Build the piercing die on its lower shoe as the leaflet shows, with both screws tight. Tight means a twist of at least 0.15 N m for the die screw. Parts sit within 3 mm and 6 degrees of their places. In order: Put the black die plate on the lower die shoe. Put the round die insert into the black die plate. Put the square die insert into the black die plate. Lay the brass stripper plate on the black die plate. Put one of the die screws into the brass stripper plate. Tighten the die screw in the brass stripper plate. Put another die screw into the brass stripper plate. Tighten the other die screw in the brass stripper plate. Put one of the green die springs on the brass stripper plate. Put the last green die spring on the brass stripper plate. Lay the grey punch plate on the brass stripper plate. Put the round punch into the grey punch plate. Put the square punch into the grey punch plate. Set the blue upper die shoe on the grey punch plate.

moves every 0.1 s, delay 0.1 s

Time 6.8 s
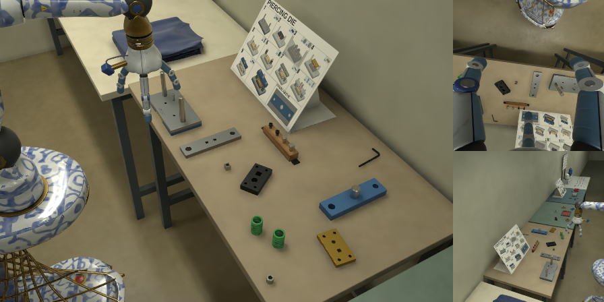C544 R452675480500600500490500599142t500418647i571541647m429541647e374611457

hold
R500497500
R500491500e500491500
R500483500e500482500
R500476500e500478500
R500474500e500479500
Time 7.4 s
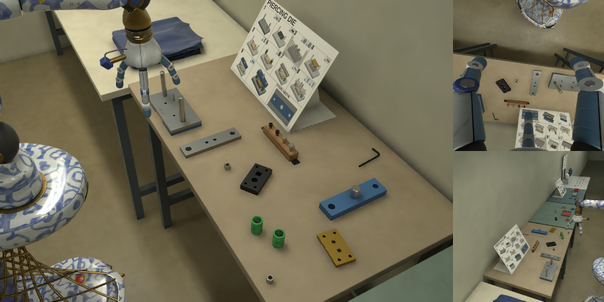C544 R452670480500600500490500599142t500418647i571541647m429541647e374607457

R500476500e500479500
R500479500e500479500
R500479500e500479500
R500483500e500479500
R500490500e500483500
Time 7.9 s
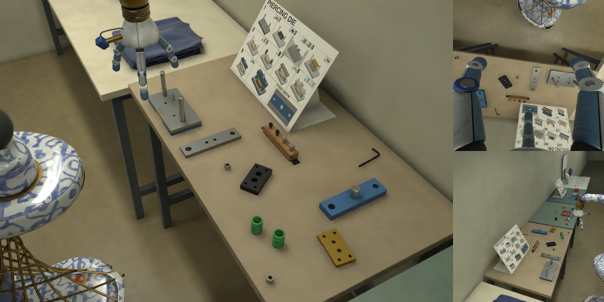C544 R452658480500600500490500599142t500418647i571541647m429541647e374596457

hold
hold
hold
hold
hold
B502499501
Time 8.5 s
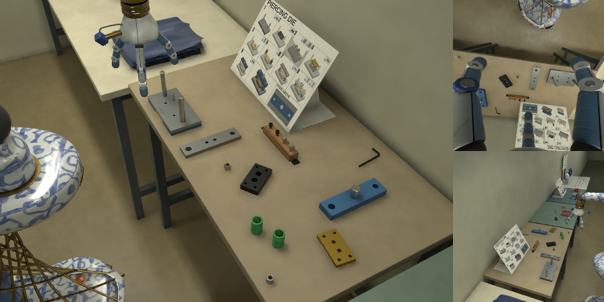C544 R452656480500600500490500599142t500418647i571541647m429541647e374592457

B506498505
B512496509
B518493514
B524491518
B530490522
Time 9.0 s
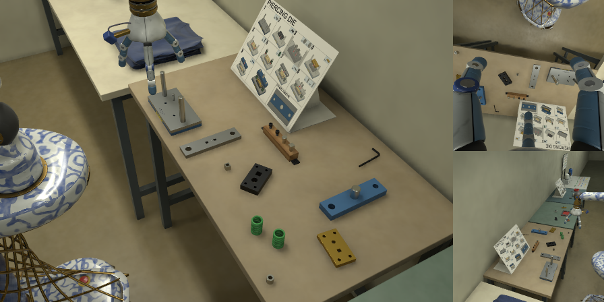C544 R457656482500600500486500599142t500418647i571541647m429541647e378592456

B534488525
B538486529
B542485531
B545485533
B546485535
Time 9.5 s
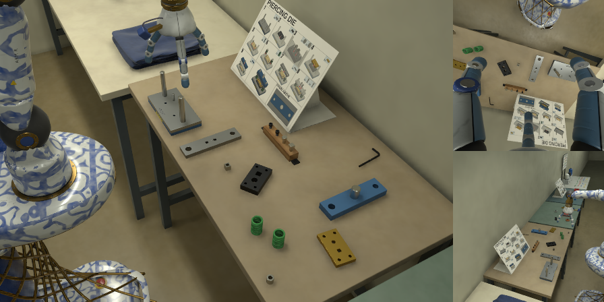C544 R474656489500600500476500597142t500418647i571541647m429541647e398592456

B547484536
B547484535
B546484534
B544485532
B542486531
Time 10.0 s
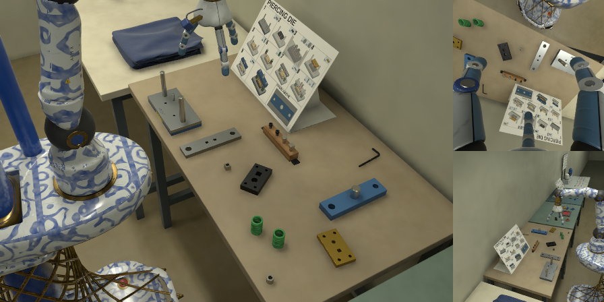C544 R494656501500600500464500593142t500418647i571541647m429541647e422592458

B538487528
B534488525
B529489522
B523491518
B518494513
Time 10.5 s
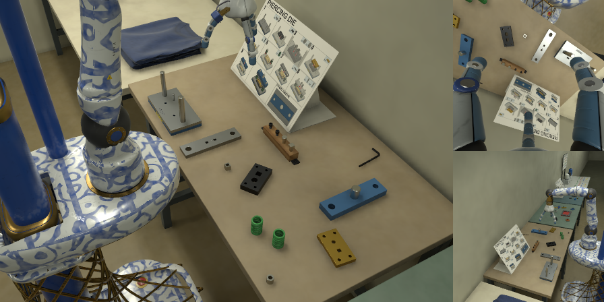C544 R508656511500600500455500589142t500418647i571541647m429541647e442592461

B512496508
B505498504
hold
hold
hold
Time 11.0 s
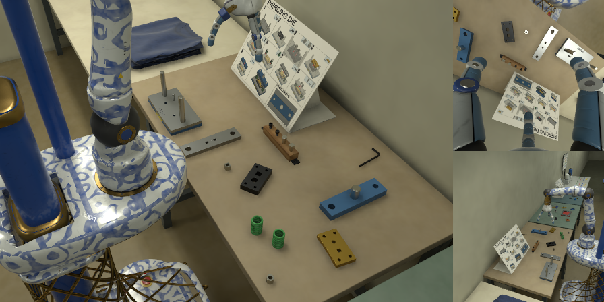C544 R510656513500600500453500588142t500418647i571541647m429541647e447592463

hold
hold
hold
hold
R503506493500499500500t500504500i496498500m504498500
R505514485500497500500t500510500i492495500m508495500
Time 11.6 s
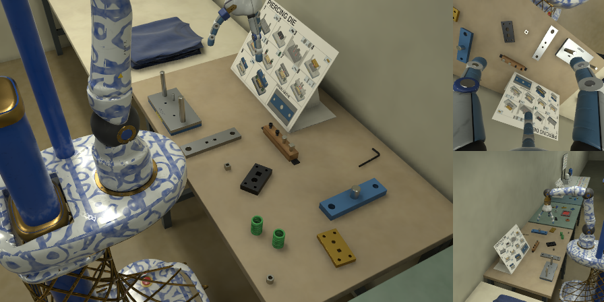C544 R511656513500600500453500588142t500418647i571541647m429541647e447592463

R508523476500494500500t500512500i490494500m510494500
R510530471500492500500t500510500i491495500m509495500
R511536468500491500500t500507500i491495500m509495500
R512538467500489500500t500506500i492496500m508496500
R511541469500488500500t500505500i497498500m503498500
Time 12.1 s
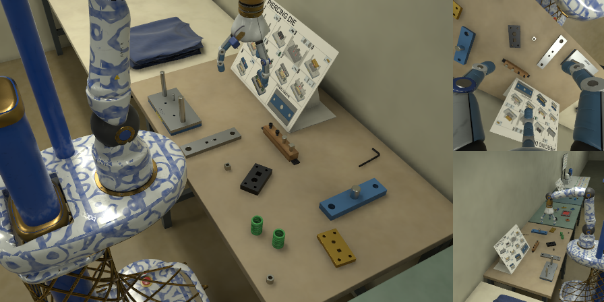C544 R515670500500600501443499582118t500432647i558534647m442534647e446591460

R510543471500488499500t500505500i497498500m503498500
R508545475500487499500t500504501i488493500m512493500
R507547477499487499500t500497500i499500500m501500500
R507549481499487499500t500501499i501501499m499500499
R505549485500488500500t500501499
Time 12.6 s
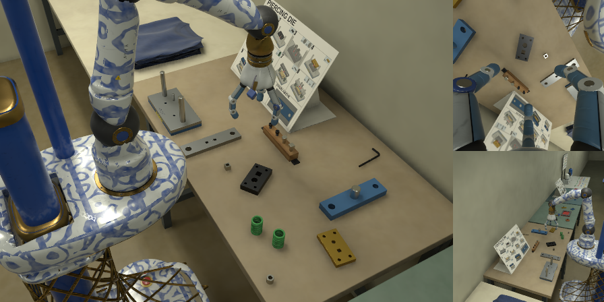C544 R520694486500600501425499567098t500438648i548528647m452528647e453593462

R504550489500489500500
R503548492500490499500i501500500m499501500
R501542495500492499500
R500533498500494499500
R500525499500496499500
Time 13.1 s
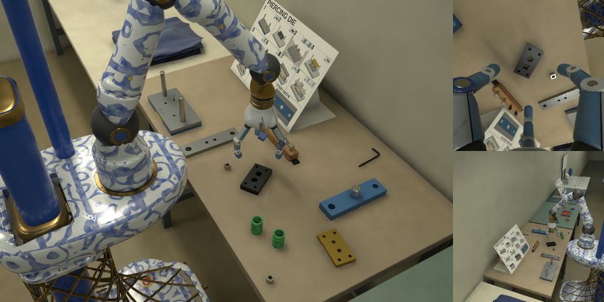C544 R522720480499600500414499551105t500439647i553530646m447530646e469598466

R501517500500498499500
R500509500
hold
hold
hold
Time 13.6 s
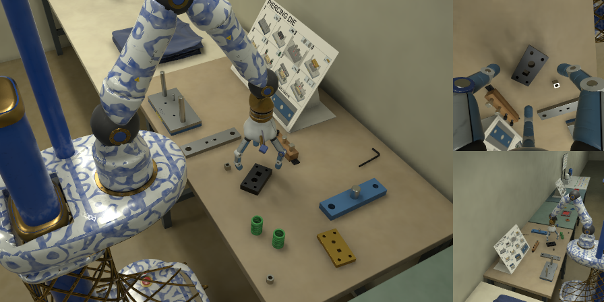C544 R522728479500600500412500547105t500439647i553530646m447531646e474601468

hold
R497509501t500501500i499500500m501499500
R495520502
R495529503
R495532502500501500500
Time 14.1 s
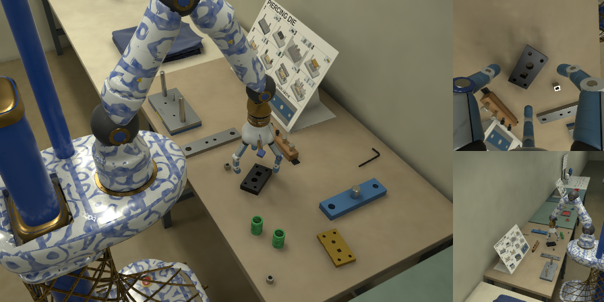C544 R521734480500600500412500547104t500440647i552530646m448530646e477603469

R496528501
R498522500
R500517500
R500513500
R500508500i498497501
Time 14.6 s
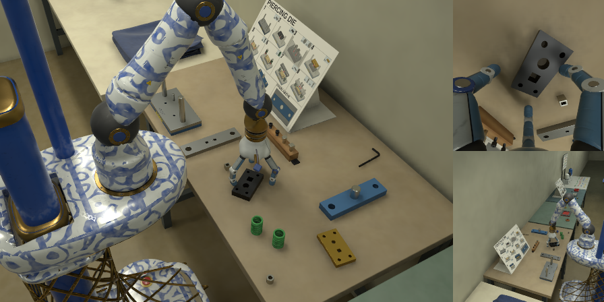C544 R520746481499600500412500548106t500440647i553534646m448530646e486610472

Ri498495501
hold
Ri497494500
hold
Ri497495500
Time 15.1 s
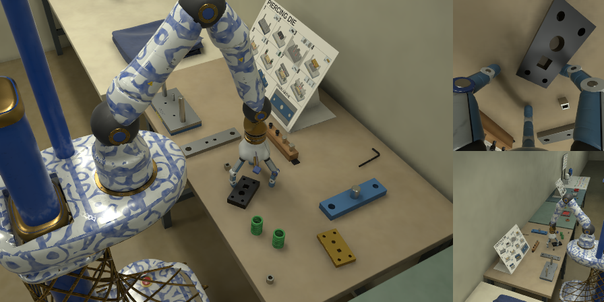C544 R520748481500600500412500548105t500440647i553531646m448530646e488611472

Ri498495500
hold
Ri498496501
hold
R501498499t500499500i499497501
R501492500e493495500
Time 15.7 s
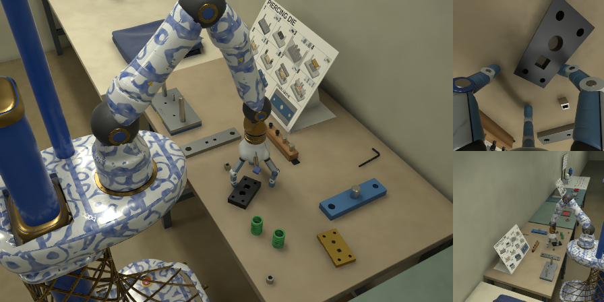C544 R520748481500600500412500548103t500440647i551529647m448530646e488611472

R501484500i500498500e487490499
R500476500e482485497
R500472500i501500499e479484495
R500475500i501502499e481487495
R500481500i501503500e486490496
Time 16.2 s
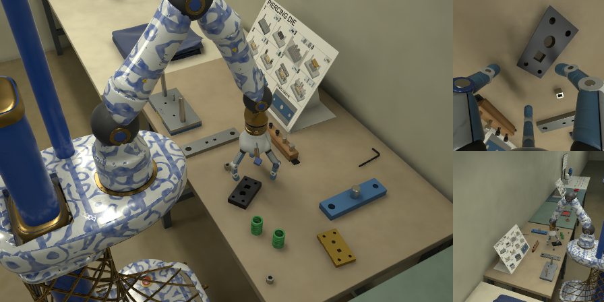C544 R520738481500600500412500548103t500440647i551527647m448530646e480605471

R500489500i501502500e493495498
Re498499500
hold
hold
R498494496
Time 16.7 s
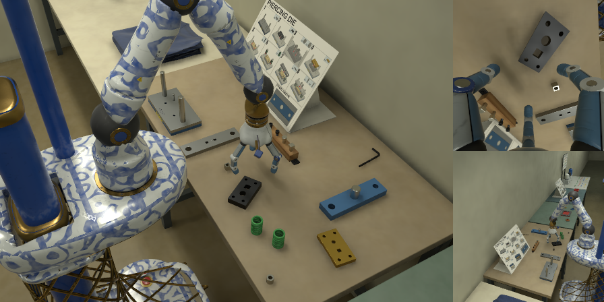C544 R520733481500600500412500548104t500439647i552530647m448530646e476603470

R494489492
R489487484
R486487479
R486489478
R487493480
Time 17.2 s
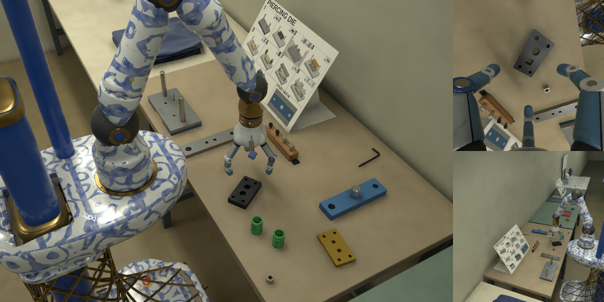C544 R515727473500600500412500548104t500439647i552530647m448530646e470599465

R490498486
R494502491
hold
hold
R500500500
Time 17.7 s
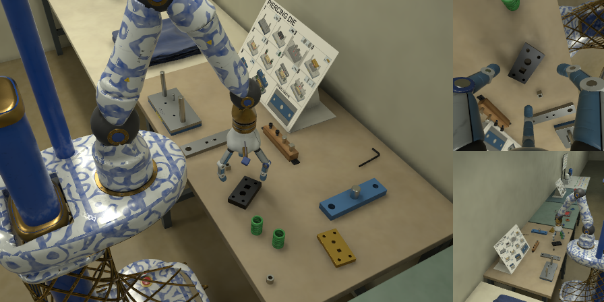C544 R511727468500600500412500548104t500439647i552530647m448530646e467597462

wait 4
R500510500t500501500i499500500
R500521500500501500500
R500530500
R499534499501502500500
R499530499
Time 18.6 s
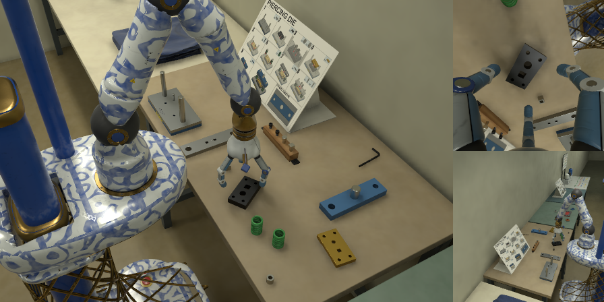C544 R511735468500600500413500549104t500440647i552530647m448530646e474600464

R500523500
R500517501
R499513500
R499507499
R500502500
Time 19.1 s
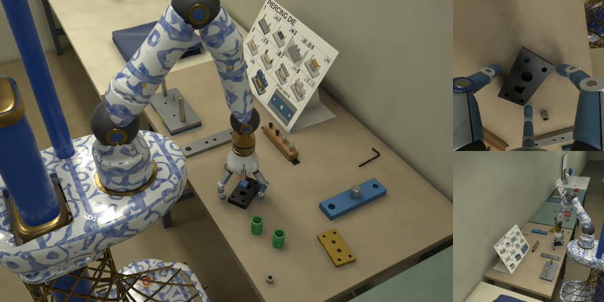C544 R511747468500600501413499550104t500440647i552530647m448530646e486608464

hold
hold
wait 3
Rt500522500i482490500m518490500
Rt500526501i480489500m519489500
Rt500525501i481489500m519490500
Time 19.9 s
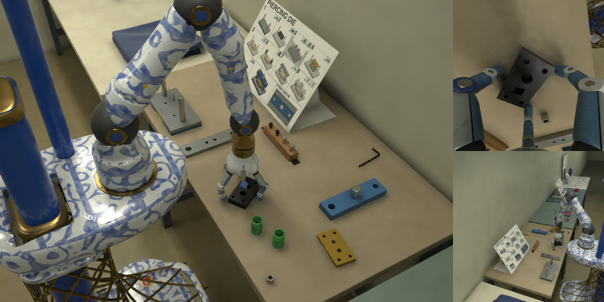C544 R511748468500600501413499550085t500451647i544526647m455526647e486608464

Rt500522499i487492499m516491499
Rt500526497i485487498m516487498
Rt500530493i486486497m512487498
Rt500532491i490486497m507487498
Ri493486498m505487499
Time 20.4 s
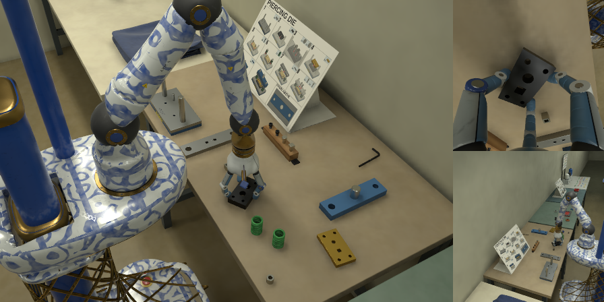C544 R512747468501600501413500550065t500458650i532524648m468524648e486608464

Ri495485498m504487499
hold
hold
Rt500529494i496487497m505488497
Rm505487497
Ri495486497
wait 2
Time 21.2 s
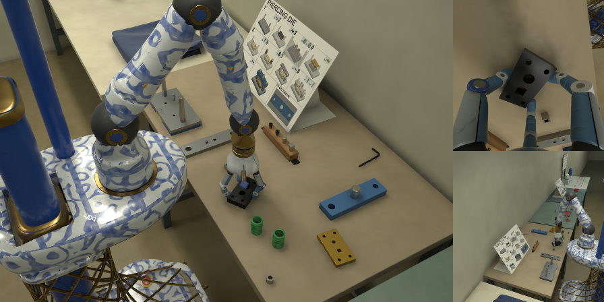C544 R512747468501600501413500550066t500460650i533525647m468526647e486608464

hold
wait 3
R499495500
R499489500
R499483501500502501500
R498477503500505500500
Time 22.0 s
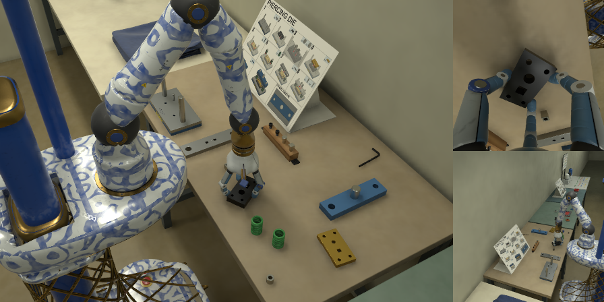C544 R511746468500600501413500550066t500460651i532526647m468526647e484606464

R494469510500510500500e468484509
R489466517500514500500e462482512
R485468525500516500500e462485509
R484473528499518500500
R483477528499519500500
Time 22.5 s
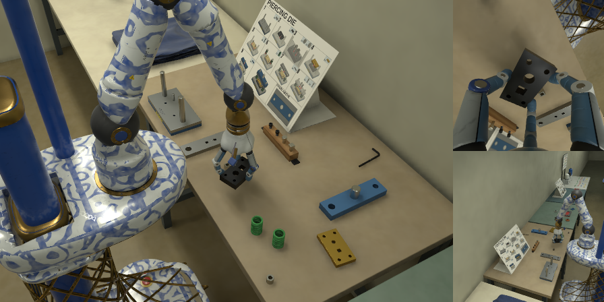C544 R507731475500600501425500566066t500461651i532526647m468527647e467598468

R483480528500518500500
R485484526501517500500
R487487522500515500500
R489490518500512501500
R492492514501510500500
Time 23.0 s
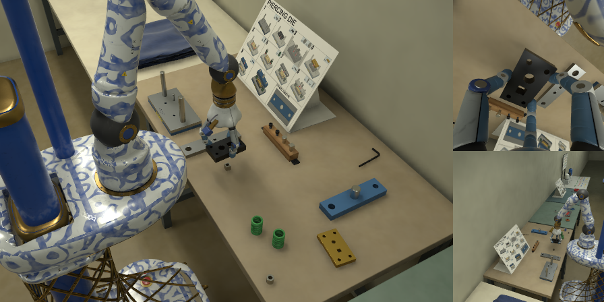C544 R498722489501600500450500587066t500461651i532526647m468527647e454594469

R495495508
hold
R500498500500500501500
hold
hold
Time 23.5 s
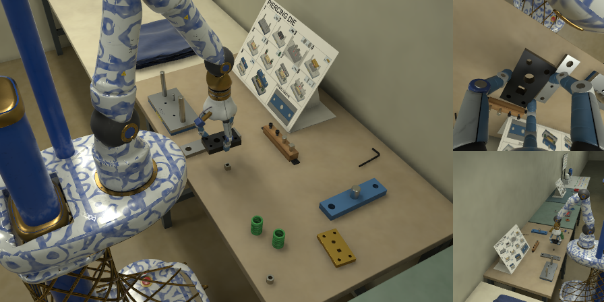C544 R496720493500600501458499591066t500461651i532526647m468527647e453593469

R496495507500505500500
R490492515500511499500
R484488525500518499500
R480486533500524500500
R476485540500529500500
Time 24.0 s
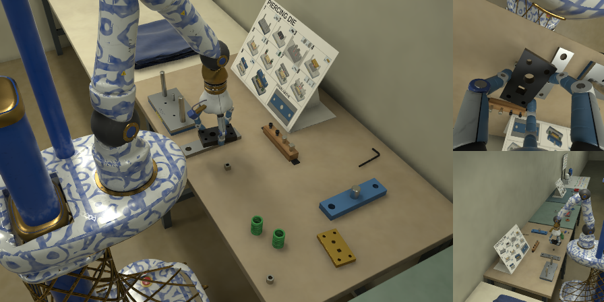C544 R492718499501600501473500596066t500461651i532526647m468527647e450593468

R473485544500532500500
R471485546500533500500
R471486547500533500500
R472488548501533500500
R471490548501532501500
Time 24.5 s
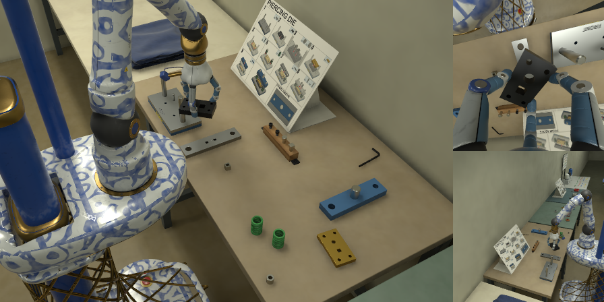C544 R478711522501600499531500595066t500461651i532526647m468527647e445593473

R471491548501530501500
R471494548501528500500
R472498545501525500500
R475501541501522500500e490512529
R480506533501517500500
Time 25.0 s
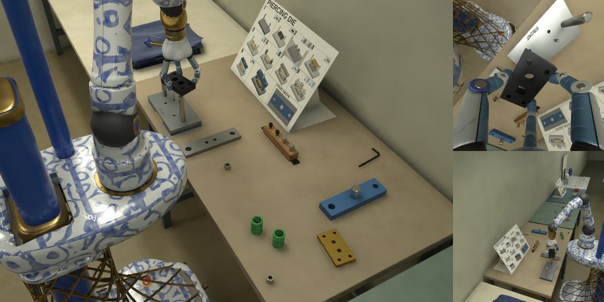C544 R463708548501600499575500566066t500461651i532526647m468527647e442597486

R485511524501512500500
R492512513501508501500
R497509506501505501500
R500504502
hold
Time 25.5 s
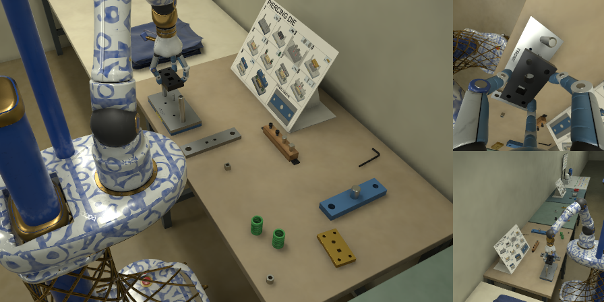C544 R456714559500600499588500548066t500461651i532526647m468527647e439602497

R500498499500500500500
hold
hold
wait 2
R502504499
R504512499
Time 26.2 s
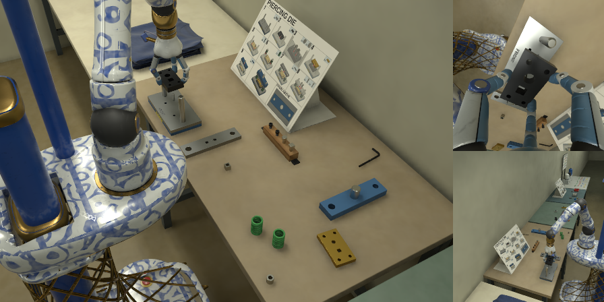C544 R456715559500600500588500547066t500461651i532526647m468527647e439603497

R503521500499501501500
R502526500499501502500
R501525500
R501520499500501501500
R500514499
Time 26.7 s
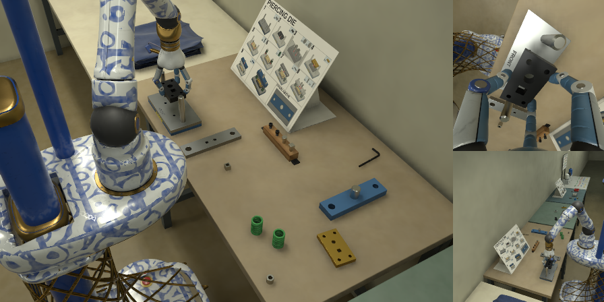C544 R457727560499600499589502546066t500461651i532526647m468527647e441607504

R500509499
R500503499
hold
hold
hold
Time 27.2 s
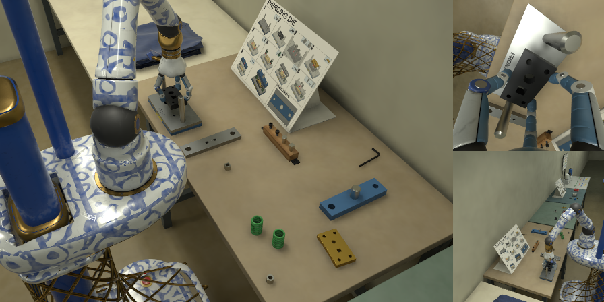C544 R457732559498600499589502546066t500461651i532526647m468527647e442610507

R499497500499500500500
hold
R500498500
hold
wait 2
R500500500500500501500
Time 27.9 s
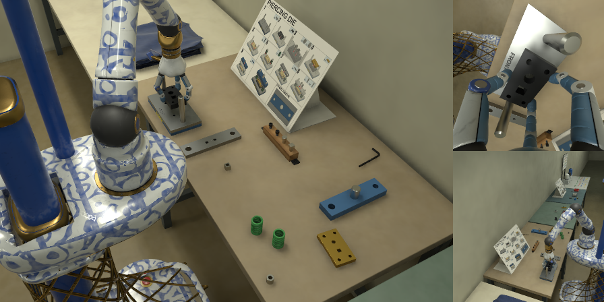C544 R457732559499600498589502546066t500461651i532526647m468527647e441610508

R500503500500501501500
R501504500500501501500
R500503499
R500502499
R500502499
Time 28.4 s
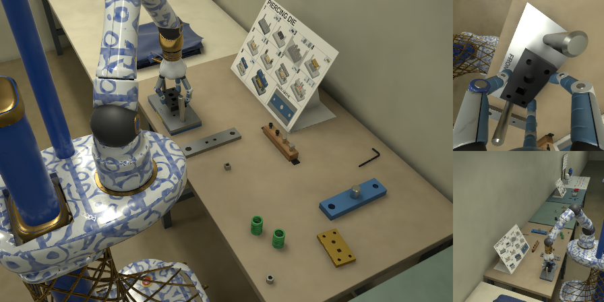C544 R457734559497600498589503545066t500461651i532526647m468527647e442611509

hold
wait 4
R501497500
hold
hold
R501504500
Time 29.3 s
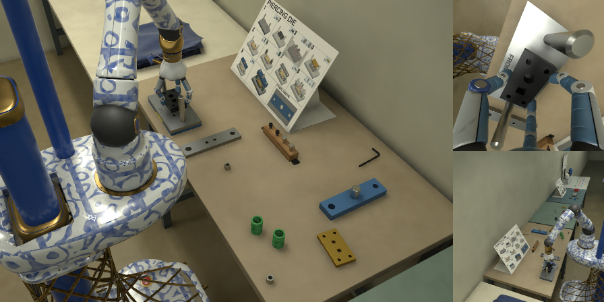C544 R457735559497600498589503545066t500461651i533526647m468527647e443612509

R501511500
R500511500
R500507499
R501504499
R501502500
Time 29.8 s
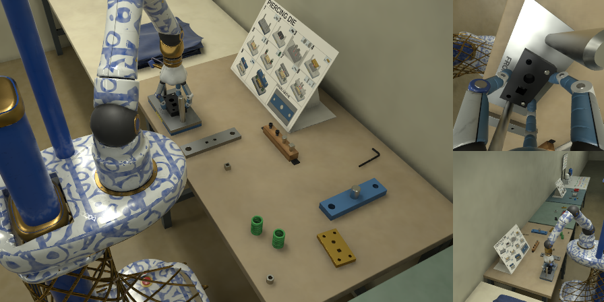C544 R457740559497600498589503545066t500460651i533526647m468527647e443614512

hold
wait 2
R501500500t500514497i496494499m503494499
R502500500t500499500i500500501m501500500
R503500501i501500500m499500500
R503500501t500499500i502501500m498501500
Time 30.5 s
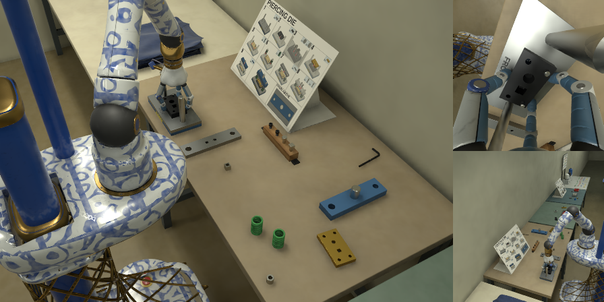C544 R458741559497600498589503545068t500458651i533526648m468527647e444615513

R502500501t500500499i503501499m497501500
R502499501t500500499i503502500m496502500
R502496500t500496497i508502500m492502500
R501492500t500492496i512503500m487502500
R500487500t500488495i516504500m484503500
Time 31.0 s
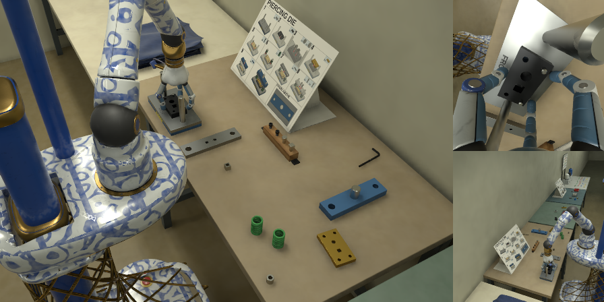C544 R458740560497600498589503545079t500452649i538528647m462529647e444615513

R500483500t500488497i515505499m484504499
R500484499t500494499i509502499m491503499
R500488500t500499501i503500499m497500499
R500493500t500502501i499498500m501499500
Ri497498500m503498500
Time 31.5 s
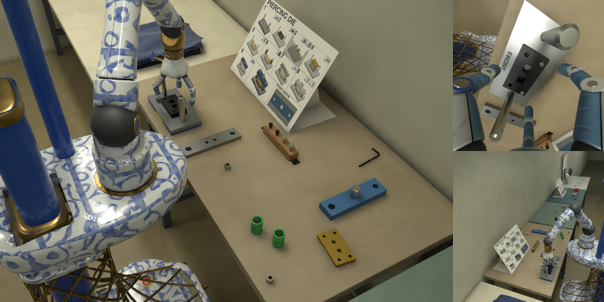C544 R459733560497600498589503545106t500441646i553531647m447531646e443611509

Ri497498500m503498500
hold
hold
Rm501499500
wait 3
R501489498500499500500t500502500i498498500m503498500
R504478495500497500500t500508500i493496500m508496500
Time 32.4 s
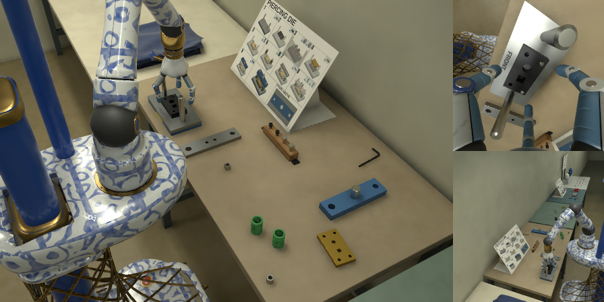C544 R458732560497600498589504545100t500442647i550529647m450529646e443611508

R511470486500496500500t500511500i490494500m511494500
R518468477500495500500t500510500i489494500m511494500
R525471467500494500500t500506500i489494500m510494500
R528477460500493500500t500508500i490494500m510494500
R530483457500492500500t500511500i490494500m510494500
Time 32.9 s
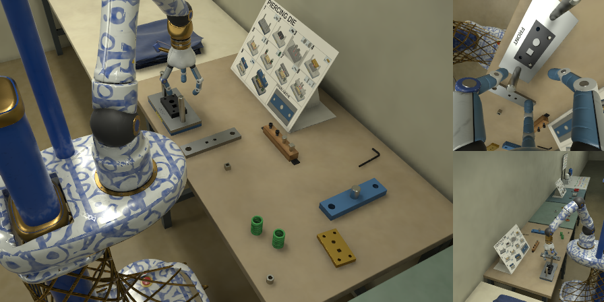C544 R467717548498600499585503553071t500454647i537522647m463521646e445602495

R530487455499492500500t500512500i490494500m510494500
R529491453499492500500t500512500i496498500m504497500
R529493452499491500500t500505500i496498500m504497500
R528495452499490499500t500502500i499500500m500499500
R527497451499490499500t500506498i490494497m510495497
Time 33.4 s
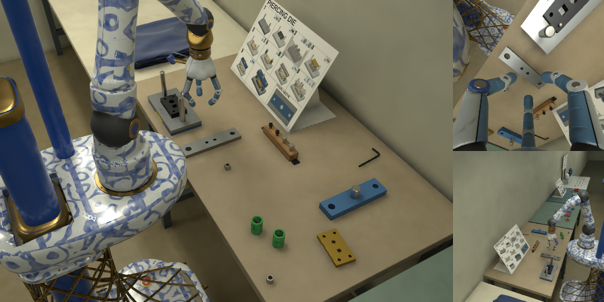C544 R483711524498600499575502566046t500469647i528516647m473515646e448595478

R526499450500490500500t500502500i498499500m502499500
R526500449500490500500t500505498i494496498m506497498
R525501449499490500500t500499501i502501501m497502501
R524502449499490500500i502501501
R524503449499490499500
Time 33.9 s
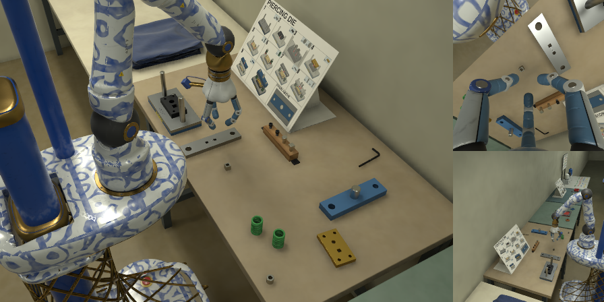C544 R496711497498600500561501579037t500473646i523513645m478513645e448592466

R523504448499489499500
R522504448499489499500
R521505448499490500500
R520506448500490500500
R520507447500490499500
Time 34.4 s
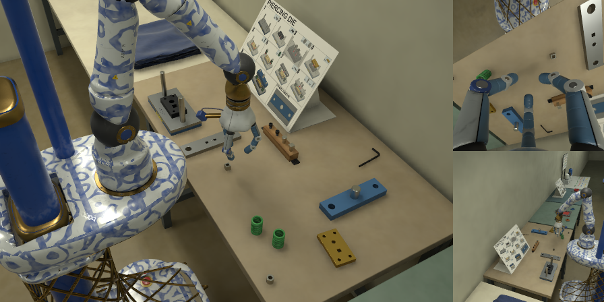C544 R508713469499600500545501589041t500471647i525514647m475514646e452592462

R519508447499490499500e520505501
R517509446499490500500
R517509446499490500500
R516510446499490499500
R514512446499491499500
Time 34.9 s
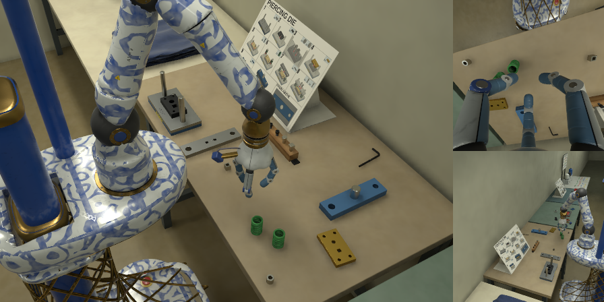C544 R517718441499600501528500596041t500471647i525514647m475514646e464595460

R513513446499491499500
R513515447500491499500
R512516447500492499500
R510519448499493499500
R508522452499493499500
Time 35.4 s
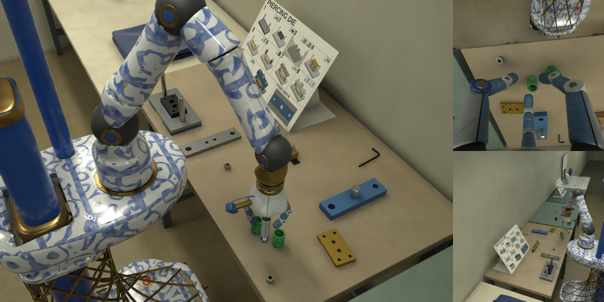C544 R524725413500600501512499599041t500471647i525514647m475514646e479603449

R506524460499494500500
R504525470500496500500e520520480
R502521483500497499500
R501516492
R500508497
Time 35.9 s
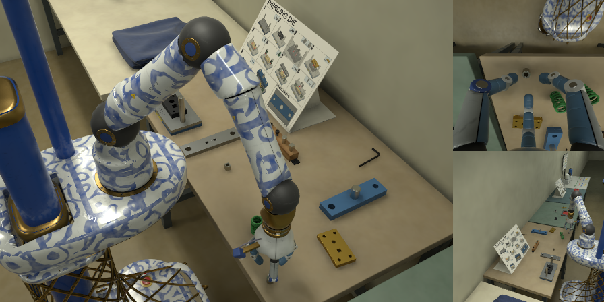C544 R527737397500600501503499600041t500471647i525514647m475514646e490613437

hold
R500500500
hold
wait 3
R501507500t500505500i496498500m503498501
R502514499
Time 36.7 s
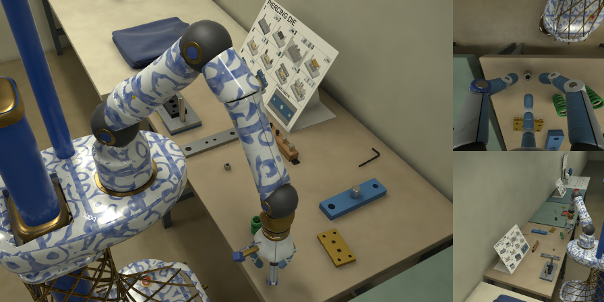C544 R526738396500600501503499600041t500471647i525514647m475514646e491614435

R501516499t500505500i496498500m504498500
R500515500t500503499i496498499m504498499
R500513500t500509497i488493495m512493495
R500510500t500502499i497498499m503498499
R500505500t500506498i493496497m507496497
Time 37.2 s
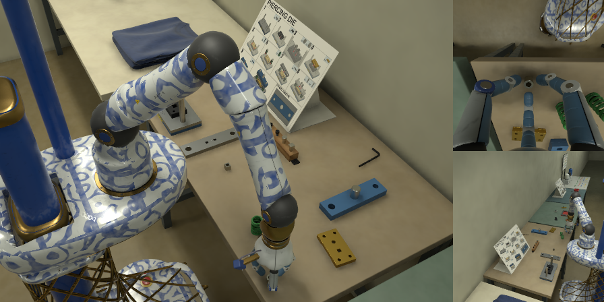C544 R527746396500600501503499600026t500479646i518511645m481511646e495618433

Rt500495502i505503503m495503503
hold
Rt500495502
hold
Rm499500500
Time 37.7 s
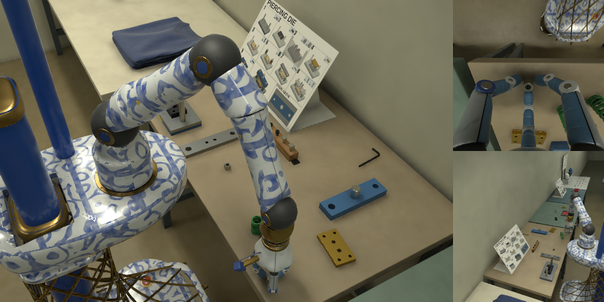C544 R527747396500600501503499600028t500477647i519511647m481511647e495619432

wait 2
Rt500505500i495497500m505497500
hold
Rt500505500m505497500
Rt500505500i495497500m505497500
Rt500505500i495497500m505497500
Rt500505500i495497500m505497500
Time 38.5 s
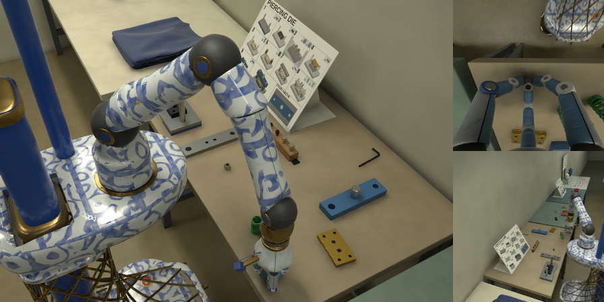C544 R527747396500600501503499600017t500483647i514508647m485508647e495619432

Rt500503498i496497497m504498497
Rt500508495i490494493m511494493
Rt500512493i484491489m516491489
Rt500513494i484491490m517491490
R500496500t500512494
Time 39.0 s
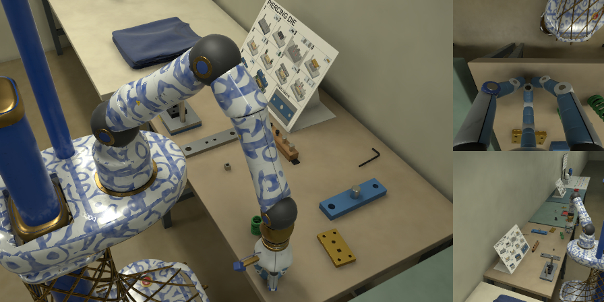C544 R527747396500600501503499600012t500485646i512507646m488507646e495619432

R500490500
R499483504
R499477511
R497474522
R495473533
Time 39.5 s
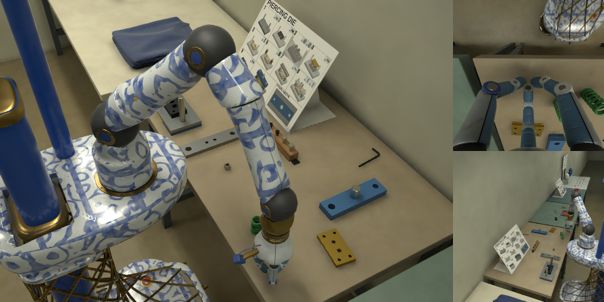C544 R527741398501600501503499600012t500486646i512507646m488507646e492615435

R492474542
R490477548e477478533
R488481550500500501500
R488483550
R487485550
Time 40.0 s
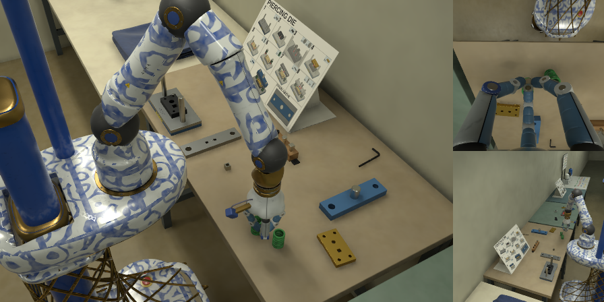C544 R522728421501600500503500600012t500486646i512507646m488507646e480603451

R486486550
R485487550
R484488550500500500500
R483489550
R483489550
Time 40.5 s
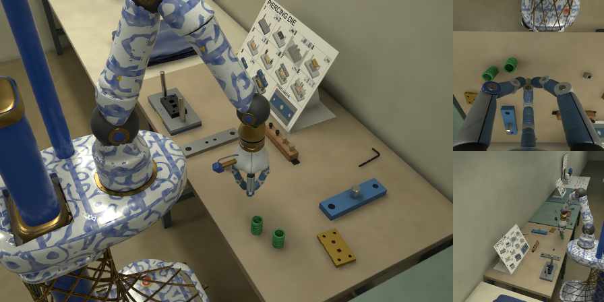C544 R514721448501600500504500600012t500486646i512507646m488507646e464595460

R482490550
R481490550
R481491550
R480491550
R479492549t500512494i485490491
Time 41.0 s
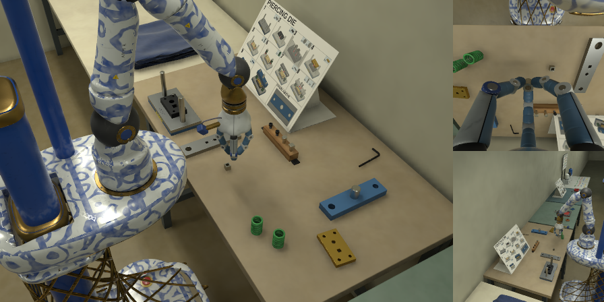C544 R504715475501600499504500600012t500486646i511507646m488507646e451592462

R477492549
R477493549
R477494549
R476494549
R475495549501501501500
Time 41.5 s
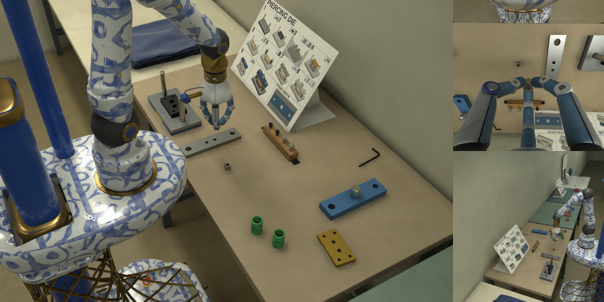C544 R492711501501600499504500600012t500486646i512507646m488507646e447592465

R475495548
R474496548
R472496548
R472497547
R471498546
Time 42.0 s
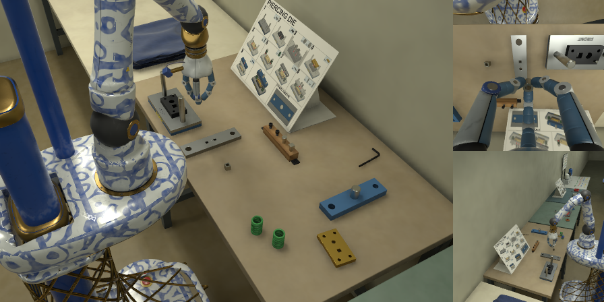C544 R478709527501600499505501600012t500486646i512507646m488507646e446593474

R471500546e495508527
R470502545e494510528
R469504544501500500500
R472506538
R476509532
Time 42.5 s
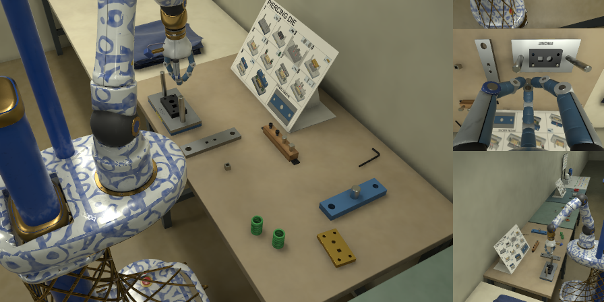C544 R462709551501600499505501600012t500486646i512507646m488507646e444598488

R483512522
R490512512
R496509506
R499504502
hold
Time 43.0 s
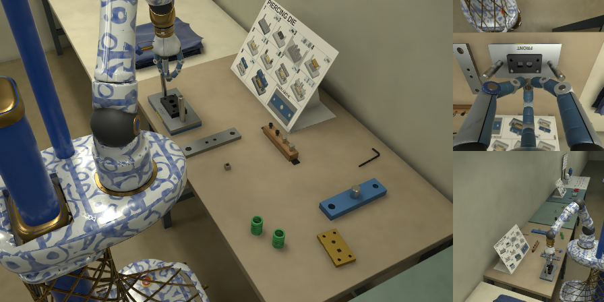C544 R454715561501600500505500600012t500486646i512507646m488507646e443603498

hold
hold
hold
R499507500
R498515500
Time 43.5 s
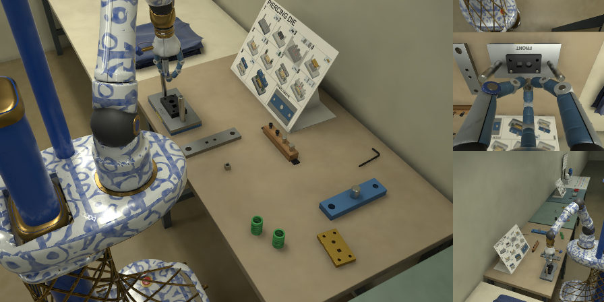C544 R454715562501600500505500600012t500486646i512507646m488507646e443603498

R499523500
R499526500
R500526500
R500523500
R500516499
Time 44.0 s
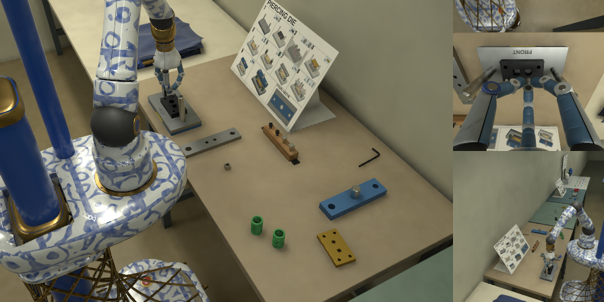C544 R454728562501600500505500600012t500486646i512507646m488507646e444608504

R500510499
R500505500
R500502500
hold
hold
hold
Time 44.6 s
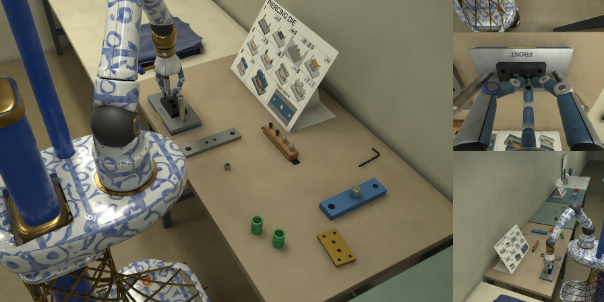C544 R454732562501600500505500600012t500486646i512507646m488507646e444610507

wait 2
R500505500
R500510500
R500510500
R500507500
R500505499
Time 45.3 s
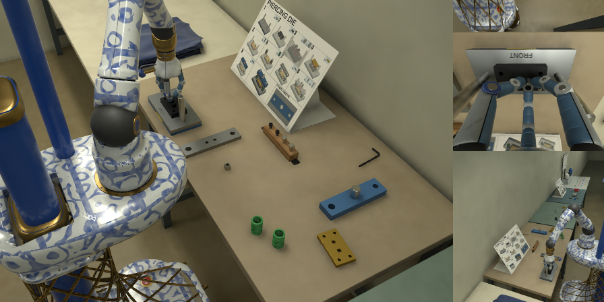C544 R454735562501600500505500600012t500486646i512507646m488507646e445611509

R500504500
R500504500
R500504500
Ri486490492
hold
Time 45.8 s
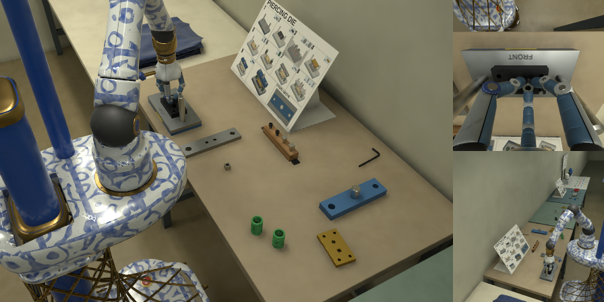C544 R454737562501600500505500600012t500486646i511507646m488507646e445613510

hold
R500501500
R500500500
R501500500
hold
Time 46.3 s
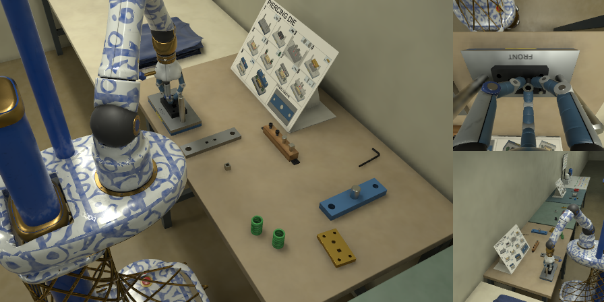C544 R454737562501600500505500600012t500486646i512507646m488507646e445613510

hold
R500500501
R499501501
R498501500
R498500499
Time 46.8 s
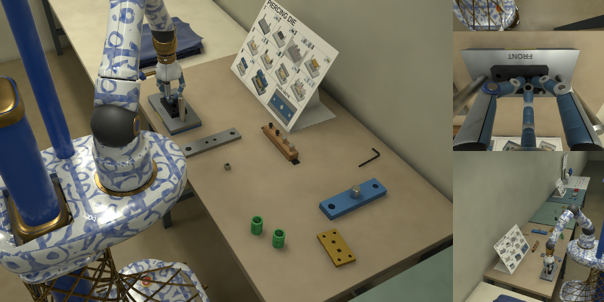C544 R454738562501600500505500600012t500486646i512507646m488507646e445613510

hold
R499499498
R500500498
R501500498
R501500499
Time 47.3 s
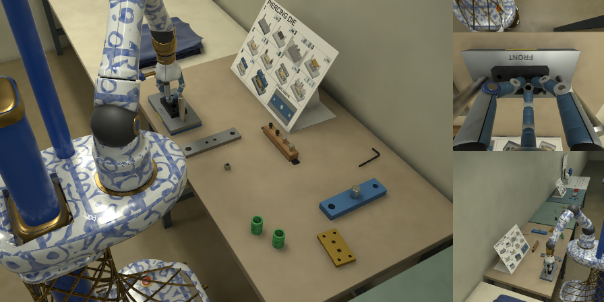C544 R454738561501600500505500600012t500486646i512507646m488507646e445613510

R501500500
R501500501
hold
R500500501i485490490m515491491
hold
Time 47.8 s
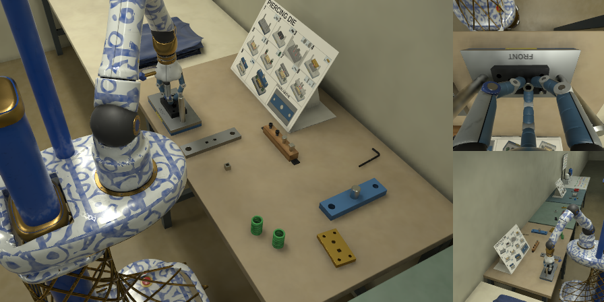C544 R454738562501600500505500600012t500486646i512506647m488507646e445613510

R499500499
hold
R500501499
R500501500
hold
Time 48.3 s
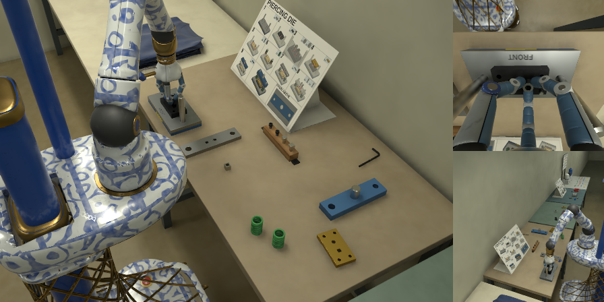C544 R454738562501600500505500600012t500486646i512506646m488507646e445613510

hold
Rt500507497i492495496m508496496
Rt500501500i499500500m501500500
Rt500499500i501500500m499500500
Rt500498500i502501500m499501500
Rt500498500m498501500
Rt500497500i503501500m498501500
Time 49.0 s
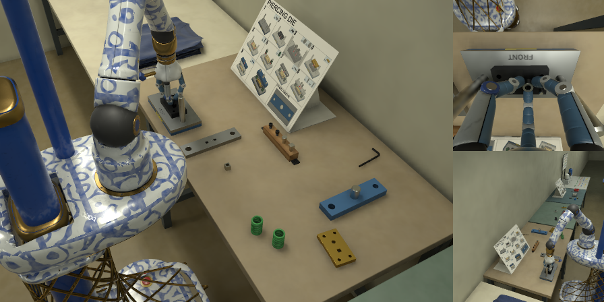C544 R454738562501600500505500600015t500484646i513508646m486507646e445613510

Rt500496500i504502500m497502500
Rt500496500m496502500
Rt500496500i503502500m496502500
Ri503501500m497502500
hold
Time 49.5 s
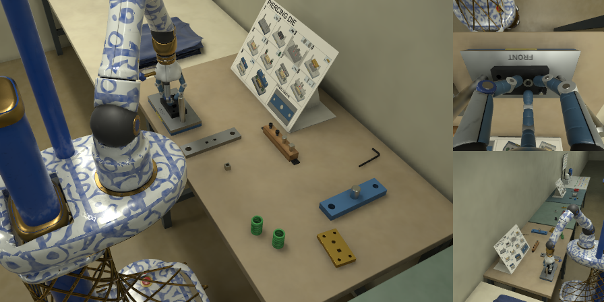C544 R454738562501600500505500600023t500479646i517509646m483509646e445613510

Ri503502501m498502501
Rt500502500i496498499m504498499
Rt500507498i490495496m510495496
Rt500512495i484491492m516491492
Rt500498501i503502502m497502502
R500498500t500492503i511506504m490506504
R499490499t500484504i518510505m483510505
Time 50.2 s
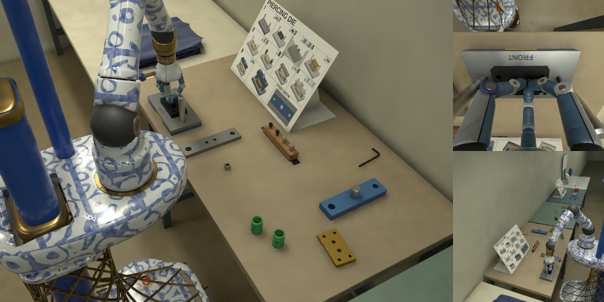C544 R454738562501600500505500600004t500487643i507504641m492504642e445613510

R497481496i512507502
R490477483500501500500
R484477469500502500500
R483476459500502500500
R487476454499502500500
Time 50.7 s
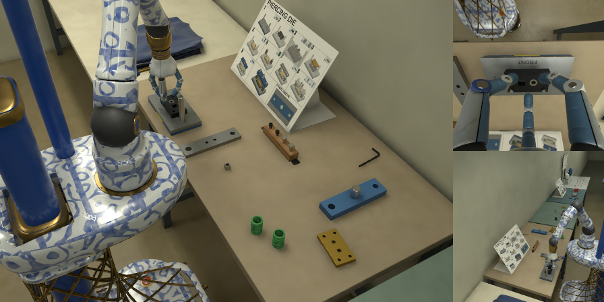C544 R450729555501600501506499600040t500471647i525514647m476514647e442605501

R495476452499503500500
R502476452499503500500
R510476452499503501500
R517477453498504501500
R525480456498504500500
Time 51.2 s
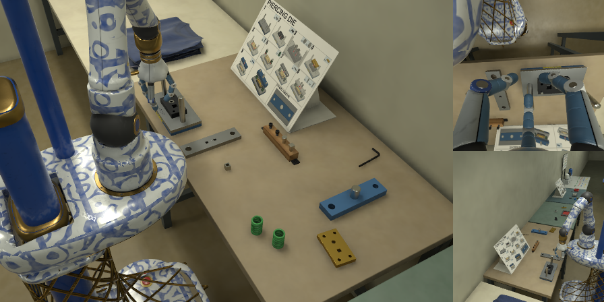C544 R448716530501600502511498599041t500471647i525514647m475514647e439593475

R531482459499504500500
R536485463499504500500
R540488465498504500500
R544494469498504499500
R547499471499503499500
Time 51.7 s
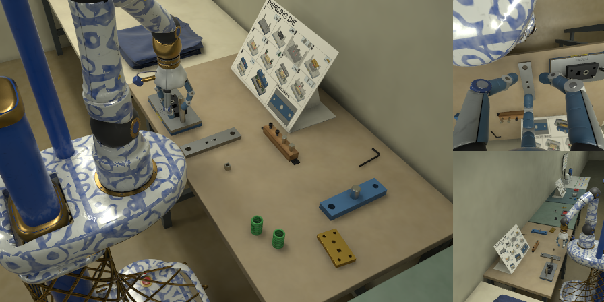C544 R465707508500600501518499598041t500471647i525514647m475514647e437591454

R548506475499503499500
R548514478499504499500
R545523482499504499500
R541531486499503499500
R533539489499503499500e535513546
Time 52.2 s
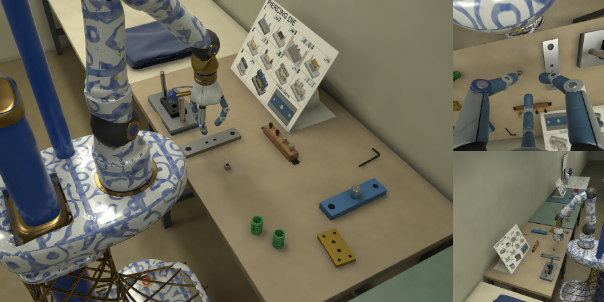C544 R489713496499600501524499597041t500471647i525514647m475514647e444591461

R525544492e537517544
R516540495500502498500
R509533497
R504526498500501499500
R502520499
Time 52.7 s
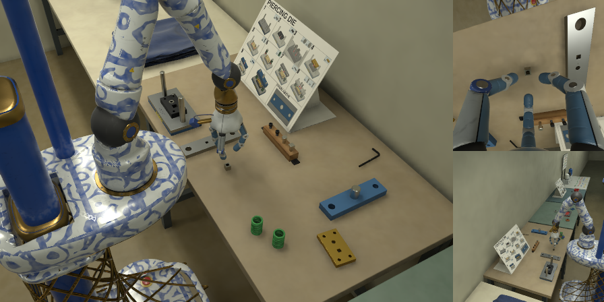C544 R500733492500600500528500596041t500471647i525514647m475514647e462599481

R501511500
R500504500
hold
hold
hold
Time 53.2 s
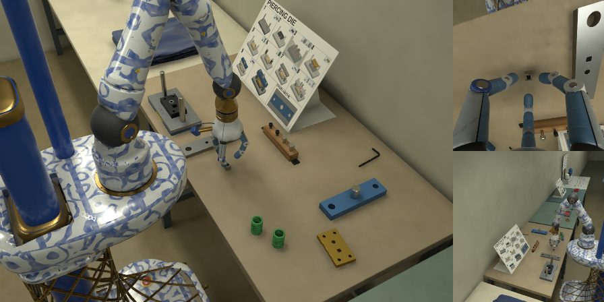C544 R501738492501600500528500596041t500471647i525514647m475514647e467602483

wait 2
R500505500500504500500t500502500i498499500m501499500
R501510500500507500500t500509497i490494496m510494496
R501513500500506500500t500503500i498499500m502499500
R500514500500504500500t500505498i494497498m506497498
R500514500t500513495i484491493m515491493
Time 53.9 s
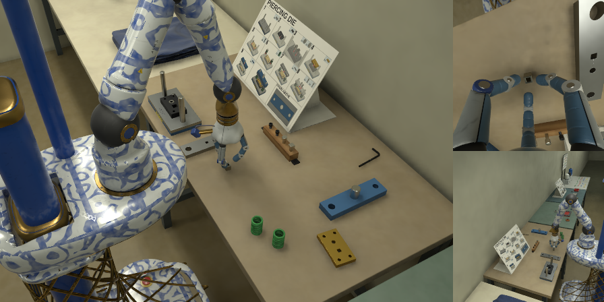C544 R501742492500600500535500594029t500477645i519511645m481511645e470605485

R500512500501501500500t500503499i497498499m503498499
R500507500t500496502i505503502m495503502
Rt500490504i511506505m490506505
Ri508505504m492505504
Rt500498501i503502502m497502502
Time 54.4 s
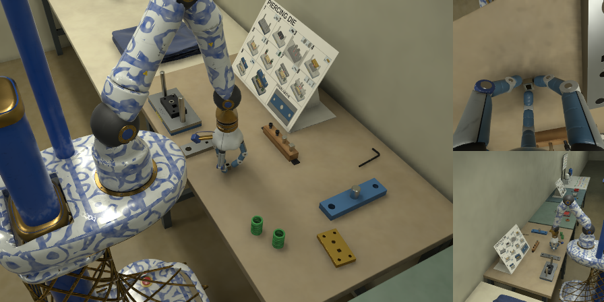C544 R501747492501600500537499593028t500477646i519511645m481511645e475608486

hold
Rt500501500i499499500m501499500
hold
hold
Rt500511500i490495500m510494500
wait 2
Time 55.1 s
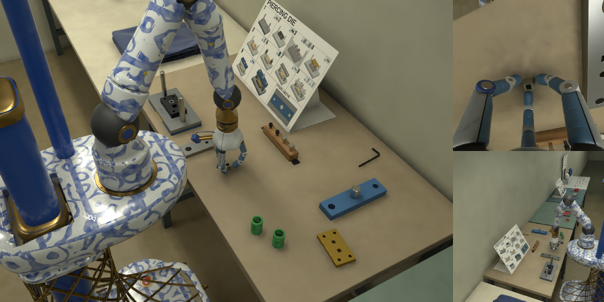C544 R501747492501600500537499593024t500480647i518510648m482510647e475608486

Rm504498499
Rt500505499i495496498m505497498
Rt500506498i493495496m507496496
Rt500508496i491493494m509495494
Rt500509495i489492492m511494493
Rt500510494i488492492m512493493
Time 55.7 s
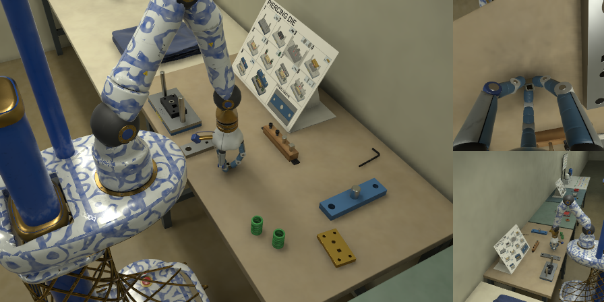C544 R501747492501600500537499593015t500485647i514508647m487508647e475607486

Rt500511494i487491491m513492493
hold
hold
R500493500
R500486500
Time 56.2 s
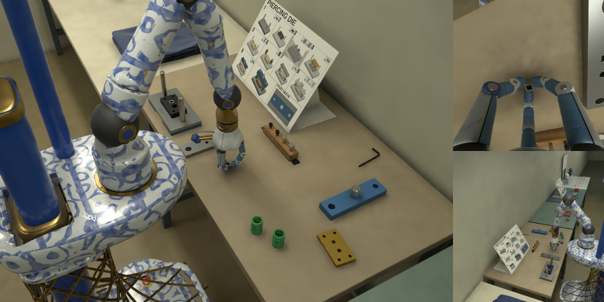C544 R501747492500600500537499593014t500485647i513507646m487508646e475608486

R500480503
R500475508499500500500
R499471519
R497468530500499500500
R493470538
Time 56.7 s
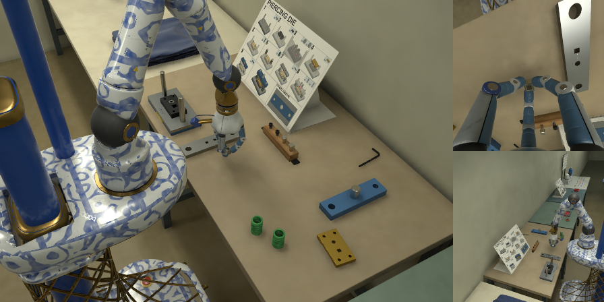C544 R501734498501600500537499593014t500485647i513507646m487508646e464601485

R490474543499499500500
R486479545499498500500e478498509
R483482545e481500509
R480484544501499500500e484500508
R476485543501499500500
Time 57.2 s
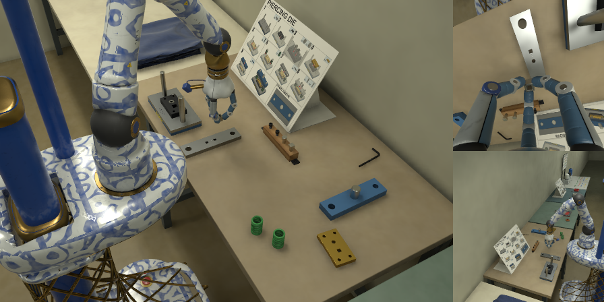C544 R494721521501600500534500594014t500485647i513507646m487508646e451599487

R472487542
R470489540500498501500
R467491537
R464492534501499500500
R461493531501499500500
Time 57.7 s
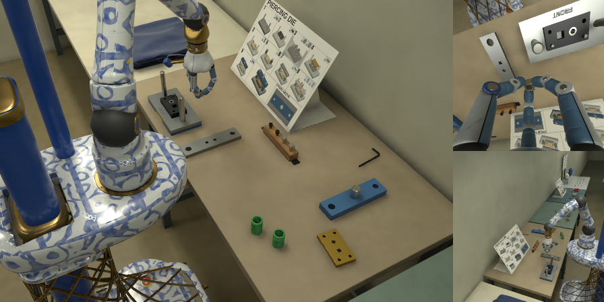C544 R478715542501600499532500595014t500485647i513507646m487508646e443600492

R462495528
R465498523500499501500
R471500516
R479503509501499500500
R487504505
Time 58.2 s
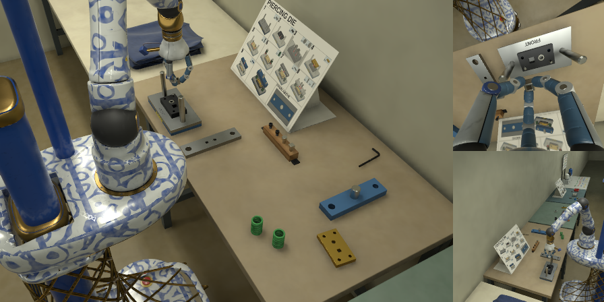C544 R459714555501600499531500595014t500485647i513507646m487508646e436601495

R494503502
hold
hold
hold
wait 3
R500507500
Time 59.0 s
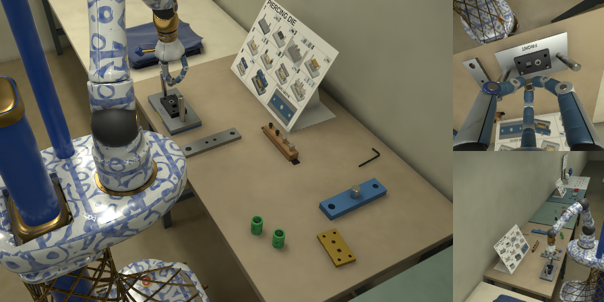C544 R457715556501600500530499595014t500485647i513507646m487508646e435602496

R499514499
R499522499e497508513
R499526499500499500500
R500526500
R500522500
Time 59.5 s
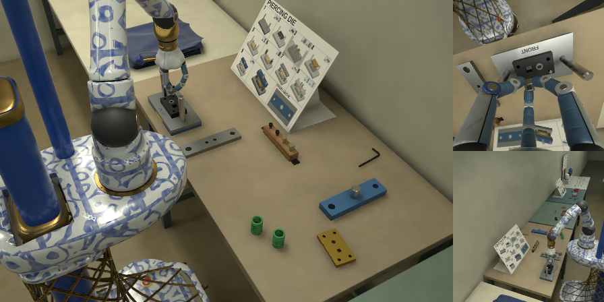C544 R457724555501600500530500595014t500485647i513507646m487508646e434605501

R500516499
R499511499
R500506500
hold
hold
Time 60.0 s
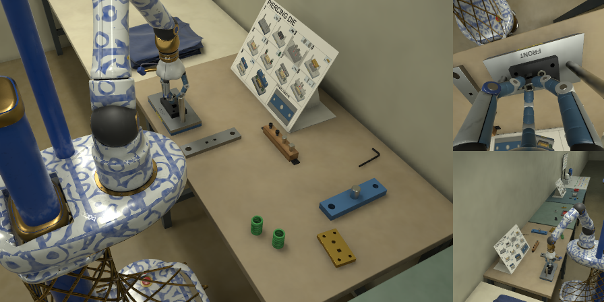C544 R457732555501600500529500596014t500485647i513507646m487508646e435608506

hold
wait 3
R500504499
R500509499
R500509499500501500500
R499507499
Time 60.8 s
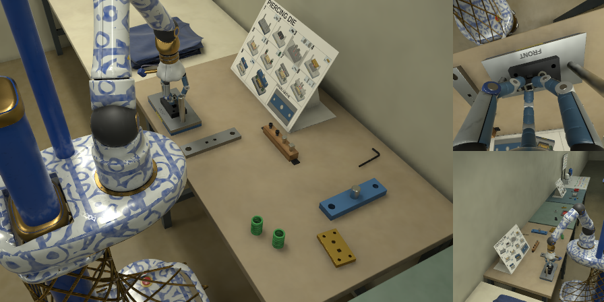C544 R457734555501600500530500596014t500485647i513507646m487508646e435609507

R499505500
R500504500
R500504500
R500504500
hold
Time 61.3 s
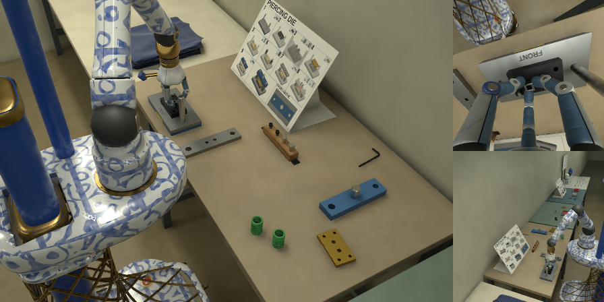C544 R457737555501600500530500595014t500485647i513507646m487508646e436611509

hold
Rt500501500i499500501m501499500
hold
Rt500500499i501500500m500500499
Rt500500499i501500499m500500499
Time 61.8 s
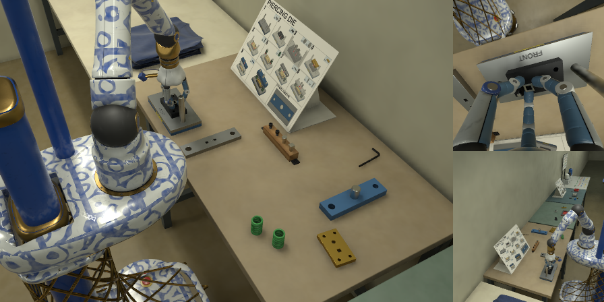C544 R457737555501600500530499595016t500484647i514508647m486509647e436611509

Rt500499499i502500499m499501499
Rt500498500i502501500m498501500
Rt500495500i504502500m496502500
Ri504503500m496502500
Rm497501500
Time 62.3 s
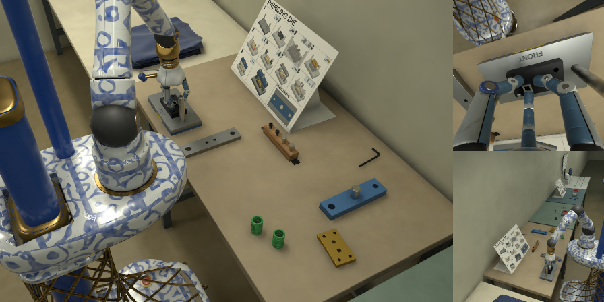C544 R457737555501600500530500595021t500481647i516508646m484510647e436611509

Ri502502501
hold
hold
R500492500t500496500i503502500m497502500
R500486500499498500500
R500488501497493499500
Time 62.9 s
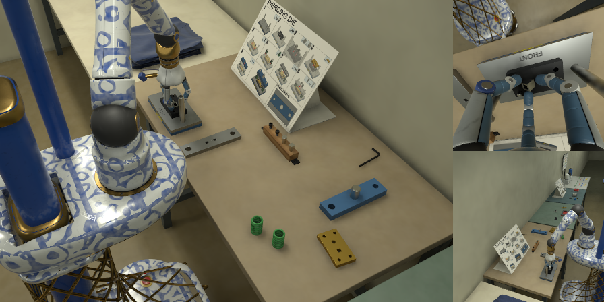C544 R457736555501600500530500595029t500477647i520511647m481511647e436610508

R500495502495489498500
R500498502493486497500
R500498501492485497500
R500498501492485498500
R501499500492485498500
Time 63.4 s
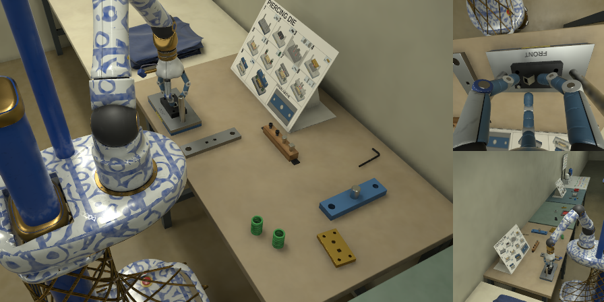C544 R457733556505599491510509599035t500474647i522513647m478513647e434611509

R501499500492484499500
R501499499491485499500
R501499499491485499500
R501499500491485500500
R501500499491486500500e496509508
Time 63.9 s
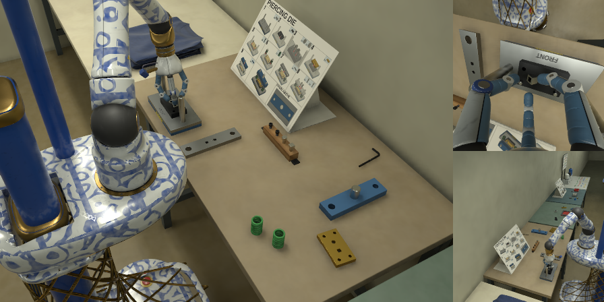C544 R457732555512597478482524595035t500474647i522513647m478513647e433615513

R501500499491487500500
R501501499493488501500
R501501499494490501500
R501502499495493501500
R500503500497496500500
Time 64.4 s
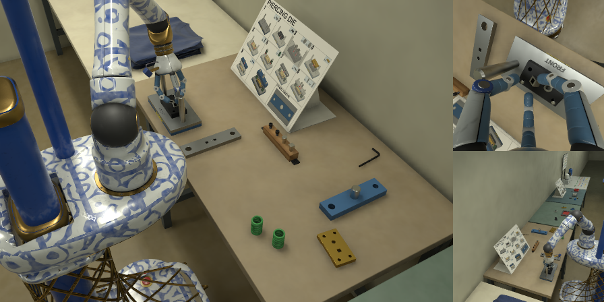C544 R458732554517593468461537584035t500474647i522513647m478513647e432619517

R500505500
R500507499
R500508499
R500507499
R500504500
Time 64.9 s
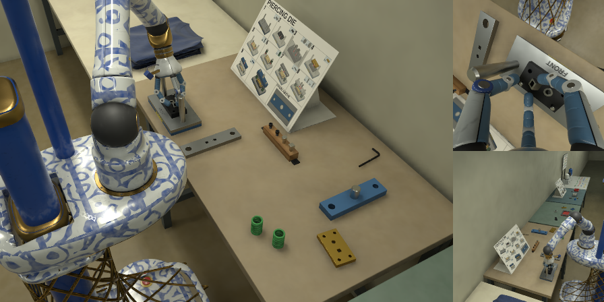C544 R458735554518592466458539582035t500474647i522513647m478513647e432621519

hold
R500500500
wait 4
Ri490494501m510494500
Ri491494501
Ri491495501
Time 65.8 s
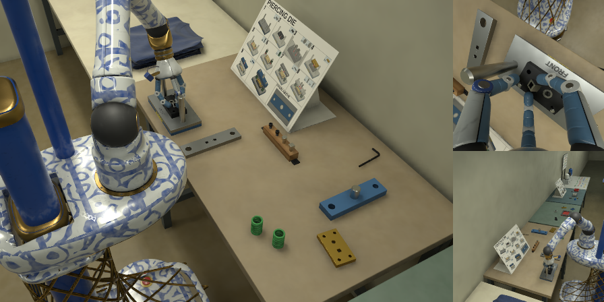C544 R458736554518592466458539582030t500474647i519511647m482511647e432622519

Ri490495499
Ri488494497m504498499
Ri485494494m506497498
Ri484495492m509497498
Ri486498492m511497496
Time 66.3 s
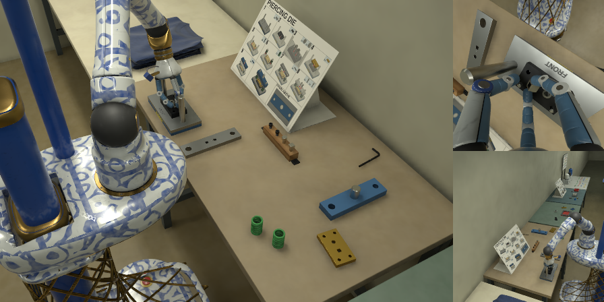C544 R458736554518592466458539582021t500474647i513506649m485506648e432622519

Ri489501494m514498495
Ri490503494m516499493
hold
hold
R500499501
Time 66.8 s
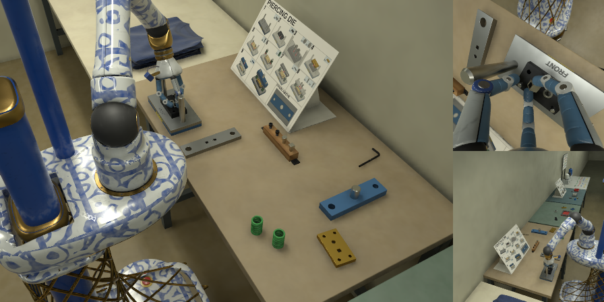C544 R458736554518592466458539582022t500474647i515508647m488507647e432622519

R499499502
R498499502
R498499502
R499499503
R499499503
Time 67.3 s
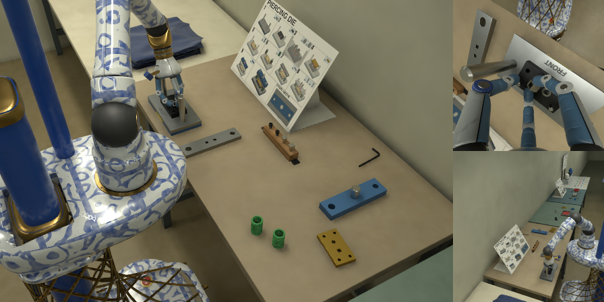C544 R458736555518592466458539582022t500474647i515508647m488507647e432622520

R498499503
R498499503
hold
hold
hold
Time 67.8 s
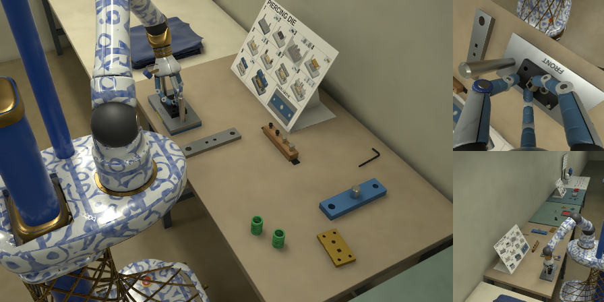C544 R457735556518592466458539582021t500474647i515508647m488506647e431623520

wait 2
R500501500
R499502501
R499502502
R498502503
R498502503
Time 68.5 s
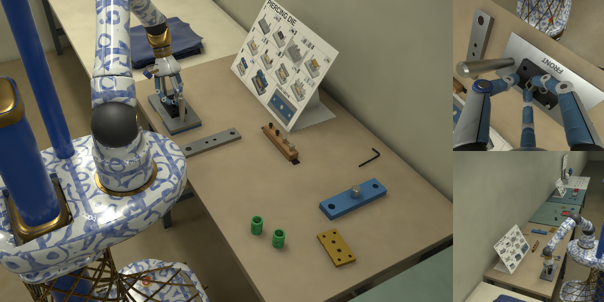C544 R457736557518592466458539582021t500474647i515507646m488505646e431623520

R499502502
R499501502
R499501503
R499501502
hold
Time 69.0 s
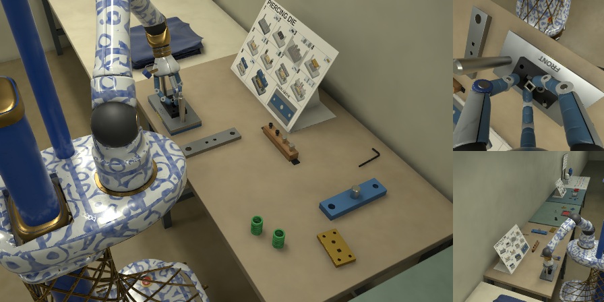C544 R456736558518592466458539582021t500474647i514508646m488505647e431624521

hold
hold
hold
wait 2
Ri510506500m491505499
Ri510506499
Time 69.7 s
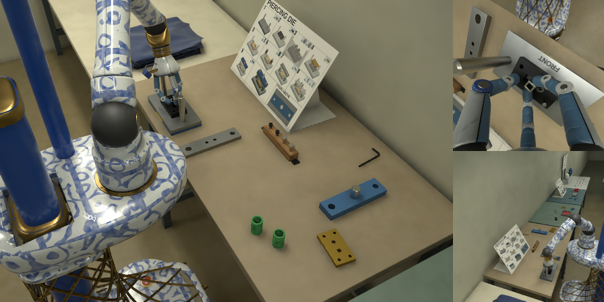C544 R456736558518592466458539582021t500474647i514508646m488505647e431624521

Ri509505498m491505498
Ri506503499m490506500
Ri501500501m496503501
Ri499499502m499502502
Ri497498502m502500501
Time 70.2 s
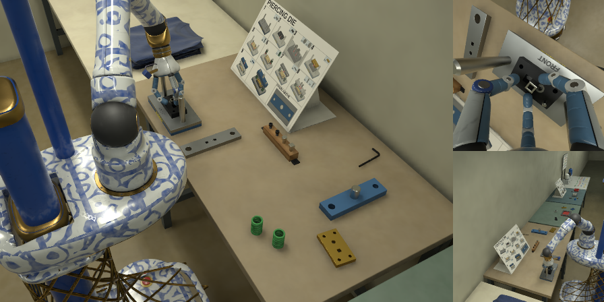C544 R456737558518592466458539582037t500474647i524514645m476512645e431624521

Ri495498502
Ri494498501
Ri494499501
Ri496501500
Ri500503499
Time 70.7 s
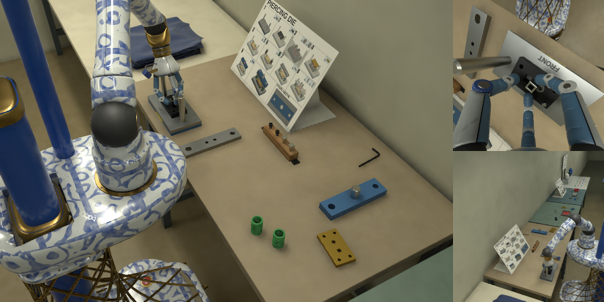C544 R456736558518592466458539582032t500474647i518510647m478512646e431624521

Ri505505498
Ri509506498
R500499500t500499500i506502500m498502500
R500492499t500497500i505501501m496503500
R501485498m497502500
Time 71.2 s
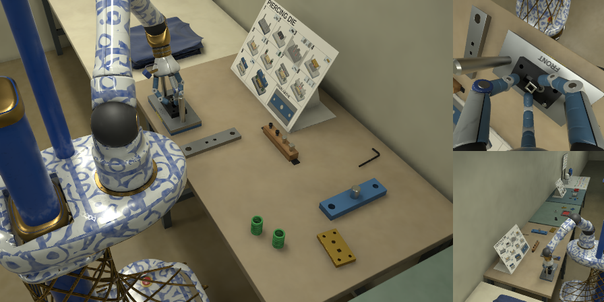C544 R456736558518592466458539582036t500474647i523515645m478512646e431624521

R501484498
R501486499
R501492499
R500497500
hold
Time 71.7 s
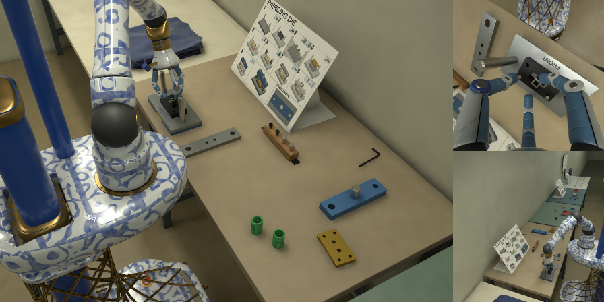C544 R456730557518592466458539582041t500471647i525515646m475514646e432620518

R500500500
hold
hold
R500499500502503500500
R500499500504506499500
R500498500506509499500
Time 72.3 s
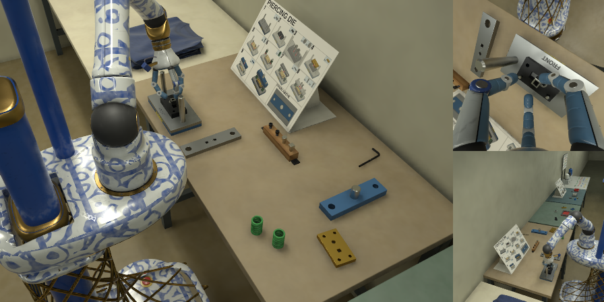C544 R456730557518592466459538583041t500471647i525515646m475514646e432620518

R499498500507512499500
R500498500508514499500
R500498500508515499500e497492492
R500498499509515500500
R500498499509515500500
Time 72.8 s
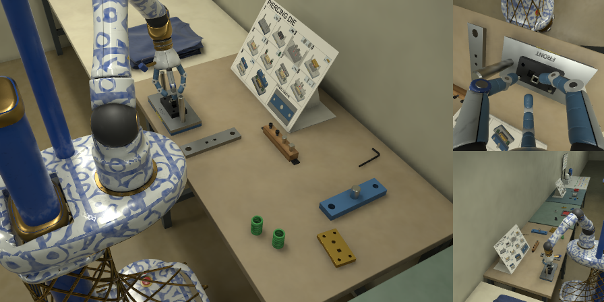C544 R456729558513596475480527594041t500471647i525515646m475514646e431616514

R500498499508515500500
R500498500508516501500
R500499500508516501500
R500499500508516502500
R499499500507516502500
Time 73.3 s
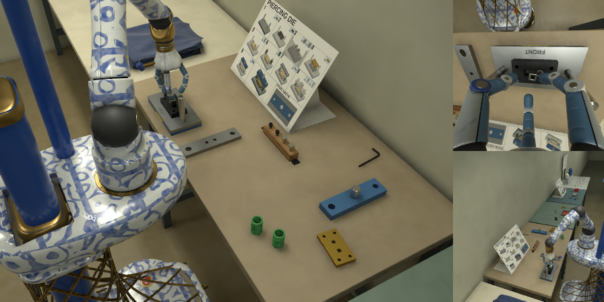C544 R456728558507599488509511599041t500471647i525515646m475514646e432611509

R500498501507515502500
R499499501506513502500
R499499500504510502500
R500499500503507502500
R500500500502505501500
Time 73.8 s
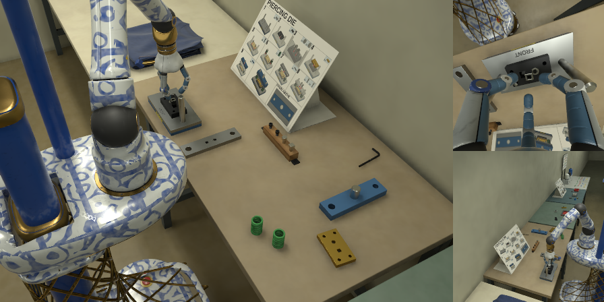C544 R455728559502600498534501594041t500471647i525515646m475514646e433608506

hold
hold
hold
hold
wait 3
R500506500t500505500i496498500m504498500
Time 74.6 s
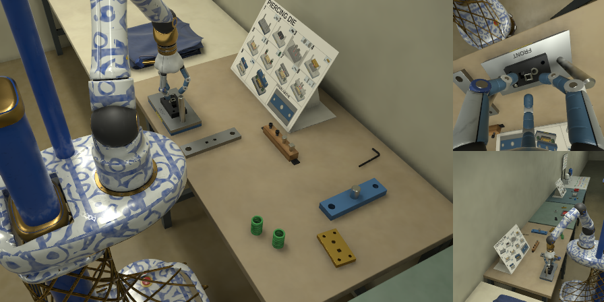C544 R455728559501600500538500593041t500471647i525515646m475514646e434608505

R500513499t500509497i490494496m510494496
R501515499501500500500t500502500i499499500m501499500
R501514500t500504499i495497499m505497499
R500512500t500513495i485491493m515492493
R499510500t500502500i498499500m502499500
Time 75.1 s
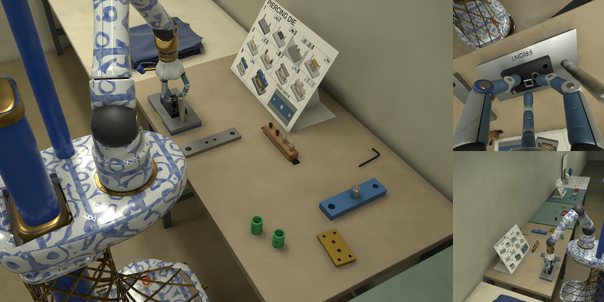C544 R456735559501600500538500593028t500477646i519511645m481511645e434611509

Rt500496502i505503502m495503502
R500502500t500491504i510506505m490506505
hold
Rt500498500i502501501m498501501
hold
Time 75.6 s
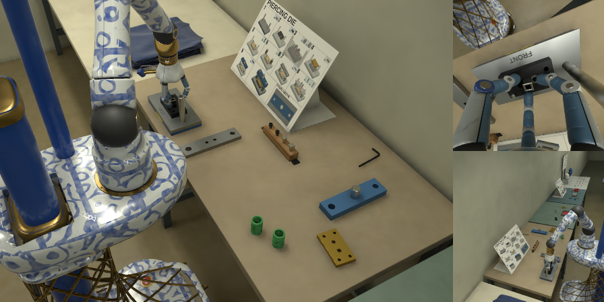C544 R455737559501600500538499593034t500475647i521513647m478513647e435612510

hold
hold
Rt500510500i492495500m508495500
Rt500511500i491494500m510494500
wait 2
Rt500504500i495497499m505497499
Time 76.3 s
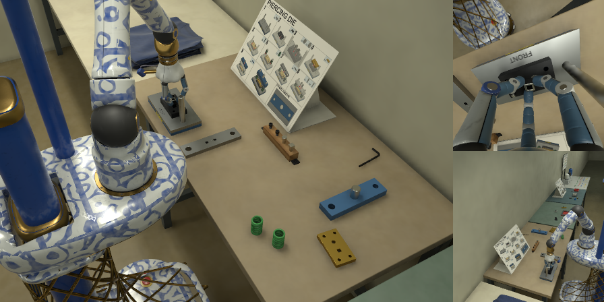C544 R455736559501600500538499593017t500484647i515508648m486508648e435612510

Rt500506499i493496497m507495497
Rt500508498i490495496m509494496
Rt500509497i489494494m511493494
Rt500509496i487493493m513492493
Rt500510494i486492491m514491491
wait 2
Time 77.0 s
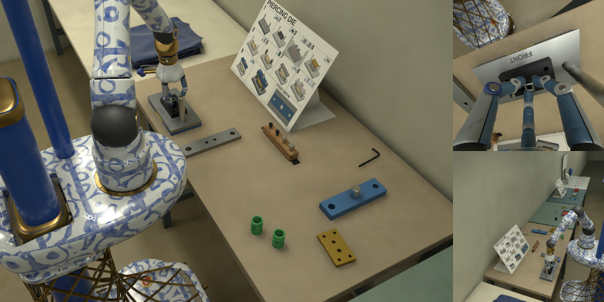C544 R455737559501600500538499593014t500485647i513508647m487508647e435612510

R501497498500498500500
R501494497500497500500
R502493496500496500500
R503494494500496500500
R503495494500497500500
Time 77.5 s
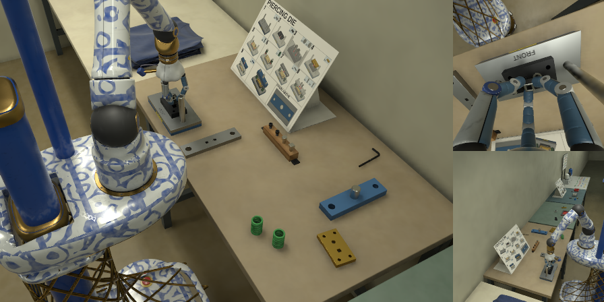C544 R456734557501600500533499594014t500485647i513508647m486507647e435611508

R502497495499497500500
R501499497
hold
hold
hold
R500499500
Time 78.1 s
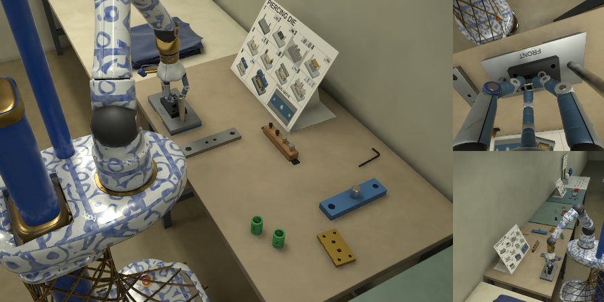C544 R457733556501600500530500595014t500485647i513508647m486507647e436609507

hold
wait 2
R500502499501498500500
R500505498501497500500
R500505498500497500500
R500505499
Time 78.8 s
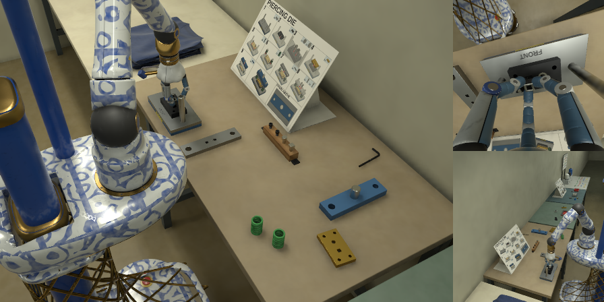C544 R457735555501600500527499596014t500485647i513508647m486507647e436609507

R500504500
R500504500
R500504500
R500504500
Re498502502
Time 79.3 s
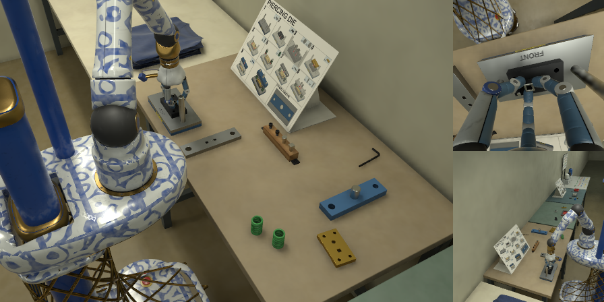C544 R457737555501600500526500596014t500485647i513508647m486507647e437611509

R500501500
hold
hold
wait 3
Rt500501500i499500500m501500500
Rt500501500i499500500m501500500
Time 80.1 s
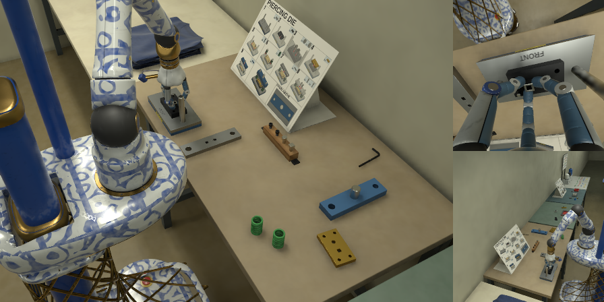C544 R457738555501600500526500596014t500485647i513508647m486507647e436611509

Rt500499500i501500500m499500500
Rt500499499i501500499m499500499
Rt500498499i502501499m498501499
Rt500497500m498501500
Rt500494500i505503500m496503500
Rt500495500i504502500
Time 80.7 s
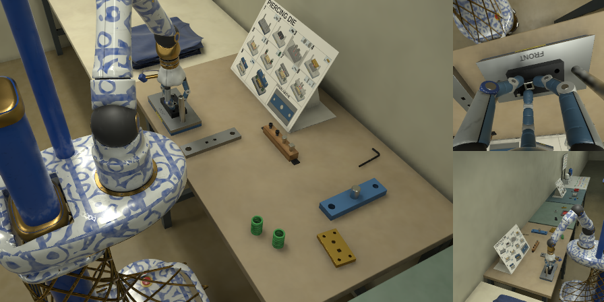C544 R457738555501600500526500596020t500482647i515509646m484509647e436611509

hold
Rt500499500m499501500
Rt500501500
Rt500501500
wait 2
R500489499t500495500i505502500m496503500
R500477499t500489500i510505500m491505500
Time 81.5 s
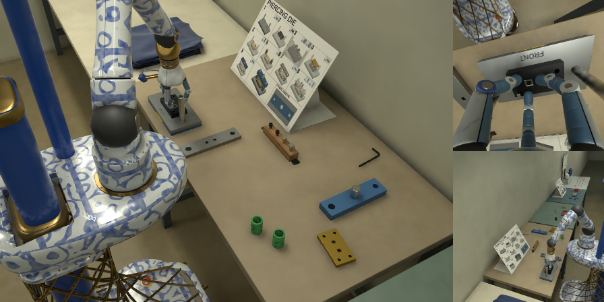C544 R457738555501600500526500596028t500478647i519511646m481511647e436611509

R501465496500502500500t500484500i514508500m486508500
R501459492500504500500t500482500i516509500m484509500
R503455483500505500500t500482500i516510500m483510500
R505456474499505500500t500482500i516510500m483509500
R508461465499506500500t500482500i516510500m484509500
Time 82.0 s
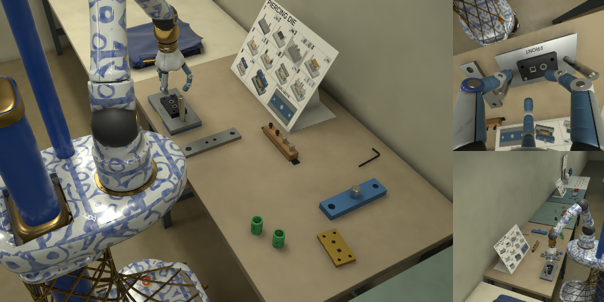C544 R457719551501600501531499595068t500457647i536521647m464521647e435601495

R511469459499506500500
R514476454499506500500m494504499
R516482451499507500500
R518487450499507500500i501500500
R520491450498508500500
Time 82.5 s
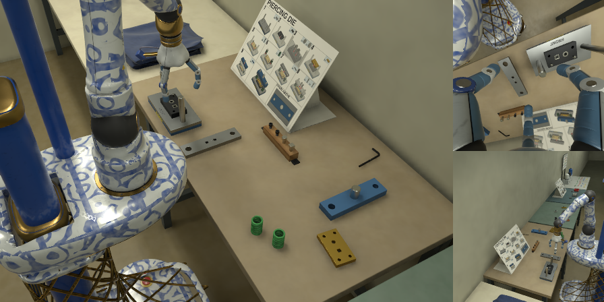C544 R463704529500600501541499591104t500439647i552530647m448530647e438592468

R522495450498508500500
R524498451499508500500
R526501451499508499500e503502465
R527503453499508499500e502502471
R528505454498509500500e500502479
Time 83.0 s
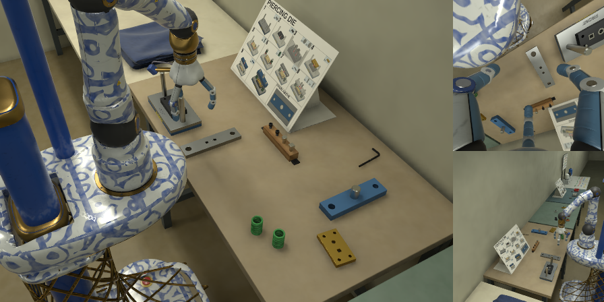C544 R475701502500600501554499584105t500439647i552530647m448530646e441591446

R530506454498509500500
R532507456499509499500
R533508457499509499500
R534509458498508499500
R535511459498508499500
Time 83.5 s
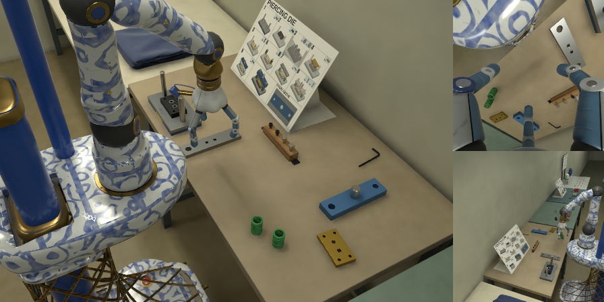C544 R491705479499600501567499574105t500439647i552530647m448530646e441592439

R536512460499509500500
R538511461499509499500
R541512463498508498500
R542514463498508498500
R543515464499508499500
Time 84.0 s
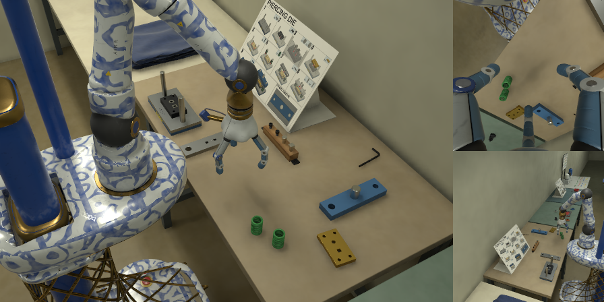C544 R510710458499600501577500563105t500439647i552530647m448530646e451593469

R542515465500508499500
R542516468500508499500e552526508
R543516469500508499500e550528503
R545516470499507499500e547529497
R545516472499507499500e543530492
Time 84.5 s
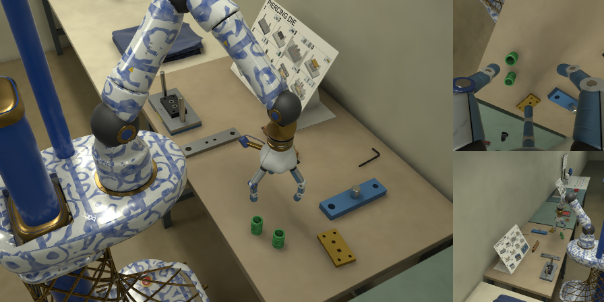C544 R533718440499600500586500551105t500439647i552530647m448530646e480607477

R546516474500507498500e540532489
R546517476500506498500
R546517477500506499500
R545517480500505499500
R540517484500504498500
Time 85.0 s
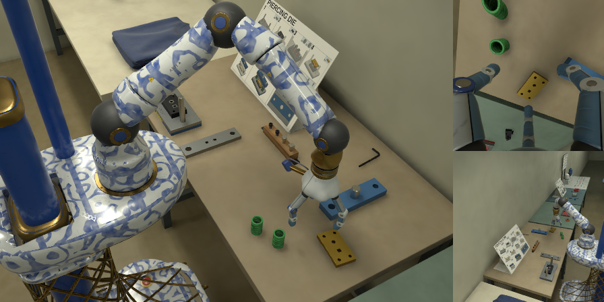C544 R557726427499600500591501541105t500439647i552530647m448530646e502625471

R533515488500504498500
R523512492
R514510496
R507506498500501499500
hold
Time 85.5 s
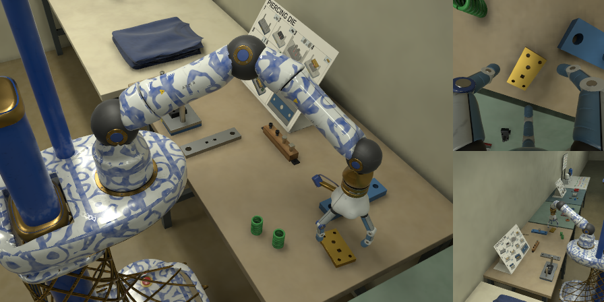C544 R572733421500600500593500536105t500439647i552530647m448530646e511638464

hold
hold
hold
R501506499t500501500
R502514498
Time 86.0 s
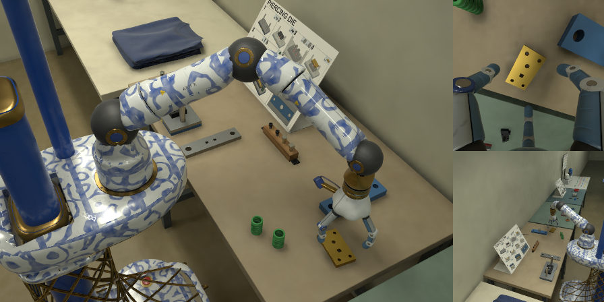C544 R573734421500600500594500535105t500439647i552530647m448530646e512639464

R501520499
R500522499500501500500e506514501
R500520499
R501516500
R500512500
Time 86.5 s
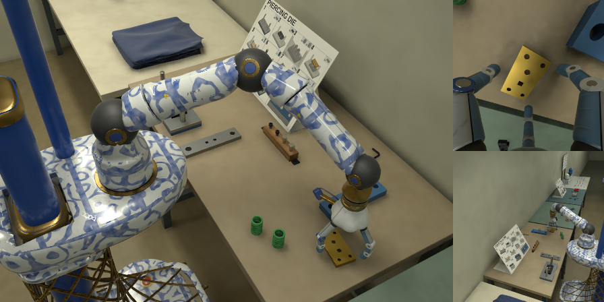C544 R574744420500600500594500534104t500440647i552530647m448530646e514645463

R499509500
R500505500
R500502500
hold
hold
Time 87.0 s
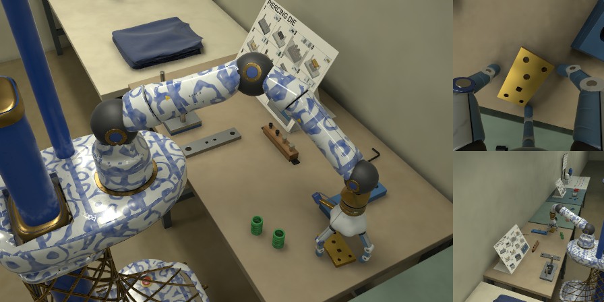C544 R574748420500600500594500534104t500440647i552530647m448530646e515647463

hold
Ri499500500
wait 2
Rt500522500i482489500m518489500
Rt500527501i481488500m519489500
Rt500526500i479488498m518489500
Rt500524499i480488496m517490499
Rt500528496i481486495m516487498
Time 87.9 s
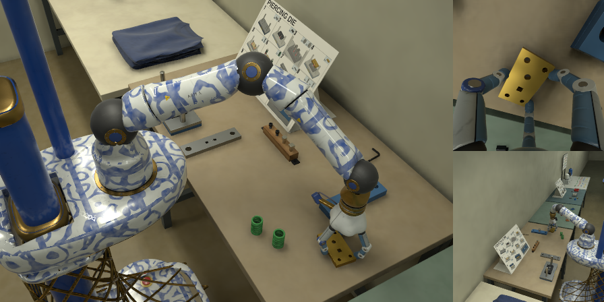C544 R573748420500600500594500534071t500456649i536524647m463524647e515647463

R501501500t500532492i484483495
R501502500500500499500t500535489i489482496m509487498
Ri491482496m507487498
Ri492481496m506487498
Rt500533490m505486498
hold
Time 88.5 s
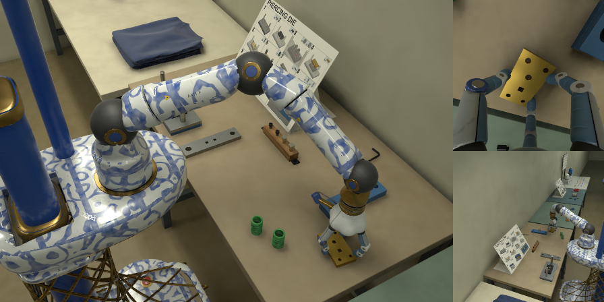C544 R573747420500600499594500534065t500459650i531525647m468525648e515647463

hold
Rt500528494i499487500m503487498
Rt500530493i498481499m504486497
Ri495477498
Ri492476497
Ri491475496m504486498
Ri489474494
R501502500
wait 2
R501497500
R501491500
R500485501
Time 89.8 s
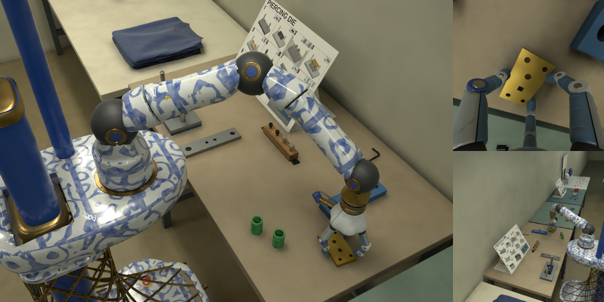C544 R574747420500600500594500534064t500458651i531523648m469525647e515647463

R497480503
R492474510
R485471517500499500500
R478471526
R474474532e476471528
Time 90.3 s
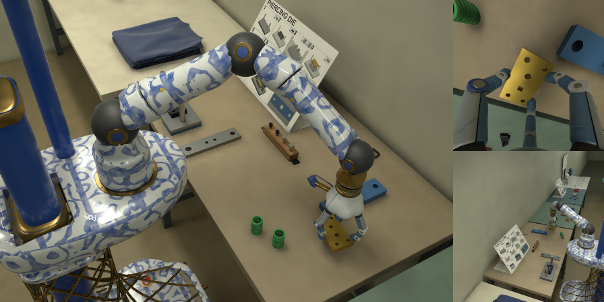C544 R569735426501600500594499535064t500458651i531523648m469525647e510637467

R471477535500499501500
R469481537
R469483537500499501500
R469484536
R472486533500499501500e472481520
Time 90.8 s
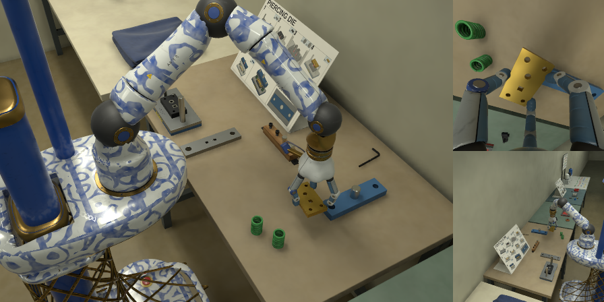C544 R553725445502600500593499536064t500458651i531523648m469525647e495621480

R476489529
R480491525
R484493519500499501500
R490495511
hold
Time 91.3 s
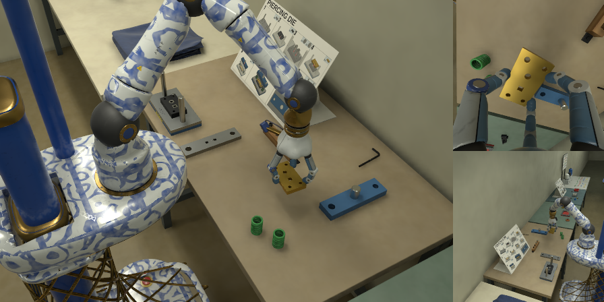C544 R542721458501600500593499537064t500458651i531523648m469525647e482612488

hold
R500499500500500501500
hold
R499498501
R493496508
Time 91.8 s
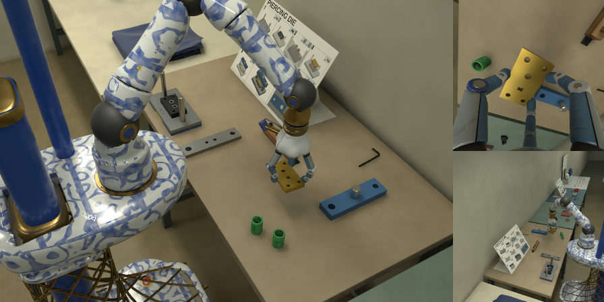C544 R542721458500600500593500538064t500458651i531523648m469525647e481612488

R486493516
R480491524500499500500
R476491529
R472490534500499500500e467488509
R468490537e463488508
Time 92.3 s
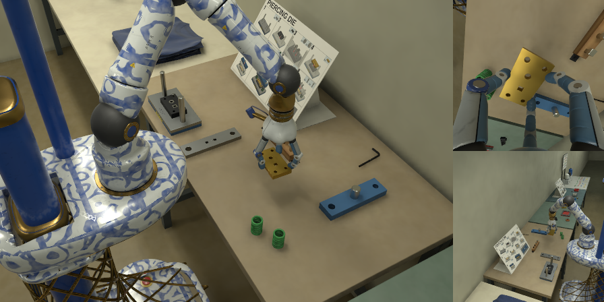C544 R532718470501600500592499538064t500458651i531523648m469525647e472607490

R467490538500499501500
R467490538500499501500
R467490539500498501500
R467491540
R468492539500499501500e469495499
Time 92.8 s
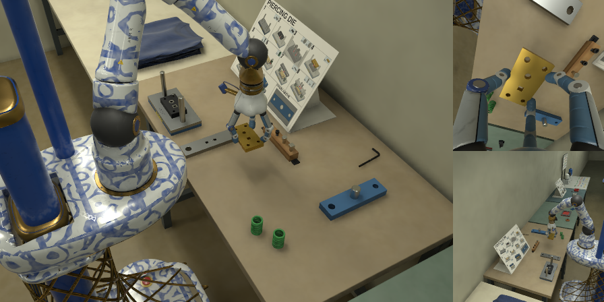C544 R515713491501600500591500541064t500458651i531523648m469525647e452601491

R467492539500499500500e470497500
R467493539500499500500
R467493539501498501500
R468493539
R467494539500499501500
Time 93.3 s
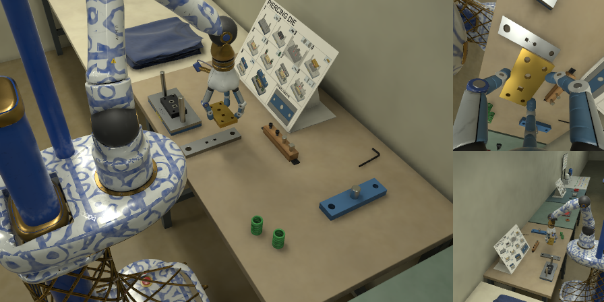C544 R497710512501600500590500543064t500458651i531523648m469525647e436599490

R467495539500499500500e478504506
R467495539e478506507
R467496540501499501500
R467497540501498501500
R468498539
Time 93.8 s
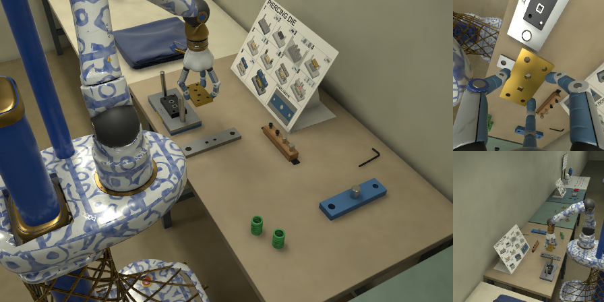C544 R479708534501600499590500544064t500458651i531523648m469525647e424601493

R467499539
R468501539500499500500e481514516
R470504537e482516517
R475508531e487515515
R480510523501499501500e492512513
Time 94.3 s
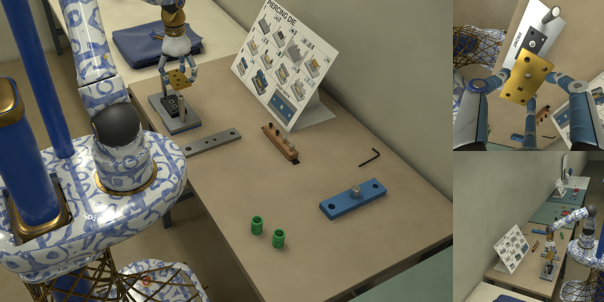C544 R462710554501600499589500546064t500458651i531523648m469525647e414607500

R488510514
R495509507
R499505503
hold
hold
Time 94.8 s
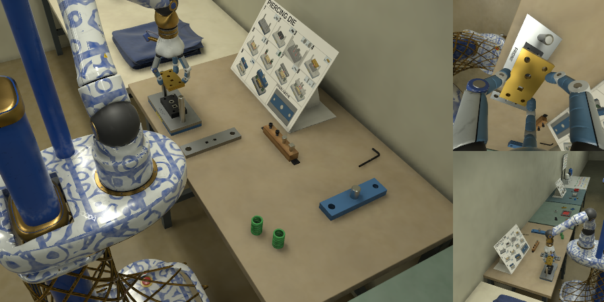C544 R457715560500600499589500546064t500458651i531523648m469525647e412612505

hold
hold
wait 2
R501505499
R501513499500501501500
R501521500
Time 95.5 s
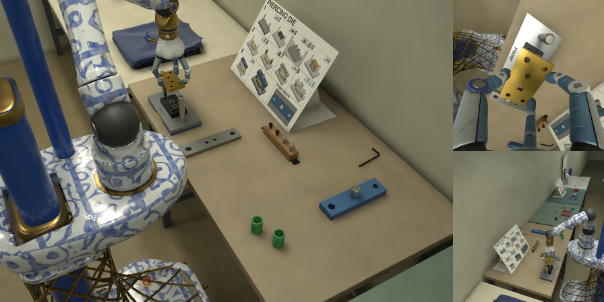C544 R457716560500600500589500546064t500458651i531523648m469525647e412612506

R501526500500501501500
R501526499500501502500
R500521499
R500515499501501501500
R500509499e499506505
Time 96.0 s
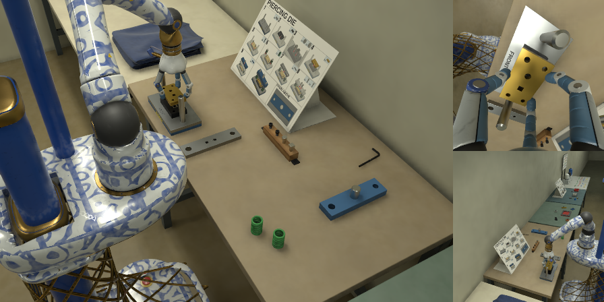C544 R458730560498600499590502545064t500458651i531523648m469525647e414618512

R500503499e498504503
Re500501500
R500498500
hold
hold
hold
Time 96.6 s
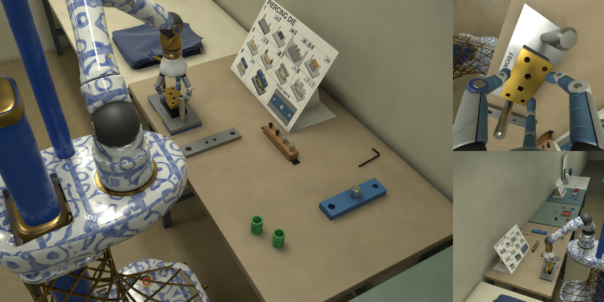C544 R458732560498600500590502544064t500458651i531523648m469525647e414619514

R500501500
R500504500
R500505500
R500504500
R500503499
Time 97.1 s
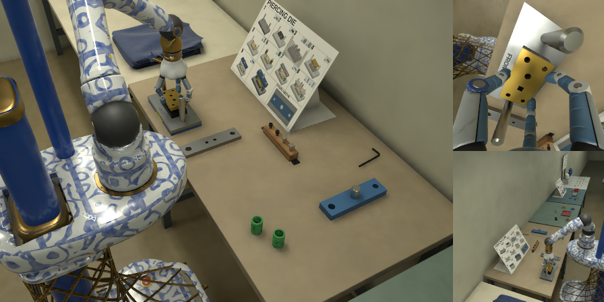C544 R457734560498600500590502544064t500458651i531523648m469525647e414620515

R500502499
R500502500
hold
hold
hold
hold
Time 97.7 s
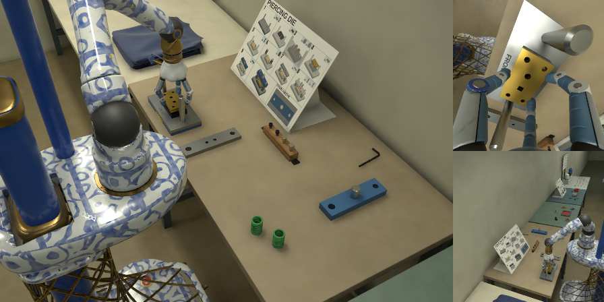C544 R458736560498600500590502544064t500458651i531523648m469525647e414621515

R500499500
R500501500
R500502500
R500502500
hold
hold
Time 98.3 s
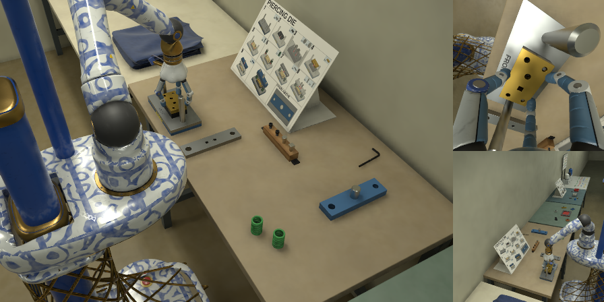C544 R458737560498600500590502544064t500458651i530523648m469525647e415622516

R500501500t500524495i499496499m503490499
Rt500508499i500498500m501497500
R501500500t500499500i501500500m499500500
Rt500498500m498500500
Rt500498500i502499500
Rt500498499i502500500m497501500
Rt500496499i505501500m494501500
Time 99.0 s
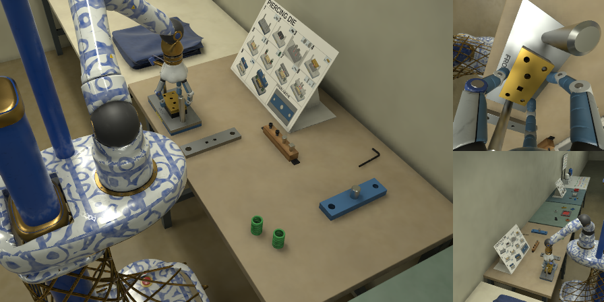C544 R458737560498600500590502544069t500455651i532524648m468526647e415622516

Rt500493496i510502499m489502499
Rt500493497i513503499m486503500
Rt500491497i514505499m484505499
Rt500493499i511504499m487504500
Ri506502499m493502499
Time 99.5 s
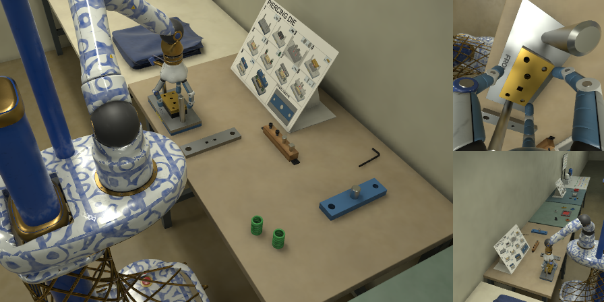C544 R458737560498600500590502544095t500445647i546528647m451530647e415622516

Rt500499500m499500500
Rm502498500
R501500501m503498500
hold
R501499500
R500496500
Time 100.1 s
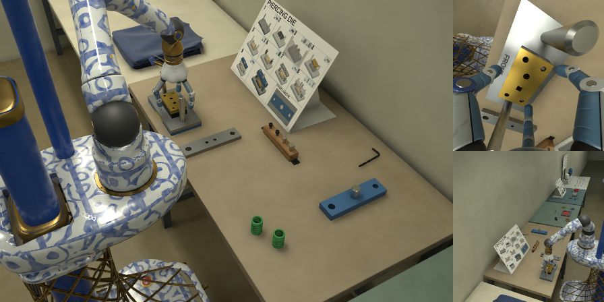C544 R458737560498600500590502544100t500442647i550529646m449529647e415622516

R500491500
R500487500
R500484499
R500484500
R500487500
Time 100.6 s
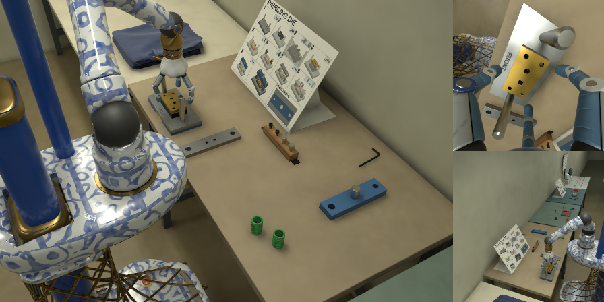C544 R458731560498600500590502544100t500442647i550529646m450529647e415619514

hold
R501498500
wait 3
Rt500499500m499500500
Rt500493501i506504501m494503501
Rt500484502i513508502m487508502
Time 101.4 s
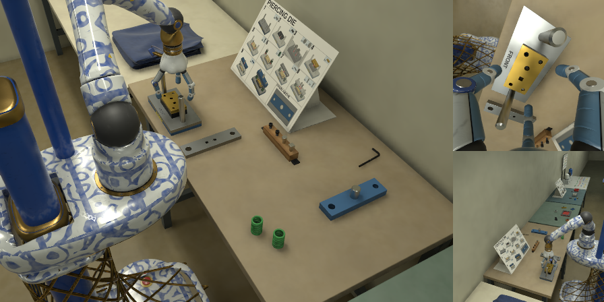C544 R458729560498600500590502544100t500442647i550529646m450529647e415618512

Rt500480500i518511500m482511500
Ri515509499m485509499
Rt500489498
Rt500494499
Rt500498500i501500500
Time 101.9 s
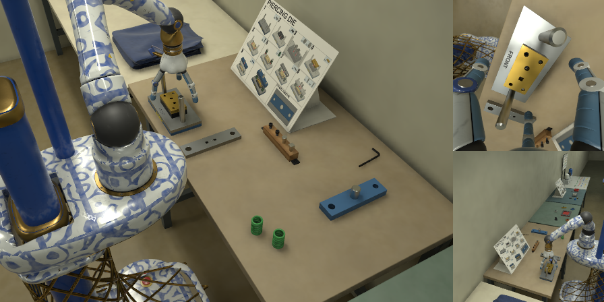C544 R458729560498600500590502544142t500420647i570541647m430541647e415618512

hold
R500494500500499500500t500509500i495497500m505497500
R501485499500497500500t500512500i490494500m510494500
R505476498500494500500t500511500i490494500m510494500e500490490
R512467496500491500500t500508499i490494499m509495499
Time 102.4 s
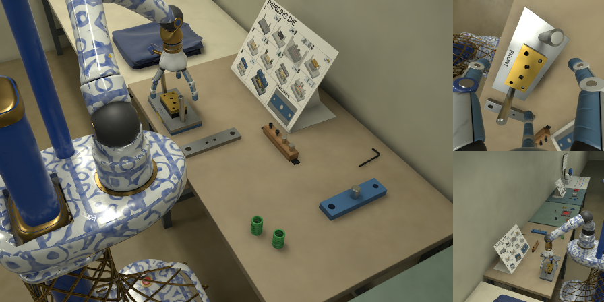C544 R458726560498600500589502546135t500425647i566538647m434538647e415616511

R522466492500489500500t500506500i490494500m509495500
R535472487500486499500t500505500i490494500m510494500
R543482485500484499500t500505500i489494500m510494500
R546491484499483500500t500506500i489494500m510494500
R546499483499483500500t500507500i490494500m510494500
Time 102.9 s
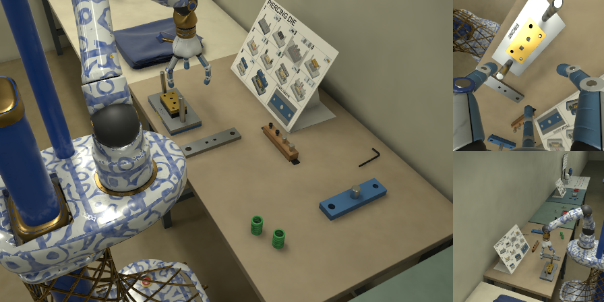C544 R473711555498600501576501565105t500436647i551529647m449530647e423608504

R546504484500483499500t500508500i489494498m510494500e526503506
R545507484501482499500t500509500i490494494m510494496e526505508
R544510484500482499500t500509500i490494491m510494492
R543512484500483499500t500509500i489494488m511494488
R544514484500483499500t500509498i490494491m510494489
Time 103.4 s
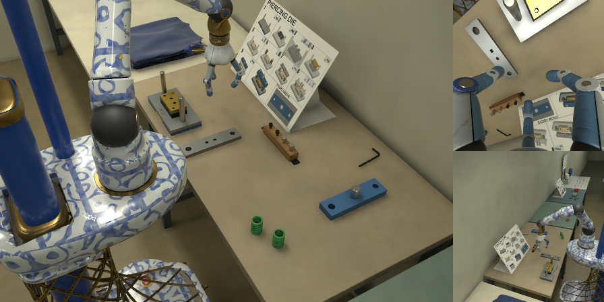C544 R497713546499600500551500586072t500448647i534520641m464520643e438610508

R544514484501482499500t500511493i490495495m510495493
R545517483500482500500t500512489i492496498m509495497
R544518484500484500500t500512488i495497500m505497499
R542519485501486499500t500511492m504498500e533517504
R537519486501488499500t500508496i499499500m502499500
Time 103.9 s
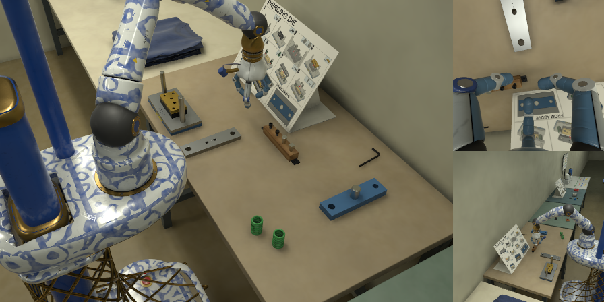C544 R521722537499600499520501598040t500466637i521512633m478513633e458616511

R530518488501490499500t500507499
R522516492501493499500t500505500
R513513495500496499500t500496501i496498498m504497498
R506508498t500502500i499500500m500499500
Ri501500500
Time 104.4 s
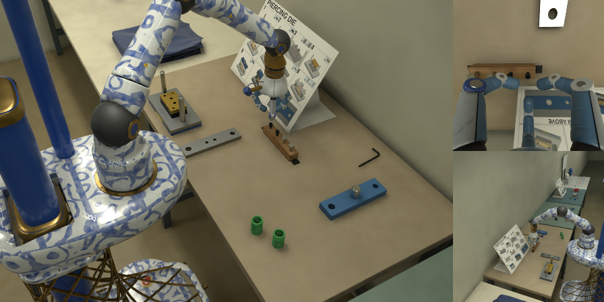C544 R536731532500600500504500600030t500475633i519511632m481511632e471624512

R500501499i502501501m498501501
hold
Rm500501500
hold
R500499500
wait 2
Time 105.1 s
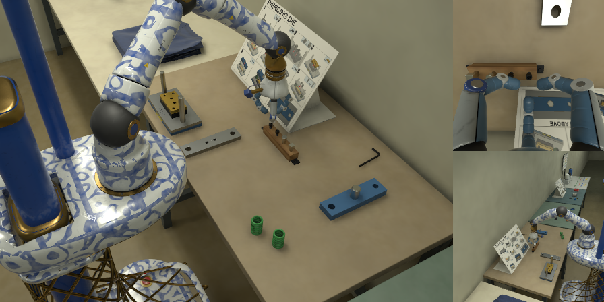C544 R536732532500600500504500600029t500477633i520511633m481511633e471624512

hold
R500509501
R500518501
R501521500
R500520500500501500500
R499516500
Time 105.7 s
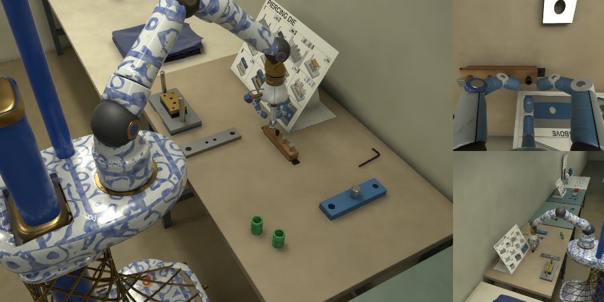C544 R536738532500600500504500600029t500477633i520511633m481512632e473628513

R500512500
R500507500
hold
hold
hold
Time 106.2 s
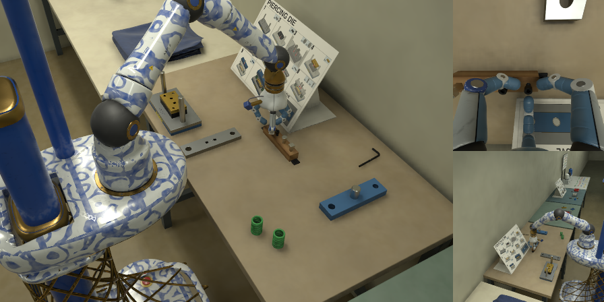C544 R536744532500600500505500600029t500477633i520511633m481512632e475631514

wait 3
Rt500505500i496497500m504497500
hold
Rt500505500i495497500m504497500
Rt500504500i495498500m504498500
Rt500504500i495498500m504498500
Rt500504500i495498500m504498500
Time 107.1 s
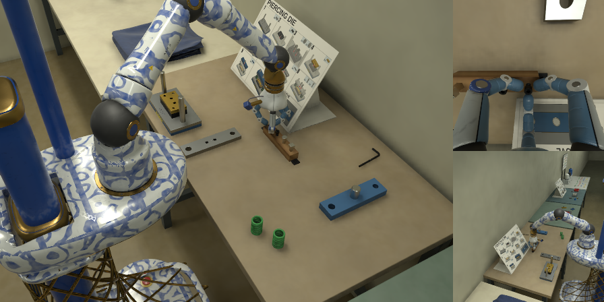C544 R536744532500600500505500600018t500483633i515508633m485509633e475630514

Rt500504500i495497500m504498500
Rt500505500i495497500m504498500
Rt500500499i499499499m501499499
Rt500503497i495497496m505497496
Rt500506495i492495492m509495493
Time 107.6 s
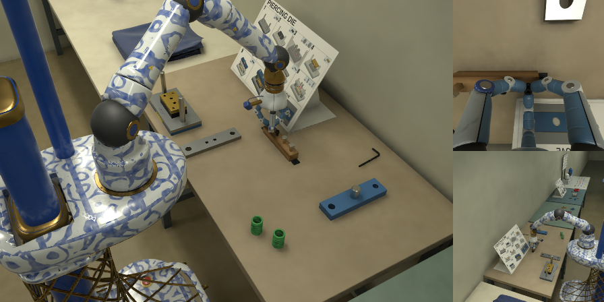C544 R536743532500600500505500600010t500487634i510506634m488507634e475630514

Rt500508494i489494491m511494492
R500497499t500507495i491495493m509494493
R500492500e496497500
R500488500e494495500
R500487500m508495494
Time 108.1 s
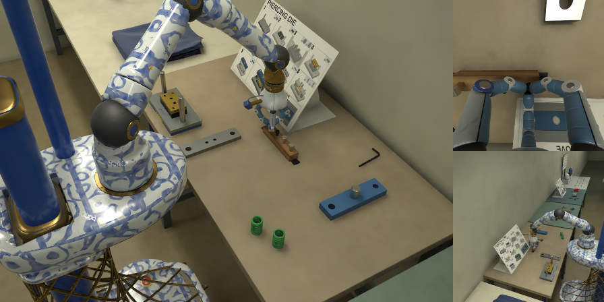C544 R536742532500600500505500600007t500488632i510505631m490506631e474630514

R500487500
R500486500
R496483502500499500500
R490478504
R480476507500499500500
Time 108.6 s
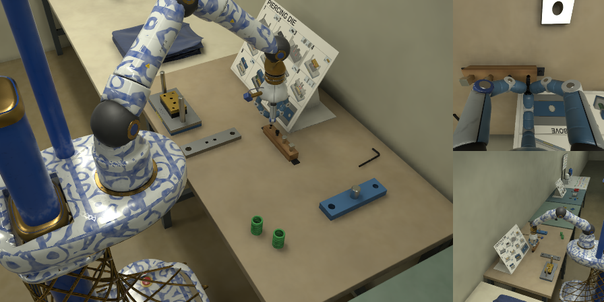C544 R536734532500600500504500600007t500488632i510505631m490506631e471626513

R467476512500498500500
R457478517500497500500
R452482519499497500500e463482497
R451486519499497501500e464486497
R450489519500497501500e467487495
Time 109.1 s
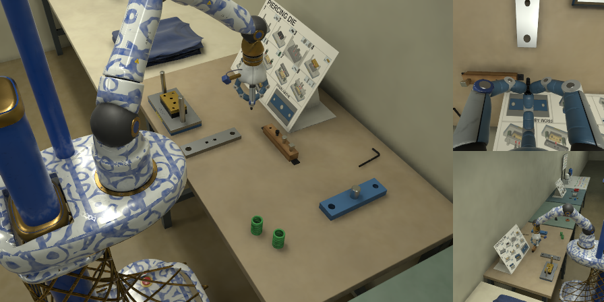C544 R517723539501600501501499600007t500488632i510505631m490506631e456615510

R450490518500497501500
R449491519499496501500
R449493520499496500500
R449494520500496500500
R449495519500497501500
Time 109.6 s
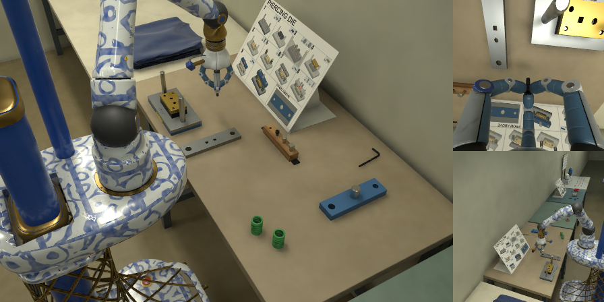C544 R490718550501600500494500600007t500488632i510505631m490506631e439608506

R449496519500497501500e475498496
R450497519500497500500e474500498
R450498519500497500500e477501498
R455500517500497501500e481503499
R461502515
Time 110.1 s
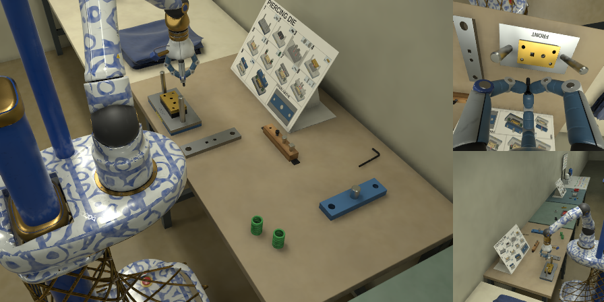C544 R462716560501600500488500599007t500488632i510505631m490506631e426607504

R471503511500499501500
R481505507500499500500
R490505503
R496502501
hold
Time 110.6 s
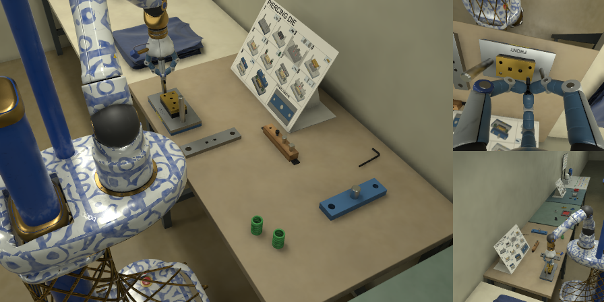C544 R448718565501600500486500599007t500488632i510505631m490506631e419610505

hold
hold
hold
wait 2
R500505500500500501500
R499511501
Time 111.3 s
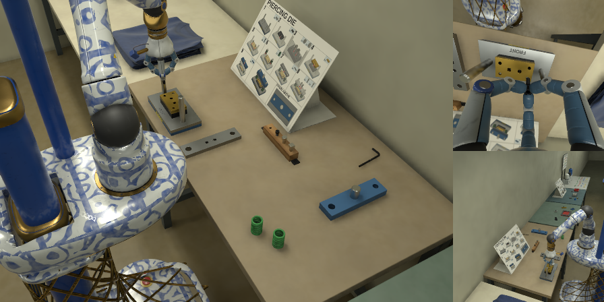C544 R448718565500600500486500599007t500488632i510505631m490506631e420609504

R499517501500500502500
R499520500500500503500t500506496i490496494m508494494
R499518500
R500514500499500501500
R500510499499500501500t500505497i492497495m506495495
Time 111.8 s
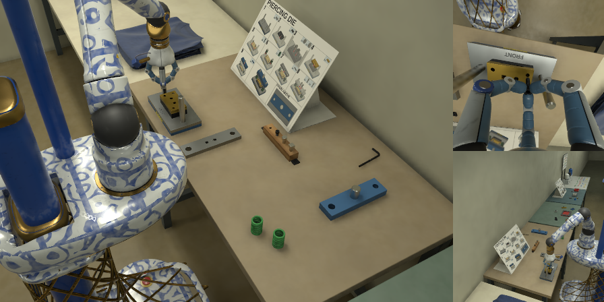C544 R447727566497600499486500599007t500488632i509506632m490505631e421613509

R500506500t500504498i494497496m505496496
R500504500
R500504500
R500504500
R500504500
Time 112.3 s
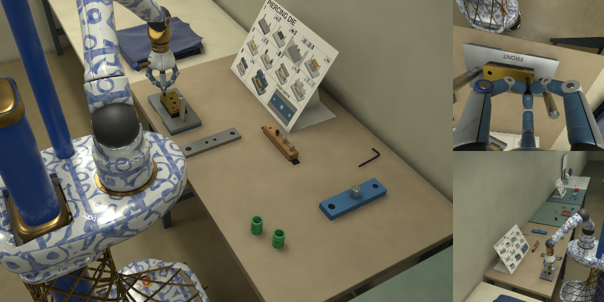C544 R447731566496600499486501599007t500487632i509506632m489505631e422615512

hold
hold
hold
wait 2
R500507500
R500514499e498507507
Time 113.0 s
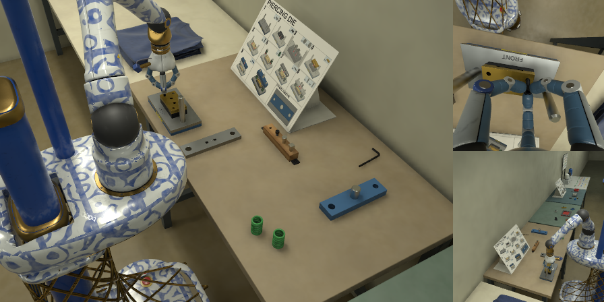C544 R447731566496600499486501599007t500487632i509506632m489505631e422615512

R500513500e498507507
R500509500e500505505
R500506499e501503503
R500505499e500502502
hold
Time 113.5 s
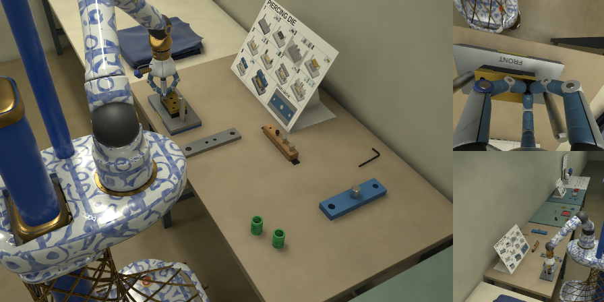C544 R448737566496600499486501599007t500487632i509506632m489505631e422618515

hold
Rm506497496
hold
Rt500503497i496498497m505498497
Rt500501499i498499499m502499499
Rt500499500i501500500m499500500
Rt500499500i501501500
R500500500t500498500i501501500m498500500
Rt500498500i502501500m498501500
Rt500494500i506503500m495503500
Ri506504500m495504500
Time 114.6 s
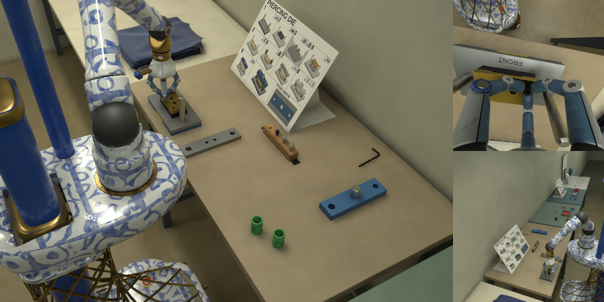C544 R447738566496600499486501599012t500485632i511507632m487506632e421619515

Ri505503500
hold
R500499500
R500495500501500499500
R500490500501500497500
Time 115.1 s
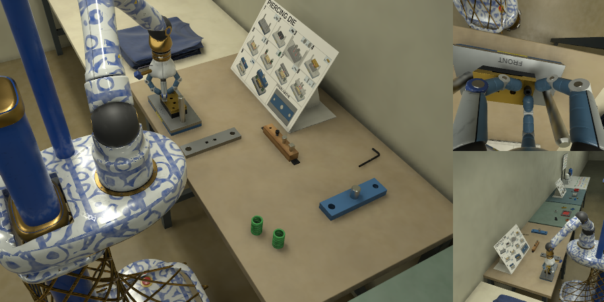C544 R447738566496600499486501599024t500479632i517510632m482510632e421619515

R500490500501500497500
R500492500501500498500
hold
hold
hold
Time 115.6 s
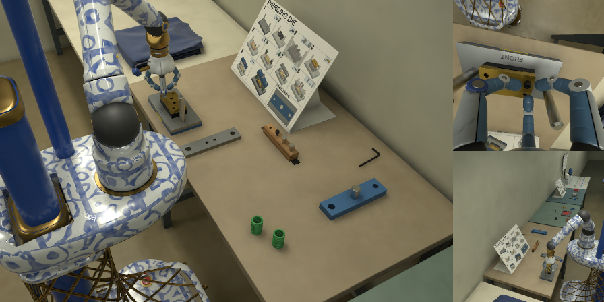C544 R448734566500600501486499599024t500479632i517510632m482510632e420616512

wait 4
Rt500506500i496497500m504498500
hold
hold
Rt500504500i496498500m504498500
Rt500503500i496498500
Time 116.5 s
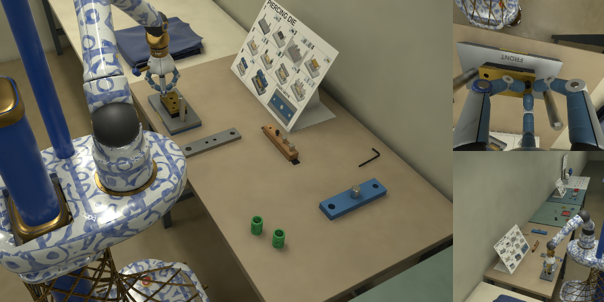C544 R448734566500600501486499599015t500485632i514508632m486508632e420616513

Rt500504500i496498500m504498500
Rt500504500i496498500m504498500
Rt500504500i496498500m504498500
Rt500504500i496498500m504498500
Rt500504500i496497500m504498500
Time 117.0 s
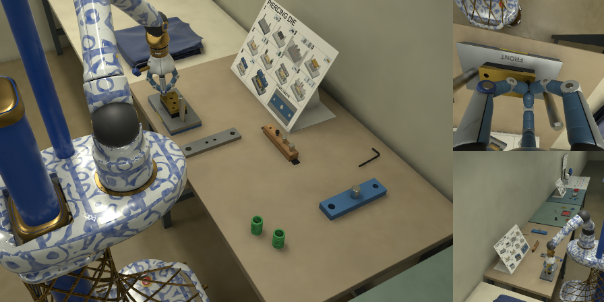C544 R448734566500600501486499599003t500491632i508505633m491505632e420616513

Rt500505500i496497500m504498500
Rt500504500m504497500
R500499500500487500500t500503498i496497497m503498498
R500499499500463500500t500504497i495497496m504497497
R501499499500459500500i494497496e512495498
R501499500500478500500
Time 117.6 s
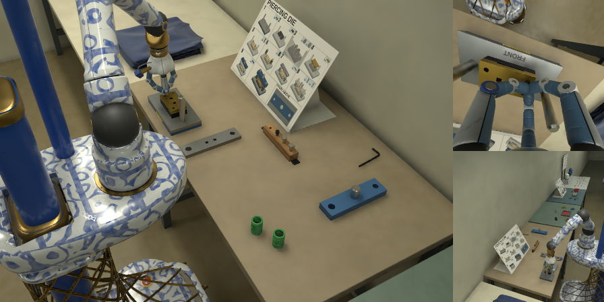C544 R447734566500600501462500592000t500493634i506504634m493504634e422615512

hold
hold
hold
R500506500i495497496
R500512500500504500500
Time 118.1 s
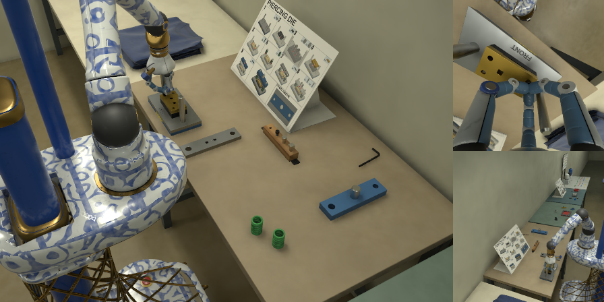C544 R448734566500600501445500583000t500493634i506504634m493504634e423615512

R500510500500525500500t500503497
R500509499500547500500t500511493i486492489m514491489
R500508499499558500500t500518486i477486477m523486478e478513505
R501506499499556499500t500521482i473484470m526485471
R501500499499536499500i474484471m526485472
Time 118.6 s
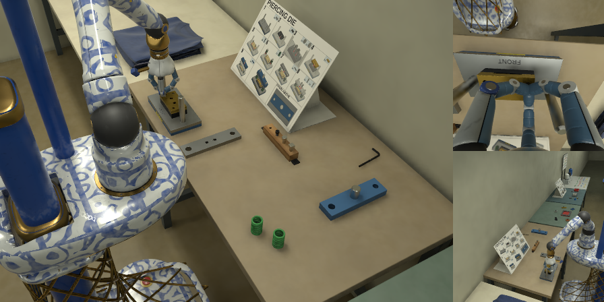C544 R447735566500600501509499600000t500495631i505504632m494504631e418618513

R501494499500510500500t500520483
R501493500500478500500
R500496500500453500500i474484470
R500499500500443500500e518492498
R500500500500445501500
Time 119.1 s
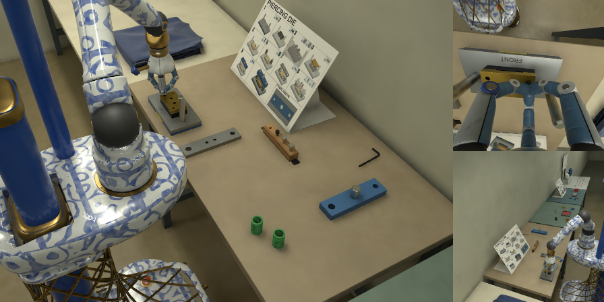C544 R448734566501600500484500599000t500495632i505504632m494504632e419617512

R500506499500465500500
R500512500500491500500
R500510500500523500500t500517485i477486475m522487476
R500508500500547500500t500518485i476485475m523486476e482511506
R500508500499559500500t500520482i474484470m525485471e476513506
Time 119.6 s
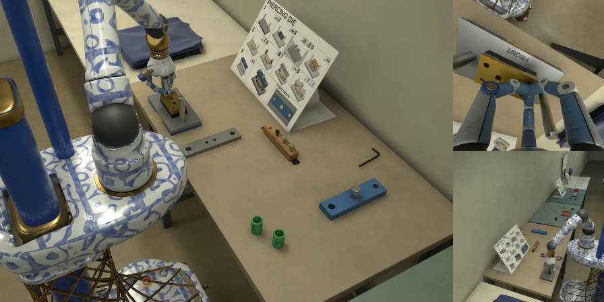C544 R448735566500600501466499594000t500495632i505504632m494504632e423616513

R500506500499557500500e478513505
R500500500499536499500e486506501
R500494500500510499500
R500494500500479500500i474484470
R500496500500454501500e515492497
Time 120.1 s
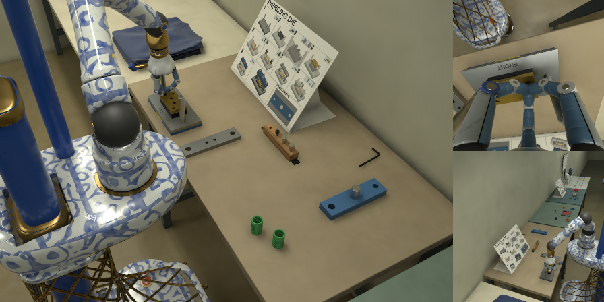C544 R448734566501600500523499597000t500495632i505504632m495504632e415619513

R500499500500443500500e518492498
R500500500500445500500
R500506500500465500500
R500512500500491500500
R500510500500522500500t500517485i477486475m522487476e491509506
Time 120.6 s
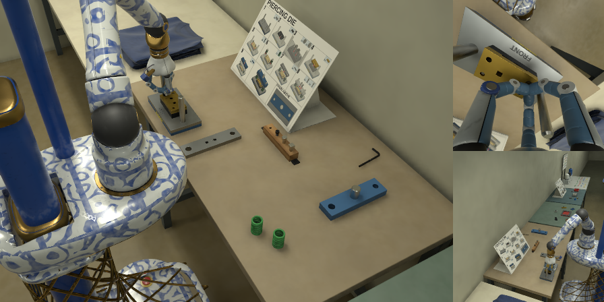C544 R448735566500600501446500584000t500495632i505504632m494504632e423615512

R500507499500547500500t500518485i476485475m523486476e482511506
R500507500499559500500t500520482i474484470m525485471e478513506
R500506500499557500500e480513505
R500500500500536500500
R500494500500510500500
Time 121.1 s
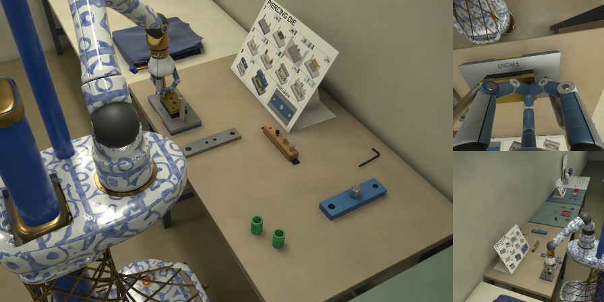C544 R448735566500600500524500597000t500495632i505504632m494504632e416619514

R500494500500479500500i474484470
R500496500500454500500
R500499500500443500500e517492498
R500500500500445500500
R500507499500465500500
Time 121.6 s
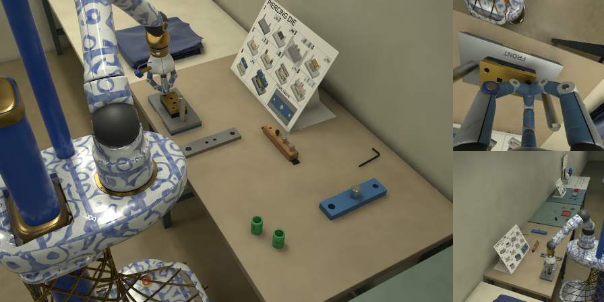C544 R448734566500600501463499593000t500495632i505504632m495504632e420616512

R500512500500492500500
R500509500500523500500t500517486i477486476m522487477
R500507500499547500500t500518485i476485475m523486476e482511506
R500507500499558500500t500520482i474484470m525485471e477513506
R500506500500556499500
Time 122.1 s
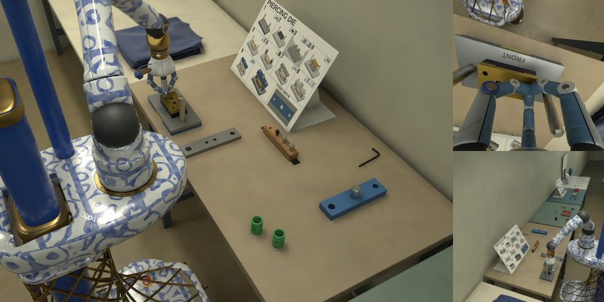C544 R448735566500600500487500599000t500495632i505504632m494504632e420617513

R500500500500536499500
R500494500499511500500
R500494500500479500500i474484470
R500496500500454500500
R500499500500443500500e517492498
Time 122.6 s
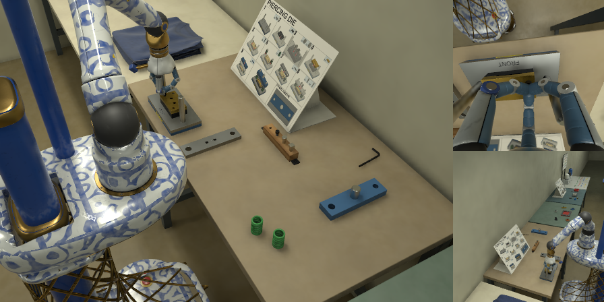C544 R448734565501600501505499600000t500495632i505504632m495504632e416618513

R500500501500445501500
R500507500500465500500
R500512500500491500500
R500509499500523500500t500517486i477486476m522487477
R500507499500548500500t500518485i476485475m523486476e482511505
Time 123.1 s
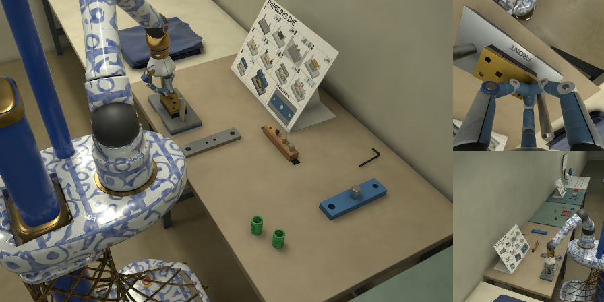C544 R448735566500600501450499586000t500495632i505504632m494504632e423616513

R500507500499559500500t500520482i474484470m525485471e476514506
R499506500499556500500
R499500500499536499500
R500494500500510499500
R500494500500479500500i474484470
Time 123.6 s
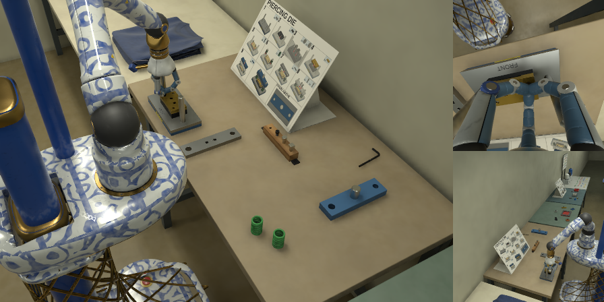C544 R448735566501600500528500596000t500495632i505504632m495504632e414619514

R500496499500454501500
R500499500500443501500e518492497
R500499500500445500500
R500499500500465500500
hold
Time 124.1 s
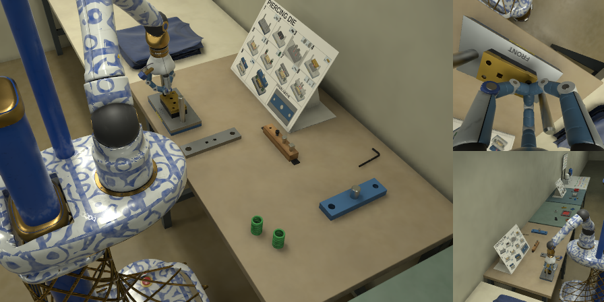C544 R448734565500600501448500586000t500495632i505504632m495504632e422615512

R500500500500498500500t500517486i477486476m522487477
Rt500513489i481489482m518490483
Rt500509492i486492487m514493488
R500501500t500505496i491495493m508496493
R500508500t500501498i496499497m503499497
R500513500500505500500t500500499i498499498m501500498
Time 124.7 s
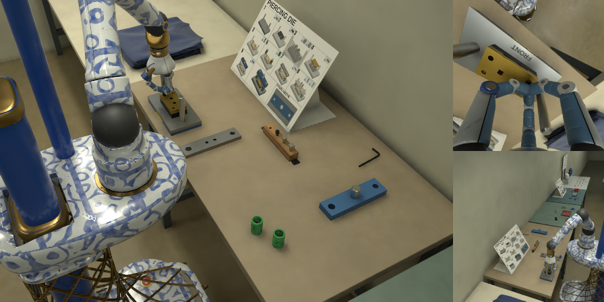C544 R448734565500600501444500583000t500494632i505504632m494504632e423615512

R500510500500525500500t500500499i498499498
R500508500500547500500t500504498i493496496m506497496e482510506
R500507500499558500500t500512492i483490486m516491487e477513506
R500506500499556499500t500519486i475486475m524486476
R500500499500536499500t500520485i474485473m525485474
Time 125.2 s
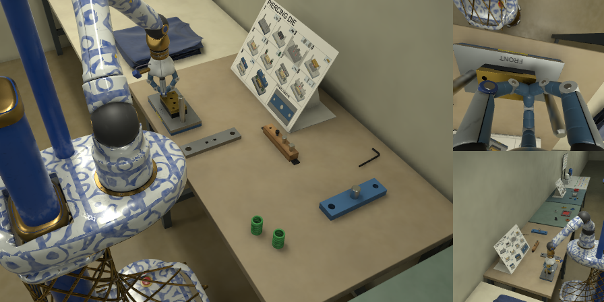C544 R448736566500600501498499600000t500494630i506504630m494504630e417618514

R500494499500510500500
R501493500500478500500m525485473
R501496500500453500500t500520483i474484471m525485472
R500499500500443501500t500520482e518492498
R500501500500445501500m525484471
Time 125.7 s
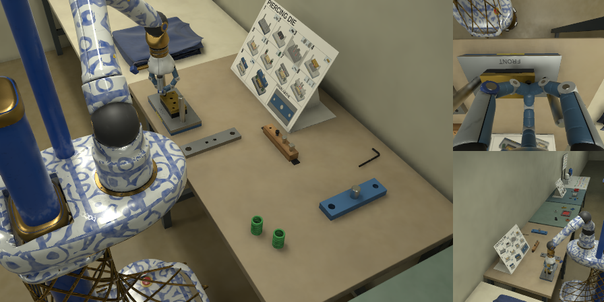C544 R448734565501600500494500600000t500495632i505504632m494504632e418617513

R499506500500465500500i474484470
R500511500500491500500
R500509500500523500500t500518483i476485472m524486473
R500508500499548500500t500520482i474485470m525485471
R500508500499558499500i474484471e477514506
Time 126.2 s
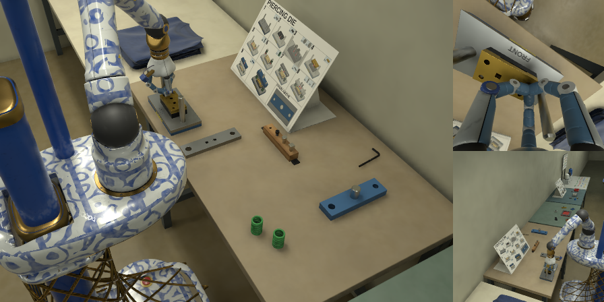C544 R448735566500600501457499590000t500495631i505504632m494504632e422616513

R500507500499557499500e476514505
R500501500500536499500e485507502
R500495500500511500500
R500494500500479500500
R500496499500454500500i474484470e514492497
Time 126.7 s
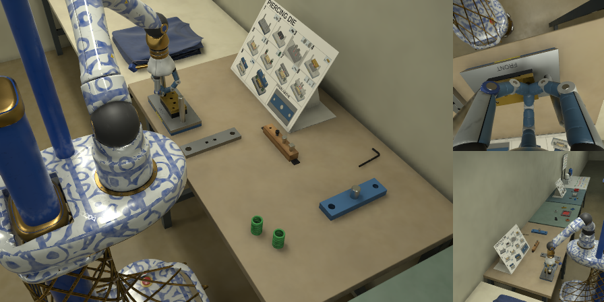C544 R448735566500600500527500596000t500495632i505504632m494504632e414619514

R500499500500443500500e518492497
R500501500500445500500
R501506500500465500500
R500512500500492500500
R499509500500523500500t500517486i477486476m522487477e490509507
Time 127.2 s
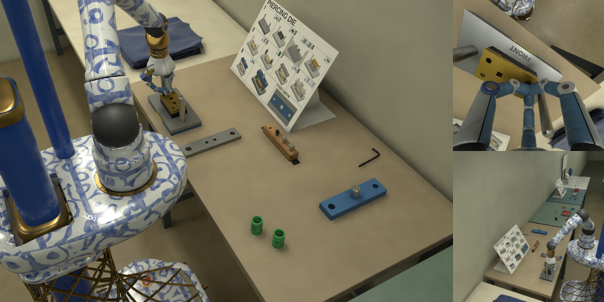C544 R448735565501600501446500584000t500495632i505504632m494504632e423616513

R499508500499547500500t500520482i474484470m525485471e481512506
R499508500499558500500e478514506
R500507500500557500500i474484471e480513505
R500501500500537500500
R500495500499510500500
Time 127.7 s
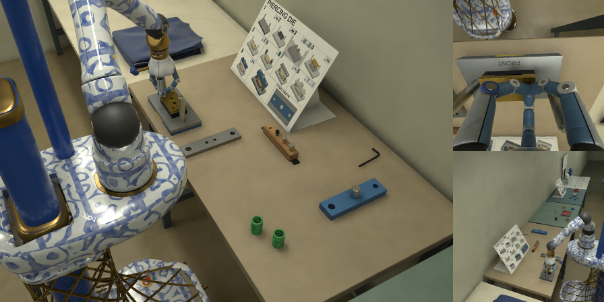C544 R448735565500600501518499598000t500495631i505504632m494504632e415619514

R500494500499479500500
R500496500500454500500i474484470
R500499501500443500500e517491498
R500501500500445500500
R500506500500465500500
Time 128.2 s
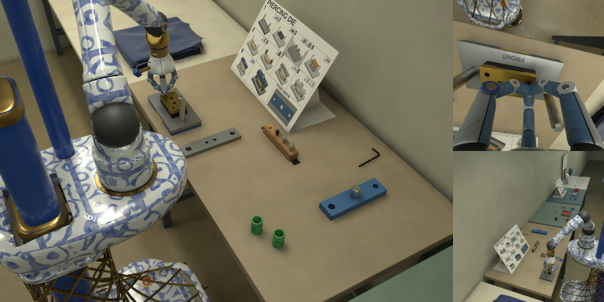C544 R448734566500600500473500596000t500495632i505504632m494504632e419617513

R500512500500491500500
R499510500500523500500t500517486i477486476m522487477
R500508500500548500500t500518485i476485475m523486476e482511505
R500508500500559500500t500520483i474484471m525485472e477514505
R500507500500557499500t500520482e478514505
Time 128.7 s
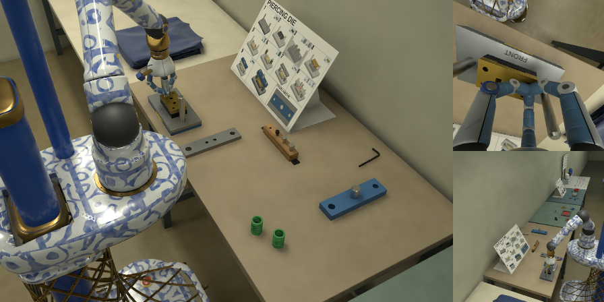C544 R448736566500600501476499597000t500495631i505504632m494504632e419617514

R500501500499536500500
R500495500499511500500
R500494500500479500500i474484470m525485471
R500496500500454500500
R500499500500443500500e517492498
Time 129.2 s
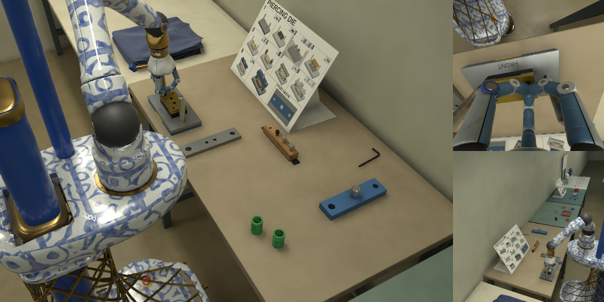C544 R448734565500600500515500599000t500495632i505504632m494504632e415618513

R500501500500444500500
R500506500500465500500
R500512500500492500500
R500510500500523500500t500517485i477486475m522487476
R500508499499547500500t500518485i476485475m523486476e482511506
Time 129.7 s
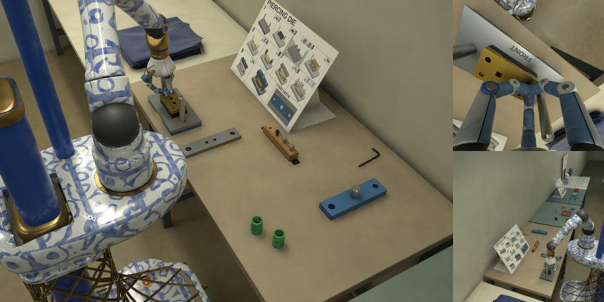C544 R448736566501600501446499584000t500495632i505504632m494504632e422616513

R500508500499559500500t500520483i474484471m525485472e477514506
R500507500500557500500e479514505
R500501500500536499500e486507501
R500495500499510499500t500520482
R500494500500479500500i474484470m525485471
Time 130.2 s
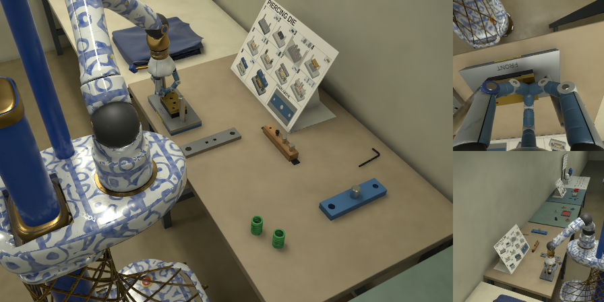C544 R448735565500600500527499596000t500495632i505504632m495504632e413620514

R500496500500454501500
R500499500500443500500e518492498
R500500500500445500500
R500499500500465500500
R501499500500487500500
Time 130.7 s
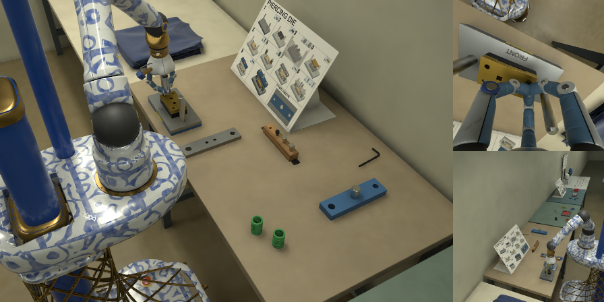C544 R448734566500600501454500589000t500495632i505504632m495504632e421616512

Rt500517485i477486475m522487476
R499500500t500513489i481489482m518490483
Rt500509492i486492487m514493488
Rt500505496i491495493m508496493
Rt500501498i496499497m503499497
R500501500t500500499i498500498m501499498
Rt500500499m501499498
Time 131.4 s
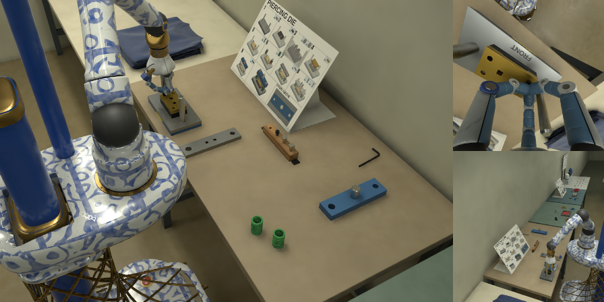C544 R448734566501600501444500583000t500494632i505504633m494504632e422615512

hold
hold
R500506500
R500511500500504500500
R500509499500525500500e490509506
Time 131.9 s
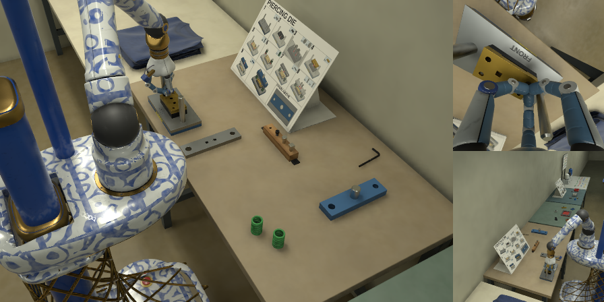C544 R448736566500600501445500584000t500493631i506505632m493504632e422616513

R500507499500547500500t500505498i492496496m507496496e481511505
R500506499499558500500t500513492i483490486m517490486e479512505
R501505499499556500500t500519485i475486474m525486475e481512505
R501499500500535499500t500519484i474485472m525485473
R501493499500509499500i474484473m525485474
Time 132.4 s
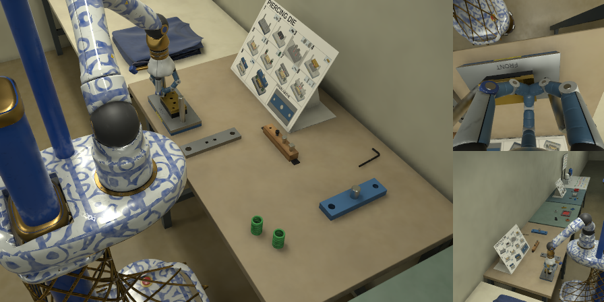C544 R447736566500600500525500597000t500495630i505505631m494504631e414620514

R501493499500478500500t500519484m525485473
R500496500500454501500t500520483i474484471
R500499500500443501500m525485472e519492498
R500500500500444500500t500521482m526485471
R500506500500465500500
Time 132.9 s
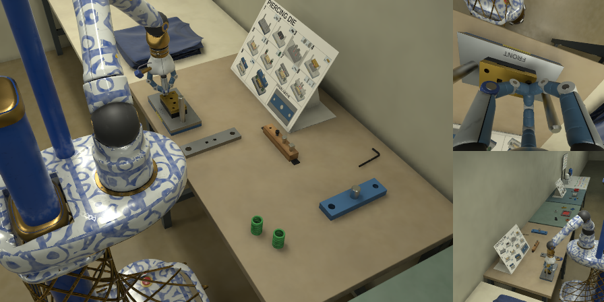C544 R448734565500600501463499593000t500495632i505504632m494504632e419617513

R500512500500492500500
R500510500500523500500t500517485i477486475m522487476
R500508500499547500500m523486475
R500508500499558500500t500520482i474484470m525485471e477514506
R500506499500557499500
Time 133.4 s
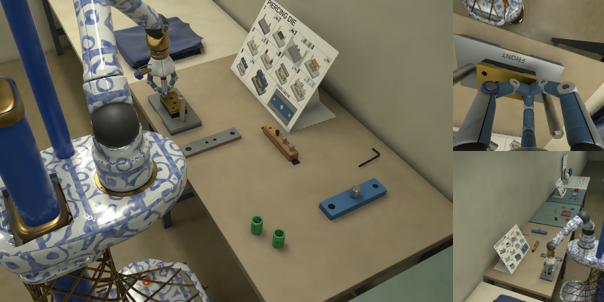C544 R448736566500600501486499599000t500495632i505504632m494504632e419617514

R500500499500537499500
R500494500499510500500
R500494500499479500500
R500496500500454500500
R500499500500443501500e518491497
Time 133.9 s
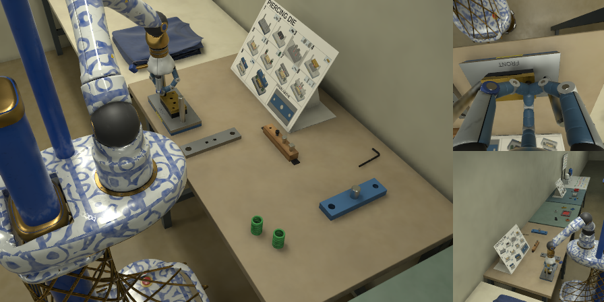C544 R447734565501600500505500600000t500495632i505504632m494504632e414619513

R500501500500444501500
R500506500500465500500
R500511500500492500500
R500510500500523500500t500517485i477486475m522487476
R500507500500547500500t500518485i476485475m523486476e482511506
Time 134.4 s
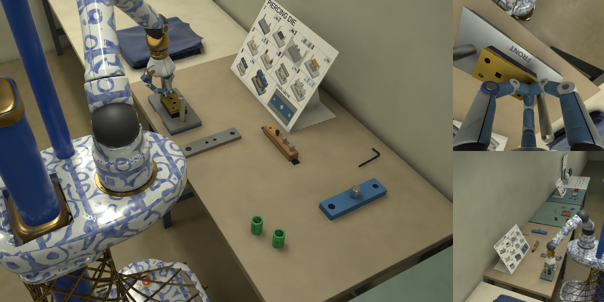C544 R448736566500600501450499587000t500495632i505504632m494504632e421617513

R500507500499558500500t500520482i474484470m526485471
R500506499499557499500
R500500500500537499500
R500494500500510500500
R500494500500478500500i474484470
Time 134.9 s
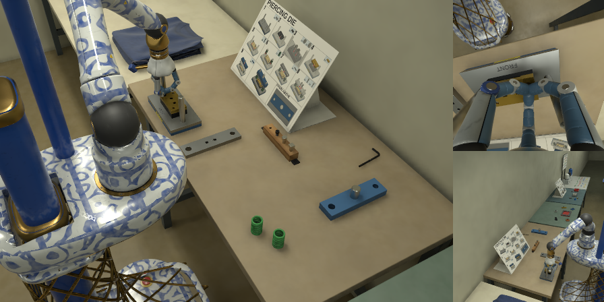C544 R448735566501600500528499596000t500495632i505504632m494504632e413620514

R500496499500454500500e513492497
R500499500500443500500e516492498
R500501500499445500500
R500506500500465500500
R500511500500491501500
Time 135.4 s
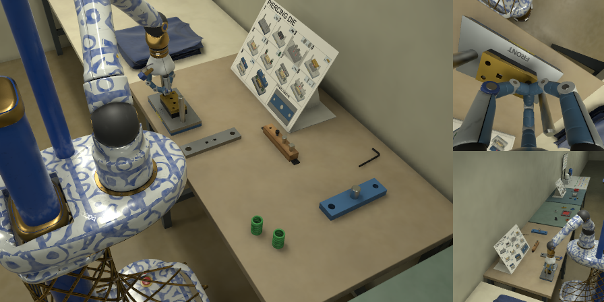C544 R448734566501600500449500586000t500495632i505504632m494504632e420616513

R500509500500523500500t500517485i477486475m522487476
R500508500500548500500t500518484i476485474m523486475e482512505
R500507500499558500500t500520482i474484470m525485471e477514505
R500506499499556500500e479513505
R500500500500536499500
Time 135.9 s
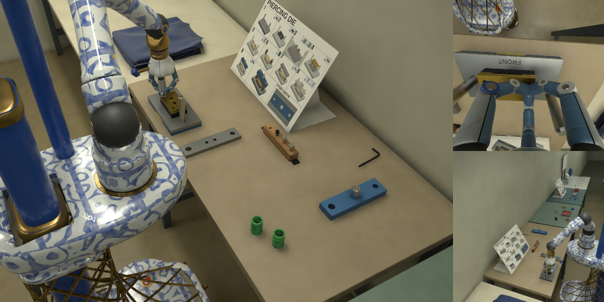C544 R448736566500600500508500600000t500495632i505504632m494504632e416619514

R500494500500510499500
R500494500500479500500
R500496499500454501500
R501499500500443500500e518491498
R500500500500445500500
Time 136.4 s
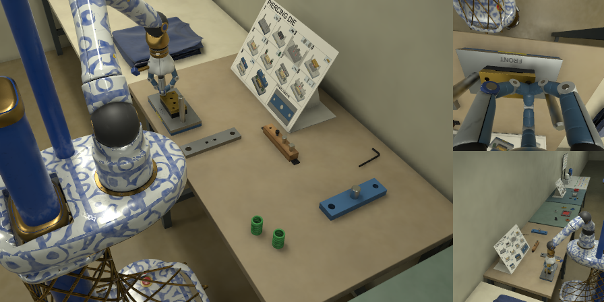C544 R448734565500600501484499599000t500495632i505504632m494504632e416618513

R499506500500465500500
R500512500500492500500
R500510500499523500500t500517485i477486475m522487476
R501507499499547500500t500518485i476485475m523486476e483512505
R501507500500559500500t500520482i474484470m525485471e477514505
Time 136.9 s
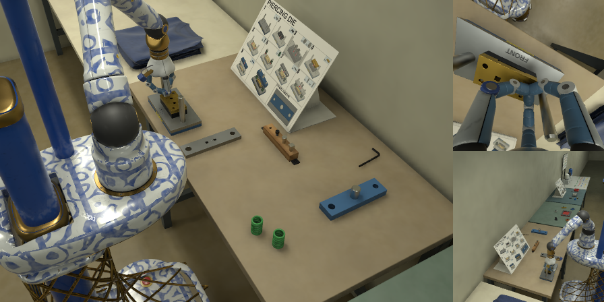C544 R447736566500600501466500594000t500495632i505504632m494504632e420617514

R500506499500557499500
R500500499499536499500
R500494499499510500500
R501494500500479500500i474484470
R500496500500454500500
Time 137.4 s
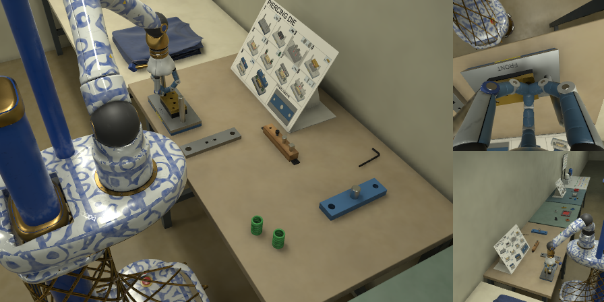C544 R448734566501600500523500597000t500495632i505504632m494504632e412620514

R500499500500443501500e518491497
R500499500500445501500
R500499500500465500500
R500499500500487500500
Rt500517485i477486475m522487476
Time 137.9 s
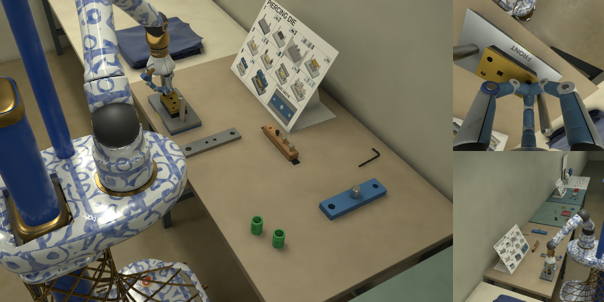C544 R448734566500600501445500583000t500495632i505504632m494504632e421616512

Rt500513489i481489482m518490483
R500501500t500509492i486492487m514493488
R500508500t500505496i491495493m509496493
R500514500500504500500t500501498i496499497m503499497
R500510500500525500500t500500499i498499498m501500498
R501508499500547500500t500504498i493496496m506497496e482511506
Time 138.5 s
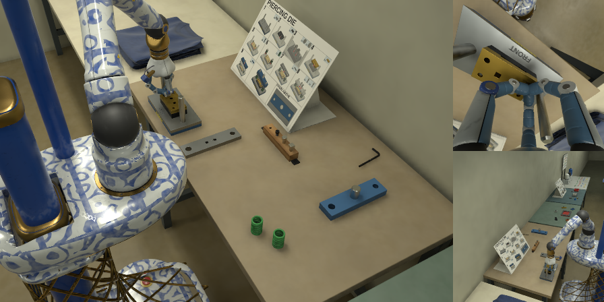C544 R447736566500600501446499584000t500494631i505504631m494504631e421617513

R500507500500558499500t500512492i483490486m516491487
R500506500499556499500t500519486i476485475m524486476
R501500499499536500500t500520485i475485473m525485474
R501494499500510500500
R500494499500478500500t500519484i474484472m525485473
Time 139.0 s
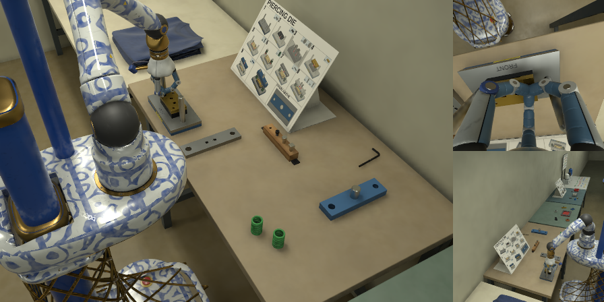C544 R447736566500600500527500596000t500495631i505504631m494504631e413621514

R500496500500453500500t500519483i474484471m525485472e514491497
R501499501500443500500t500520482e517492498
R500500500500445501500i474484470m526484471
R500506499500465501500
R500512500500492500500
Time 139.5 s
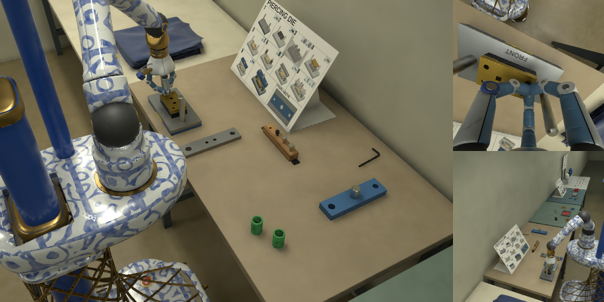C544 R448735566500600501454499589000t500495632i505504632m494504632e420616513

R499510500500523499500t500518483i476485472m524486473
R500508500499547500500t500520482i474485470m525485471e481513506
R500508500499558500500
R500507500499557499500i474484471
R500501500500537499500
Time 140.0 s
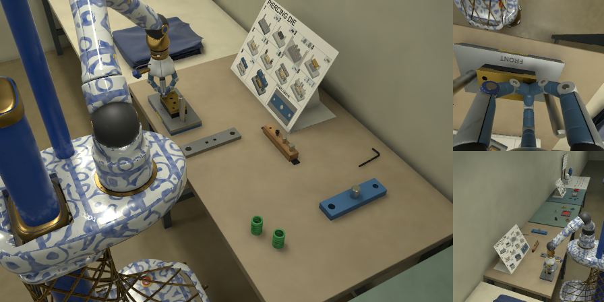C544 R448736565500600501498499600000t500495631i505504632m494504632e415619514

R500495500500510500500
R500495500500478500500e505494497
R500496500500454500500i474484470e513492498
R500499500500443500500e518491498
R501500500500445501500
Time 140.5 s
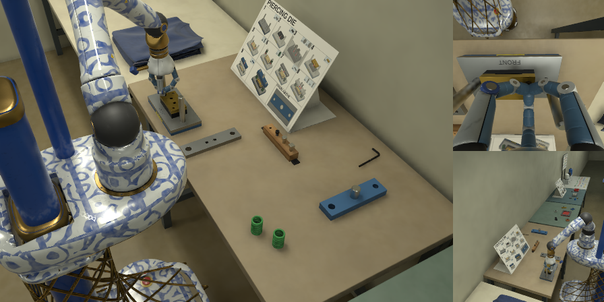C544 R447734566501600501495499600000t500495632i505504632m494504632e415618513

R500506500500465500500
R500512500500491500500
R499510500499523500500t500517485i477486475m522487476
R500508499499547500500t500518485i476485475m523486476e482512506
R500508500500558499500t500521482i474484470m526485471e477514505
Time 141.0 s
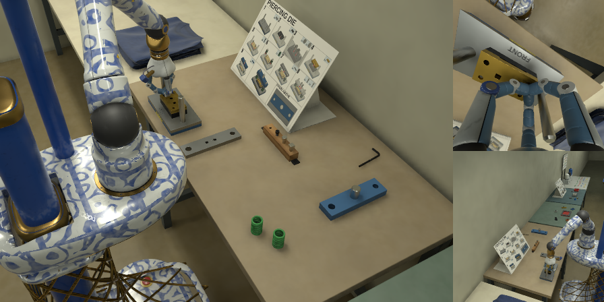C544 R448736566500600501457499590000t500495631i505504632m494504632e420617514

R500507500500557499500e479514505
R500501500499537500500e486508502
R500495500499510500500
R500495500500479500500i474484470
R500496499500454500500
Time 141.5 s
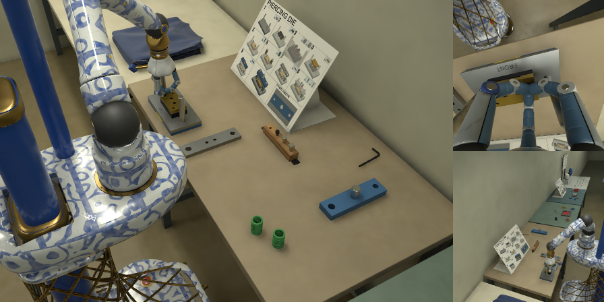C544 R448735566500600500527500596000t500495632i505504632m494504632e412621514

R500499500500442500500e518491497
R500500501500445501500
R500506500500465500500
R500512500500491500500
R499510500500523500500t500517485i477486475m522487476
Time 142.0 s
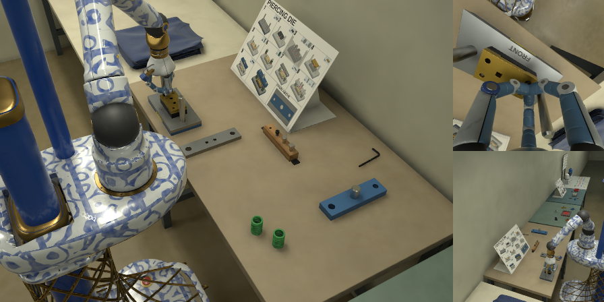C544 R448735566500600501446500584000t500496632i505504632m494504632e421617513

R500509500500547500500t500518484i476485474m523486475e482512506
R500508500499559500500t500520482i474484470m526485471e476515506
R499507500499557500500e478515506
R499501500499537499500
R499495500500510499500
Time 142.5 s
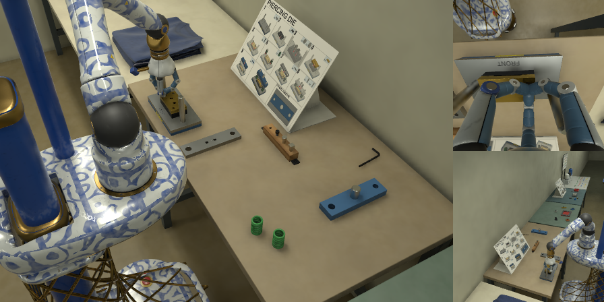C544 R448736566500600501517499598000t500495632i505504632m494504632e413621514

R500495500500479500500
R501496499500454501500
R501499500500443501500e519490498
R500501500500445500500
R499507500500465500500
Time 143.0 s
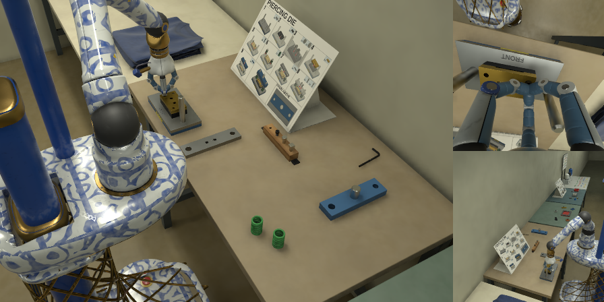C544 R448734566500600501473499596000t500495632i505504632m494504632e417617513

R500511500500491500500
R500509500500523500500t500517485i477486475m522487476
R500508500500548500500t500520482i474484470m525485471e483512505
R500508500499558500500e478515506
R500507500499557499500e479515505
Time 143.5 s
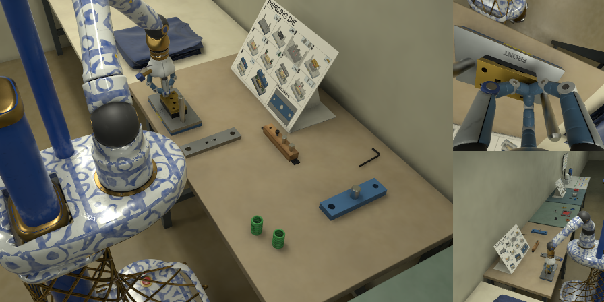C544 R448736566500600501476499597000t500495632i505504632m494504632e417618514

R500501500499537499500e486508501
R500495500500510500500
R500494500500479500500
R501496499500454500500e514490497
R500499500500443501500e518491499
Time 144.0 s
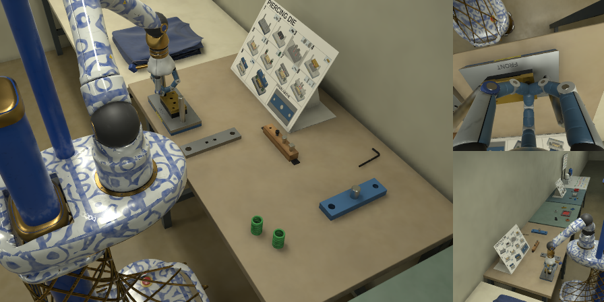C544 R448735566501600500515500599000t500495632i505504632m494504632e413620513

R500500500500445501500
R500500500500465500500
R500499500500487500500
Rt500517485i477486475m522487476
Rt500513489i481489482m518490483
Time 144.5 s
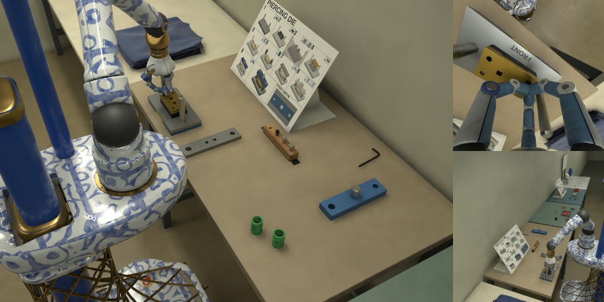C544 R448734566500600501444499583000t500495632i505504632m494504632e420616513

R500501500t500509492i486492487m514493488
R500507500t500505496i491495493m509496493
R500513500500504500500t500501498i497499497m503499497
R500510500500525500500t500500499i498499498m501499498
R500508499500547499500t500508495i488493491m511494491e482512505
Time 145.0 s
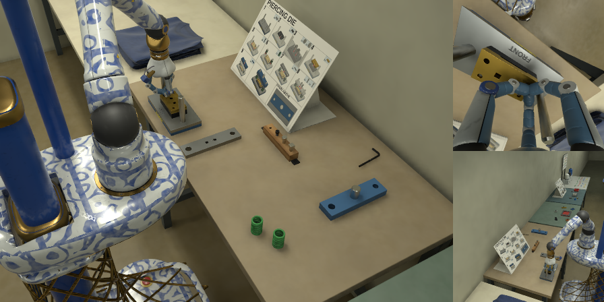C544 R448736566500600501451499587000t500494631i505504631m494504631e420617514

R500507500499557499500t500515489i479488481m520488481e477514505
R500506500499556500500t500520484i475485473m525485474e479514505
R501500500500537500500
R500494499500510499500i475485473
R500494499500478500500i474484472m525485473
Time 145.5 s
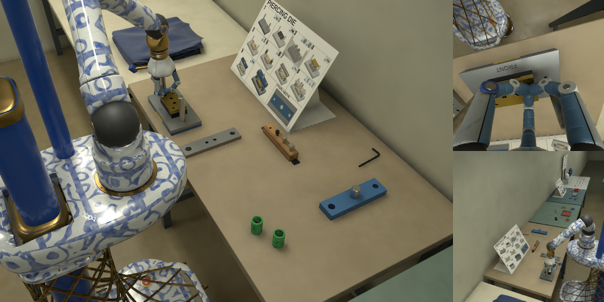C544 R448736566500600500529500596000t500495631i505504631m494504631e412621515

R500496500500453500500t500520483m525485472
R501499500500442500500i474484471e519491498
R500500500500445500500
R500506500500466501500i474484470m526485471
R500512500500492500500
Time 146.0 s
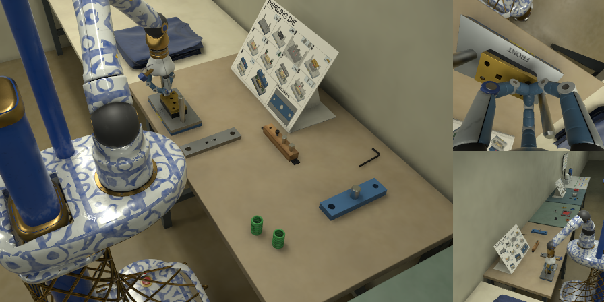C544 R447735566500600501448499586000t500495632i505504632m494504632e419617513

R500510500500523500500t500517485i477486475m522487476
R500509500499547500500t500520482i474485470m525485471e481513506
R500509500499558500500e476516506
R500507500499557499500i474484471e478514505
R500501500499537499500e486507502
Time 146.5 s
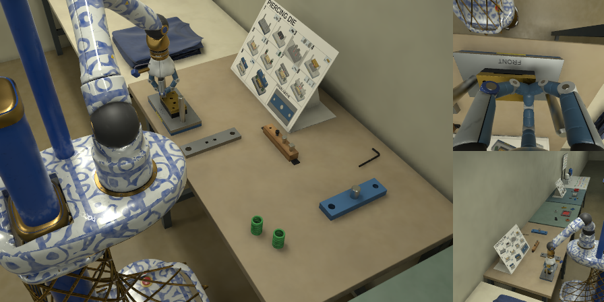C544 R448736566500600501508499600000t500495631i505504632m494504632e415620514

R500495500500510500500
R500495500500479500500
R500496499500454500500i474484470e514491497
R500499500500443500500e517491497
R500501500500445500500
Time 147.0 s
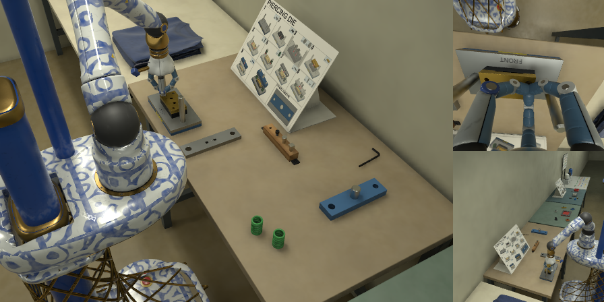C544 R448735565501600501484500599000t500495632i505504632m494504632e415619513

R500506500500465500500
R500511500500491501500
R500509500500523500500t500517486i477486476m522487477
R500508500499548500500t500520482i474484470m525485471e481513506
R500508500499559500500e476516506
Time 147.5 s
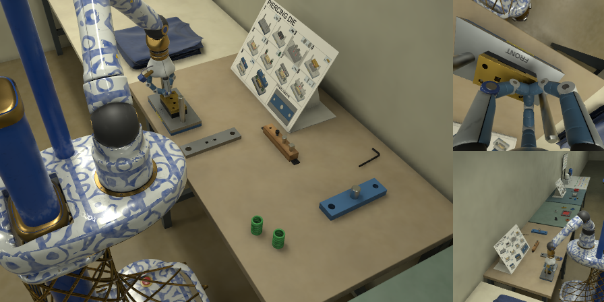C544 R448736566500600501466499594000t500495632i505504632m494504632e419617514

R500507500499557500500e479514505
R500501500500536499500
R500495500500510499500
R500494499500479500500
R500497499500454501500i474484470
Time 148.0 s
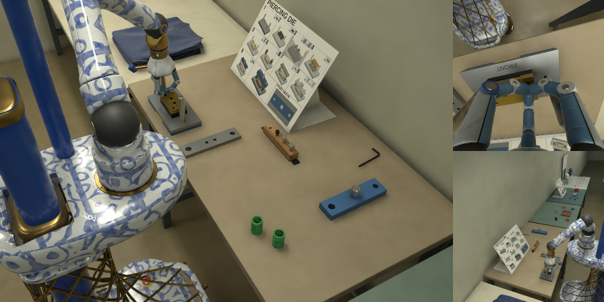C544 R448735566501600500523499597000t500495632i505504632m494504632e411621514

R501499500499443501500e518491499
R501500501500444500500
R499507500500465500500
R500512500500492500500
R500509500500523500500t500517486i477486476m522487477
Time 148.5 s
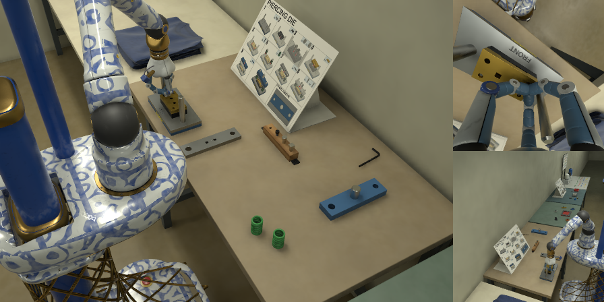C544 R448736565500600501445500584000t500495632i505504632m494504632e420617513

R500508500500547500500t500520482i474484470m525485471e482512505
R500508500499559500500e477515506
R500507500499557499500i474484471e479515505
R500501500499536499500e487508501
R500495499500510500500
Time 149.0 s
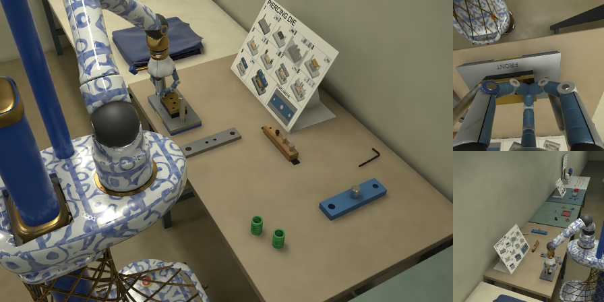C544 R447736566501600500524500597000t500495632i505504632m494504632e412621515

R501494500500479500500
R501496500500454500500i474484470e514491498
R500499500500443501500e517491498
R500501500500445501500
R500506500500465500500
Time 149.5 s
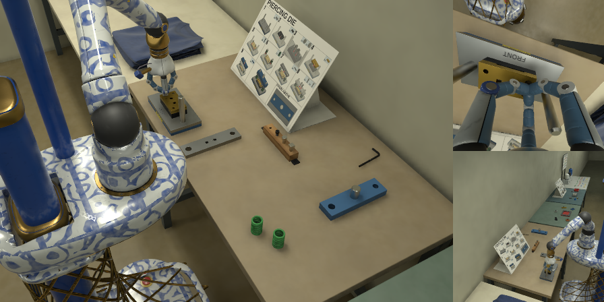C544 R448735566500600501463500593000t500495632i505504632m494504632e416618513

R500512500500491500500
R499510500500523500500t500517486i477486476m522487477
R500508499500548500500t500518485i476485475m523486476e482512506
R500508500499559499500t500521482i474484470m526485471
R500507500499557499500
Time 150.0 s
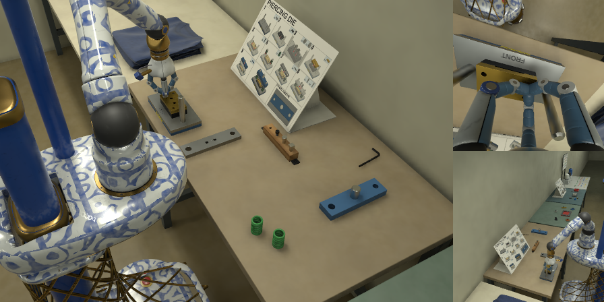C544 R448736566500600501487499599000t500495631i505504632m494504632e417619514

R500501500500536500500
R500495500500510500500
R500495500499479500500i474484470
R500496499500454500500e512492497
R500499500500443500500
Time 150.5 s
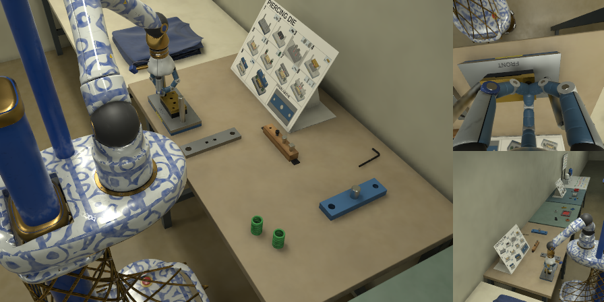C544 R448735566500600500505500600000t500495632i505504632m494504632e413620514

R500500500500445500500
R500499500500465500500
R500499500
R499500500500498500500t500517485i477486475m522487476
Rt500513488i481489481m518489482
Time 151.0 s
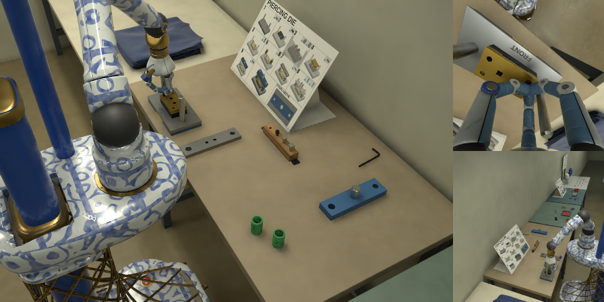C544 R448735566501600501444500583000t500495632i505504632m494504632e420616513

Rt500509492i486492487m514492488
R500501500t500505495i491495492m509496492
R500506500t500501498i497499497m503499497
R500511500500504500500t500500499i498499498m501500498
R501509500500525500500t500500499i498499498e490509506
R501507499500547500500t500504498i493496496m506496496e482512506
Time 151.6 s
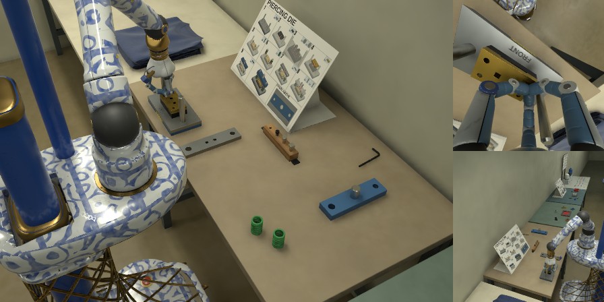C544 R447736566500600501446499584000t500494631i506504631m494504631e420617514

R500507500499558500500t500512492i483490486m516490487e479514505
R500505499499556500500t500519485i475485474m524486475e481513504
R500499499500536499500t500520485i474485473m525485474
R500493499500509499500
R500493499500478500500t500519484i474484472m525485473
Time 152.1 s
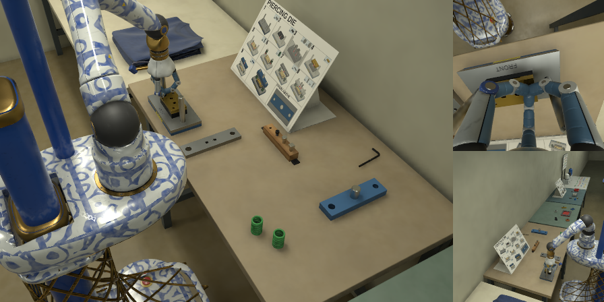C544 R447736566501600500528500596000t500495631i505504631m494504631e411622515

R500496500500454501500t500519483i474484471m525485472
R501499501500443501500t500520482e519491498
R501501500500444500500i474484470m526485471
R500506499500465500500
R500511500500492500500
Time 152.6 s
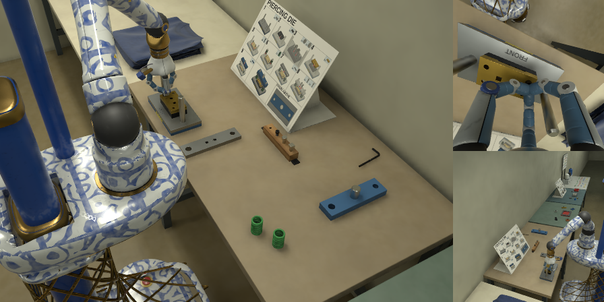C544 R448735566500600501454500589000t500495632i505504632m494504632e418617513

R499510500500523500500t500517485i477486475m522487476
R500508500500547500500t500518485m523486476e482512506
R500508500499558500500t500520482i474484470m525485471
R500506500499557499500i474484471
R500500500499537499500
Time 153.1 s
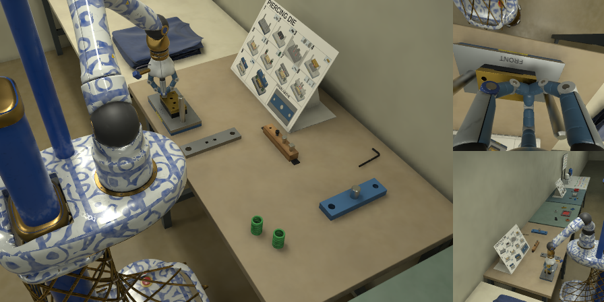C544 R448736566500600501497499600000t500495631i505504632m494504632e414620514

R500495500500510500500
R500494500500479500500e505494497
R500496499500454500500i474484470e513491497
R500499500500443500500e519490498
R501501500500445501500
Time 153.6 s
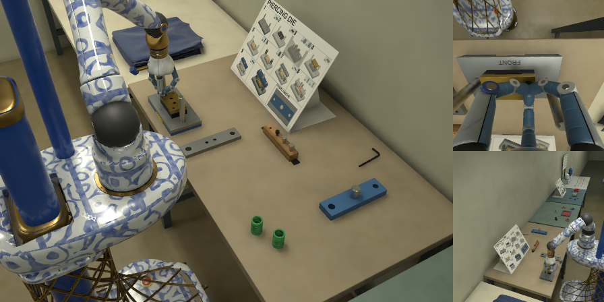C544 R447735565501600500494500600000t500495632i505504632m494504632e414619513

R500506500500465501500
R500511500500491500500
R500509500500523499500t500517486i477486476m522487477e489510505
R500508500499548500500t500520482i474484470m525485471e480513505
R500508500499559500500e478515506
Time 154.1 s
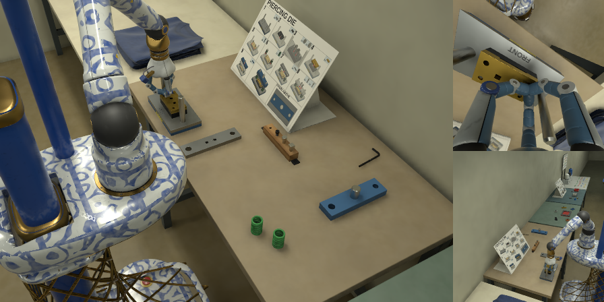C544 R448736565500600501457499590000t500495631i505504632m494504632e418618514

R500506500500557499500e479514505
R500501500500536499500i474484471
R500495500499510500500
R500494500499479500500
R500496500500454500500i474484470
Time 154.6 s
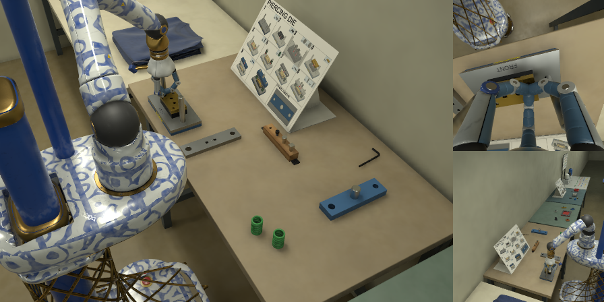C544 R448736566500600500527500596000t500495632i505504632m494504632e411621514

R500498500500443501500e518490497
R500500500500445501500
R500507500500465500500
R501512500500491500500
R500509500500522500500t500517486i477486476m522487477
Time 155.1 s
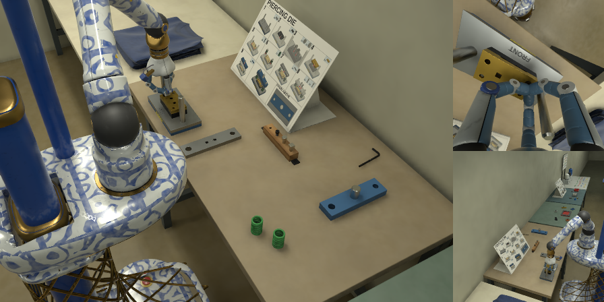C544 R448736565500600500446500584000t500495632i505504632m494504632e419617513

R500508500500547500500t500518485i476485475m523486476e482512505
R500508500499559500500t500520482i474484470m525485471e477515505
R500506500499557499500e479514505
R500501500500536499500e486507501
R500495500500510500500
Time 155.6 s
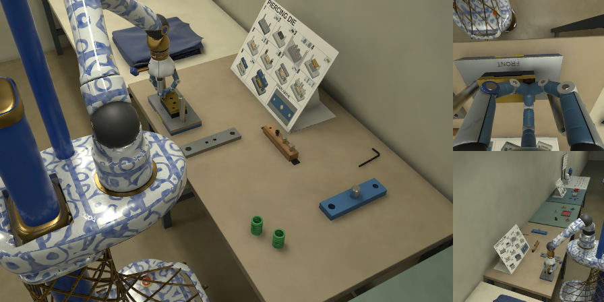C544 R448736566500600500518500598000t500495631i505504632m494504632e412621515

R500494500500479500500
R500496500500454500500i474484470
R500498500500443500500e518490498
R500500500500445500500
R500507500500465500500
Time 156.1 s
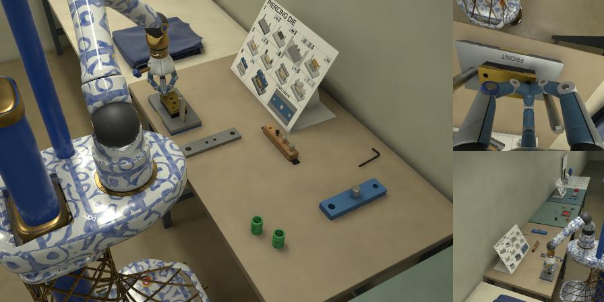C544 R448735566500600501473499596000t500495632i505504632m494504632e416618513

R500512500500492500500
R499509500500523500500t500517486i477486476m522487477
R500508499499547500500t500518485i476485475m523486476e482513505
R500508500499558500500t500520482i474484470m525485471e477516506
R500506500500557500500e478515505
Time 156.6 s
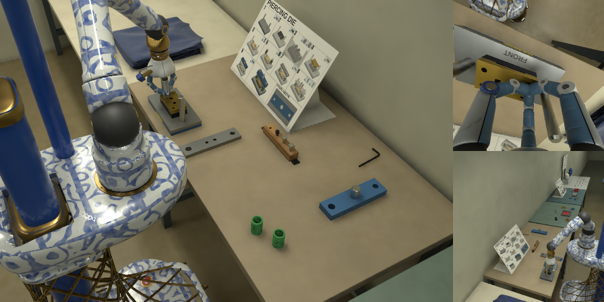C544 R448736566500600501476499597000t500495631i505504632m494504632e416619514

R500500500500537500500e486507501
R500495500499511499500
R500494500500479499500i474484470
R500496500500454500500
R500499500500443501500e520490498
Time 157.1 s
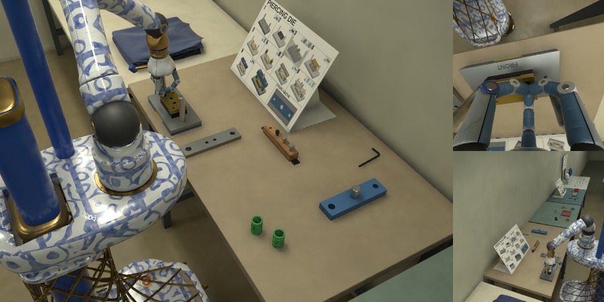C544 R448735566501600500515499599000t500495632i505504632m494504632e411621514

R500499500500445501500
R499499500500465500500
R500499500500487500500
Rt500517486i477486476m522487477
Rt500513489i481489482m518490483
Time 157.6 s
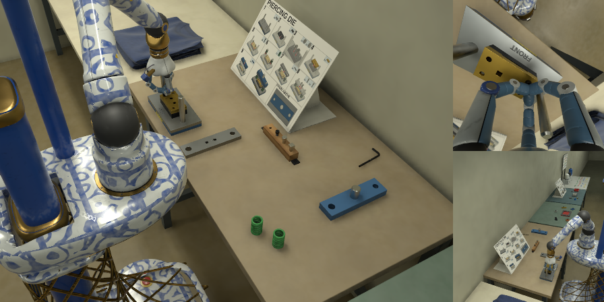C544 R448735566500600501444499583000t500495632i505504632m494504632e419617513

R500501500t500509492i486492487m514493488
R500508500t500505496i491495493m509496493
R500513500500504500500t500501498i496499497m503499497
R500510499500525500500t500500499i498499498m501500498
R500508499500547499500t500508495i488494491m511494491e481512505
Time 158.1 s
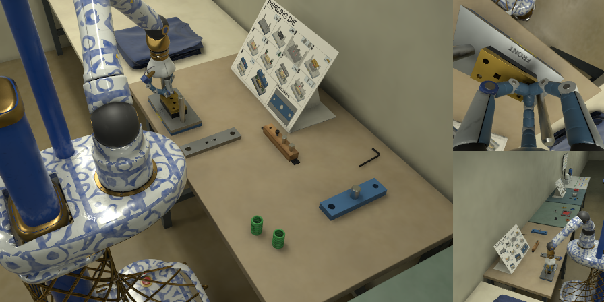C544 R448737566500600501450499587000t500494631i505504631m494504631e419618514

R500507500499558499500t500515489i479488480m520488481e476515505
R500505500499556500500t500520485i475485473m525485474e479514505
R500499500500535500500
R500494499500509500500
R500493499500478500500t500519483i474484471
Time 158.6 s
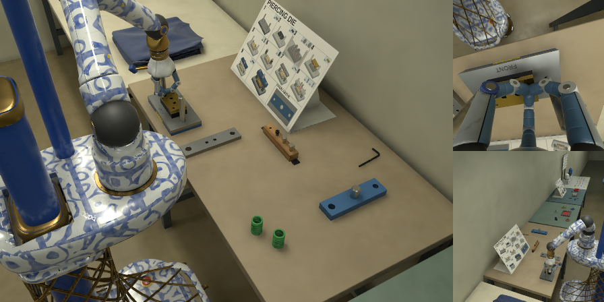C544 R447736566500600500528500596000t500495631i505504632m494504631e410622515

R501496500500454500500m525485472
R501499500500443500500t500520483e518491498
R500501500500445500500m526484472
R499506500500465500500t500520482
R500512500500491500500i474484470m526484471
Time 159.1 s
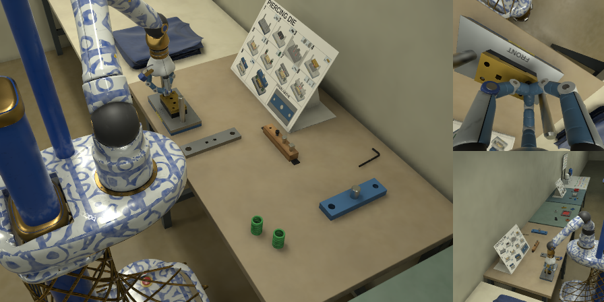C544 R448735566500600501449499586000t500495632i505504632m494504632e418617513

R500509500500523500500t500517485i477486475m522487476
R500508499499547500500m523486475e482513506
R500508500499559500500t500520482i474484470m525485471e477516506
R500507500500557499500e479515505
R500501500500536500500e487508501
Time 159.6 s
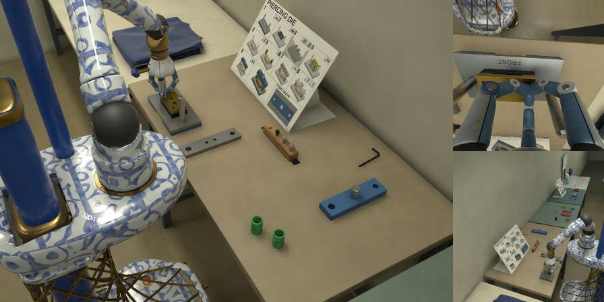C544 R448736566500600501508499600000t500495632i505504632m494504632e413621515

R500495500499510500500
R500494500499479500500
R500496499500454500500
R501499500500443500500e519489497
R500501500500445500500
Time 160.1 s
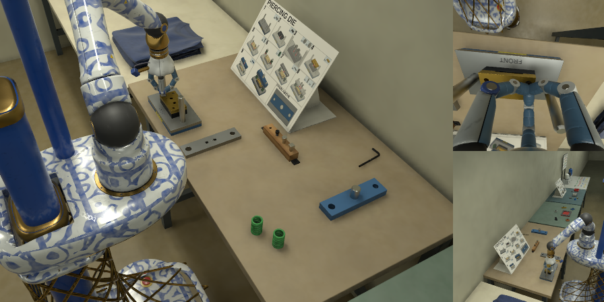C544 R448735565501600500484500599000t500495632i505504632m495504632e414620514

R499506500500465501500
R500512500500491501500
R500509500500523500500t500517485i477486475m522487476e490509506
R500508500500548499500t500518485i476485475m523486476e480513506
R500508500499558499500t500520482i474484470m525485471e478515506
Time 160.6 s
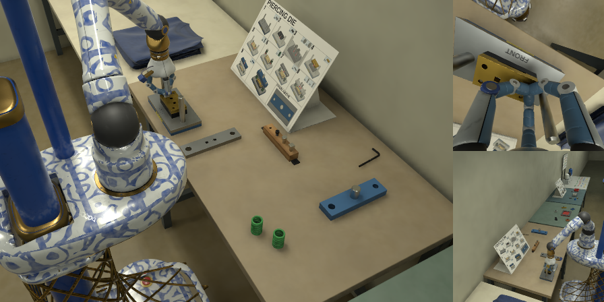C544 R448736566500600501466499594000t500495632i505504632m494504632e418618514

R500507499499556500500e480515505
R500501500500537500500
R500495500500511500500
R500494500500479500500
R500496499500454500500
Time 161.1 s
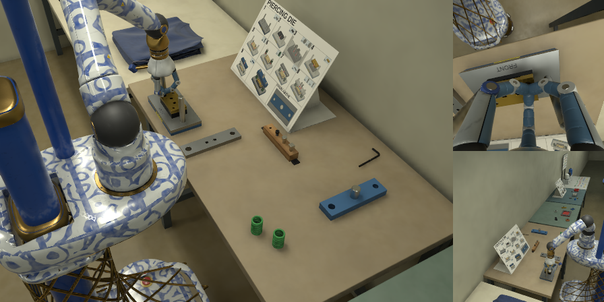C544 R448735566500600500523500597000t500495632i505504632m495504632e410622514

R500499500500443500500e517490498
R500501500500445500500
R500507500500465500500
R500512500500491500500
R500509500500522500500t500517485i477486475m522487476
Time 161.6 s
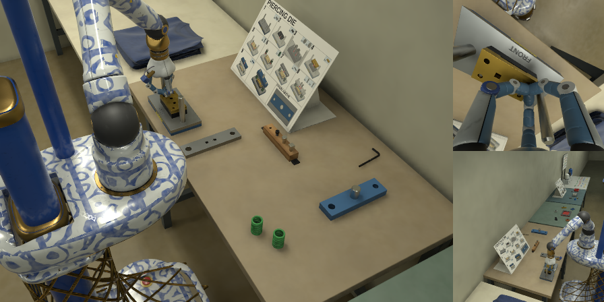C544 R448736566500600501445499584000t500495632i505504632m495504632e418618514

R500508500499547500500t500520482i474484470m525485471e482513505
R500508500499559500500e477516506
R500507500499557499500e479515505
R500501500500537500500e486508501
R500495499500510500500
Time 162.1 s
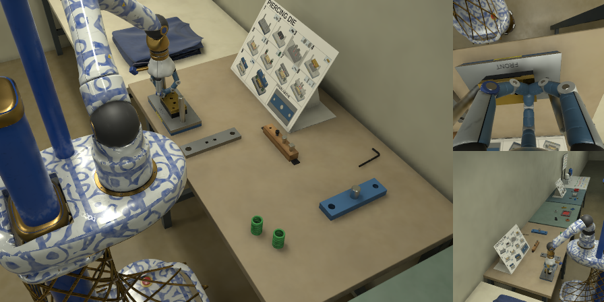C544 R448736566501600500524500597000t500495632i505504632m495504632e411622515

R500494500500479500500
R500496500500454500500i474484470
R501499500500443500500
R500500500500445500500e517492499
R499506500500465500500
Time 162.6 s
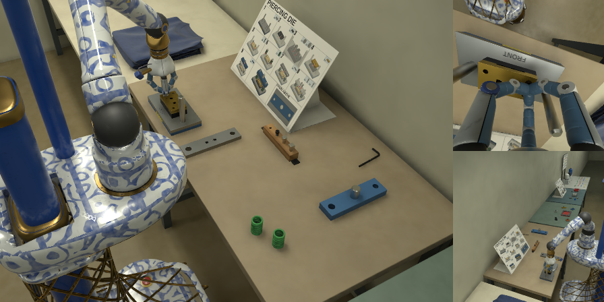C544 R448735566500600501463499593000t500495632i505504632m495504632e416618513

R499512500500491500500
R500510500499523500500t500517485i477486475m522487476
R501508499499547500500t500518485i476485475m523486476
R501508500500558500500t500520482i474484470m525485471e479515505
R501507499500557500500
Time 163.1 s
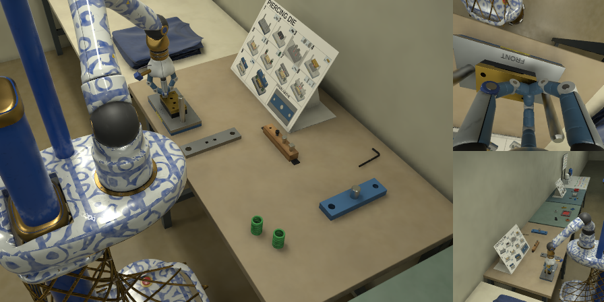C544 R447736566500600501487499599000t500495632i505504632m495504632e416619514

R500501499499536500500
R501495500499510500500
R501494500500479500500
R500496499500454500500i474484470e513490496
R500499500500443500500e516490497
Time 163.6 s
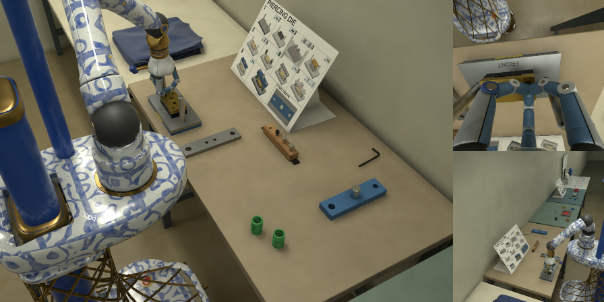C544 R448735565500600500505500600000t500495632i505504632m495504632e412621514

R500499501500445500500
R500499500500465500500
R500500500500487500500
R499500500t500519483i476485472m524486473
Rt500515487i479488479m520489480
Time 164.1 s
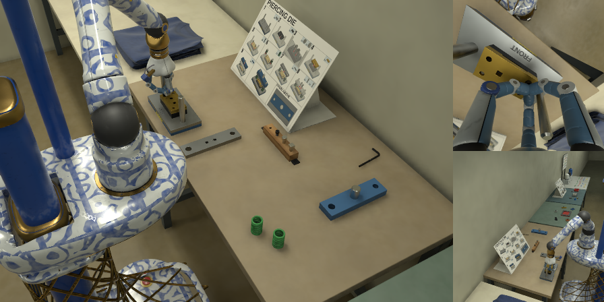C544 R448735566501600501444500583000t500495632i505504632m495504632e418617513

R500501499t500511490i484491484m516491485
R500507500t500507494i488494490m511494490
R500512500500504500500t500503497i494497495m506498495
R501509500500525500500t500499499i498499498m501500498e490509506
R501507499500547500500t500504498i493496496m506497496e482512505
R500507500500558500500t500512492i483490486m516491487e480514505
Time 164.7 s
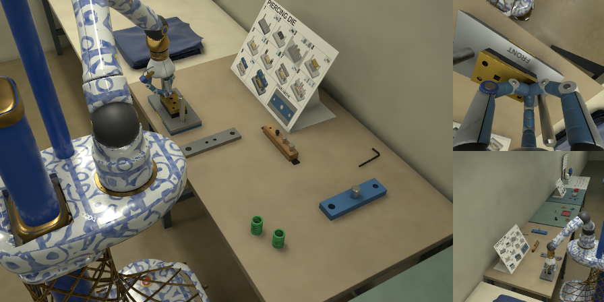C544 R448737566500600501458499591000t500494630i506504631m494504631e417619514

R500505500499556500500t500519485i475486474m524486475e481514504
R501499500499536500500t500520485i474485473m525485474
R501493500500510500500t500519484
R501493499500478500500i474484472m525485473
R500496499500453500500t500520483i474484471m525485472
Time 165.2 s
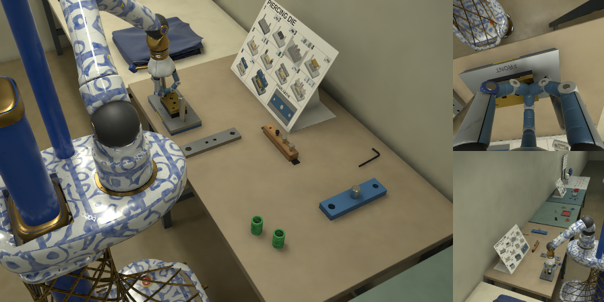C544 R448736566500600500528500596000t500495631i505504632m495504632e410622514

R500499500500442500500t500520482e517490498
R500501500500445500500m525484471
R500507500500465500500i474484470
R500512500500492500500
R500509500500523500500t500517485i477486475m522487476
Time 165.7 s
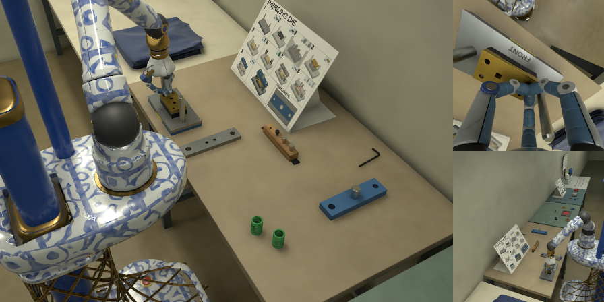C544 R448736566500600501446500584000t500495632i505504632m495504632e418618514

R500508500500547500500t500518485i476486475m522486476e482513505
R500508500499558500500t500521482i474484470m525485471e477516506
R500506500499556500500i474484471e480515505
R501500500500537500500
R501495499500510500500
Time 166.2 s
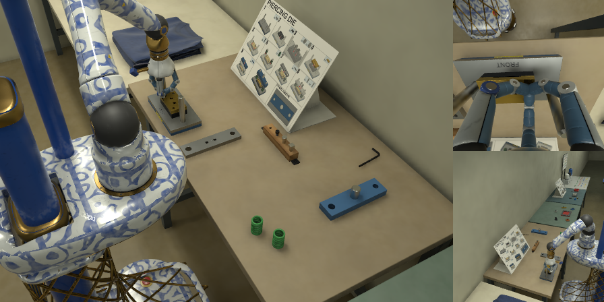C544 R447737566500600500517500598000t500495631i505504632m495504632e410622515

R501494499500479500500
R500496500500454500500i474484470m525484471
R500499500500443500500e517490498
R500499500500445500500
R500499500500465500500
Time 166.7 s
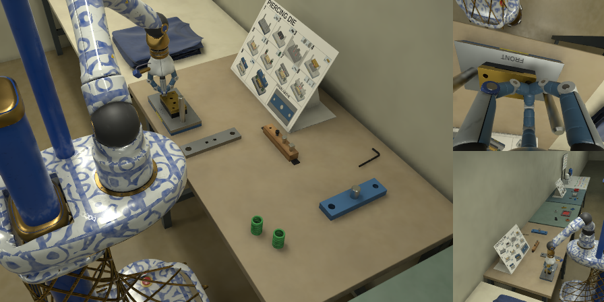C544 R448735565500600501473499596000t500495632i505504632m495504632e415619513

hold
Rt500518483i475485472m523485473
R499500500500500500500t500515487i479488478m520488479
R500500500t500512489i482490482m517490483
Rt500506493i488494488m511494488
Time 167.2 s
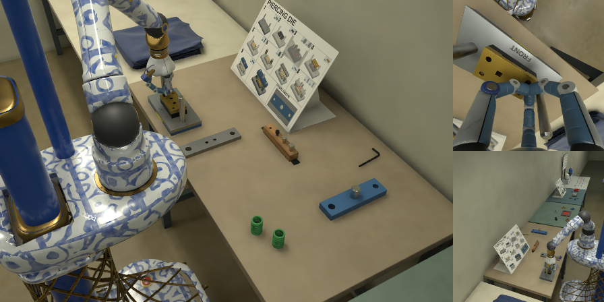C544 R448735566500600501444499583000t500495632i505504632m495504632e418617513

Rt500493498i502502496m498502496
Rt500484501i512508501m488507501
Rt500484503i513509502m487508502
Rt500489502i510506502m489506503
Rt500497501i505502501m495502501
Ri501500500m499500500
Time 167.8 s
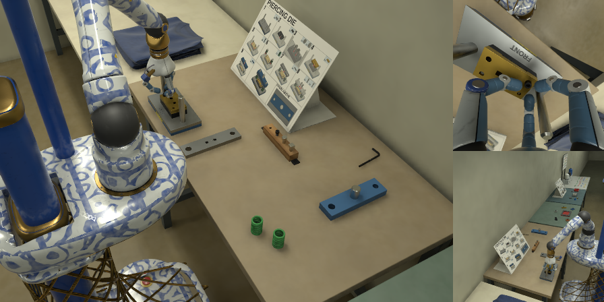C544 R448735566500600501445499583024t500479633i516511632m483511632e418617513

Rt500501500i500499500
Rm501499500
Rt500501500
hold
Rt500501500i499499500
R500501500t500501500m501499500
R500505500
R501509499
R501507499
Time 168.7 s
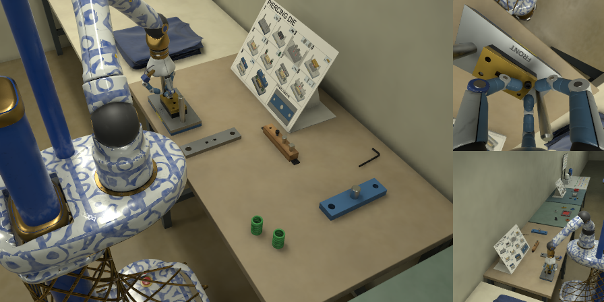C544 R448736566500600501445499583023t500481633i517510632m483510633e418618513

hold
hold
hold
Rt500505500i496497500m504497500
hold
Rm504497500
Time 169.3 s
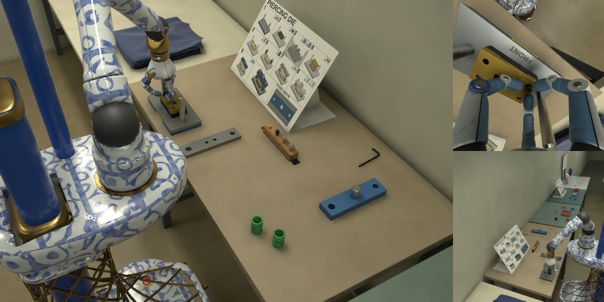C544 R448738565500600501445499583018t500483633i515509633m485508633e419618514

Rt500504500i496498500m504498500
Rt500504500i496498500m504498500
Rt500504500i496498500m505498500
Rt500503497i495497496m505497496
Rt500511491i485491487m515491486
Rt500518485i477487476m523487475
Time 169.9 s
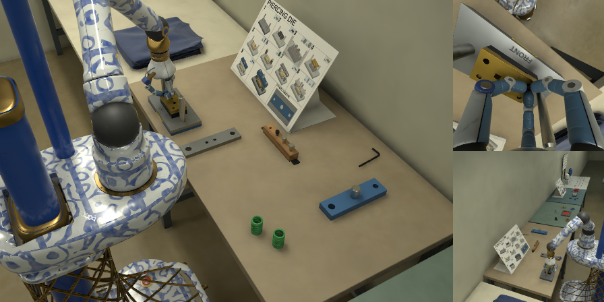C544 R448737565500600501445499583007t500488632i511506632m490506632e419618514

Rt500519485i476486475m524486474
R500500500500505500500t500519484i475486474
R500500500500515500500m525486473
R500500500500521500500
R499500500500523500500t500516487i478488478m521487478e489506501
R499500500500523500500t500513490i480490483m518488483
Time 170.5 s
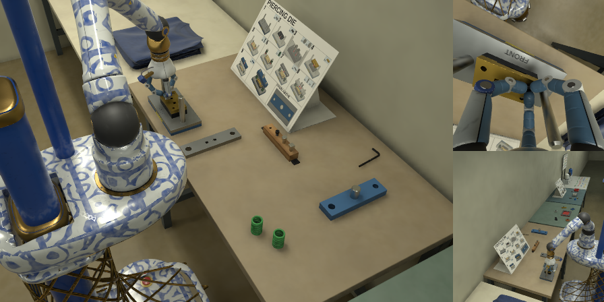C544 R448737565500600501465499594007t500489632i512505632m491507632e417619515

R499500500500522500500t500514489i478490481m518487481
R500500500500520500500t500516487i476490478m520485478
R500500500500519500500t500518485i474490475m522484474
R500500500500518499500t500517486i475491477m521484476
R500500500500517499500t500514489i479493482m517485481
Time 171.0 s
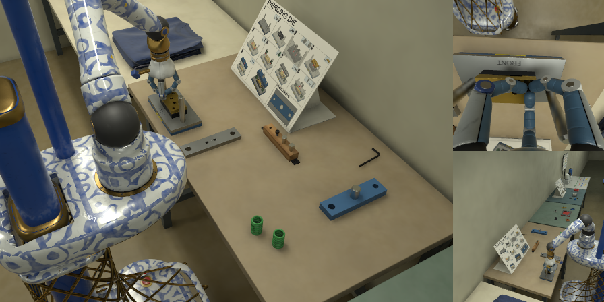C544 R448737565500600500503500600006t500489632i511503632m492507632e413621515

R500500500500516500500t500513491i480494484m516486483
R500500500500515500500e493504501
R500500500500511500500m516485482
R500500500500505500500t500514490i478494482m517484481
Rt500515488i476493479m519483478
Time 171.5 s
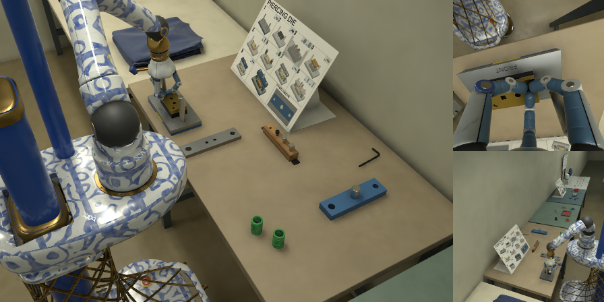C544 R448737565500600500528500596006t500489632i511503632m492507632e410623515

Rt500517485i474492475m521482474
Rt500518485i473491474m522481473
Rt500510493i485494488m513489488
Rt500500501i499500500m501500500
Rt500499500i501500500m499500500
Rt500498500i502501500m498501500
Rt500497500m497501500
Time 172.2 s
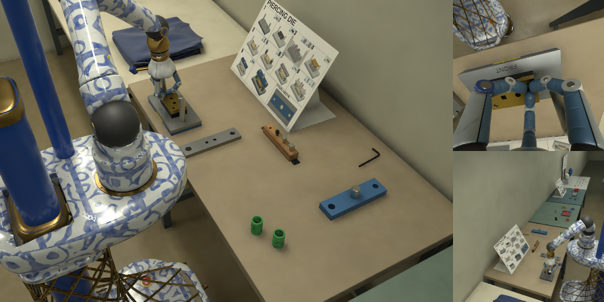C544 R448737565500600500528500596007t500488632i512503632m491508632e410623515

Rt500497500i503502500m497502500
R500500500t500495500i503503500m495502500
Ri503504500
Rt500497501i502503501m496500501
Ri501502501
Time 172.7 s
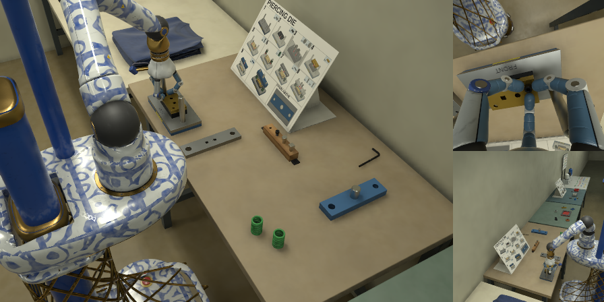C544 R448738566500600500528500596018t500483632i515507632m486510632e410623515

R500500500500492500500m499499500
R500500500500477500500i500501500
R500499500500464500500e510493499
R500499500500457500500
R500500500500457500500
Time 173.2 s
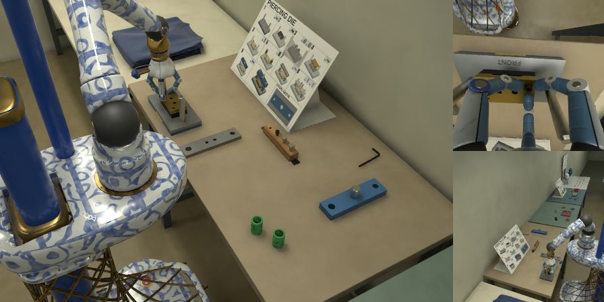C544 R448737566501600500490500599019t500482633i516509632m485509632e412621515

R500500500500462501500
R500499500500474501500e508497499
R500499499500488500500
hold
R500500500
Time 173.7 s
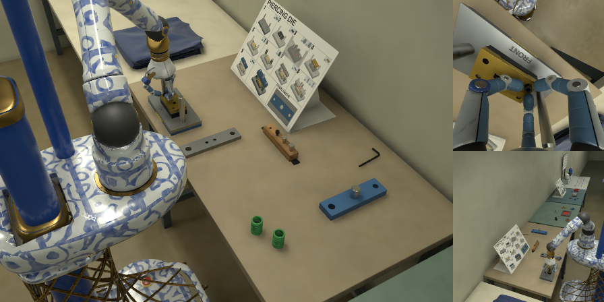C544 R448737565500600501444500583019t500482633i516509632m485509632e418619514

hold
Rt500505499i496498500m504498500
hold
Rt500505500i496498500m504498500
Rt500504500i496498500m504497500
Rt500504500i496498500m504497500
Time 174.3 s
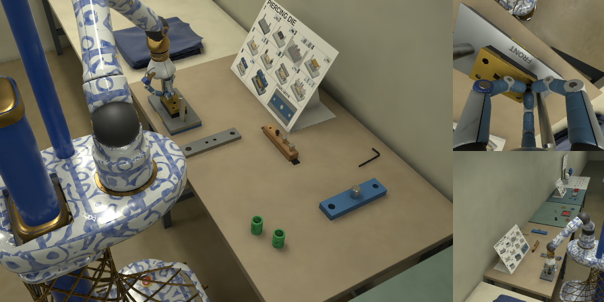C544 R448738566500600501445500583011t500487632i512507632m489507632e418619515

Rt500499500i496498500m504497500
Rt500503497i495497496m505497496
Rt500511491i485491486m515491486
Rt500519485i477487476m523487475
Rt500521483i475486473m525486472
R500500500500505500500
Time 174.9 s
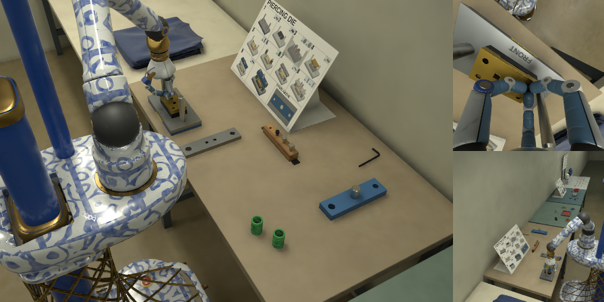C544 R448738566500600501444500583006t500488632i510506632m490505633e418619514

R500500500500515500500t500520484
R500500500500522500500
R500500500500523500500
R500500500500523500500
R500500500500523500500
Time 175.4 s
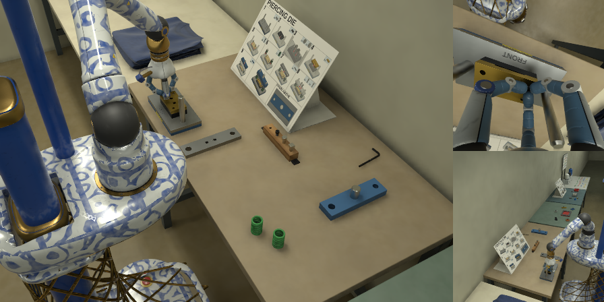C544 R448737565500600500472500596006t500489632i509506632m490505633e416620515

R500500500500521500500
R500500500500519500500e490505501
R500500500500519500500
R500500500500518499500
R500500500500516499500
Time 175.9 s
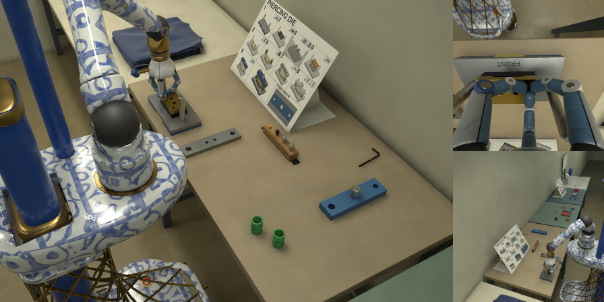C544 R448737565500600500509500600007t500489632i511505633m492507633e412622515

R499500500500515500500i473486472m524483471
R499500500500512500500
hold
hold
hold
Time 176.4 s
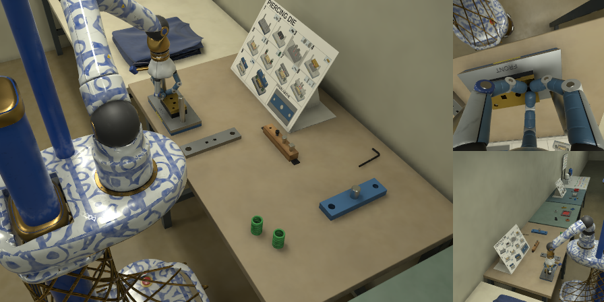C544 R448737565500600500528500596007t500489632i512504633m492508633e410623515

Rt500511492i484492487m513489487
Rt500501500i499500500m501500500
Rt500499500i501500500m499500500
Rt500498500i502501500m499501500
Rt500497500m498501500
R500501500t500496500i503502500m497501500
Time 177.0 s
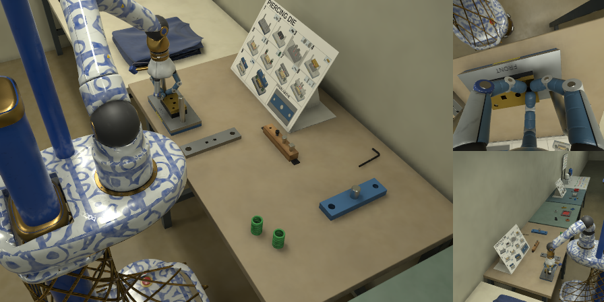C544 R448737565500600500528500596010t500487632i513505633m491509633e410623515

Rt500494500i504503500m493502499
Rt500496500i502503500m493501499
Rt500498500m496500499
Ri500502500m499499500
R501500500500492500500
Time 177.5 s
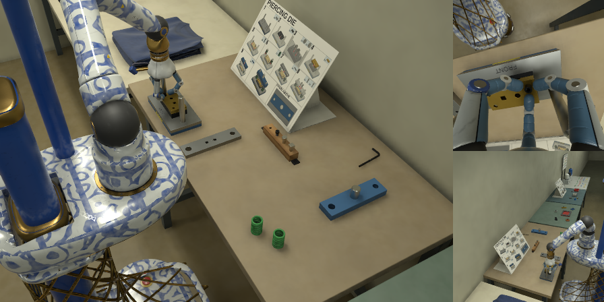C544 R448738565500600500528500596020t500482632i516508633m484510632e410623515

R500500500500477500500
R500499500500464500500e510494498
R500499500500457501500
R500500500500458501500
R500500500500463500500
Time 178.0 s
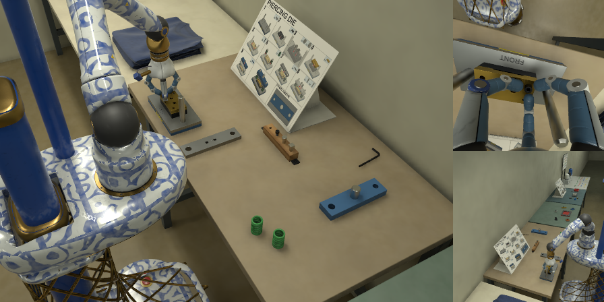C544 R448738566500600500473500596020t500482632i516509633m485509633e414621515

R500499500500473500500e506496499
hold
R500500500500497500500
hold
hold
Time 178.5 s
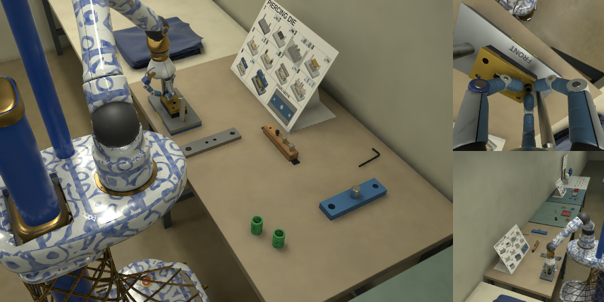C544 R448738566500600500444500583020t500482632i516509633m485509633e418619515

Rt500505500i495497499m504497500
hold
Rt500505500m504497500
Rt500504500i496498500m504497500
Rt500499500i496498500m504497500
Ri500501500m502499500
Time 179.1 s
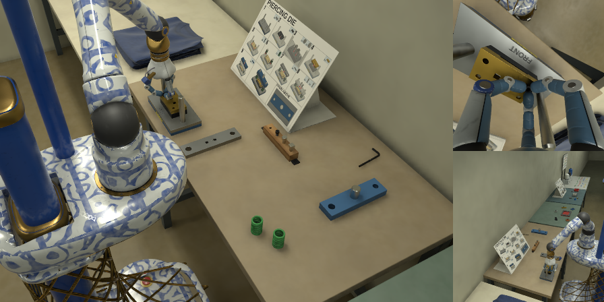C544 R448737566500600500444500583009t500487633i510506633m489506633e418619515

Rt500508495i490494492m510495492
Rt500516488i482489482m519490481
Rt500514491i483490485m517490484
Rt500513491i482489484m518490484
R500500500500505500500t500515489i480488481m520489481
R500500500500515500500t500517487i478487478m522487478
R500500500500521500500t500519485i476486474m524486474
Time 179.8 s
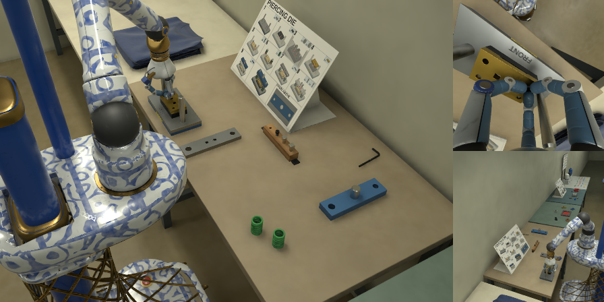C544 R448738566500600500447500585007t500488632i510506632m491506632e418619515

R500500499500523500500t500519484i474486473m524485473
R499500499500522500500
R499500500500521500500i474487472
R499500500500521500500e490505500
R499500500500520499500
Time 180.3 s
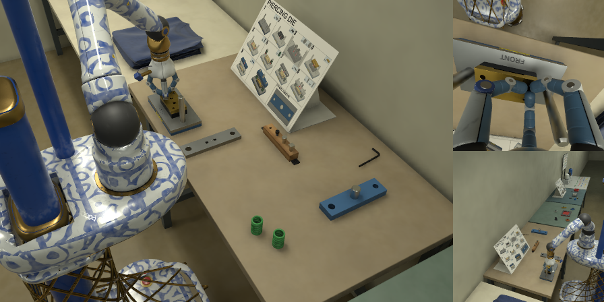C544 R448738566500600500485500599006t500489632i511505632m492507632e415621515

R499500500500519499500
R499500500500518500500
R499500500500516500500i472488472m522482473
R499500500500515500500
R499500500501512500500i471490471
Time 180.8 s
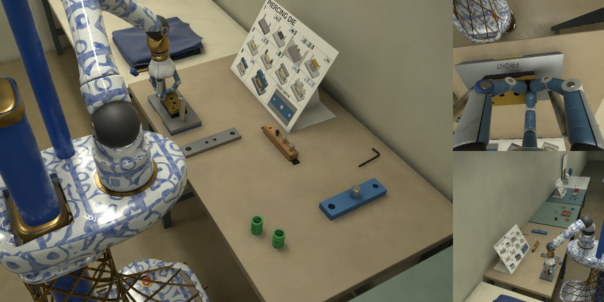C544 R448737565500600500518500598007t500489632i512504632m493509633e411623515

Rm521480472
R499500500500502500500
hold
hold
Rt500510492i483493487m513489488
Rt500500499i499500500m501500500
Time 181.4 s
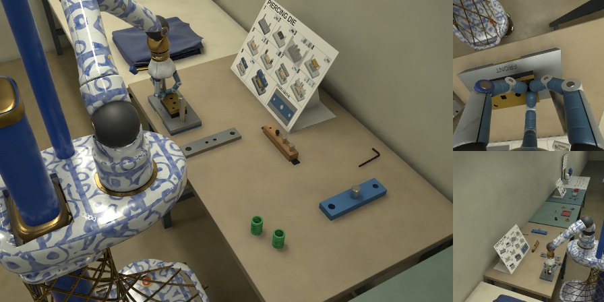C544 R448737565500600500528500596008t500489632i512504633m493509633e410623515

Rt500499500i501500500m499500500
Rt500498500i502501500m498501500
R500501500t500497501i503502500m498501500
Rt500496500i503502500m497501500
Rt500495500i503503500m493502500
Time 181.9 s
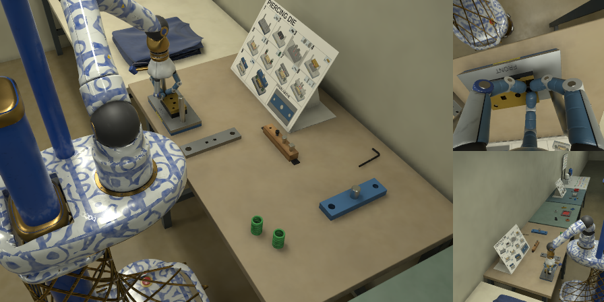C544 R448737565500600500528500596011t500487632i514504633m492510633e410623515

Ri502503500m494500500
Ri501503500m495499500
Ri500502500m498498500
R500500500500492500500
R500500500500477500500e504497500
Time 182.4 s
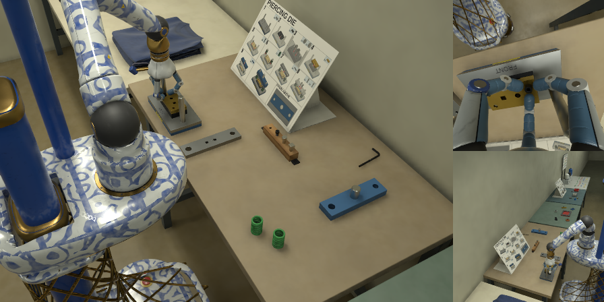C544 R448738565500600500528500596020t500482632i516508633m485510633e410623515

R500499500500464500500i500501500
R500499500500457500500
R501500500500458500500
R500500500500462500500e512495499
R500499500500473500500
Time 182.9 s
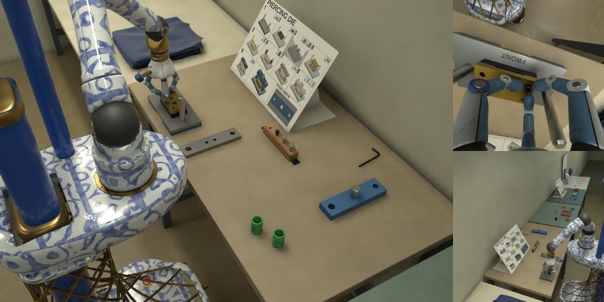C544 R448738566501600501466500594020t500482632i516509633m485509633e416620515

hold
hold
R500500500500500500500
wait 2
Rt500505501i495497500m504497500
hold
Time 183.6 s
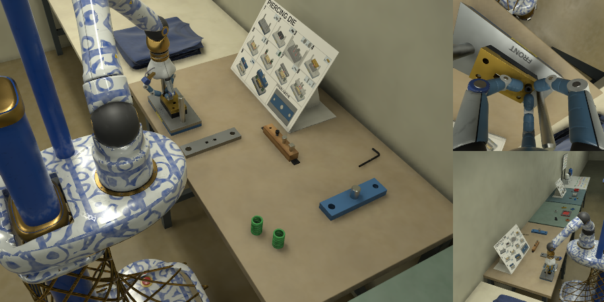C544 R448738566501600501445500583020t500482632i516509633m485509633e418619514

Rm504497500
Rt500505500i495497500m505497500
Rt500502500i498499500m505497500
Rt500500499i499499499m501500499
Rt500508493i489493490m511494490
Rt500516487i480488480m519489480
Rt500515489i481489483m518489483
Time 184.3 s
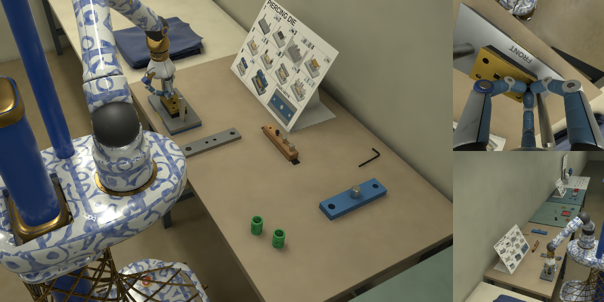C544 R448737566501600501445500583007t500488632i510506632m490506632e418619514

Ri481489482m519489483
R500500500500505500500
R500500500500514500500
R500500500500521500500t500515489i479488481m519488482
R500500499500523500500t500516488i478488479m520487480
R500500499500523500500i477488478e490505501
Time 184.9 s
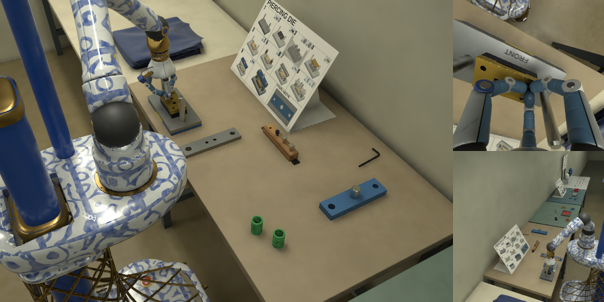C544 R448737566501600500465500594007t500488632i511505632m492507632e416619515

R499500499500522500500t500516487i476489477m520486479
R499500500500520500500t500516487m519485479
R499500500500519500500i475489476m520484477
R499500500500518500500t500517486i474489475m520483477
R499500500500518500500t500518485i473490474m520482476
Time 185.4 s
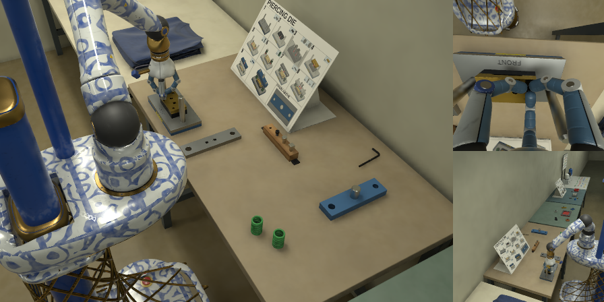C544 R448737566501600500503500600007t500489632i512503632m493508632e412622515

R499500500500517500500i472490473m520481475
R500500500500515500500t500519484i471490472m520480474e492505501
R500500500500511500500t500519483i471491471m521479473
R499501500500506499500
hold
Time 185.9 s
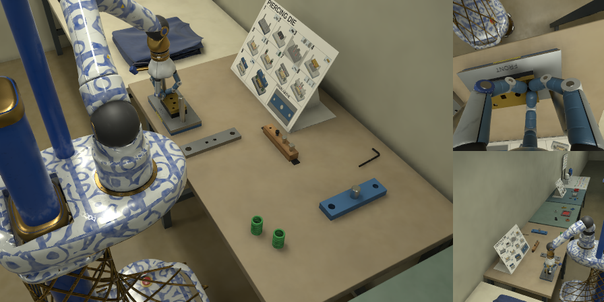C544 R448737565500600500527500596008t500489632i513502633m493510632e409623515

Ri470492470m520478472
hold
Rt500510492i483494487m513488487
Rt500500501i499500500m501500500
Rt500499500i501500500m499500500
Rt500498500i502501500m498501500
R500501500t500497500i503502500m498501500
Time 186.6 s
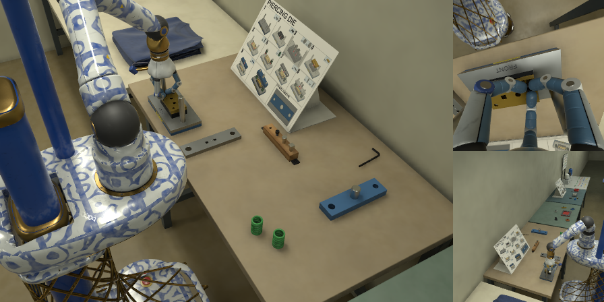C544 R448737565501600500528500596008t500488633i513502633m493510633e409624515

Rt500497500i503502500m497502500
Rt500493500i504505500m492502500
Rt500495500i502505500m493500500
Rt500497500m494499500
Ri500503500m497498500
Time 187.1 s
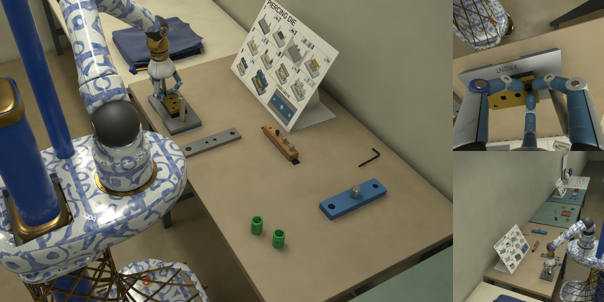C544 R448738565501600500528500596020t500481632i517507633m487512632e409624515

hold
hold
hold
R500490500t500496500i503502500m496502500
R500479499
R500471492t500497500
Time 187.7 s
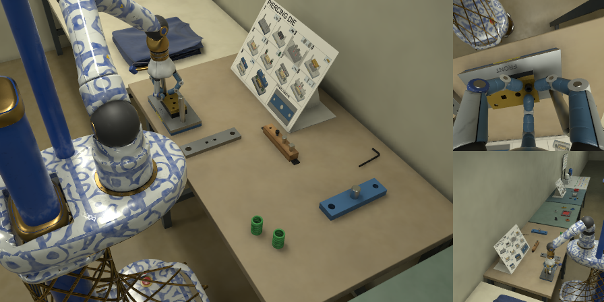C544 R448736566501600500528500596023t500480632i517510633m483510632e409623515

R501468483500499500500
R504468470500498500500
R508470461500498500500e505470465
R514473457499498500500e509472464
R520476457499498500500e514474465
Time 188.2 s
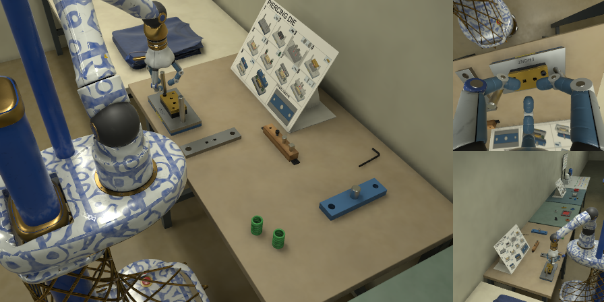C544 R449720554501600501526499596029t500477632i520511633m480512632e411609500

R526478460499497500500e519477468
R531478462499497500500e521481471
R536480466498497499500e522485476
R541482470498497499500e523489481
R545484475e521494489
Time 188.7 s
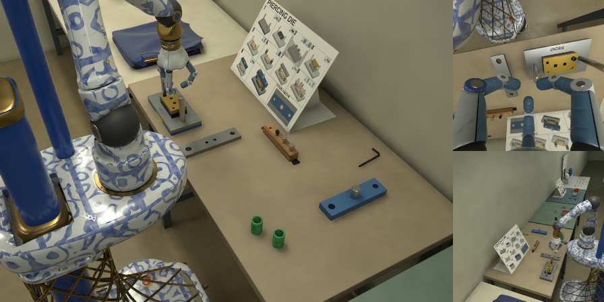C544 R464708533500600501521499598029t500477632i520511633m480512632e421597483

R548486478499498500500e518498498
R549489482499497500500e516501509
R552491486499497499500e516505518
R553494490499497499500e517509525
R553497493499497499500e521512530
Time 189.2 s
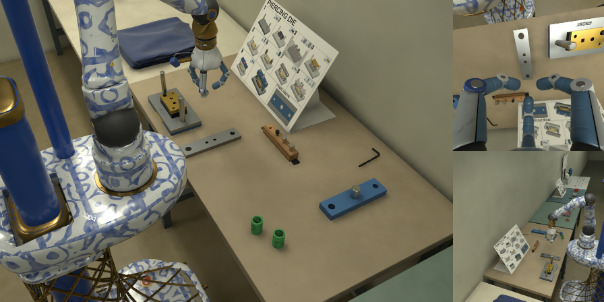C544 R489701522500600501516499599029t500477632i520511633m480512632e432596483

R553501496500497499500e526515532
R553506498500497499500e531518531
R552511501500497499500e535522529
R551516503501497499500e537525527
R547523504501498499500
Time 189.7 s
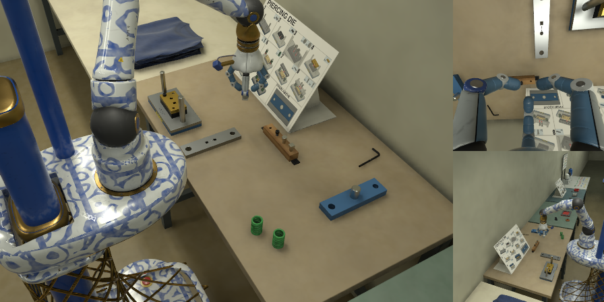C544 R517703520500600499511501599029t500477632i520511633m480512632e447605499

R542530505501498499500
R535537505501498499500
R526541505501498499500
R516537503501498499500
R508531502e512518510
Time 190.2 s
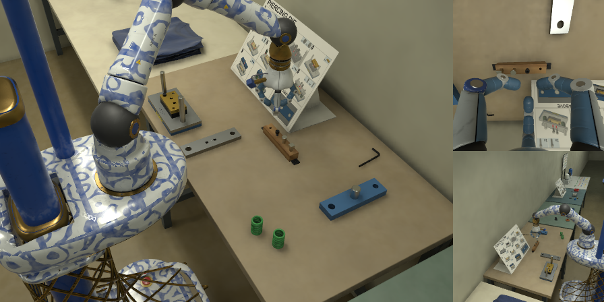C544 R538719522499600500506500600029t500477632i520511633m480512632e467620510

R503525501
R501519501500499499500
R500511500
R500503500
hold
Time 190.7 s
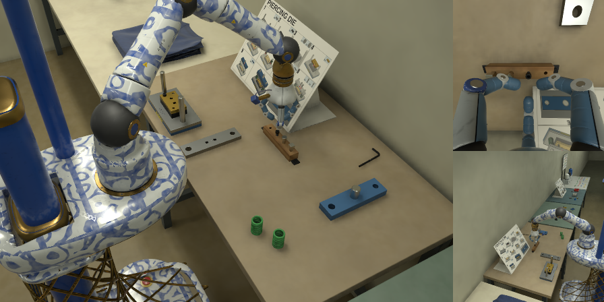C544 R541732523500600500505500600029t500477632i520511633m480512632e472627513

hold
hold
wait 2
R500509500
R501518500
R501522500
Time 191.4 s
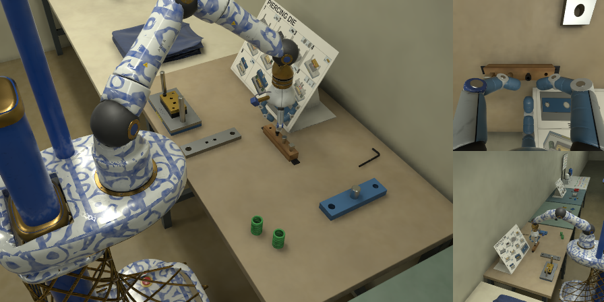C544 R541734523500600500505500600029t500477632i520511633m480512632e472627514

R500520499
R499517499
R500513500
R500507500
hold
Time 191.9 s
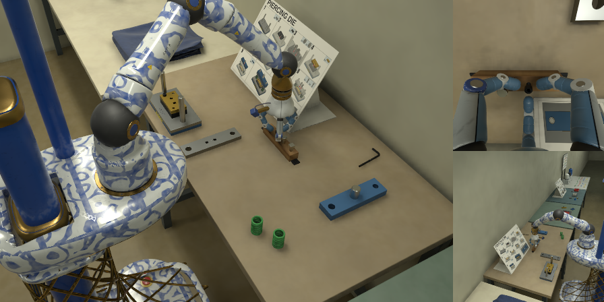C544 R541743523500600500505500600029t500477632i520511633m480512632e476632515

hold
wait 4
Rt500506500i495497500m504498500
hold
Rm504498500
Rt500504500i495497500m504497500
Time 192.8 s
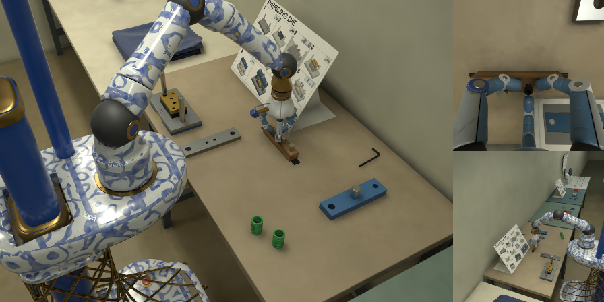C544 R541744523500600500505500600023t500481633i517510633m482510632e476633515

Rt500503500i495497500m504497500
Rt500503500m504497500
Rt500504500i495497500m504498500
Rt500504500i495497500m504498500
Rt500500499i498499498m502499499
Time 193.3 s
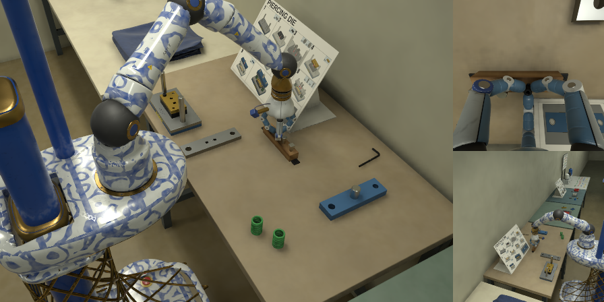C544 R541744523500600500505500600011t500486633i511506633m487507633e476633515

Rt500503497i494497495m506497495
Rt500506495i491495492m510494492
Rt500507495i490494492m510494492
R500497500i491495493
R500492500i492496494
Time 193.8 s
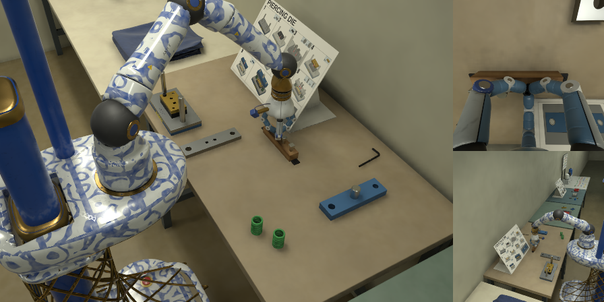C544 R541744523500600500505500600007t500487632i508504631m489507631e476633515

R500489500
R500488500
R501487500e495495500
R500487500e495496500
R498486502i493496495m508493494e494494499
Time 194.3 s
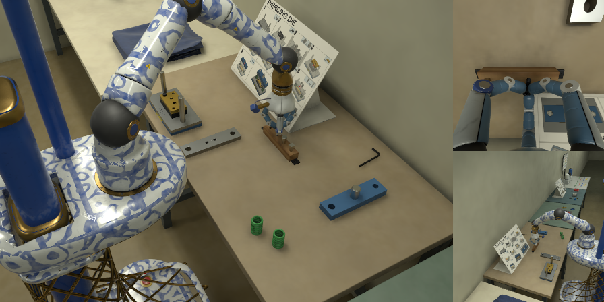C544 R541738523501600500505500600007t500487632i508504631m489507631e474630514

R496482504500501500500e491491498
R490477510e485488499
R480474519500502500500e477486501
R472474525e471484502
R465477527500502500500e468485502
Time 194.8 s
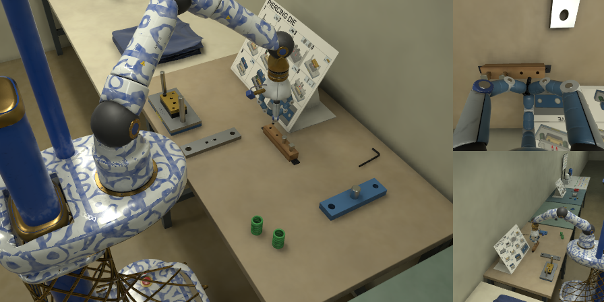C544 R536727528501600500506499600007t500487632i508504631m489507631e466624514

R461480526500503500500
R459482525499503501500m508492494
R457484523499503501500
R455486521500503500500
R454487518500503500500e465489494
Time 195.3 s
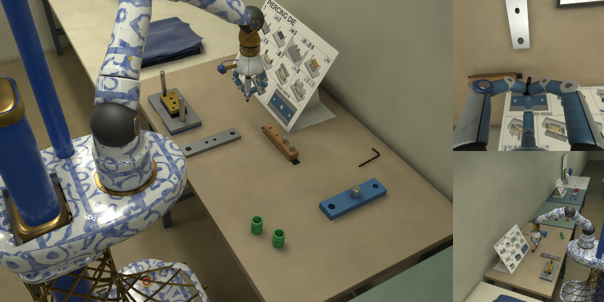C544 R515717541501600500511500599007t500487632i508504631m489506632e449616513

R453489516500503501500t500507495i494497496e466491493
R452491514500503501500
R451492510500503500500
R449493507500503500500
R448495505499503501500m509492492
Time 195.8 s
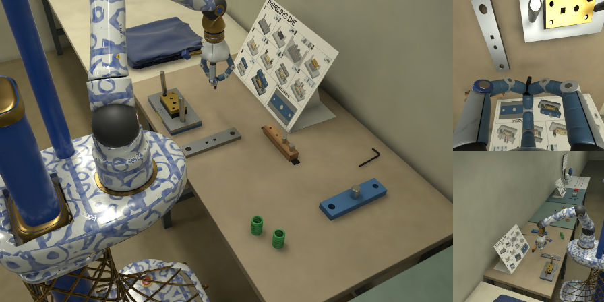C544 R489711550501600501517499598007t500487631i507504631m488506632e430610507

R450498502499503501500e473494485
R451502499500502501500e473495484
R457507497500502500500
R466512495
R478515496500501501500
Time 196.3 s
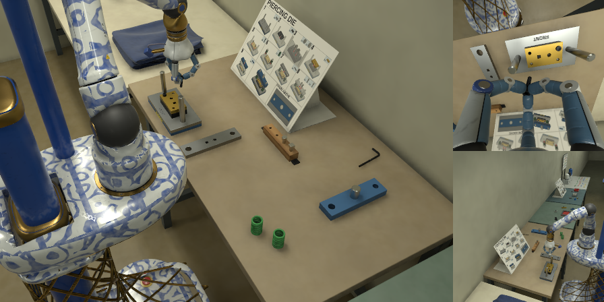C544 R463712550501600500522499598007t500487631i507504631m488506632e416606499

R489514497500501501500i495497497
R496509499
R499504500
hold
R500500499
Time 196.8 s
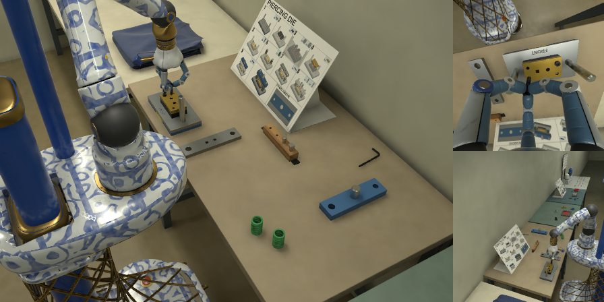C544 R456718549501600500523500597007t500487631i508504631m488506632e414607499

hold
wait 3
R500505500499500499500
R500511500498500498500
R499517501497500497500
R499520501496500496500i495498497m509491491
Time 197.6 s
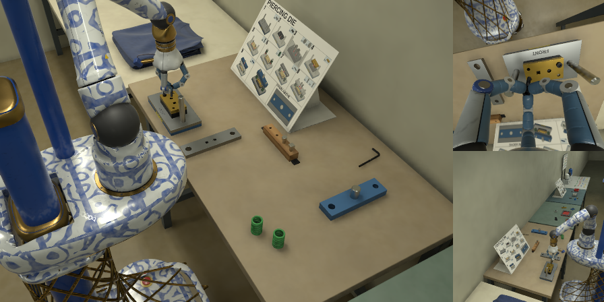C544 R456720549502600499523501597007t500487631i508504631m488506632e413608500

R500519500496500496500
R500515500497500497500
R500510500e494510508
R500507500
R500505499500500500500
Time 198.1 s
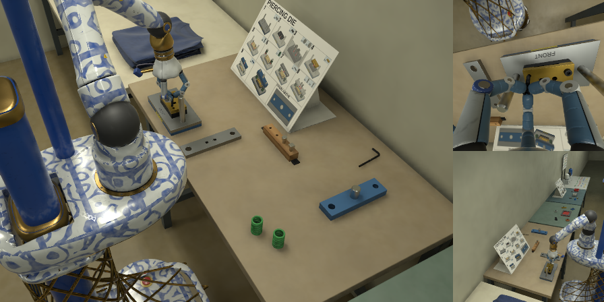C544 R456729549507599493523505597007t500487631i508504632m489505631e409615507

R500504499
R500504500
R500504500
Ri496497497m508492494
R499503500
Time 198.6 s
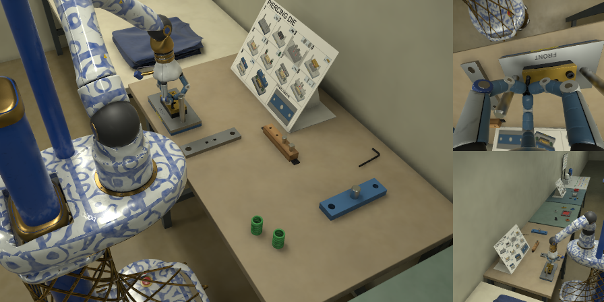C544 R456731549507599493523505597007t500487631i508504632m488506630e409616508

hold
hold
hold
R500501499
R500500500
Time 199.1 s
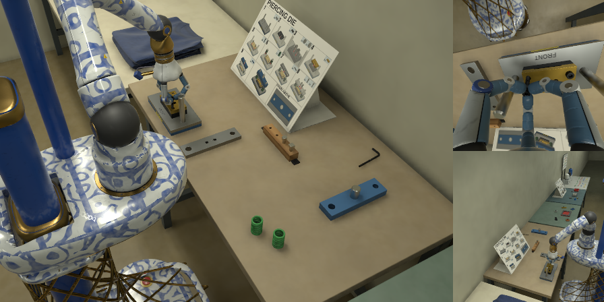C544 R456731549507599493523505597007t500487631i508504631m488506630e409617508

R501501500
hold
R501501501
R500501501
R498501501
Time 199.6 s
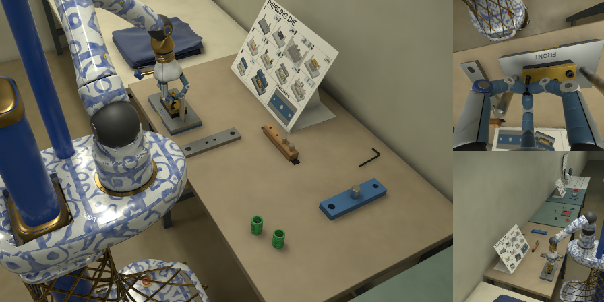C544 R456731549507599493523505597007t500487631i508504631m488506631e409616508

R497501500
R498501499
R499501498
R500502498
R501502498
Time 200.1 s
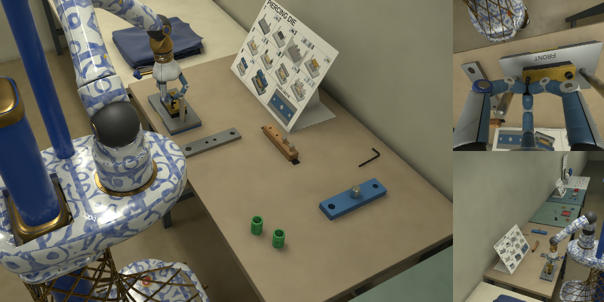C544 R456731549507599493523505597007t500487631i508504631m488506630e408616508

hold
R502502499
R502502500
R501502501
R500501502
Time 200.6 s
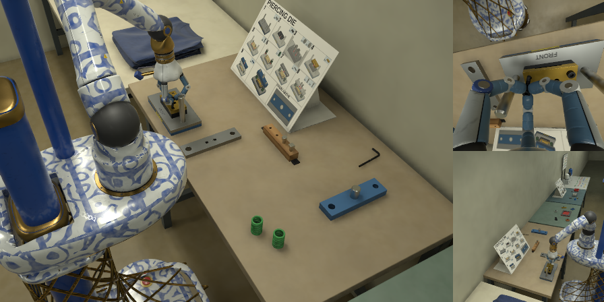C544 R457731549507599493523505597007t500487631i508504631m488506631e409616508

R499501502
R499502500
R499502499
R499503499
R500504499
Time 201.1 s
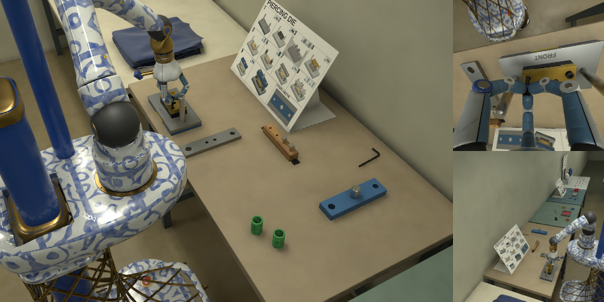C544 R456731549507599493523505597007t500487631i508504631m488506631e409616508

hold
hold
R499501500
R500500500
hold
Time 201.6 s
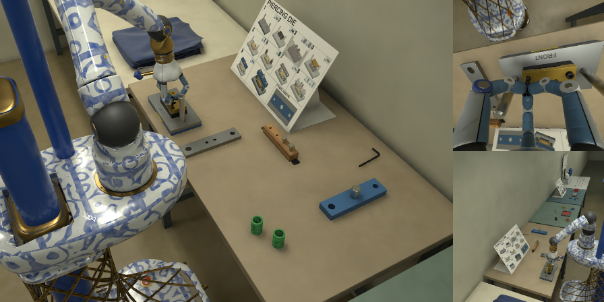C544 R456731549507599493523505597007t500487630i508504631m488506630e409616508

R502501500
R502501498
R500501497
R498501498
R497501499
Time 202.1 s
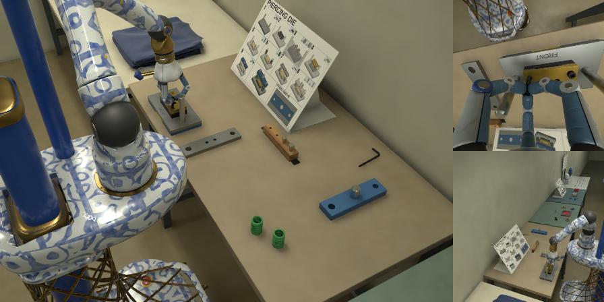C544 R456731548507599493523505597007t500487630i508504631m488506631e409616508

R497502501
R498502502
R499502503
R500502502
R502502501
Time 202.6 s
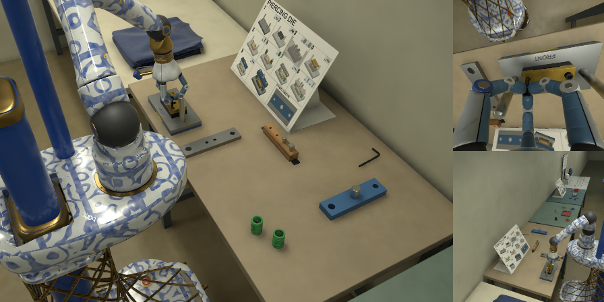C544 R456731549507599493523505597007t500487630i508504631m488506630e409616508

R503502501
R503502499
R502501498
R501501497
R500502497
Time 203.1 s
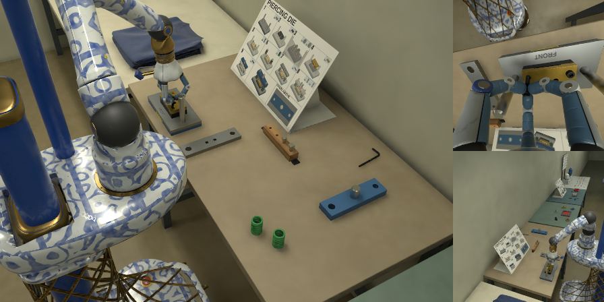C544 R457731549507599493523505597007t500487630i508504631m488506631e409616509

R498502499
R498502501
R499503501
R499504500t499506497m508491493
R499504499
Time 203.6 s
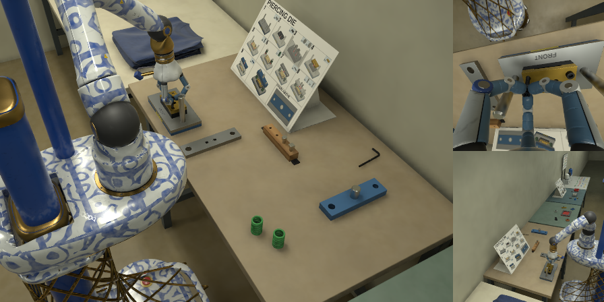C544 R456731549507599493523505597007t500487630i507504631m488506631e409616508

hold
hold
R500495500
R500487500e496496494
R500485499e496495493
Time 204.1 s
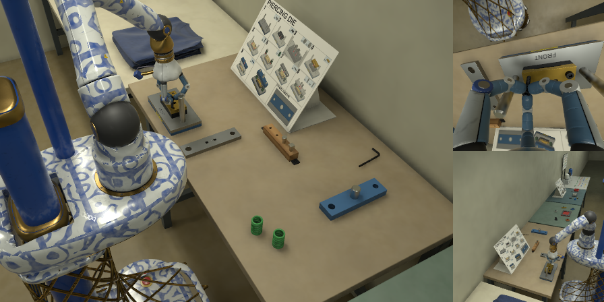C544 R456730549507599493523505597007t500487631i508504631m487505631e409616508

R500487499t499508495i496499497m510492493e498495494
R500493500e500497497
Re500499499
R500499500t499507496m509492493
hold
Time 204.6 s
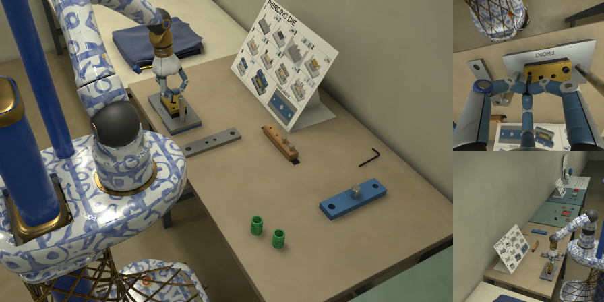C544 R456726549507599493523505597007t500488631i507504631m487505631e408614505

hold
hold
R500503500498500497500
R500505500498500494500
R499505501498500493500
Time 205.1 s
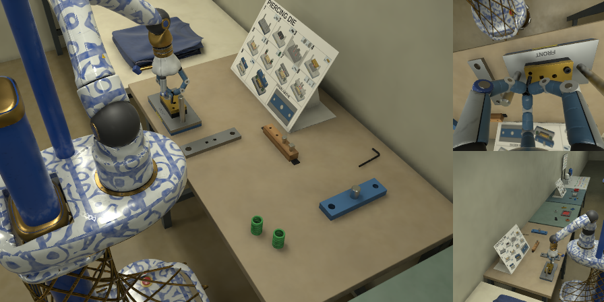C544 R456726549510599491524506597007t500487631i507504631m487505631e407615506

R500504500499500495500
R501503500499500497500
R500501500
hold
hold
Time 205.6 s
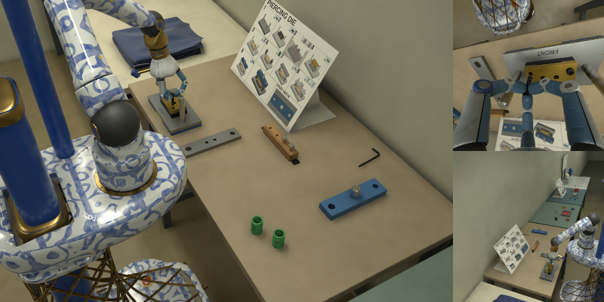C544 R456728549517598489524507597007t500487631i507504631m487505631e403618507

hold
hold
Rt499507495i497498498
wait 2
R500502500500500499500
R499504500499500498500
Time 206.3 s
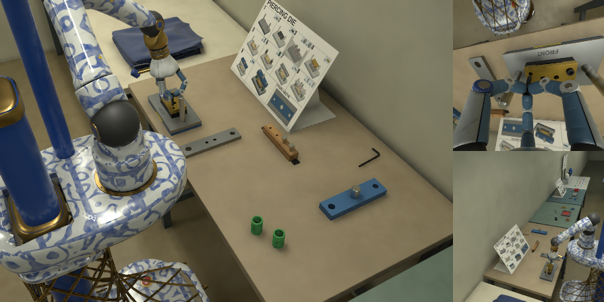C544 R456728549517598489524507597007t500487631i507504631m487505631e403618507

R499505500
R500504500
R501504499
R500504499
R500504500
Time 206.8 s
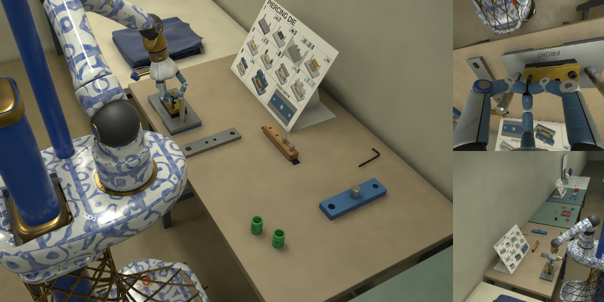C544 R456730549518598488524507597007t500487631i507504631m487505631e401620508

R500503500
R500502500
hold
hold
hold
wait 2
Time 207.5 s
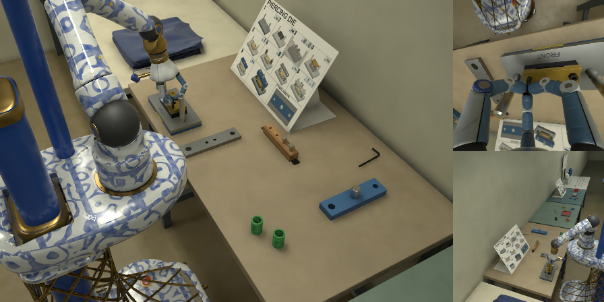C544 R456732549518598488524507597007t500487631i508504631m487505631e402620509

hold
R500507500
R500513500
R500513500
R500509499
R500506499
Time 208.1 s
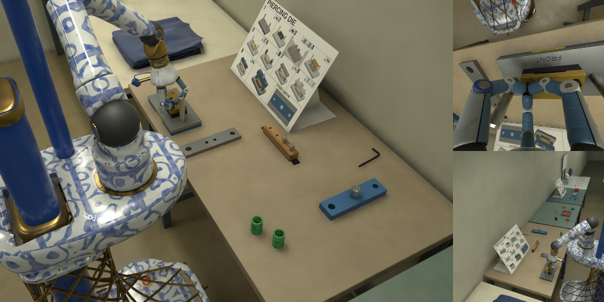C544 R456736549518598488524507597007t500487631i508504631m487505631e402622511

R500504500
hold
hold
hold
Rt500503498i498499499m505496497
Rt500499500i499500500m501500500
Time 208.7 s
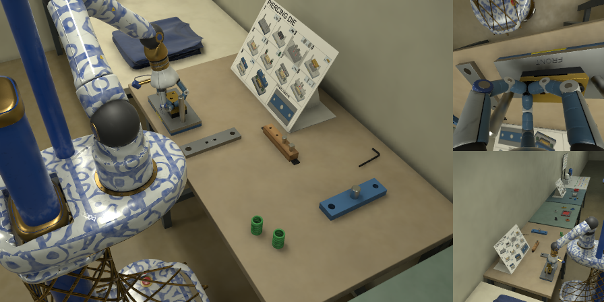C544 R456738549518598488524507597007t500487631i508504631m487505631e402623512

Ri501500500m499500500
Rt500499500i502501500m498500500
Rt500498499i502501499m498501499
Rt500497499i503502499m498501499
Rt500494500i508505500m495504500
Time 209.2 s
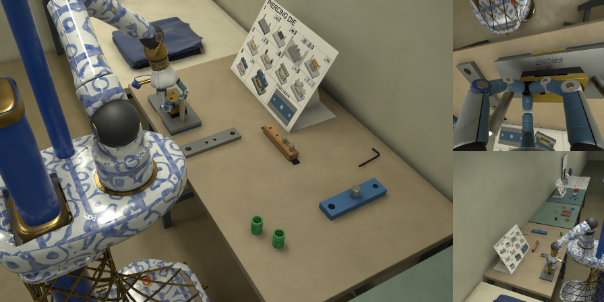C544 R456738549518598488524507597012t500485631i509505631m485507631e402623512

Rt500495501i508505501
Rm498503501
Rt500499501i505503502
R500499500500500501500i504503502m501500501
R501497500502500503500
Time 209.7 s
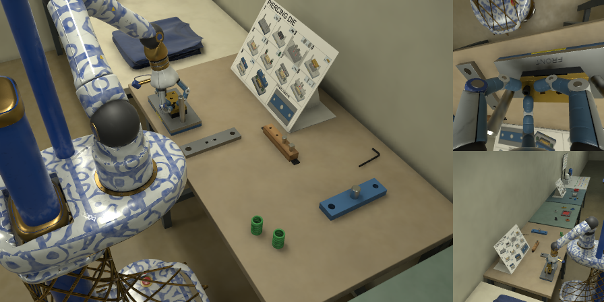C544 R456738549518598488524507597024t500479632i516509631m481511632e402623512

R501495499504500505500
R501494499505499508500i500500501
R501494499505499509500i499499500
R501494500505500508500e518487495
R501494499504500506500
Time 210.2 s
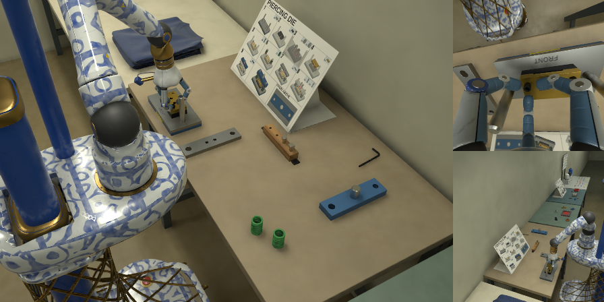C544 R456735549506600496523502597026t500479632i519511633m482510633e410617510

R500496500503500504500
R501498500502500503500
hold
R500499499
hold
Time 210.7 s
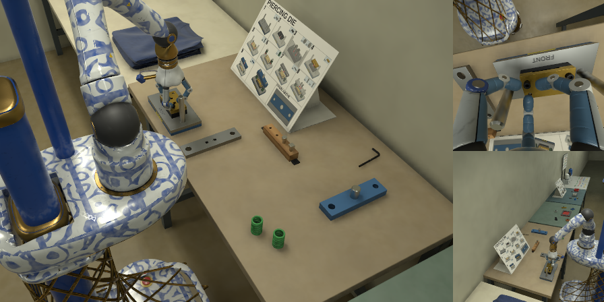C544 R456733549501600500523500597025t500479632i518510633m482510633e415613508

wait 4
Rt500505500i495497499m504498500
hold
Ri495497500m505498500
Rt500504500i496498500m505497500
Rt500504500i496498500m504497500
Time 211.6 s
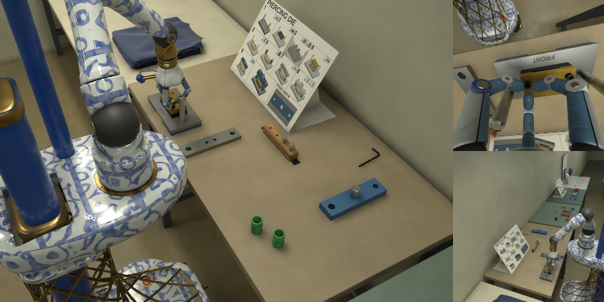C544 R456733549501600500523500597016t500484632i514508633m486508633e415613508

Ri495498500m504497500
Rt500504500i496498500m505497500
Rt500504500i496497500m505498500
Rt500504500i496497500m505498500
Rt500505500i496497500m505498500
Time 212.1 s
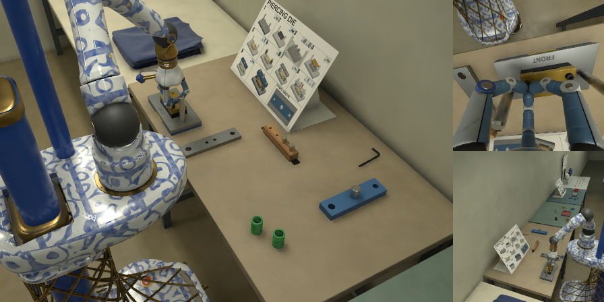C544 R456733549501600500523500597002t500490632i508504633m493504633e415613508

R501500500500487500500t500505500i496498499
R502501499500463500500t500501499i497499498m502498498
R502500499500460500500t500503498i495497496m505497496e515494497
R501499500500478500500i494497497
Ri495497497
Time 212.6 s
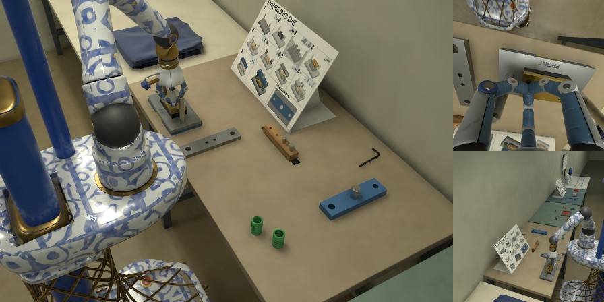C544 R457734549501600500481500598000t500492633i507504634m494504634e420611507

R500500500
hold
R500504500t500503498
R500511500
R500512500500513500500
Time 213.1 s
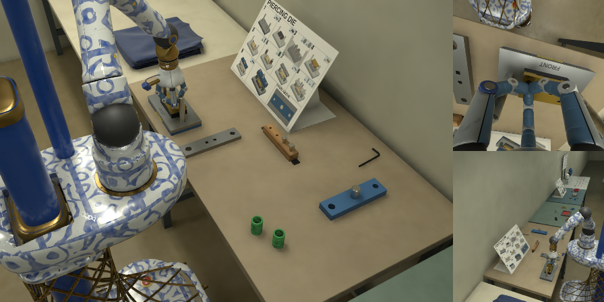C544 R457735549501600500479500598000t500492633i506503633m494503634e420612508

R500509499500536500500t500506497i491495494m510495494e487511508
R500508499499553500500t500514491i481490484m519489484e480515509
R500508499499560500500t500520484i474485473m527485472e479516509
R499504499500548500500t500520483i473485471m527485470e483512506
R499497499500523500500m527484471
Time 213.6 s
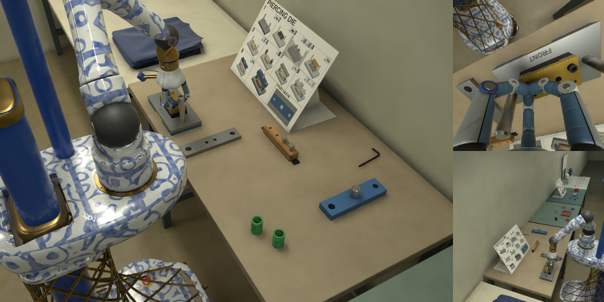C544 R457735549501600500553500585000t500494631i506503631m495503632e414616510

R500494499500493500500
R500495499500464500500
R500498500500447500500e518489495
R500499500500442500500t500520482m526485469
R500503500500454500500
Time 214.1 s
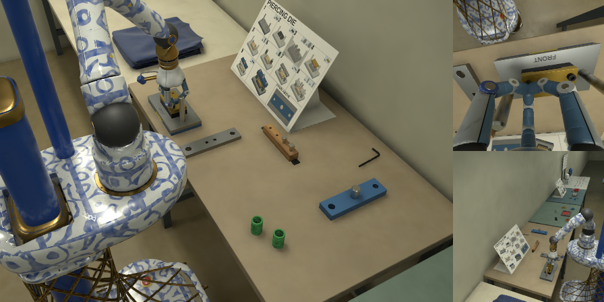C544 R457734549501600501510499599000t500494632i505502632m495503633e416613508

R500510500500477500500
R500511501499507500500e497509509
R500508500499537500500m526485470e485513509
R500508500500554500500e480515509
R500508500500560500500e478517509
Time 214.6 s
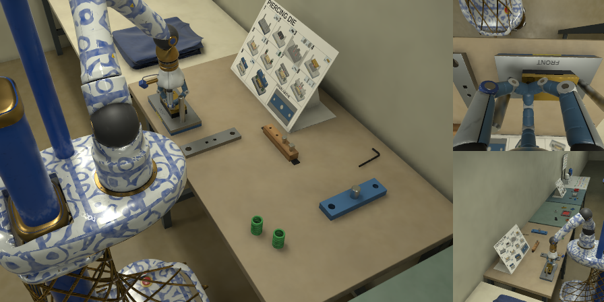C544 R457735549501600500513499599000t500494632i506502632m495502632e418613509

R500505500500548500500
R500498500499525500500
R500495500499495500500
R500495500500465500500
R500497500500447500500e518488495
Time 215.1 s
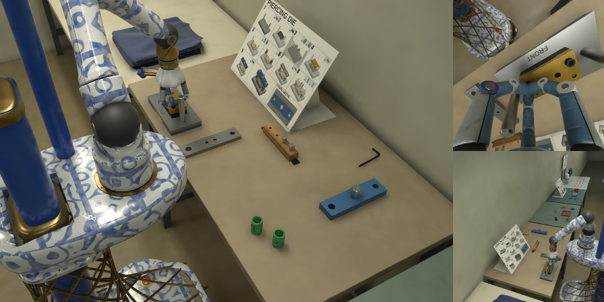C544 R457734549501600500550500586000t500494632i505502632m495502632e412616509

R500499500500441501500
R500504500500454501500
R500510500500477500500
R500511500500507500500e495509508
R500508500500537500500
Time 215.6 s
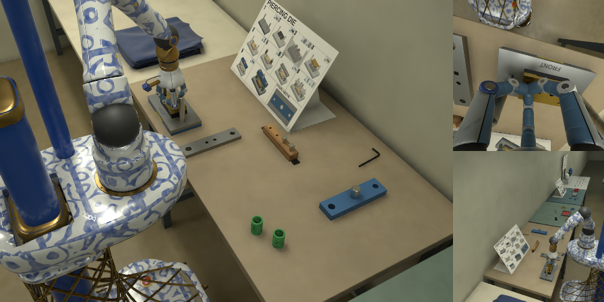C544 R457735549500600501480499598000t500494632i505502632m495502632e421612508

R500508500499555500500
R500508500499560500500e478517510
R500504500500547500500
R500498500500524499500
R500495500500495500500
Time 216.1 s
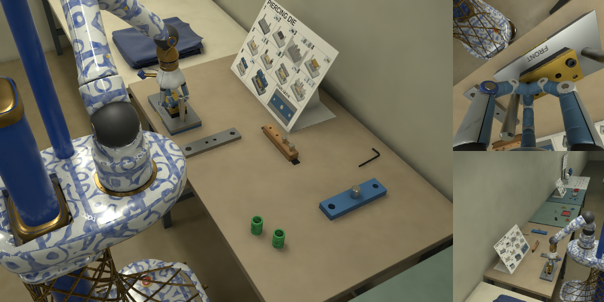C544 R457735549500600500560499580000t500494632i505502632m495502632e412617510

R499495500500465500500
R500497500500447500500e517489495
R501499500499441500500
R500503500499454500500
R500510500500477501500
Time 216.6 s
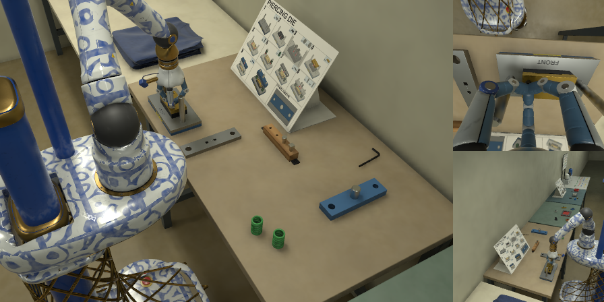C544 R457734549501600500490500599000t500494632i505502632m495502632e418612508

R500512500500507500500t500518484i475487473m525486473
R500508499500537500500t500515488i479489480m521489479e486511508
R500508500500555500500t500519483i474487471m526486471e478516509
R500508500499560500500i474486471e478517509
R500504500499548500500e483513506
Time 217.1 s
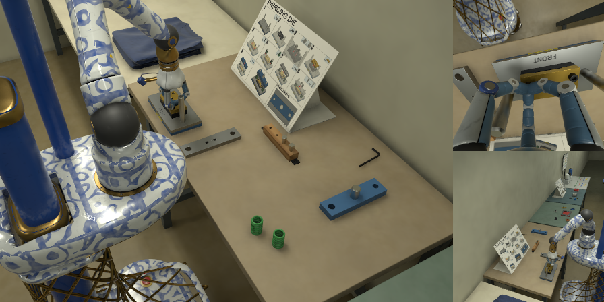C544 R457735549501600501535499594000t500494631i505502632m495502632e416614509

R500498500500524500500t500520483m526485471e490504500
R500494500500494500500
R500495500500465500500m526485470
R500498500500447500500
R500499500500442500500e519489495
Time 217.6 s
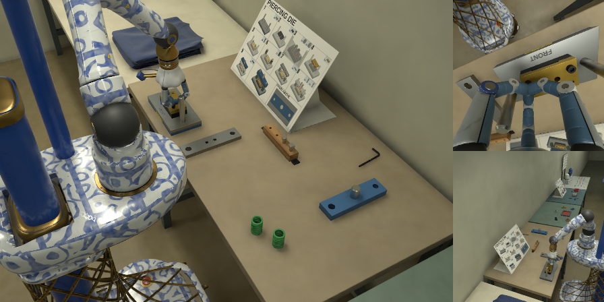C544 R457734549501600500531500595000t500494632i505502632m495502632e414615509

R500503500500454500500
R499510500500477500500
R500512500500507500500t500518484i475487473m525486473
R500508499500537500500t500519483i474487472m525486471e487511508
R500508499499555500500t500520483i474486471m526485471e479516510
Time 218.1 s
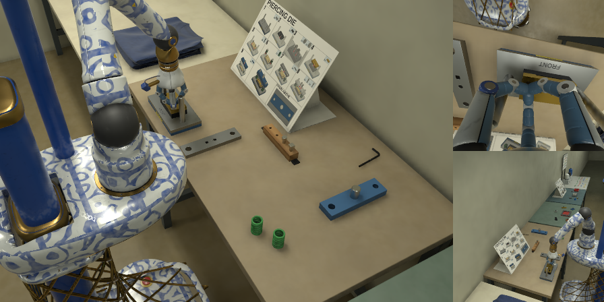C544 R457735549501600501493499600000t500494631i505502632m495502632e420612508

R500508500499560500500e478517510
R500504500500548500500e483513506
R500498500500524500500
R500494500500494500500
R500495500500465500500t500520482m526485470
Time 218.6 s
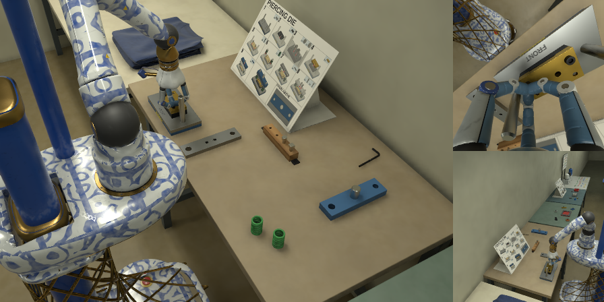C544 R457735549501600500560500580000t500494632i505502632m495503632e411617510

R500498500500447500500e518489495
R500499500499442501500
R500499500499454501500
R500499500500477500500
hold
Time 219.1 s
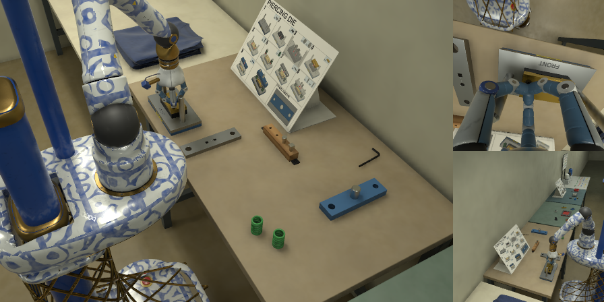C544 R457734549500600500480500598000t500494632i505502632m495503632e420612507

Rt500517486i477488476m523487476
Rt500513489i481490482m519490481
R500504500t500509492i485493487m514493487
R500511500t500505496i490497493m509496493
R500512500500514500500t500500498i496500497m504499497e495509509
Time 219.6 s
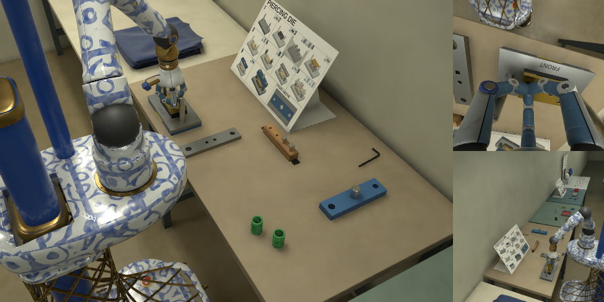C544 R456735549501600500478500598000t500493632i505503632m495503632e421611507

R501508499500537500500t500499500i498500499m502500499e485511508
R501507500500554500500t500507495i488494491m512494491e480514509
R500507500500560500500t500515489i479489481m520489480e479516509
R500503500500547500500t500520485i475486473m525486473
R500496499499523500500
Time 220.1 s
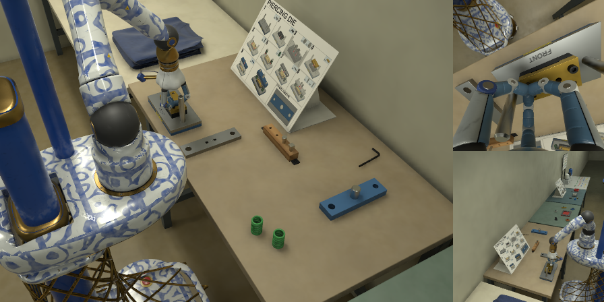C544 R457736549500600501553499585000t500493630i506503630m495503630e413616510

R500493499499493500500i474486473
R500495500500464500500t500519484m526485472
R500498500500447500500m526485471e518489495
R501499500500441501500i474486471
R500503500500454501500t500520483i474485471
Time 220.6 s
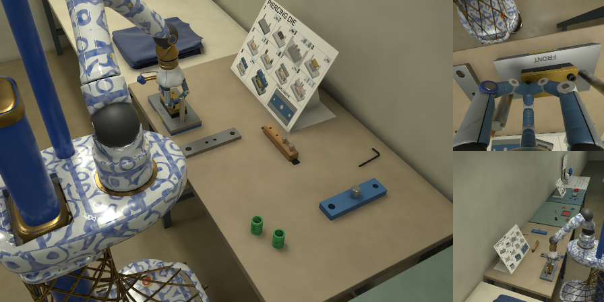C544 R457734549501600500509500600000t500494631i505503632m495503632e416613508

R500510500500478500500e507502505
R500511500500507500500t500516486i477488476m523487476e495509508
R500508499500537500500t500517485i476487475m524487475
R500508499499555500500t500519483i474486471m526485471
R500508499499560500500t500520483e478516509
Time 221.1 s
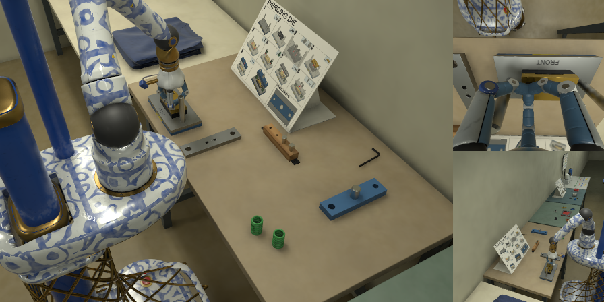C544 R457736549500600501513499599000t500494631i506502632m495503632e418613509

R500504500499548499500
R499497500500524499500
R500494500500494500500
R500495499500464501500m526485470
R500498500500447501500e518489495
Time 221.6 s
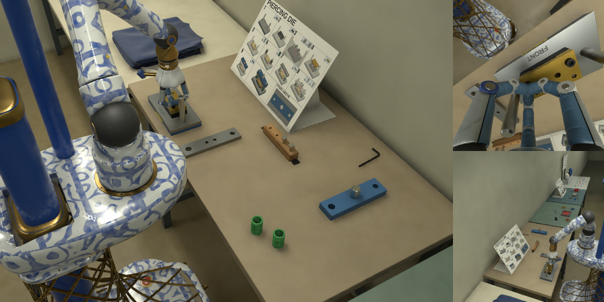C544 R457734549501600500550500587000t500494632i505503632m495503632e412616509

R500499500500442500500
R500503500500454500500
R501510500500477500500
R500512500500507500500t500518484i475487473m525486473
R499508500500536500500t500514488i479489480m521489479e485511509
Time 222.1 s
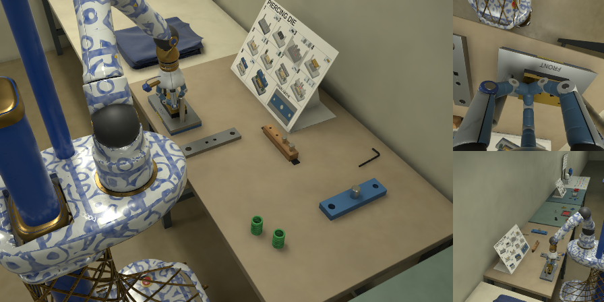C544 R457736549501600501481499598000t500494631i506502632m495503632e421612508

R500508500499555500500t500519483i474486471m526486471e478516510
R500508500499560500500e478517510
R500504500500548500500e482513506
R500497500500524500500t500520483m526485471e490504500
R500494500499494500500
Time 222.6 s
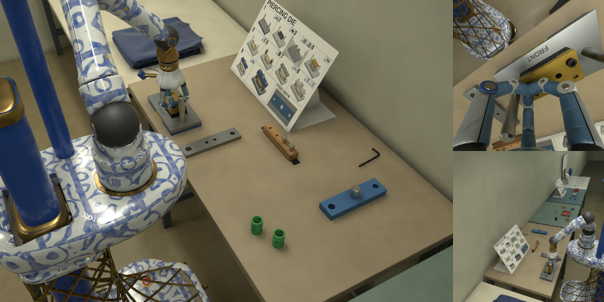C544 R457736549500600500560499580000t500494631i505502632m495503632e412617510

R500495500500465500500
R500498500500447500500
R500499500500442500500e519489495
R500503500500454501500
R499510500500478501500
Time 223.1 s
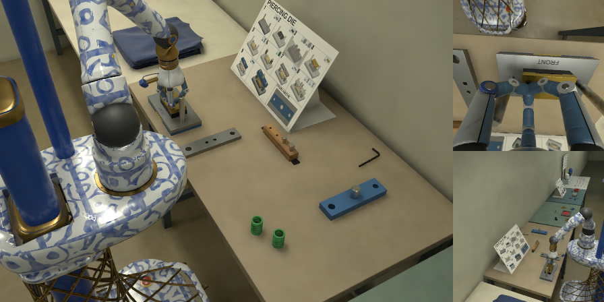C544 R457734549501600501490499599000t500494632i505502632m495503632e418612508

R500511500500507500500t500518484i475487473m525486473
R500508500500536499500t500514488i479489480m521489479e486511508
R500508500499555500500t500519483i474486471m526486471e478516509
R500508500499561500500e478518509
R500504500500548500500e483512506
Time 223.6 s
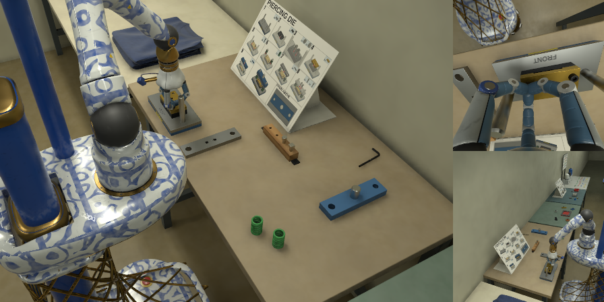C544 R457736549500600500535499594000t500494631i506502631m495502632e416615510

R500497500500524500500t500520483m526485471
R500494500499494500500
R500495500500465500500
R500498500500447500500e518488494
R500499500500441500500
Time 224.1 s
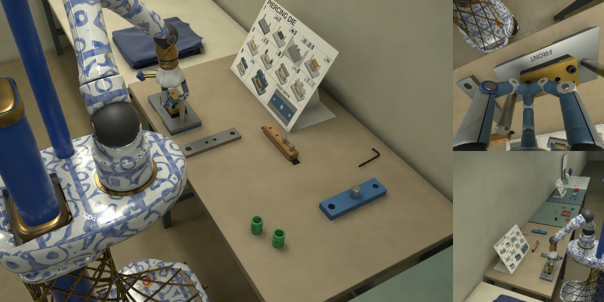C544 R457734549501600500531500595000t500494632i505502632m495503632e414615509

R500503500500454501500
R500510500500478501500e508503505
R500511500500507500500t500518484i475487473m525486473
R499508499500536499500t500514488i479489480m521489480
R500508500499555500500t500519483i474486471m526486471
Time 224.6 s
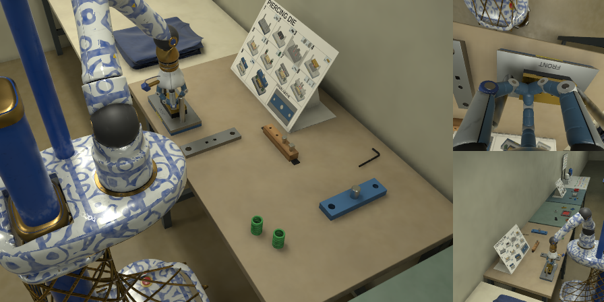C544 R457736549501600501493499600000t500494631i506502632m495503632e420613509

R500508500499560500500e478517510
R500504500499548500500e480514507
R500497500500524500500t500520483m526485471e489505500
R500494500500494500500
R499495499500465500500
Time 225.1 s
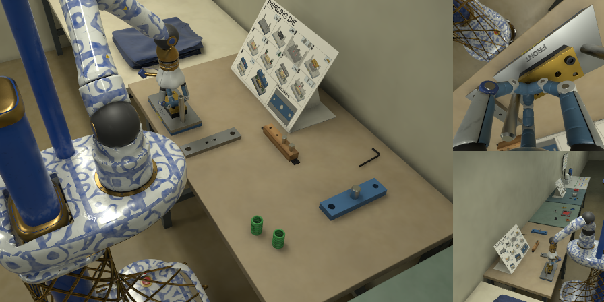C544 R457735549500600500560500580000t500494632i505502632m495503632e411617510

R500498500500447500500
R501499500500442501500m526485470e520489496
R500499500500454501500
R499500500500477500500
R500500500t500518484i475487473m525486473
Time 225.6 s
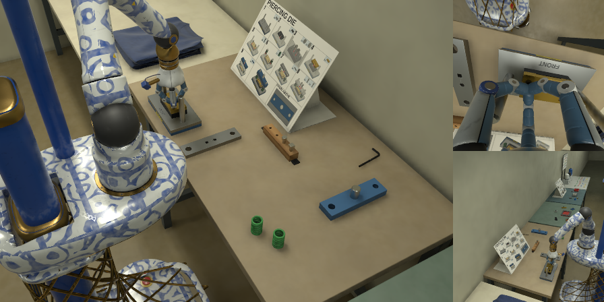C544 R457734549500600501480499598000t500494632i505502632m495503632e420612507

Rt500514488i479489479m521489479
Rt500510491i483492485m517492485
R500504500t500506494i488495490m512495490
R500510500t500502497i494498495m507498495
R500511500500513500500t500499499i498500498m502501498
R500507499500537500500t500499500i498500499
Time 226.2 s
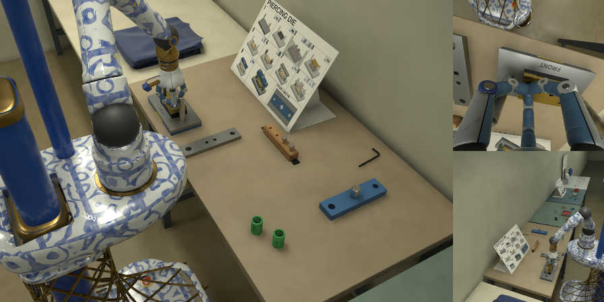C544 R457736549500600501479500598000t500493631i506502631m495503632e420612508

R500507500499554500500i499500500m501500500e480514508
R500506500499560500500m501500500e476517509
R500502500500547500500e481512505
R500495499500524500500
R500492499500494500500i499500500m501500500
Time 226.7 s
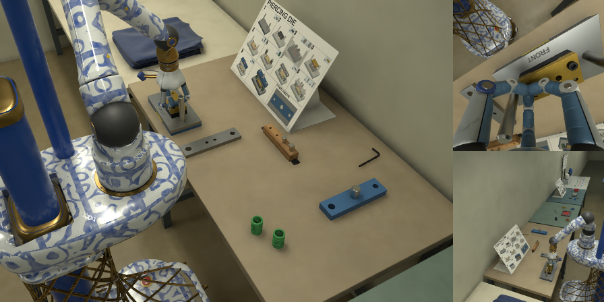C544 R457736549500600500558500582000t500492630i506503630m494503631e412617511

R500494500500464500500
R500498500500446500500
R500500500500441500500t500500501i501501501m499501501e520490496
R500504500500454500500
R500510500500478500500t500500501m500501501
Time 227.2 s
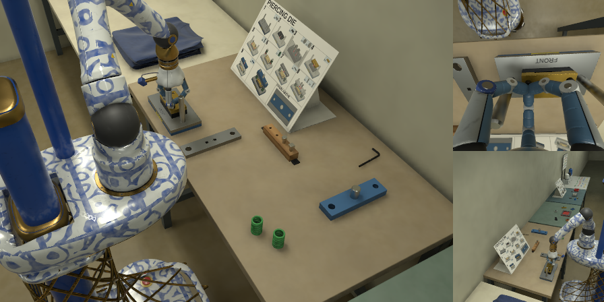C544 R457734549501600501498499600001t500491631i507504632m493504632e418612508

R500511500500508500500t500502500i499500500m501500500
R500507499499537500500i499500501m501499501
R500507500499554500500t500501501e480515509
R500507500500560500500t500502502i503502502m497501502e477517509
R500503500500548500500i502502502e481512505
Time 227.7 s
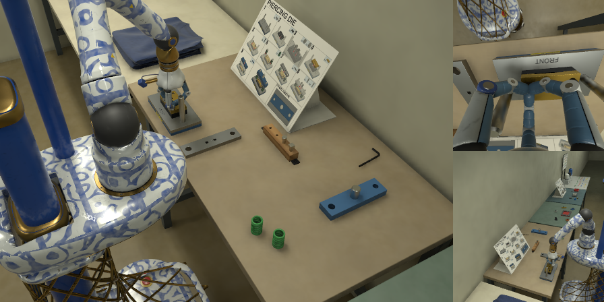C544 R457736549501600500524500597000t500492631i508504631m494505631e416615510

R500496500500524500500
R500493501500494500500t500501499i497498498m502497498
R500495500500465500500t500510491i485491487m515490487
R500498500500447500500t500517484i476486476m524485475e517489495
R500499500500441500500t500519482i476486474m526485472
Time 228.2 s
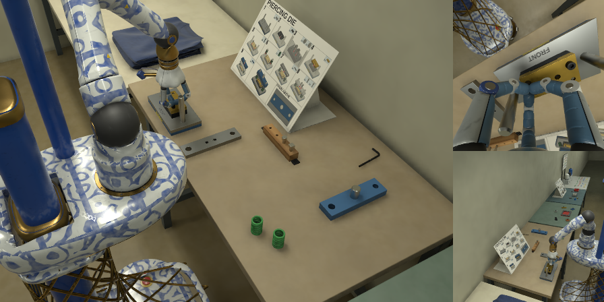C544 R457734549500600500541500591000t500494632i507504631m493505632e414615509

R500503500500454500500t500518484i477486475m524486474
R500510500500477500500
R500512500500507500500
R500506499500537500500t500515487i480489480m520488479e486511508
R500506499500555500500t500518484i477487475m523486474e478515509
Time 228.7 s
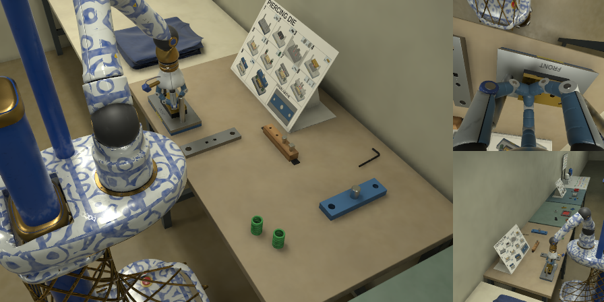C544 R457736549501600501485499599000t500495630i506504630m495504630e420613509

R500506500500560500500i477486475e478516508
R500502500500548500500e483512505
R500496500500524500500
R500492500500494500500m524486474
R500494499500465500500
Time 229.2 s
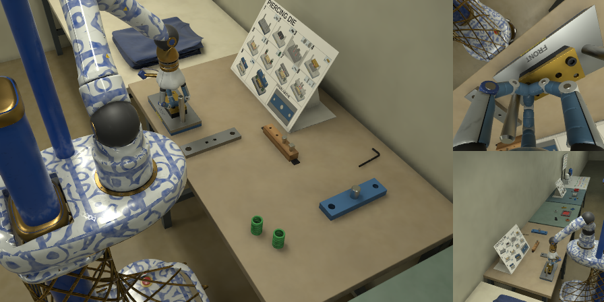C544 R457736549501600500562500579000t500495631i506504630m495504631e411617510

R500498500500447500500e518489495
R500499500500441501500
R500503500500454500500t500519484
R500510500500477500500
R500511500500507500500e496509509
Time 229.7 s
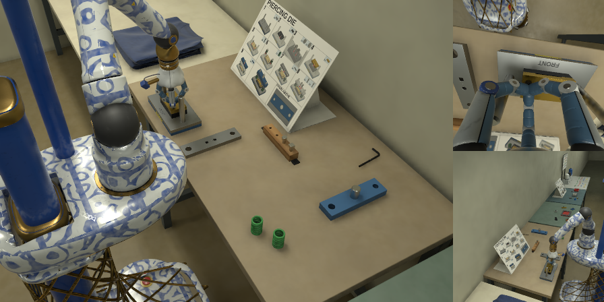C544 R457735549500600501484499599000t500495631i506504631m495503631e420612508

R500506500500537500500t500515487i480488480m521488479
R500507500499555500500t500519484i476486475m524485474
R500506500499560500500e479516508
R500503500500547499500e481512504
R500496500500524499500
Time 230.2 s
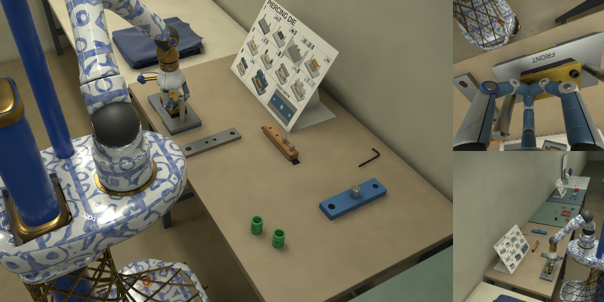C544 R457736549500600500544500590000t500495631i506504631m495504631e414616511

R500493500500494500500i477486474
R500494500500465501500i476486473m525485472
R500498500500447501500t500519482e518489495
R500499500500442500500
R500503500500454500500
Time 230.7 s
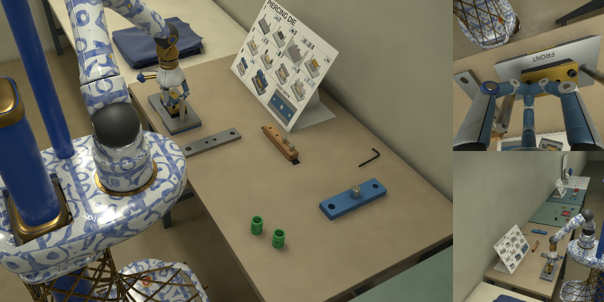C544 R457734549500600500520500598000t500495631i506504631m495504632e416614508

R500510500500477500500
R500512500500507500500e497508509
R500507500500537500500t500516486i479488479m521487478e486511508
R500507500500555500500t500519483i476486474m525485473e480514509
R500507500500560500500e478516508
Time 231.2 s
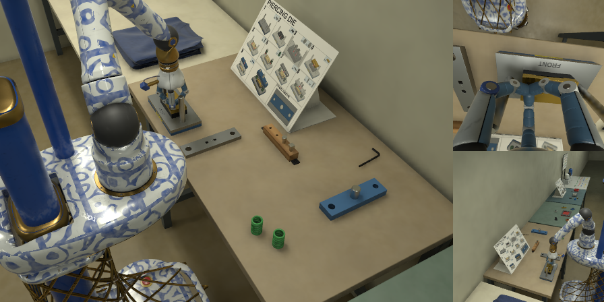C544 R457736549501600501503499600000t500495631i506504631m495504631e418614509

R500503500500548500500
R500496500500525500500
R500493500500494500500
R500494500500464500500i476486473
R500498500500447500500e517489496
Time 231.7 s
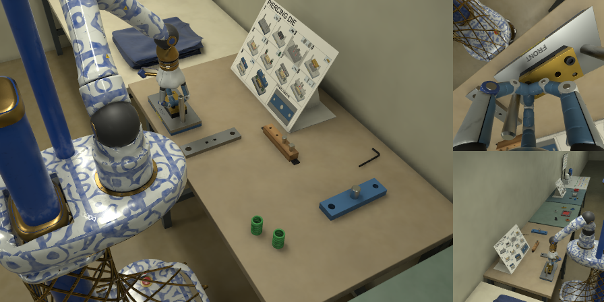C544 R457735549500600500556500583000t500495631i506504631m495504632e412616509

R500500500500442500500
R500499500500453500500
R500499500500477500500
hold
Rt500516486i479488479m521487478
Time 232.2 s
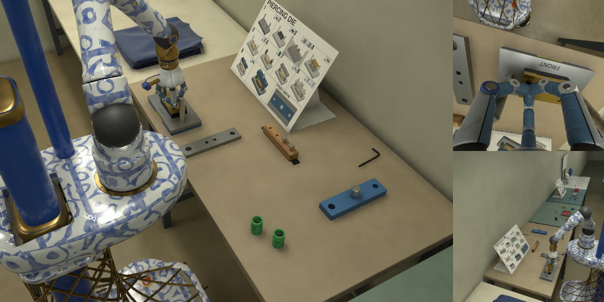C544 R457734549501600501479499598000t500495631i506504631m495504632e420611507

Rt500512489i483491484m517490483
R501504500t500508493i488493489m513493489
R500511500t500504496i493497494m508496494
R500511500500513500500t500500499i498500498m502500498
R500507499500537500500t500499500i500501500m500501500e485512508
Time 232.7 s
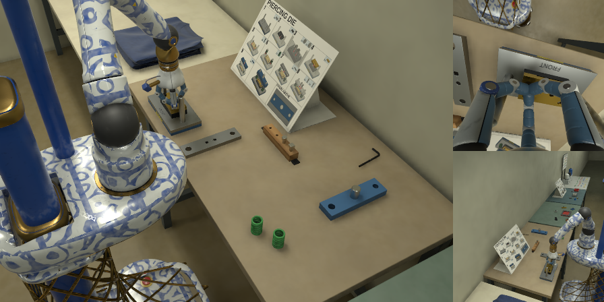C544 R457736549501600501479499598000t500494631i506504631m495504631e421612509

R500506500500554500500t500507495i490495492m510495492e478515508
R500506500500559500500t500514489i481489483m519489482e478516508
R500502500500547500500t500519485i477487476m524486475
R500495500500524500500i477486476
R500492500500494500500
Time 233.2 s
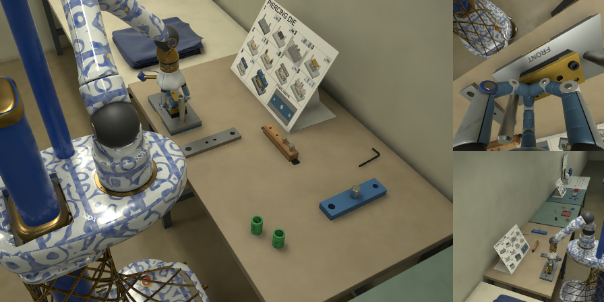C544 R457736549500600500558500582000t500495630i506504630m494504630e412617511

R499494500500464500500t500518484i476486475
R500498500500446500500m524485473e517489495
R500499500500441500500t500519483i476486474
R500503500500454500500i476485474m525485473
R500510500500477500500
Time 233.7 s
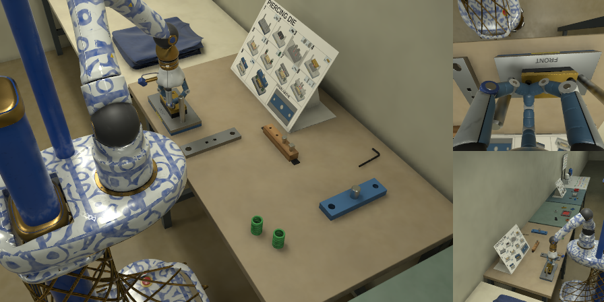C544 R457734549501600501499499600000t500495631i506504631m495504631e418613508

R500512500500508500500
R500507499500537500500t500516486i479488479m521488478e486511508
R500507500499554500500t500519483i476486474m524486473e479515509
R500507500499560500500m525485473e478517509
R500503500500548500500e482512505
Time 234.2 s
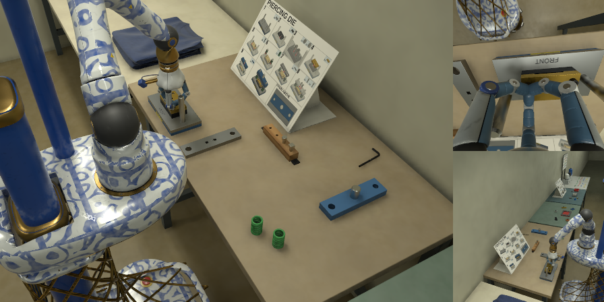C544 R457736549501600500524500597000t500495631i506504631m495504631e416615510

R500496500500524500500
R500493500500494500500
R500494500500465500500i476486473
R500498500500447500500t500520483e518488494
R500500500500441501500
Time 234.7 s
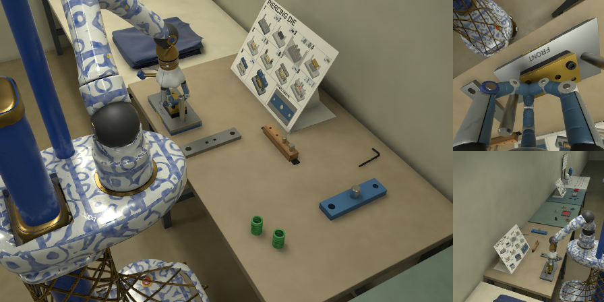C544 R457734549501600500541500591000t500495631i506504631m495503631e414615509

R500503500500454501500
R500509500500478500500m525485472e507502505
R500511500500507500500e495508508
R499507499500537500500t500516486i479488478m522487477e486511507
R500507500500555500500t500519483i476485473m525485472e480514508
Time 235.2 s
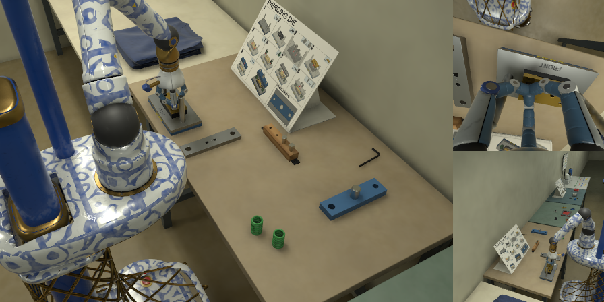C544 R457736549500600501485499599000t500495631i506504631m495504631e420613509

R499507500499560499500
R499503500500547499500
R499496500500524500500
R500493500500494500500
R500495500500465500500e511491495
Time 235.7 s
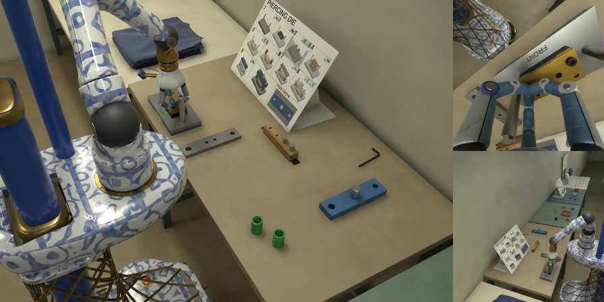C544 R457736549500600500562500579000t500495632i506504631m495504632e411617510

R500498500500447501500e517489496
R500499500500441501500
R500503500500454500500
R500510500500478500500
R500512500500507500500
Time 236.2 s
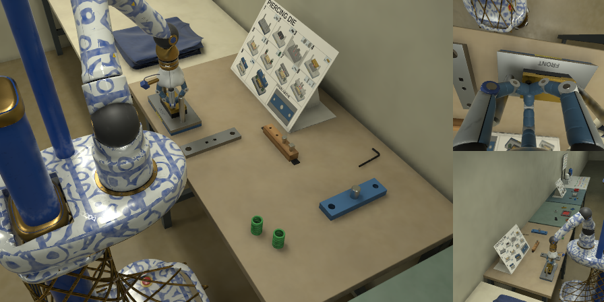C544 R457735549500600500484500599000t500495632i506504631m495504632e420612508

R500507500500537500500t500516486i479488478m522487478e486511507
R500507500500555500500t500519483i476485473m525485472e478516508
R500507500499560500500e477517509
R500503500499547500500
R500496500500524499500
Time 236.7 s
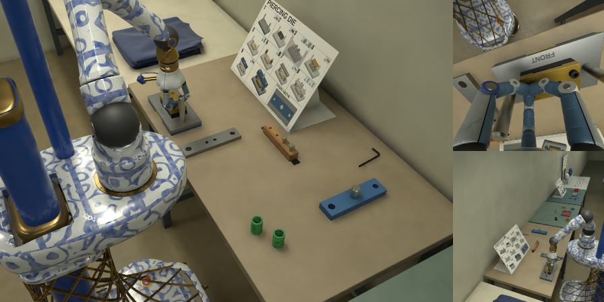C544 R457736549500600500545500590000t500495631i506504631m495504631e413616511

R500493500500495500500
R500495499500465500500
R501498500500447500500e517489495
R500499500500442501500
R499503500500454501500
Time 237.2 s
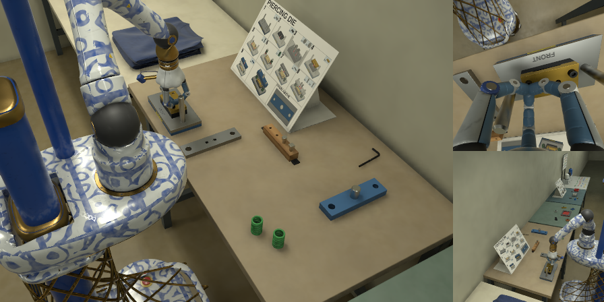C544 R457734549501600500521500598000t500495632i506504631m495504632e416614509

R500510500500477500500
R500511500500507500500e496508508
R500507500500537500500t500516486i479488478m521487478e485511508
R500507500500554500500t500519483i476485473m525485472e480514508
R500507500499560500500e479516508
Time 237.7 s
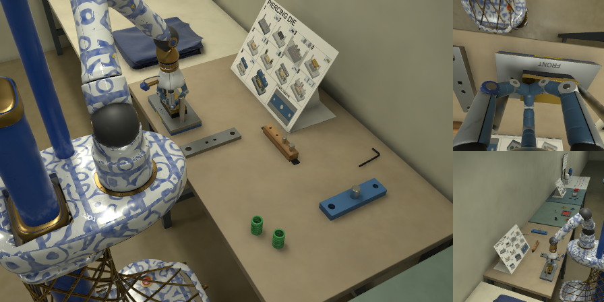C544 R457736549500600501503499600000t500495631i506504631m495504631e418614510

R500503500499548500500e483512505
R500496500500524500500
R500493500500494500500
R500495500500465500500
R500498500500447500500e517489495
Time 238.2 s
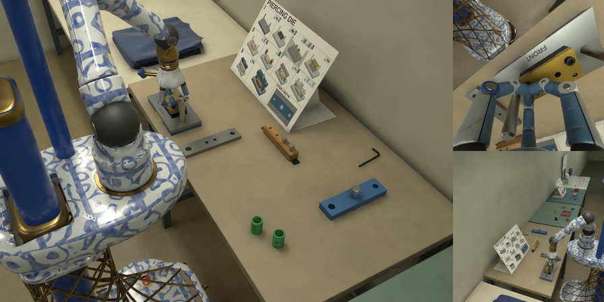C544 R457735549500600500556500583000t500495631i506504631m495504632e412616510

R500499500500442500500
R500499500500453500500
R500499500500477500500
R500500500
Rt500516486i479488478m521487477
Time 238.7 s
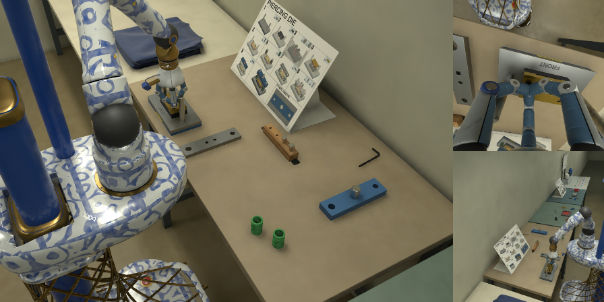C544 R457734549501600500479500598000t500495631i506504631m495504632e420611507

Rt500512489i483490484m517490483
R500504500t500508493i488493489m513493489
R500511500t500504496i493497494m508496494
R500512500500513500500t500500499i498500498m502500498e495509509
R501507499500537500500t500499500i500501500m501501500e486511508
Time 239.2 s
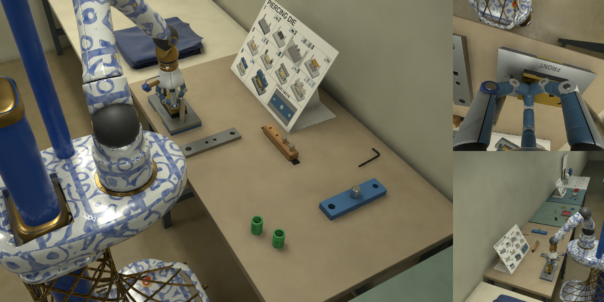C544 R457736549501600500479500598000t500494631i506504631m495504631e421612509

R500507499500554500500t500507495i490495492m510495492e480514508
R500506499500560500500t500514489i481489483m519489482e479515508
R500502499500547500500t500519485i476486476m524486475e483511505
R500495500500524500500
R500492500500494500500
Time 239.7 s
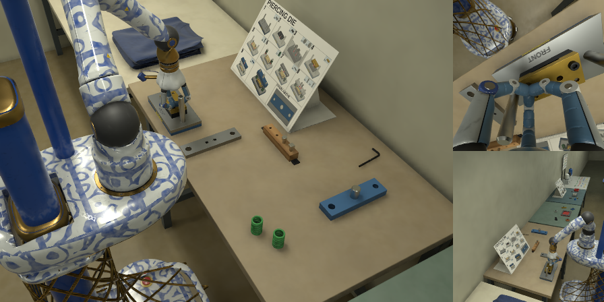C544 R457736549500600500558500582000t500495630i506504630m494504630e412618511

R499495500500464500500i476486474m524486473
R500498500500446500500t500519483e518488494
R500499500500441500500m525485473
R500503500500454500500i476485474
R500510500500477501500t500519483
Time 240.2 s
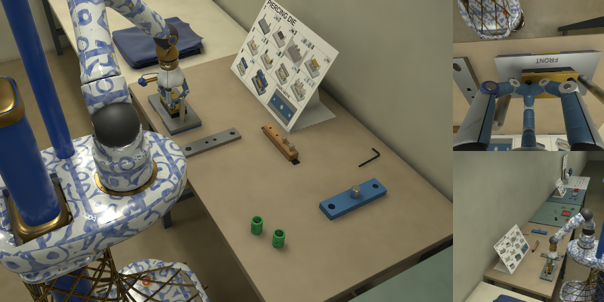C544 R457735549501600500499500600000t500495631i506504631m495504631e418613508

R500511500500508500500i476485473e497508508
R500507499500537500500t500516486i479488479m521487478e485512508
R500508500500554500500t500519483i476486474m524486473e480515509
R500507500499560500500m525485473e479516509
R500504500499548500500i476485474e483512505
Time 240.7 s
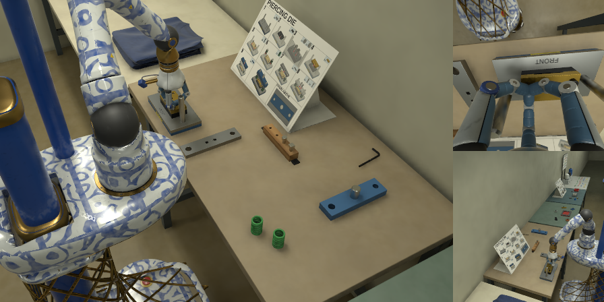C544 R457736549500600501524499597000t500495631i506504631m495504631e416615510

R500497500500525500500e490504499
R500494500500494500500
R499495500500464500500t500520483i476486473m525485472
R500498500500447500500
R500499500500442500500t500520482e520488495
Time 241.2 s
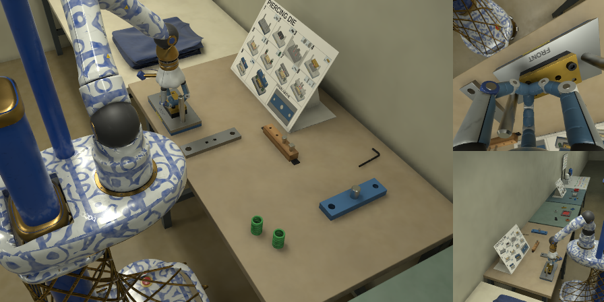C544 R457735549501600500541500591000t500495632i506504631m495504632e414615509

R500503500500454500500
R500510500500477501500
R501511500500508500500e498508508
R500508499500537500500i476485473e485512508
R500508499500554500500e480515508
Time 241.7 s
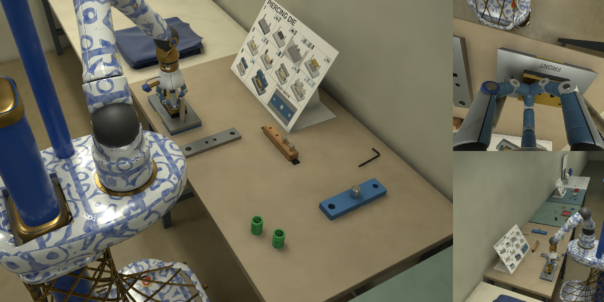C544 R457736549501600501486499599000t500495631i506504631m495504631e420613509

R500508499499560500500e479516509
R500504500499548500500e483513506
R500497500500525500500
R500494500500494500500
R500495499500465500500
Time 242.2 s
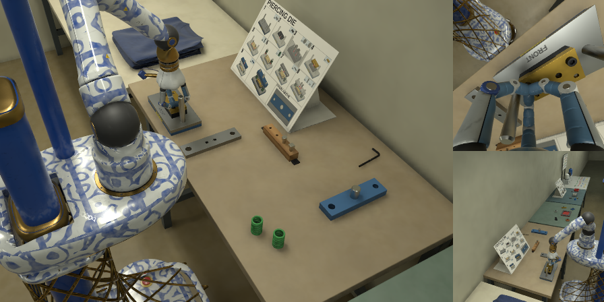C544 R457736549500600500562500579000t500495632i506504631m495504632e411618511

R500498500500447500500e517488495
R500499500500441501500
R500503500500454500500
R500510500500478500500
R500511500500507500500e496508508
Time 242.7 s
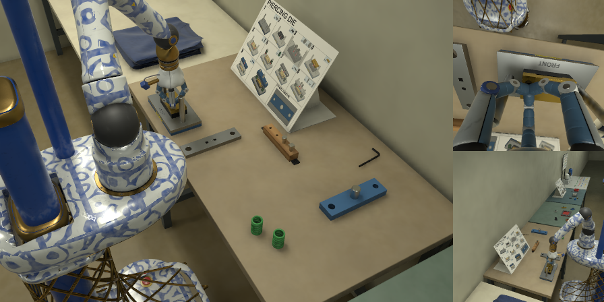C544 R457735549500600500484500599000t500495632i506504631m495504632e420612508

R500508500500537500500e485512508
R500508500500555500500e480515509
R500508500500560500500e479516509
R500504500499547500500
R500497500499524500500
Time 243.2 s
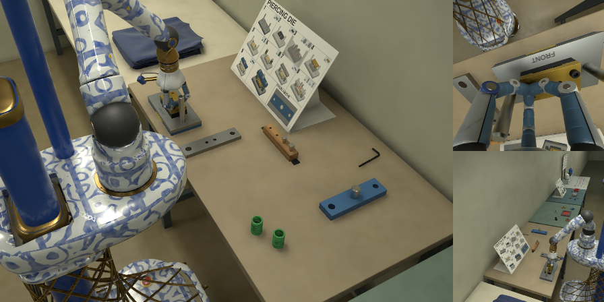C544 R457736549500600501545499589000t500495631i506504631m495504631e413616511

R500494500500494500500
R499495500501465500500
R500498500500447500500e516489495
R500499501500441500500
R500503500500454500500
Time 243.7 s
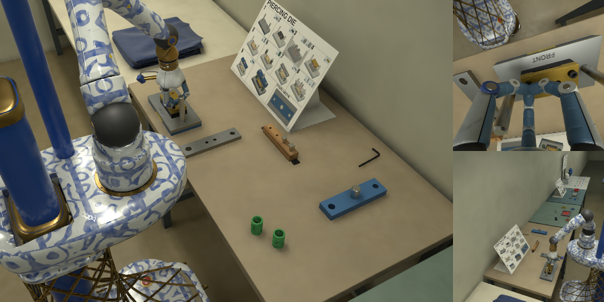C544 R457735549501600500520500598000t500495632i506504631m495504632e416614509

R501510499500478500500
R500511500500508500500e497508508
R499507500500537500500e485512508
R500508500500554500500e480515509
R500508500500560500500e479517509
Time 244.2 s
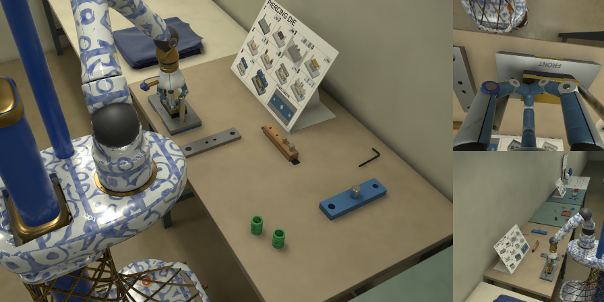C544 R457736549501600501503499600000t500495631i506504631m495504631e418614510

R500504501499548500500
R500497501499525500500
R500494501500494500500
R500495500500464500500
R500498499500447500500e517488494
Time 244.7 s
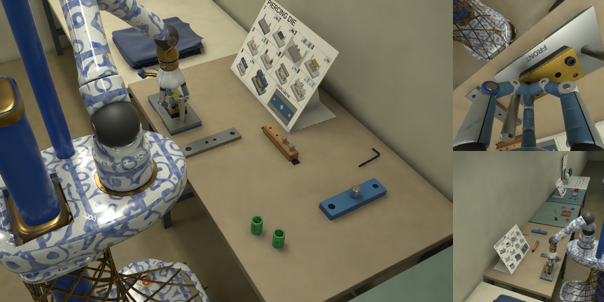C544 R457735549500600500556500583000t500495632i506504631m495504632e412617510

R500499500500442501500
R500499500500454501500
R500499500500477500500
hold
Rt500516486i479488478m522487477
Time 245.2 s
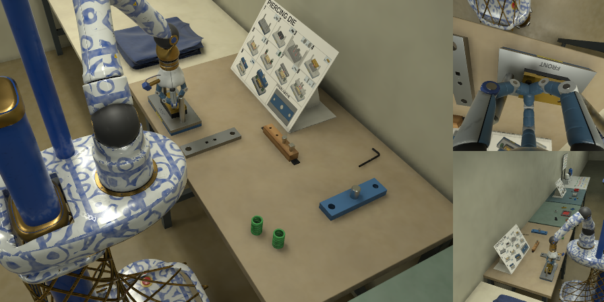C544 R457735549500600500479500598000t500495632i506504631m495504632e421612508

Rt500512489i483490484m517490483
R501504500t500508493i488493489m513493489
R500510500t500504496i493496494m508496494e499506508
R500511500500513500500t500500499i498500498m502500498e494509509
R500507500500537500500t500503497i495498496m506498496e487511507
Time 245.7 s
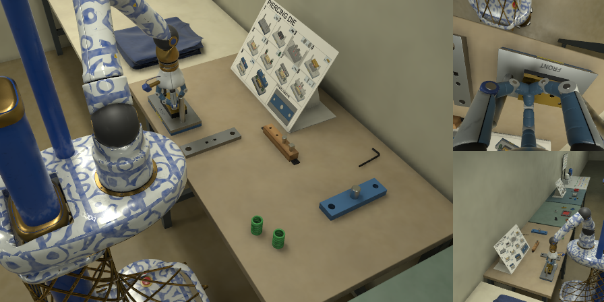C544 R457736549500600500479500598000t500494631i506504631m495504631e420613509

R500507500500554500500t500512492i485492488m515492487e481514507
R500506500500560500500t500518485i477487477m523487476e479515508
R500502500500547499500t500519485i476486476m524486475
R500495500500523499500t500519485
R500492500500494500500t500519484i476486475
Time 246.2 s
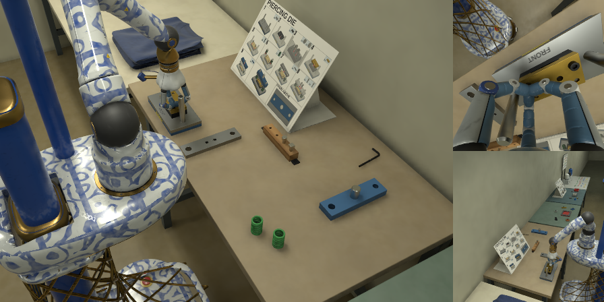C544 R457737549501600500558500582000t500495630i506504630m494504630e411618511

R500494500500465501500i476486474m525485473
R500498500500447501500t500520483i476485474e518488495
R500500500500441500500i476485473
R500504500500453500500m525485472
R500510500500477500500
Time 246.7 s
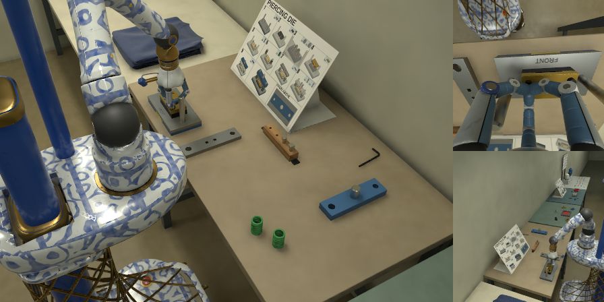C544 R457735549501600500499500600000t500495632i506504631m495504632e418613508

R500511500500507500500
R500507499500537500500e486511507
R500507500500555500500e478516509
R499507500500560500500e478517509
R499504500500548500500
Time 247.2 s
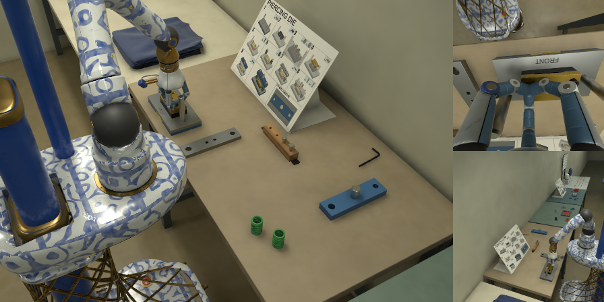C544 R457736549501600500524499597000t500496631i506504631m495504631e415615510

R499497500500524500500
R500494500500494500500
R500494500500465500500
R500497500500447500500e516489495
R500499500500441500500
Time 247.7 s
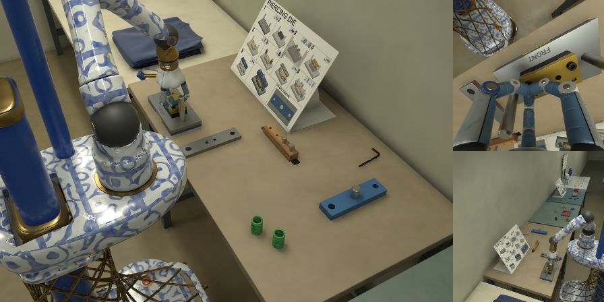C544 R457735549500600500541500591000t500496632i506504631m495504632e414615509

R500504500500453500500
R501510500500477500500
R500511500499508500500
R500507500499537500500t500516486i479487478m522487477e485512508
R500507500500554500500t500519483i476485473m525485472e479515508
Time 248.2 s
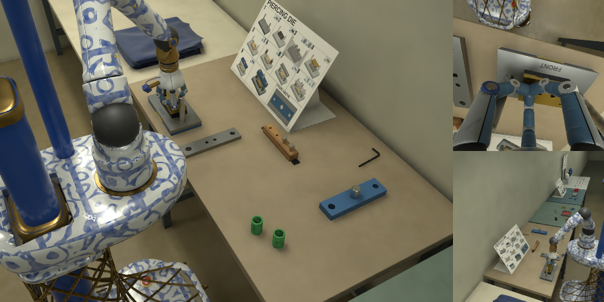C544 R457736549501600501486500599000t500496631i506504631m495504631e420613509

R500507500500560499500e478516508
R500503500500548500500e482512505
R500497500500524500500
R500493500500494500500
R499494500500465500500
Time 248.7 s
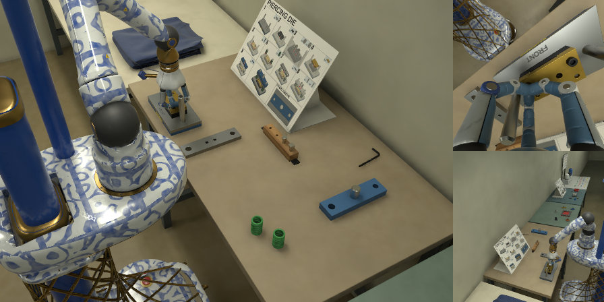C544 R457736549500600500561500579000t500496632i506504631m495504632e411618511

R500498500500447500500
R500500500500441500500e520489496
R500503500500454500500
R500510500500478500500
R500511500500507500500
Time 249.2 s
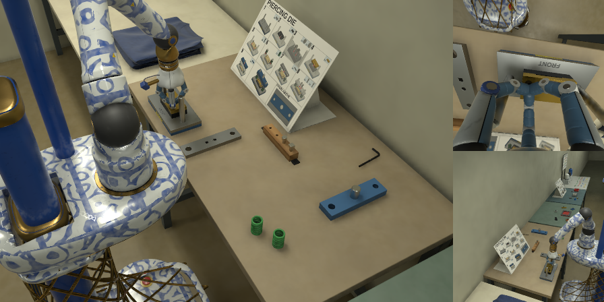C544 R457735549501600501484500599000t500496632i506504631m495504632e419612508

R500507500500537500500t500516486i479487479m522487478e487511507
R500507500499555500500t500519483i476485473m525485472e479516508
R500507500499560500500e478517509
R500503500500548500500e483512505
R500497500500524500500
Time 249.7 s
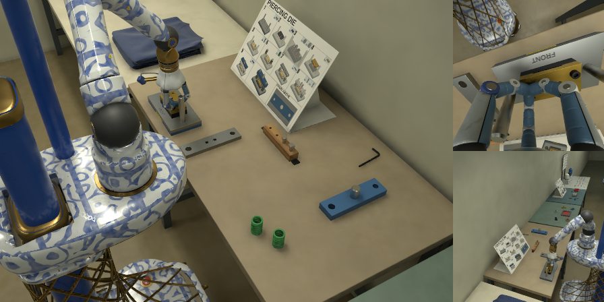C544 R457736549500600500544500590000t500496631i506504631m495504631e413617511

R500493500500494500500
R500494500500465500500
R500498500500447500500e517488495
R500500500500441500500
R500503500500454500500
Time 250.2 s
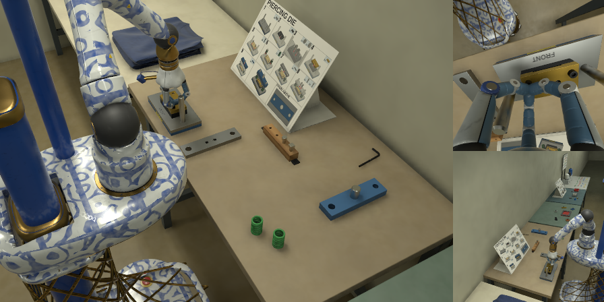C544 R457735549501600500520500598000t500496631i506504631m495504632e416614509

R500510500500478501500e508502505
R500511500500508500500
R500507500500537500500t500516486i479487479m522487478
R500507500500554500500t500519483i476485473m525485472e481514508
R500507500500560500500e477517509
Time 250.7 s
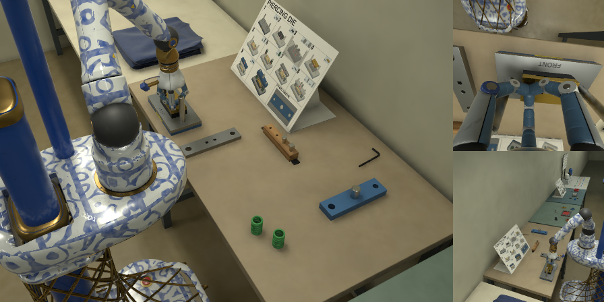C544 R457737549500600501503499600000t500496631i506504631m495504631e418614510

R499503500500548500500
R499497500499524500500
R500493500499494500500
R500494500500465500500
R500498500500447500500e518488494
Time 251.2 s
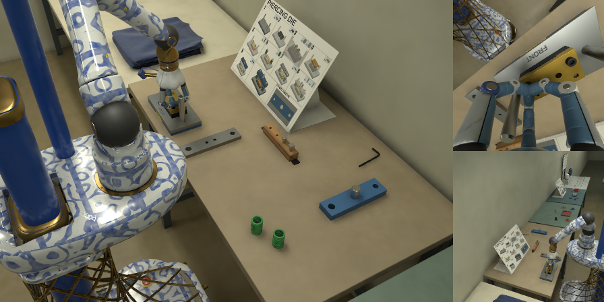C544 R457735549500600500556500583000t500496631i506504631m495504632e412617510

R500500500500442501500
R500499500500454501500e516492496
R501499500500477500500
hold
R499500500500500500500t500516486i479487478m522487477
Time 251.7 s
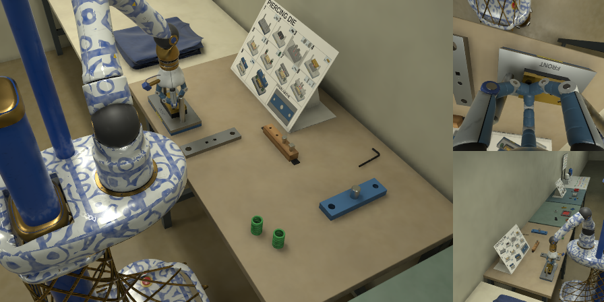C544 R457735549500600500479500598000t500496631i506504631m495504632e420612508

Rt500512489i483490484m517490483
R500504500t500508493i488493489m513493489
R500511500t500504496i493496494m508496494
R501512500500513500500t500500499i498500498m502500498
R500507499500537500500t500503498i495498497m506498496
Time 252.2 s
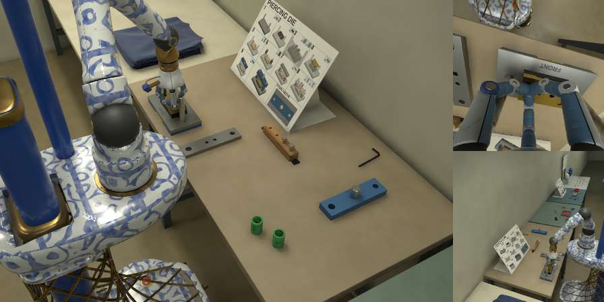C544 R457737549500600500479500598000t500494631i506504631m495504631e420613509

R500507499500554500500t500511492i485492488m515492487e480514508
R500506500500560500500t500518486i477487477m523487476e476516508
R500502500500547499500t500519485i476486476m524486475
R500495500500523499500
R500493500500493500500i476485475m525485474
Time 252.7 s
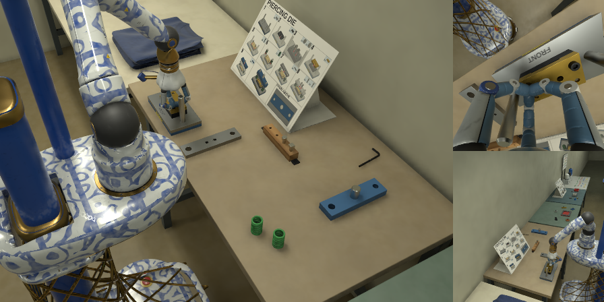C544 R457737549501600500558500582000t500495630i506505630m494504630e411618511

R500495500500464501500t500519483i476485474
R500498500500447501500e518488495
R500499500500441500500i476485473m525485472
R500503500500454500500
R500510500500477500500
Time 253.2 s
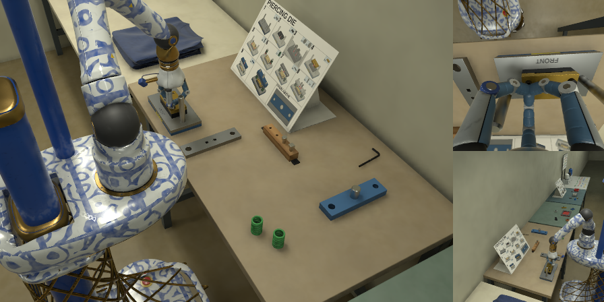C544 R457735549500600500499500600000t500495631i506504631m495504632e418613508

R500511501500508500500
R499507500500537500500e486511508
R500507500500554500500e478515509
R499507500500560500500e477517509
R500504500500548500500
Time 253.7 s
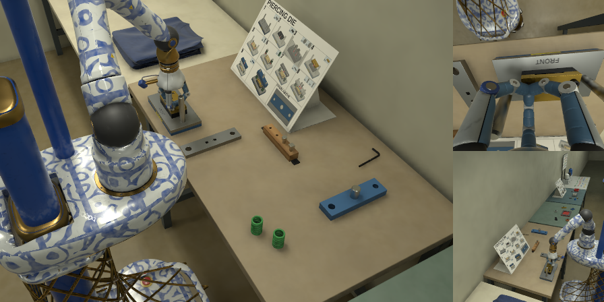C544 R457737549500600500524499597000t500495631i506504631m495504631e416615510

R500497500499524500500
R500493501500494500500
R499494500500465500500
R500498499500447500500e517489494
R500500500500441500500
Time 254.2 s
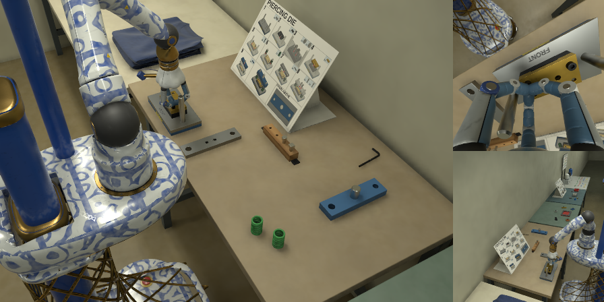C544 R457735549500600500541500591000t500495631i506504631m495504631e414615509

R500503500500454500500
R500509500500478500500
R500511500500508500500
R500507500500537500500t500518485i477487476m523486475e486511509
R500507500500554500500t500520483i476485473m525485472e478515510
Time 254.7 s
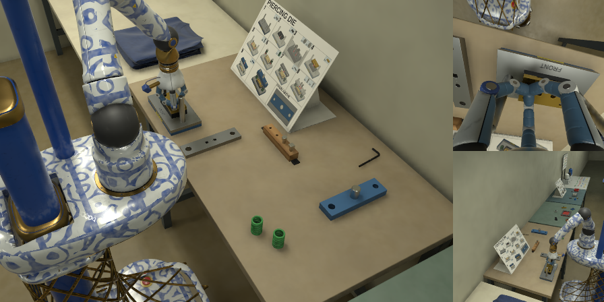C544 R457737549501600501486499599000t500495631i506504631m495504631e420613509

R500507500500560500500e478517509
R500504500500547500500
R500497500499524500500
R500494500500494500500
R500494500500465500500m525485472
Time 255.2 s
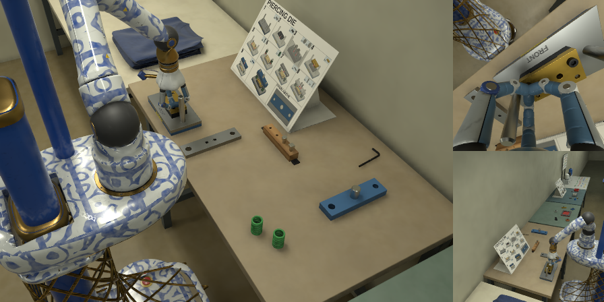C544 R457736549500600500561500579000t500495631i506504631m495504632e411618511

R500497500500447500500e517489495
R500499501500441501500
R500504500500454501500
R501510500500478500500
R500511500500507500500
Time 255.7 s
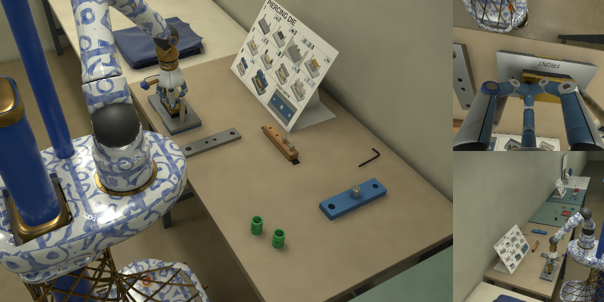C544 R457736549500600501484499599000t500496632i506504631m495504632e420612508

R499507500500536500500e485512508
R500507500499555500500e477516509
R499507500499560499500e477517509
R500504500500548499500e482512505
R500497500500524500500e490504499
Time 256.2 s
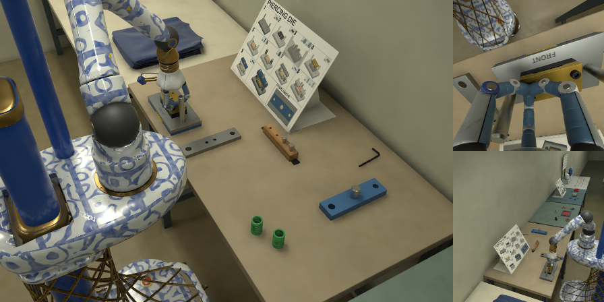C544 R457737549500600500544500590000t500496631i506504631m495504631e413617511

R500494500500494500500
R500495500500465500500
R500497500500447500500e518488495
R500499501500441501500
R500503500500454501500
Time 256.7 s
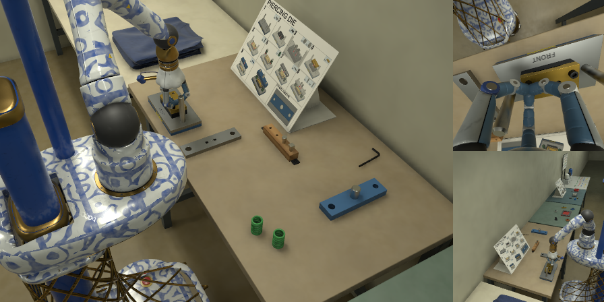C544 R457735549501600500521500598000t500496632i506504631m495504632e415614509

R500510500500477500500
R500511500500507500500e496508508
R499507500500537500500t500516486i479487478m522487477e485511508
R499507500499554500500t500519483i476485473m525485472e480514508
R500507500499560499500e478516508
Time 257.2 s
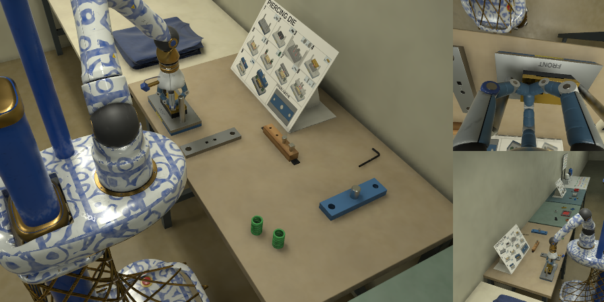C544 R457737549500600501503499600000t500496631i506504631m495504631e418614510

R500503500500548499500e482512505
R500497500500524500500
R500494500500494500500
R500494500500465500500
R500497500500447500500e517488494
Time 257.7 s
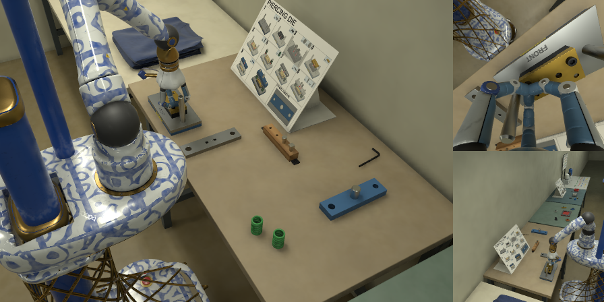C544 R457736549501600500556500583000t500496632i506504631m495504632e412617510

R500499500500441501500
R500500500500454501500
R500500500500478500500
hold
Rt500516486i479487478m522487477
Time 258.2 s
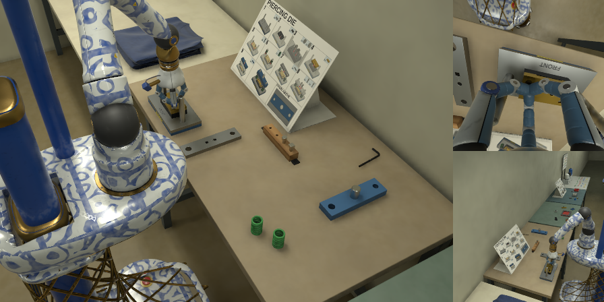C544 R457735549500600500479500598000t500496632i506504631m495504632e421612508

Rt500512489i483490484m517490483
R500503500t500508493i488493489m513493489
R500510500t500504496i493496494m508496494e499507507
R500511500500513500500t500500499i498500498m502500498e495509509
R500507500500537500500t500499500i500501500m501501500e487510507
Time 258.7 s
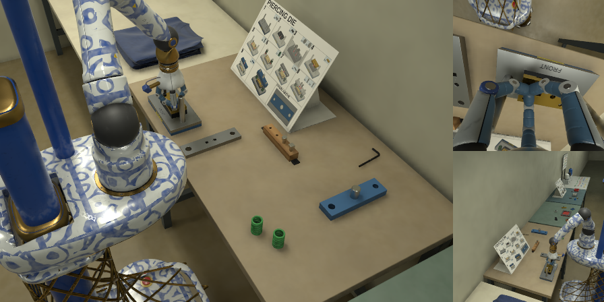C544 R457737549501600500481500598000t500494631i506504631m495504631e420613509

R500506500500554500500t500507495i490495492m510495492e481514507
R500506499500559500500t500514489i481489483m519489482e479515507
R499502500500547500500t500519485i476486476m524486475
R499495500500524500500
R500492500500494500500
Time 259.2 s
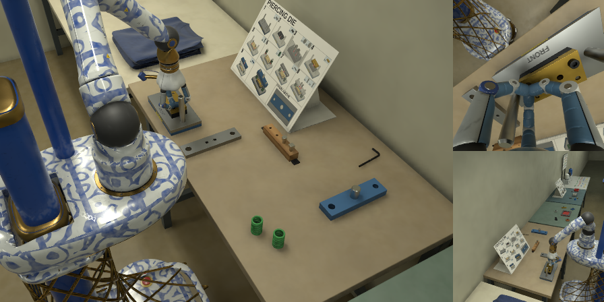C544 R457737549500600500561500579000t500495630i506504630m494504630e412618511

R500494500500464500500t500519483i476486474m525486473
R500498500500446500500t500519483m525485473e517488494
R500499500500441500500
R500503500500454500500t500520483i476485474
R500510500500478501500i476485473e508502505
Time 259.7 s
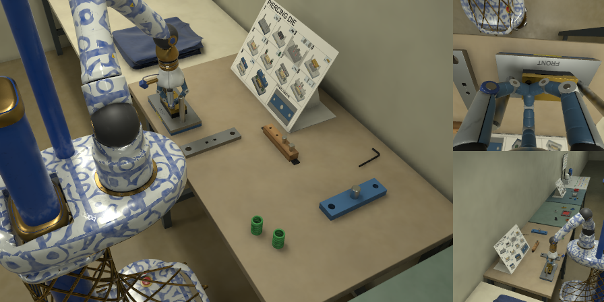C544 R457735549501600500490500599000t500495631i506504631m495504631e418613508

R500511500500507500500m525485472
R500507500500537500500t500516486i479487478m522487477
R500507500500554500500t500519483i476486473m525485472e481514508
R499507500500560500500e477516509
R499503500500548499500i476485473
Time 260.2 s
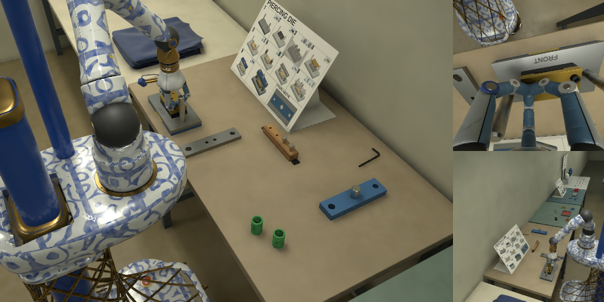C544 R457737549500600500534499594000t500495631i506504631m495504631e416615510

R499496500500525500500
R499493500500495500500
R500494500500465500500
R500498500500446500500e518489495
R500500500500441501500
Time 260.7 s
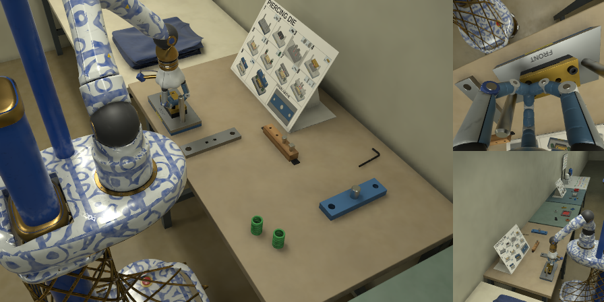C544 R457735549501600500532499595000t500495631i506504631m495504632e414615509

R500499500500454500500
R501499500500478500500
R500500500500494500500
Rt500518484i477486475m523486474
Rt500514487i481489481m520489480
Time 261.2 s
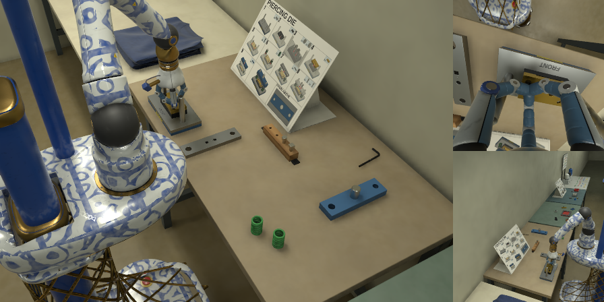C544 R457735549500600501479499598000t500495631i506504631m495504632e420612508

Rt500511489i484491483m517491483
Rt500500495i494497492m506497492
Rt500488500i507505500m492505500
Rt500483502i512508502m487509502
Rt500486503
Rt500493501
Rt500499500m497501501
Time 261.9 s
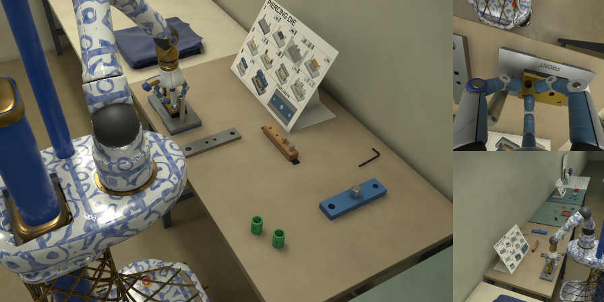C544 R457735549500600501479499598024t500479632i516511632m484511632e420612508

Rt500501500i501500500
Ri500499500m501499500
hold
Rt500501500m501499500
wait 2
R500505500t500501500i499499500m501499500
R500509499
R501507499
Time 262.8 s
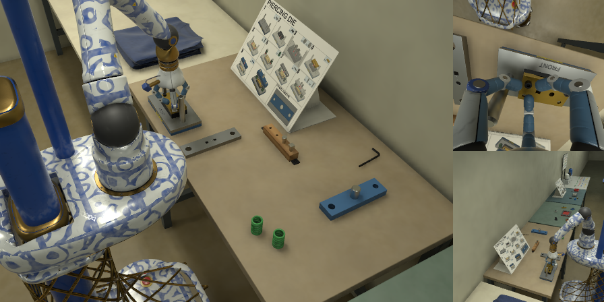C544 R457736549500600501479499598024t500480632i517510632m483510633e421612508

hold
hold
hold
Rt500504500i496497500m504497500
hold
Rt500504500m504497500
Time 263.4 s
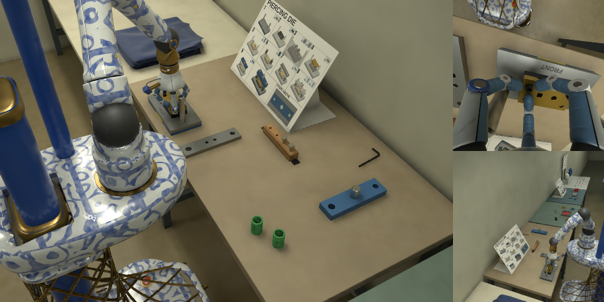C544 R457738549500600501479499598021t500482632i516509632m484509633e421613509

Rt500504500i496498500m505497500
Rt500504500i496498500m505497500
Rt500504500i496498500m505497500
Rt500504500i500500499m501500499
Rt500503498i495497496m506497496
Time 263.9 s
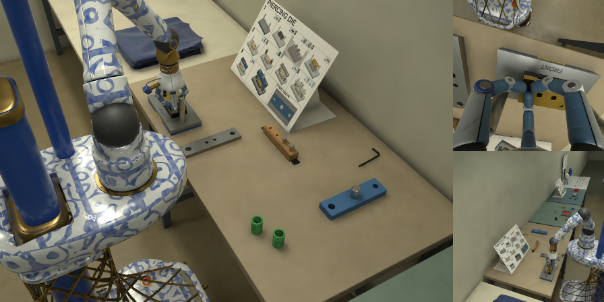C544 R457737549500600501479499598008t500488633i511506633m490505634e421613509

Rt500510492i484491487m516491486
Rt500517485i476486477m524486475
R500500500500505500500t500519484i474485473m526485471
R500500500500514500500e491505502
R500500500500521500500
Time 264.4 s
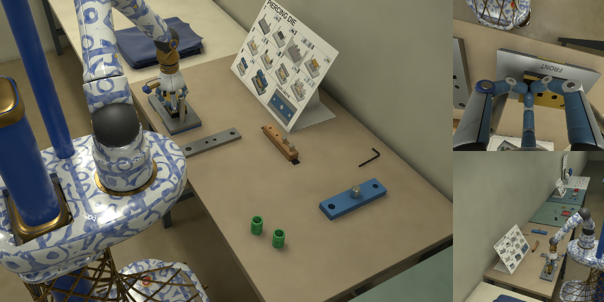C544 R457737549500600501484499599006t500490632i511505632m491505633e421613509

R499500500500523500500t500519483
R500500500500523500500
R500500500500522500500
R500500500500521500500
R500500500500520500500
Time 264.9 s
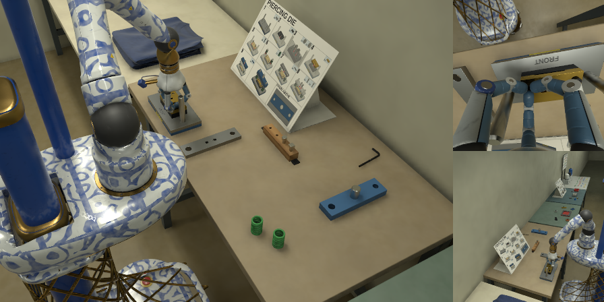C544 R457737548500600500526500597006t500490632i511505632m491505633e416615510

R500500501500519499500
R500500501500517499500e490506503
R500500501500516500500i473487472
R500500501500515500500
R500500501500511500500
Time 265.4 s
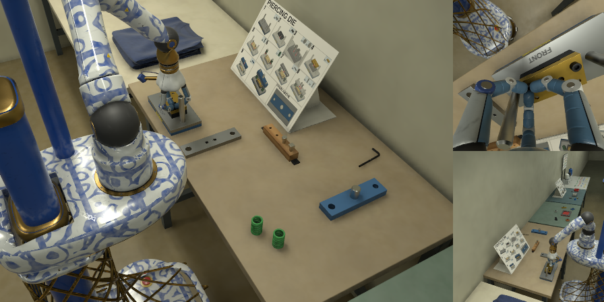C544 R457737548500600500555500584006t500489632i511505632m492505633e412617511

R500500501500506500500
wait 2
Rt500515488i478490481m521487480
Rt500505496i491496494m508495494
Rt500499500i500500501m499500500
Rt500499500i501501500m499501500
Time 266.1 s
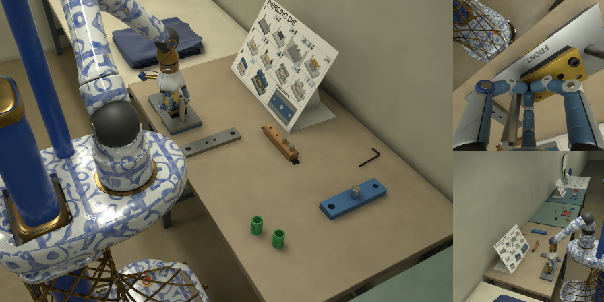C544 R457737548500600500561500579006t500489632i511505632m492505633e412618512

Rt500498500i502502500m498501500
Rt500497500i503502500m498502500
Rt500494500i505503500m494504500
Rt500494500i503502500
Rt500496500i502502500
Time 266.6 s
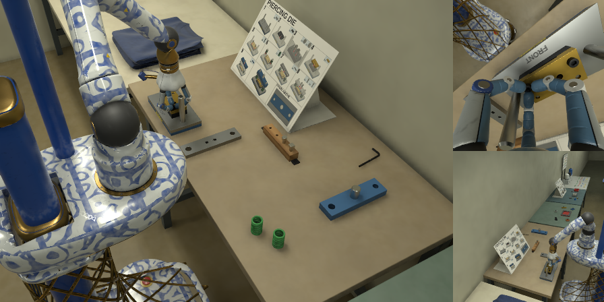C544 R457737549500600500561500579013t500485632i514507632m489507633e412618512

Rt500499500m498500499
R500500499500497500500
R500500499500484500500
R500500500500470500500e509495498
R500499500500461500500
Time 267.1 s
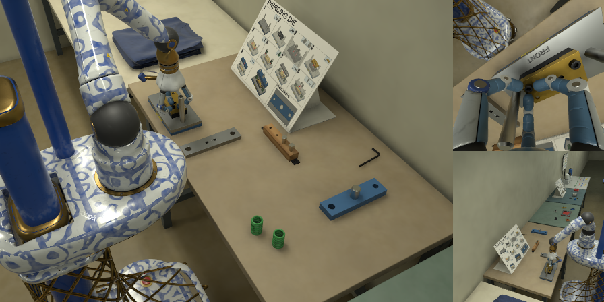C544 R457738549501600500553500585020t500482632i516509633m484509632e413617511

R500499500500457500500
R500499500500459501500e514493497
R500500500500467501500
R500500501500481500500
R500500500500493500500
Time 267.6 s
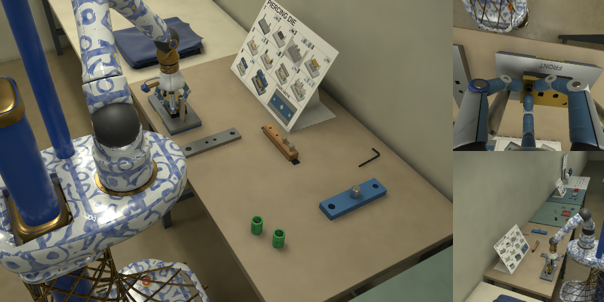C544 R457737549500600501485499599020t500482632i516509633m484509632e420614510

hold
hold
Rt500503500i497499500m502499500
Rt500505500i496498500m504498500
Ri496498500
Rt500504500i496498500m504498500
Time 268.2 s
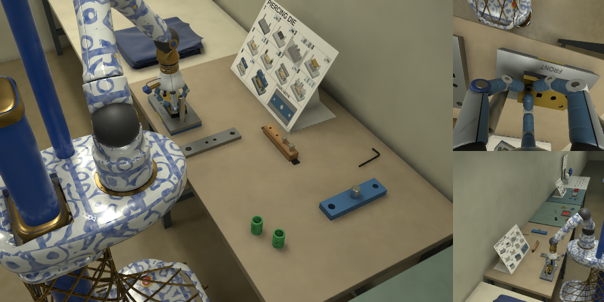C544 R457738549500600501479499598016t500484632i514508633m486508632e420613510

Rt500504500i496498500m504498500
Rt500504500i496498500m504498500
Rt500499500i500500499m504498500
Rt500504496i492496494m507496495
R500500500500502500500t500503497i495497495m504497496
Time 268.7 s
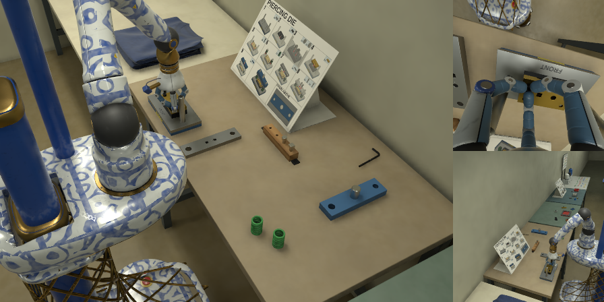C544 R457737549500600501479499598008t500488633i511506633m490506633e420613510

R500500500500510500500t500503498i495497497m503498497
R500500500500518500500m503498497
R500500500500522500500t500504498i494497496m504497496
R500501500500523499500i493497496m505496496
R500501500500523499500t500505497i492497495m505495495
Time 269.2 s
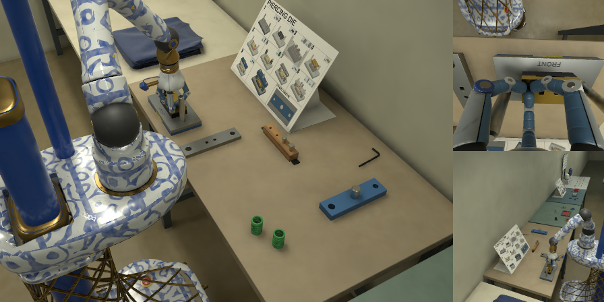C544 R457737549500600501506499600008t500488632i511505632m491507632e418614510

R500501500500521500500i491497494m506494495e490506503
R500501500500520500500t500506497i490497494
R500501500500519500500t500506496i489497493m507493493
R501501500500518500500t500507496m508492493
R501501500500517500500i488497493
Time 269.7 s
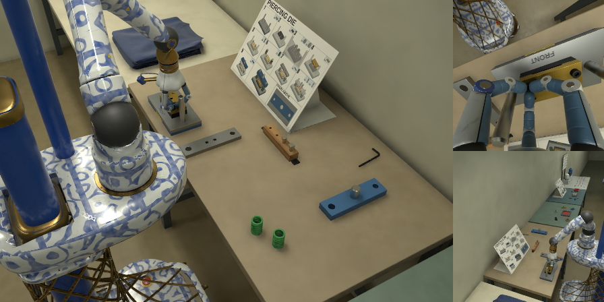C544 R457737549500600500542500591007t500488632i511504632m491507632e414616511

R500501500500515500500t500508495i487497492m508491492
R500501500500513500500
R500501500500508500500i487497491m509491491
Rt500509494i486497490m510490490
hold
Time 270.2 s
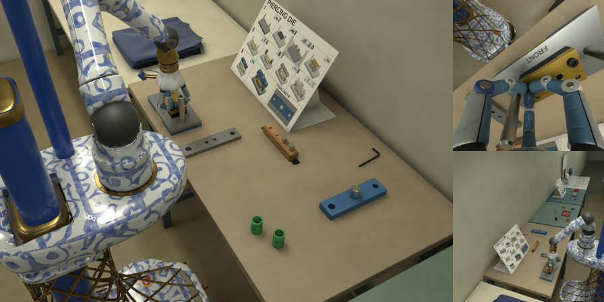C544 R457737549500600500561500579006t500489632i510504632m491507632e412618511

Rt500510493i484496489m511489489
Rt500508495i488496492m509492492
Rt500503499i496499498m503497498
Rt500499500i501500500m499500500
Rt500498500i501501500m499501500
Rt500497500i502501500m498501500
Rt500497500i503502500m497502500
Rt500495500i505504500m495503500
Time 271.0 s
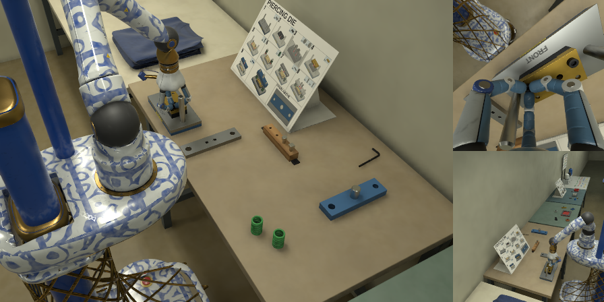C544 R457737549500600500561500579009t500487632i511504632m490507632e412618511

Rm495502501
Rt500496501i503503501m496501501
Ri502502501m497500501
hold
hold
R501500499500485500500t500501500i499500500m501500500e502499499
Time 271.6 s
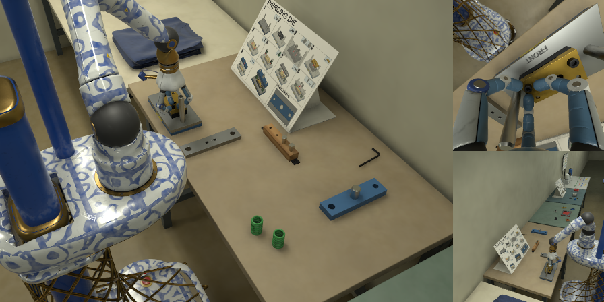C544 R457737549500600500561500579021t500481633i516509633m484509632e412618511

R501500499500469500500
R500499500500459500500i499500500
R500499500500456500500
R500499500500460500500e513493498
R500500500500467500500m499500500
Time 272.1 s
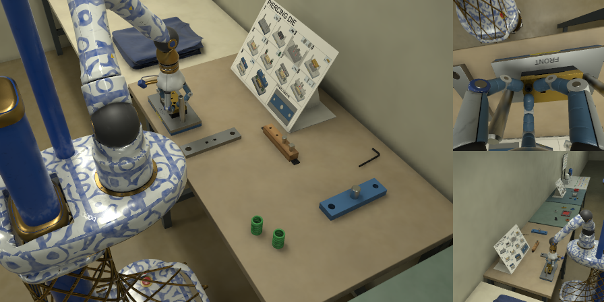C544 R457737549501600500510500599020t500482633i516509633m485509632e417615510

R500500500500480500500
hold
hold
hold
Rt500505500i496498500m504498500
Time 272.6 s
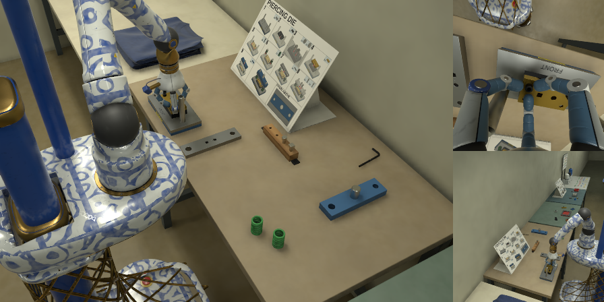C544 R457737549501600501479500598020t500482633i516509633m484509632e420613510

hold
Rt500505500i496498500m504498500
Rt500504500i495498500m504497500
Rt500504500i496498500m504497500
Rt500504500i499500500m504497500
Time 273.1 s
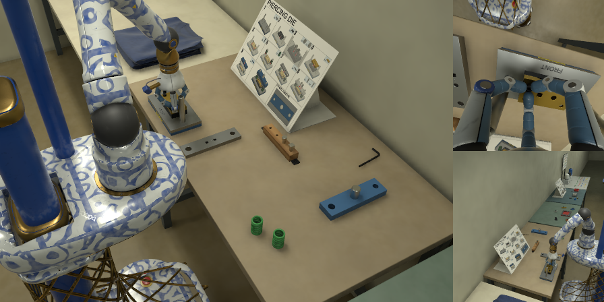C544 R457737549501600501479500598009t500488633i511507633m489506633e420613510

Rt500500499i499499498m501500499
Rt500503497i494497496m504498496
R500501500500505500500t500504497i493496496m505497496
R500500500500514500500
R500500500500521500500
R500501500500524500500t500505497i492496495m505496496
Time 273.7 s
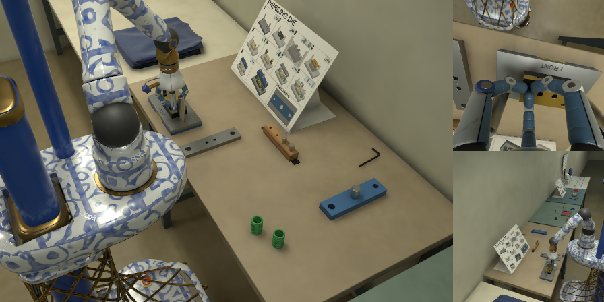C544 R457737549501600501488499599007t500489633i511506633m491506632e419613510

R500501500500523500500i491497495m506495496e489507503
R500501500500522500500t500506497i489497494m506494496
R500501501500521500500t500506496i488497493m506493495
R500502500500520500500t500507496m507492494
R501502500500519500500i487497492m508492493
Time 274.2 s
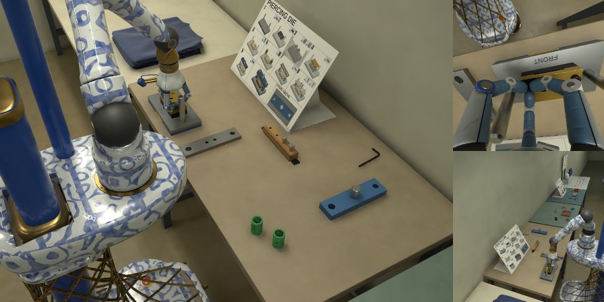C544 R457737548500600500529500596007t500489632i512504633m491507633e415616510

R501502500500518500500t500508495m509491493
R501502500500516500500i486497491m509491492
R501502500500515500500t500509494i485497491
R501502500500511499500i485496490m509490491
hold
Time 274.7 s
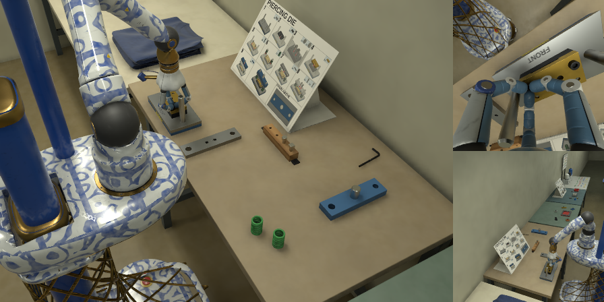C544 R457737549500600500558500582006t500489632i511504633m492507632e412617511

Rt500510493i483496489m510489490
Rt500511492i483496488m511489489
hold
Rt500506496i490498494m506494494
Rt500500501i499500500m501500500
Rt500499500i501500500m499500500
Rt500498500i502501500m498501500
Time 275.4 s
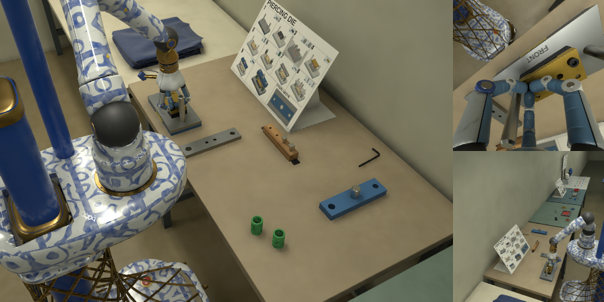C544 R457737549501600500561499579006t500489632i511504633m492507632e412618511

Rt500497500i502502500m497502500
R500501500t500496500i503502500m497502500
Rt500492500i505504500m494503500
Rt500494500i504504500
Rt500497500m495501500
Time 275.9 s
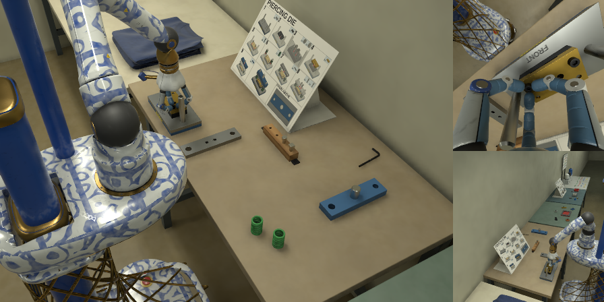C544 R457737549501600500561499579017t500482632i515507632m487509632e412618511

hold
Ri500501500
hold
hold
R500493500e497499498
R500487500e496496494
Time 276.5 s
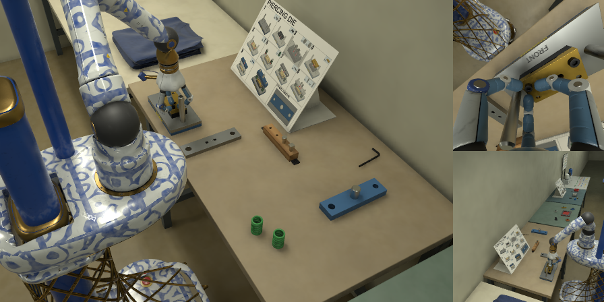C544 R457737549501600500561499579022t500481632i517510632m483510632e412618511

R500481500e497493490
R501479500
R500481500
R500485500
R500492500
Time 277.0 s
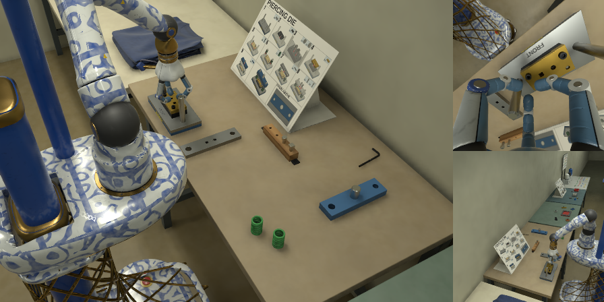C544 R457727549501600501561499579022t500481632i517510632m483510632e410614506

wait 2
Rt500499501m500500501
Rt500492506i506504506m494504506
Rt500477514i523513515m477513515
Rt500457516i539522516m461523516
Rt500450509i546526508m454527508
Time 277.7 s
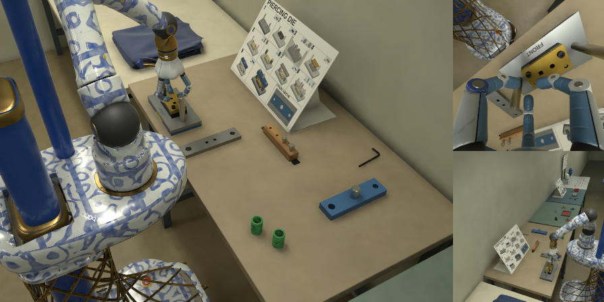C544 R457726549501600500561499579038t500473639i523514639m477513639e410613505

Rt500463502i532518501m468519501
Rt500477497i519511497m481511497
hold
hold
R501487499t500504499i499500499m501499499
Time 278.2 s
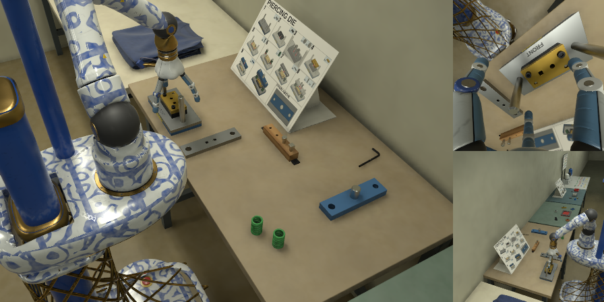C544 R457726549501600500561499579142t500419647i569540647m430541647e410613505

R502473499t500511499i493496499m507496499
R503465498t500512499i490495499m509494499e499487482
R504462498t500511500i490494500m509495500e500487481
R508457496t500507500i490494500m510494500e503485478
R513452492499501500500t500505500i489494500m510494500
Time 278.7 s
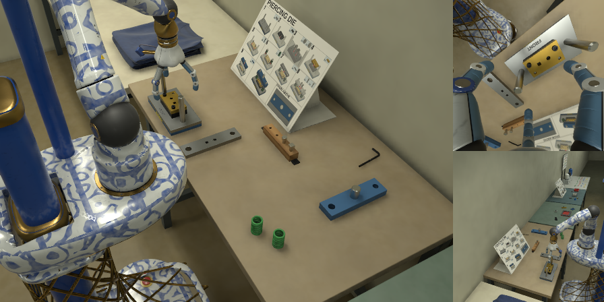C544 R458713548501600501561499579123t500431646i560535646m439535647e410607497

R518452488t500504500i490494500m510494500
R524456485t500505500i490494500m510494500
R530462480t500507500i489494500m510494500e516487481
R534468476t500508500i490494500m510494500e516489483
R537476472t500509500i490494500m510494500e518491485
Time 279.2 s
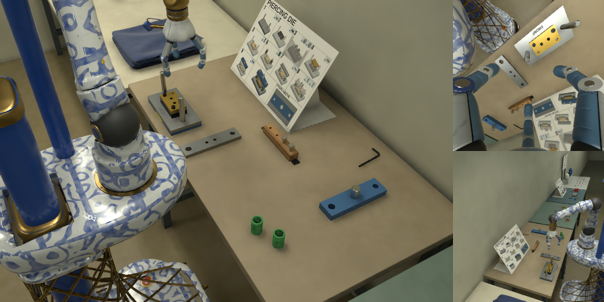C544 R469689541500600500562499579095t500440647i546526647m453527647e417598484

R540483469t500509500i490494500m510494500e519493487
R540491467t500509500i495497500m510495500e519494489
R540497465t500508500i496498500m505498500e519495491
R539502464t500511500i497498500m504498500e519496493
R538506462t500501500i498499500e519497496
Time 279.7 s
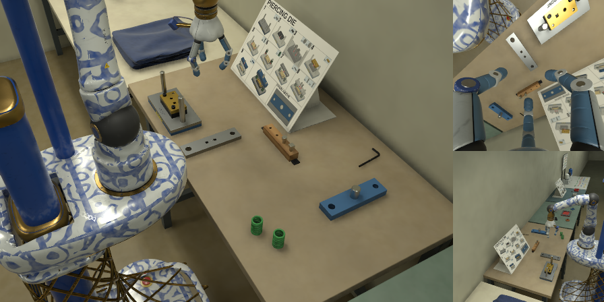C544 R489681524500600500562500579067t500453647i534520647m467519647e428594477

R536510462t500509498i486492496m514491496e518499499
R534513461t500502500i499499500m501499500e517501503
R532516460t500505500e517502507
R530518460500501500500t500503501e517503511
R528520460
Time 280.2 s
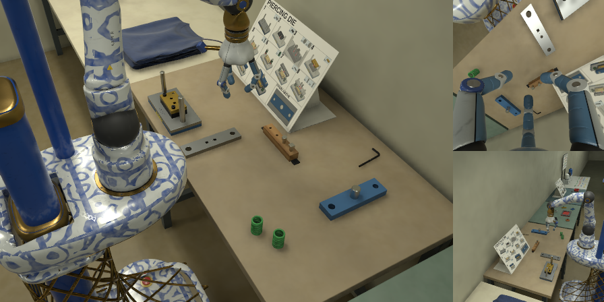C544 R508687503500600500562500579053t500461646i529516646m472516646e438594476

R526522459i501501500
R523524457499500499500
R520524457
R518525457e527509509
R515526456e529510507
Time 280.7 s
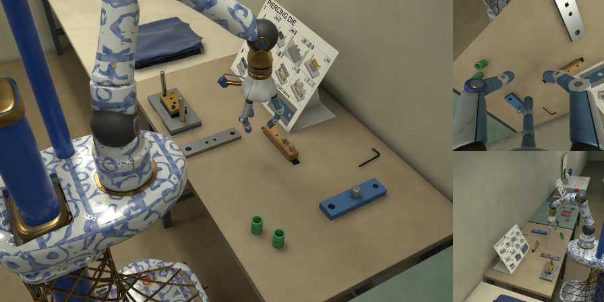C544 R521699481500600500562500578055t500464647i531518647m469518647e450597482

R511527455e530509502
R507527455e530509497
R503527454e530509493
R499527455500501500500e529509490
R494527456e527508487
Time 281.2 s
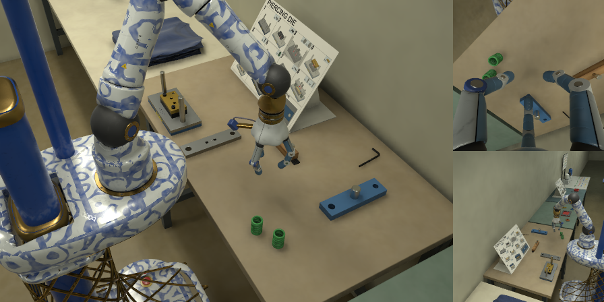C544 R527714457500600500562500578055t500464647i531518647m469518647e467602482

R491526459e524507484
R489522465e520506484
R488519473e515505486
R490514483e511503490
R493510490e507503494
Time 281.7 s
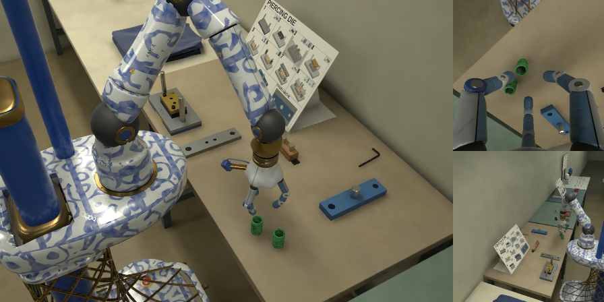C544 R522727436500600500563500578055t500464647i531518647m469518647e480606474

R497506496
hold
hold
hold
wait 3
R500508499t500505500i496498500m504498500
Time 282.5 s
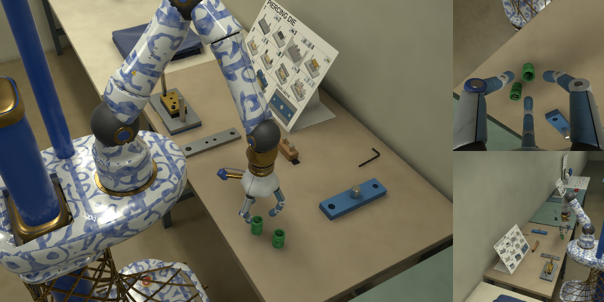C544 R520730434500600500563500578055t500464647i531518647m469518647e482607473

R501516498
R501519499i496498500
R500518500t500506498i492495498m508495497
R499516500t500500499i499499500m501500500
R500513500t500499500
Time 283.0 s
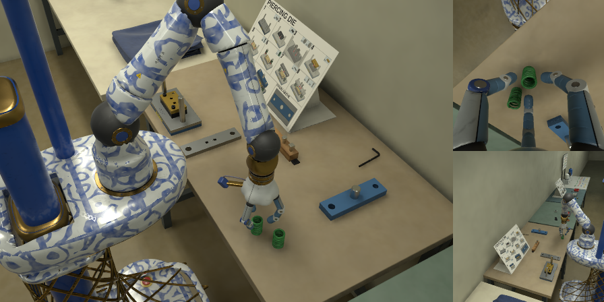C544 R521737434500600500563500578044t500470646i527516646m474515646e487610471

R500507500m497502501
hold
hold
hold
hold
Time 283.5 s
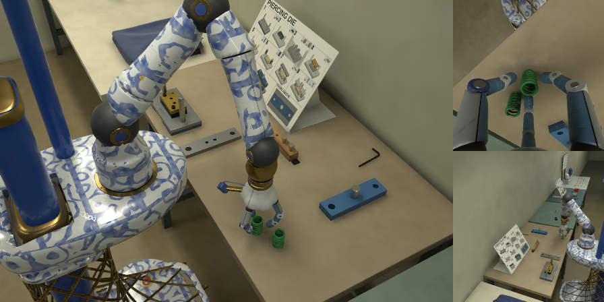C544 R520741433500600500563500578045t500469646i527515646m473516646e490612470

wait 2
Rt500504500i496498500m504497500
hold
Rt500504500i496498500
Rt500504500i496498500m504498500
Rt500504500i496498500m504498500
Rt500504500i496498500m504498500
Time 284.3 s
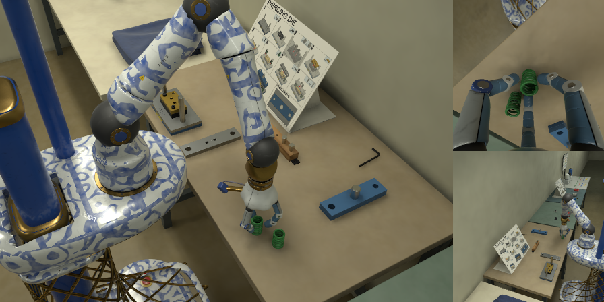C544 R520741433500600500563500578035t500474646i522513646m478513646e490612470

Rt500504500i496498500m504498500
Rt500504500i496497500m504498500
Rt500504500i500499500m501500500
Rt500502499i496497498m504498498
Rt500507497i489494495m510494495
Rt500511494i483491491m516490491
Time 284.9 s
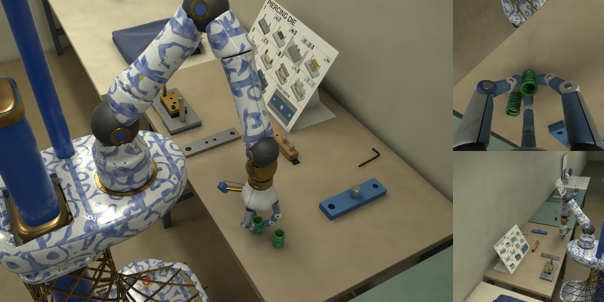C544 R520741433500600500563500578028t500479647i520511647m481511647e490612470

R500496500t500512494i483491491m516490491
R500490501
R499482504m515491492
R499475510t500511495e480487512
R496472520e472485517
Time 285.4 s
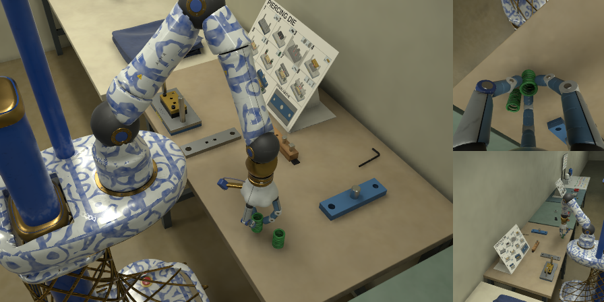C544 R520737434500600500563500578025t500480646i518510646m483510646e487610471

R493471533e464483519
R491473542e459483518
R488477548500501500500e458485516
R487481550
R485484550
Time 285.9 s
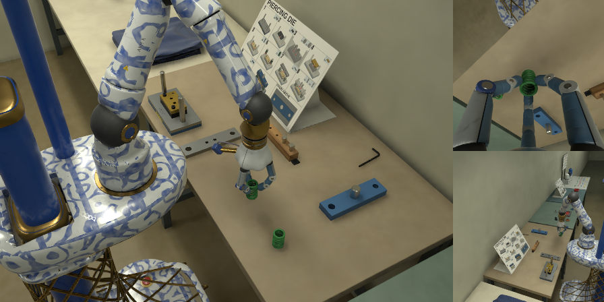C544 R516722452501600500563499577025t500480646i518510646m482510646e467601480

R484485550
R482487550e466494504
R481488550500501500500e469496505
R480489551e472497503
R479490550e475498502
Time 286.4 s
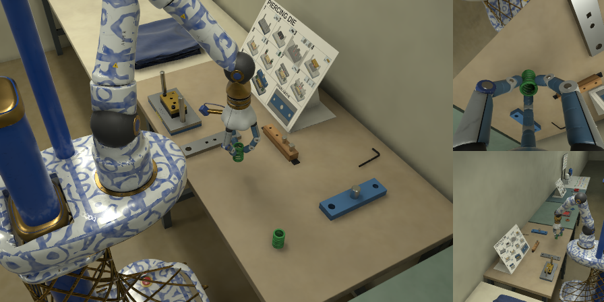C544 R507715479501600499564500577025t500480646i518510646m482510646e447597483

R478491549e477500503
R478491549501501500500e479501505
R477491549e480502507
R475492549e480504509
R474493549e481506511
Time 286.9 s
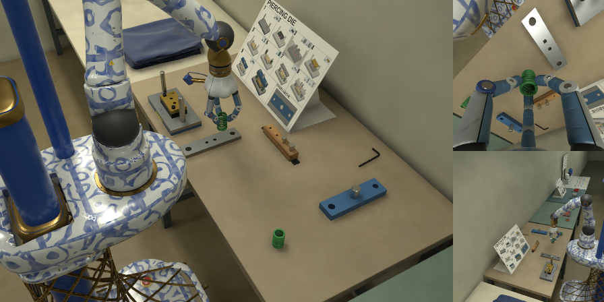C544 R496710506501600499565500576025t500480646i518510646m482510646e434597486

R474494548501501501500e482507512
R473494548e482508513
R472494548e481510514
R471495547
R470496546
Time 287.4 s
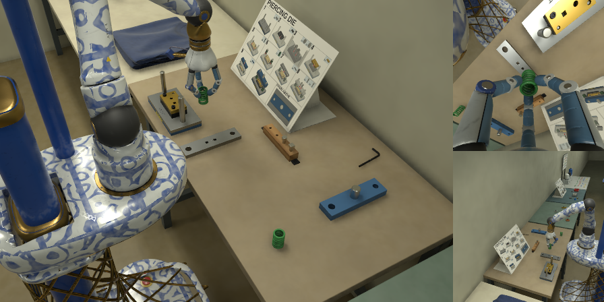C544 R481706532501600499566500575025t500480646i518510646m482510646e423601493

R469496545501501500500
R468496545e483514515
R468496544e483516517
R467498543501500501500e485516516
R467499541e487516516
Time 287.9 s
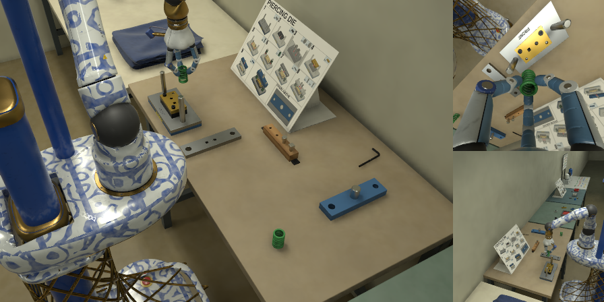C544 R464704556501600499567500574025t500480646i518510646m482510646e413608501

R468500538e489516514
R472501532e491515512
R479503524
R486504515
R492504508
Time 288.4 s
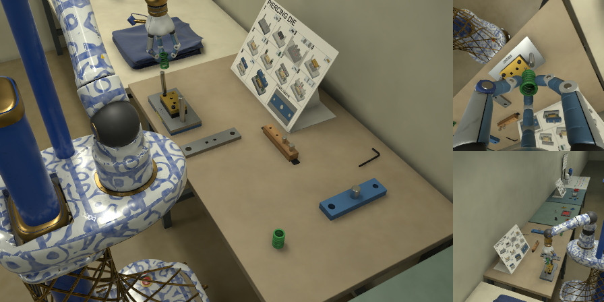C544 R448704574501600499567500574025t500480646i518510646m482510646e407617508

hold
hold
hold
R500499500500501500500
hold
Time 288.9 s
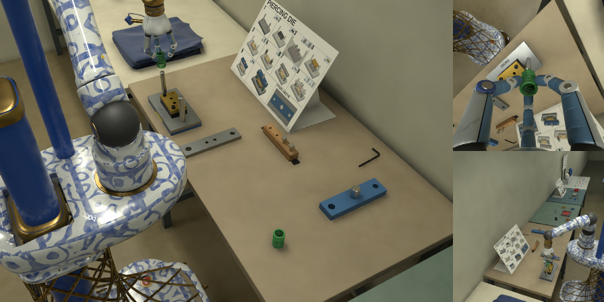C544 R446705576501600500567500574025t500480646i518510646m482510646e407618509

hold
hold
R500505499500500501500
R500510499501500502500
R501510500501500502500
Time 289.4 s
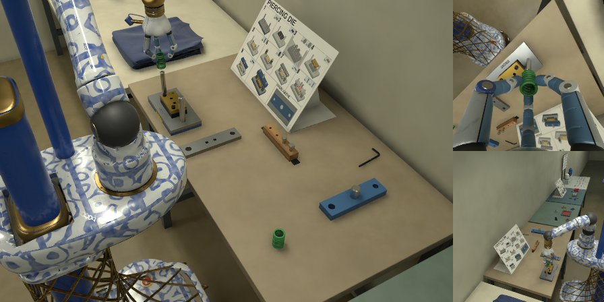C544 R446706576500600500568500574025t500480646i518510646m482510646e407618509

R501507499
R500505499
R499504500
R500504500
R500504500
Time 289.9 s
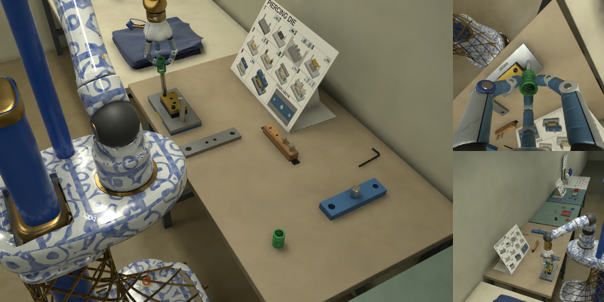C544 R446710576498600501568501574025t500480646i518510646m482510646e408619510

hold
hold
R500500500
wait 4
R500510499
R500521499
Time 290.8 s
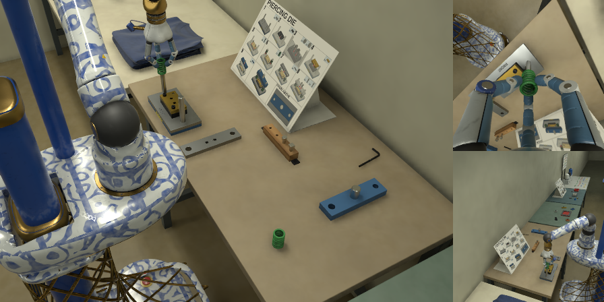C544 R446711576498600501568501574025t500480646i518510646m482510646e408619511

R501530500e497514511
R501535500i483493492m515492493
R500535499
R500530499
R500521500
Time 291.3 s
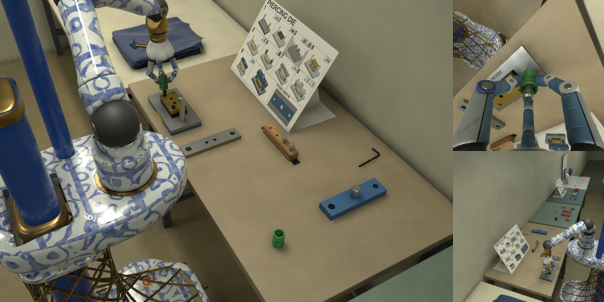C544 R446729576498600500568501574025t500480646i517511646m482510646e407626516

R500513500
R500507500
R500505499
hold
Ri484491492m516491492
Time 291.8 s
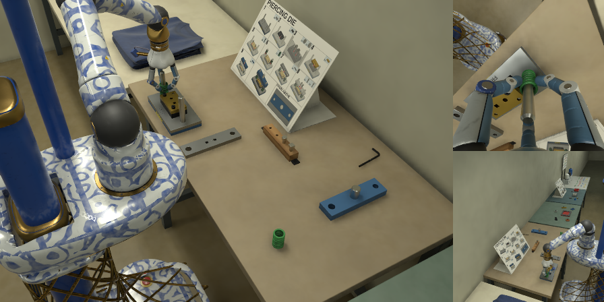C544 R446735576499600501568501574025t500480645i517511646m482510646e407629519

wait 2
Rt500506498i492496497m508496497
Rt500501500i499500500m500500501
Rt500499500i500501500m499500500
Rt500498500i501501500m499501500
Rt500498499i501501499m498501499
Rt500498499i502501499m498501499
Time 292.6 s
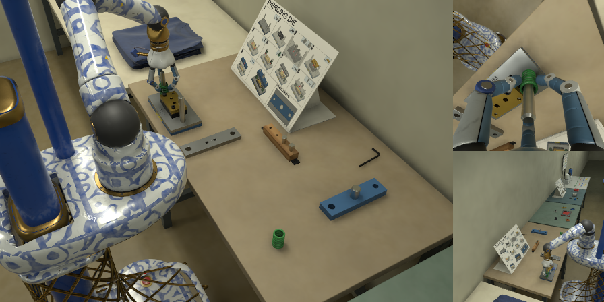C544 R446735576499600501568501574028t500478646i519512647m481511647e407629519

Rt500495500i505503500m495503500
Rt500495501
hold
Ri502500500
R500496500
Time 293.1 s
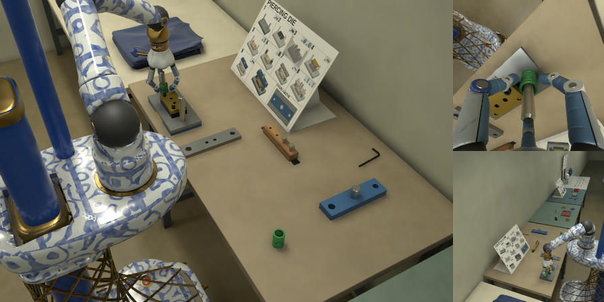C544 R446735576499600501568501574039t500472646i524515646m476514646e407629519

R500489500t500499500
R500481500e498493494
R500473500e498490492
R500470500e499488491
R501471500e501488491
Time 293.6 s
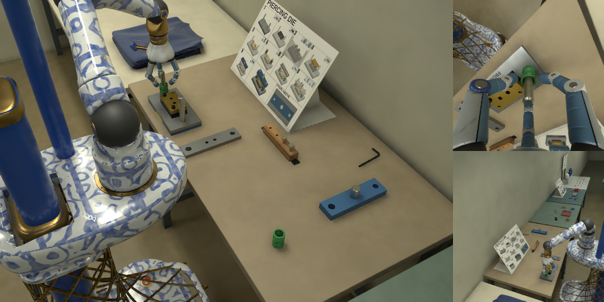C544 R446727576498600501568500574041t500471646i525514646m476514647e407626516

R500475500e501491492
R500481500
R500488500
hold
hold
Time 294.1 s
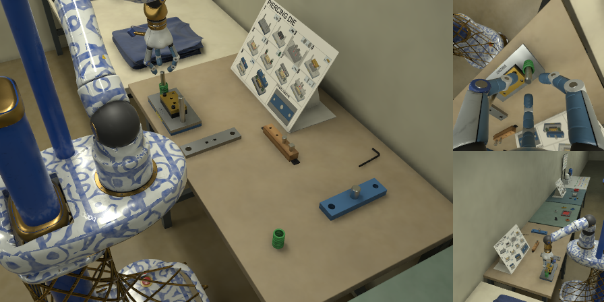C544 R446715576498600501568500574041t500471646i525514646m476514647e407621512

hold
R503492494500499500500t500494500i505503500m494503500
R507485487500497500500t500493500i506504500m493504500
R514484475500495500500
R521487464499494500500i503502500e508477479
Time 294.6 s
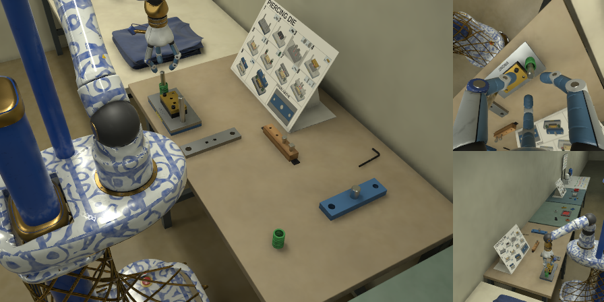C544 R448712573498600501566500575049t500467646i528516646m472516647e408618510

R526490456499493500500e510476477
R527493453500492500500e514476475
R527497452500491500500e516478475
R528498451499491499500
R529499451499491499500
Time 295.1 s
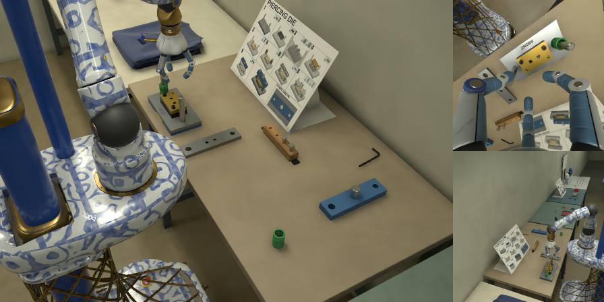C544 R460708551498600502555500583055t500464646i531518646m469518647e415605497

R528501451499490499500
R528502451499489499500e521486477
R528502452499489499500e520488477
R529502452499489499500e522490477
R529503451499489500500e522491477
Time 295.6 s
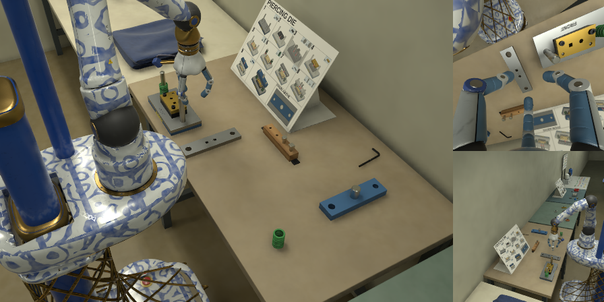C544 R475708525499600502539499592055t500464646i531518646m469518647e427596482

R528504451499489500500
R528504452499489499500
R528504452499489499500
R529505451499488499500
R529506451498488499500
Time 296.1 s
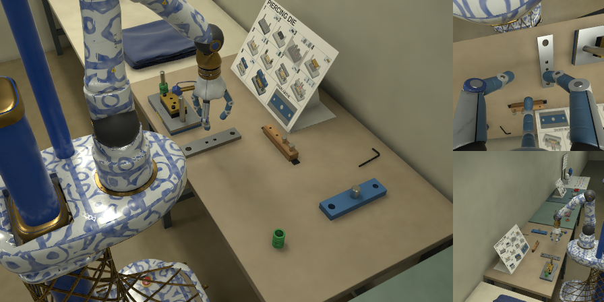C544 R490711499498600502519498598055t500464646i531518646m469518647e439592470

R528506452498489499500
R528507452499489499500e516505514
R529507451499489499500e522507517
R529508452499489499500e528508515
R529509452499489499500e534509511
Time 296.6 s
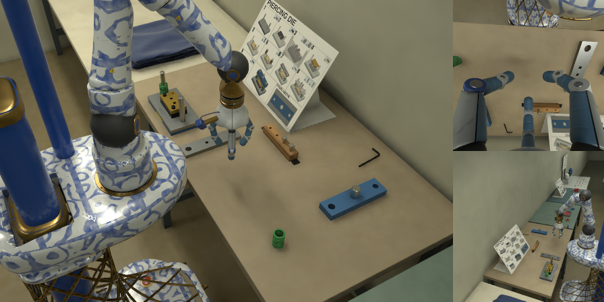C544 R505714473499600501497499600055t500464646i531518646m469518647e448594473

R528509451499490499500e537511506
R528509451499490499500
R528510452499491499500
R528512452499491499500
R527513453500492499500e541518488
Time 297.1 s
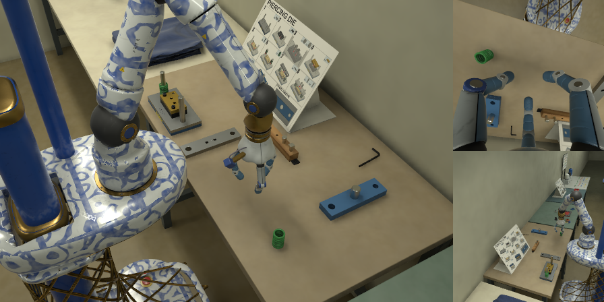C544 R520719448500600501478499598055t500464646i531518646m469518647e468600474

R526514456500493499500
R522515462500494499500
R518516469499495499500
R512515480499497499500
R506512490500498499500
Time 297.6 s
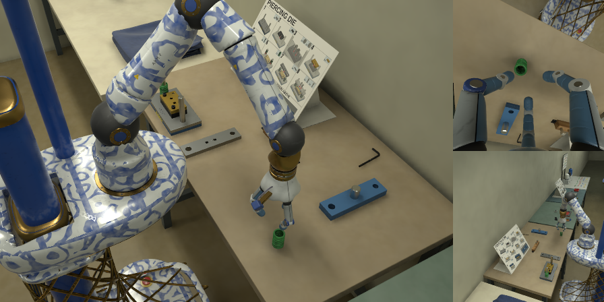C544 R532726426500600501466499594055t500464646i531518646m469518647e488609466

R502507496
hold
hold
hold
hold
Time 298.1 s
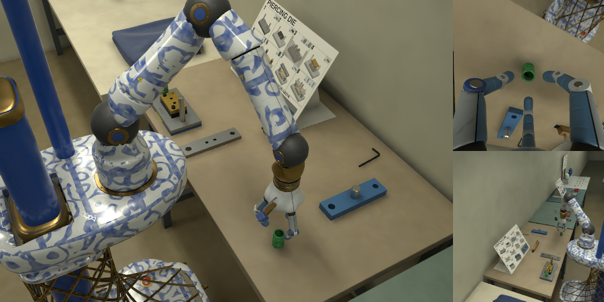C544 R534730423500600501464499593055t500464646i531518646m469518647e491612464

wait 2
R500508499t500504500i496498500m504498500e503501492
R500516499e506504486
R500519499t500500501i499500500m501500500e507505486
R500518500t500508498i490494497m511494497e507505487
R500515500t500502500i499499500m502499500e506505488
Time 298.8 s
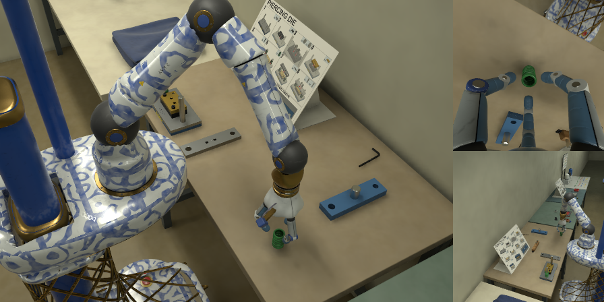C544 R534735423500600501464500593049t500467647i528516646m472516647e493613460

R500513500t500507498i492495498m508495498e505504491
Rt500498501i503502501m497502501e503503495
R499502501
hold
R500500500i502501501
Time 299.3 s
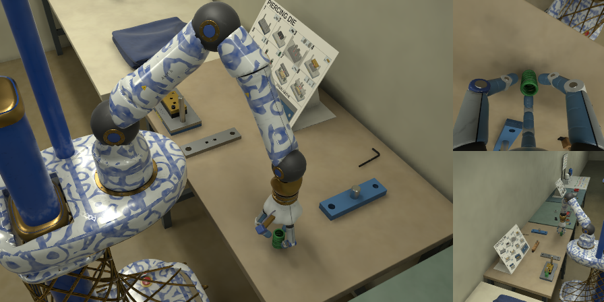C544 R534741423500600501464500593041t500471646i524514646m476514646e495615456

hold
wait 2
Rt500505500i496497500m503498500
hold
Rt500505500i496497500m503498500
Rt500505500i496498500m503498500
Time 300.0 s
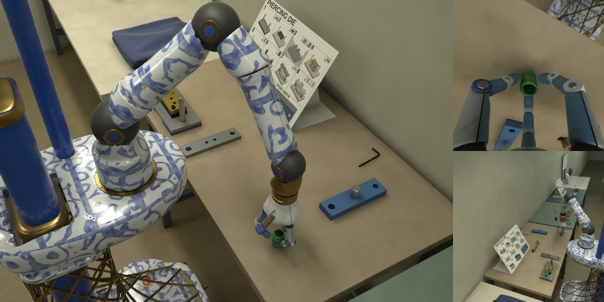C544 R534741423500600501464500593038t500474647i524513647m476514646e495615456

Rt500505500i496498500m503498500
Rt500505500i496498500m503498500
Rt500505500i496498500m503498500
Rt500501500i496498500m503498500
Rt500499500i500500499m504498501
Rt500504498i496497498m503498499
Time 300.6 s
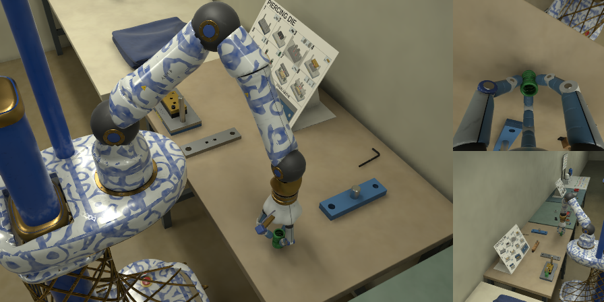C544 R534741423500600501464500593028t500479647i519511647m480512647e495615456

Rt500510496i490494495m509495496
Rt500512495i487493494m510494494
R500496500t500510496
R500489500
R498482503
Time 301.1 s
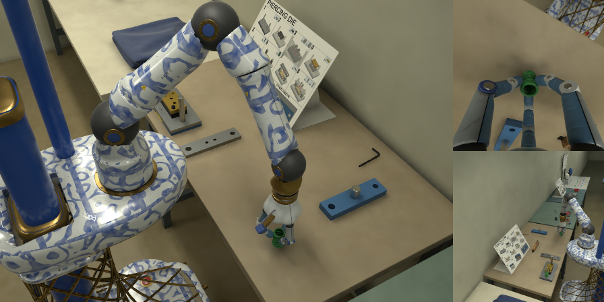C544 R534740423500600501464500593025t500481646i518511646m481511646e495615456

R496475507
R491471516500499500500t500510496i487491494m511493495
R484469527t500511495i485490493m513492493
R479471536t500513494i484490491m515491492
R476475540500499501500
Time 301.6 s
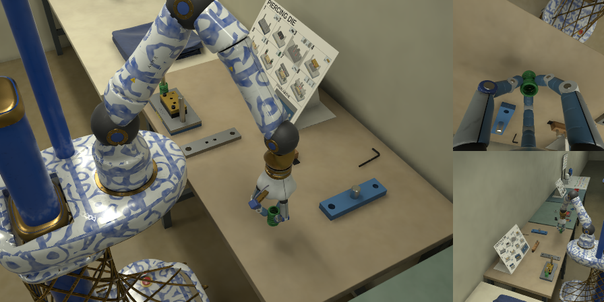C544 R529726432501600501463500593025t500481646i518510646m481511646e483605461

R474479543
R473482545500499501500i484490492
R473484546500498501500
R473485546
R473487546500499501500
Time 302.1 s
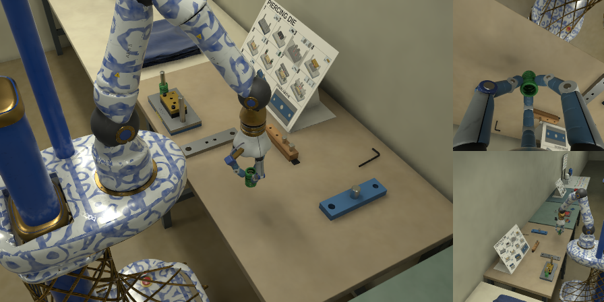C544 R515715455501600500461500592024t500481646i518510646m482511646e461595464

R473488546500499501500
R472489547
R472490547501498500500
R472491547
R472492547501498501500
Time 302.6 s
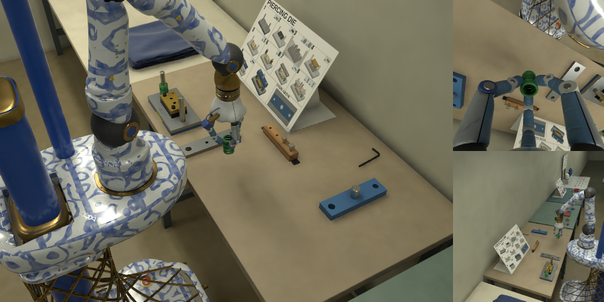C544 R500710480501600500459501591024t500481646i518510646m482511646e446591459

R473492547
R472492548501499501500
R472493547501499501500
R472494548501498501500
R472495548
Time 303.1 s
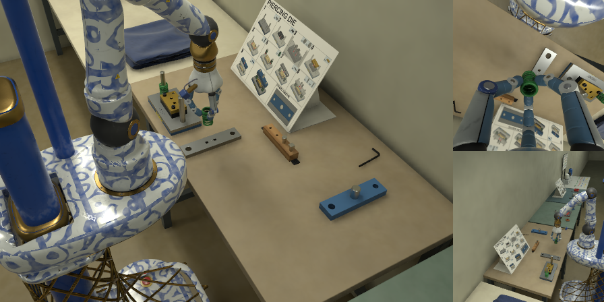C544 R485706505501600500457501590024t500481646i518510646m482511646e442591460

R472495548501499500500
R471496547
R472497547501499501500
R474498544e497505526
R478500537501499501500
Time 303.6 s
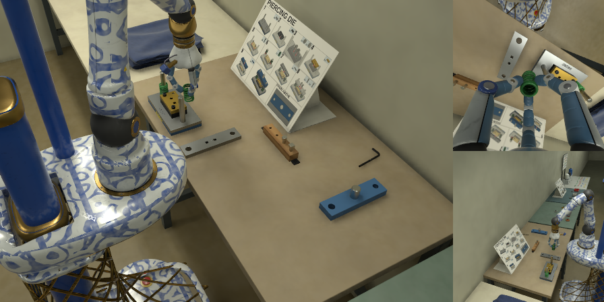C544 R471703530501600500456501590024t500481646i518510646m482511646e442592470

R483502529
R489503519
R494503510
R498502503
hold
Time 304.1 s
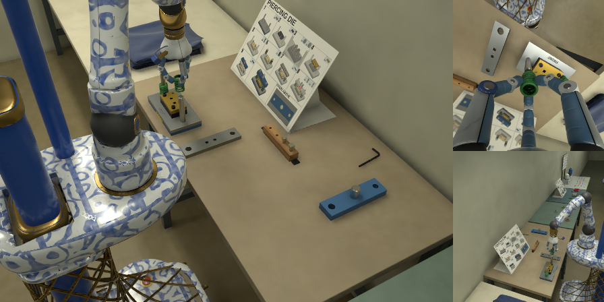C544 R464705541500600500455500589024t500481646i518510646m482511646e441594479

R500500500
hold
hold
hold
R501505499499500501500
R502510498498500502500
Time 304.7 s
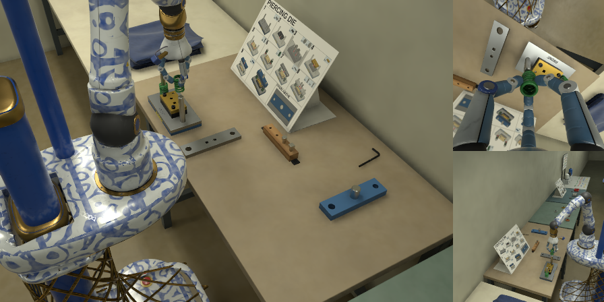C544 R464705541500600500455500589024t500481646i518510646m482511646e441595480

R502510499
R501508500499500501500
R500506499499500500500
R500505500
R500504500
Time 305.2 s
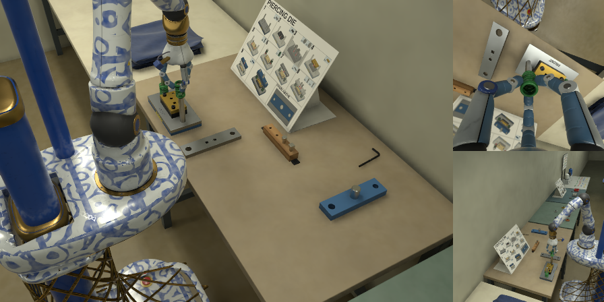C544 R464710541498600498455501589024t500481646i518510646m482511646e442596484

R500504500m514490492
hold
hold
hold
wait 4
R500510499
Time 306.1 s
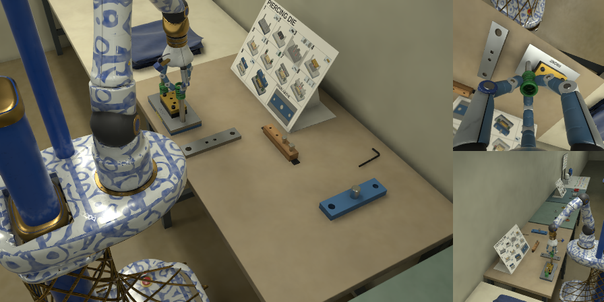C544 R464711541498600498455501589024t500481646i518510646m481510646e442596485

R500522499
R500531500
R499534500
R499534500
R500531500
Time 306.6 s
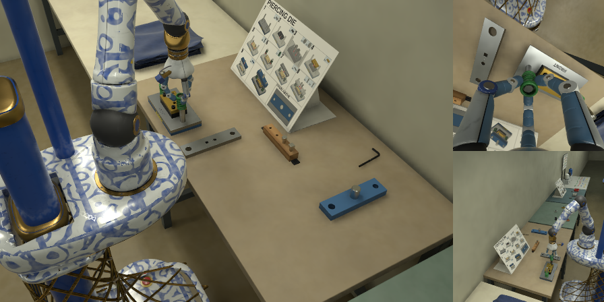C544 R464723541498600497455502589024t500481646i518510646m481510646e444600493

R500522500
R500513499i485489491m514492493
R500507499
R500504500
R500502500
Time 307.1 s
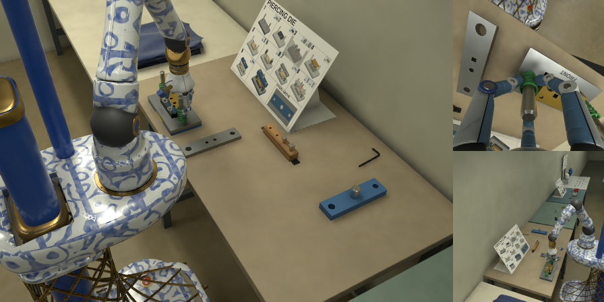C544 R464734541498600498455501589024t500481646i518510646m481510646e447605500

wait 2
Rt500510496i488492494m511493495
Rt500503499i496497499m504498499
Rt500499500i501500500m499500500
Rt500499500i501501500m499501500
Rt500498499i501501499m498501499
Rt500498499i502501499
Rt500493500i505503500m495503500
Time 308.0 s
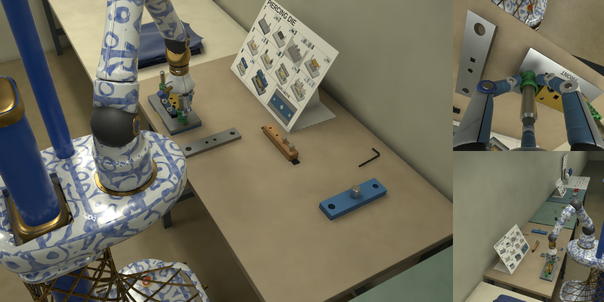C544 R464735541498600498455501589029t500479647i520511647m480512646e447605501

Rm495503501
Rm496502501
Rm499501501
R500499500
R500493500
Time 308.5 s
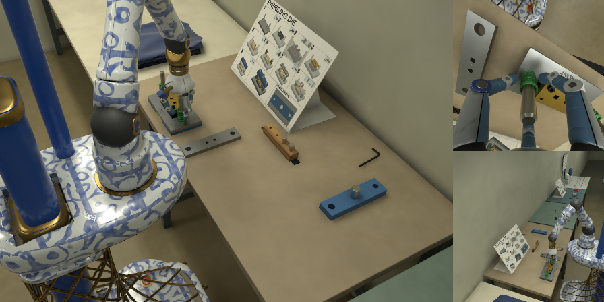C544 R464735541498600498455501589041t500472647i524514647m475514646e447605501

R500485500
R500477499
R500471500e491488481
R500470500
R500472500
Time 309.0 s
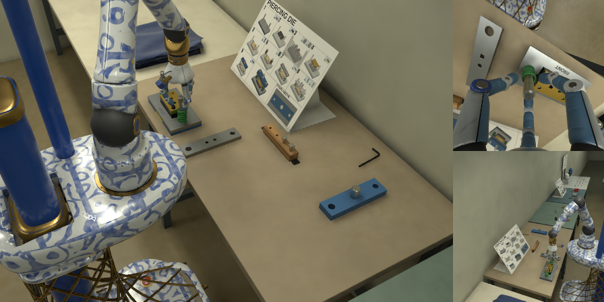C544 R464724541499600498455501589041t500472647i525514647m475514647e444601494

R501478500
R501485500
R500493500
hold
R500499500
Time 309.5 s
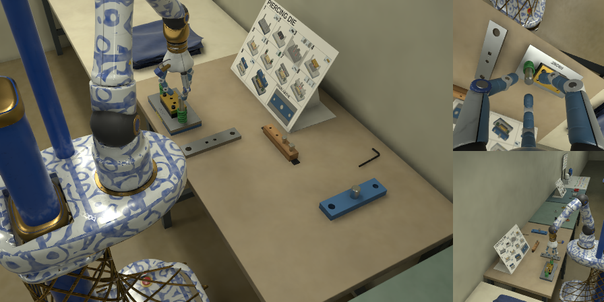C544 R464716541498600498455501589041t500472647i525514647m475514647e443598487

hold
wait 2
R501491499t500495500i505503500m495502500
R505483496t500489500i510506500m491505500
R515484487501499500500t500484500i514508500m486508500
R526493478t500482500i516509500m484509500
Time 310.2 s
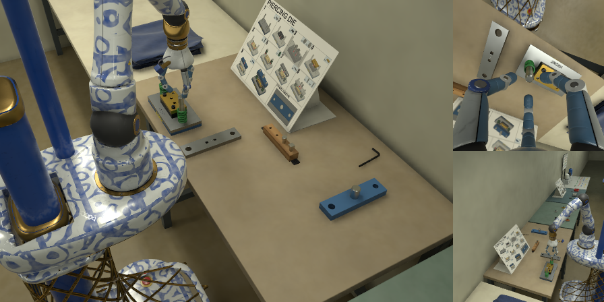C544 R465712540498600498455501589049t500467647i528516647m472516647e442596484

R532508472500499499500t500482500i516510500m484510500
R533522472500499499500
R530531474501499499500
R526534477501499499500
R519533483i501500500
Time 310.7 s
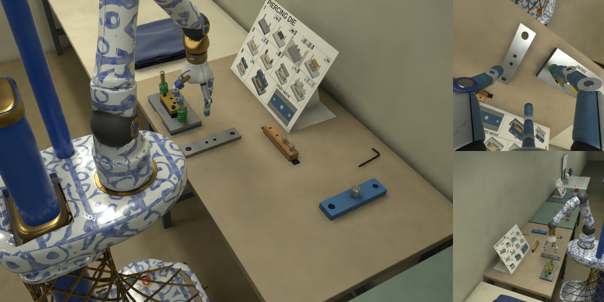C544 R481718527499600500453500588094t500445647i548528647m453528647e448596482

R512530489
R506523494500499499500
R502515497
R501507499
hold
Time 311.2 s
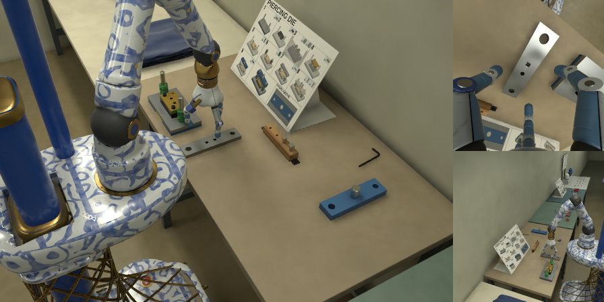C544 R487732521500600500452500588095t500444647i548528647m452528647e456601490

hold
hold
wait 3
R500508500t500501500m500499500e501504507
R500516500500501500500e505509513
R500522501500502500500
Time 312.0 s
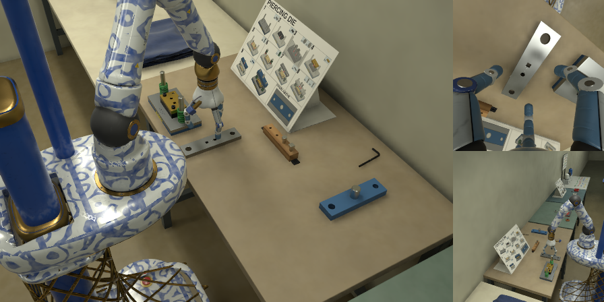C544 R487734521500600500452500588095t500444647i548528647m452528647e457602491

R500524501
R500521500
R499517500
R499513499
R500510499
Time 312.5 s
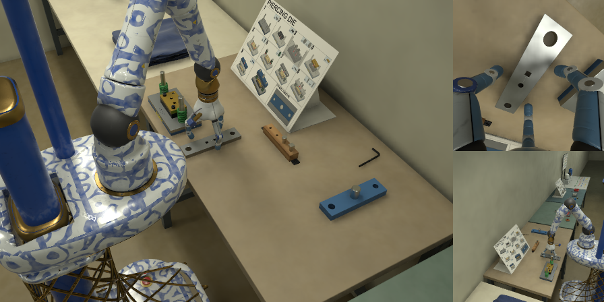C544 R487745522500600500453500588095t500445647i548528647m452527647e462609499

R500506500
hold
Ri499500500
Rm500501500
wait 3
Rt500521500i482490500m518490500
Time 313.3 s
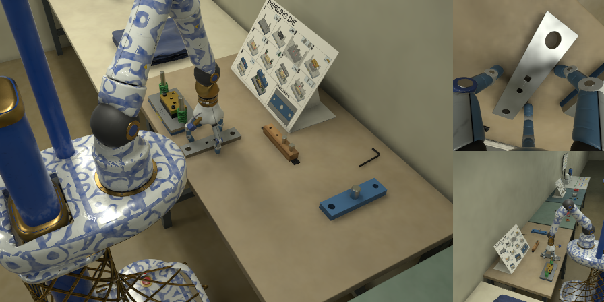C544 R487748522500600500453500588095t500445647i548528647m452528647e464610500

Rt500522503
Rt500521502i481489499m520489499
Rt500520500i482489497m518489497
Rt500523498i483488496m517487496
Rt500524496i487487496m513487496
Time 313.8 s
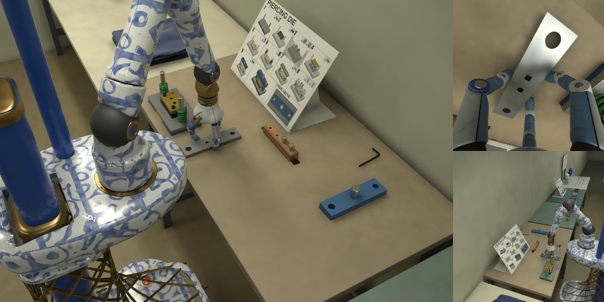C544 R487748521501600500453501588057t500462651i530521647m471521647e463610500

Ri493487498m507487498
Ri497487498m504487498
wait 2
Rt500532491i493487499m506487499
Rm507487498
hold
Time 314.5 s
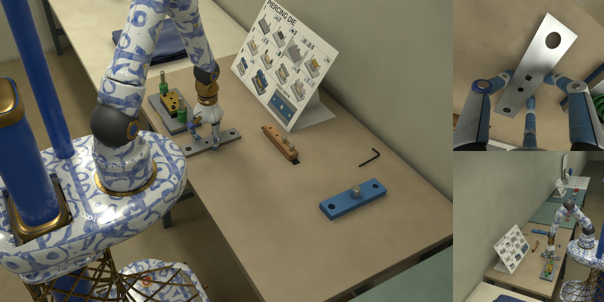C544 R487747521501600499453501588054t500464651i527521648m473521648e463610501

Ri493485497m507485497
hold
hold
hold
hold
hold
Ri494486497m506486497
Rt500532490i494485496m506485497
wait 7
R499498502
R499493502
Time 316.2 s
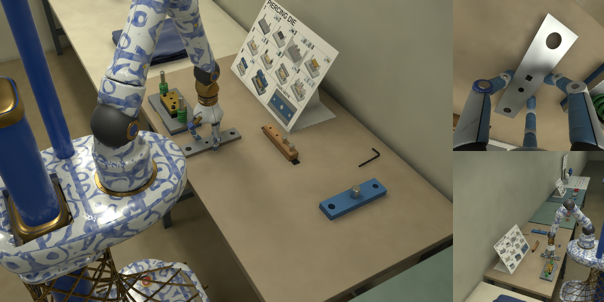C544 R487747521501600499453501588054t500464651i527522648m473522648e463610501

R500487501501499501500
R500481499501497501500
R500477500501494500500
R499472501500492500500
R498469501500489500500
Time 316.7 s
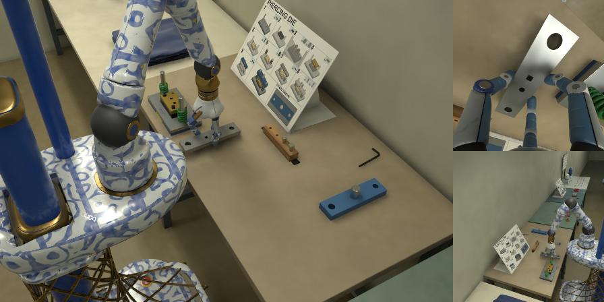C544 R487741522500600501449499586054t500466652i527523648m473523648e461606495

R498468501500487500500
R497470502499487500500
R496472503499487500500
R496476504500488500500
R496480503500489500500
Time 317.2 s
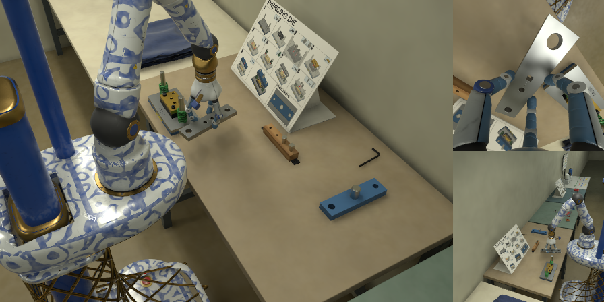C544 R485726523500600500431500572054t500466652i527523648m473523648e454599485

R496484503500491500500
R497487502500493500500
R498491501
hold
hold
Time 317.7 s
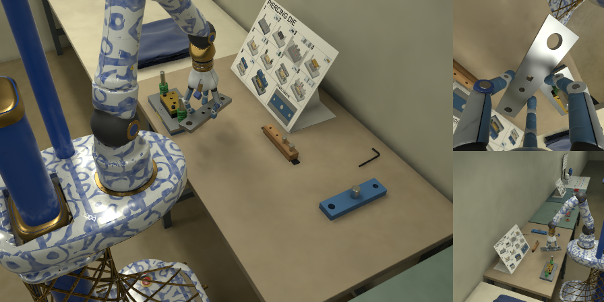C544 R484719524500600501421500562054t500466652i527523648m473523648e451596480

hold
R498492502500496500500
R495485504500491500500
R490479507500486499500
R485475510500482499500
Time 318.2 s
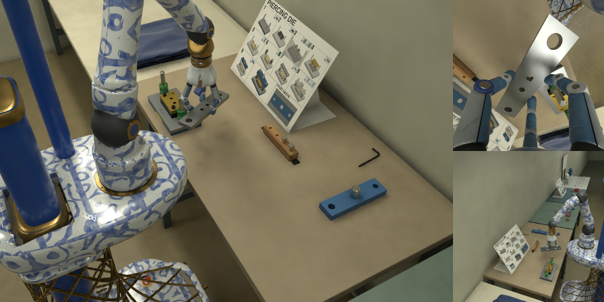C544 R482716525500600500416499554054t500466652i527523648m473523648e450596479

R478473516500476500500
R471475521500472501500
R463480527500468500500
R457486531500466500500
R458494531500468501500
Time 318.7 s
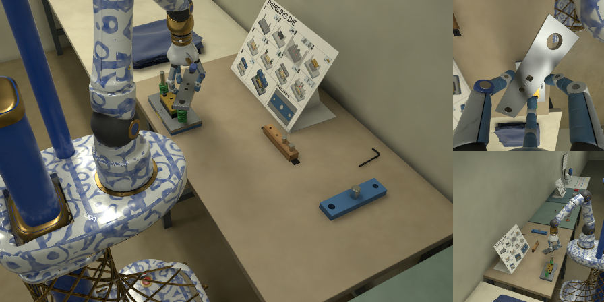C544 R467705536500600500400500507054t500466652i527523648m473523648e445594475

R461500529500472501500e494505519
R466504525501477501500
R470506521501482500500
R477507516501486500500
R483507512501490500500
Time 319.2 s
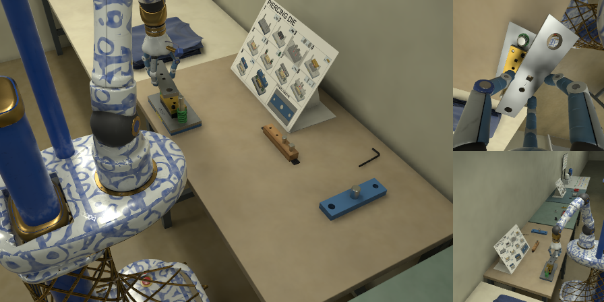C544 R448707550500600500407500462054t500466652i527523648m473524648e442596484

R489506508501494501500
R494505504500496501500
R498501501500498500500
hold
hold
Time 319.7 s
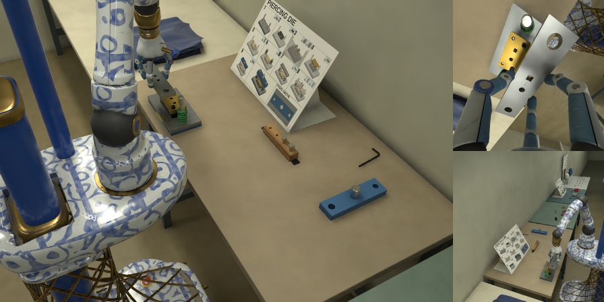C544 R444711554499600500411499454054t500466652i527523648m473524648e442599490

hold
hold
R506497502
R512498504501500500500
R519499507
R521500508501500500500
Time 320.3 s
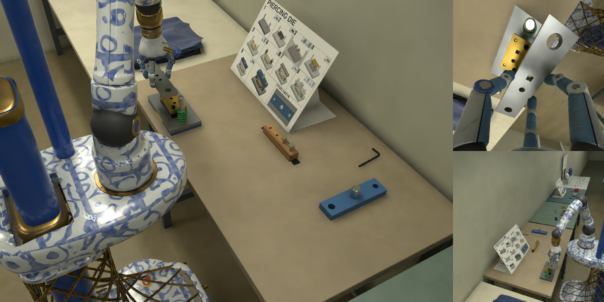C544 R446711554499600500411499454054t500466652i527524648m473524648e443599490

R518503507501500500500
R513505505
R507505502
R503504500
R500502499
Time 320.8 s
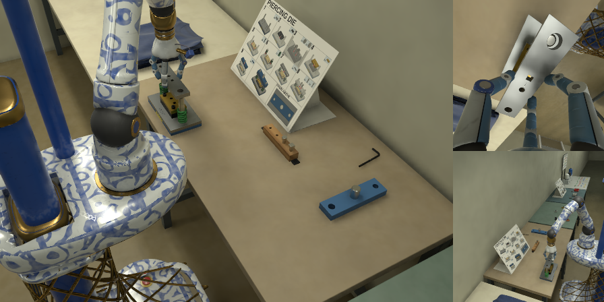C544 R454715558499600501411499454054t500466652i527524648m473524648e447601494

R500501499
R500501500
R500501500
hold
R500499499
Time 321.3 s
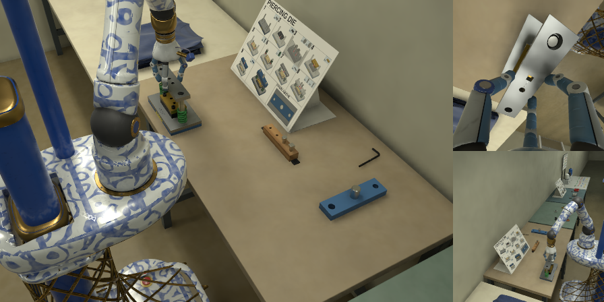C544 R454717558499600501411500454054t500466652i527524648m473524648e447602495

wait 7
R500496499
hold
hold
hold
R500504499
R500512499
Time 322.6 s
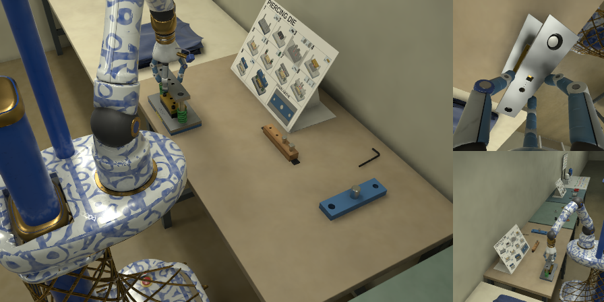C544 R454717558499600501411500454054t500466652i527524648m473524648e447602495

R500516500
R501516499
R500512499
R500508499
R500505499
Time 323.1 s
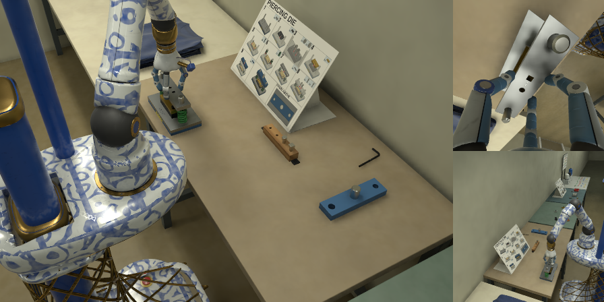C544 R454726558499600501411500454054t500466652i527524648m473524648e449606500

R500502499
hold
hold
R499500499t500523494i493491498m507492498
Rt500508499i498496500m502496500
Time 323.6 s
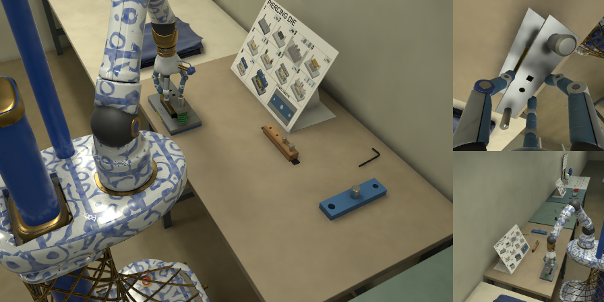C544 R454728558499600501411500454054t500466652i526524648m473524648e449607502

R498499498t500499500i501500500m499500500
R497500497t500498500m498500500
R497500497t500499499i502500500m498500500
R497499498t500500499i503501500m497501500
R498496499t500498498i506502500m495501500
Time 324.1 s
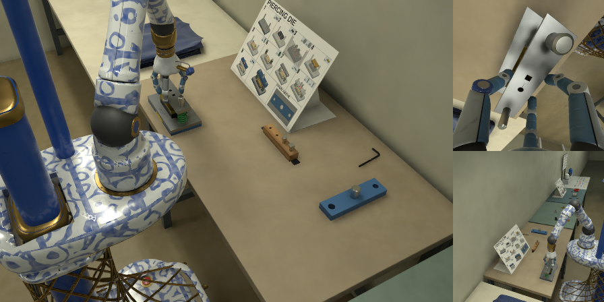C544 R454729557500600502411500454059t500461652i527524648m472525649e449606501

R499492499t500495495i510501499m491500499
R500486499t500493494i513501499m488501498
R500483500t500490494i515503499m486503498
R500485500t500488498i516505499m485505499
R500487500t500492500
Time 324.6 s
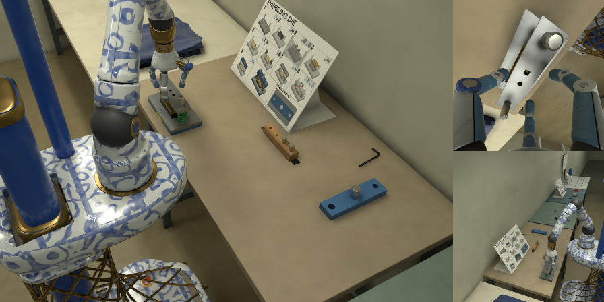C544 R453723557499600501411500454079t500453646i541526647m460526647e448604498

R500493500t500496502i506502500m495502500
Ri500499500m500499500
Ri498498500m502498500
Ri496498500
hold
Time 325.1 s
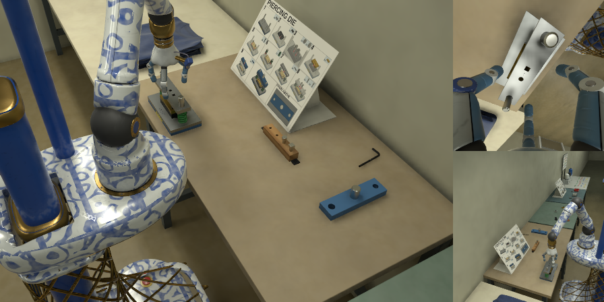C544 R453720557499600501411500454096t500445647i549528647m452528647e448603496

Ri498499500
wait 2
R503491496500503500500t500504500i496497500m504498500e496496493
R507484491500507500500t500509500i491495500m509495500e495491486
R516482481500513500500t500510500i490494500m510494500e498489479
R527485472500519500500t500510500i490494500m510494500e501488475
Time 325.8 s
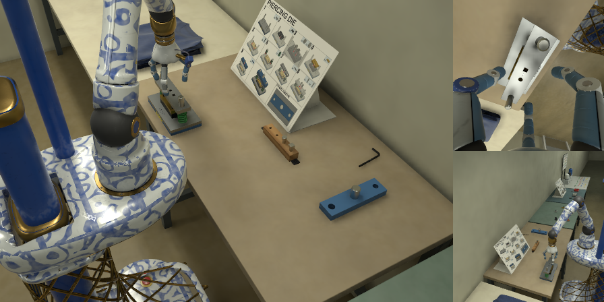C544 R455716554499600502408500460083t500451647i543525647m457525647e446601493

R536489466499524501500t500511500i490494500m510494500e502489475
R542494464499528501500t500512500i489494500m511494500
R546499464499532500500t500512500i489494500m511494500
R548501466499535500500t500505498i494496498m506496498
R549503469499536500500t500516495i480488492m520488492
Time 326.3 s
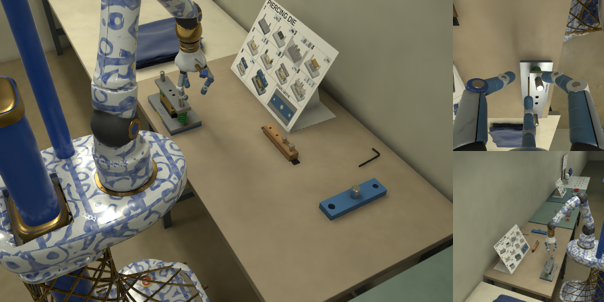C544 R476712536499600502401499511048t500468647i528516647m472516647e448596481

R550505472499536499500t500501500i498499500m502499500
R551507474499537499500t500511497i487493495m513492495
R552508477499537500500t500496503i507505504m493504504
R554509480499537500500
R555510482499536499500
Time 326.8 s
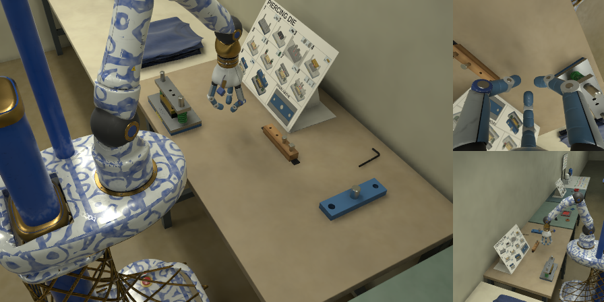C544 R504715522499600502430498572029t500475645i518511644m481511644e457598482

R555511485499534499500i504502501
R555512487499533499500t500499500e528521519
R553514491499529499500e528523520
R548515495500525499500
R540516497500520499500
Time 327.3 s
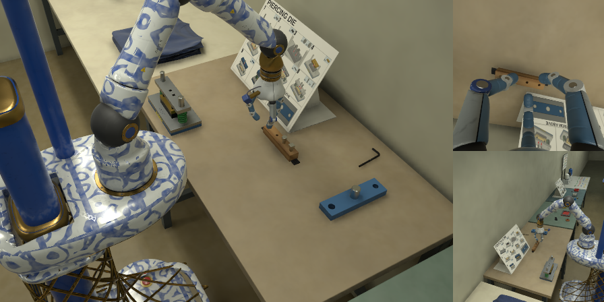C544 R533722515499600500483500599041t500472647i524514647m475514647e472608491

R531516499500515499500
R519514501500509498500
R510511501501505499500
R504506500501503499500
R501502500
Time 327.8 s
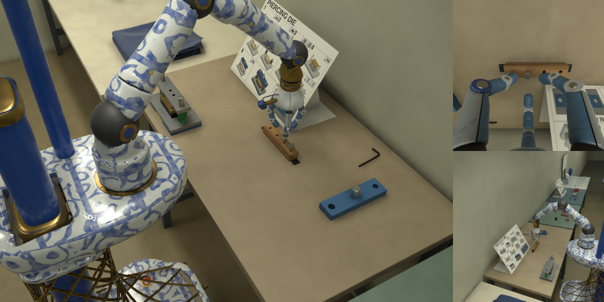C544 R545729514500600500505500600041t500471647i525514647m475514647e483618495

hold
hold
hold
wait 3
R500507499t500503500i498499500m503498500
R500514499t500506500i496497500m505497500
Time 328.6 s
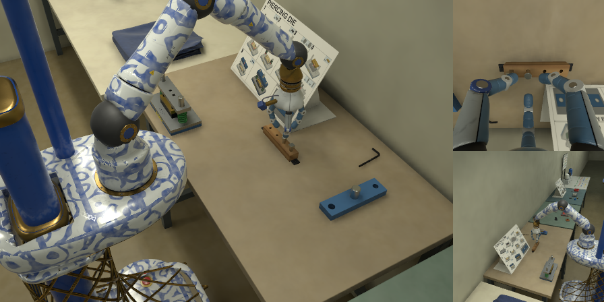C544 R545730514501600501505499600041t500471647i525514647m475514647e483618496

R500517499
R500515500500499500500t500504500i496497500
R499513500t500506498i493496498m508496497
R500511500t500501500i498499500m501500500
R500506499
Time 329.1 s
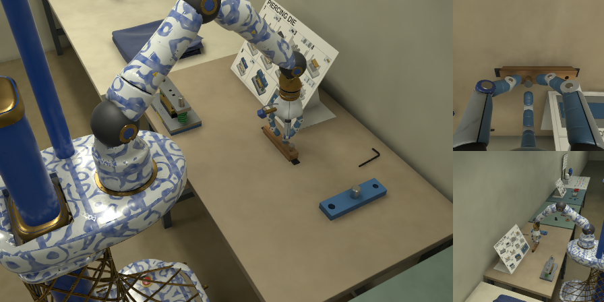C544 R545737514500600500504500600027t500478646i519511646m481511647e486622497

hold
hold
R500500500
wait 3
Rt500505500i496498500m505497500
hold
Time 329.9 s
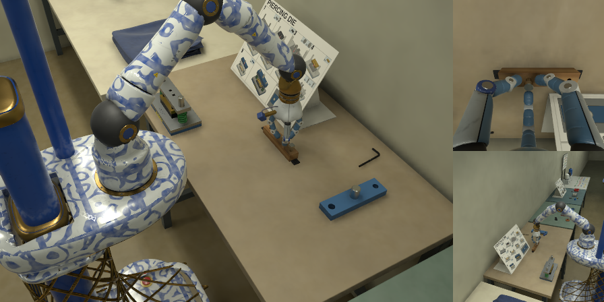C544 R545739514501600500504500600027t500478647i519510646m481511647e486623497

Rt500505500i496498500
Rt500505500i496498500m505497500
Rt500505500i496498500m505497500
Rt500505500i496498500m505497500
Rt500501500i499499500m502499499
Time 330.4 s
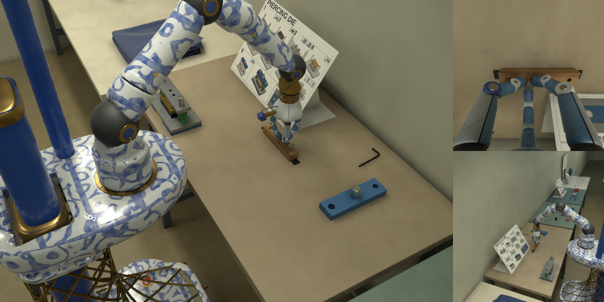C544 R545739514501600500504500600013t500486647i513508647m487507648e486623497

Rt500505497i493496496m508495495
Rt500510494i487492492m514492491
Rt500514492i483491489m517490488
R500497500t500513493m516490489
R500492500m516491490
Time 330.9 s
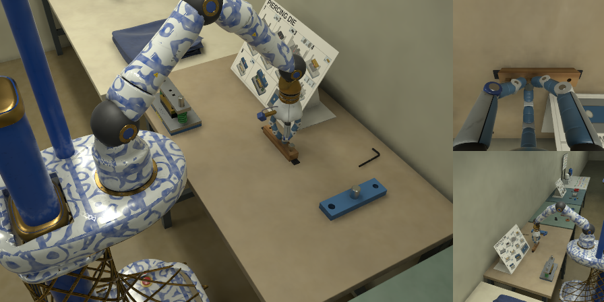C544 R545739514500600500504500600010t500488646i512507646m489507646e486623497

R500488500i484492491
R500487500
R500487500
R500487500
R497484502
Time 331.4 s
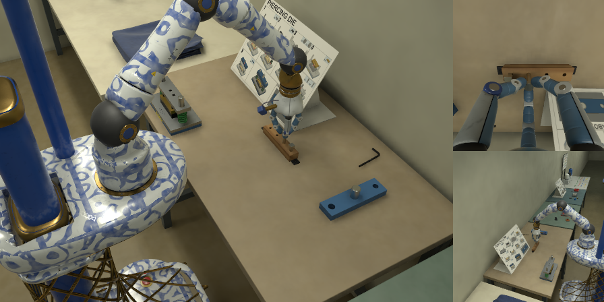C544 R545733514501600500504500600010t500488646i512507646m489507646e484620496

R492478504e486489500
R482475509
R470474516
R462477520
R456481522
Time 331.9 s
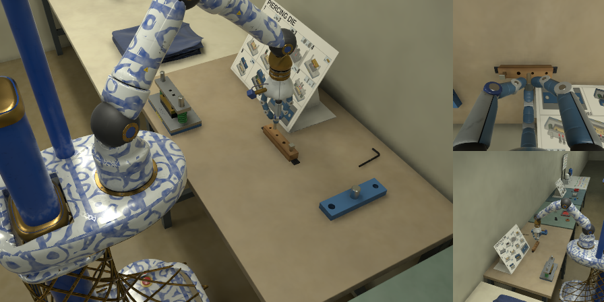C544 R535721519501600501504499600010t500488646i512507646m489507646e475612495

R454485524
R454487524
R453488525
R453490525
R452492525
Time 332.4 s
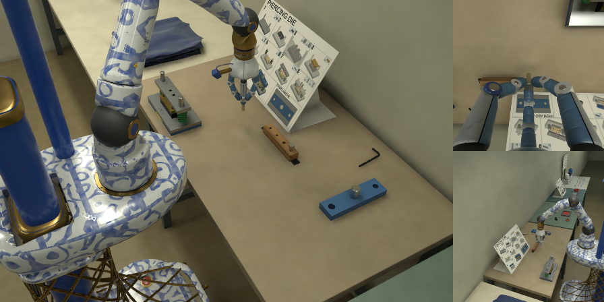C544 R511714532501600501504499600010t500488646i512507646m489507646e459604493

R452493524
R452493524e476496501
R453494525
R453495525
R453496525
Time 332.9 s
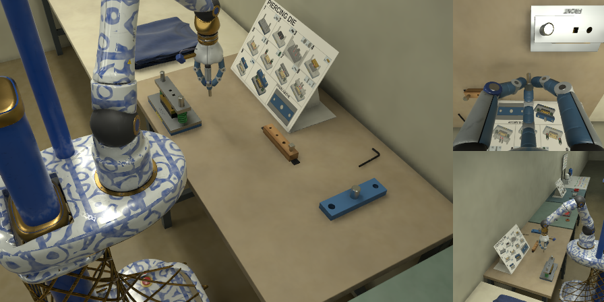C544 R485710545501600500504499600010t500488646i512507646m489507646e446600492

R453497524500500500500
R453498524
R457499522
R464501519
R472503514
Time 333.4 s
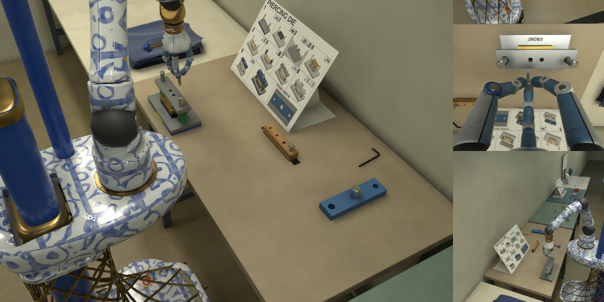C544 R461709558501600500505500600010t500488646i512507646m489507646e437601495

R482505509
R491504505
R497502502
hold
hold
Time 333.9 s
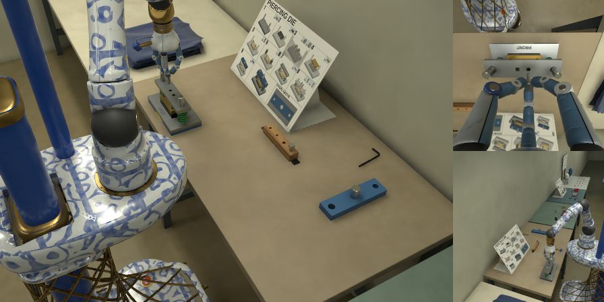C544 R454711562501600500504500600010t500488646i512507646m489507646e434603497

hold
Ri483492490m515491491
hold
hold
R500504500t500508496i488495493m511494494
R499509500
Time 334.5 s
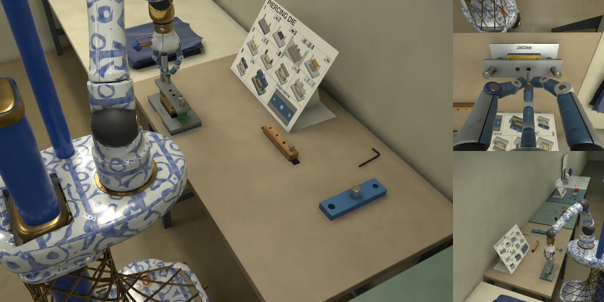C544 R454711562501600500504500600010t500488646i512507646m489507646e434602497

R499512500
R500511499i488494494m511493494
R500508499
R500505500
R500504500
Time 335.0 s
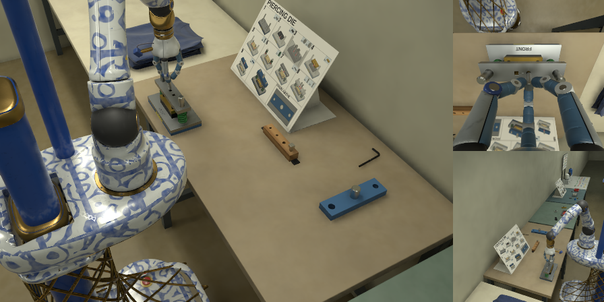C544 R453716562501600500504500600011t500488646i512507646m488507647e434604500

R500504500
R500504500
R500504500
Rt500509496i487493493m513493493
Rt500511495i485492492m515492492
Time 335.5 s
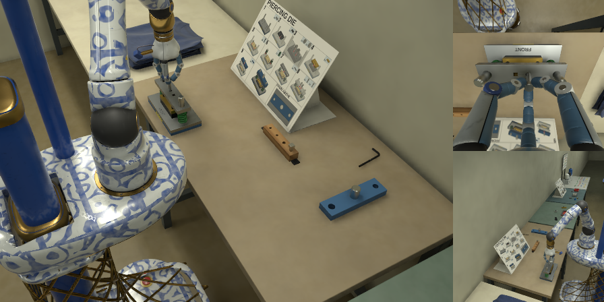C544 R453718562501600501504499600010t500488646i512507646m489507646e434605501

Rt500512494i484492490m516491490
hold
hold
Ri484492491m516492491
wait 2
R500501499
R500500500
R501500500
R502501500
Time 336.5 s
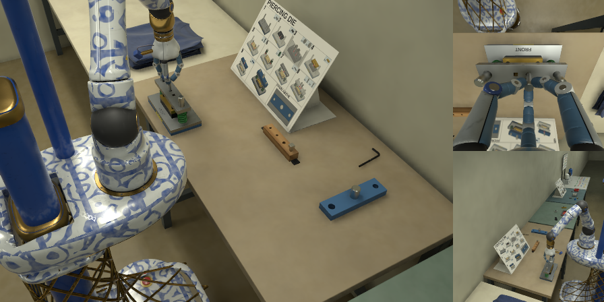C544 R453718562501600501504499600010t500488646i512507646m489507646e434605501

R501501501
hold
R499501501
R498501500
R498501499
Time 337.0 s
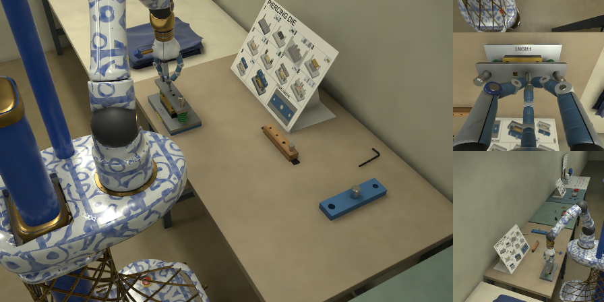C544 R453718562501600500504500600010t500488646i512507646m489507646e434605501

R499501498
R500501498
R500501498
R501501499
R502501500
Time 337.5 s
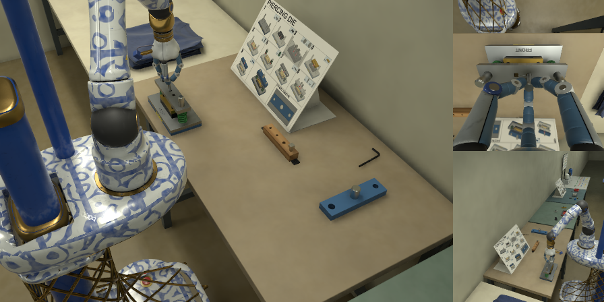C544 R453718561501600501504499600010t500488646i512507646m489507646e434604500

R502501501
R501501501
R500501502
hold
R499502500
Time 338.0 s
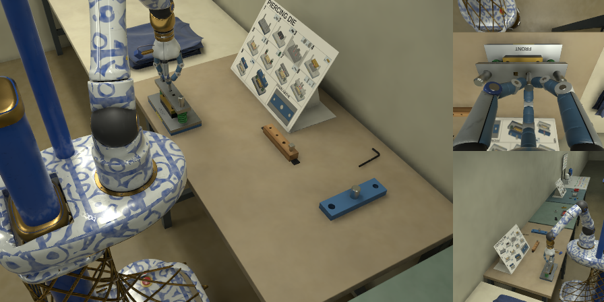C544 R454718562501600501504499600010t500488646i512507646m489507646e434605501

R499502499
R500503499
R500504499
hold
R500504500
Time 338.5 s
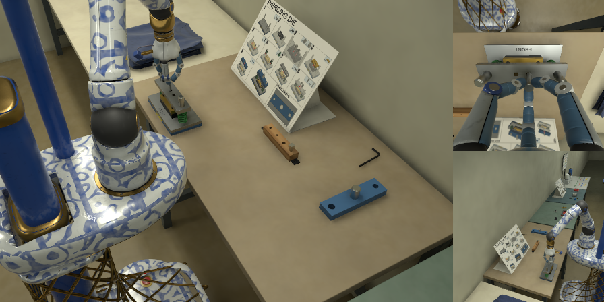C544 R453718561501600501504499600010t500488646i512507646m489507646e434605501

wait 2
R500502500
R500500500
R501500500
R502501500
R502501499
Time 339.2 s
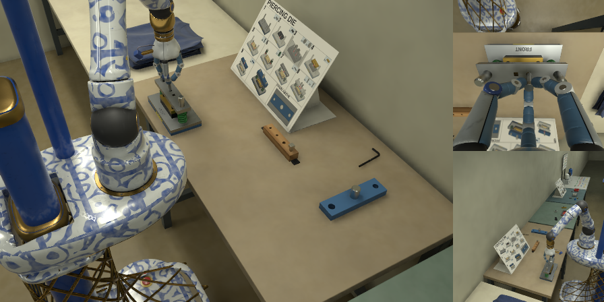C544 R454718562501600501504499600010t500488646i512507646m489507646e434605501

R500501498
R498501498
R497501499
R497501500
R497501502
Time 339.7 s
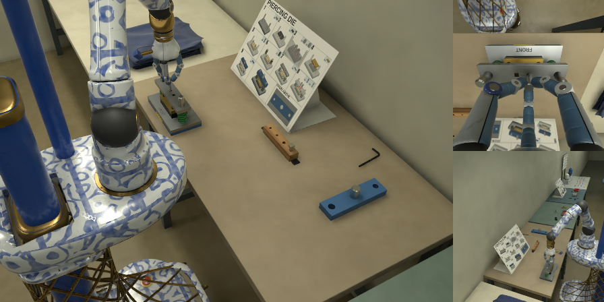C544 R453718561501600501504499600010t500488646i512507646m489507646e434604500

R499501503
R500501503
R502501502
R503501500
R503501499
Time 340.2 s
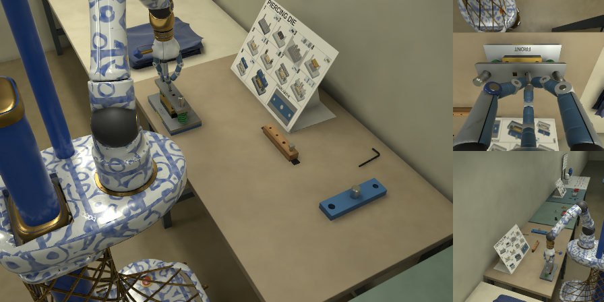C544 R453718562501600500504500600010t500488646i512507646m489507646e434605501

R502501498
R500502497e497500500
R499502497e496500500
R499502499
R498502501
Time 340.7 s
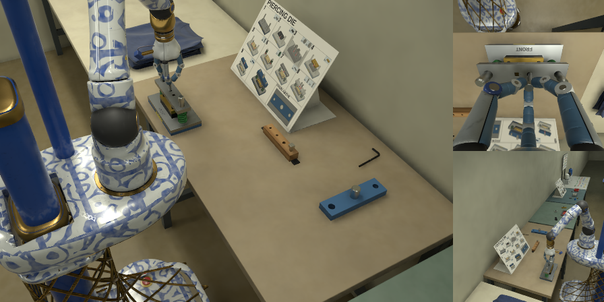C544 R454718561501600501504499600010t500488646i512507646m489507646e433605501

R499503501
R499504501
hold
hold
hold
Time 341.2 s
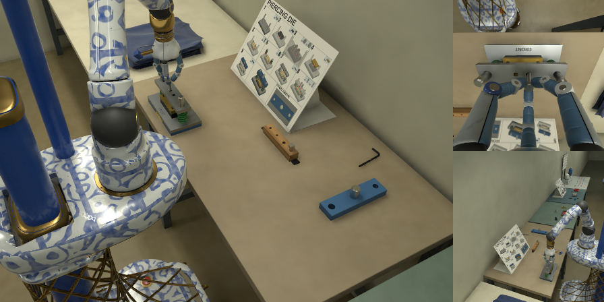C544 R454718562501600501504499600010t500488646i512507645m489507646e433605501

R500496500
R500489500
R500486500t500510495i487493493m515493492
R500487499t500508497i489495495m512495494
R500492500t500508496
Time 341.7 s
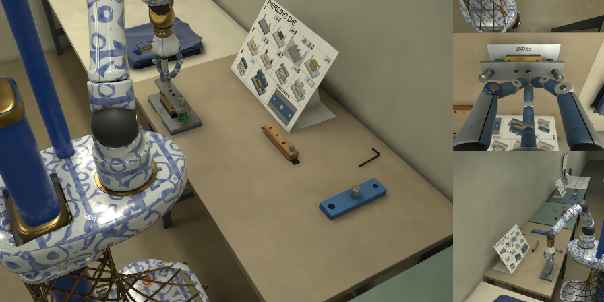C544 R453714562501600501504499600010t500488646i512507646m489507646e433604499

hold
Ri488494494
hold
hold
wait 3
R501505499501500500500
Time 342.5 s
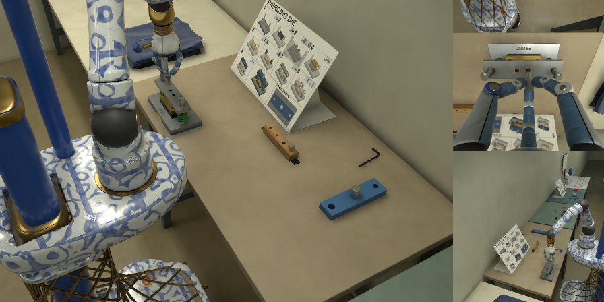C544 R453712562501600500504500600011t500488646i513508646m489507647e433603498

R501510498502500500500
R501511499502500500500
R500508500
R500506499
R500505499
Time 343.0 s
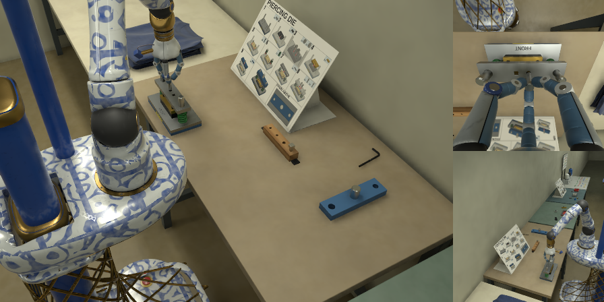C544 R454717561501600502504497600011t500488646i513508646m489507647e434604499

R500504500501500500500
R500504500
hold
hold
hold
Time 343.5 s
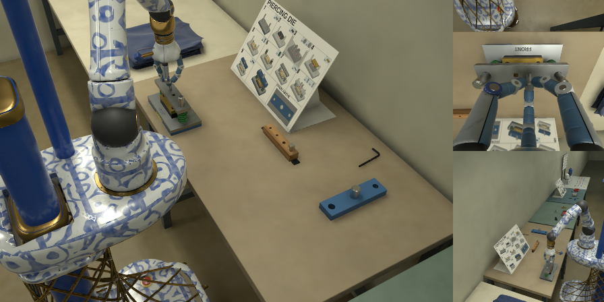C544 R454719561501600503504497600011t500488646i513508646m489507647e434604500

hold
hold
R500500500
Ri487494493m512493493
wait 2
R500507500
R500513500
R500513500
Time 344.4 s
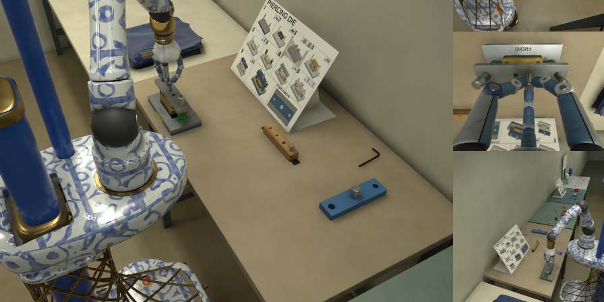C544 R454720561501600503504497600011t500488646i512507646m489507647e434605501

R500509500
R500506499
R500505499
hold
hold
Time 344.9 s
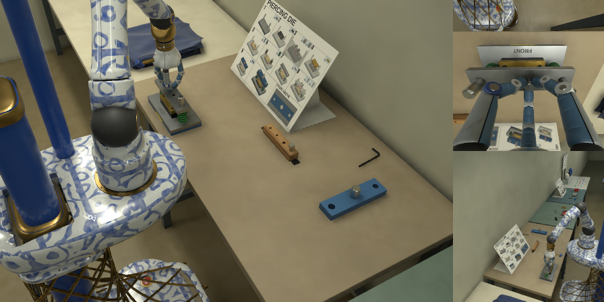C544 R454725561501600503504497600011t500488646i512507646m489507647e434607504

hold
Rt500504498i493497497m506497497
Rt500501500i499500500m501500500
Rt500499500i501500500m499500500
Rt500498500i501501500m499501500
Rt500498499i502501499m498501499
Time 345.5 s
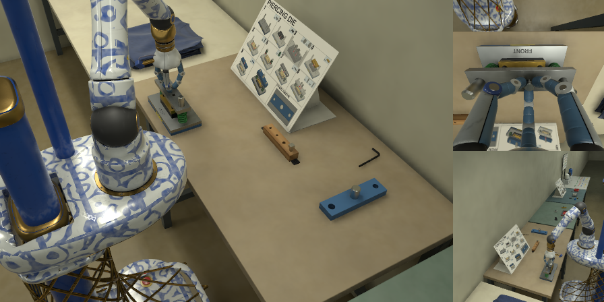C544 R454725561501600503504497600013t500487647i513508647m487508647e434607504

Rt500498499
hold
Rt500498500m498501500
Rt500498501i500500501
Ri500500501
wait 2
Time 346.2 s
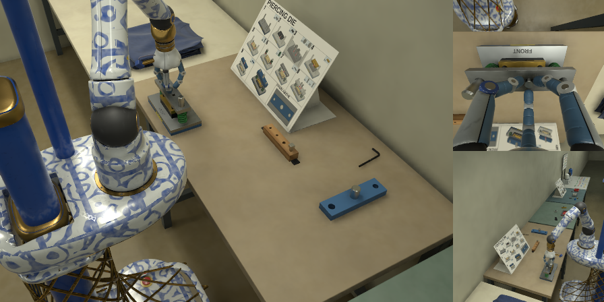C544 R454725561501600503504497600020t500482646i515509647m484509646e434607504

R500490500t500497500i503501500m498501500
R503481500t500491500i508504500m493504500
R515476498500499500500t500489500i509505500m491505500
R529476496499498500500t500492500
R541482493499498500500
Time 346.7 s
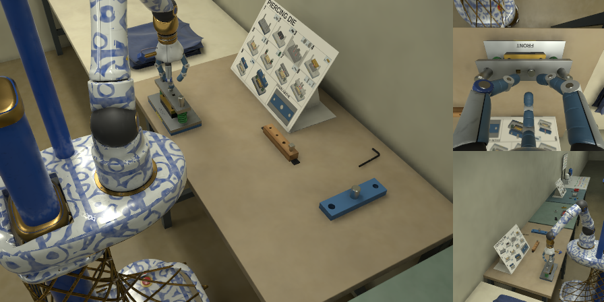C544 R458717561501600503503497600036t500473647i522513647m478513646e435604500

R547490490499497500500
R550495488500497500500e517501500
R550498485500497500500
R548500482499497500500
R548501481499496500500
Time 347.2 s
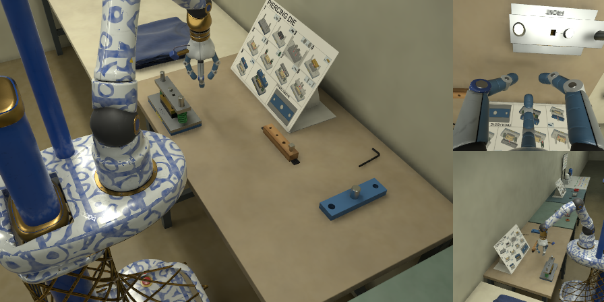C544 R483713554500600503498497600041t500471647i524514647m475515646e445603498

R547502480500496499500
R546504478500497499500
R545505476500497499500
R545505474499496500500
R543506472499496500500
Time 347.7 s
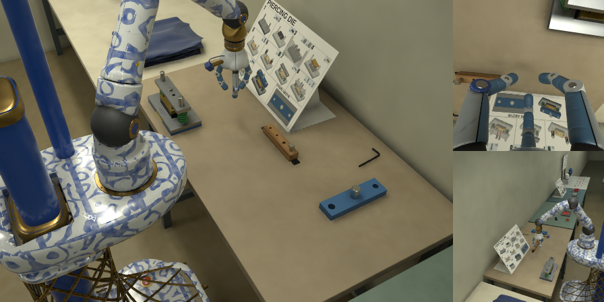C544 R509715542500600502491498600041t500471647i524514647m475515646e457606497

R542507471500496499500
R541507470500496499500e521508497
R540508469500497500500
R538509468500497500500
R538510466499497499500
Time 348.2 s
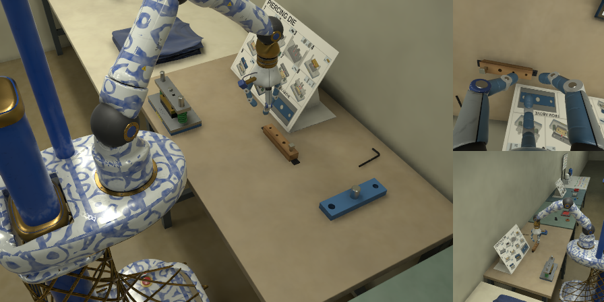C544 R531719526499600501484499599041t500471647i524514647m475515646e470610495

R535512465499497499500
R531513466500497499500
R525513470
R519513475500499500500
R511513484
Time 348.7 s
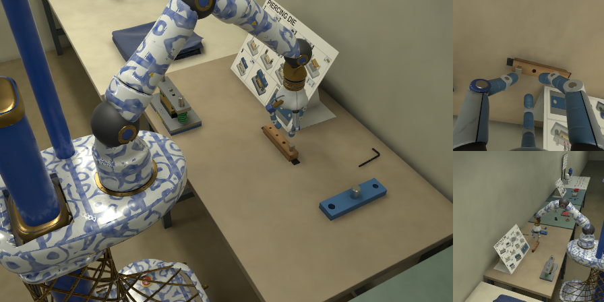C544 R548726509500600501479499598041t500471647i524514647m475515646e483615490

R506510492500499499500
R502506497
hold
hold
R500499500
hold
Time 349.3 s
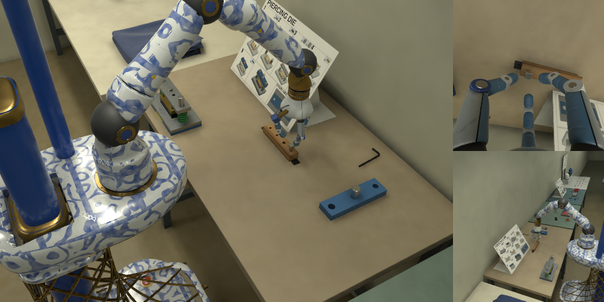C544 R550730505500600501478499598041t500471647i525514647m475515646e487618489

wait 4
R500500501
hold
hold
hold
R500507499t500505500i496498500m504497500
R500515499
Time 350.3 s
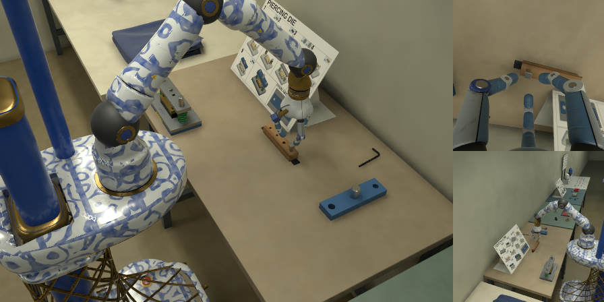C544 R550730505501600501478499598041t500471647i524514647m475515646e487618489

R500518499
R500516499t500507498i491494496m509495497e505509506
R500513500t500501500i499499500m501500500
R500511500
R500506500
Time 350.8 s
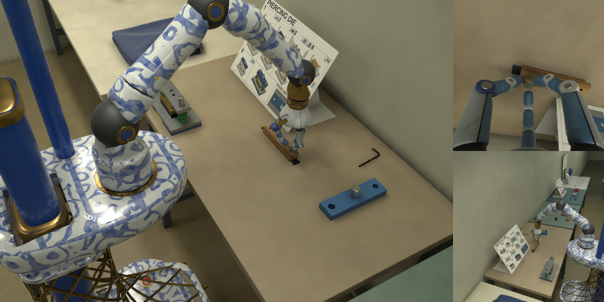C544 R550738505500600501478500598025t500479646i518510645m482510645e490622491

hold
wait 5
Rt500509500i492496500m508495500
hold
Rt500508500
Rm504498500
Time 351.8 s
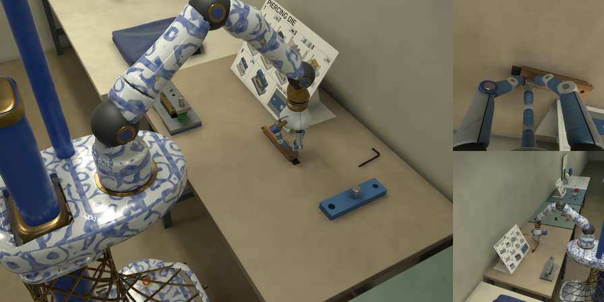C544 R550739505501600501478500598019t500483647i515509647m484509647e491623491

Rt500504500i495496499
Rt500505499i493495497m503498499
Rt500506498i491493496m504498499
Rt500507497i489492494m505497498
Rt500508496i488491493m507496498
Rt500508495i487490491m507496497
hold
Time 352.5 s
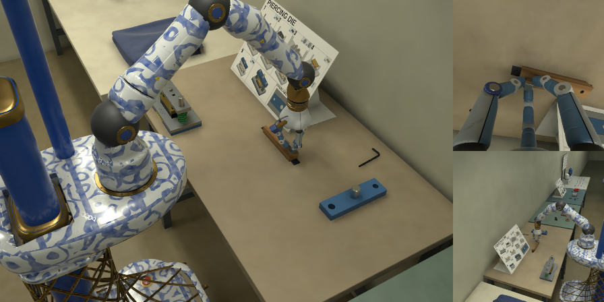C544 R550739505501600501478500598013t500486647i513508648m487507648e491623491

hold
R500495500
R500490500t500502500i498499500m501500499
R500487500t500503500i497499499m502501498
R500486500t500504500i495498499m503501497
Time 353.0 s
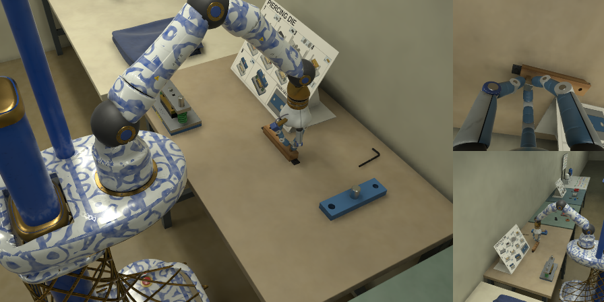C544 R550737505501600501478500598014t500485647i514508647m487507647e490622491

R499486500t500506499i493496497m505500497
R498485501t500506497i492494496m506499497
R494481503t500506496i490492494m507497498
R487476507
R475474513
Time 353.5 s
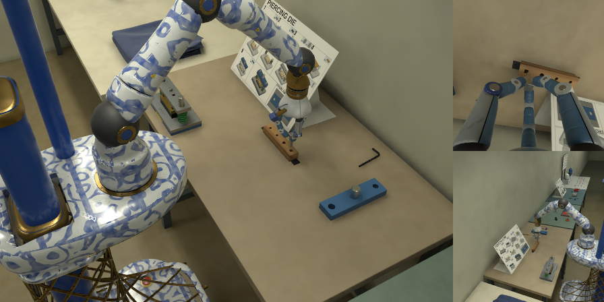C544 R548728506501600501478499598013t500486647i514508648m488508646e486617489

R464475520t500501500i498498499m501498500
R458479523i496497498m501497500
R455483525i494496496
R453486526t500503498i492495495m503497499
R453488526t500505497i491494494m505497498
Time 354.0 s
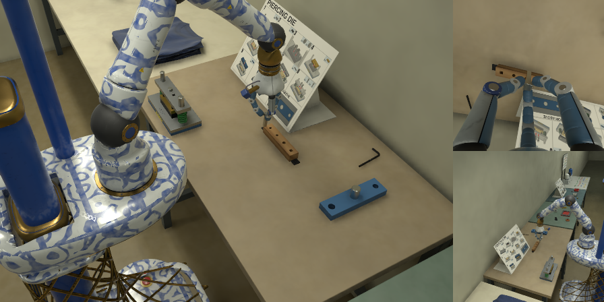C544 R528716518501600501478499598014t500484648i513508647m486506648e470606489

R452490526t500507495i490493494m507498496e471489501
R452491526
R452492526
R453492526
R453494526t500503501i499499501m503502500
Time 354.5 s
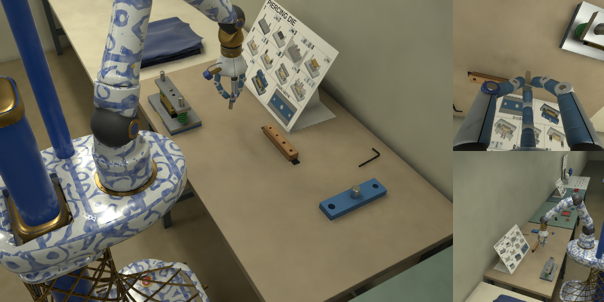C544 R502712532501600501478499598013t500485646i512507646m486506647e455600488

R452495526t500504502m505503500
R452495526t500506502i497498501m507503500
R452496526t500506500i494495498m508501498
R453497526t500506498i491493496m507498498
R454499525t500505495i488491492m506494496
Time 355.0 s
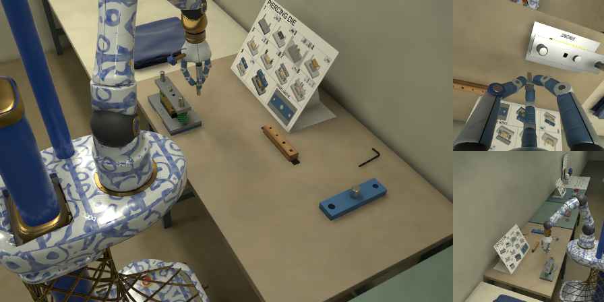C544 R476709546501600501479499598014t500487649i516509649m489511648e445598488

R460500522
R467502518500500500500
R477504512t500501498m499497499
R486505507t500502497m498497498e493503507
R494503503m499497497e495502504
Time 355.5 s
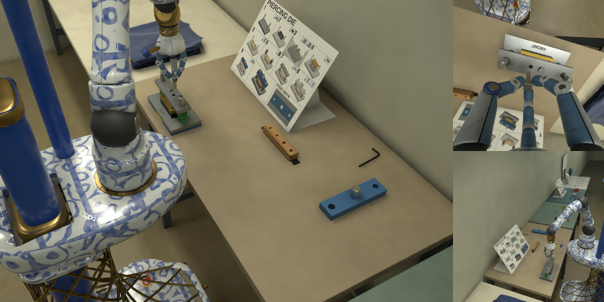C544 R458710556501600500478500598014t500484647i513506647m487506647e439600492

Rt500506496m502498497
Rt500509497m506501498
Rt500511497m510503499
R500500500
Rt500498502m505499500
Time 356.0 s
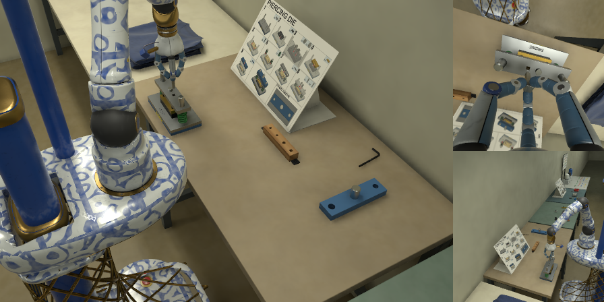C544 R457711556501600500478500598011t500489645i512504646m485509647e438600493

Rt500494503m507495498
Rt500492504m508491497
Rt500493502m512490494
Rt500499500m515490492
Rt500503498m516492491
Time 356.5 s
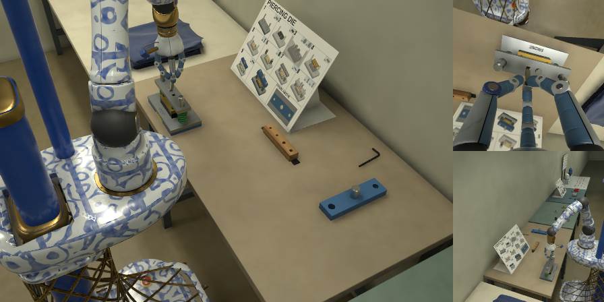C544 R457711556501600500478500598014t500481649i511499644m485505648e438600493

R500502499501499499500
R500504498503497498500
R499505497504496497500
R499505497505496497500t500506498m502507500
R500504498504497498500t500509497m503510499
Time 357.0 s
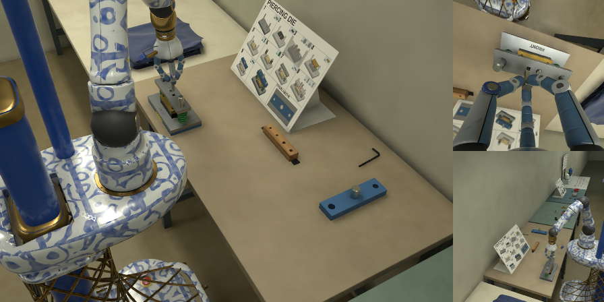C544 R457713555504600505474496597012t500483648i513499645m487503647e437600492

R500503498502498498500t500511495m504512498
Rt500509495m507506496
R500500500t500505497m508497495
Rt500499499m508489495
hold
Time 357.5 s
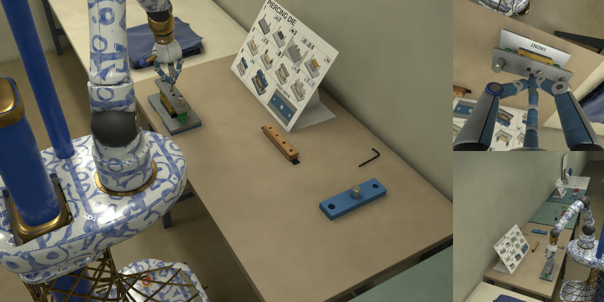C544 R457714555506600508472494596010t500491644i509501644m488518646e437599491

Rt500492504m508490496
Rt500491505i494501498m508494496
Rt500490506
Rt500499501i493503498m508497496
Rt500504498
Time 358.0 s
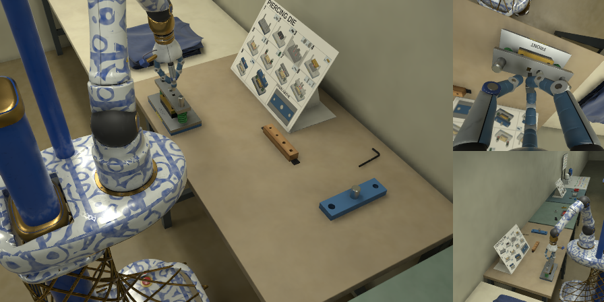C544 R457714555506600508472494596016t500480650i509498643m488513646e437599491

Rt500507496
R500500500500501500500
R500500500500504500500
R499500499500507499500
R499501499500510499500
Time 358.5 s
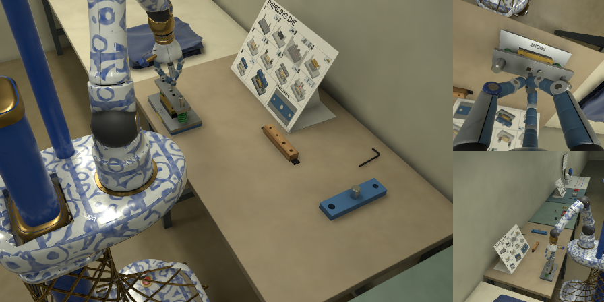C544 R457714555506600508476494597012t500486647i509498643m489515646e436599491

R498501499500512499500
R498501499500513499500
R499501499499513499500
R499501499499512499500
R499501500500512499500
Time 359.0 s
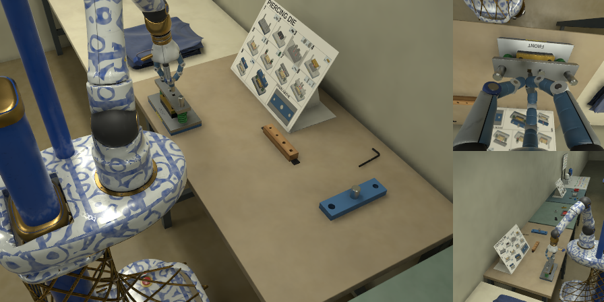C544 R456715554509599505498495600012t500486647i509498643m489515646e434600492

R499501499500510499500
R499501499500507499500
hold
hold
hold
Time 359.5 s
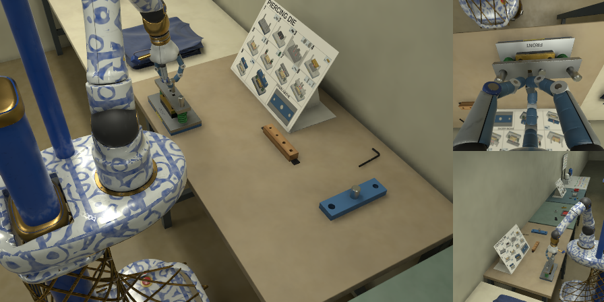C544 R456715554511599504511495599012t500486647i509498643m489515646e432600493

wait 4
R499500500500503500500
R499501500500505500500
R500502500500507500500
R500502500500508500500
R500502500500507500500
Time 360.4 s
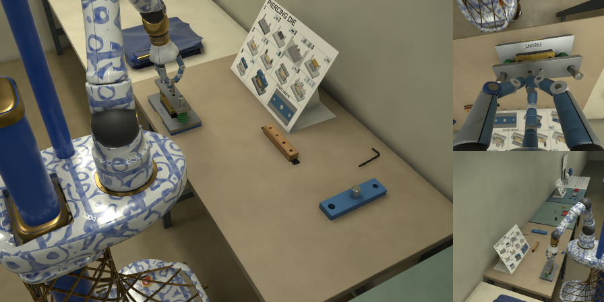C544 R456716554512599503519495598012t500486647i509498643m489515646e431600493

R500502500500505500500
R500503500
R500504500
R500504500
R500504500
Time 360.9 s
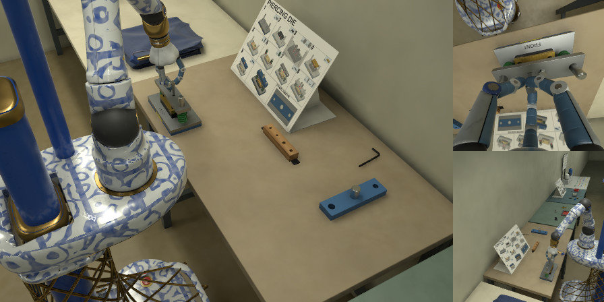C544 R456718554512599502525495597012t500486647i509498643m489515646e431601495

hold
hold
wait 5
R500497499
R500492499
R500491500
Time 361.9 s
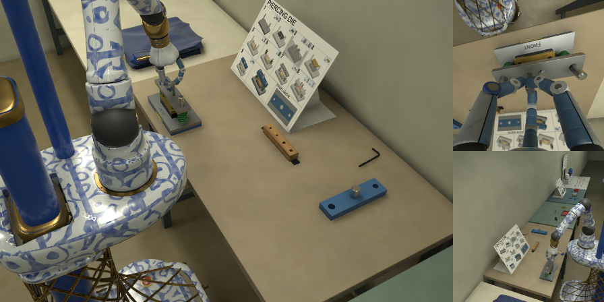C544 R456717554512599502525495597012t500486647i509497643m489515646e431601495

R500492500
hold
hold
hold
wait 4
R501502500500501500500
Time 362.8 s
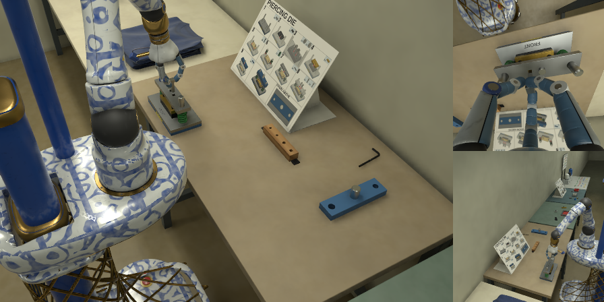C544 R456715554512599502525495597012t500486647i509497643m489515646e431600493

R501504499
R501506499500501500500
R500506500500501500500
R500503500500501500500
hold
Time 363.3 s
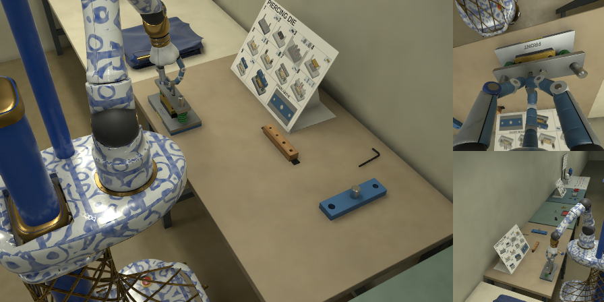C544 R456717554512599502526495596012t500486647i509497643m489515646e431601495

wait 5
R500500500
hold
R500501500
R500502500
R500503500
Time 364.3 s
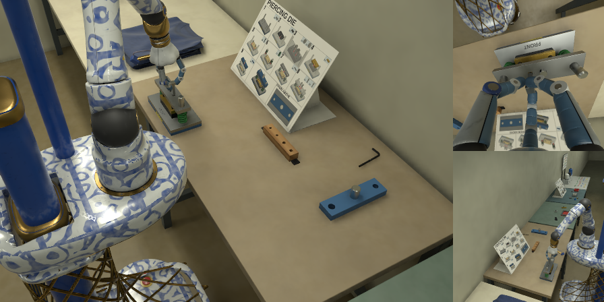C544 R456718554512599502527495596012t500486647i509497643m489515646e431601495

R500503500
R500502500
R500501500
hold
hold
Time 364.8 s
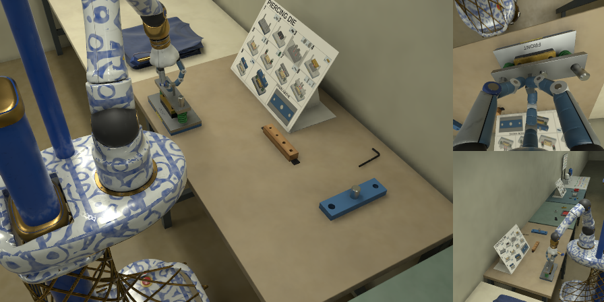C544 R456719554512599502527495596012t500486647i509497643m489515646e431602496

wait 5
R500507500
R500513499
R500513499
R500509500
R500507500
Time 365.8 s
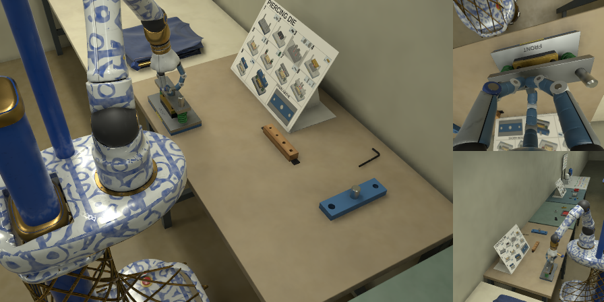C544 R456724554512599502527495596012t500486647i509497643m489515646e431603499

R500504500
R500502500
hold
hold
hold
Rt500491500i509505499m489506499
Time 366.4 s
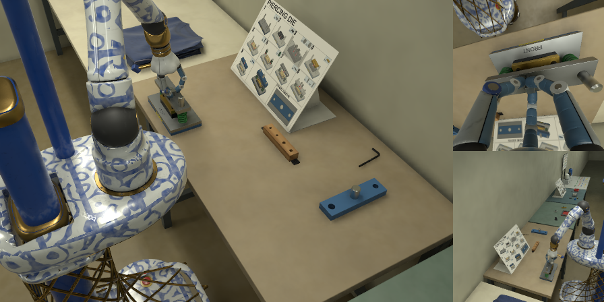C544 R456726554512599502527495596012t500486647i509497643m489515646e431604500

Rm491505498
Ri509505499m491505498
Ri511509502m493502500
Ri505507504m496497502
Ri501506504m498495503
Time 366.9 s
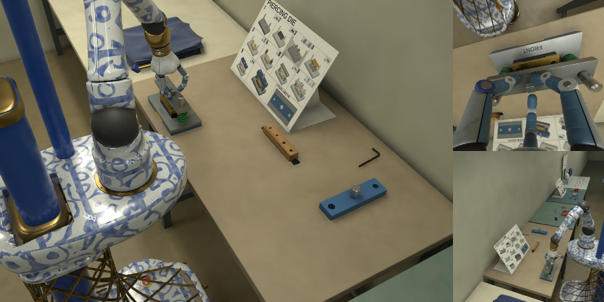C544 R456725554512599502527495596030t500477647i518503642m479520644e431604500

Ri498503503m500495502
Rm500496501
Ri498501501
hold
hold
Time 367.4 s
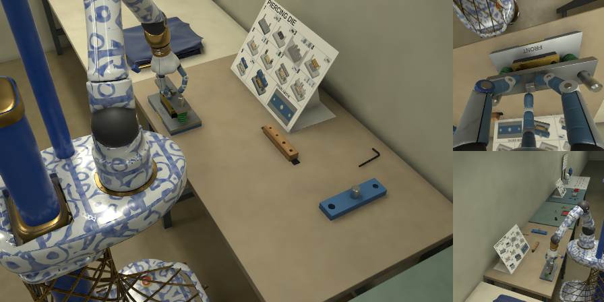C544 R456725554512599502527495596031t500477647i519510647m477514647e431604500

R499500501
R497500502
R496500502
R497500502i500501500
R498500501
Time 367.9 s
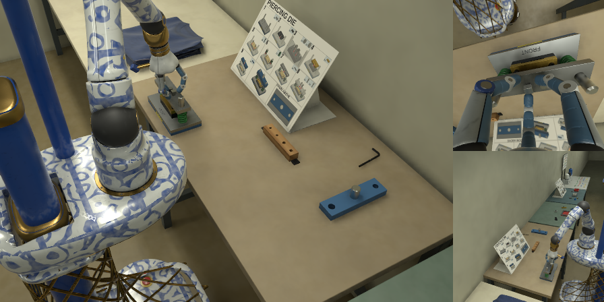C544 R455726555512599502527495596031t500477647i518510647m477514647e430605500

R498500501
hold
R499499499
hold
hold
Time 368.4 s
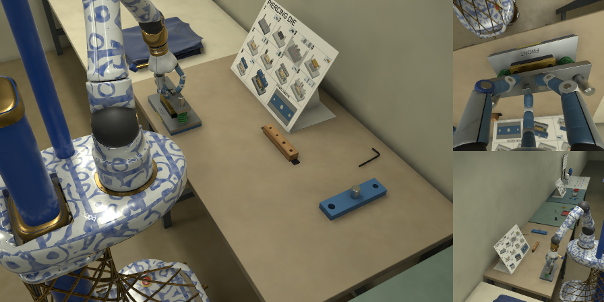C544 R454725555512599502527495596031t500477647i518511647m477514647e430605500

R499500500
hold
hold
R500500499
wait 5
R500490500t500494500i507504500m498501500
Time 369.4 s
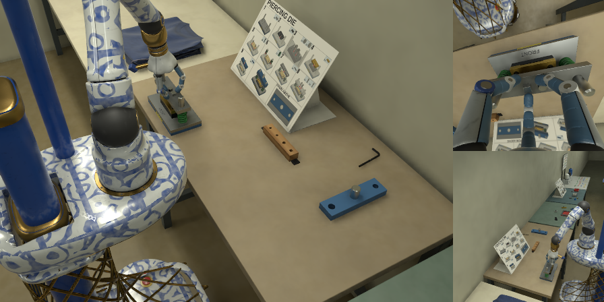C544 R453725555512599502527495596031t500477647i518511647m477514647e430605500

R501479500t500488500i512507500m493504500
R505469496500503500500i511506500e500488480
R511464492500505501500e502486475
R522465485501507501500t500498500m498501500
R532471478501509501500
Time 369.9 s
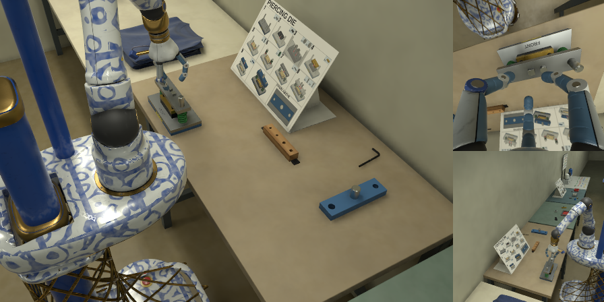C544 R457712553511599502531494595052t500465647i529517647m470517647e430600492

R539479473500510501500
R542486471500510500500
R543492471500510500500
R543495471500511501500
R543498470500512501500
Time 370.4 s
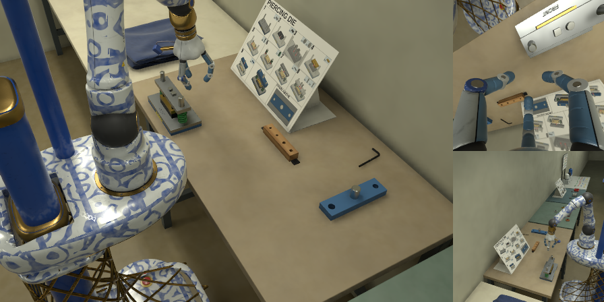C544 R478703538510600502548494587053t500465647i530517647m470517647e438595480

R543500470500512501500
R543501470500512500500
R543503471501513500500
R543504471501513501500
R544504470500513501500
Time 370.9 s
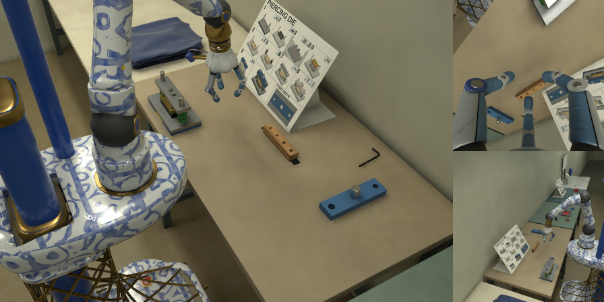C544 R501704522508600502567494574053t500465647i530517647m470517647e444594478

R544505470500513501500e516507514
R543506471500513500500
R542507470500514500500
R542508470501514501500
R543508470501513501500
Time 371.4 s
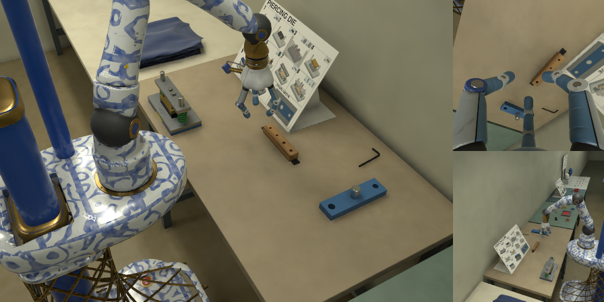C544 R525707505505600501584495554053t500465647i530517647m470517647e455599485

R543509471500513500500
R542509470500513500500
R542509470500513500500
R542510470500512500500
R542511471500512500500e536525502
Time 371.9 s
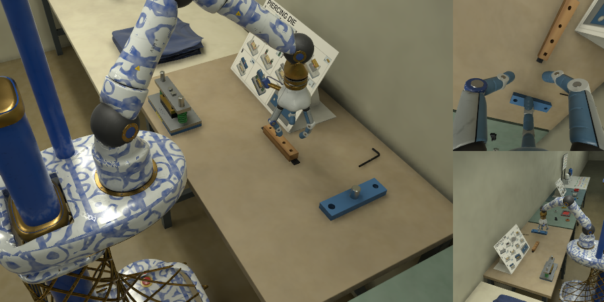C544 R548712489503600500594497533053t500465647i530517647m470517647e473608489

R542511471500512500500e537527499
R542512471500511500500e537528494
R542513471501511500500e537529490
R541514471501510500500
R540514472500509500500
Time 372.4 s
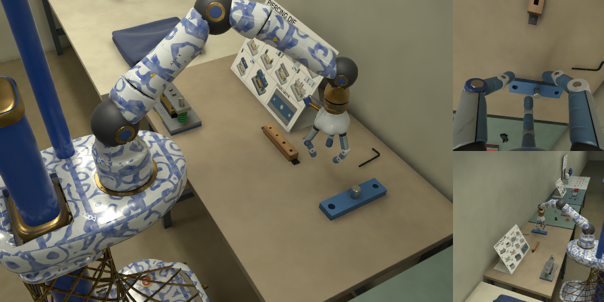C544 R570718474501600500599499512053t500465647i530517647m470517647e494623487

R539515473500509499500
R533515478500507499500
R526514483500505499500
R517513489500504499500
R510510494
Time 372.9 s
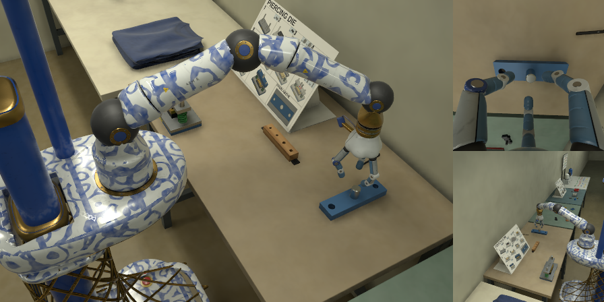C544 R588726461500600500600500499053t500465647i530517647m470517647e510641477

R504505498500501499500
hold
R500500500
hold
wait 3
R500507499t500505500i495497500m504497500
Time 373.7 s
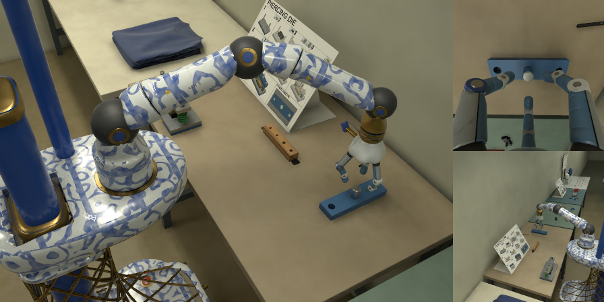C544 R589728460501600500600499498053t500465647i530517647m470517647e512644475

R500515499
R500518499t500505500m504497500
R500517500t500501500m502499500
R500517500t500508497i490494496m510495496
R500517500t500502500i498499500m502499500
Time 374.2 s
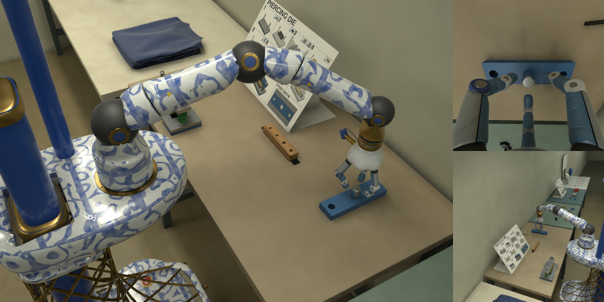C544 R589735460500600499600500498043t500470647i525515647m474514647e513648475

R500514500t500505499i493496498m507496498
R500512500t500510497i488493495m512493495
Rt500499501i503502501m498501501
R500502500
Rt500492503i509506504m491505504
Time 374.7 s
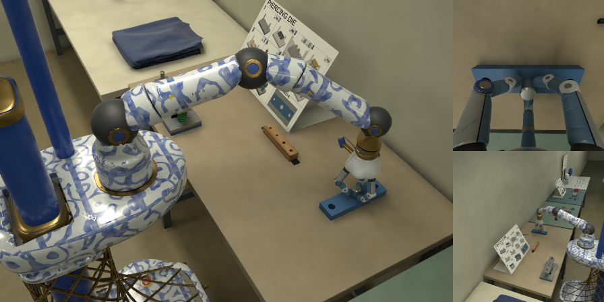C544 R590742460500600499600500498022t500479644i516509644m484509643e514651474

Rt500497501i505503502m496503502
Ri501501500
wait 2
Rt500506500i496497500m505497500
hold
Rt500506499m506497499
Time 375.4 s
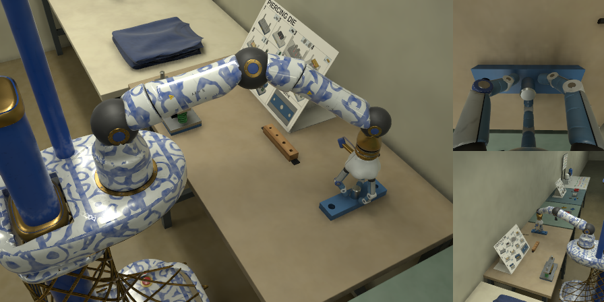C544 R590742460501600499600499498034t500475647i522513647m478513647e514651475

Rt500506500i496497500m506496499
Rt500505500i496498500m505497500
Rt500505500i495498500m504497500
Rt500499500i495498500m500499500
R500500500t500499499i495497500m500500499
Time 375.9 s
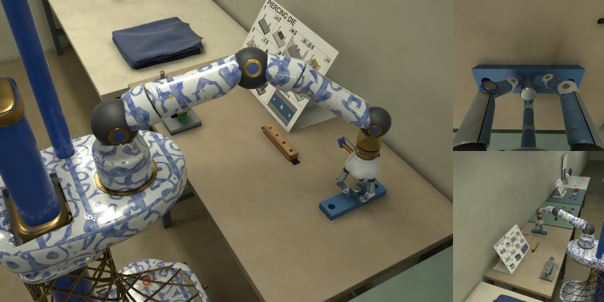C544 R590742460501600499600499498022t500481647i516510647m483510647e514651475

Rt500509496i492495496m510494495
Rt500523489i478487485m526485484
Rt500528485i471483477m532481477
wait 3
R500497500
R500495500
R500494500t500527484i470483476m531480475
R500492500t500530481i467481471m534478470
R500490500t500532479i464479467m537476466
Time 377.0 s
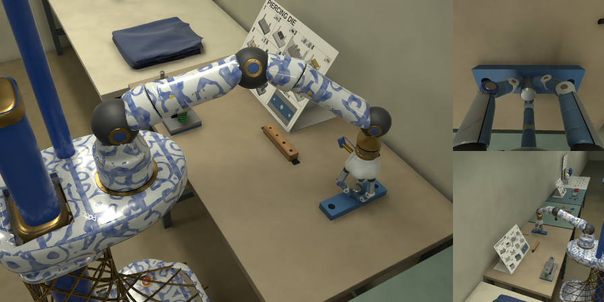C544 R589742460500600499600500498018t500483646i514508646m485510646e514651475

R500488500t500534477i463478464m539475463
R499487500m539476463
R499486500
R498478501500499500500
R496476502500498500500
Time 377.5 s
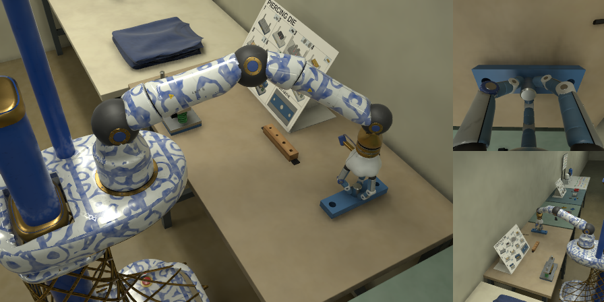C544 R590739460500600499600500498017t500483646i514508646m486510646e514649475

R492475506500497500500e493486509
R488476509500496500500e491484513
R483474515500494500500e485475513
R477474518500493500500
R471474523500491500500
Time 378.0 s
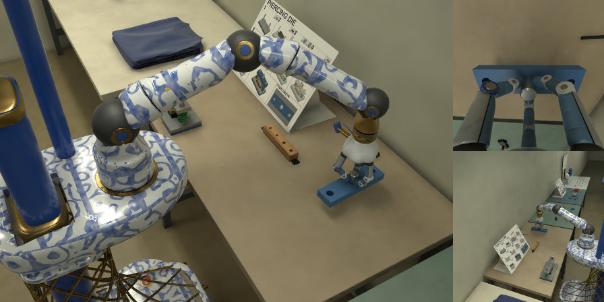C544 R585730464500600500600500504017t500484646i514508646m486510646e509641479

R467475527500490500500
R463477531500488500500
R460478532500486501500
R459480533500485501500
R458481534500485501500
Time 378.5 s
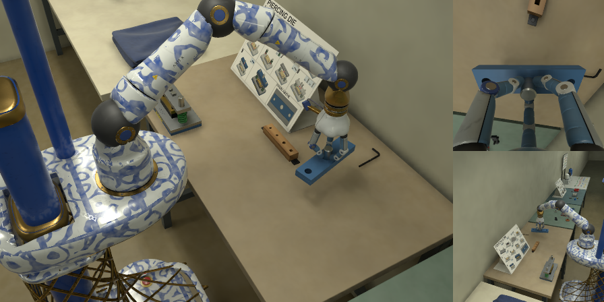C544 R567720479501600500597499525017t500484646i514508646m486510646e493623488

R458482534500485501500
R459483534500484501500e466480509
R459484534500484501500e467482507
R458485535500484500500e468482502
R458486534500483500500e470483499
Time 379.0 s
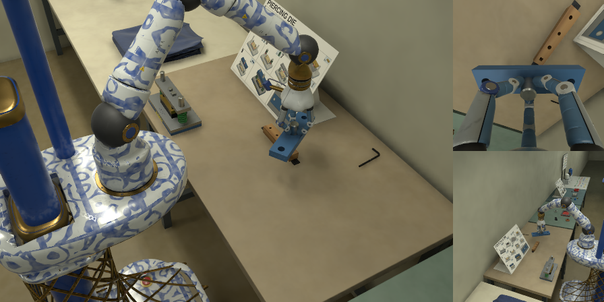C544 R545714497501600500586499551017t500484646i514508646m486510646e475610492

R458486534500483500500e472486498
R458487535500483501500e474487497
R458487535500483501500e476489496
R458488534500483500500e478491496
R458488533500483500500e480493496
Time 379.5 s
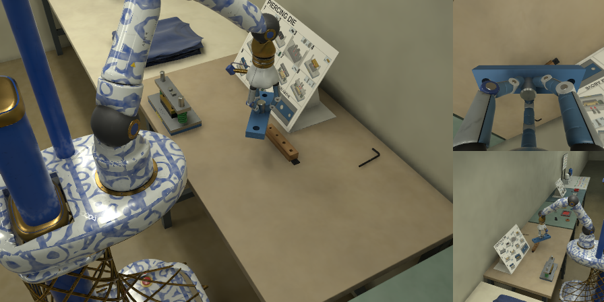C544 R523710516501600500566500575017t500484646i514508646m486510646e459603491

R458488534500484501500e482494497
R459489534501485501500e484496498
R459490534501485500500e485497499
R459490533500485500500
R459489533500485500500
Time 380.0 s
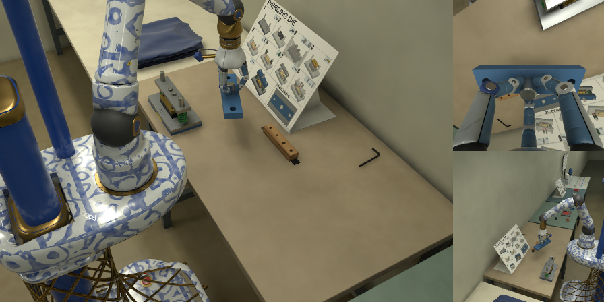C544 R501707535501600500540500591017t500484646i514508646m486510646e449600490

R460490532501487501500
R463492530501489501500
R467493527500490500500
R470493525500491500500
R473493522501492500500
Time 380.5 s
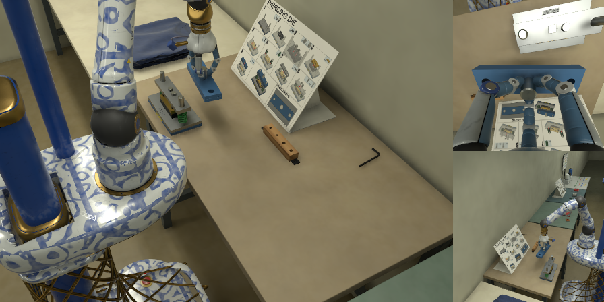C544 R481705552501600500518500598017t500484646i514508646m486510646e442600493

R477494518501494500500
R480494516501495501500
R483496513500496501500
R486496510500497500500
R491497506501498500500
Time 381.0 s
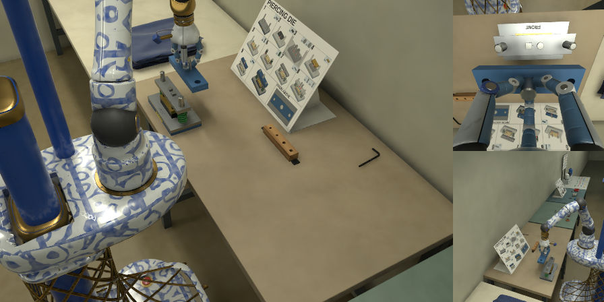C544 R468705562500600500507500600017t500484646i514508646m486510646e439603497

R494497504501499500500
hold
R499495500
hold
hold
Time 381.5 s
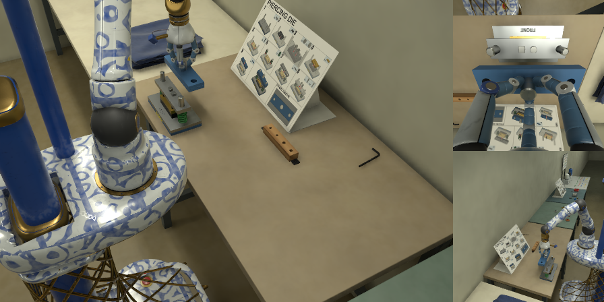C544 R465706564500600500505500600017t500484646i514508646m486510646e438603499

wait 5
R500493498
hold
hold
hold
R494494496
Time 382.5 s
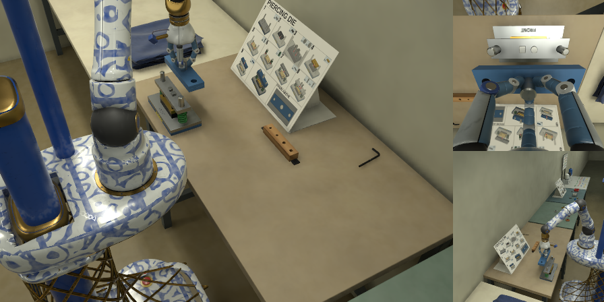C544 R466706564500600500505500600017t500484646i514508646m486510646e439603499

R488495493
R481496489
R478497488499500500500e489496492
R481500489
R486503492
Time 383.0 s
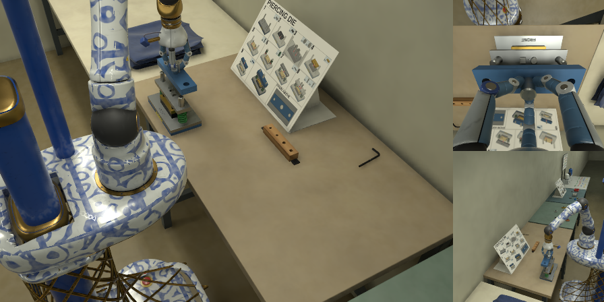C544 R459707560500600500505500600017t500484646i514508646m486510646e435601496

R494502495
R498501498
R499499499
R500499499
R500499499
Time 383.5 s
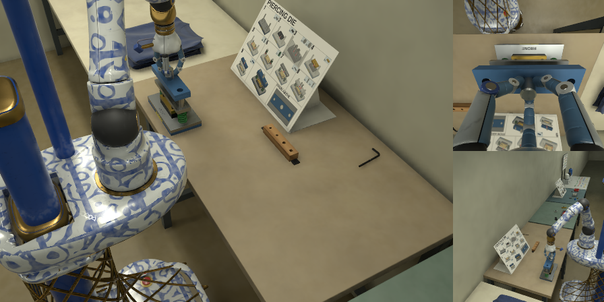C544 R455711558500600499505501600017t500484646i514508646m486510646e434602496

R500499499
hold
hold
hold
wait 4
R499500499
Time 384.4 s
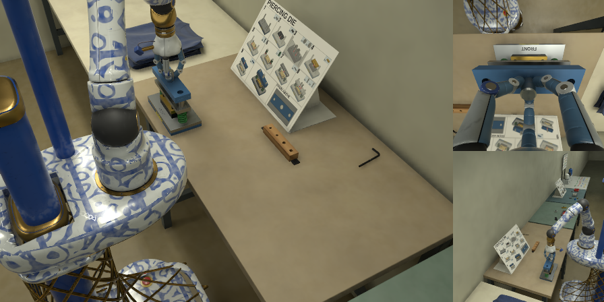C544 R455713558500600499505501600017t500484646i514508646m486510646e434602497

R499506499
R500509499
R499508499
R499504499
R499500499
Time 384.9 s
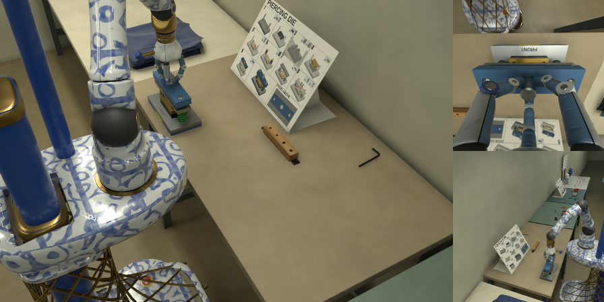C544 R455718558501600499505501600017t500484646i514508646m486510646e434604500

R499498499
R499498499
hold
hold
R499500499t500526484i470482476m532480475
Rt500510496i488493494m512492494
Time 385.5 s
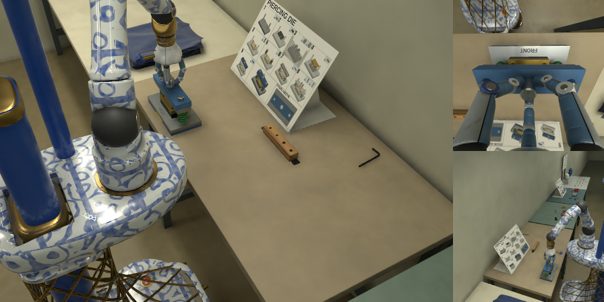C544 R455720559501600499505501600017t500484646i514508646m486510646e434605501

Rt500499500i500500501m500500501
Rt500499500i501501500m499500500
Rt500499499i501501499m499501499
Rt500498499i502501499m499501499
Rt500495499i505503499m496502499
Rt500488500i510505500m490504499
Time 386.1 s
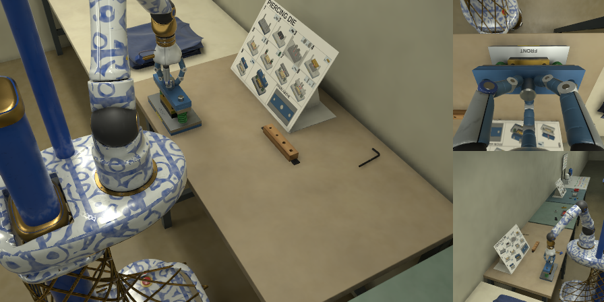C544 R455720558500600499505501600023t500481646i516510646m482512647e434605501

Rt500485500i514507500m484507499
Rt500482501i516509501m484508500
Rt500482501i517510501m484509501
Rt500486500i514508500m489507500
Rt500492500i511506500m493504500
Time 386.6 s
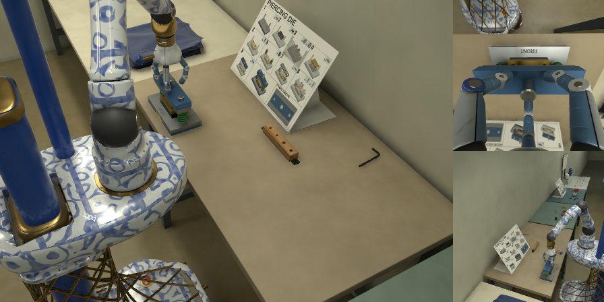C544 R455721558500600499505501600063t500459647i533519647m465520646e434605501

Ri508504500
Ri503502500
Ri502501500
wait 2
Ri499500500
hold
R501498499
R500490498i499499500
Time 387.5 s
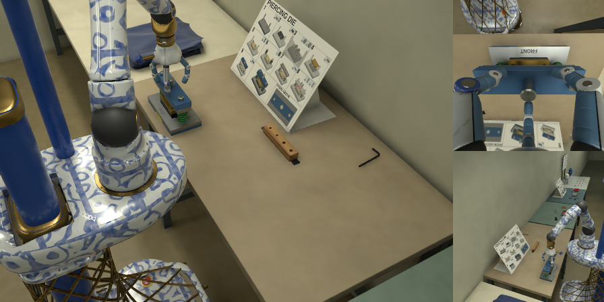C544 R455721558500600499505501600082t500452647i543525647m458524646e434605501

R500480496
R498469490500500499500
R497463483
R496466478
R496472477
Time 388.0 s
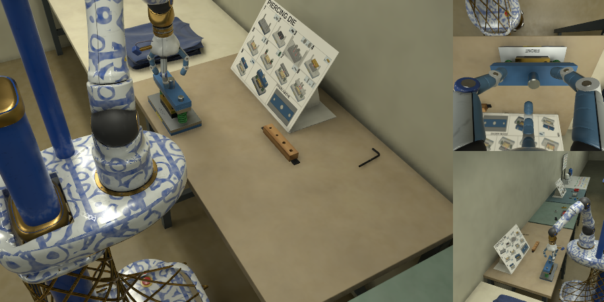C544 R454708554501600500505500600081t500452647i543524647m458524646e434599491

R496481482
R497489488
R499495494
R500498497
hold
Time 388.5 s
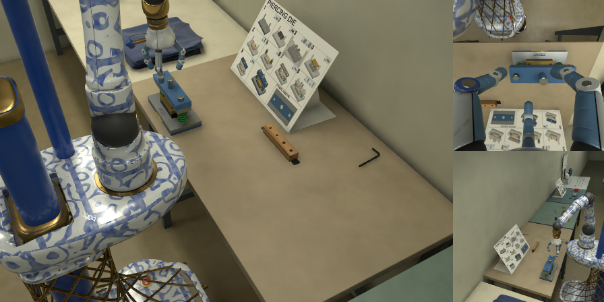C544 R453699546501600500505500600081t500452647i543524647m458524646e435594479

hold
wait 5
R500500501
hold
hold
hold
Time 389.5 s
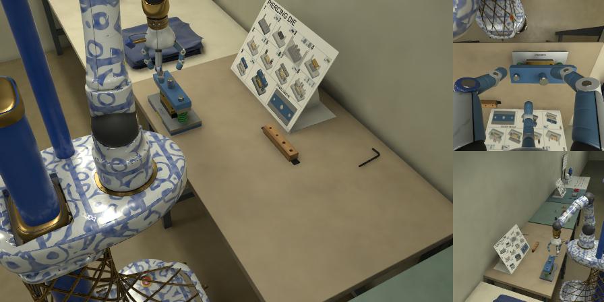C544 R452699546501600499505501600081t500452647i543524647m458524646e435594479

hold
hold
hold
hold
hold
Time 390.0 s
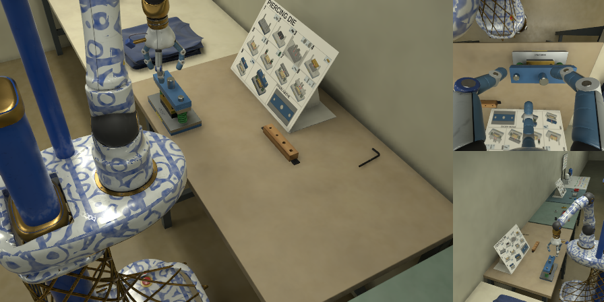C544 R453699546501600499505501600081t500452647i543524647m458524646e435594479

hold
hold
hold
hold
hold
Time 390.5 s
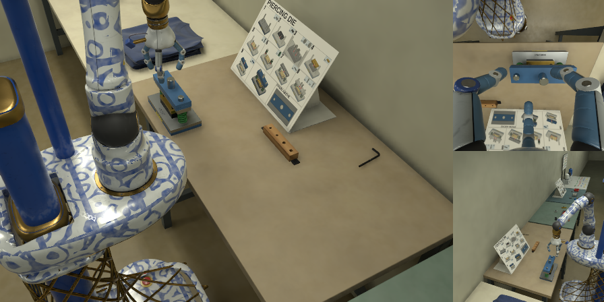C544 R453699546501600499505501600081t500452647i543524647m458524646e435594479

done
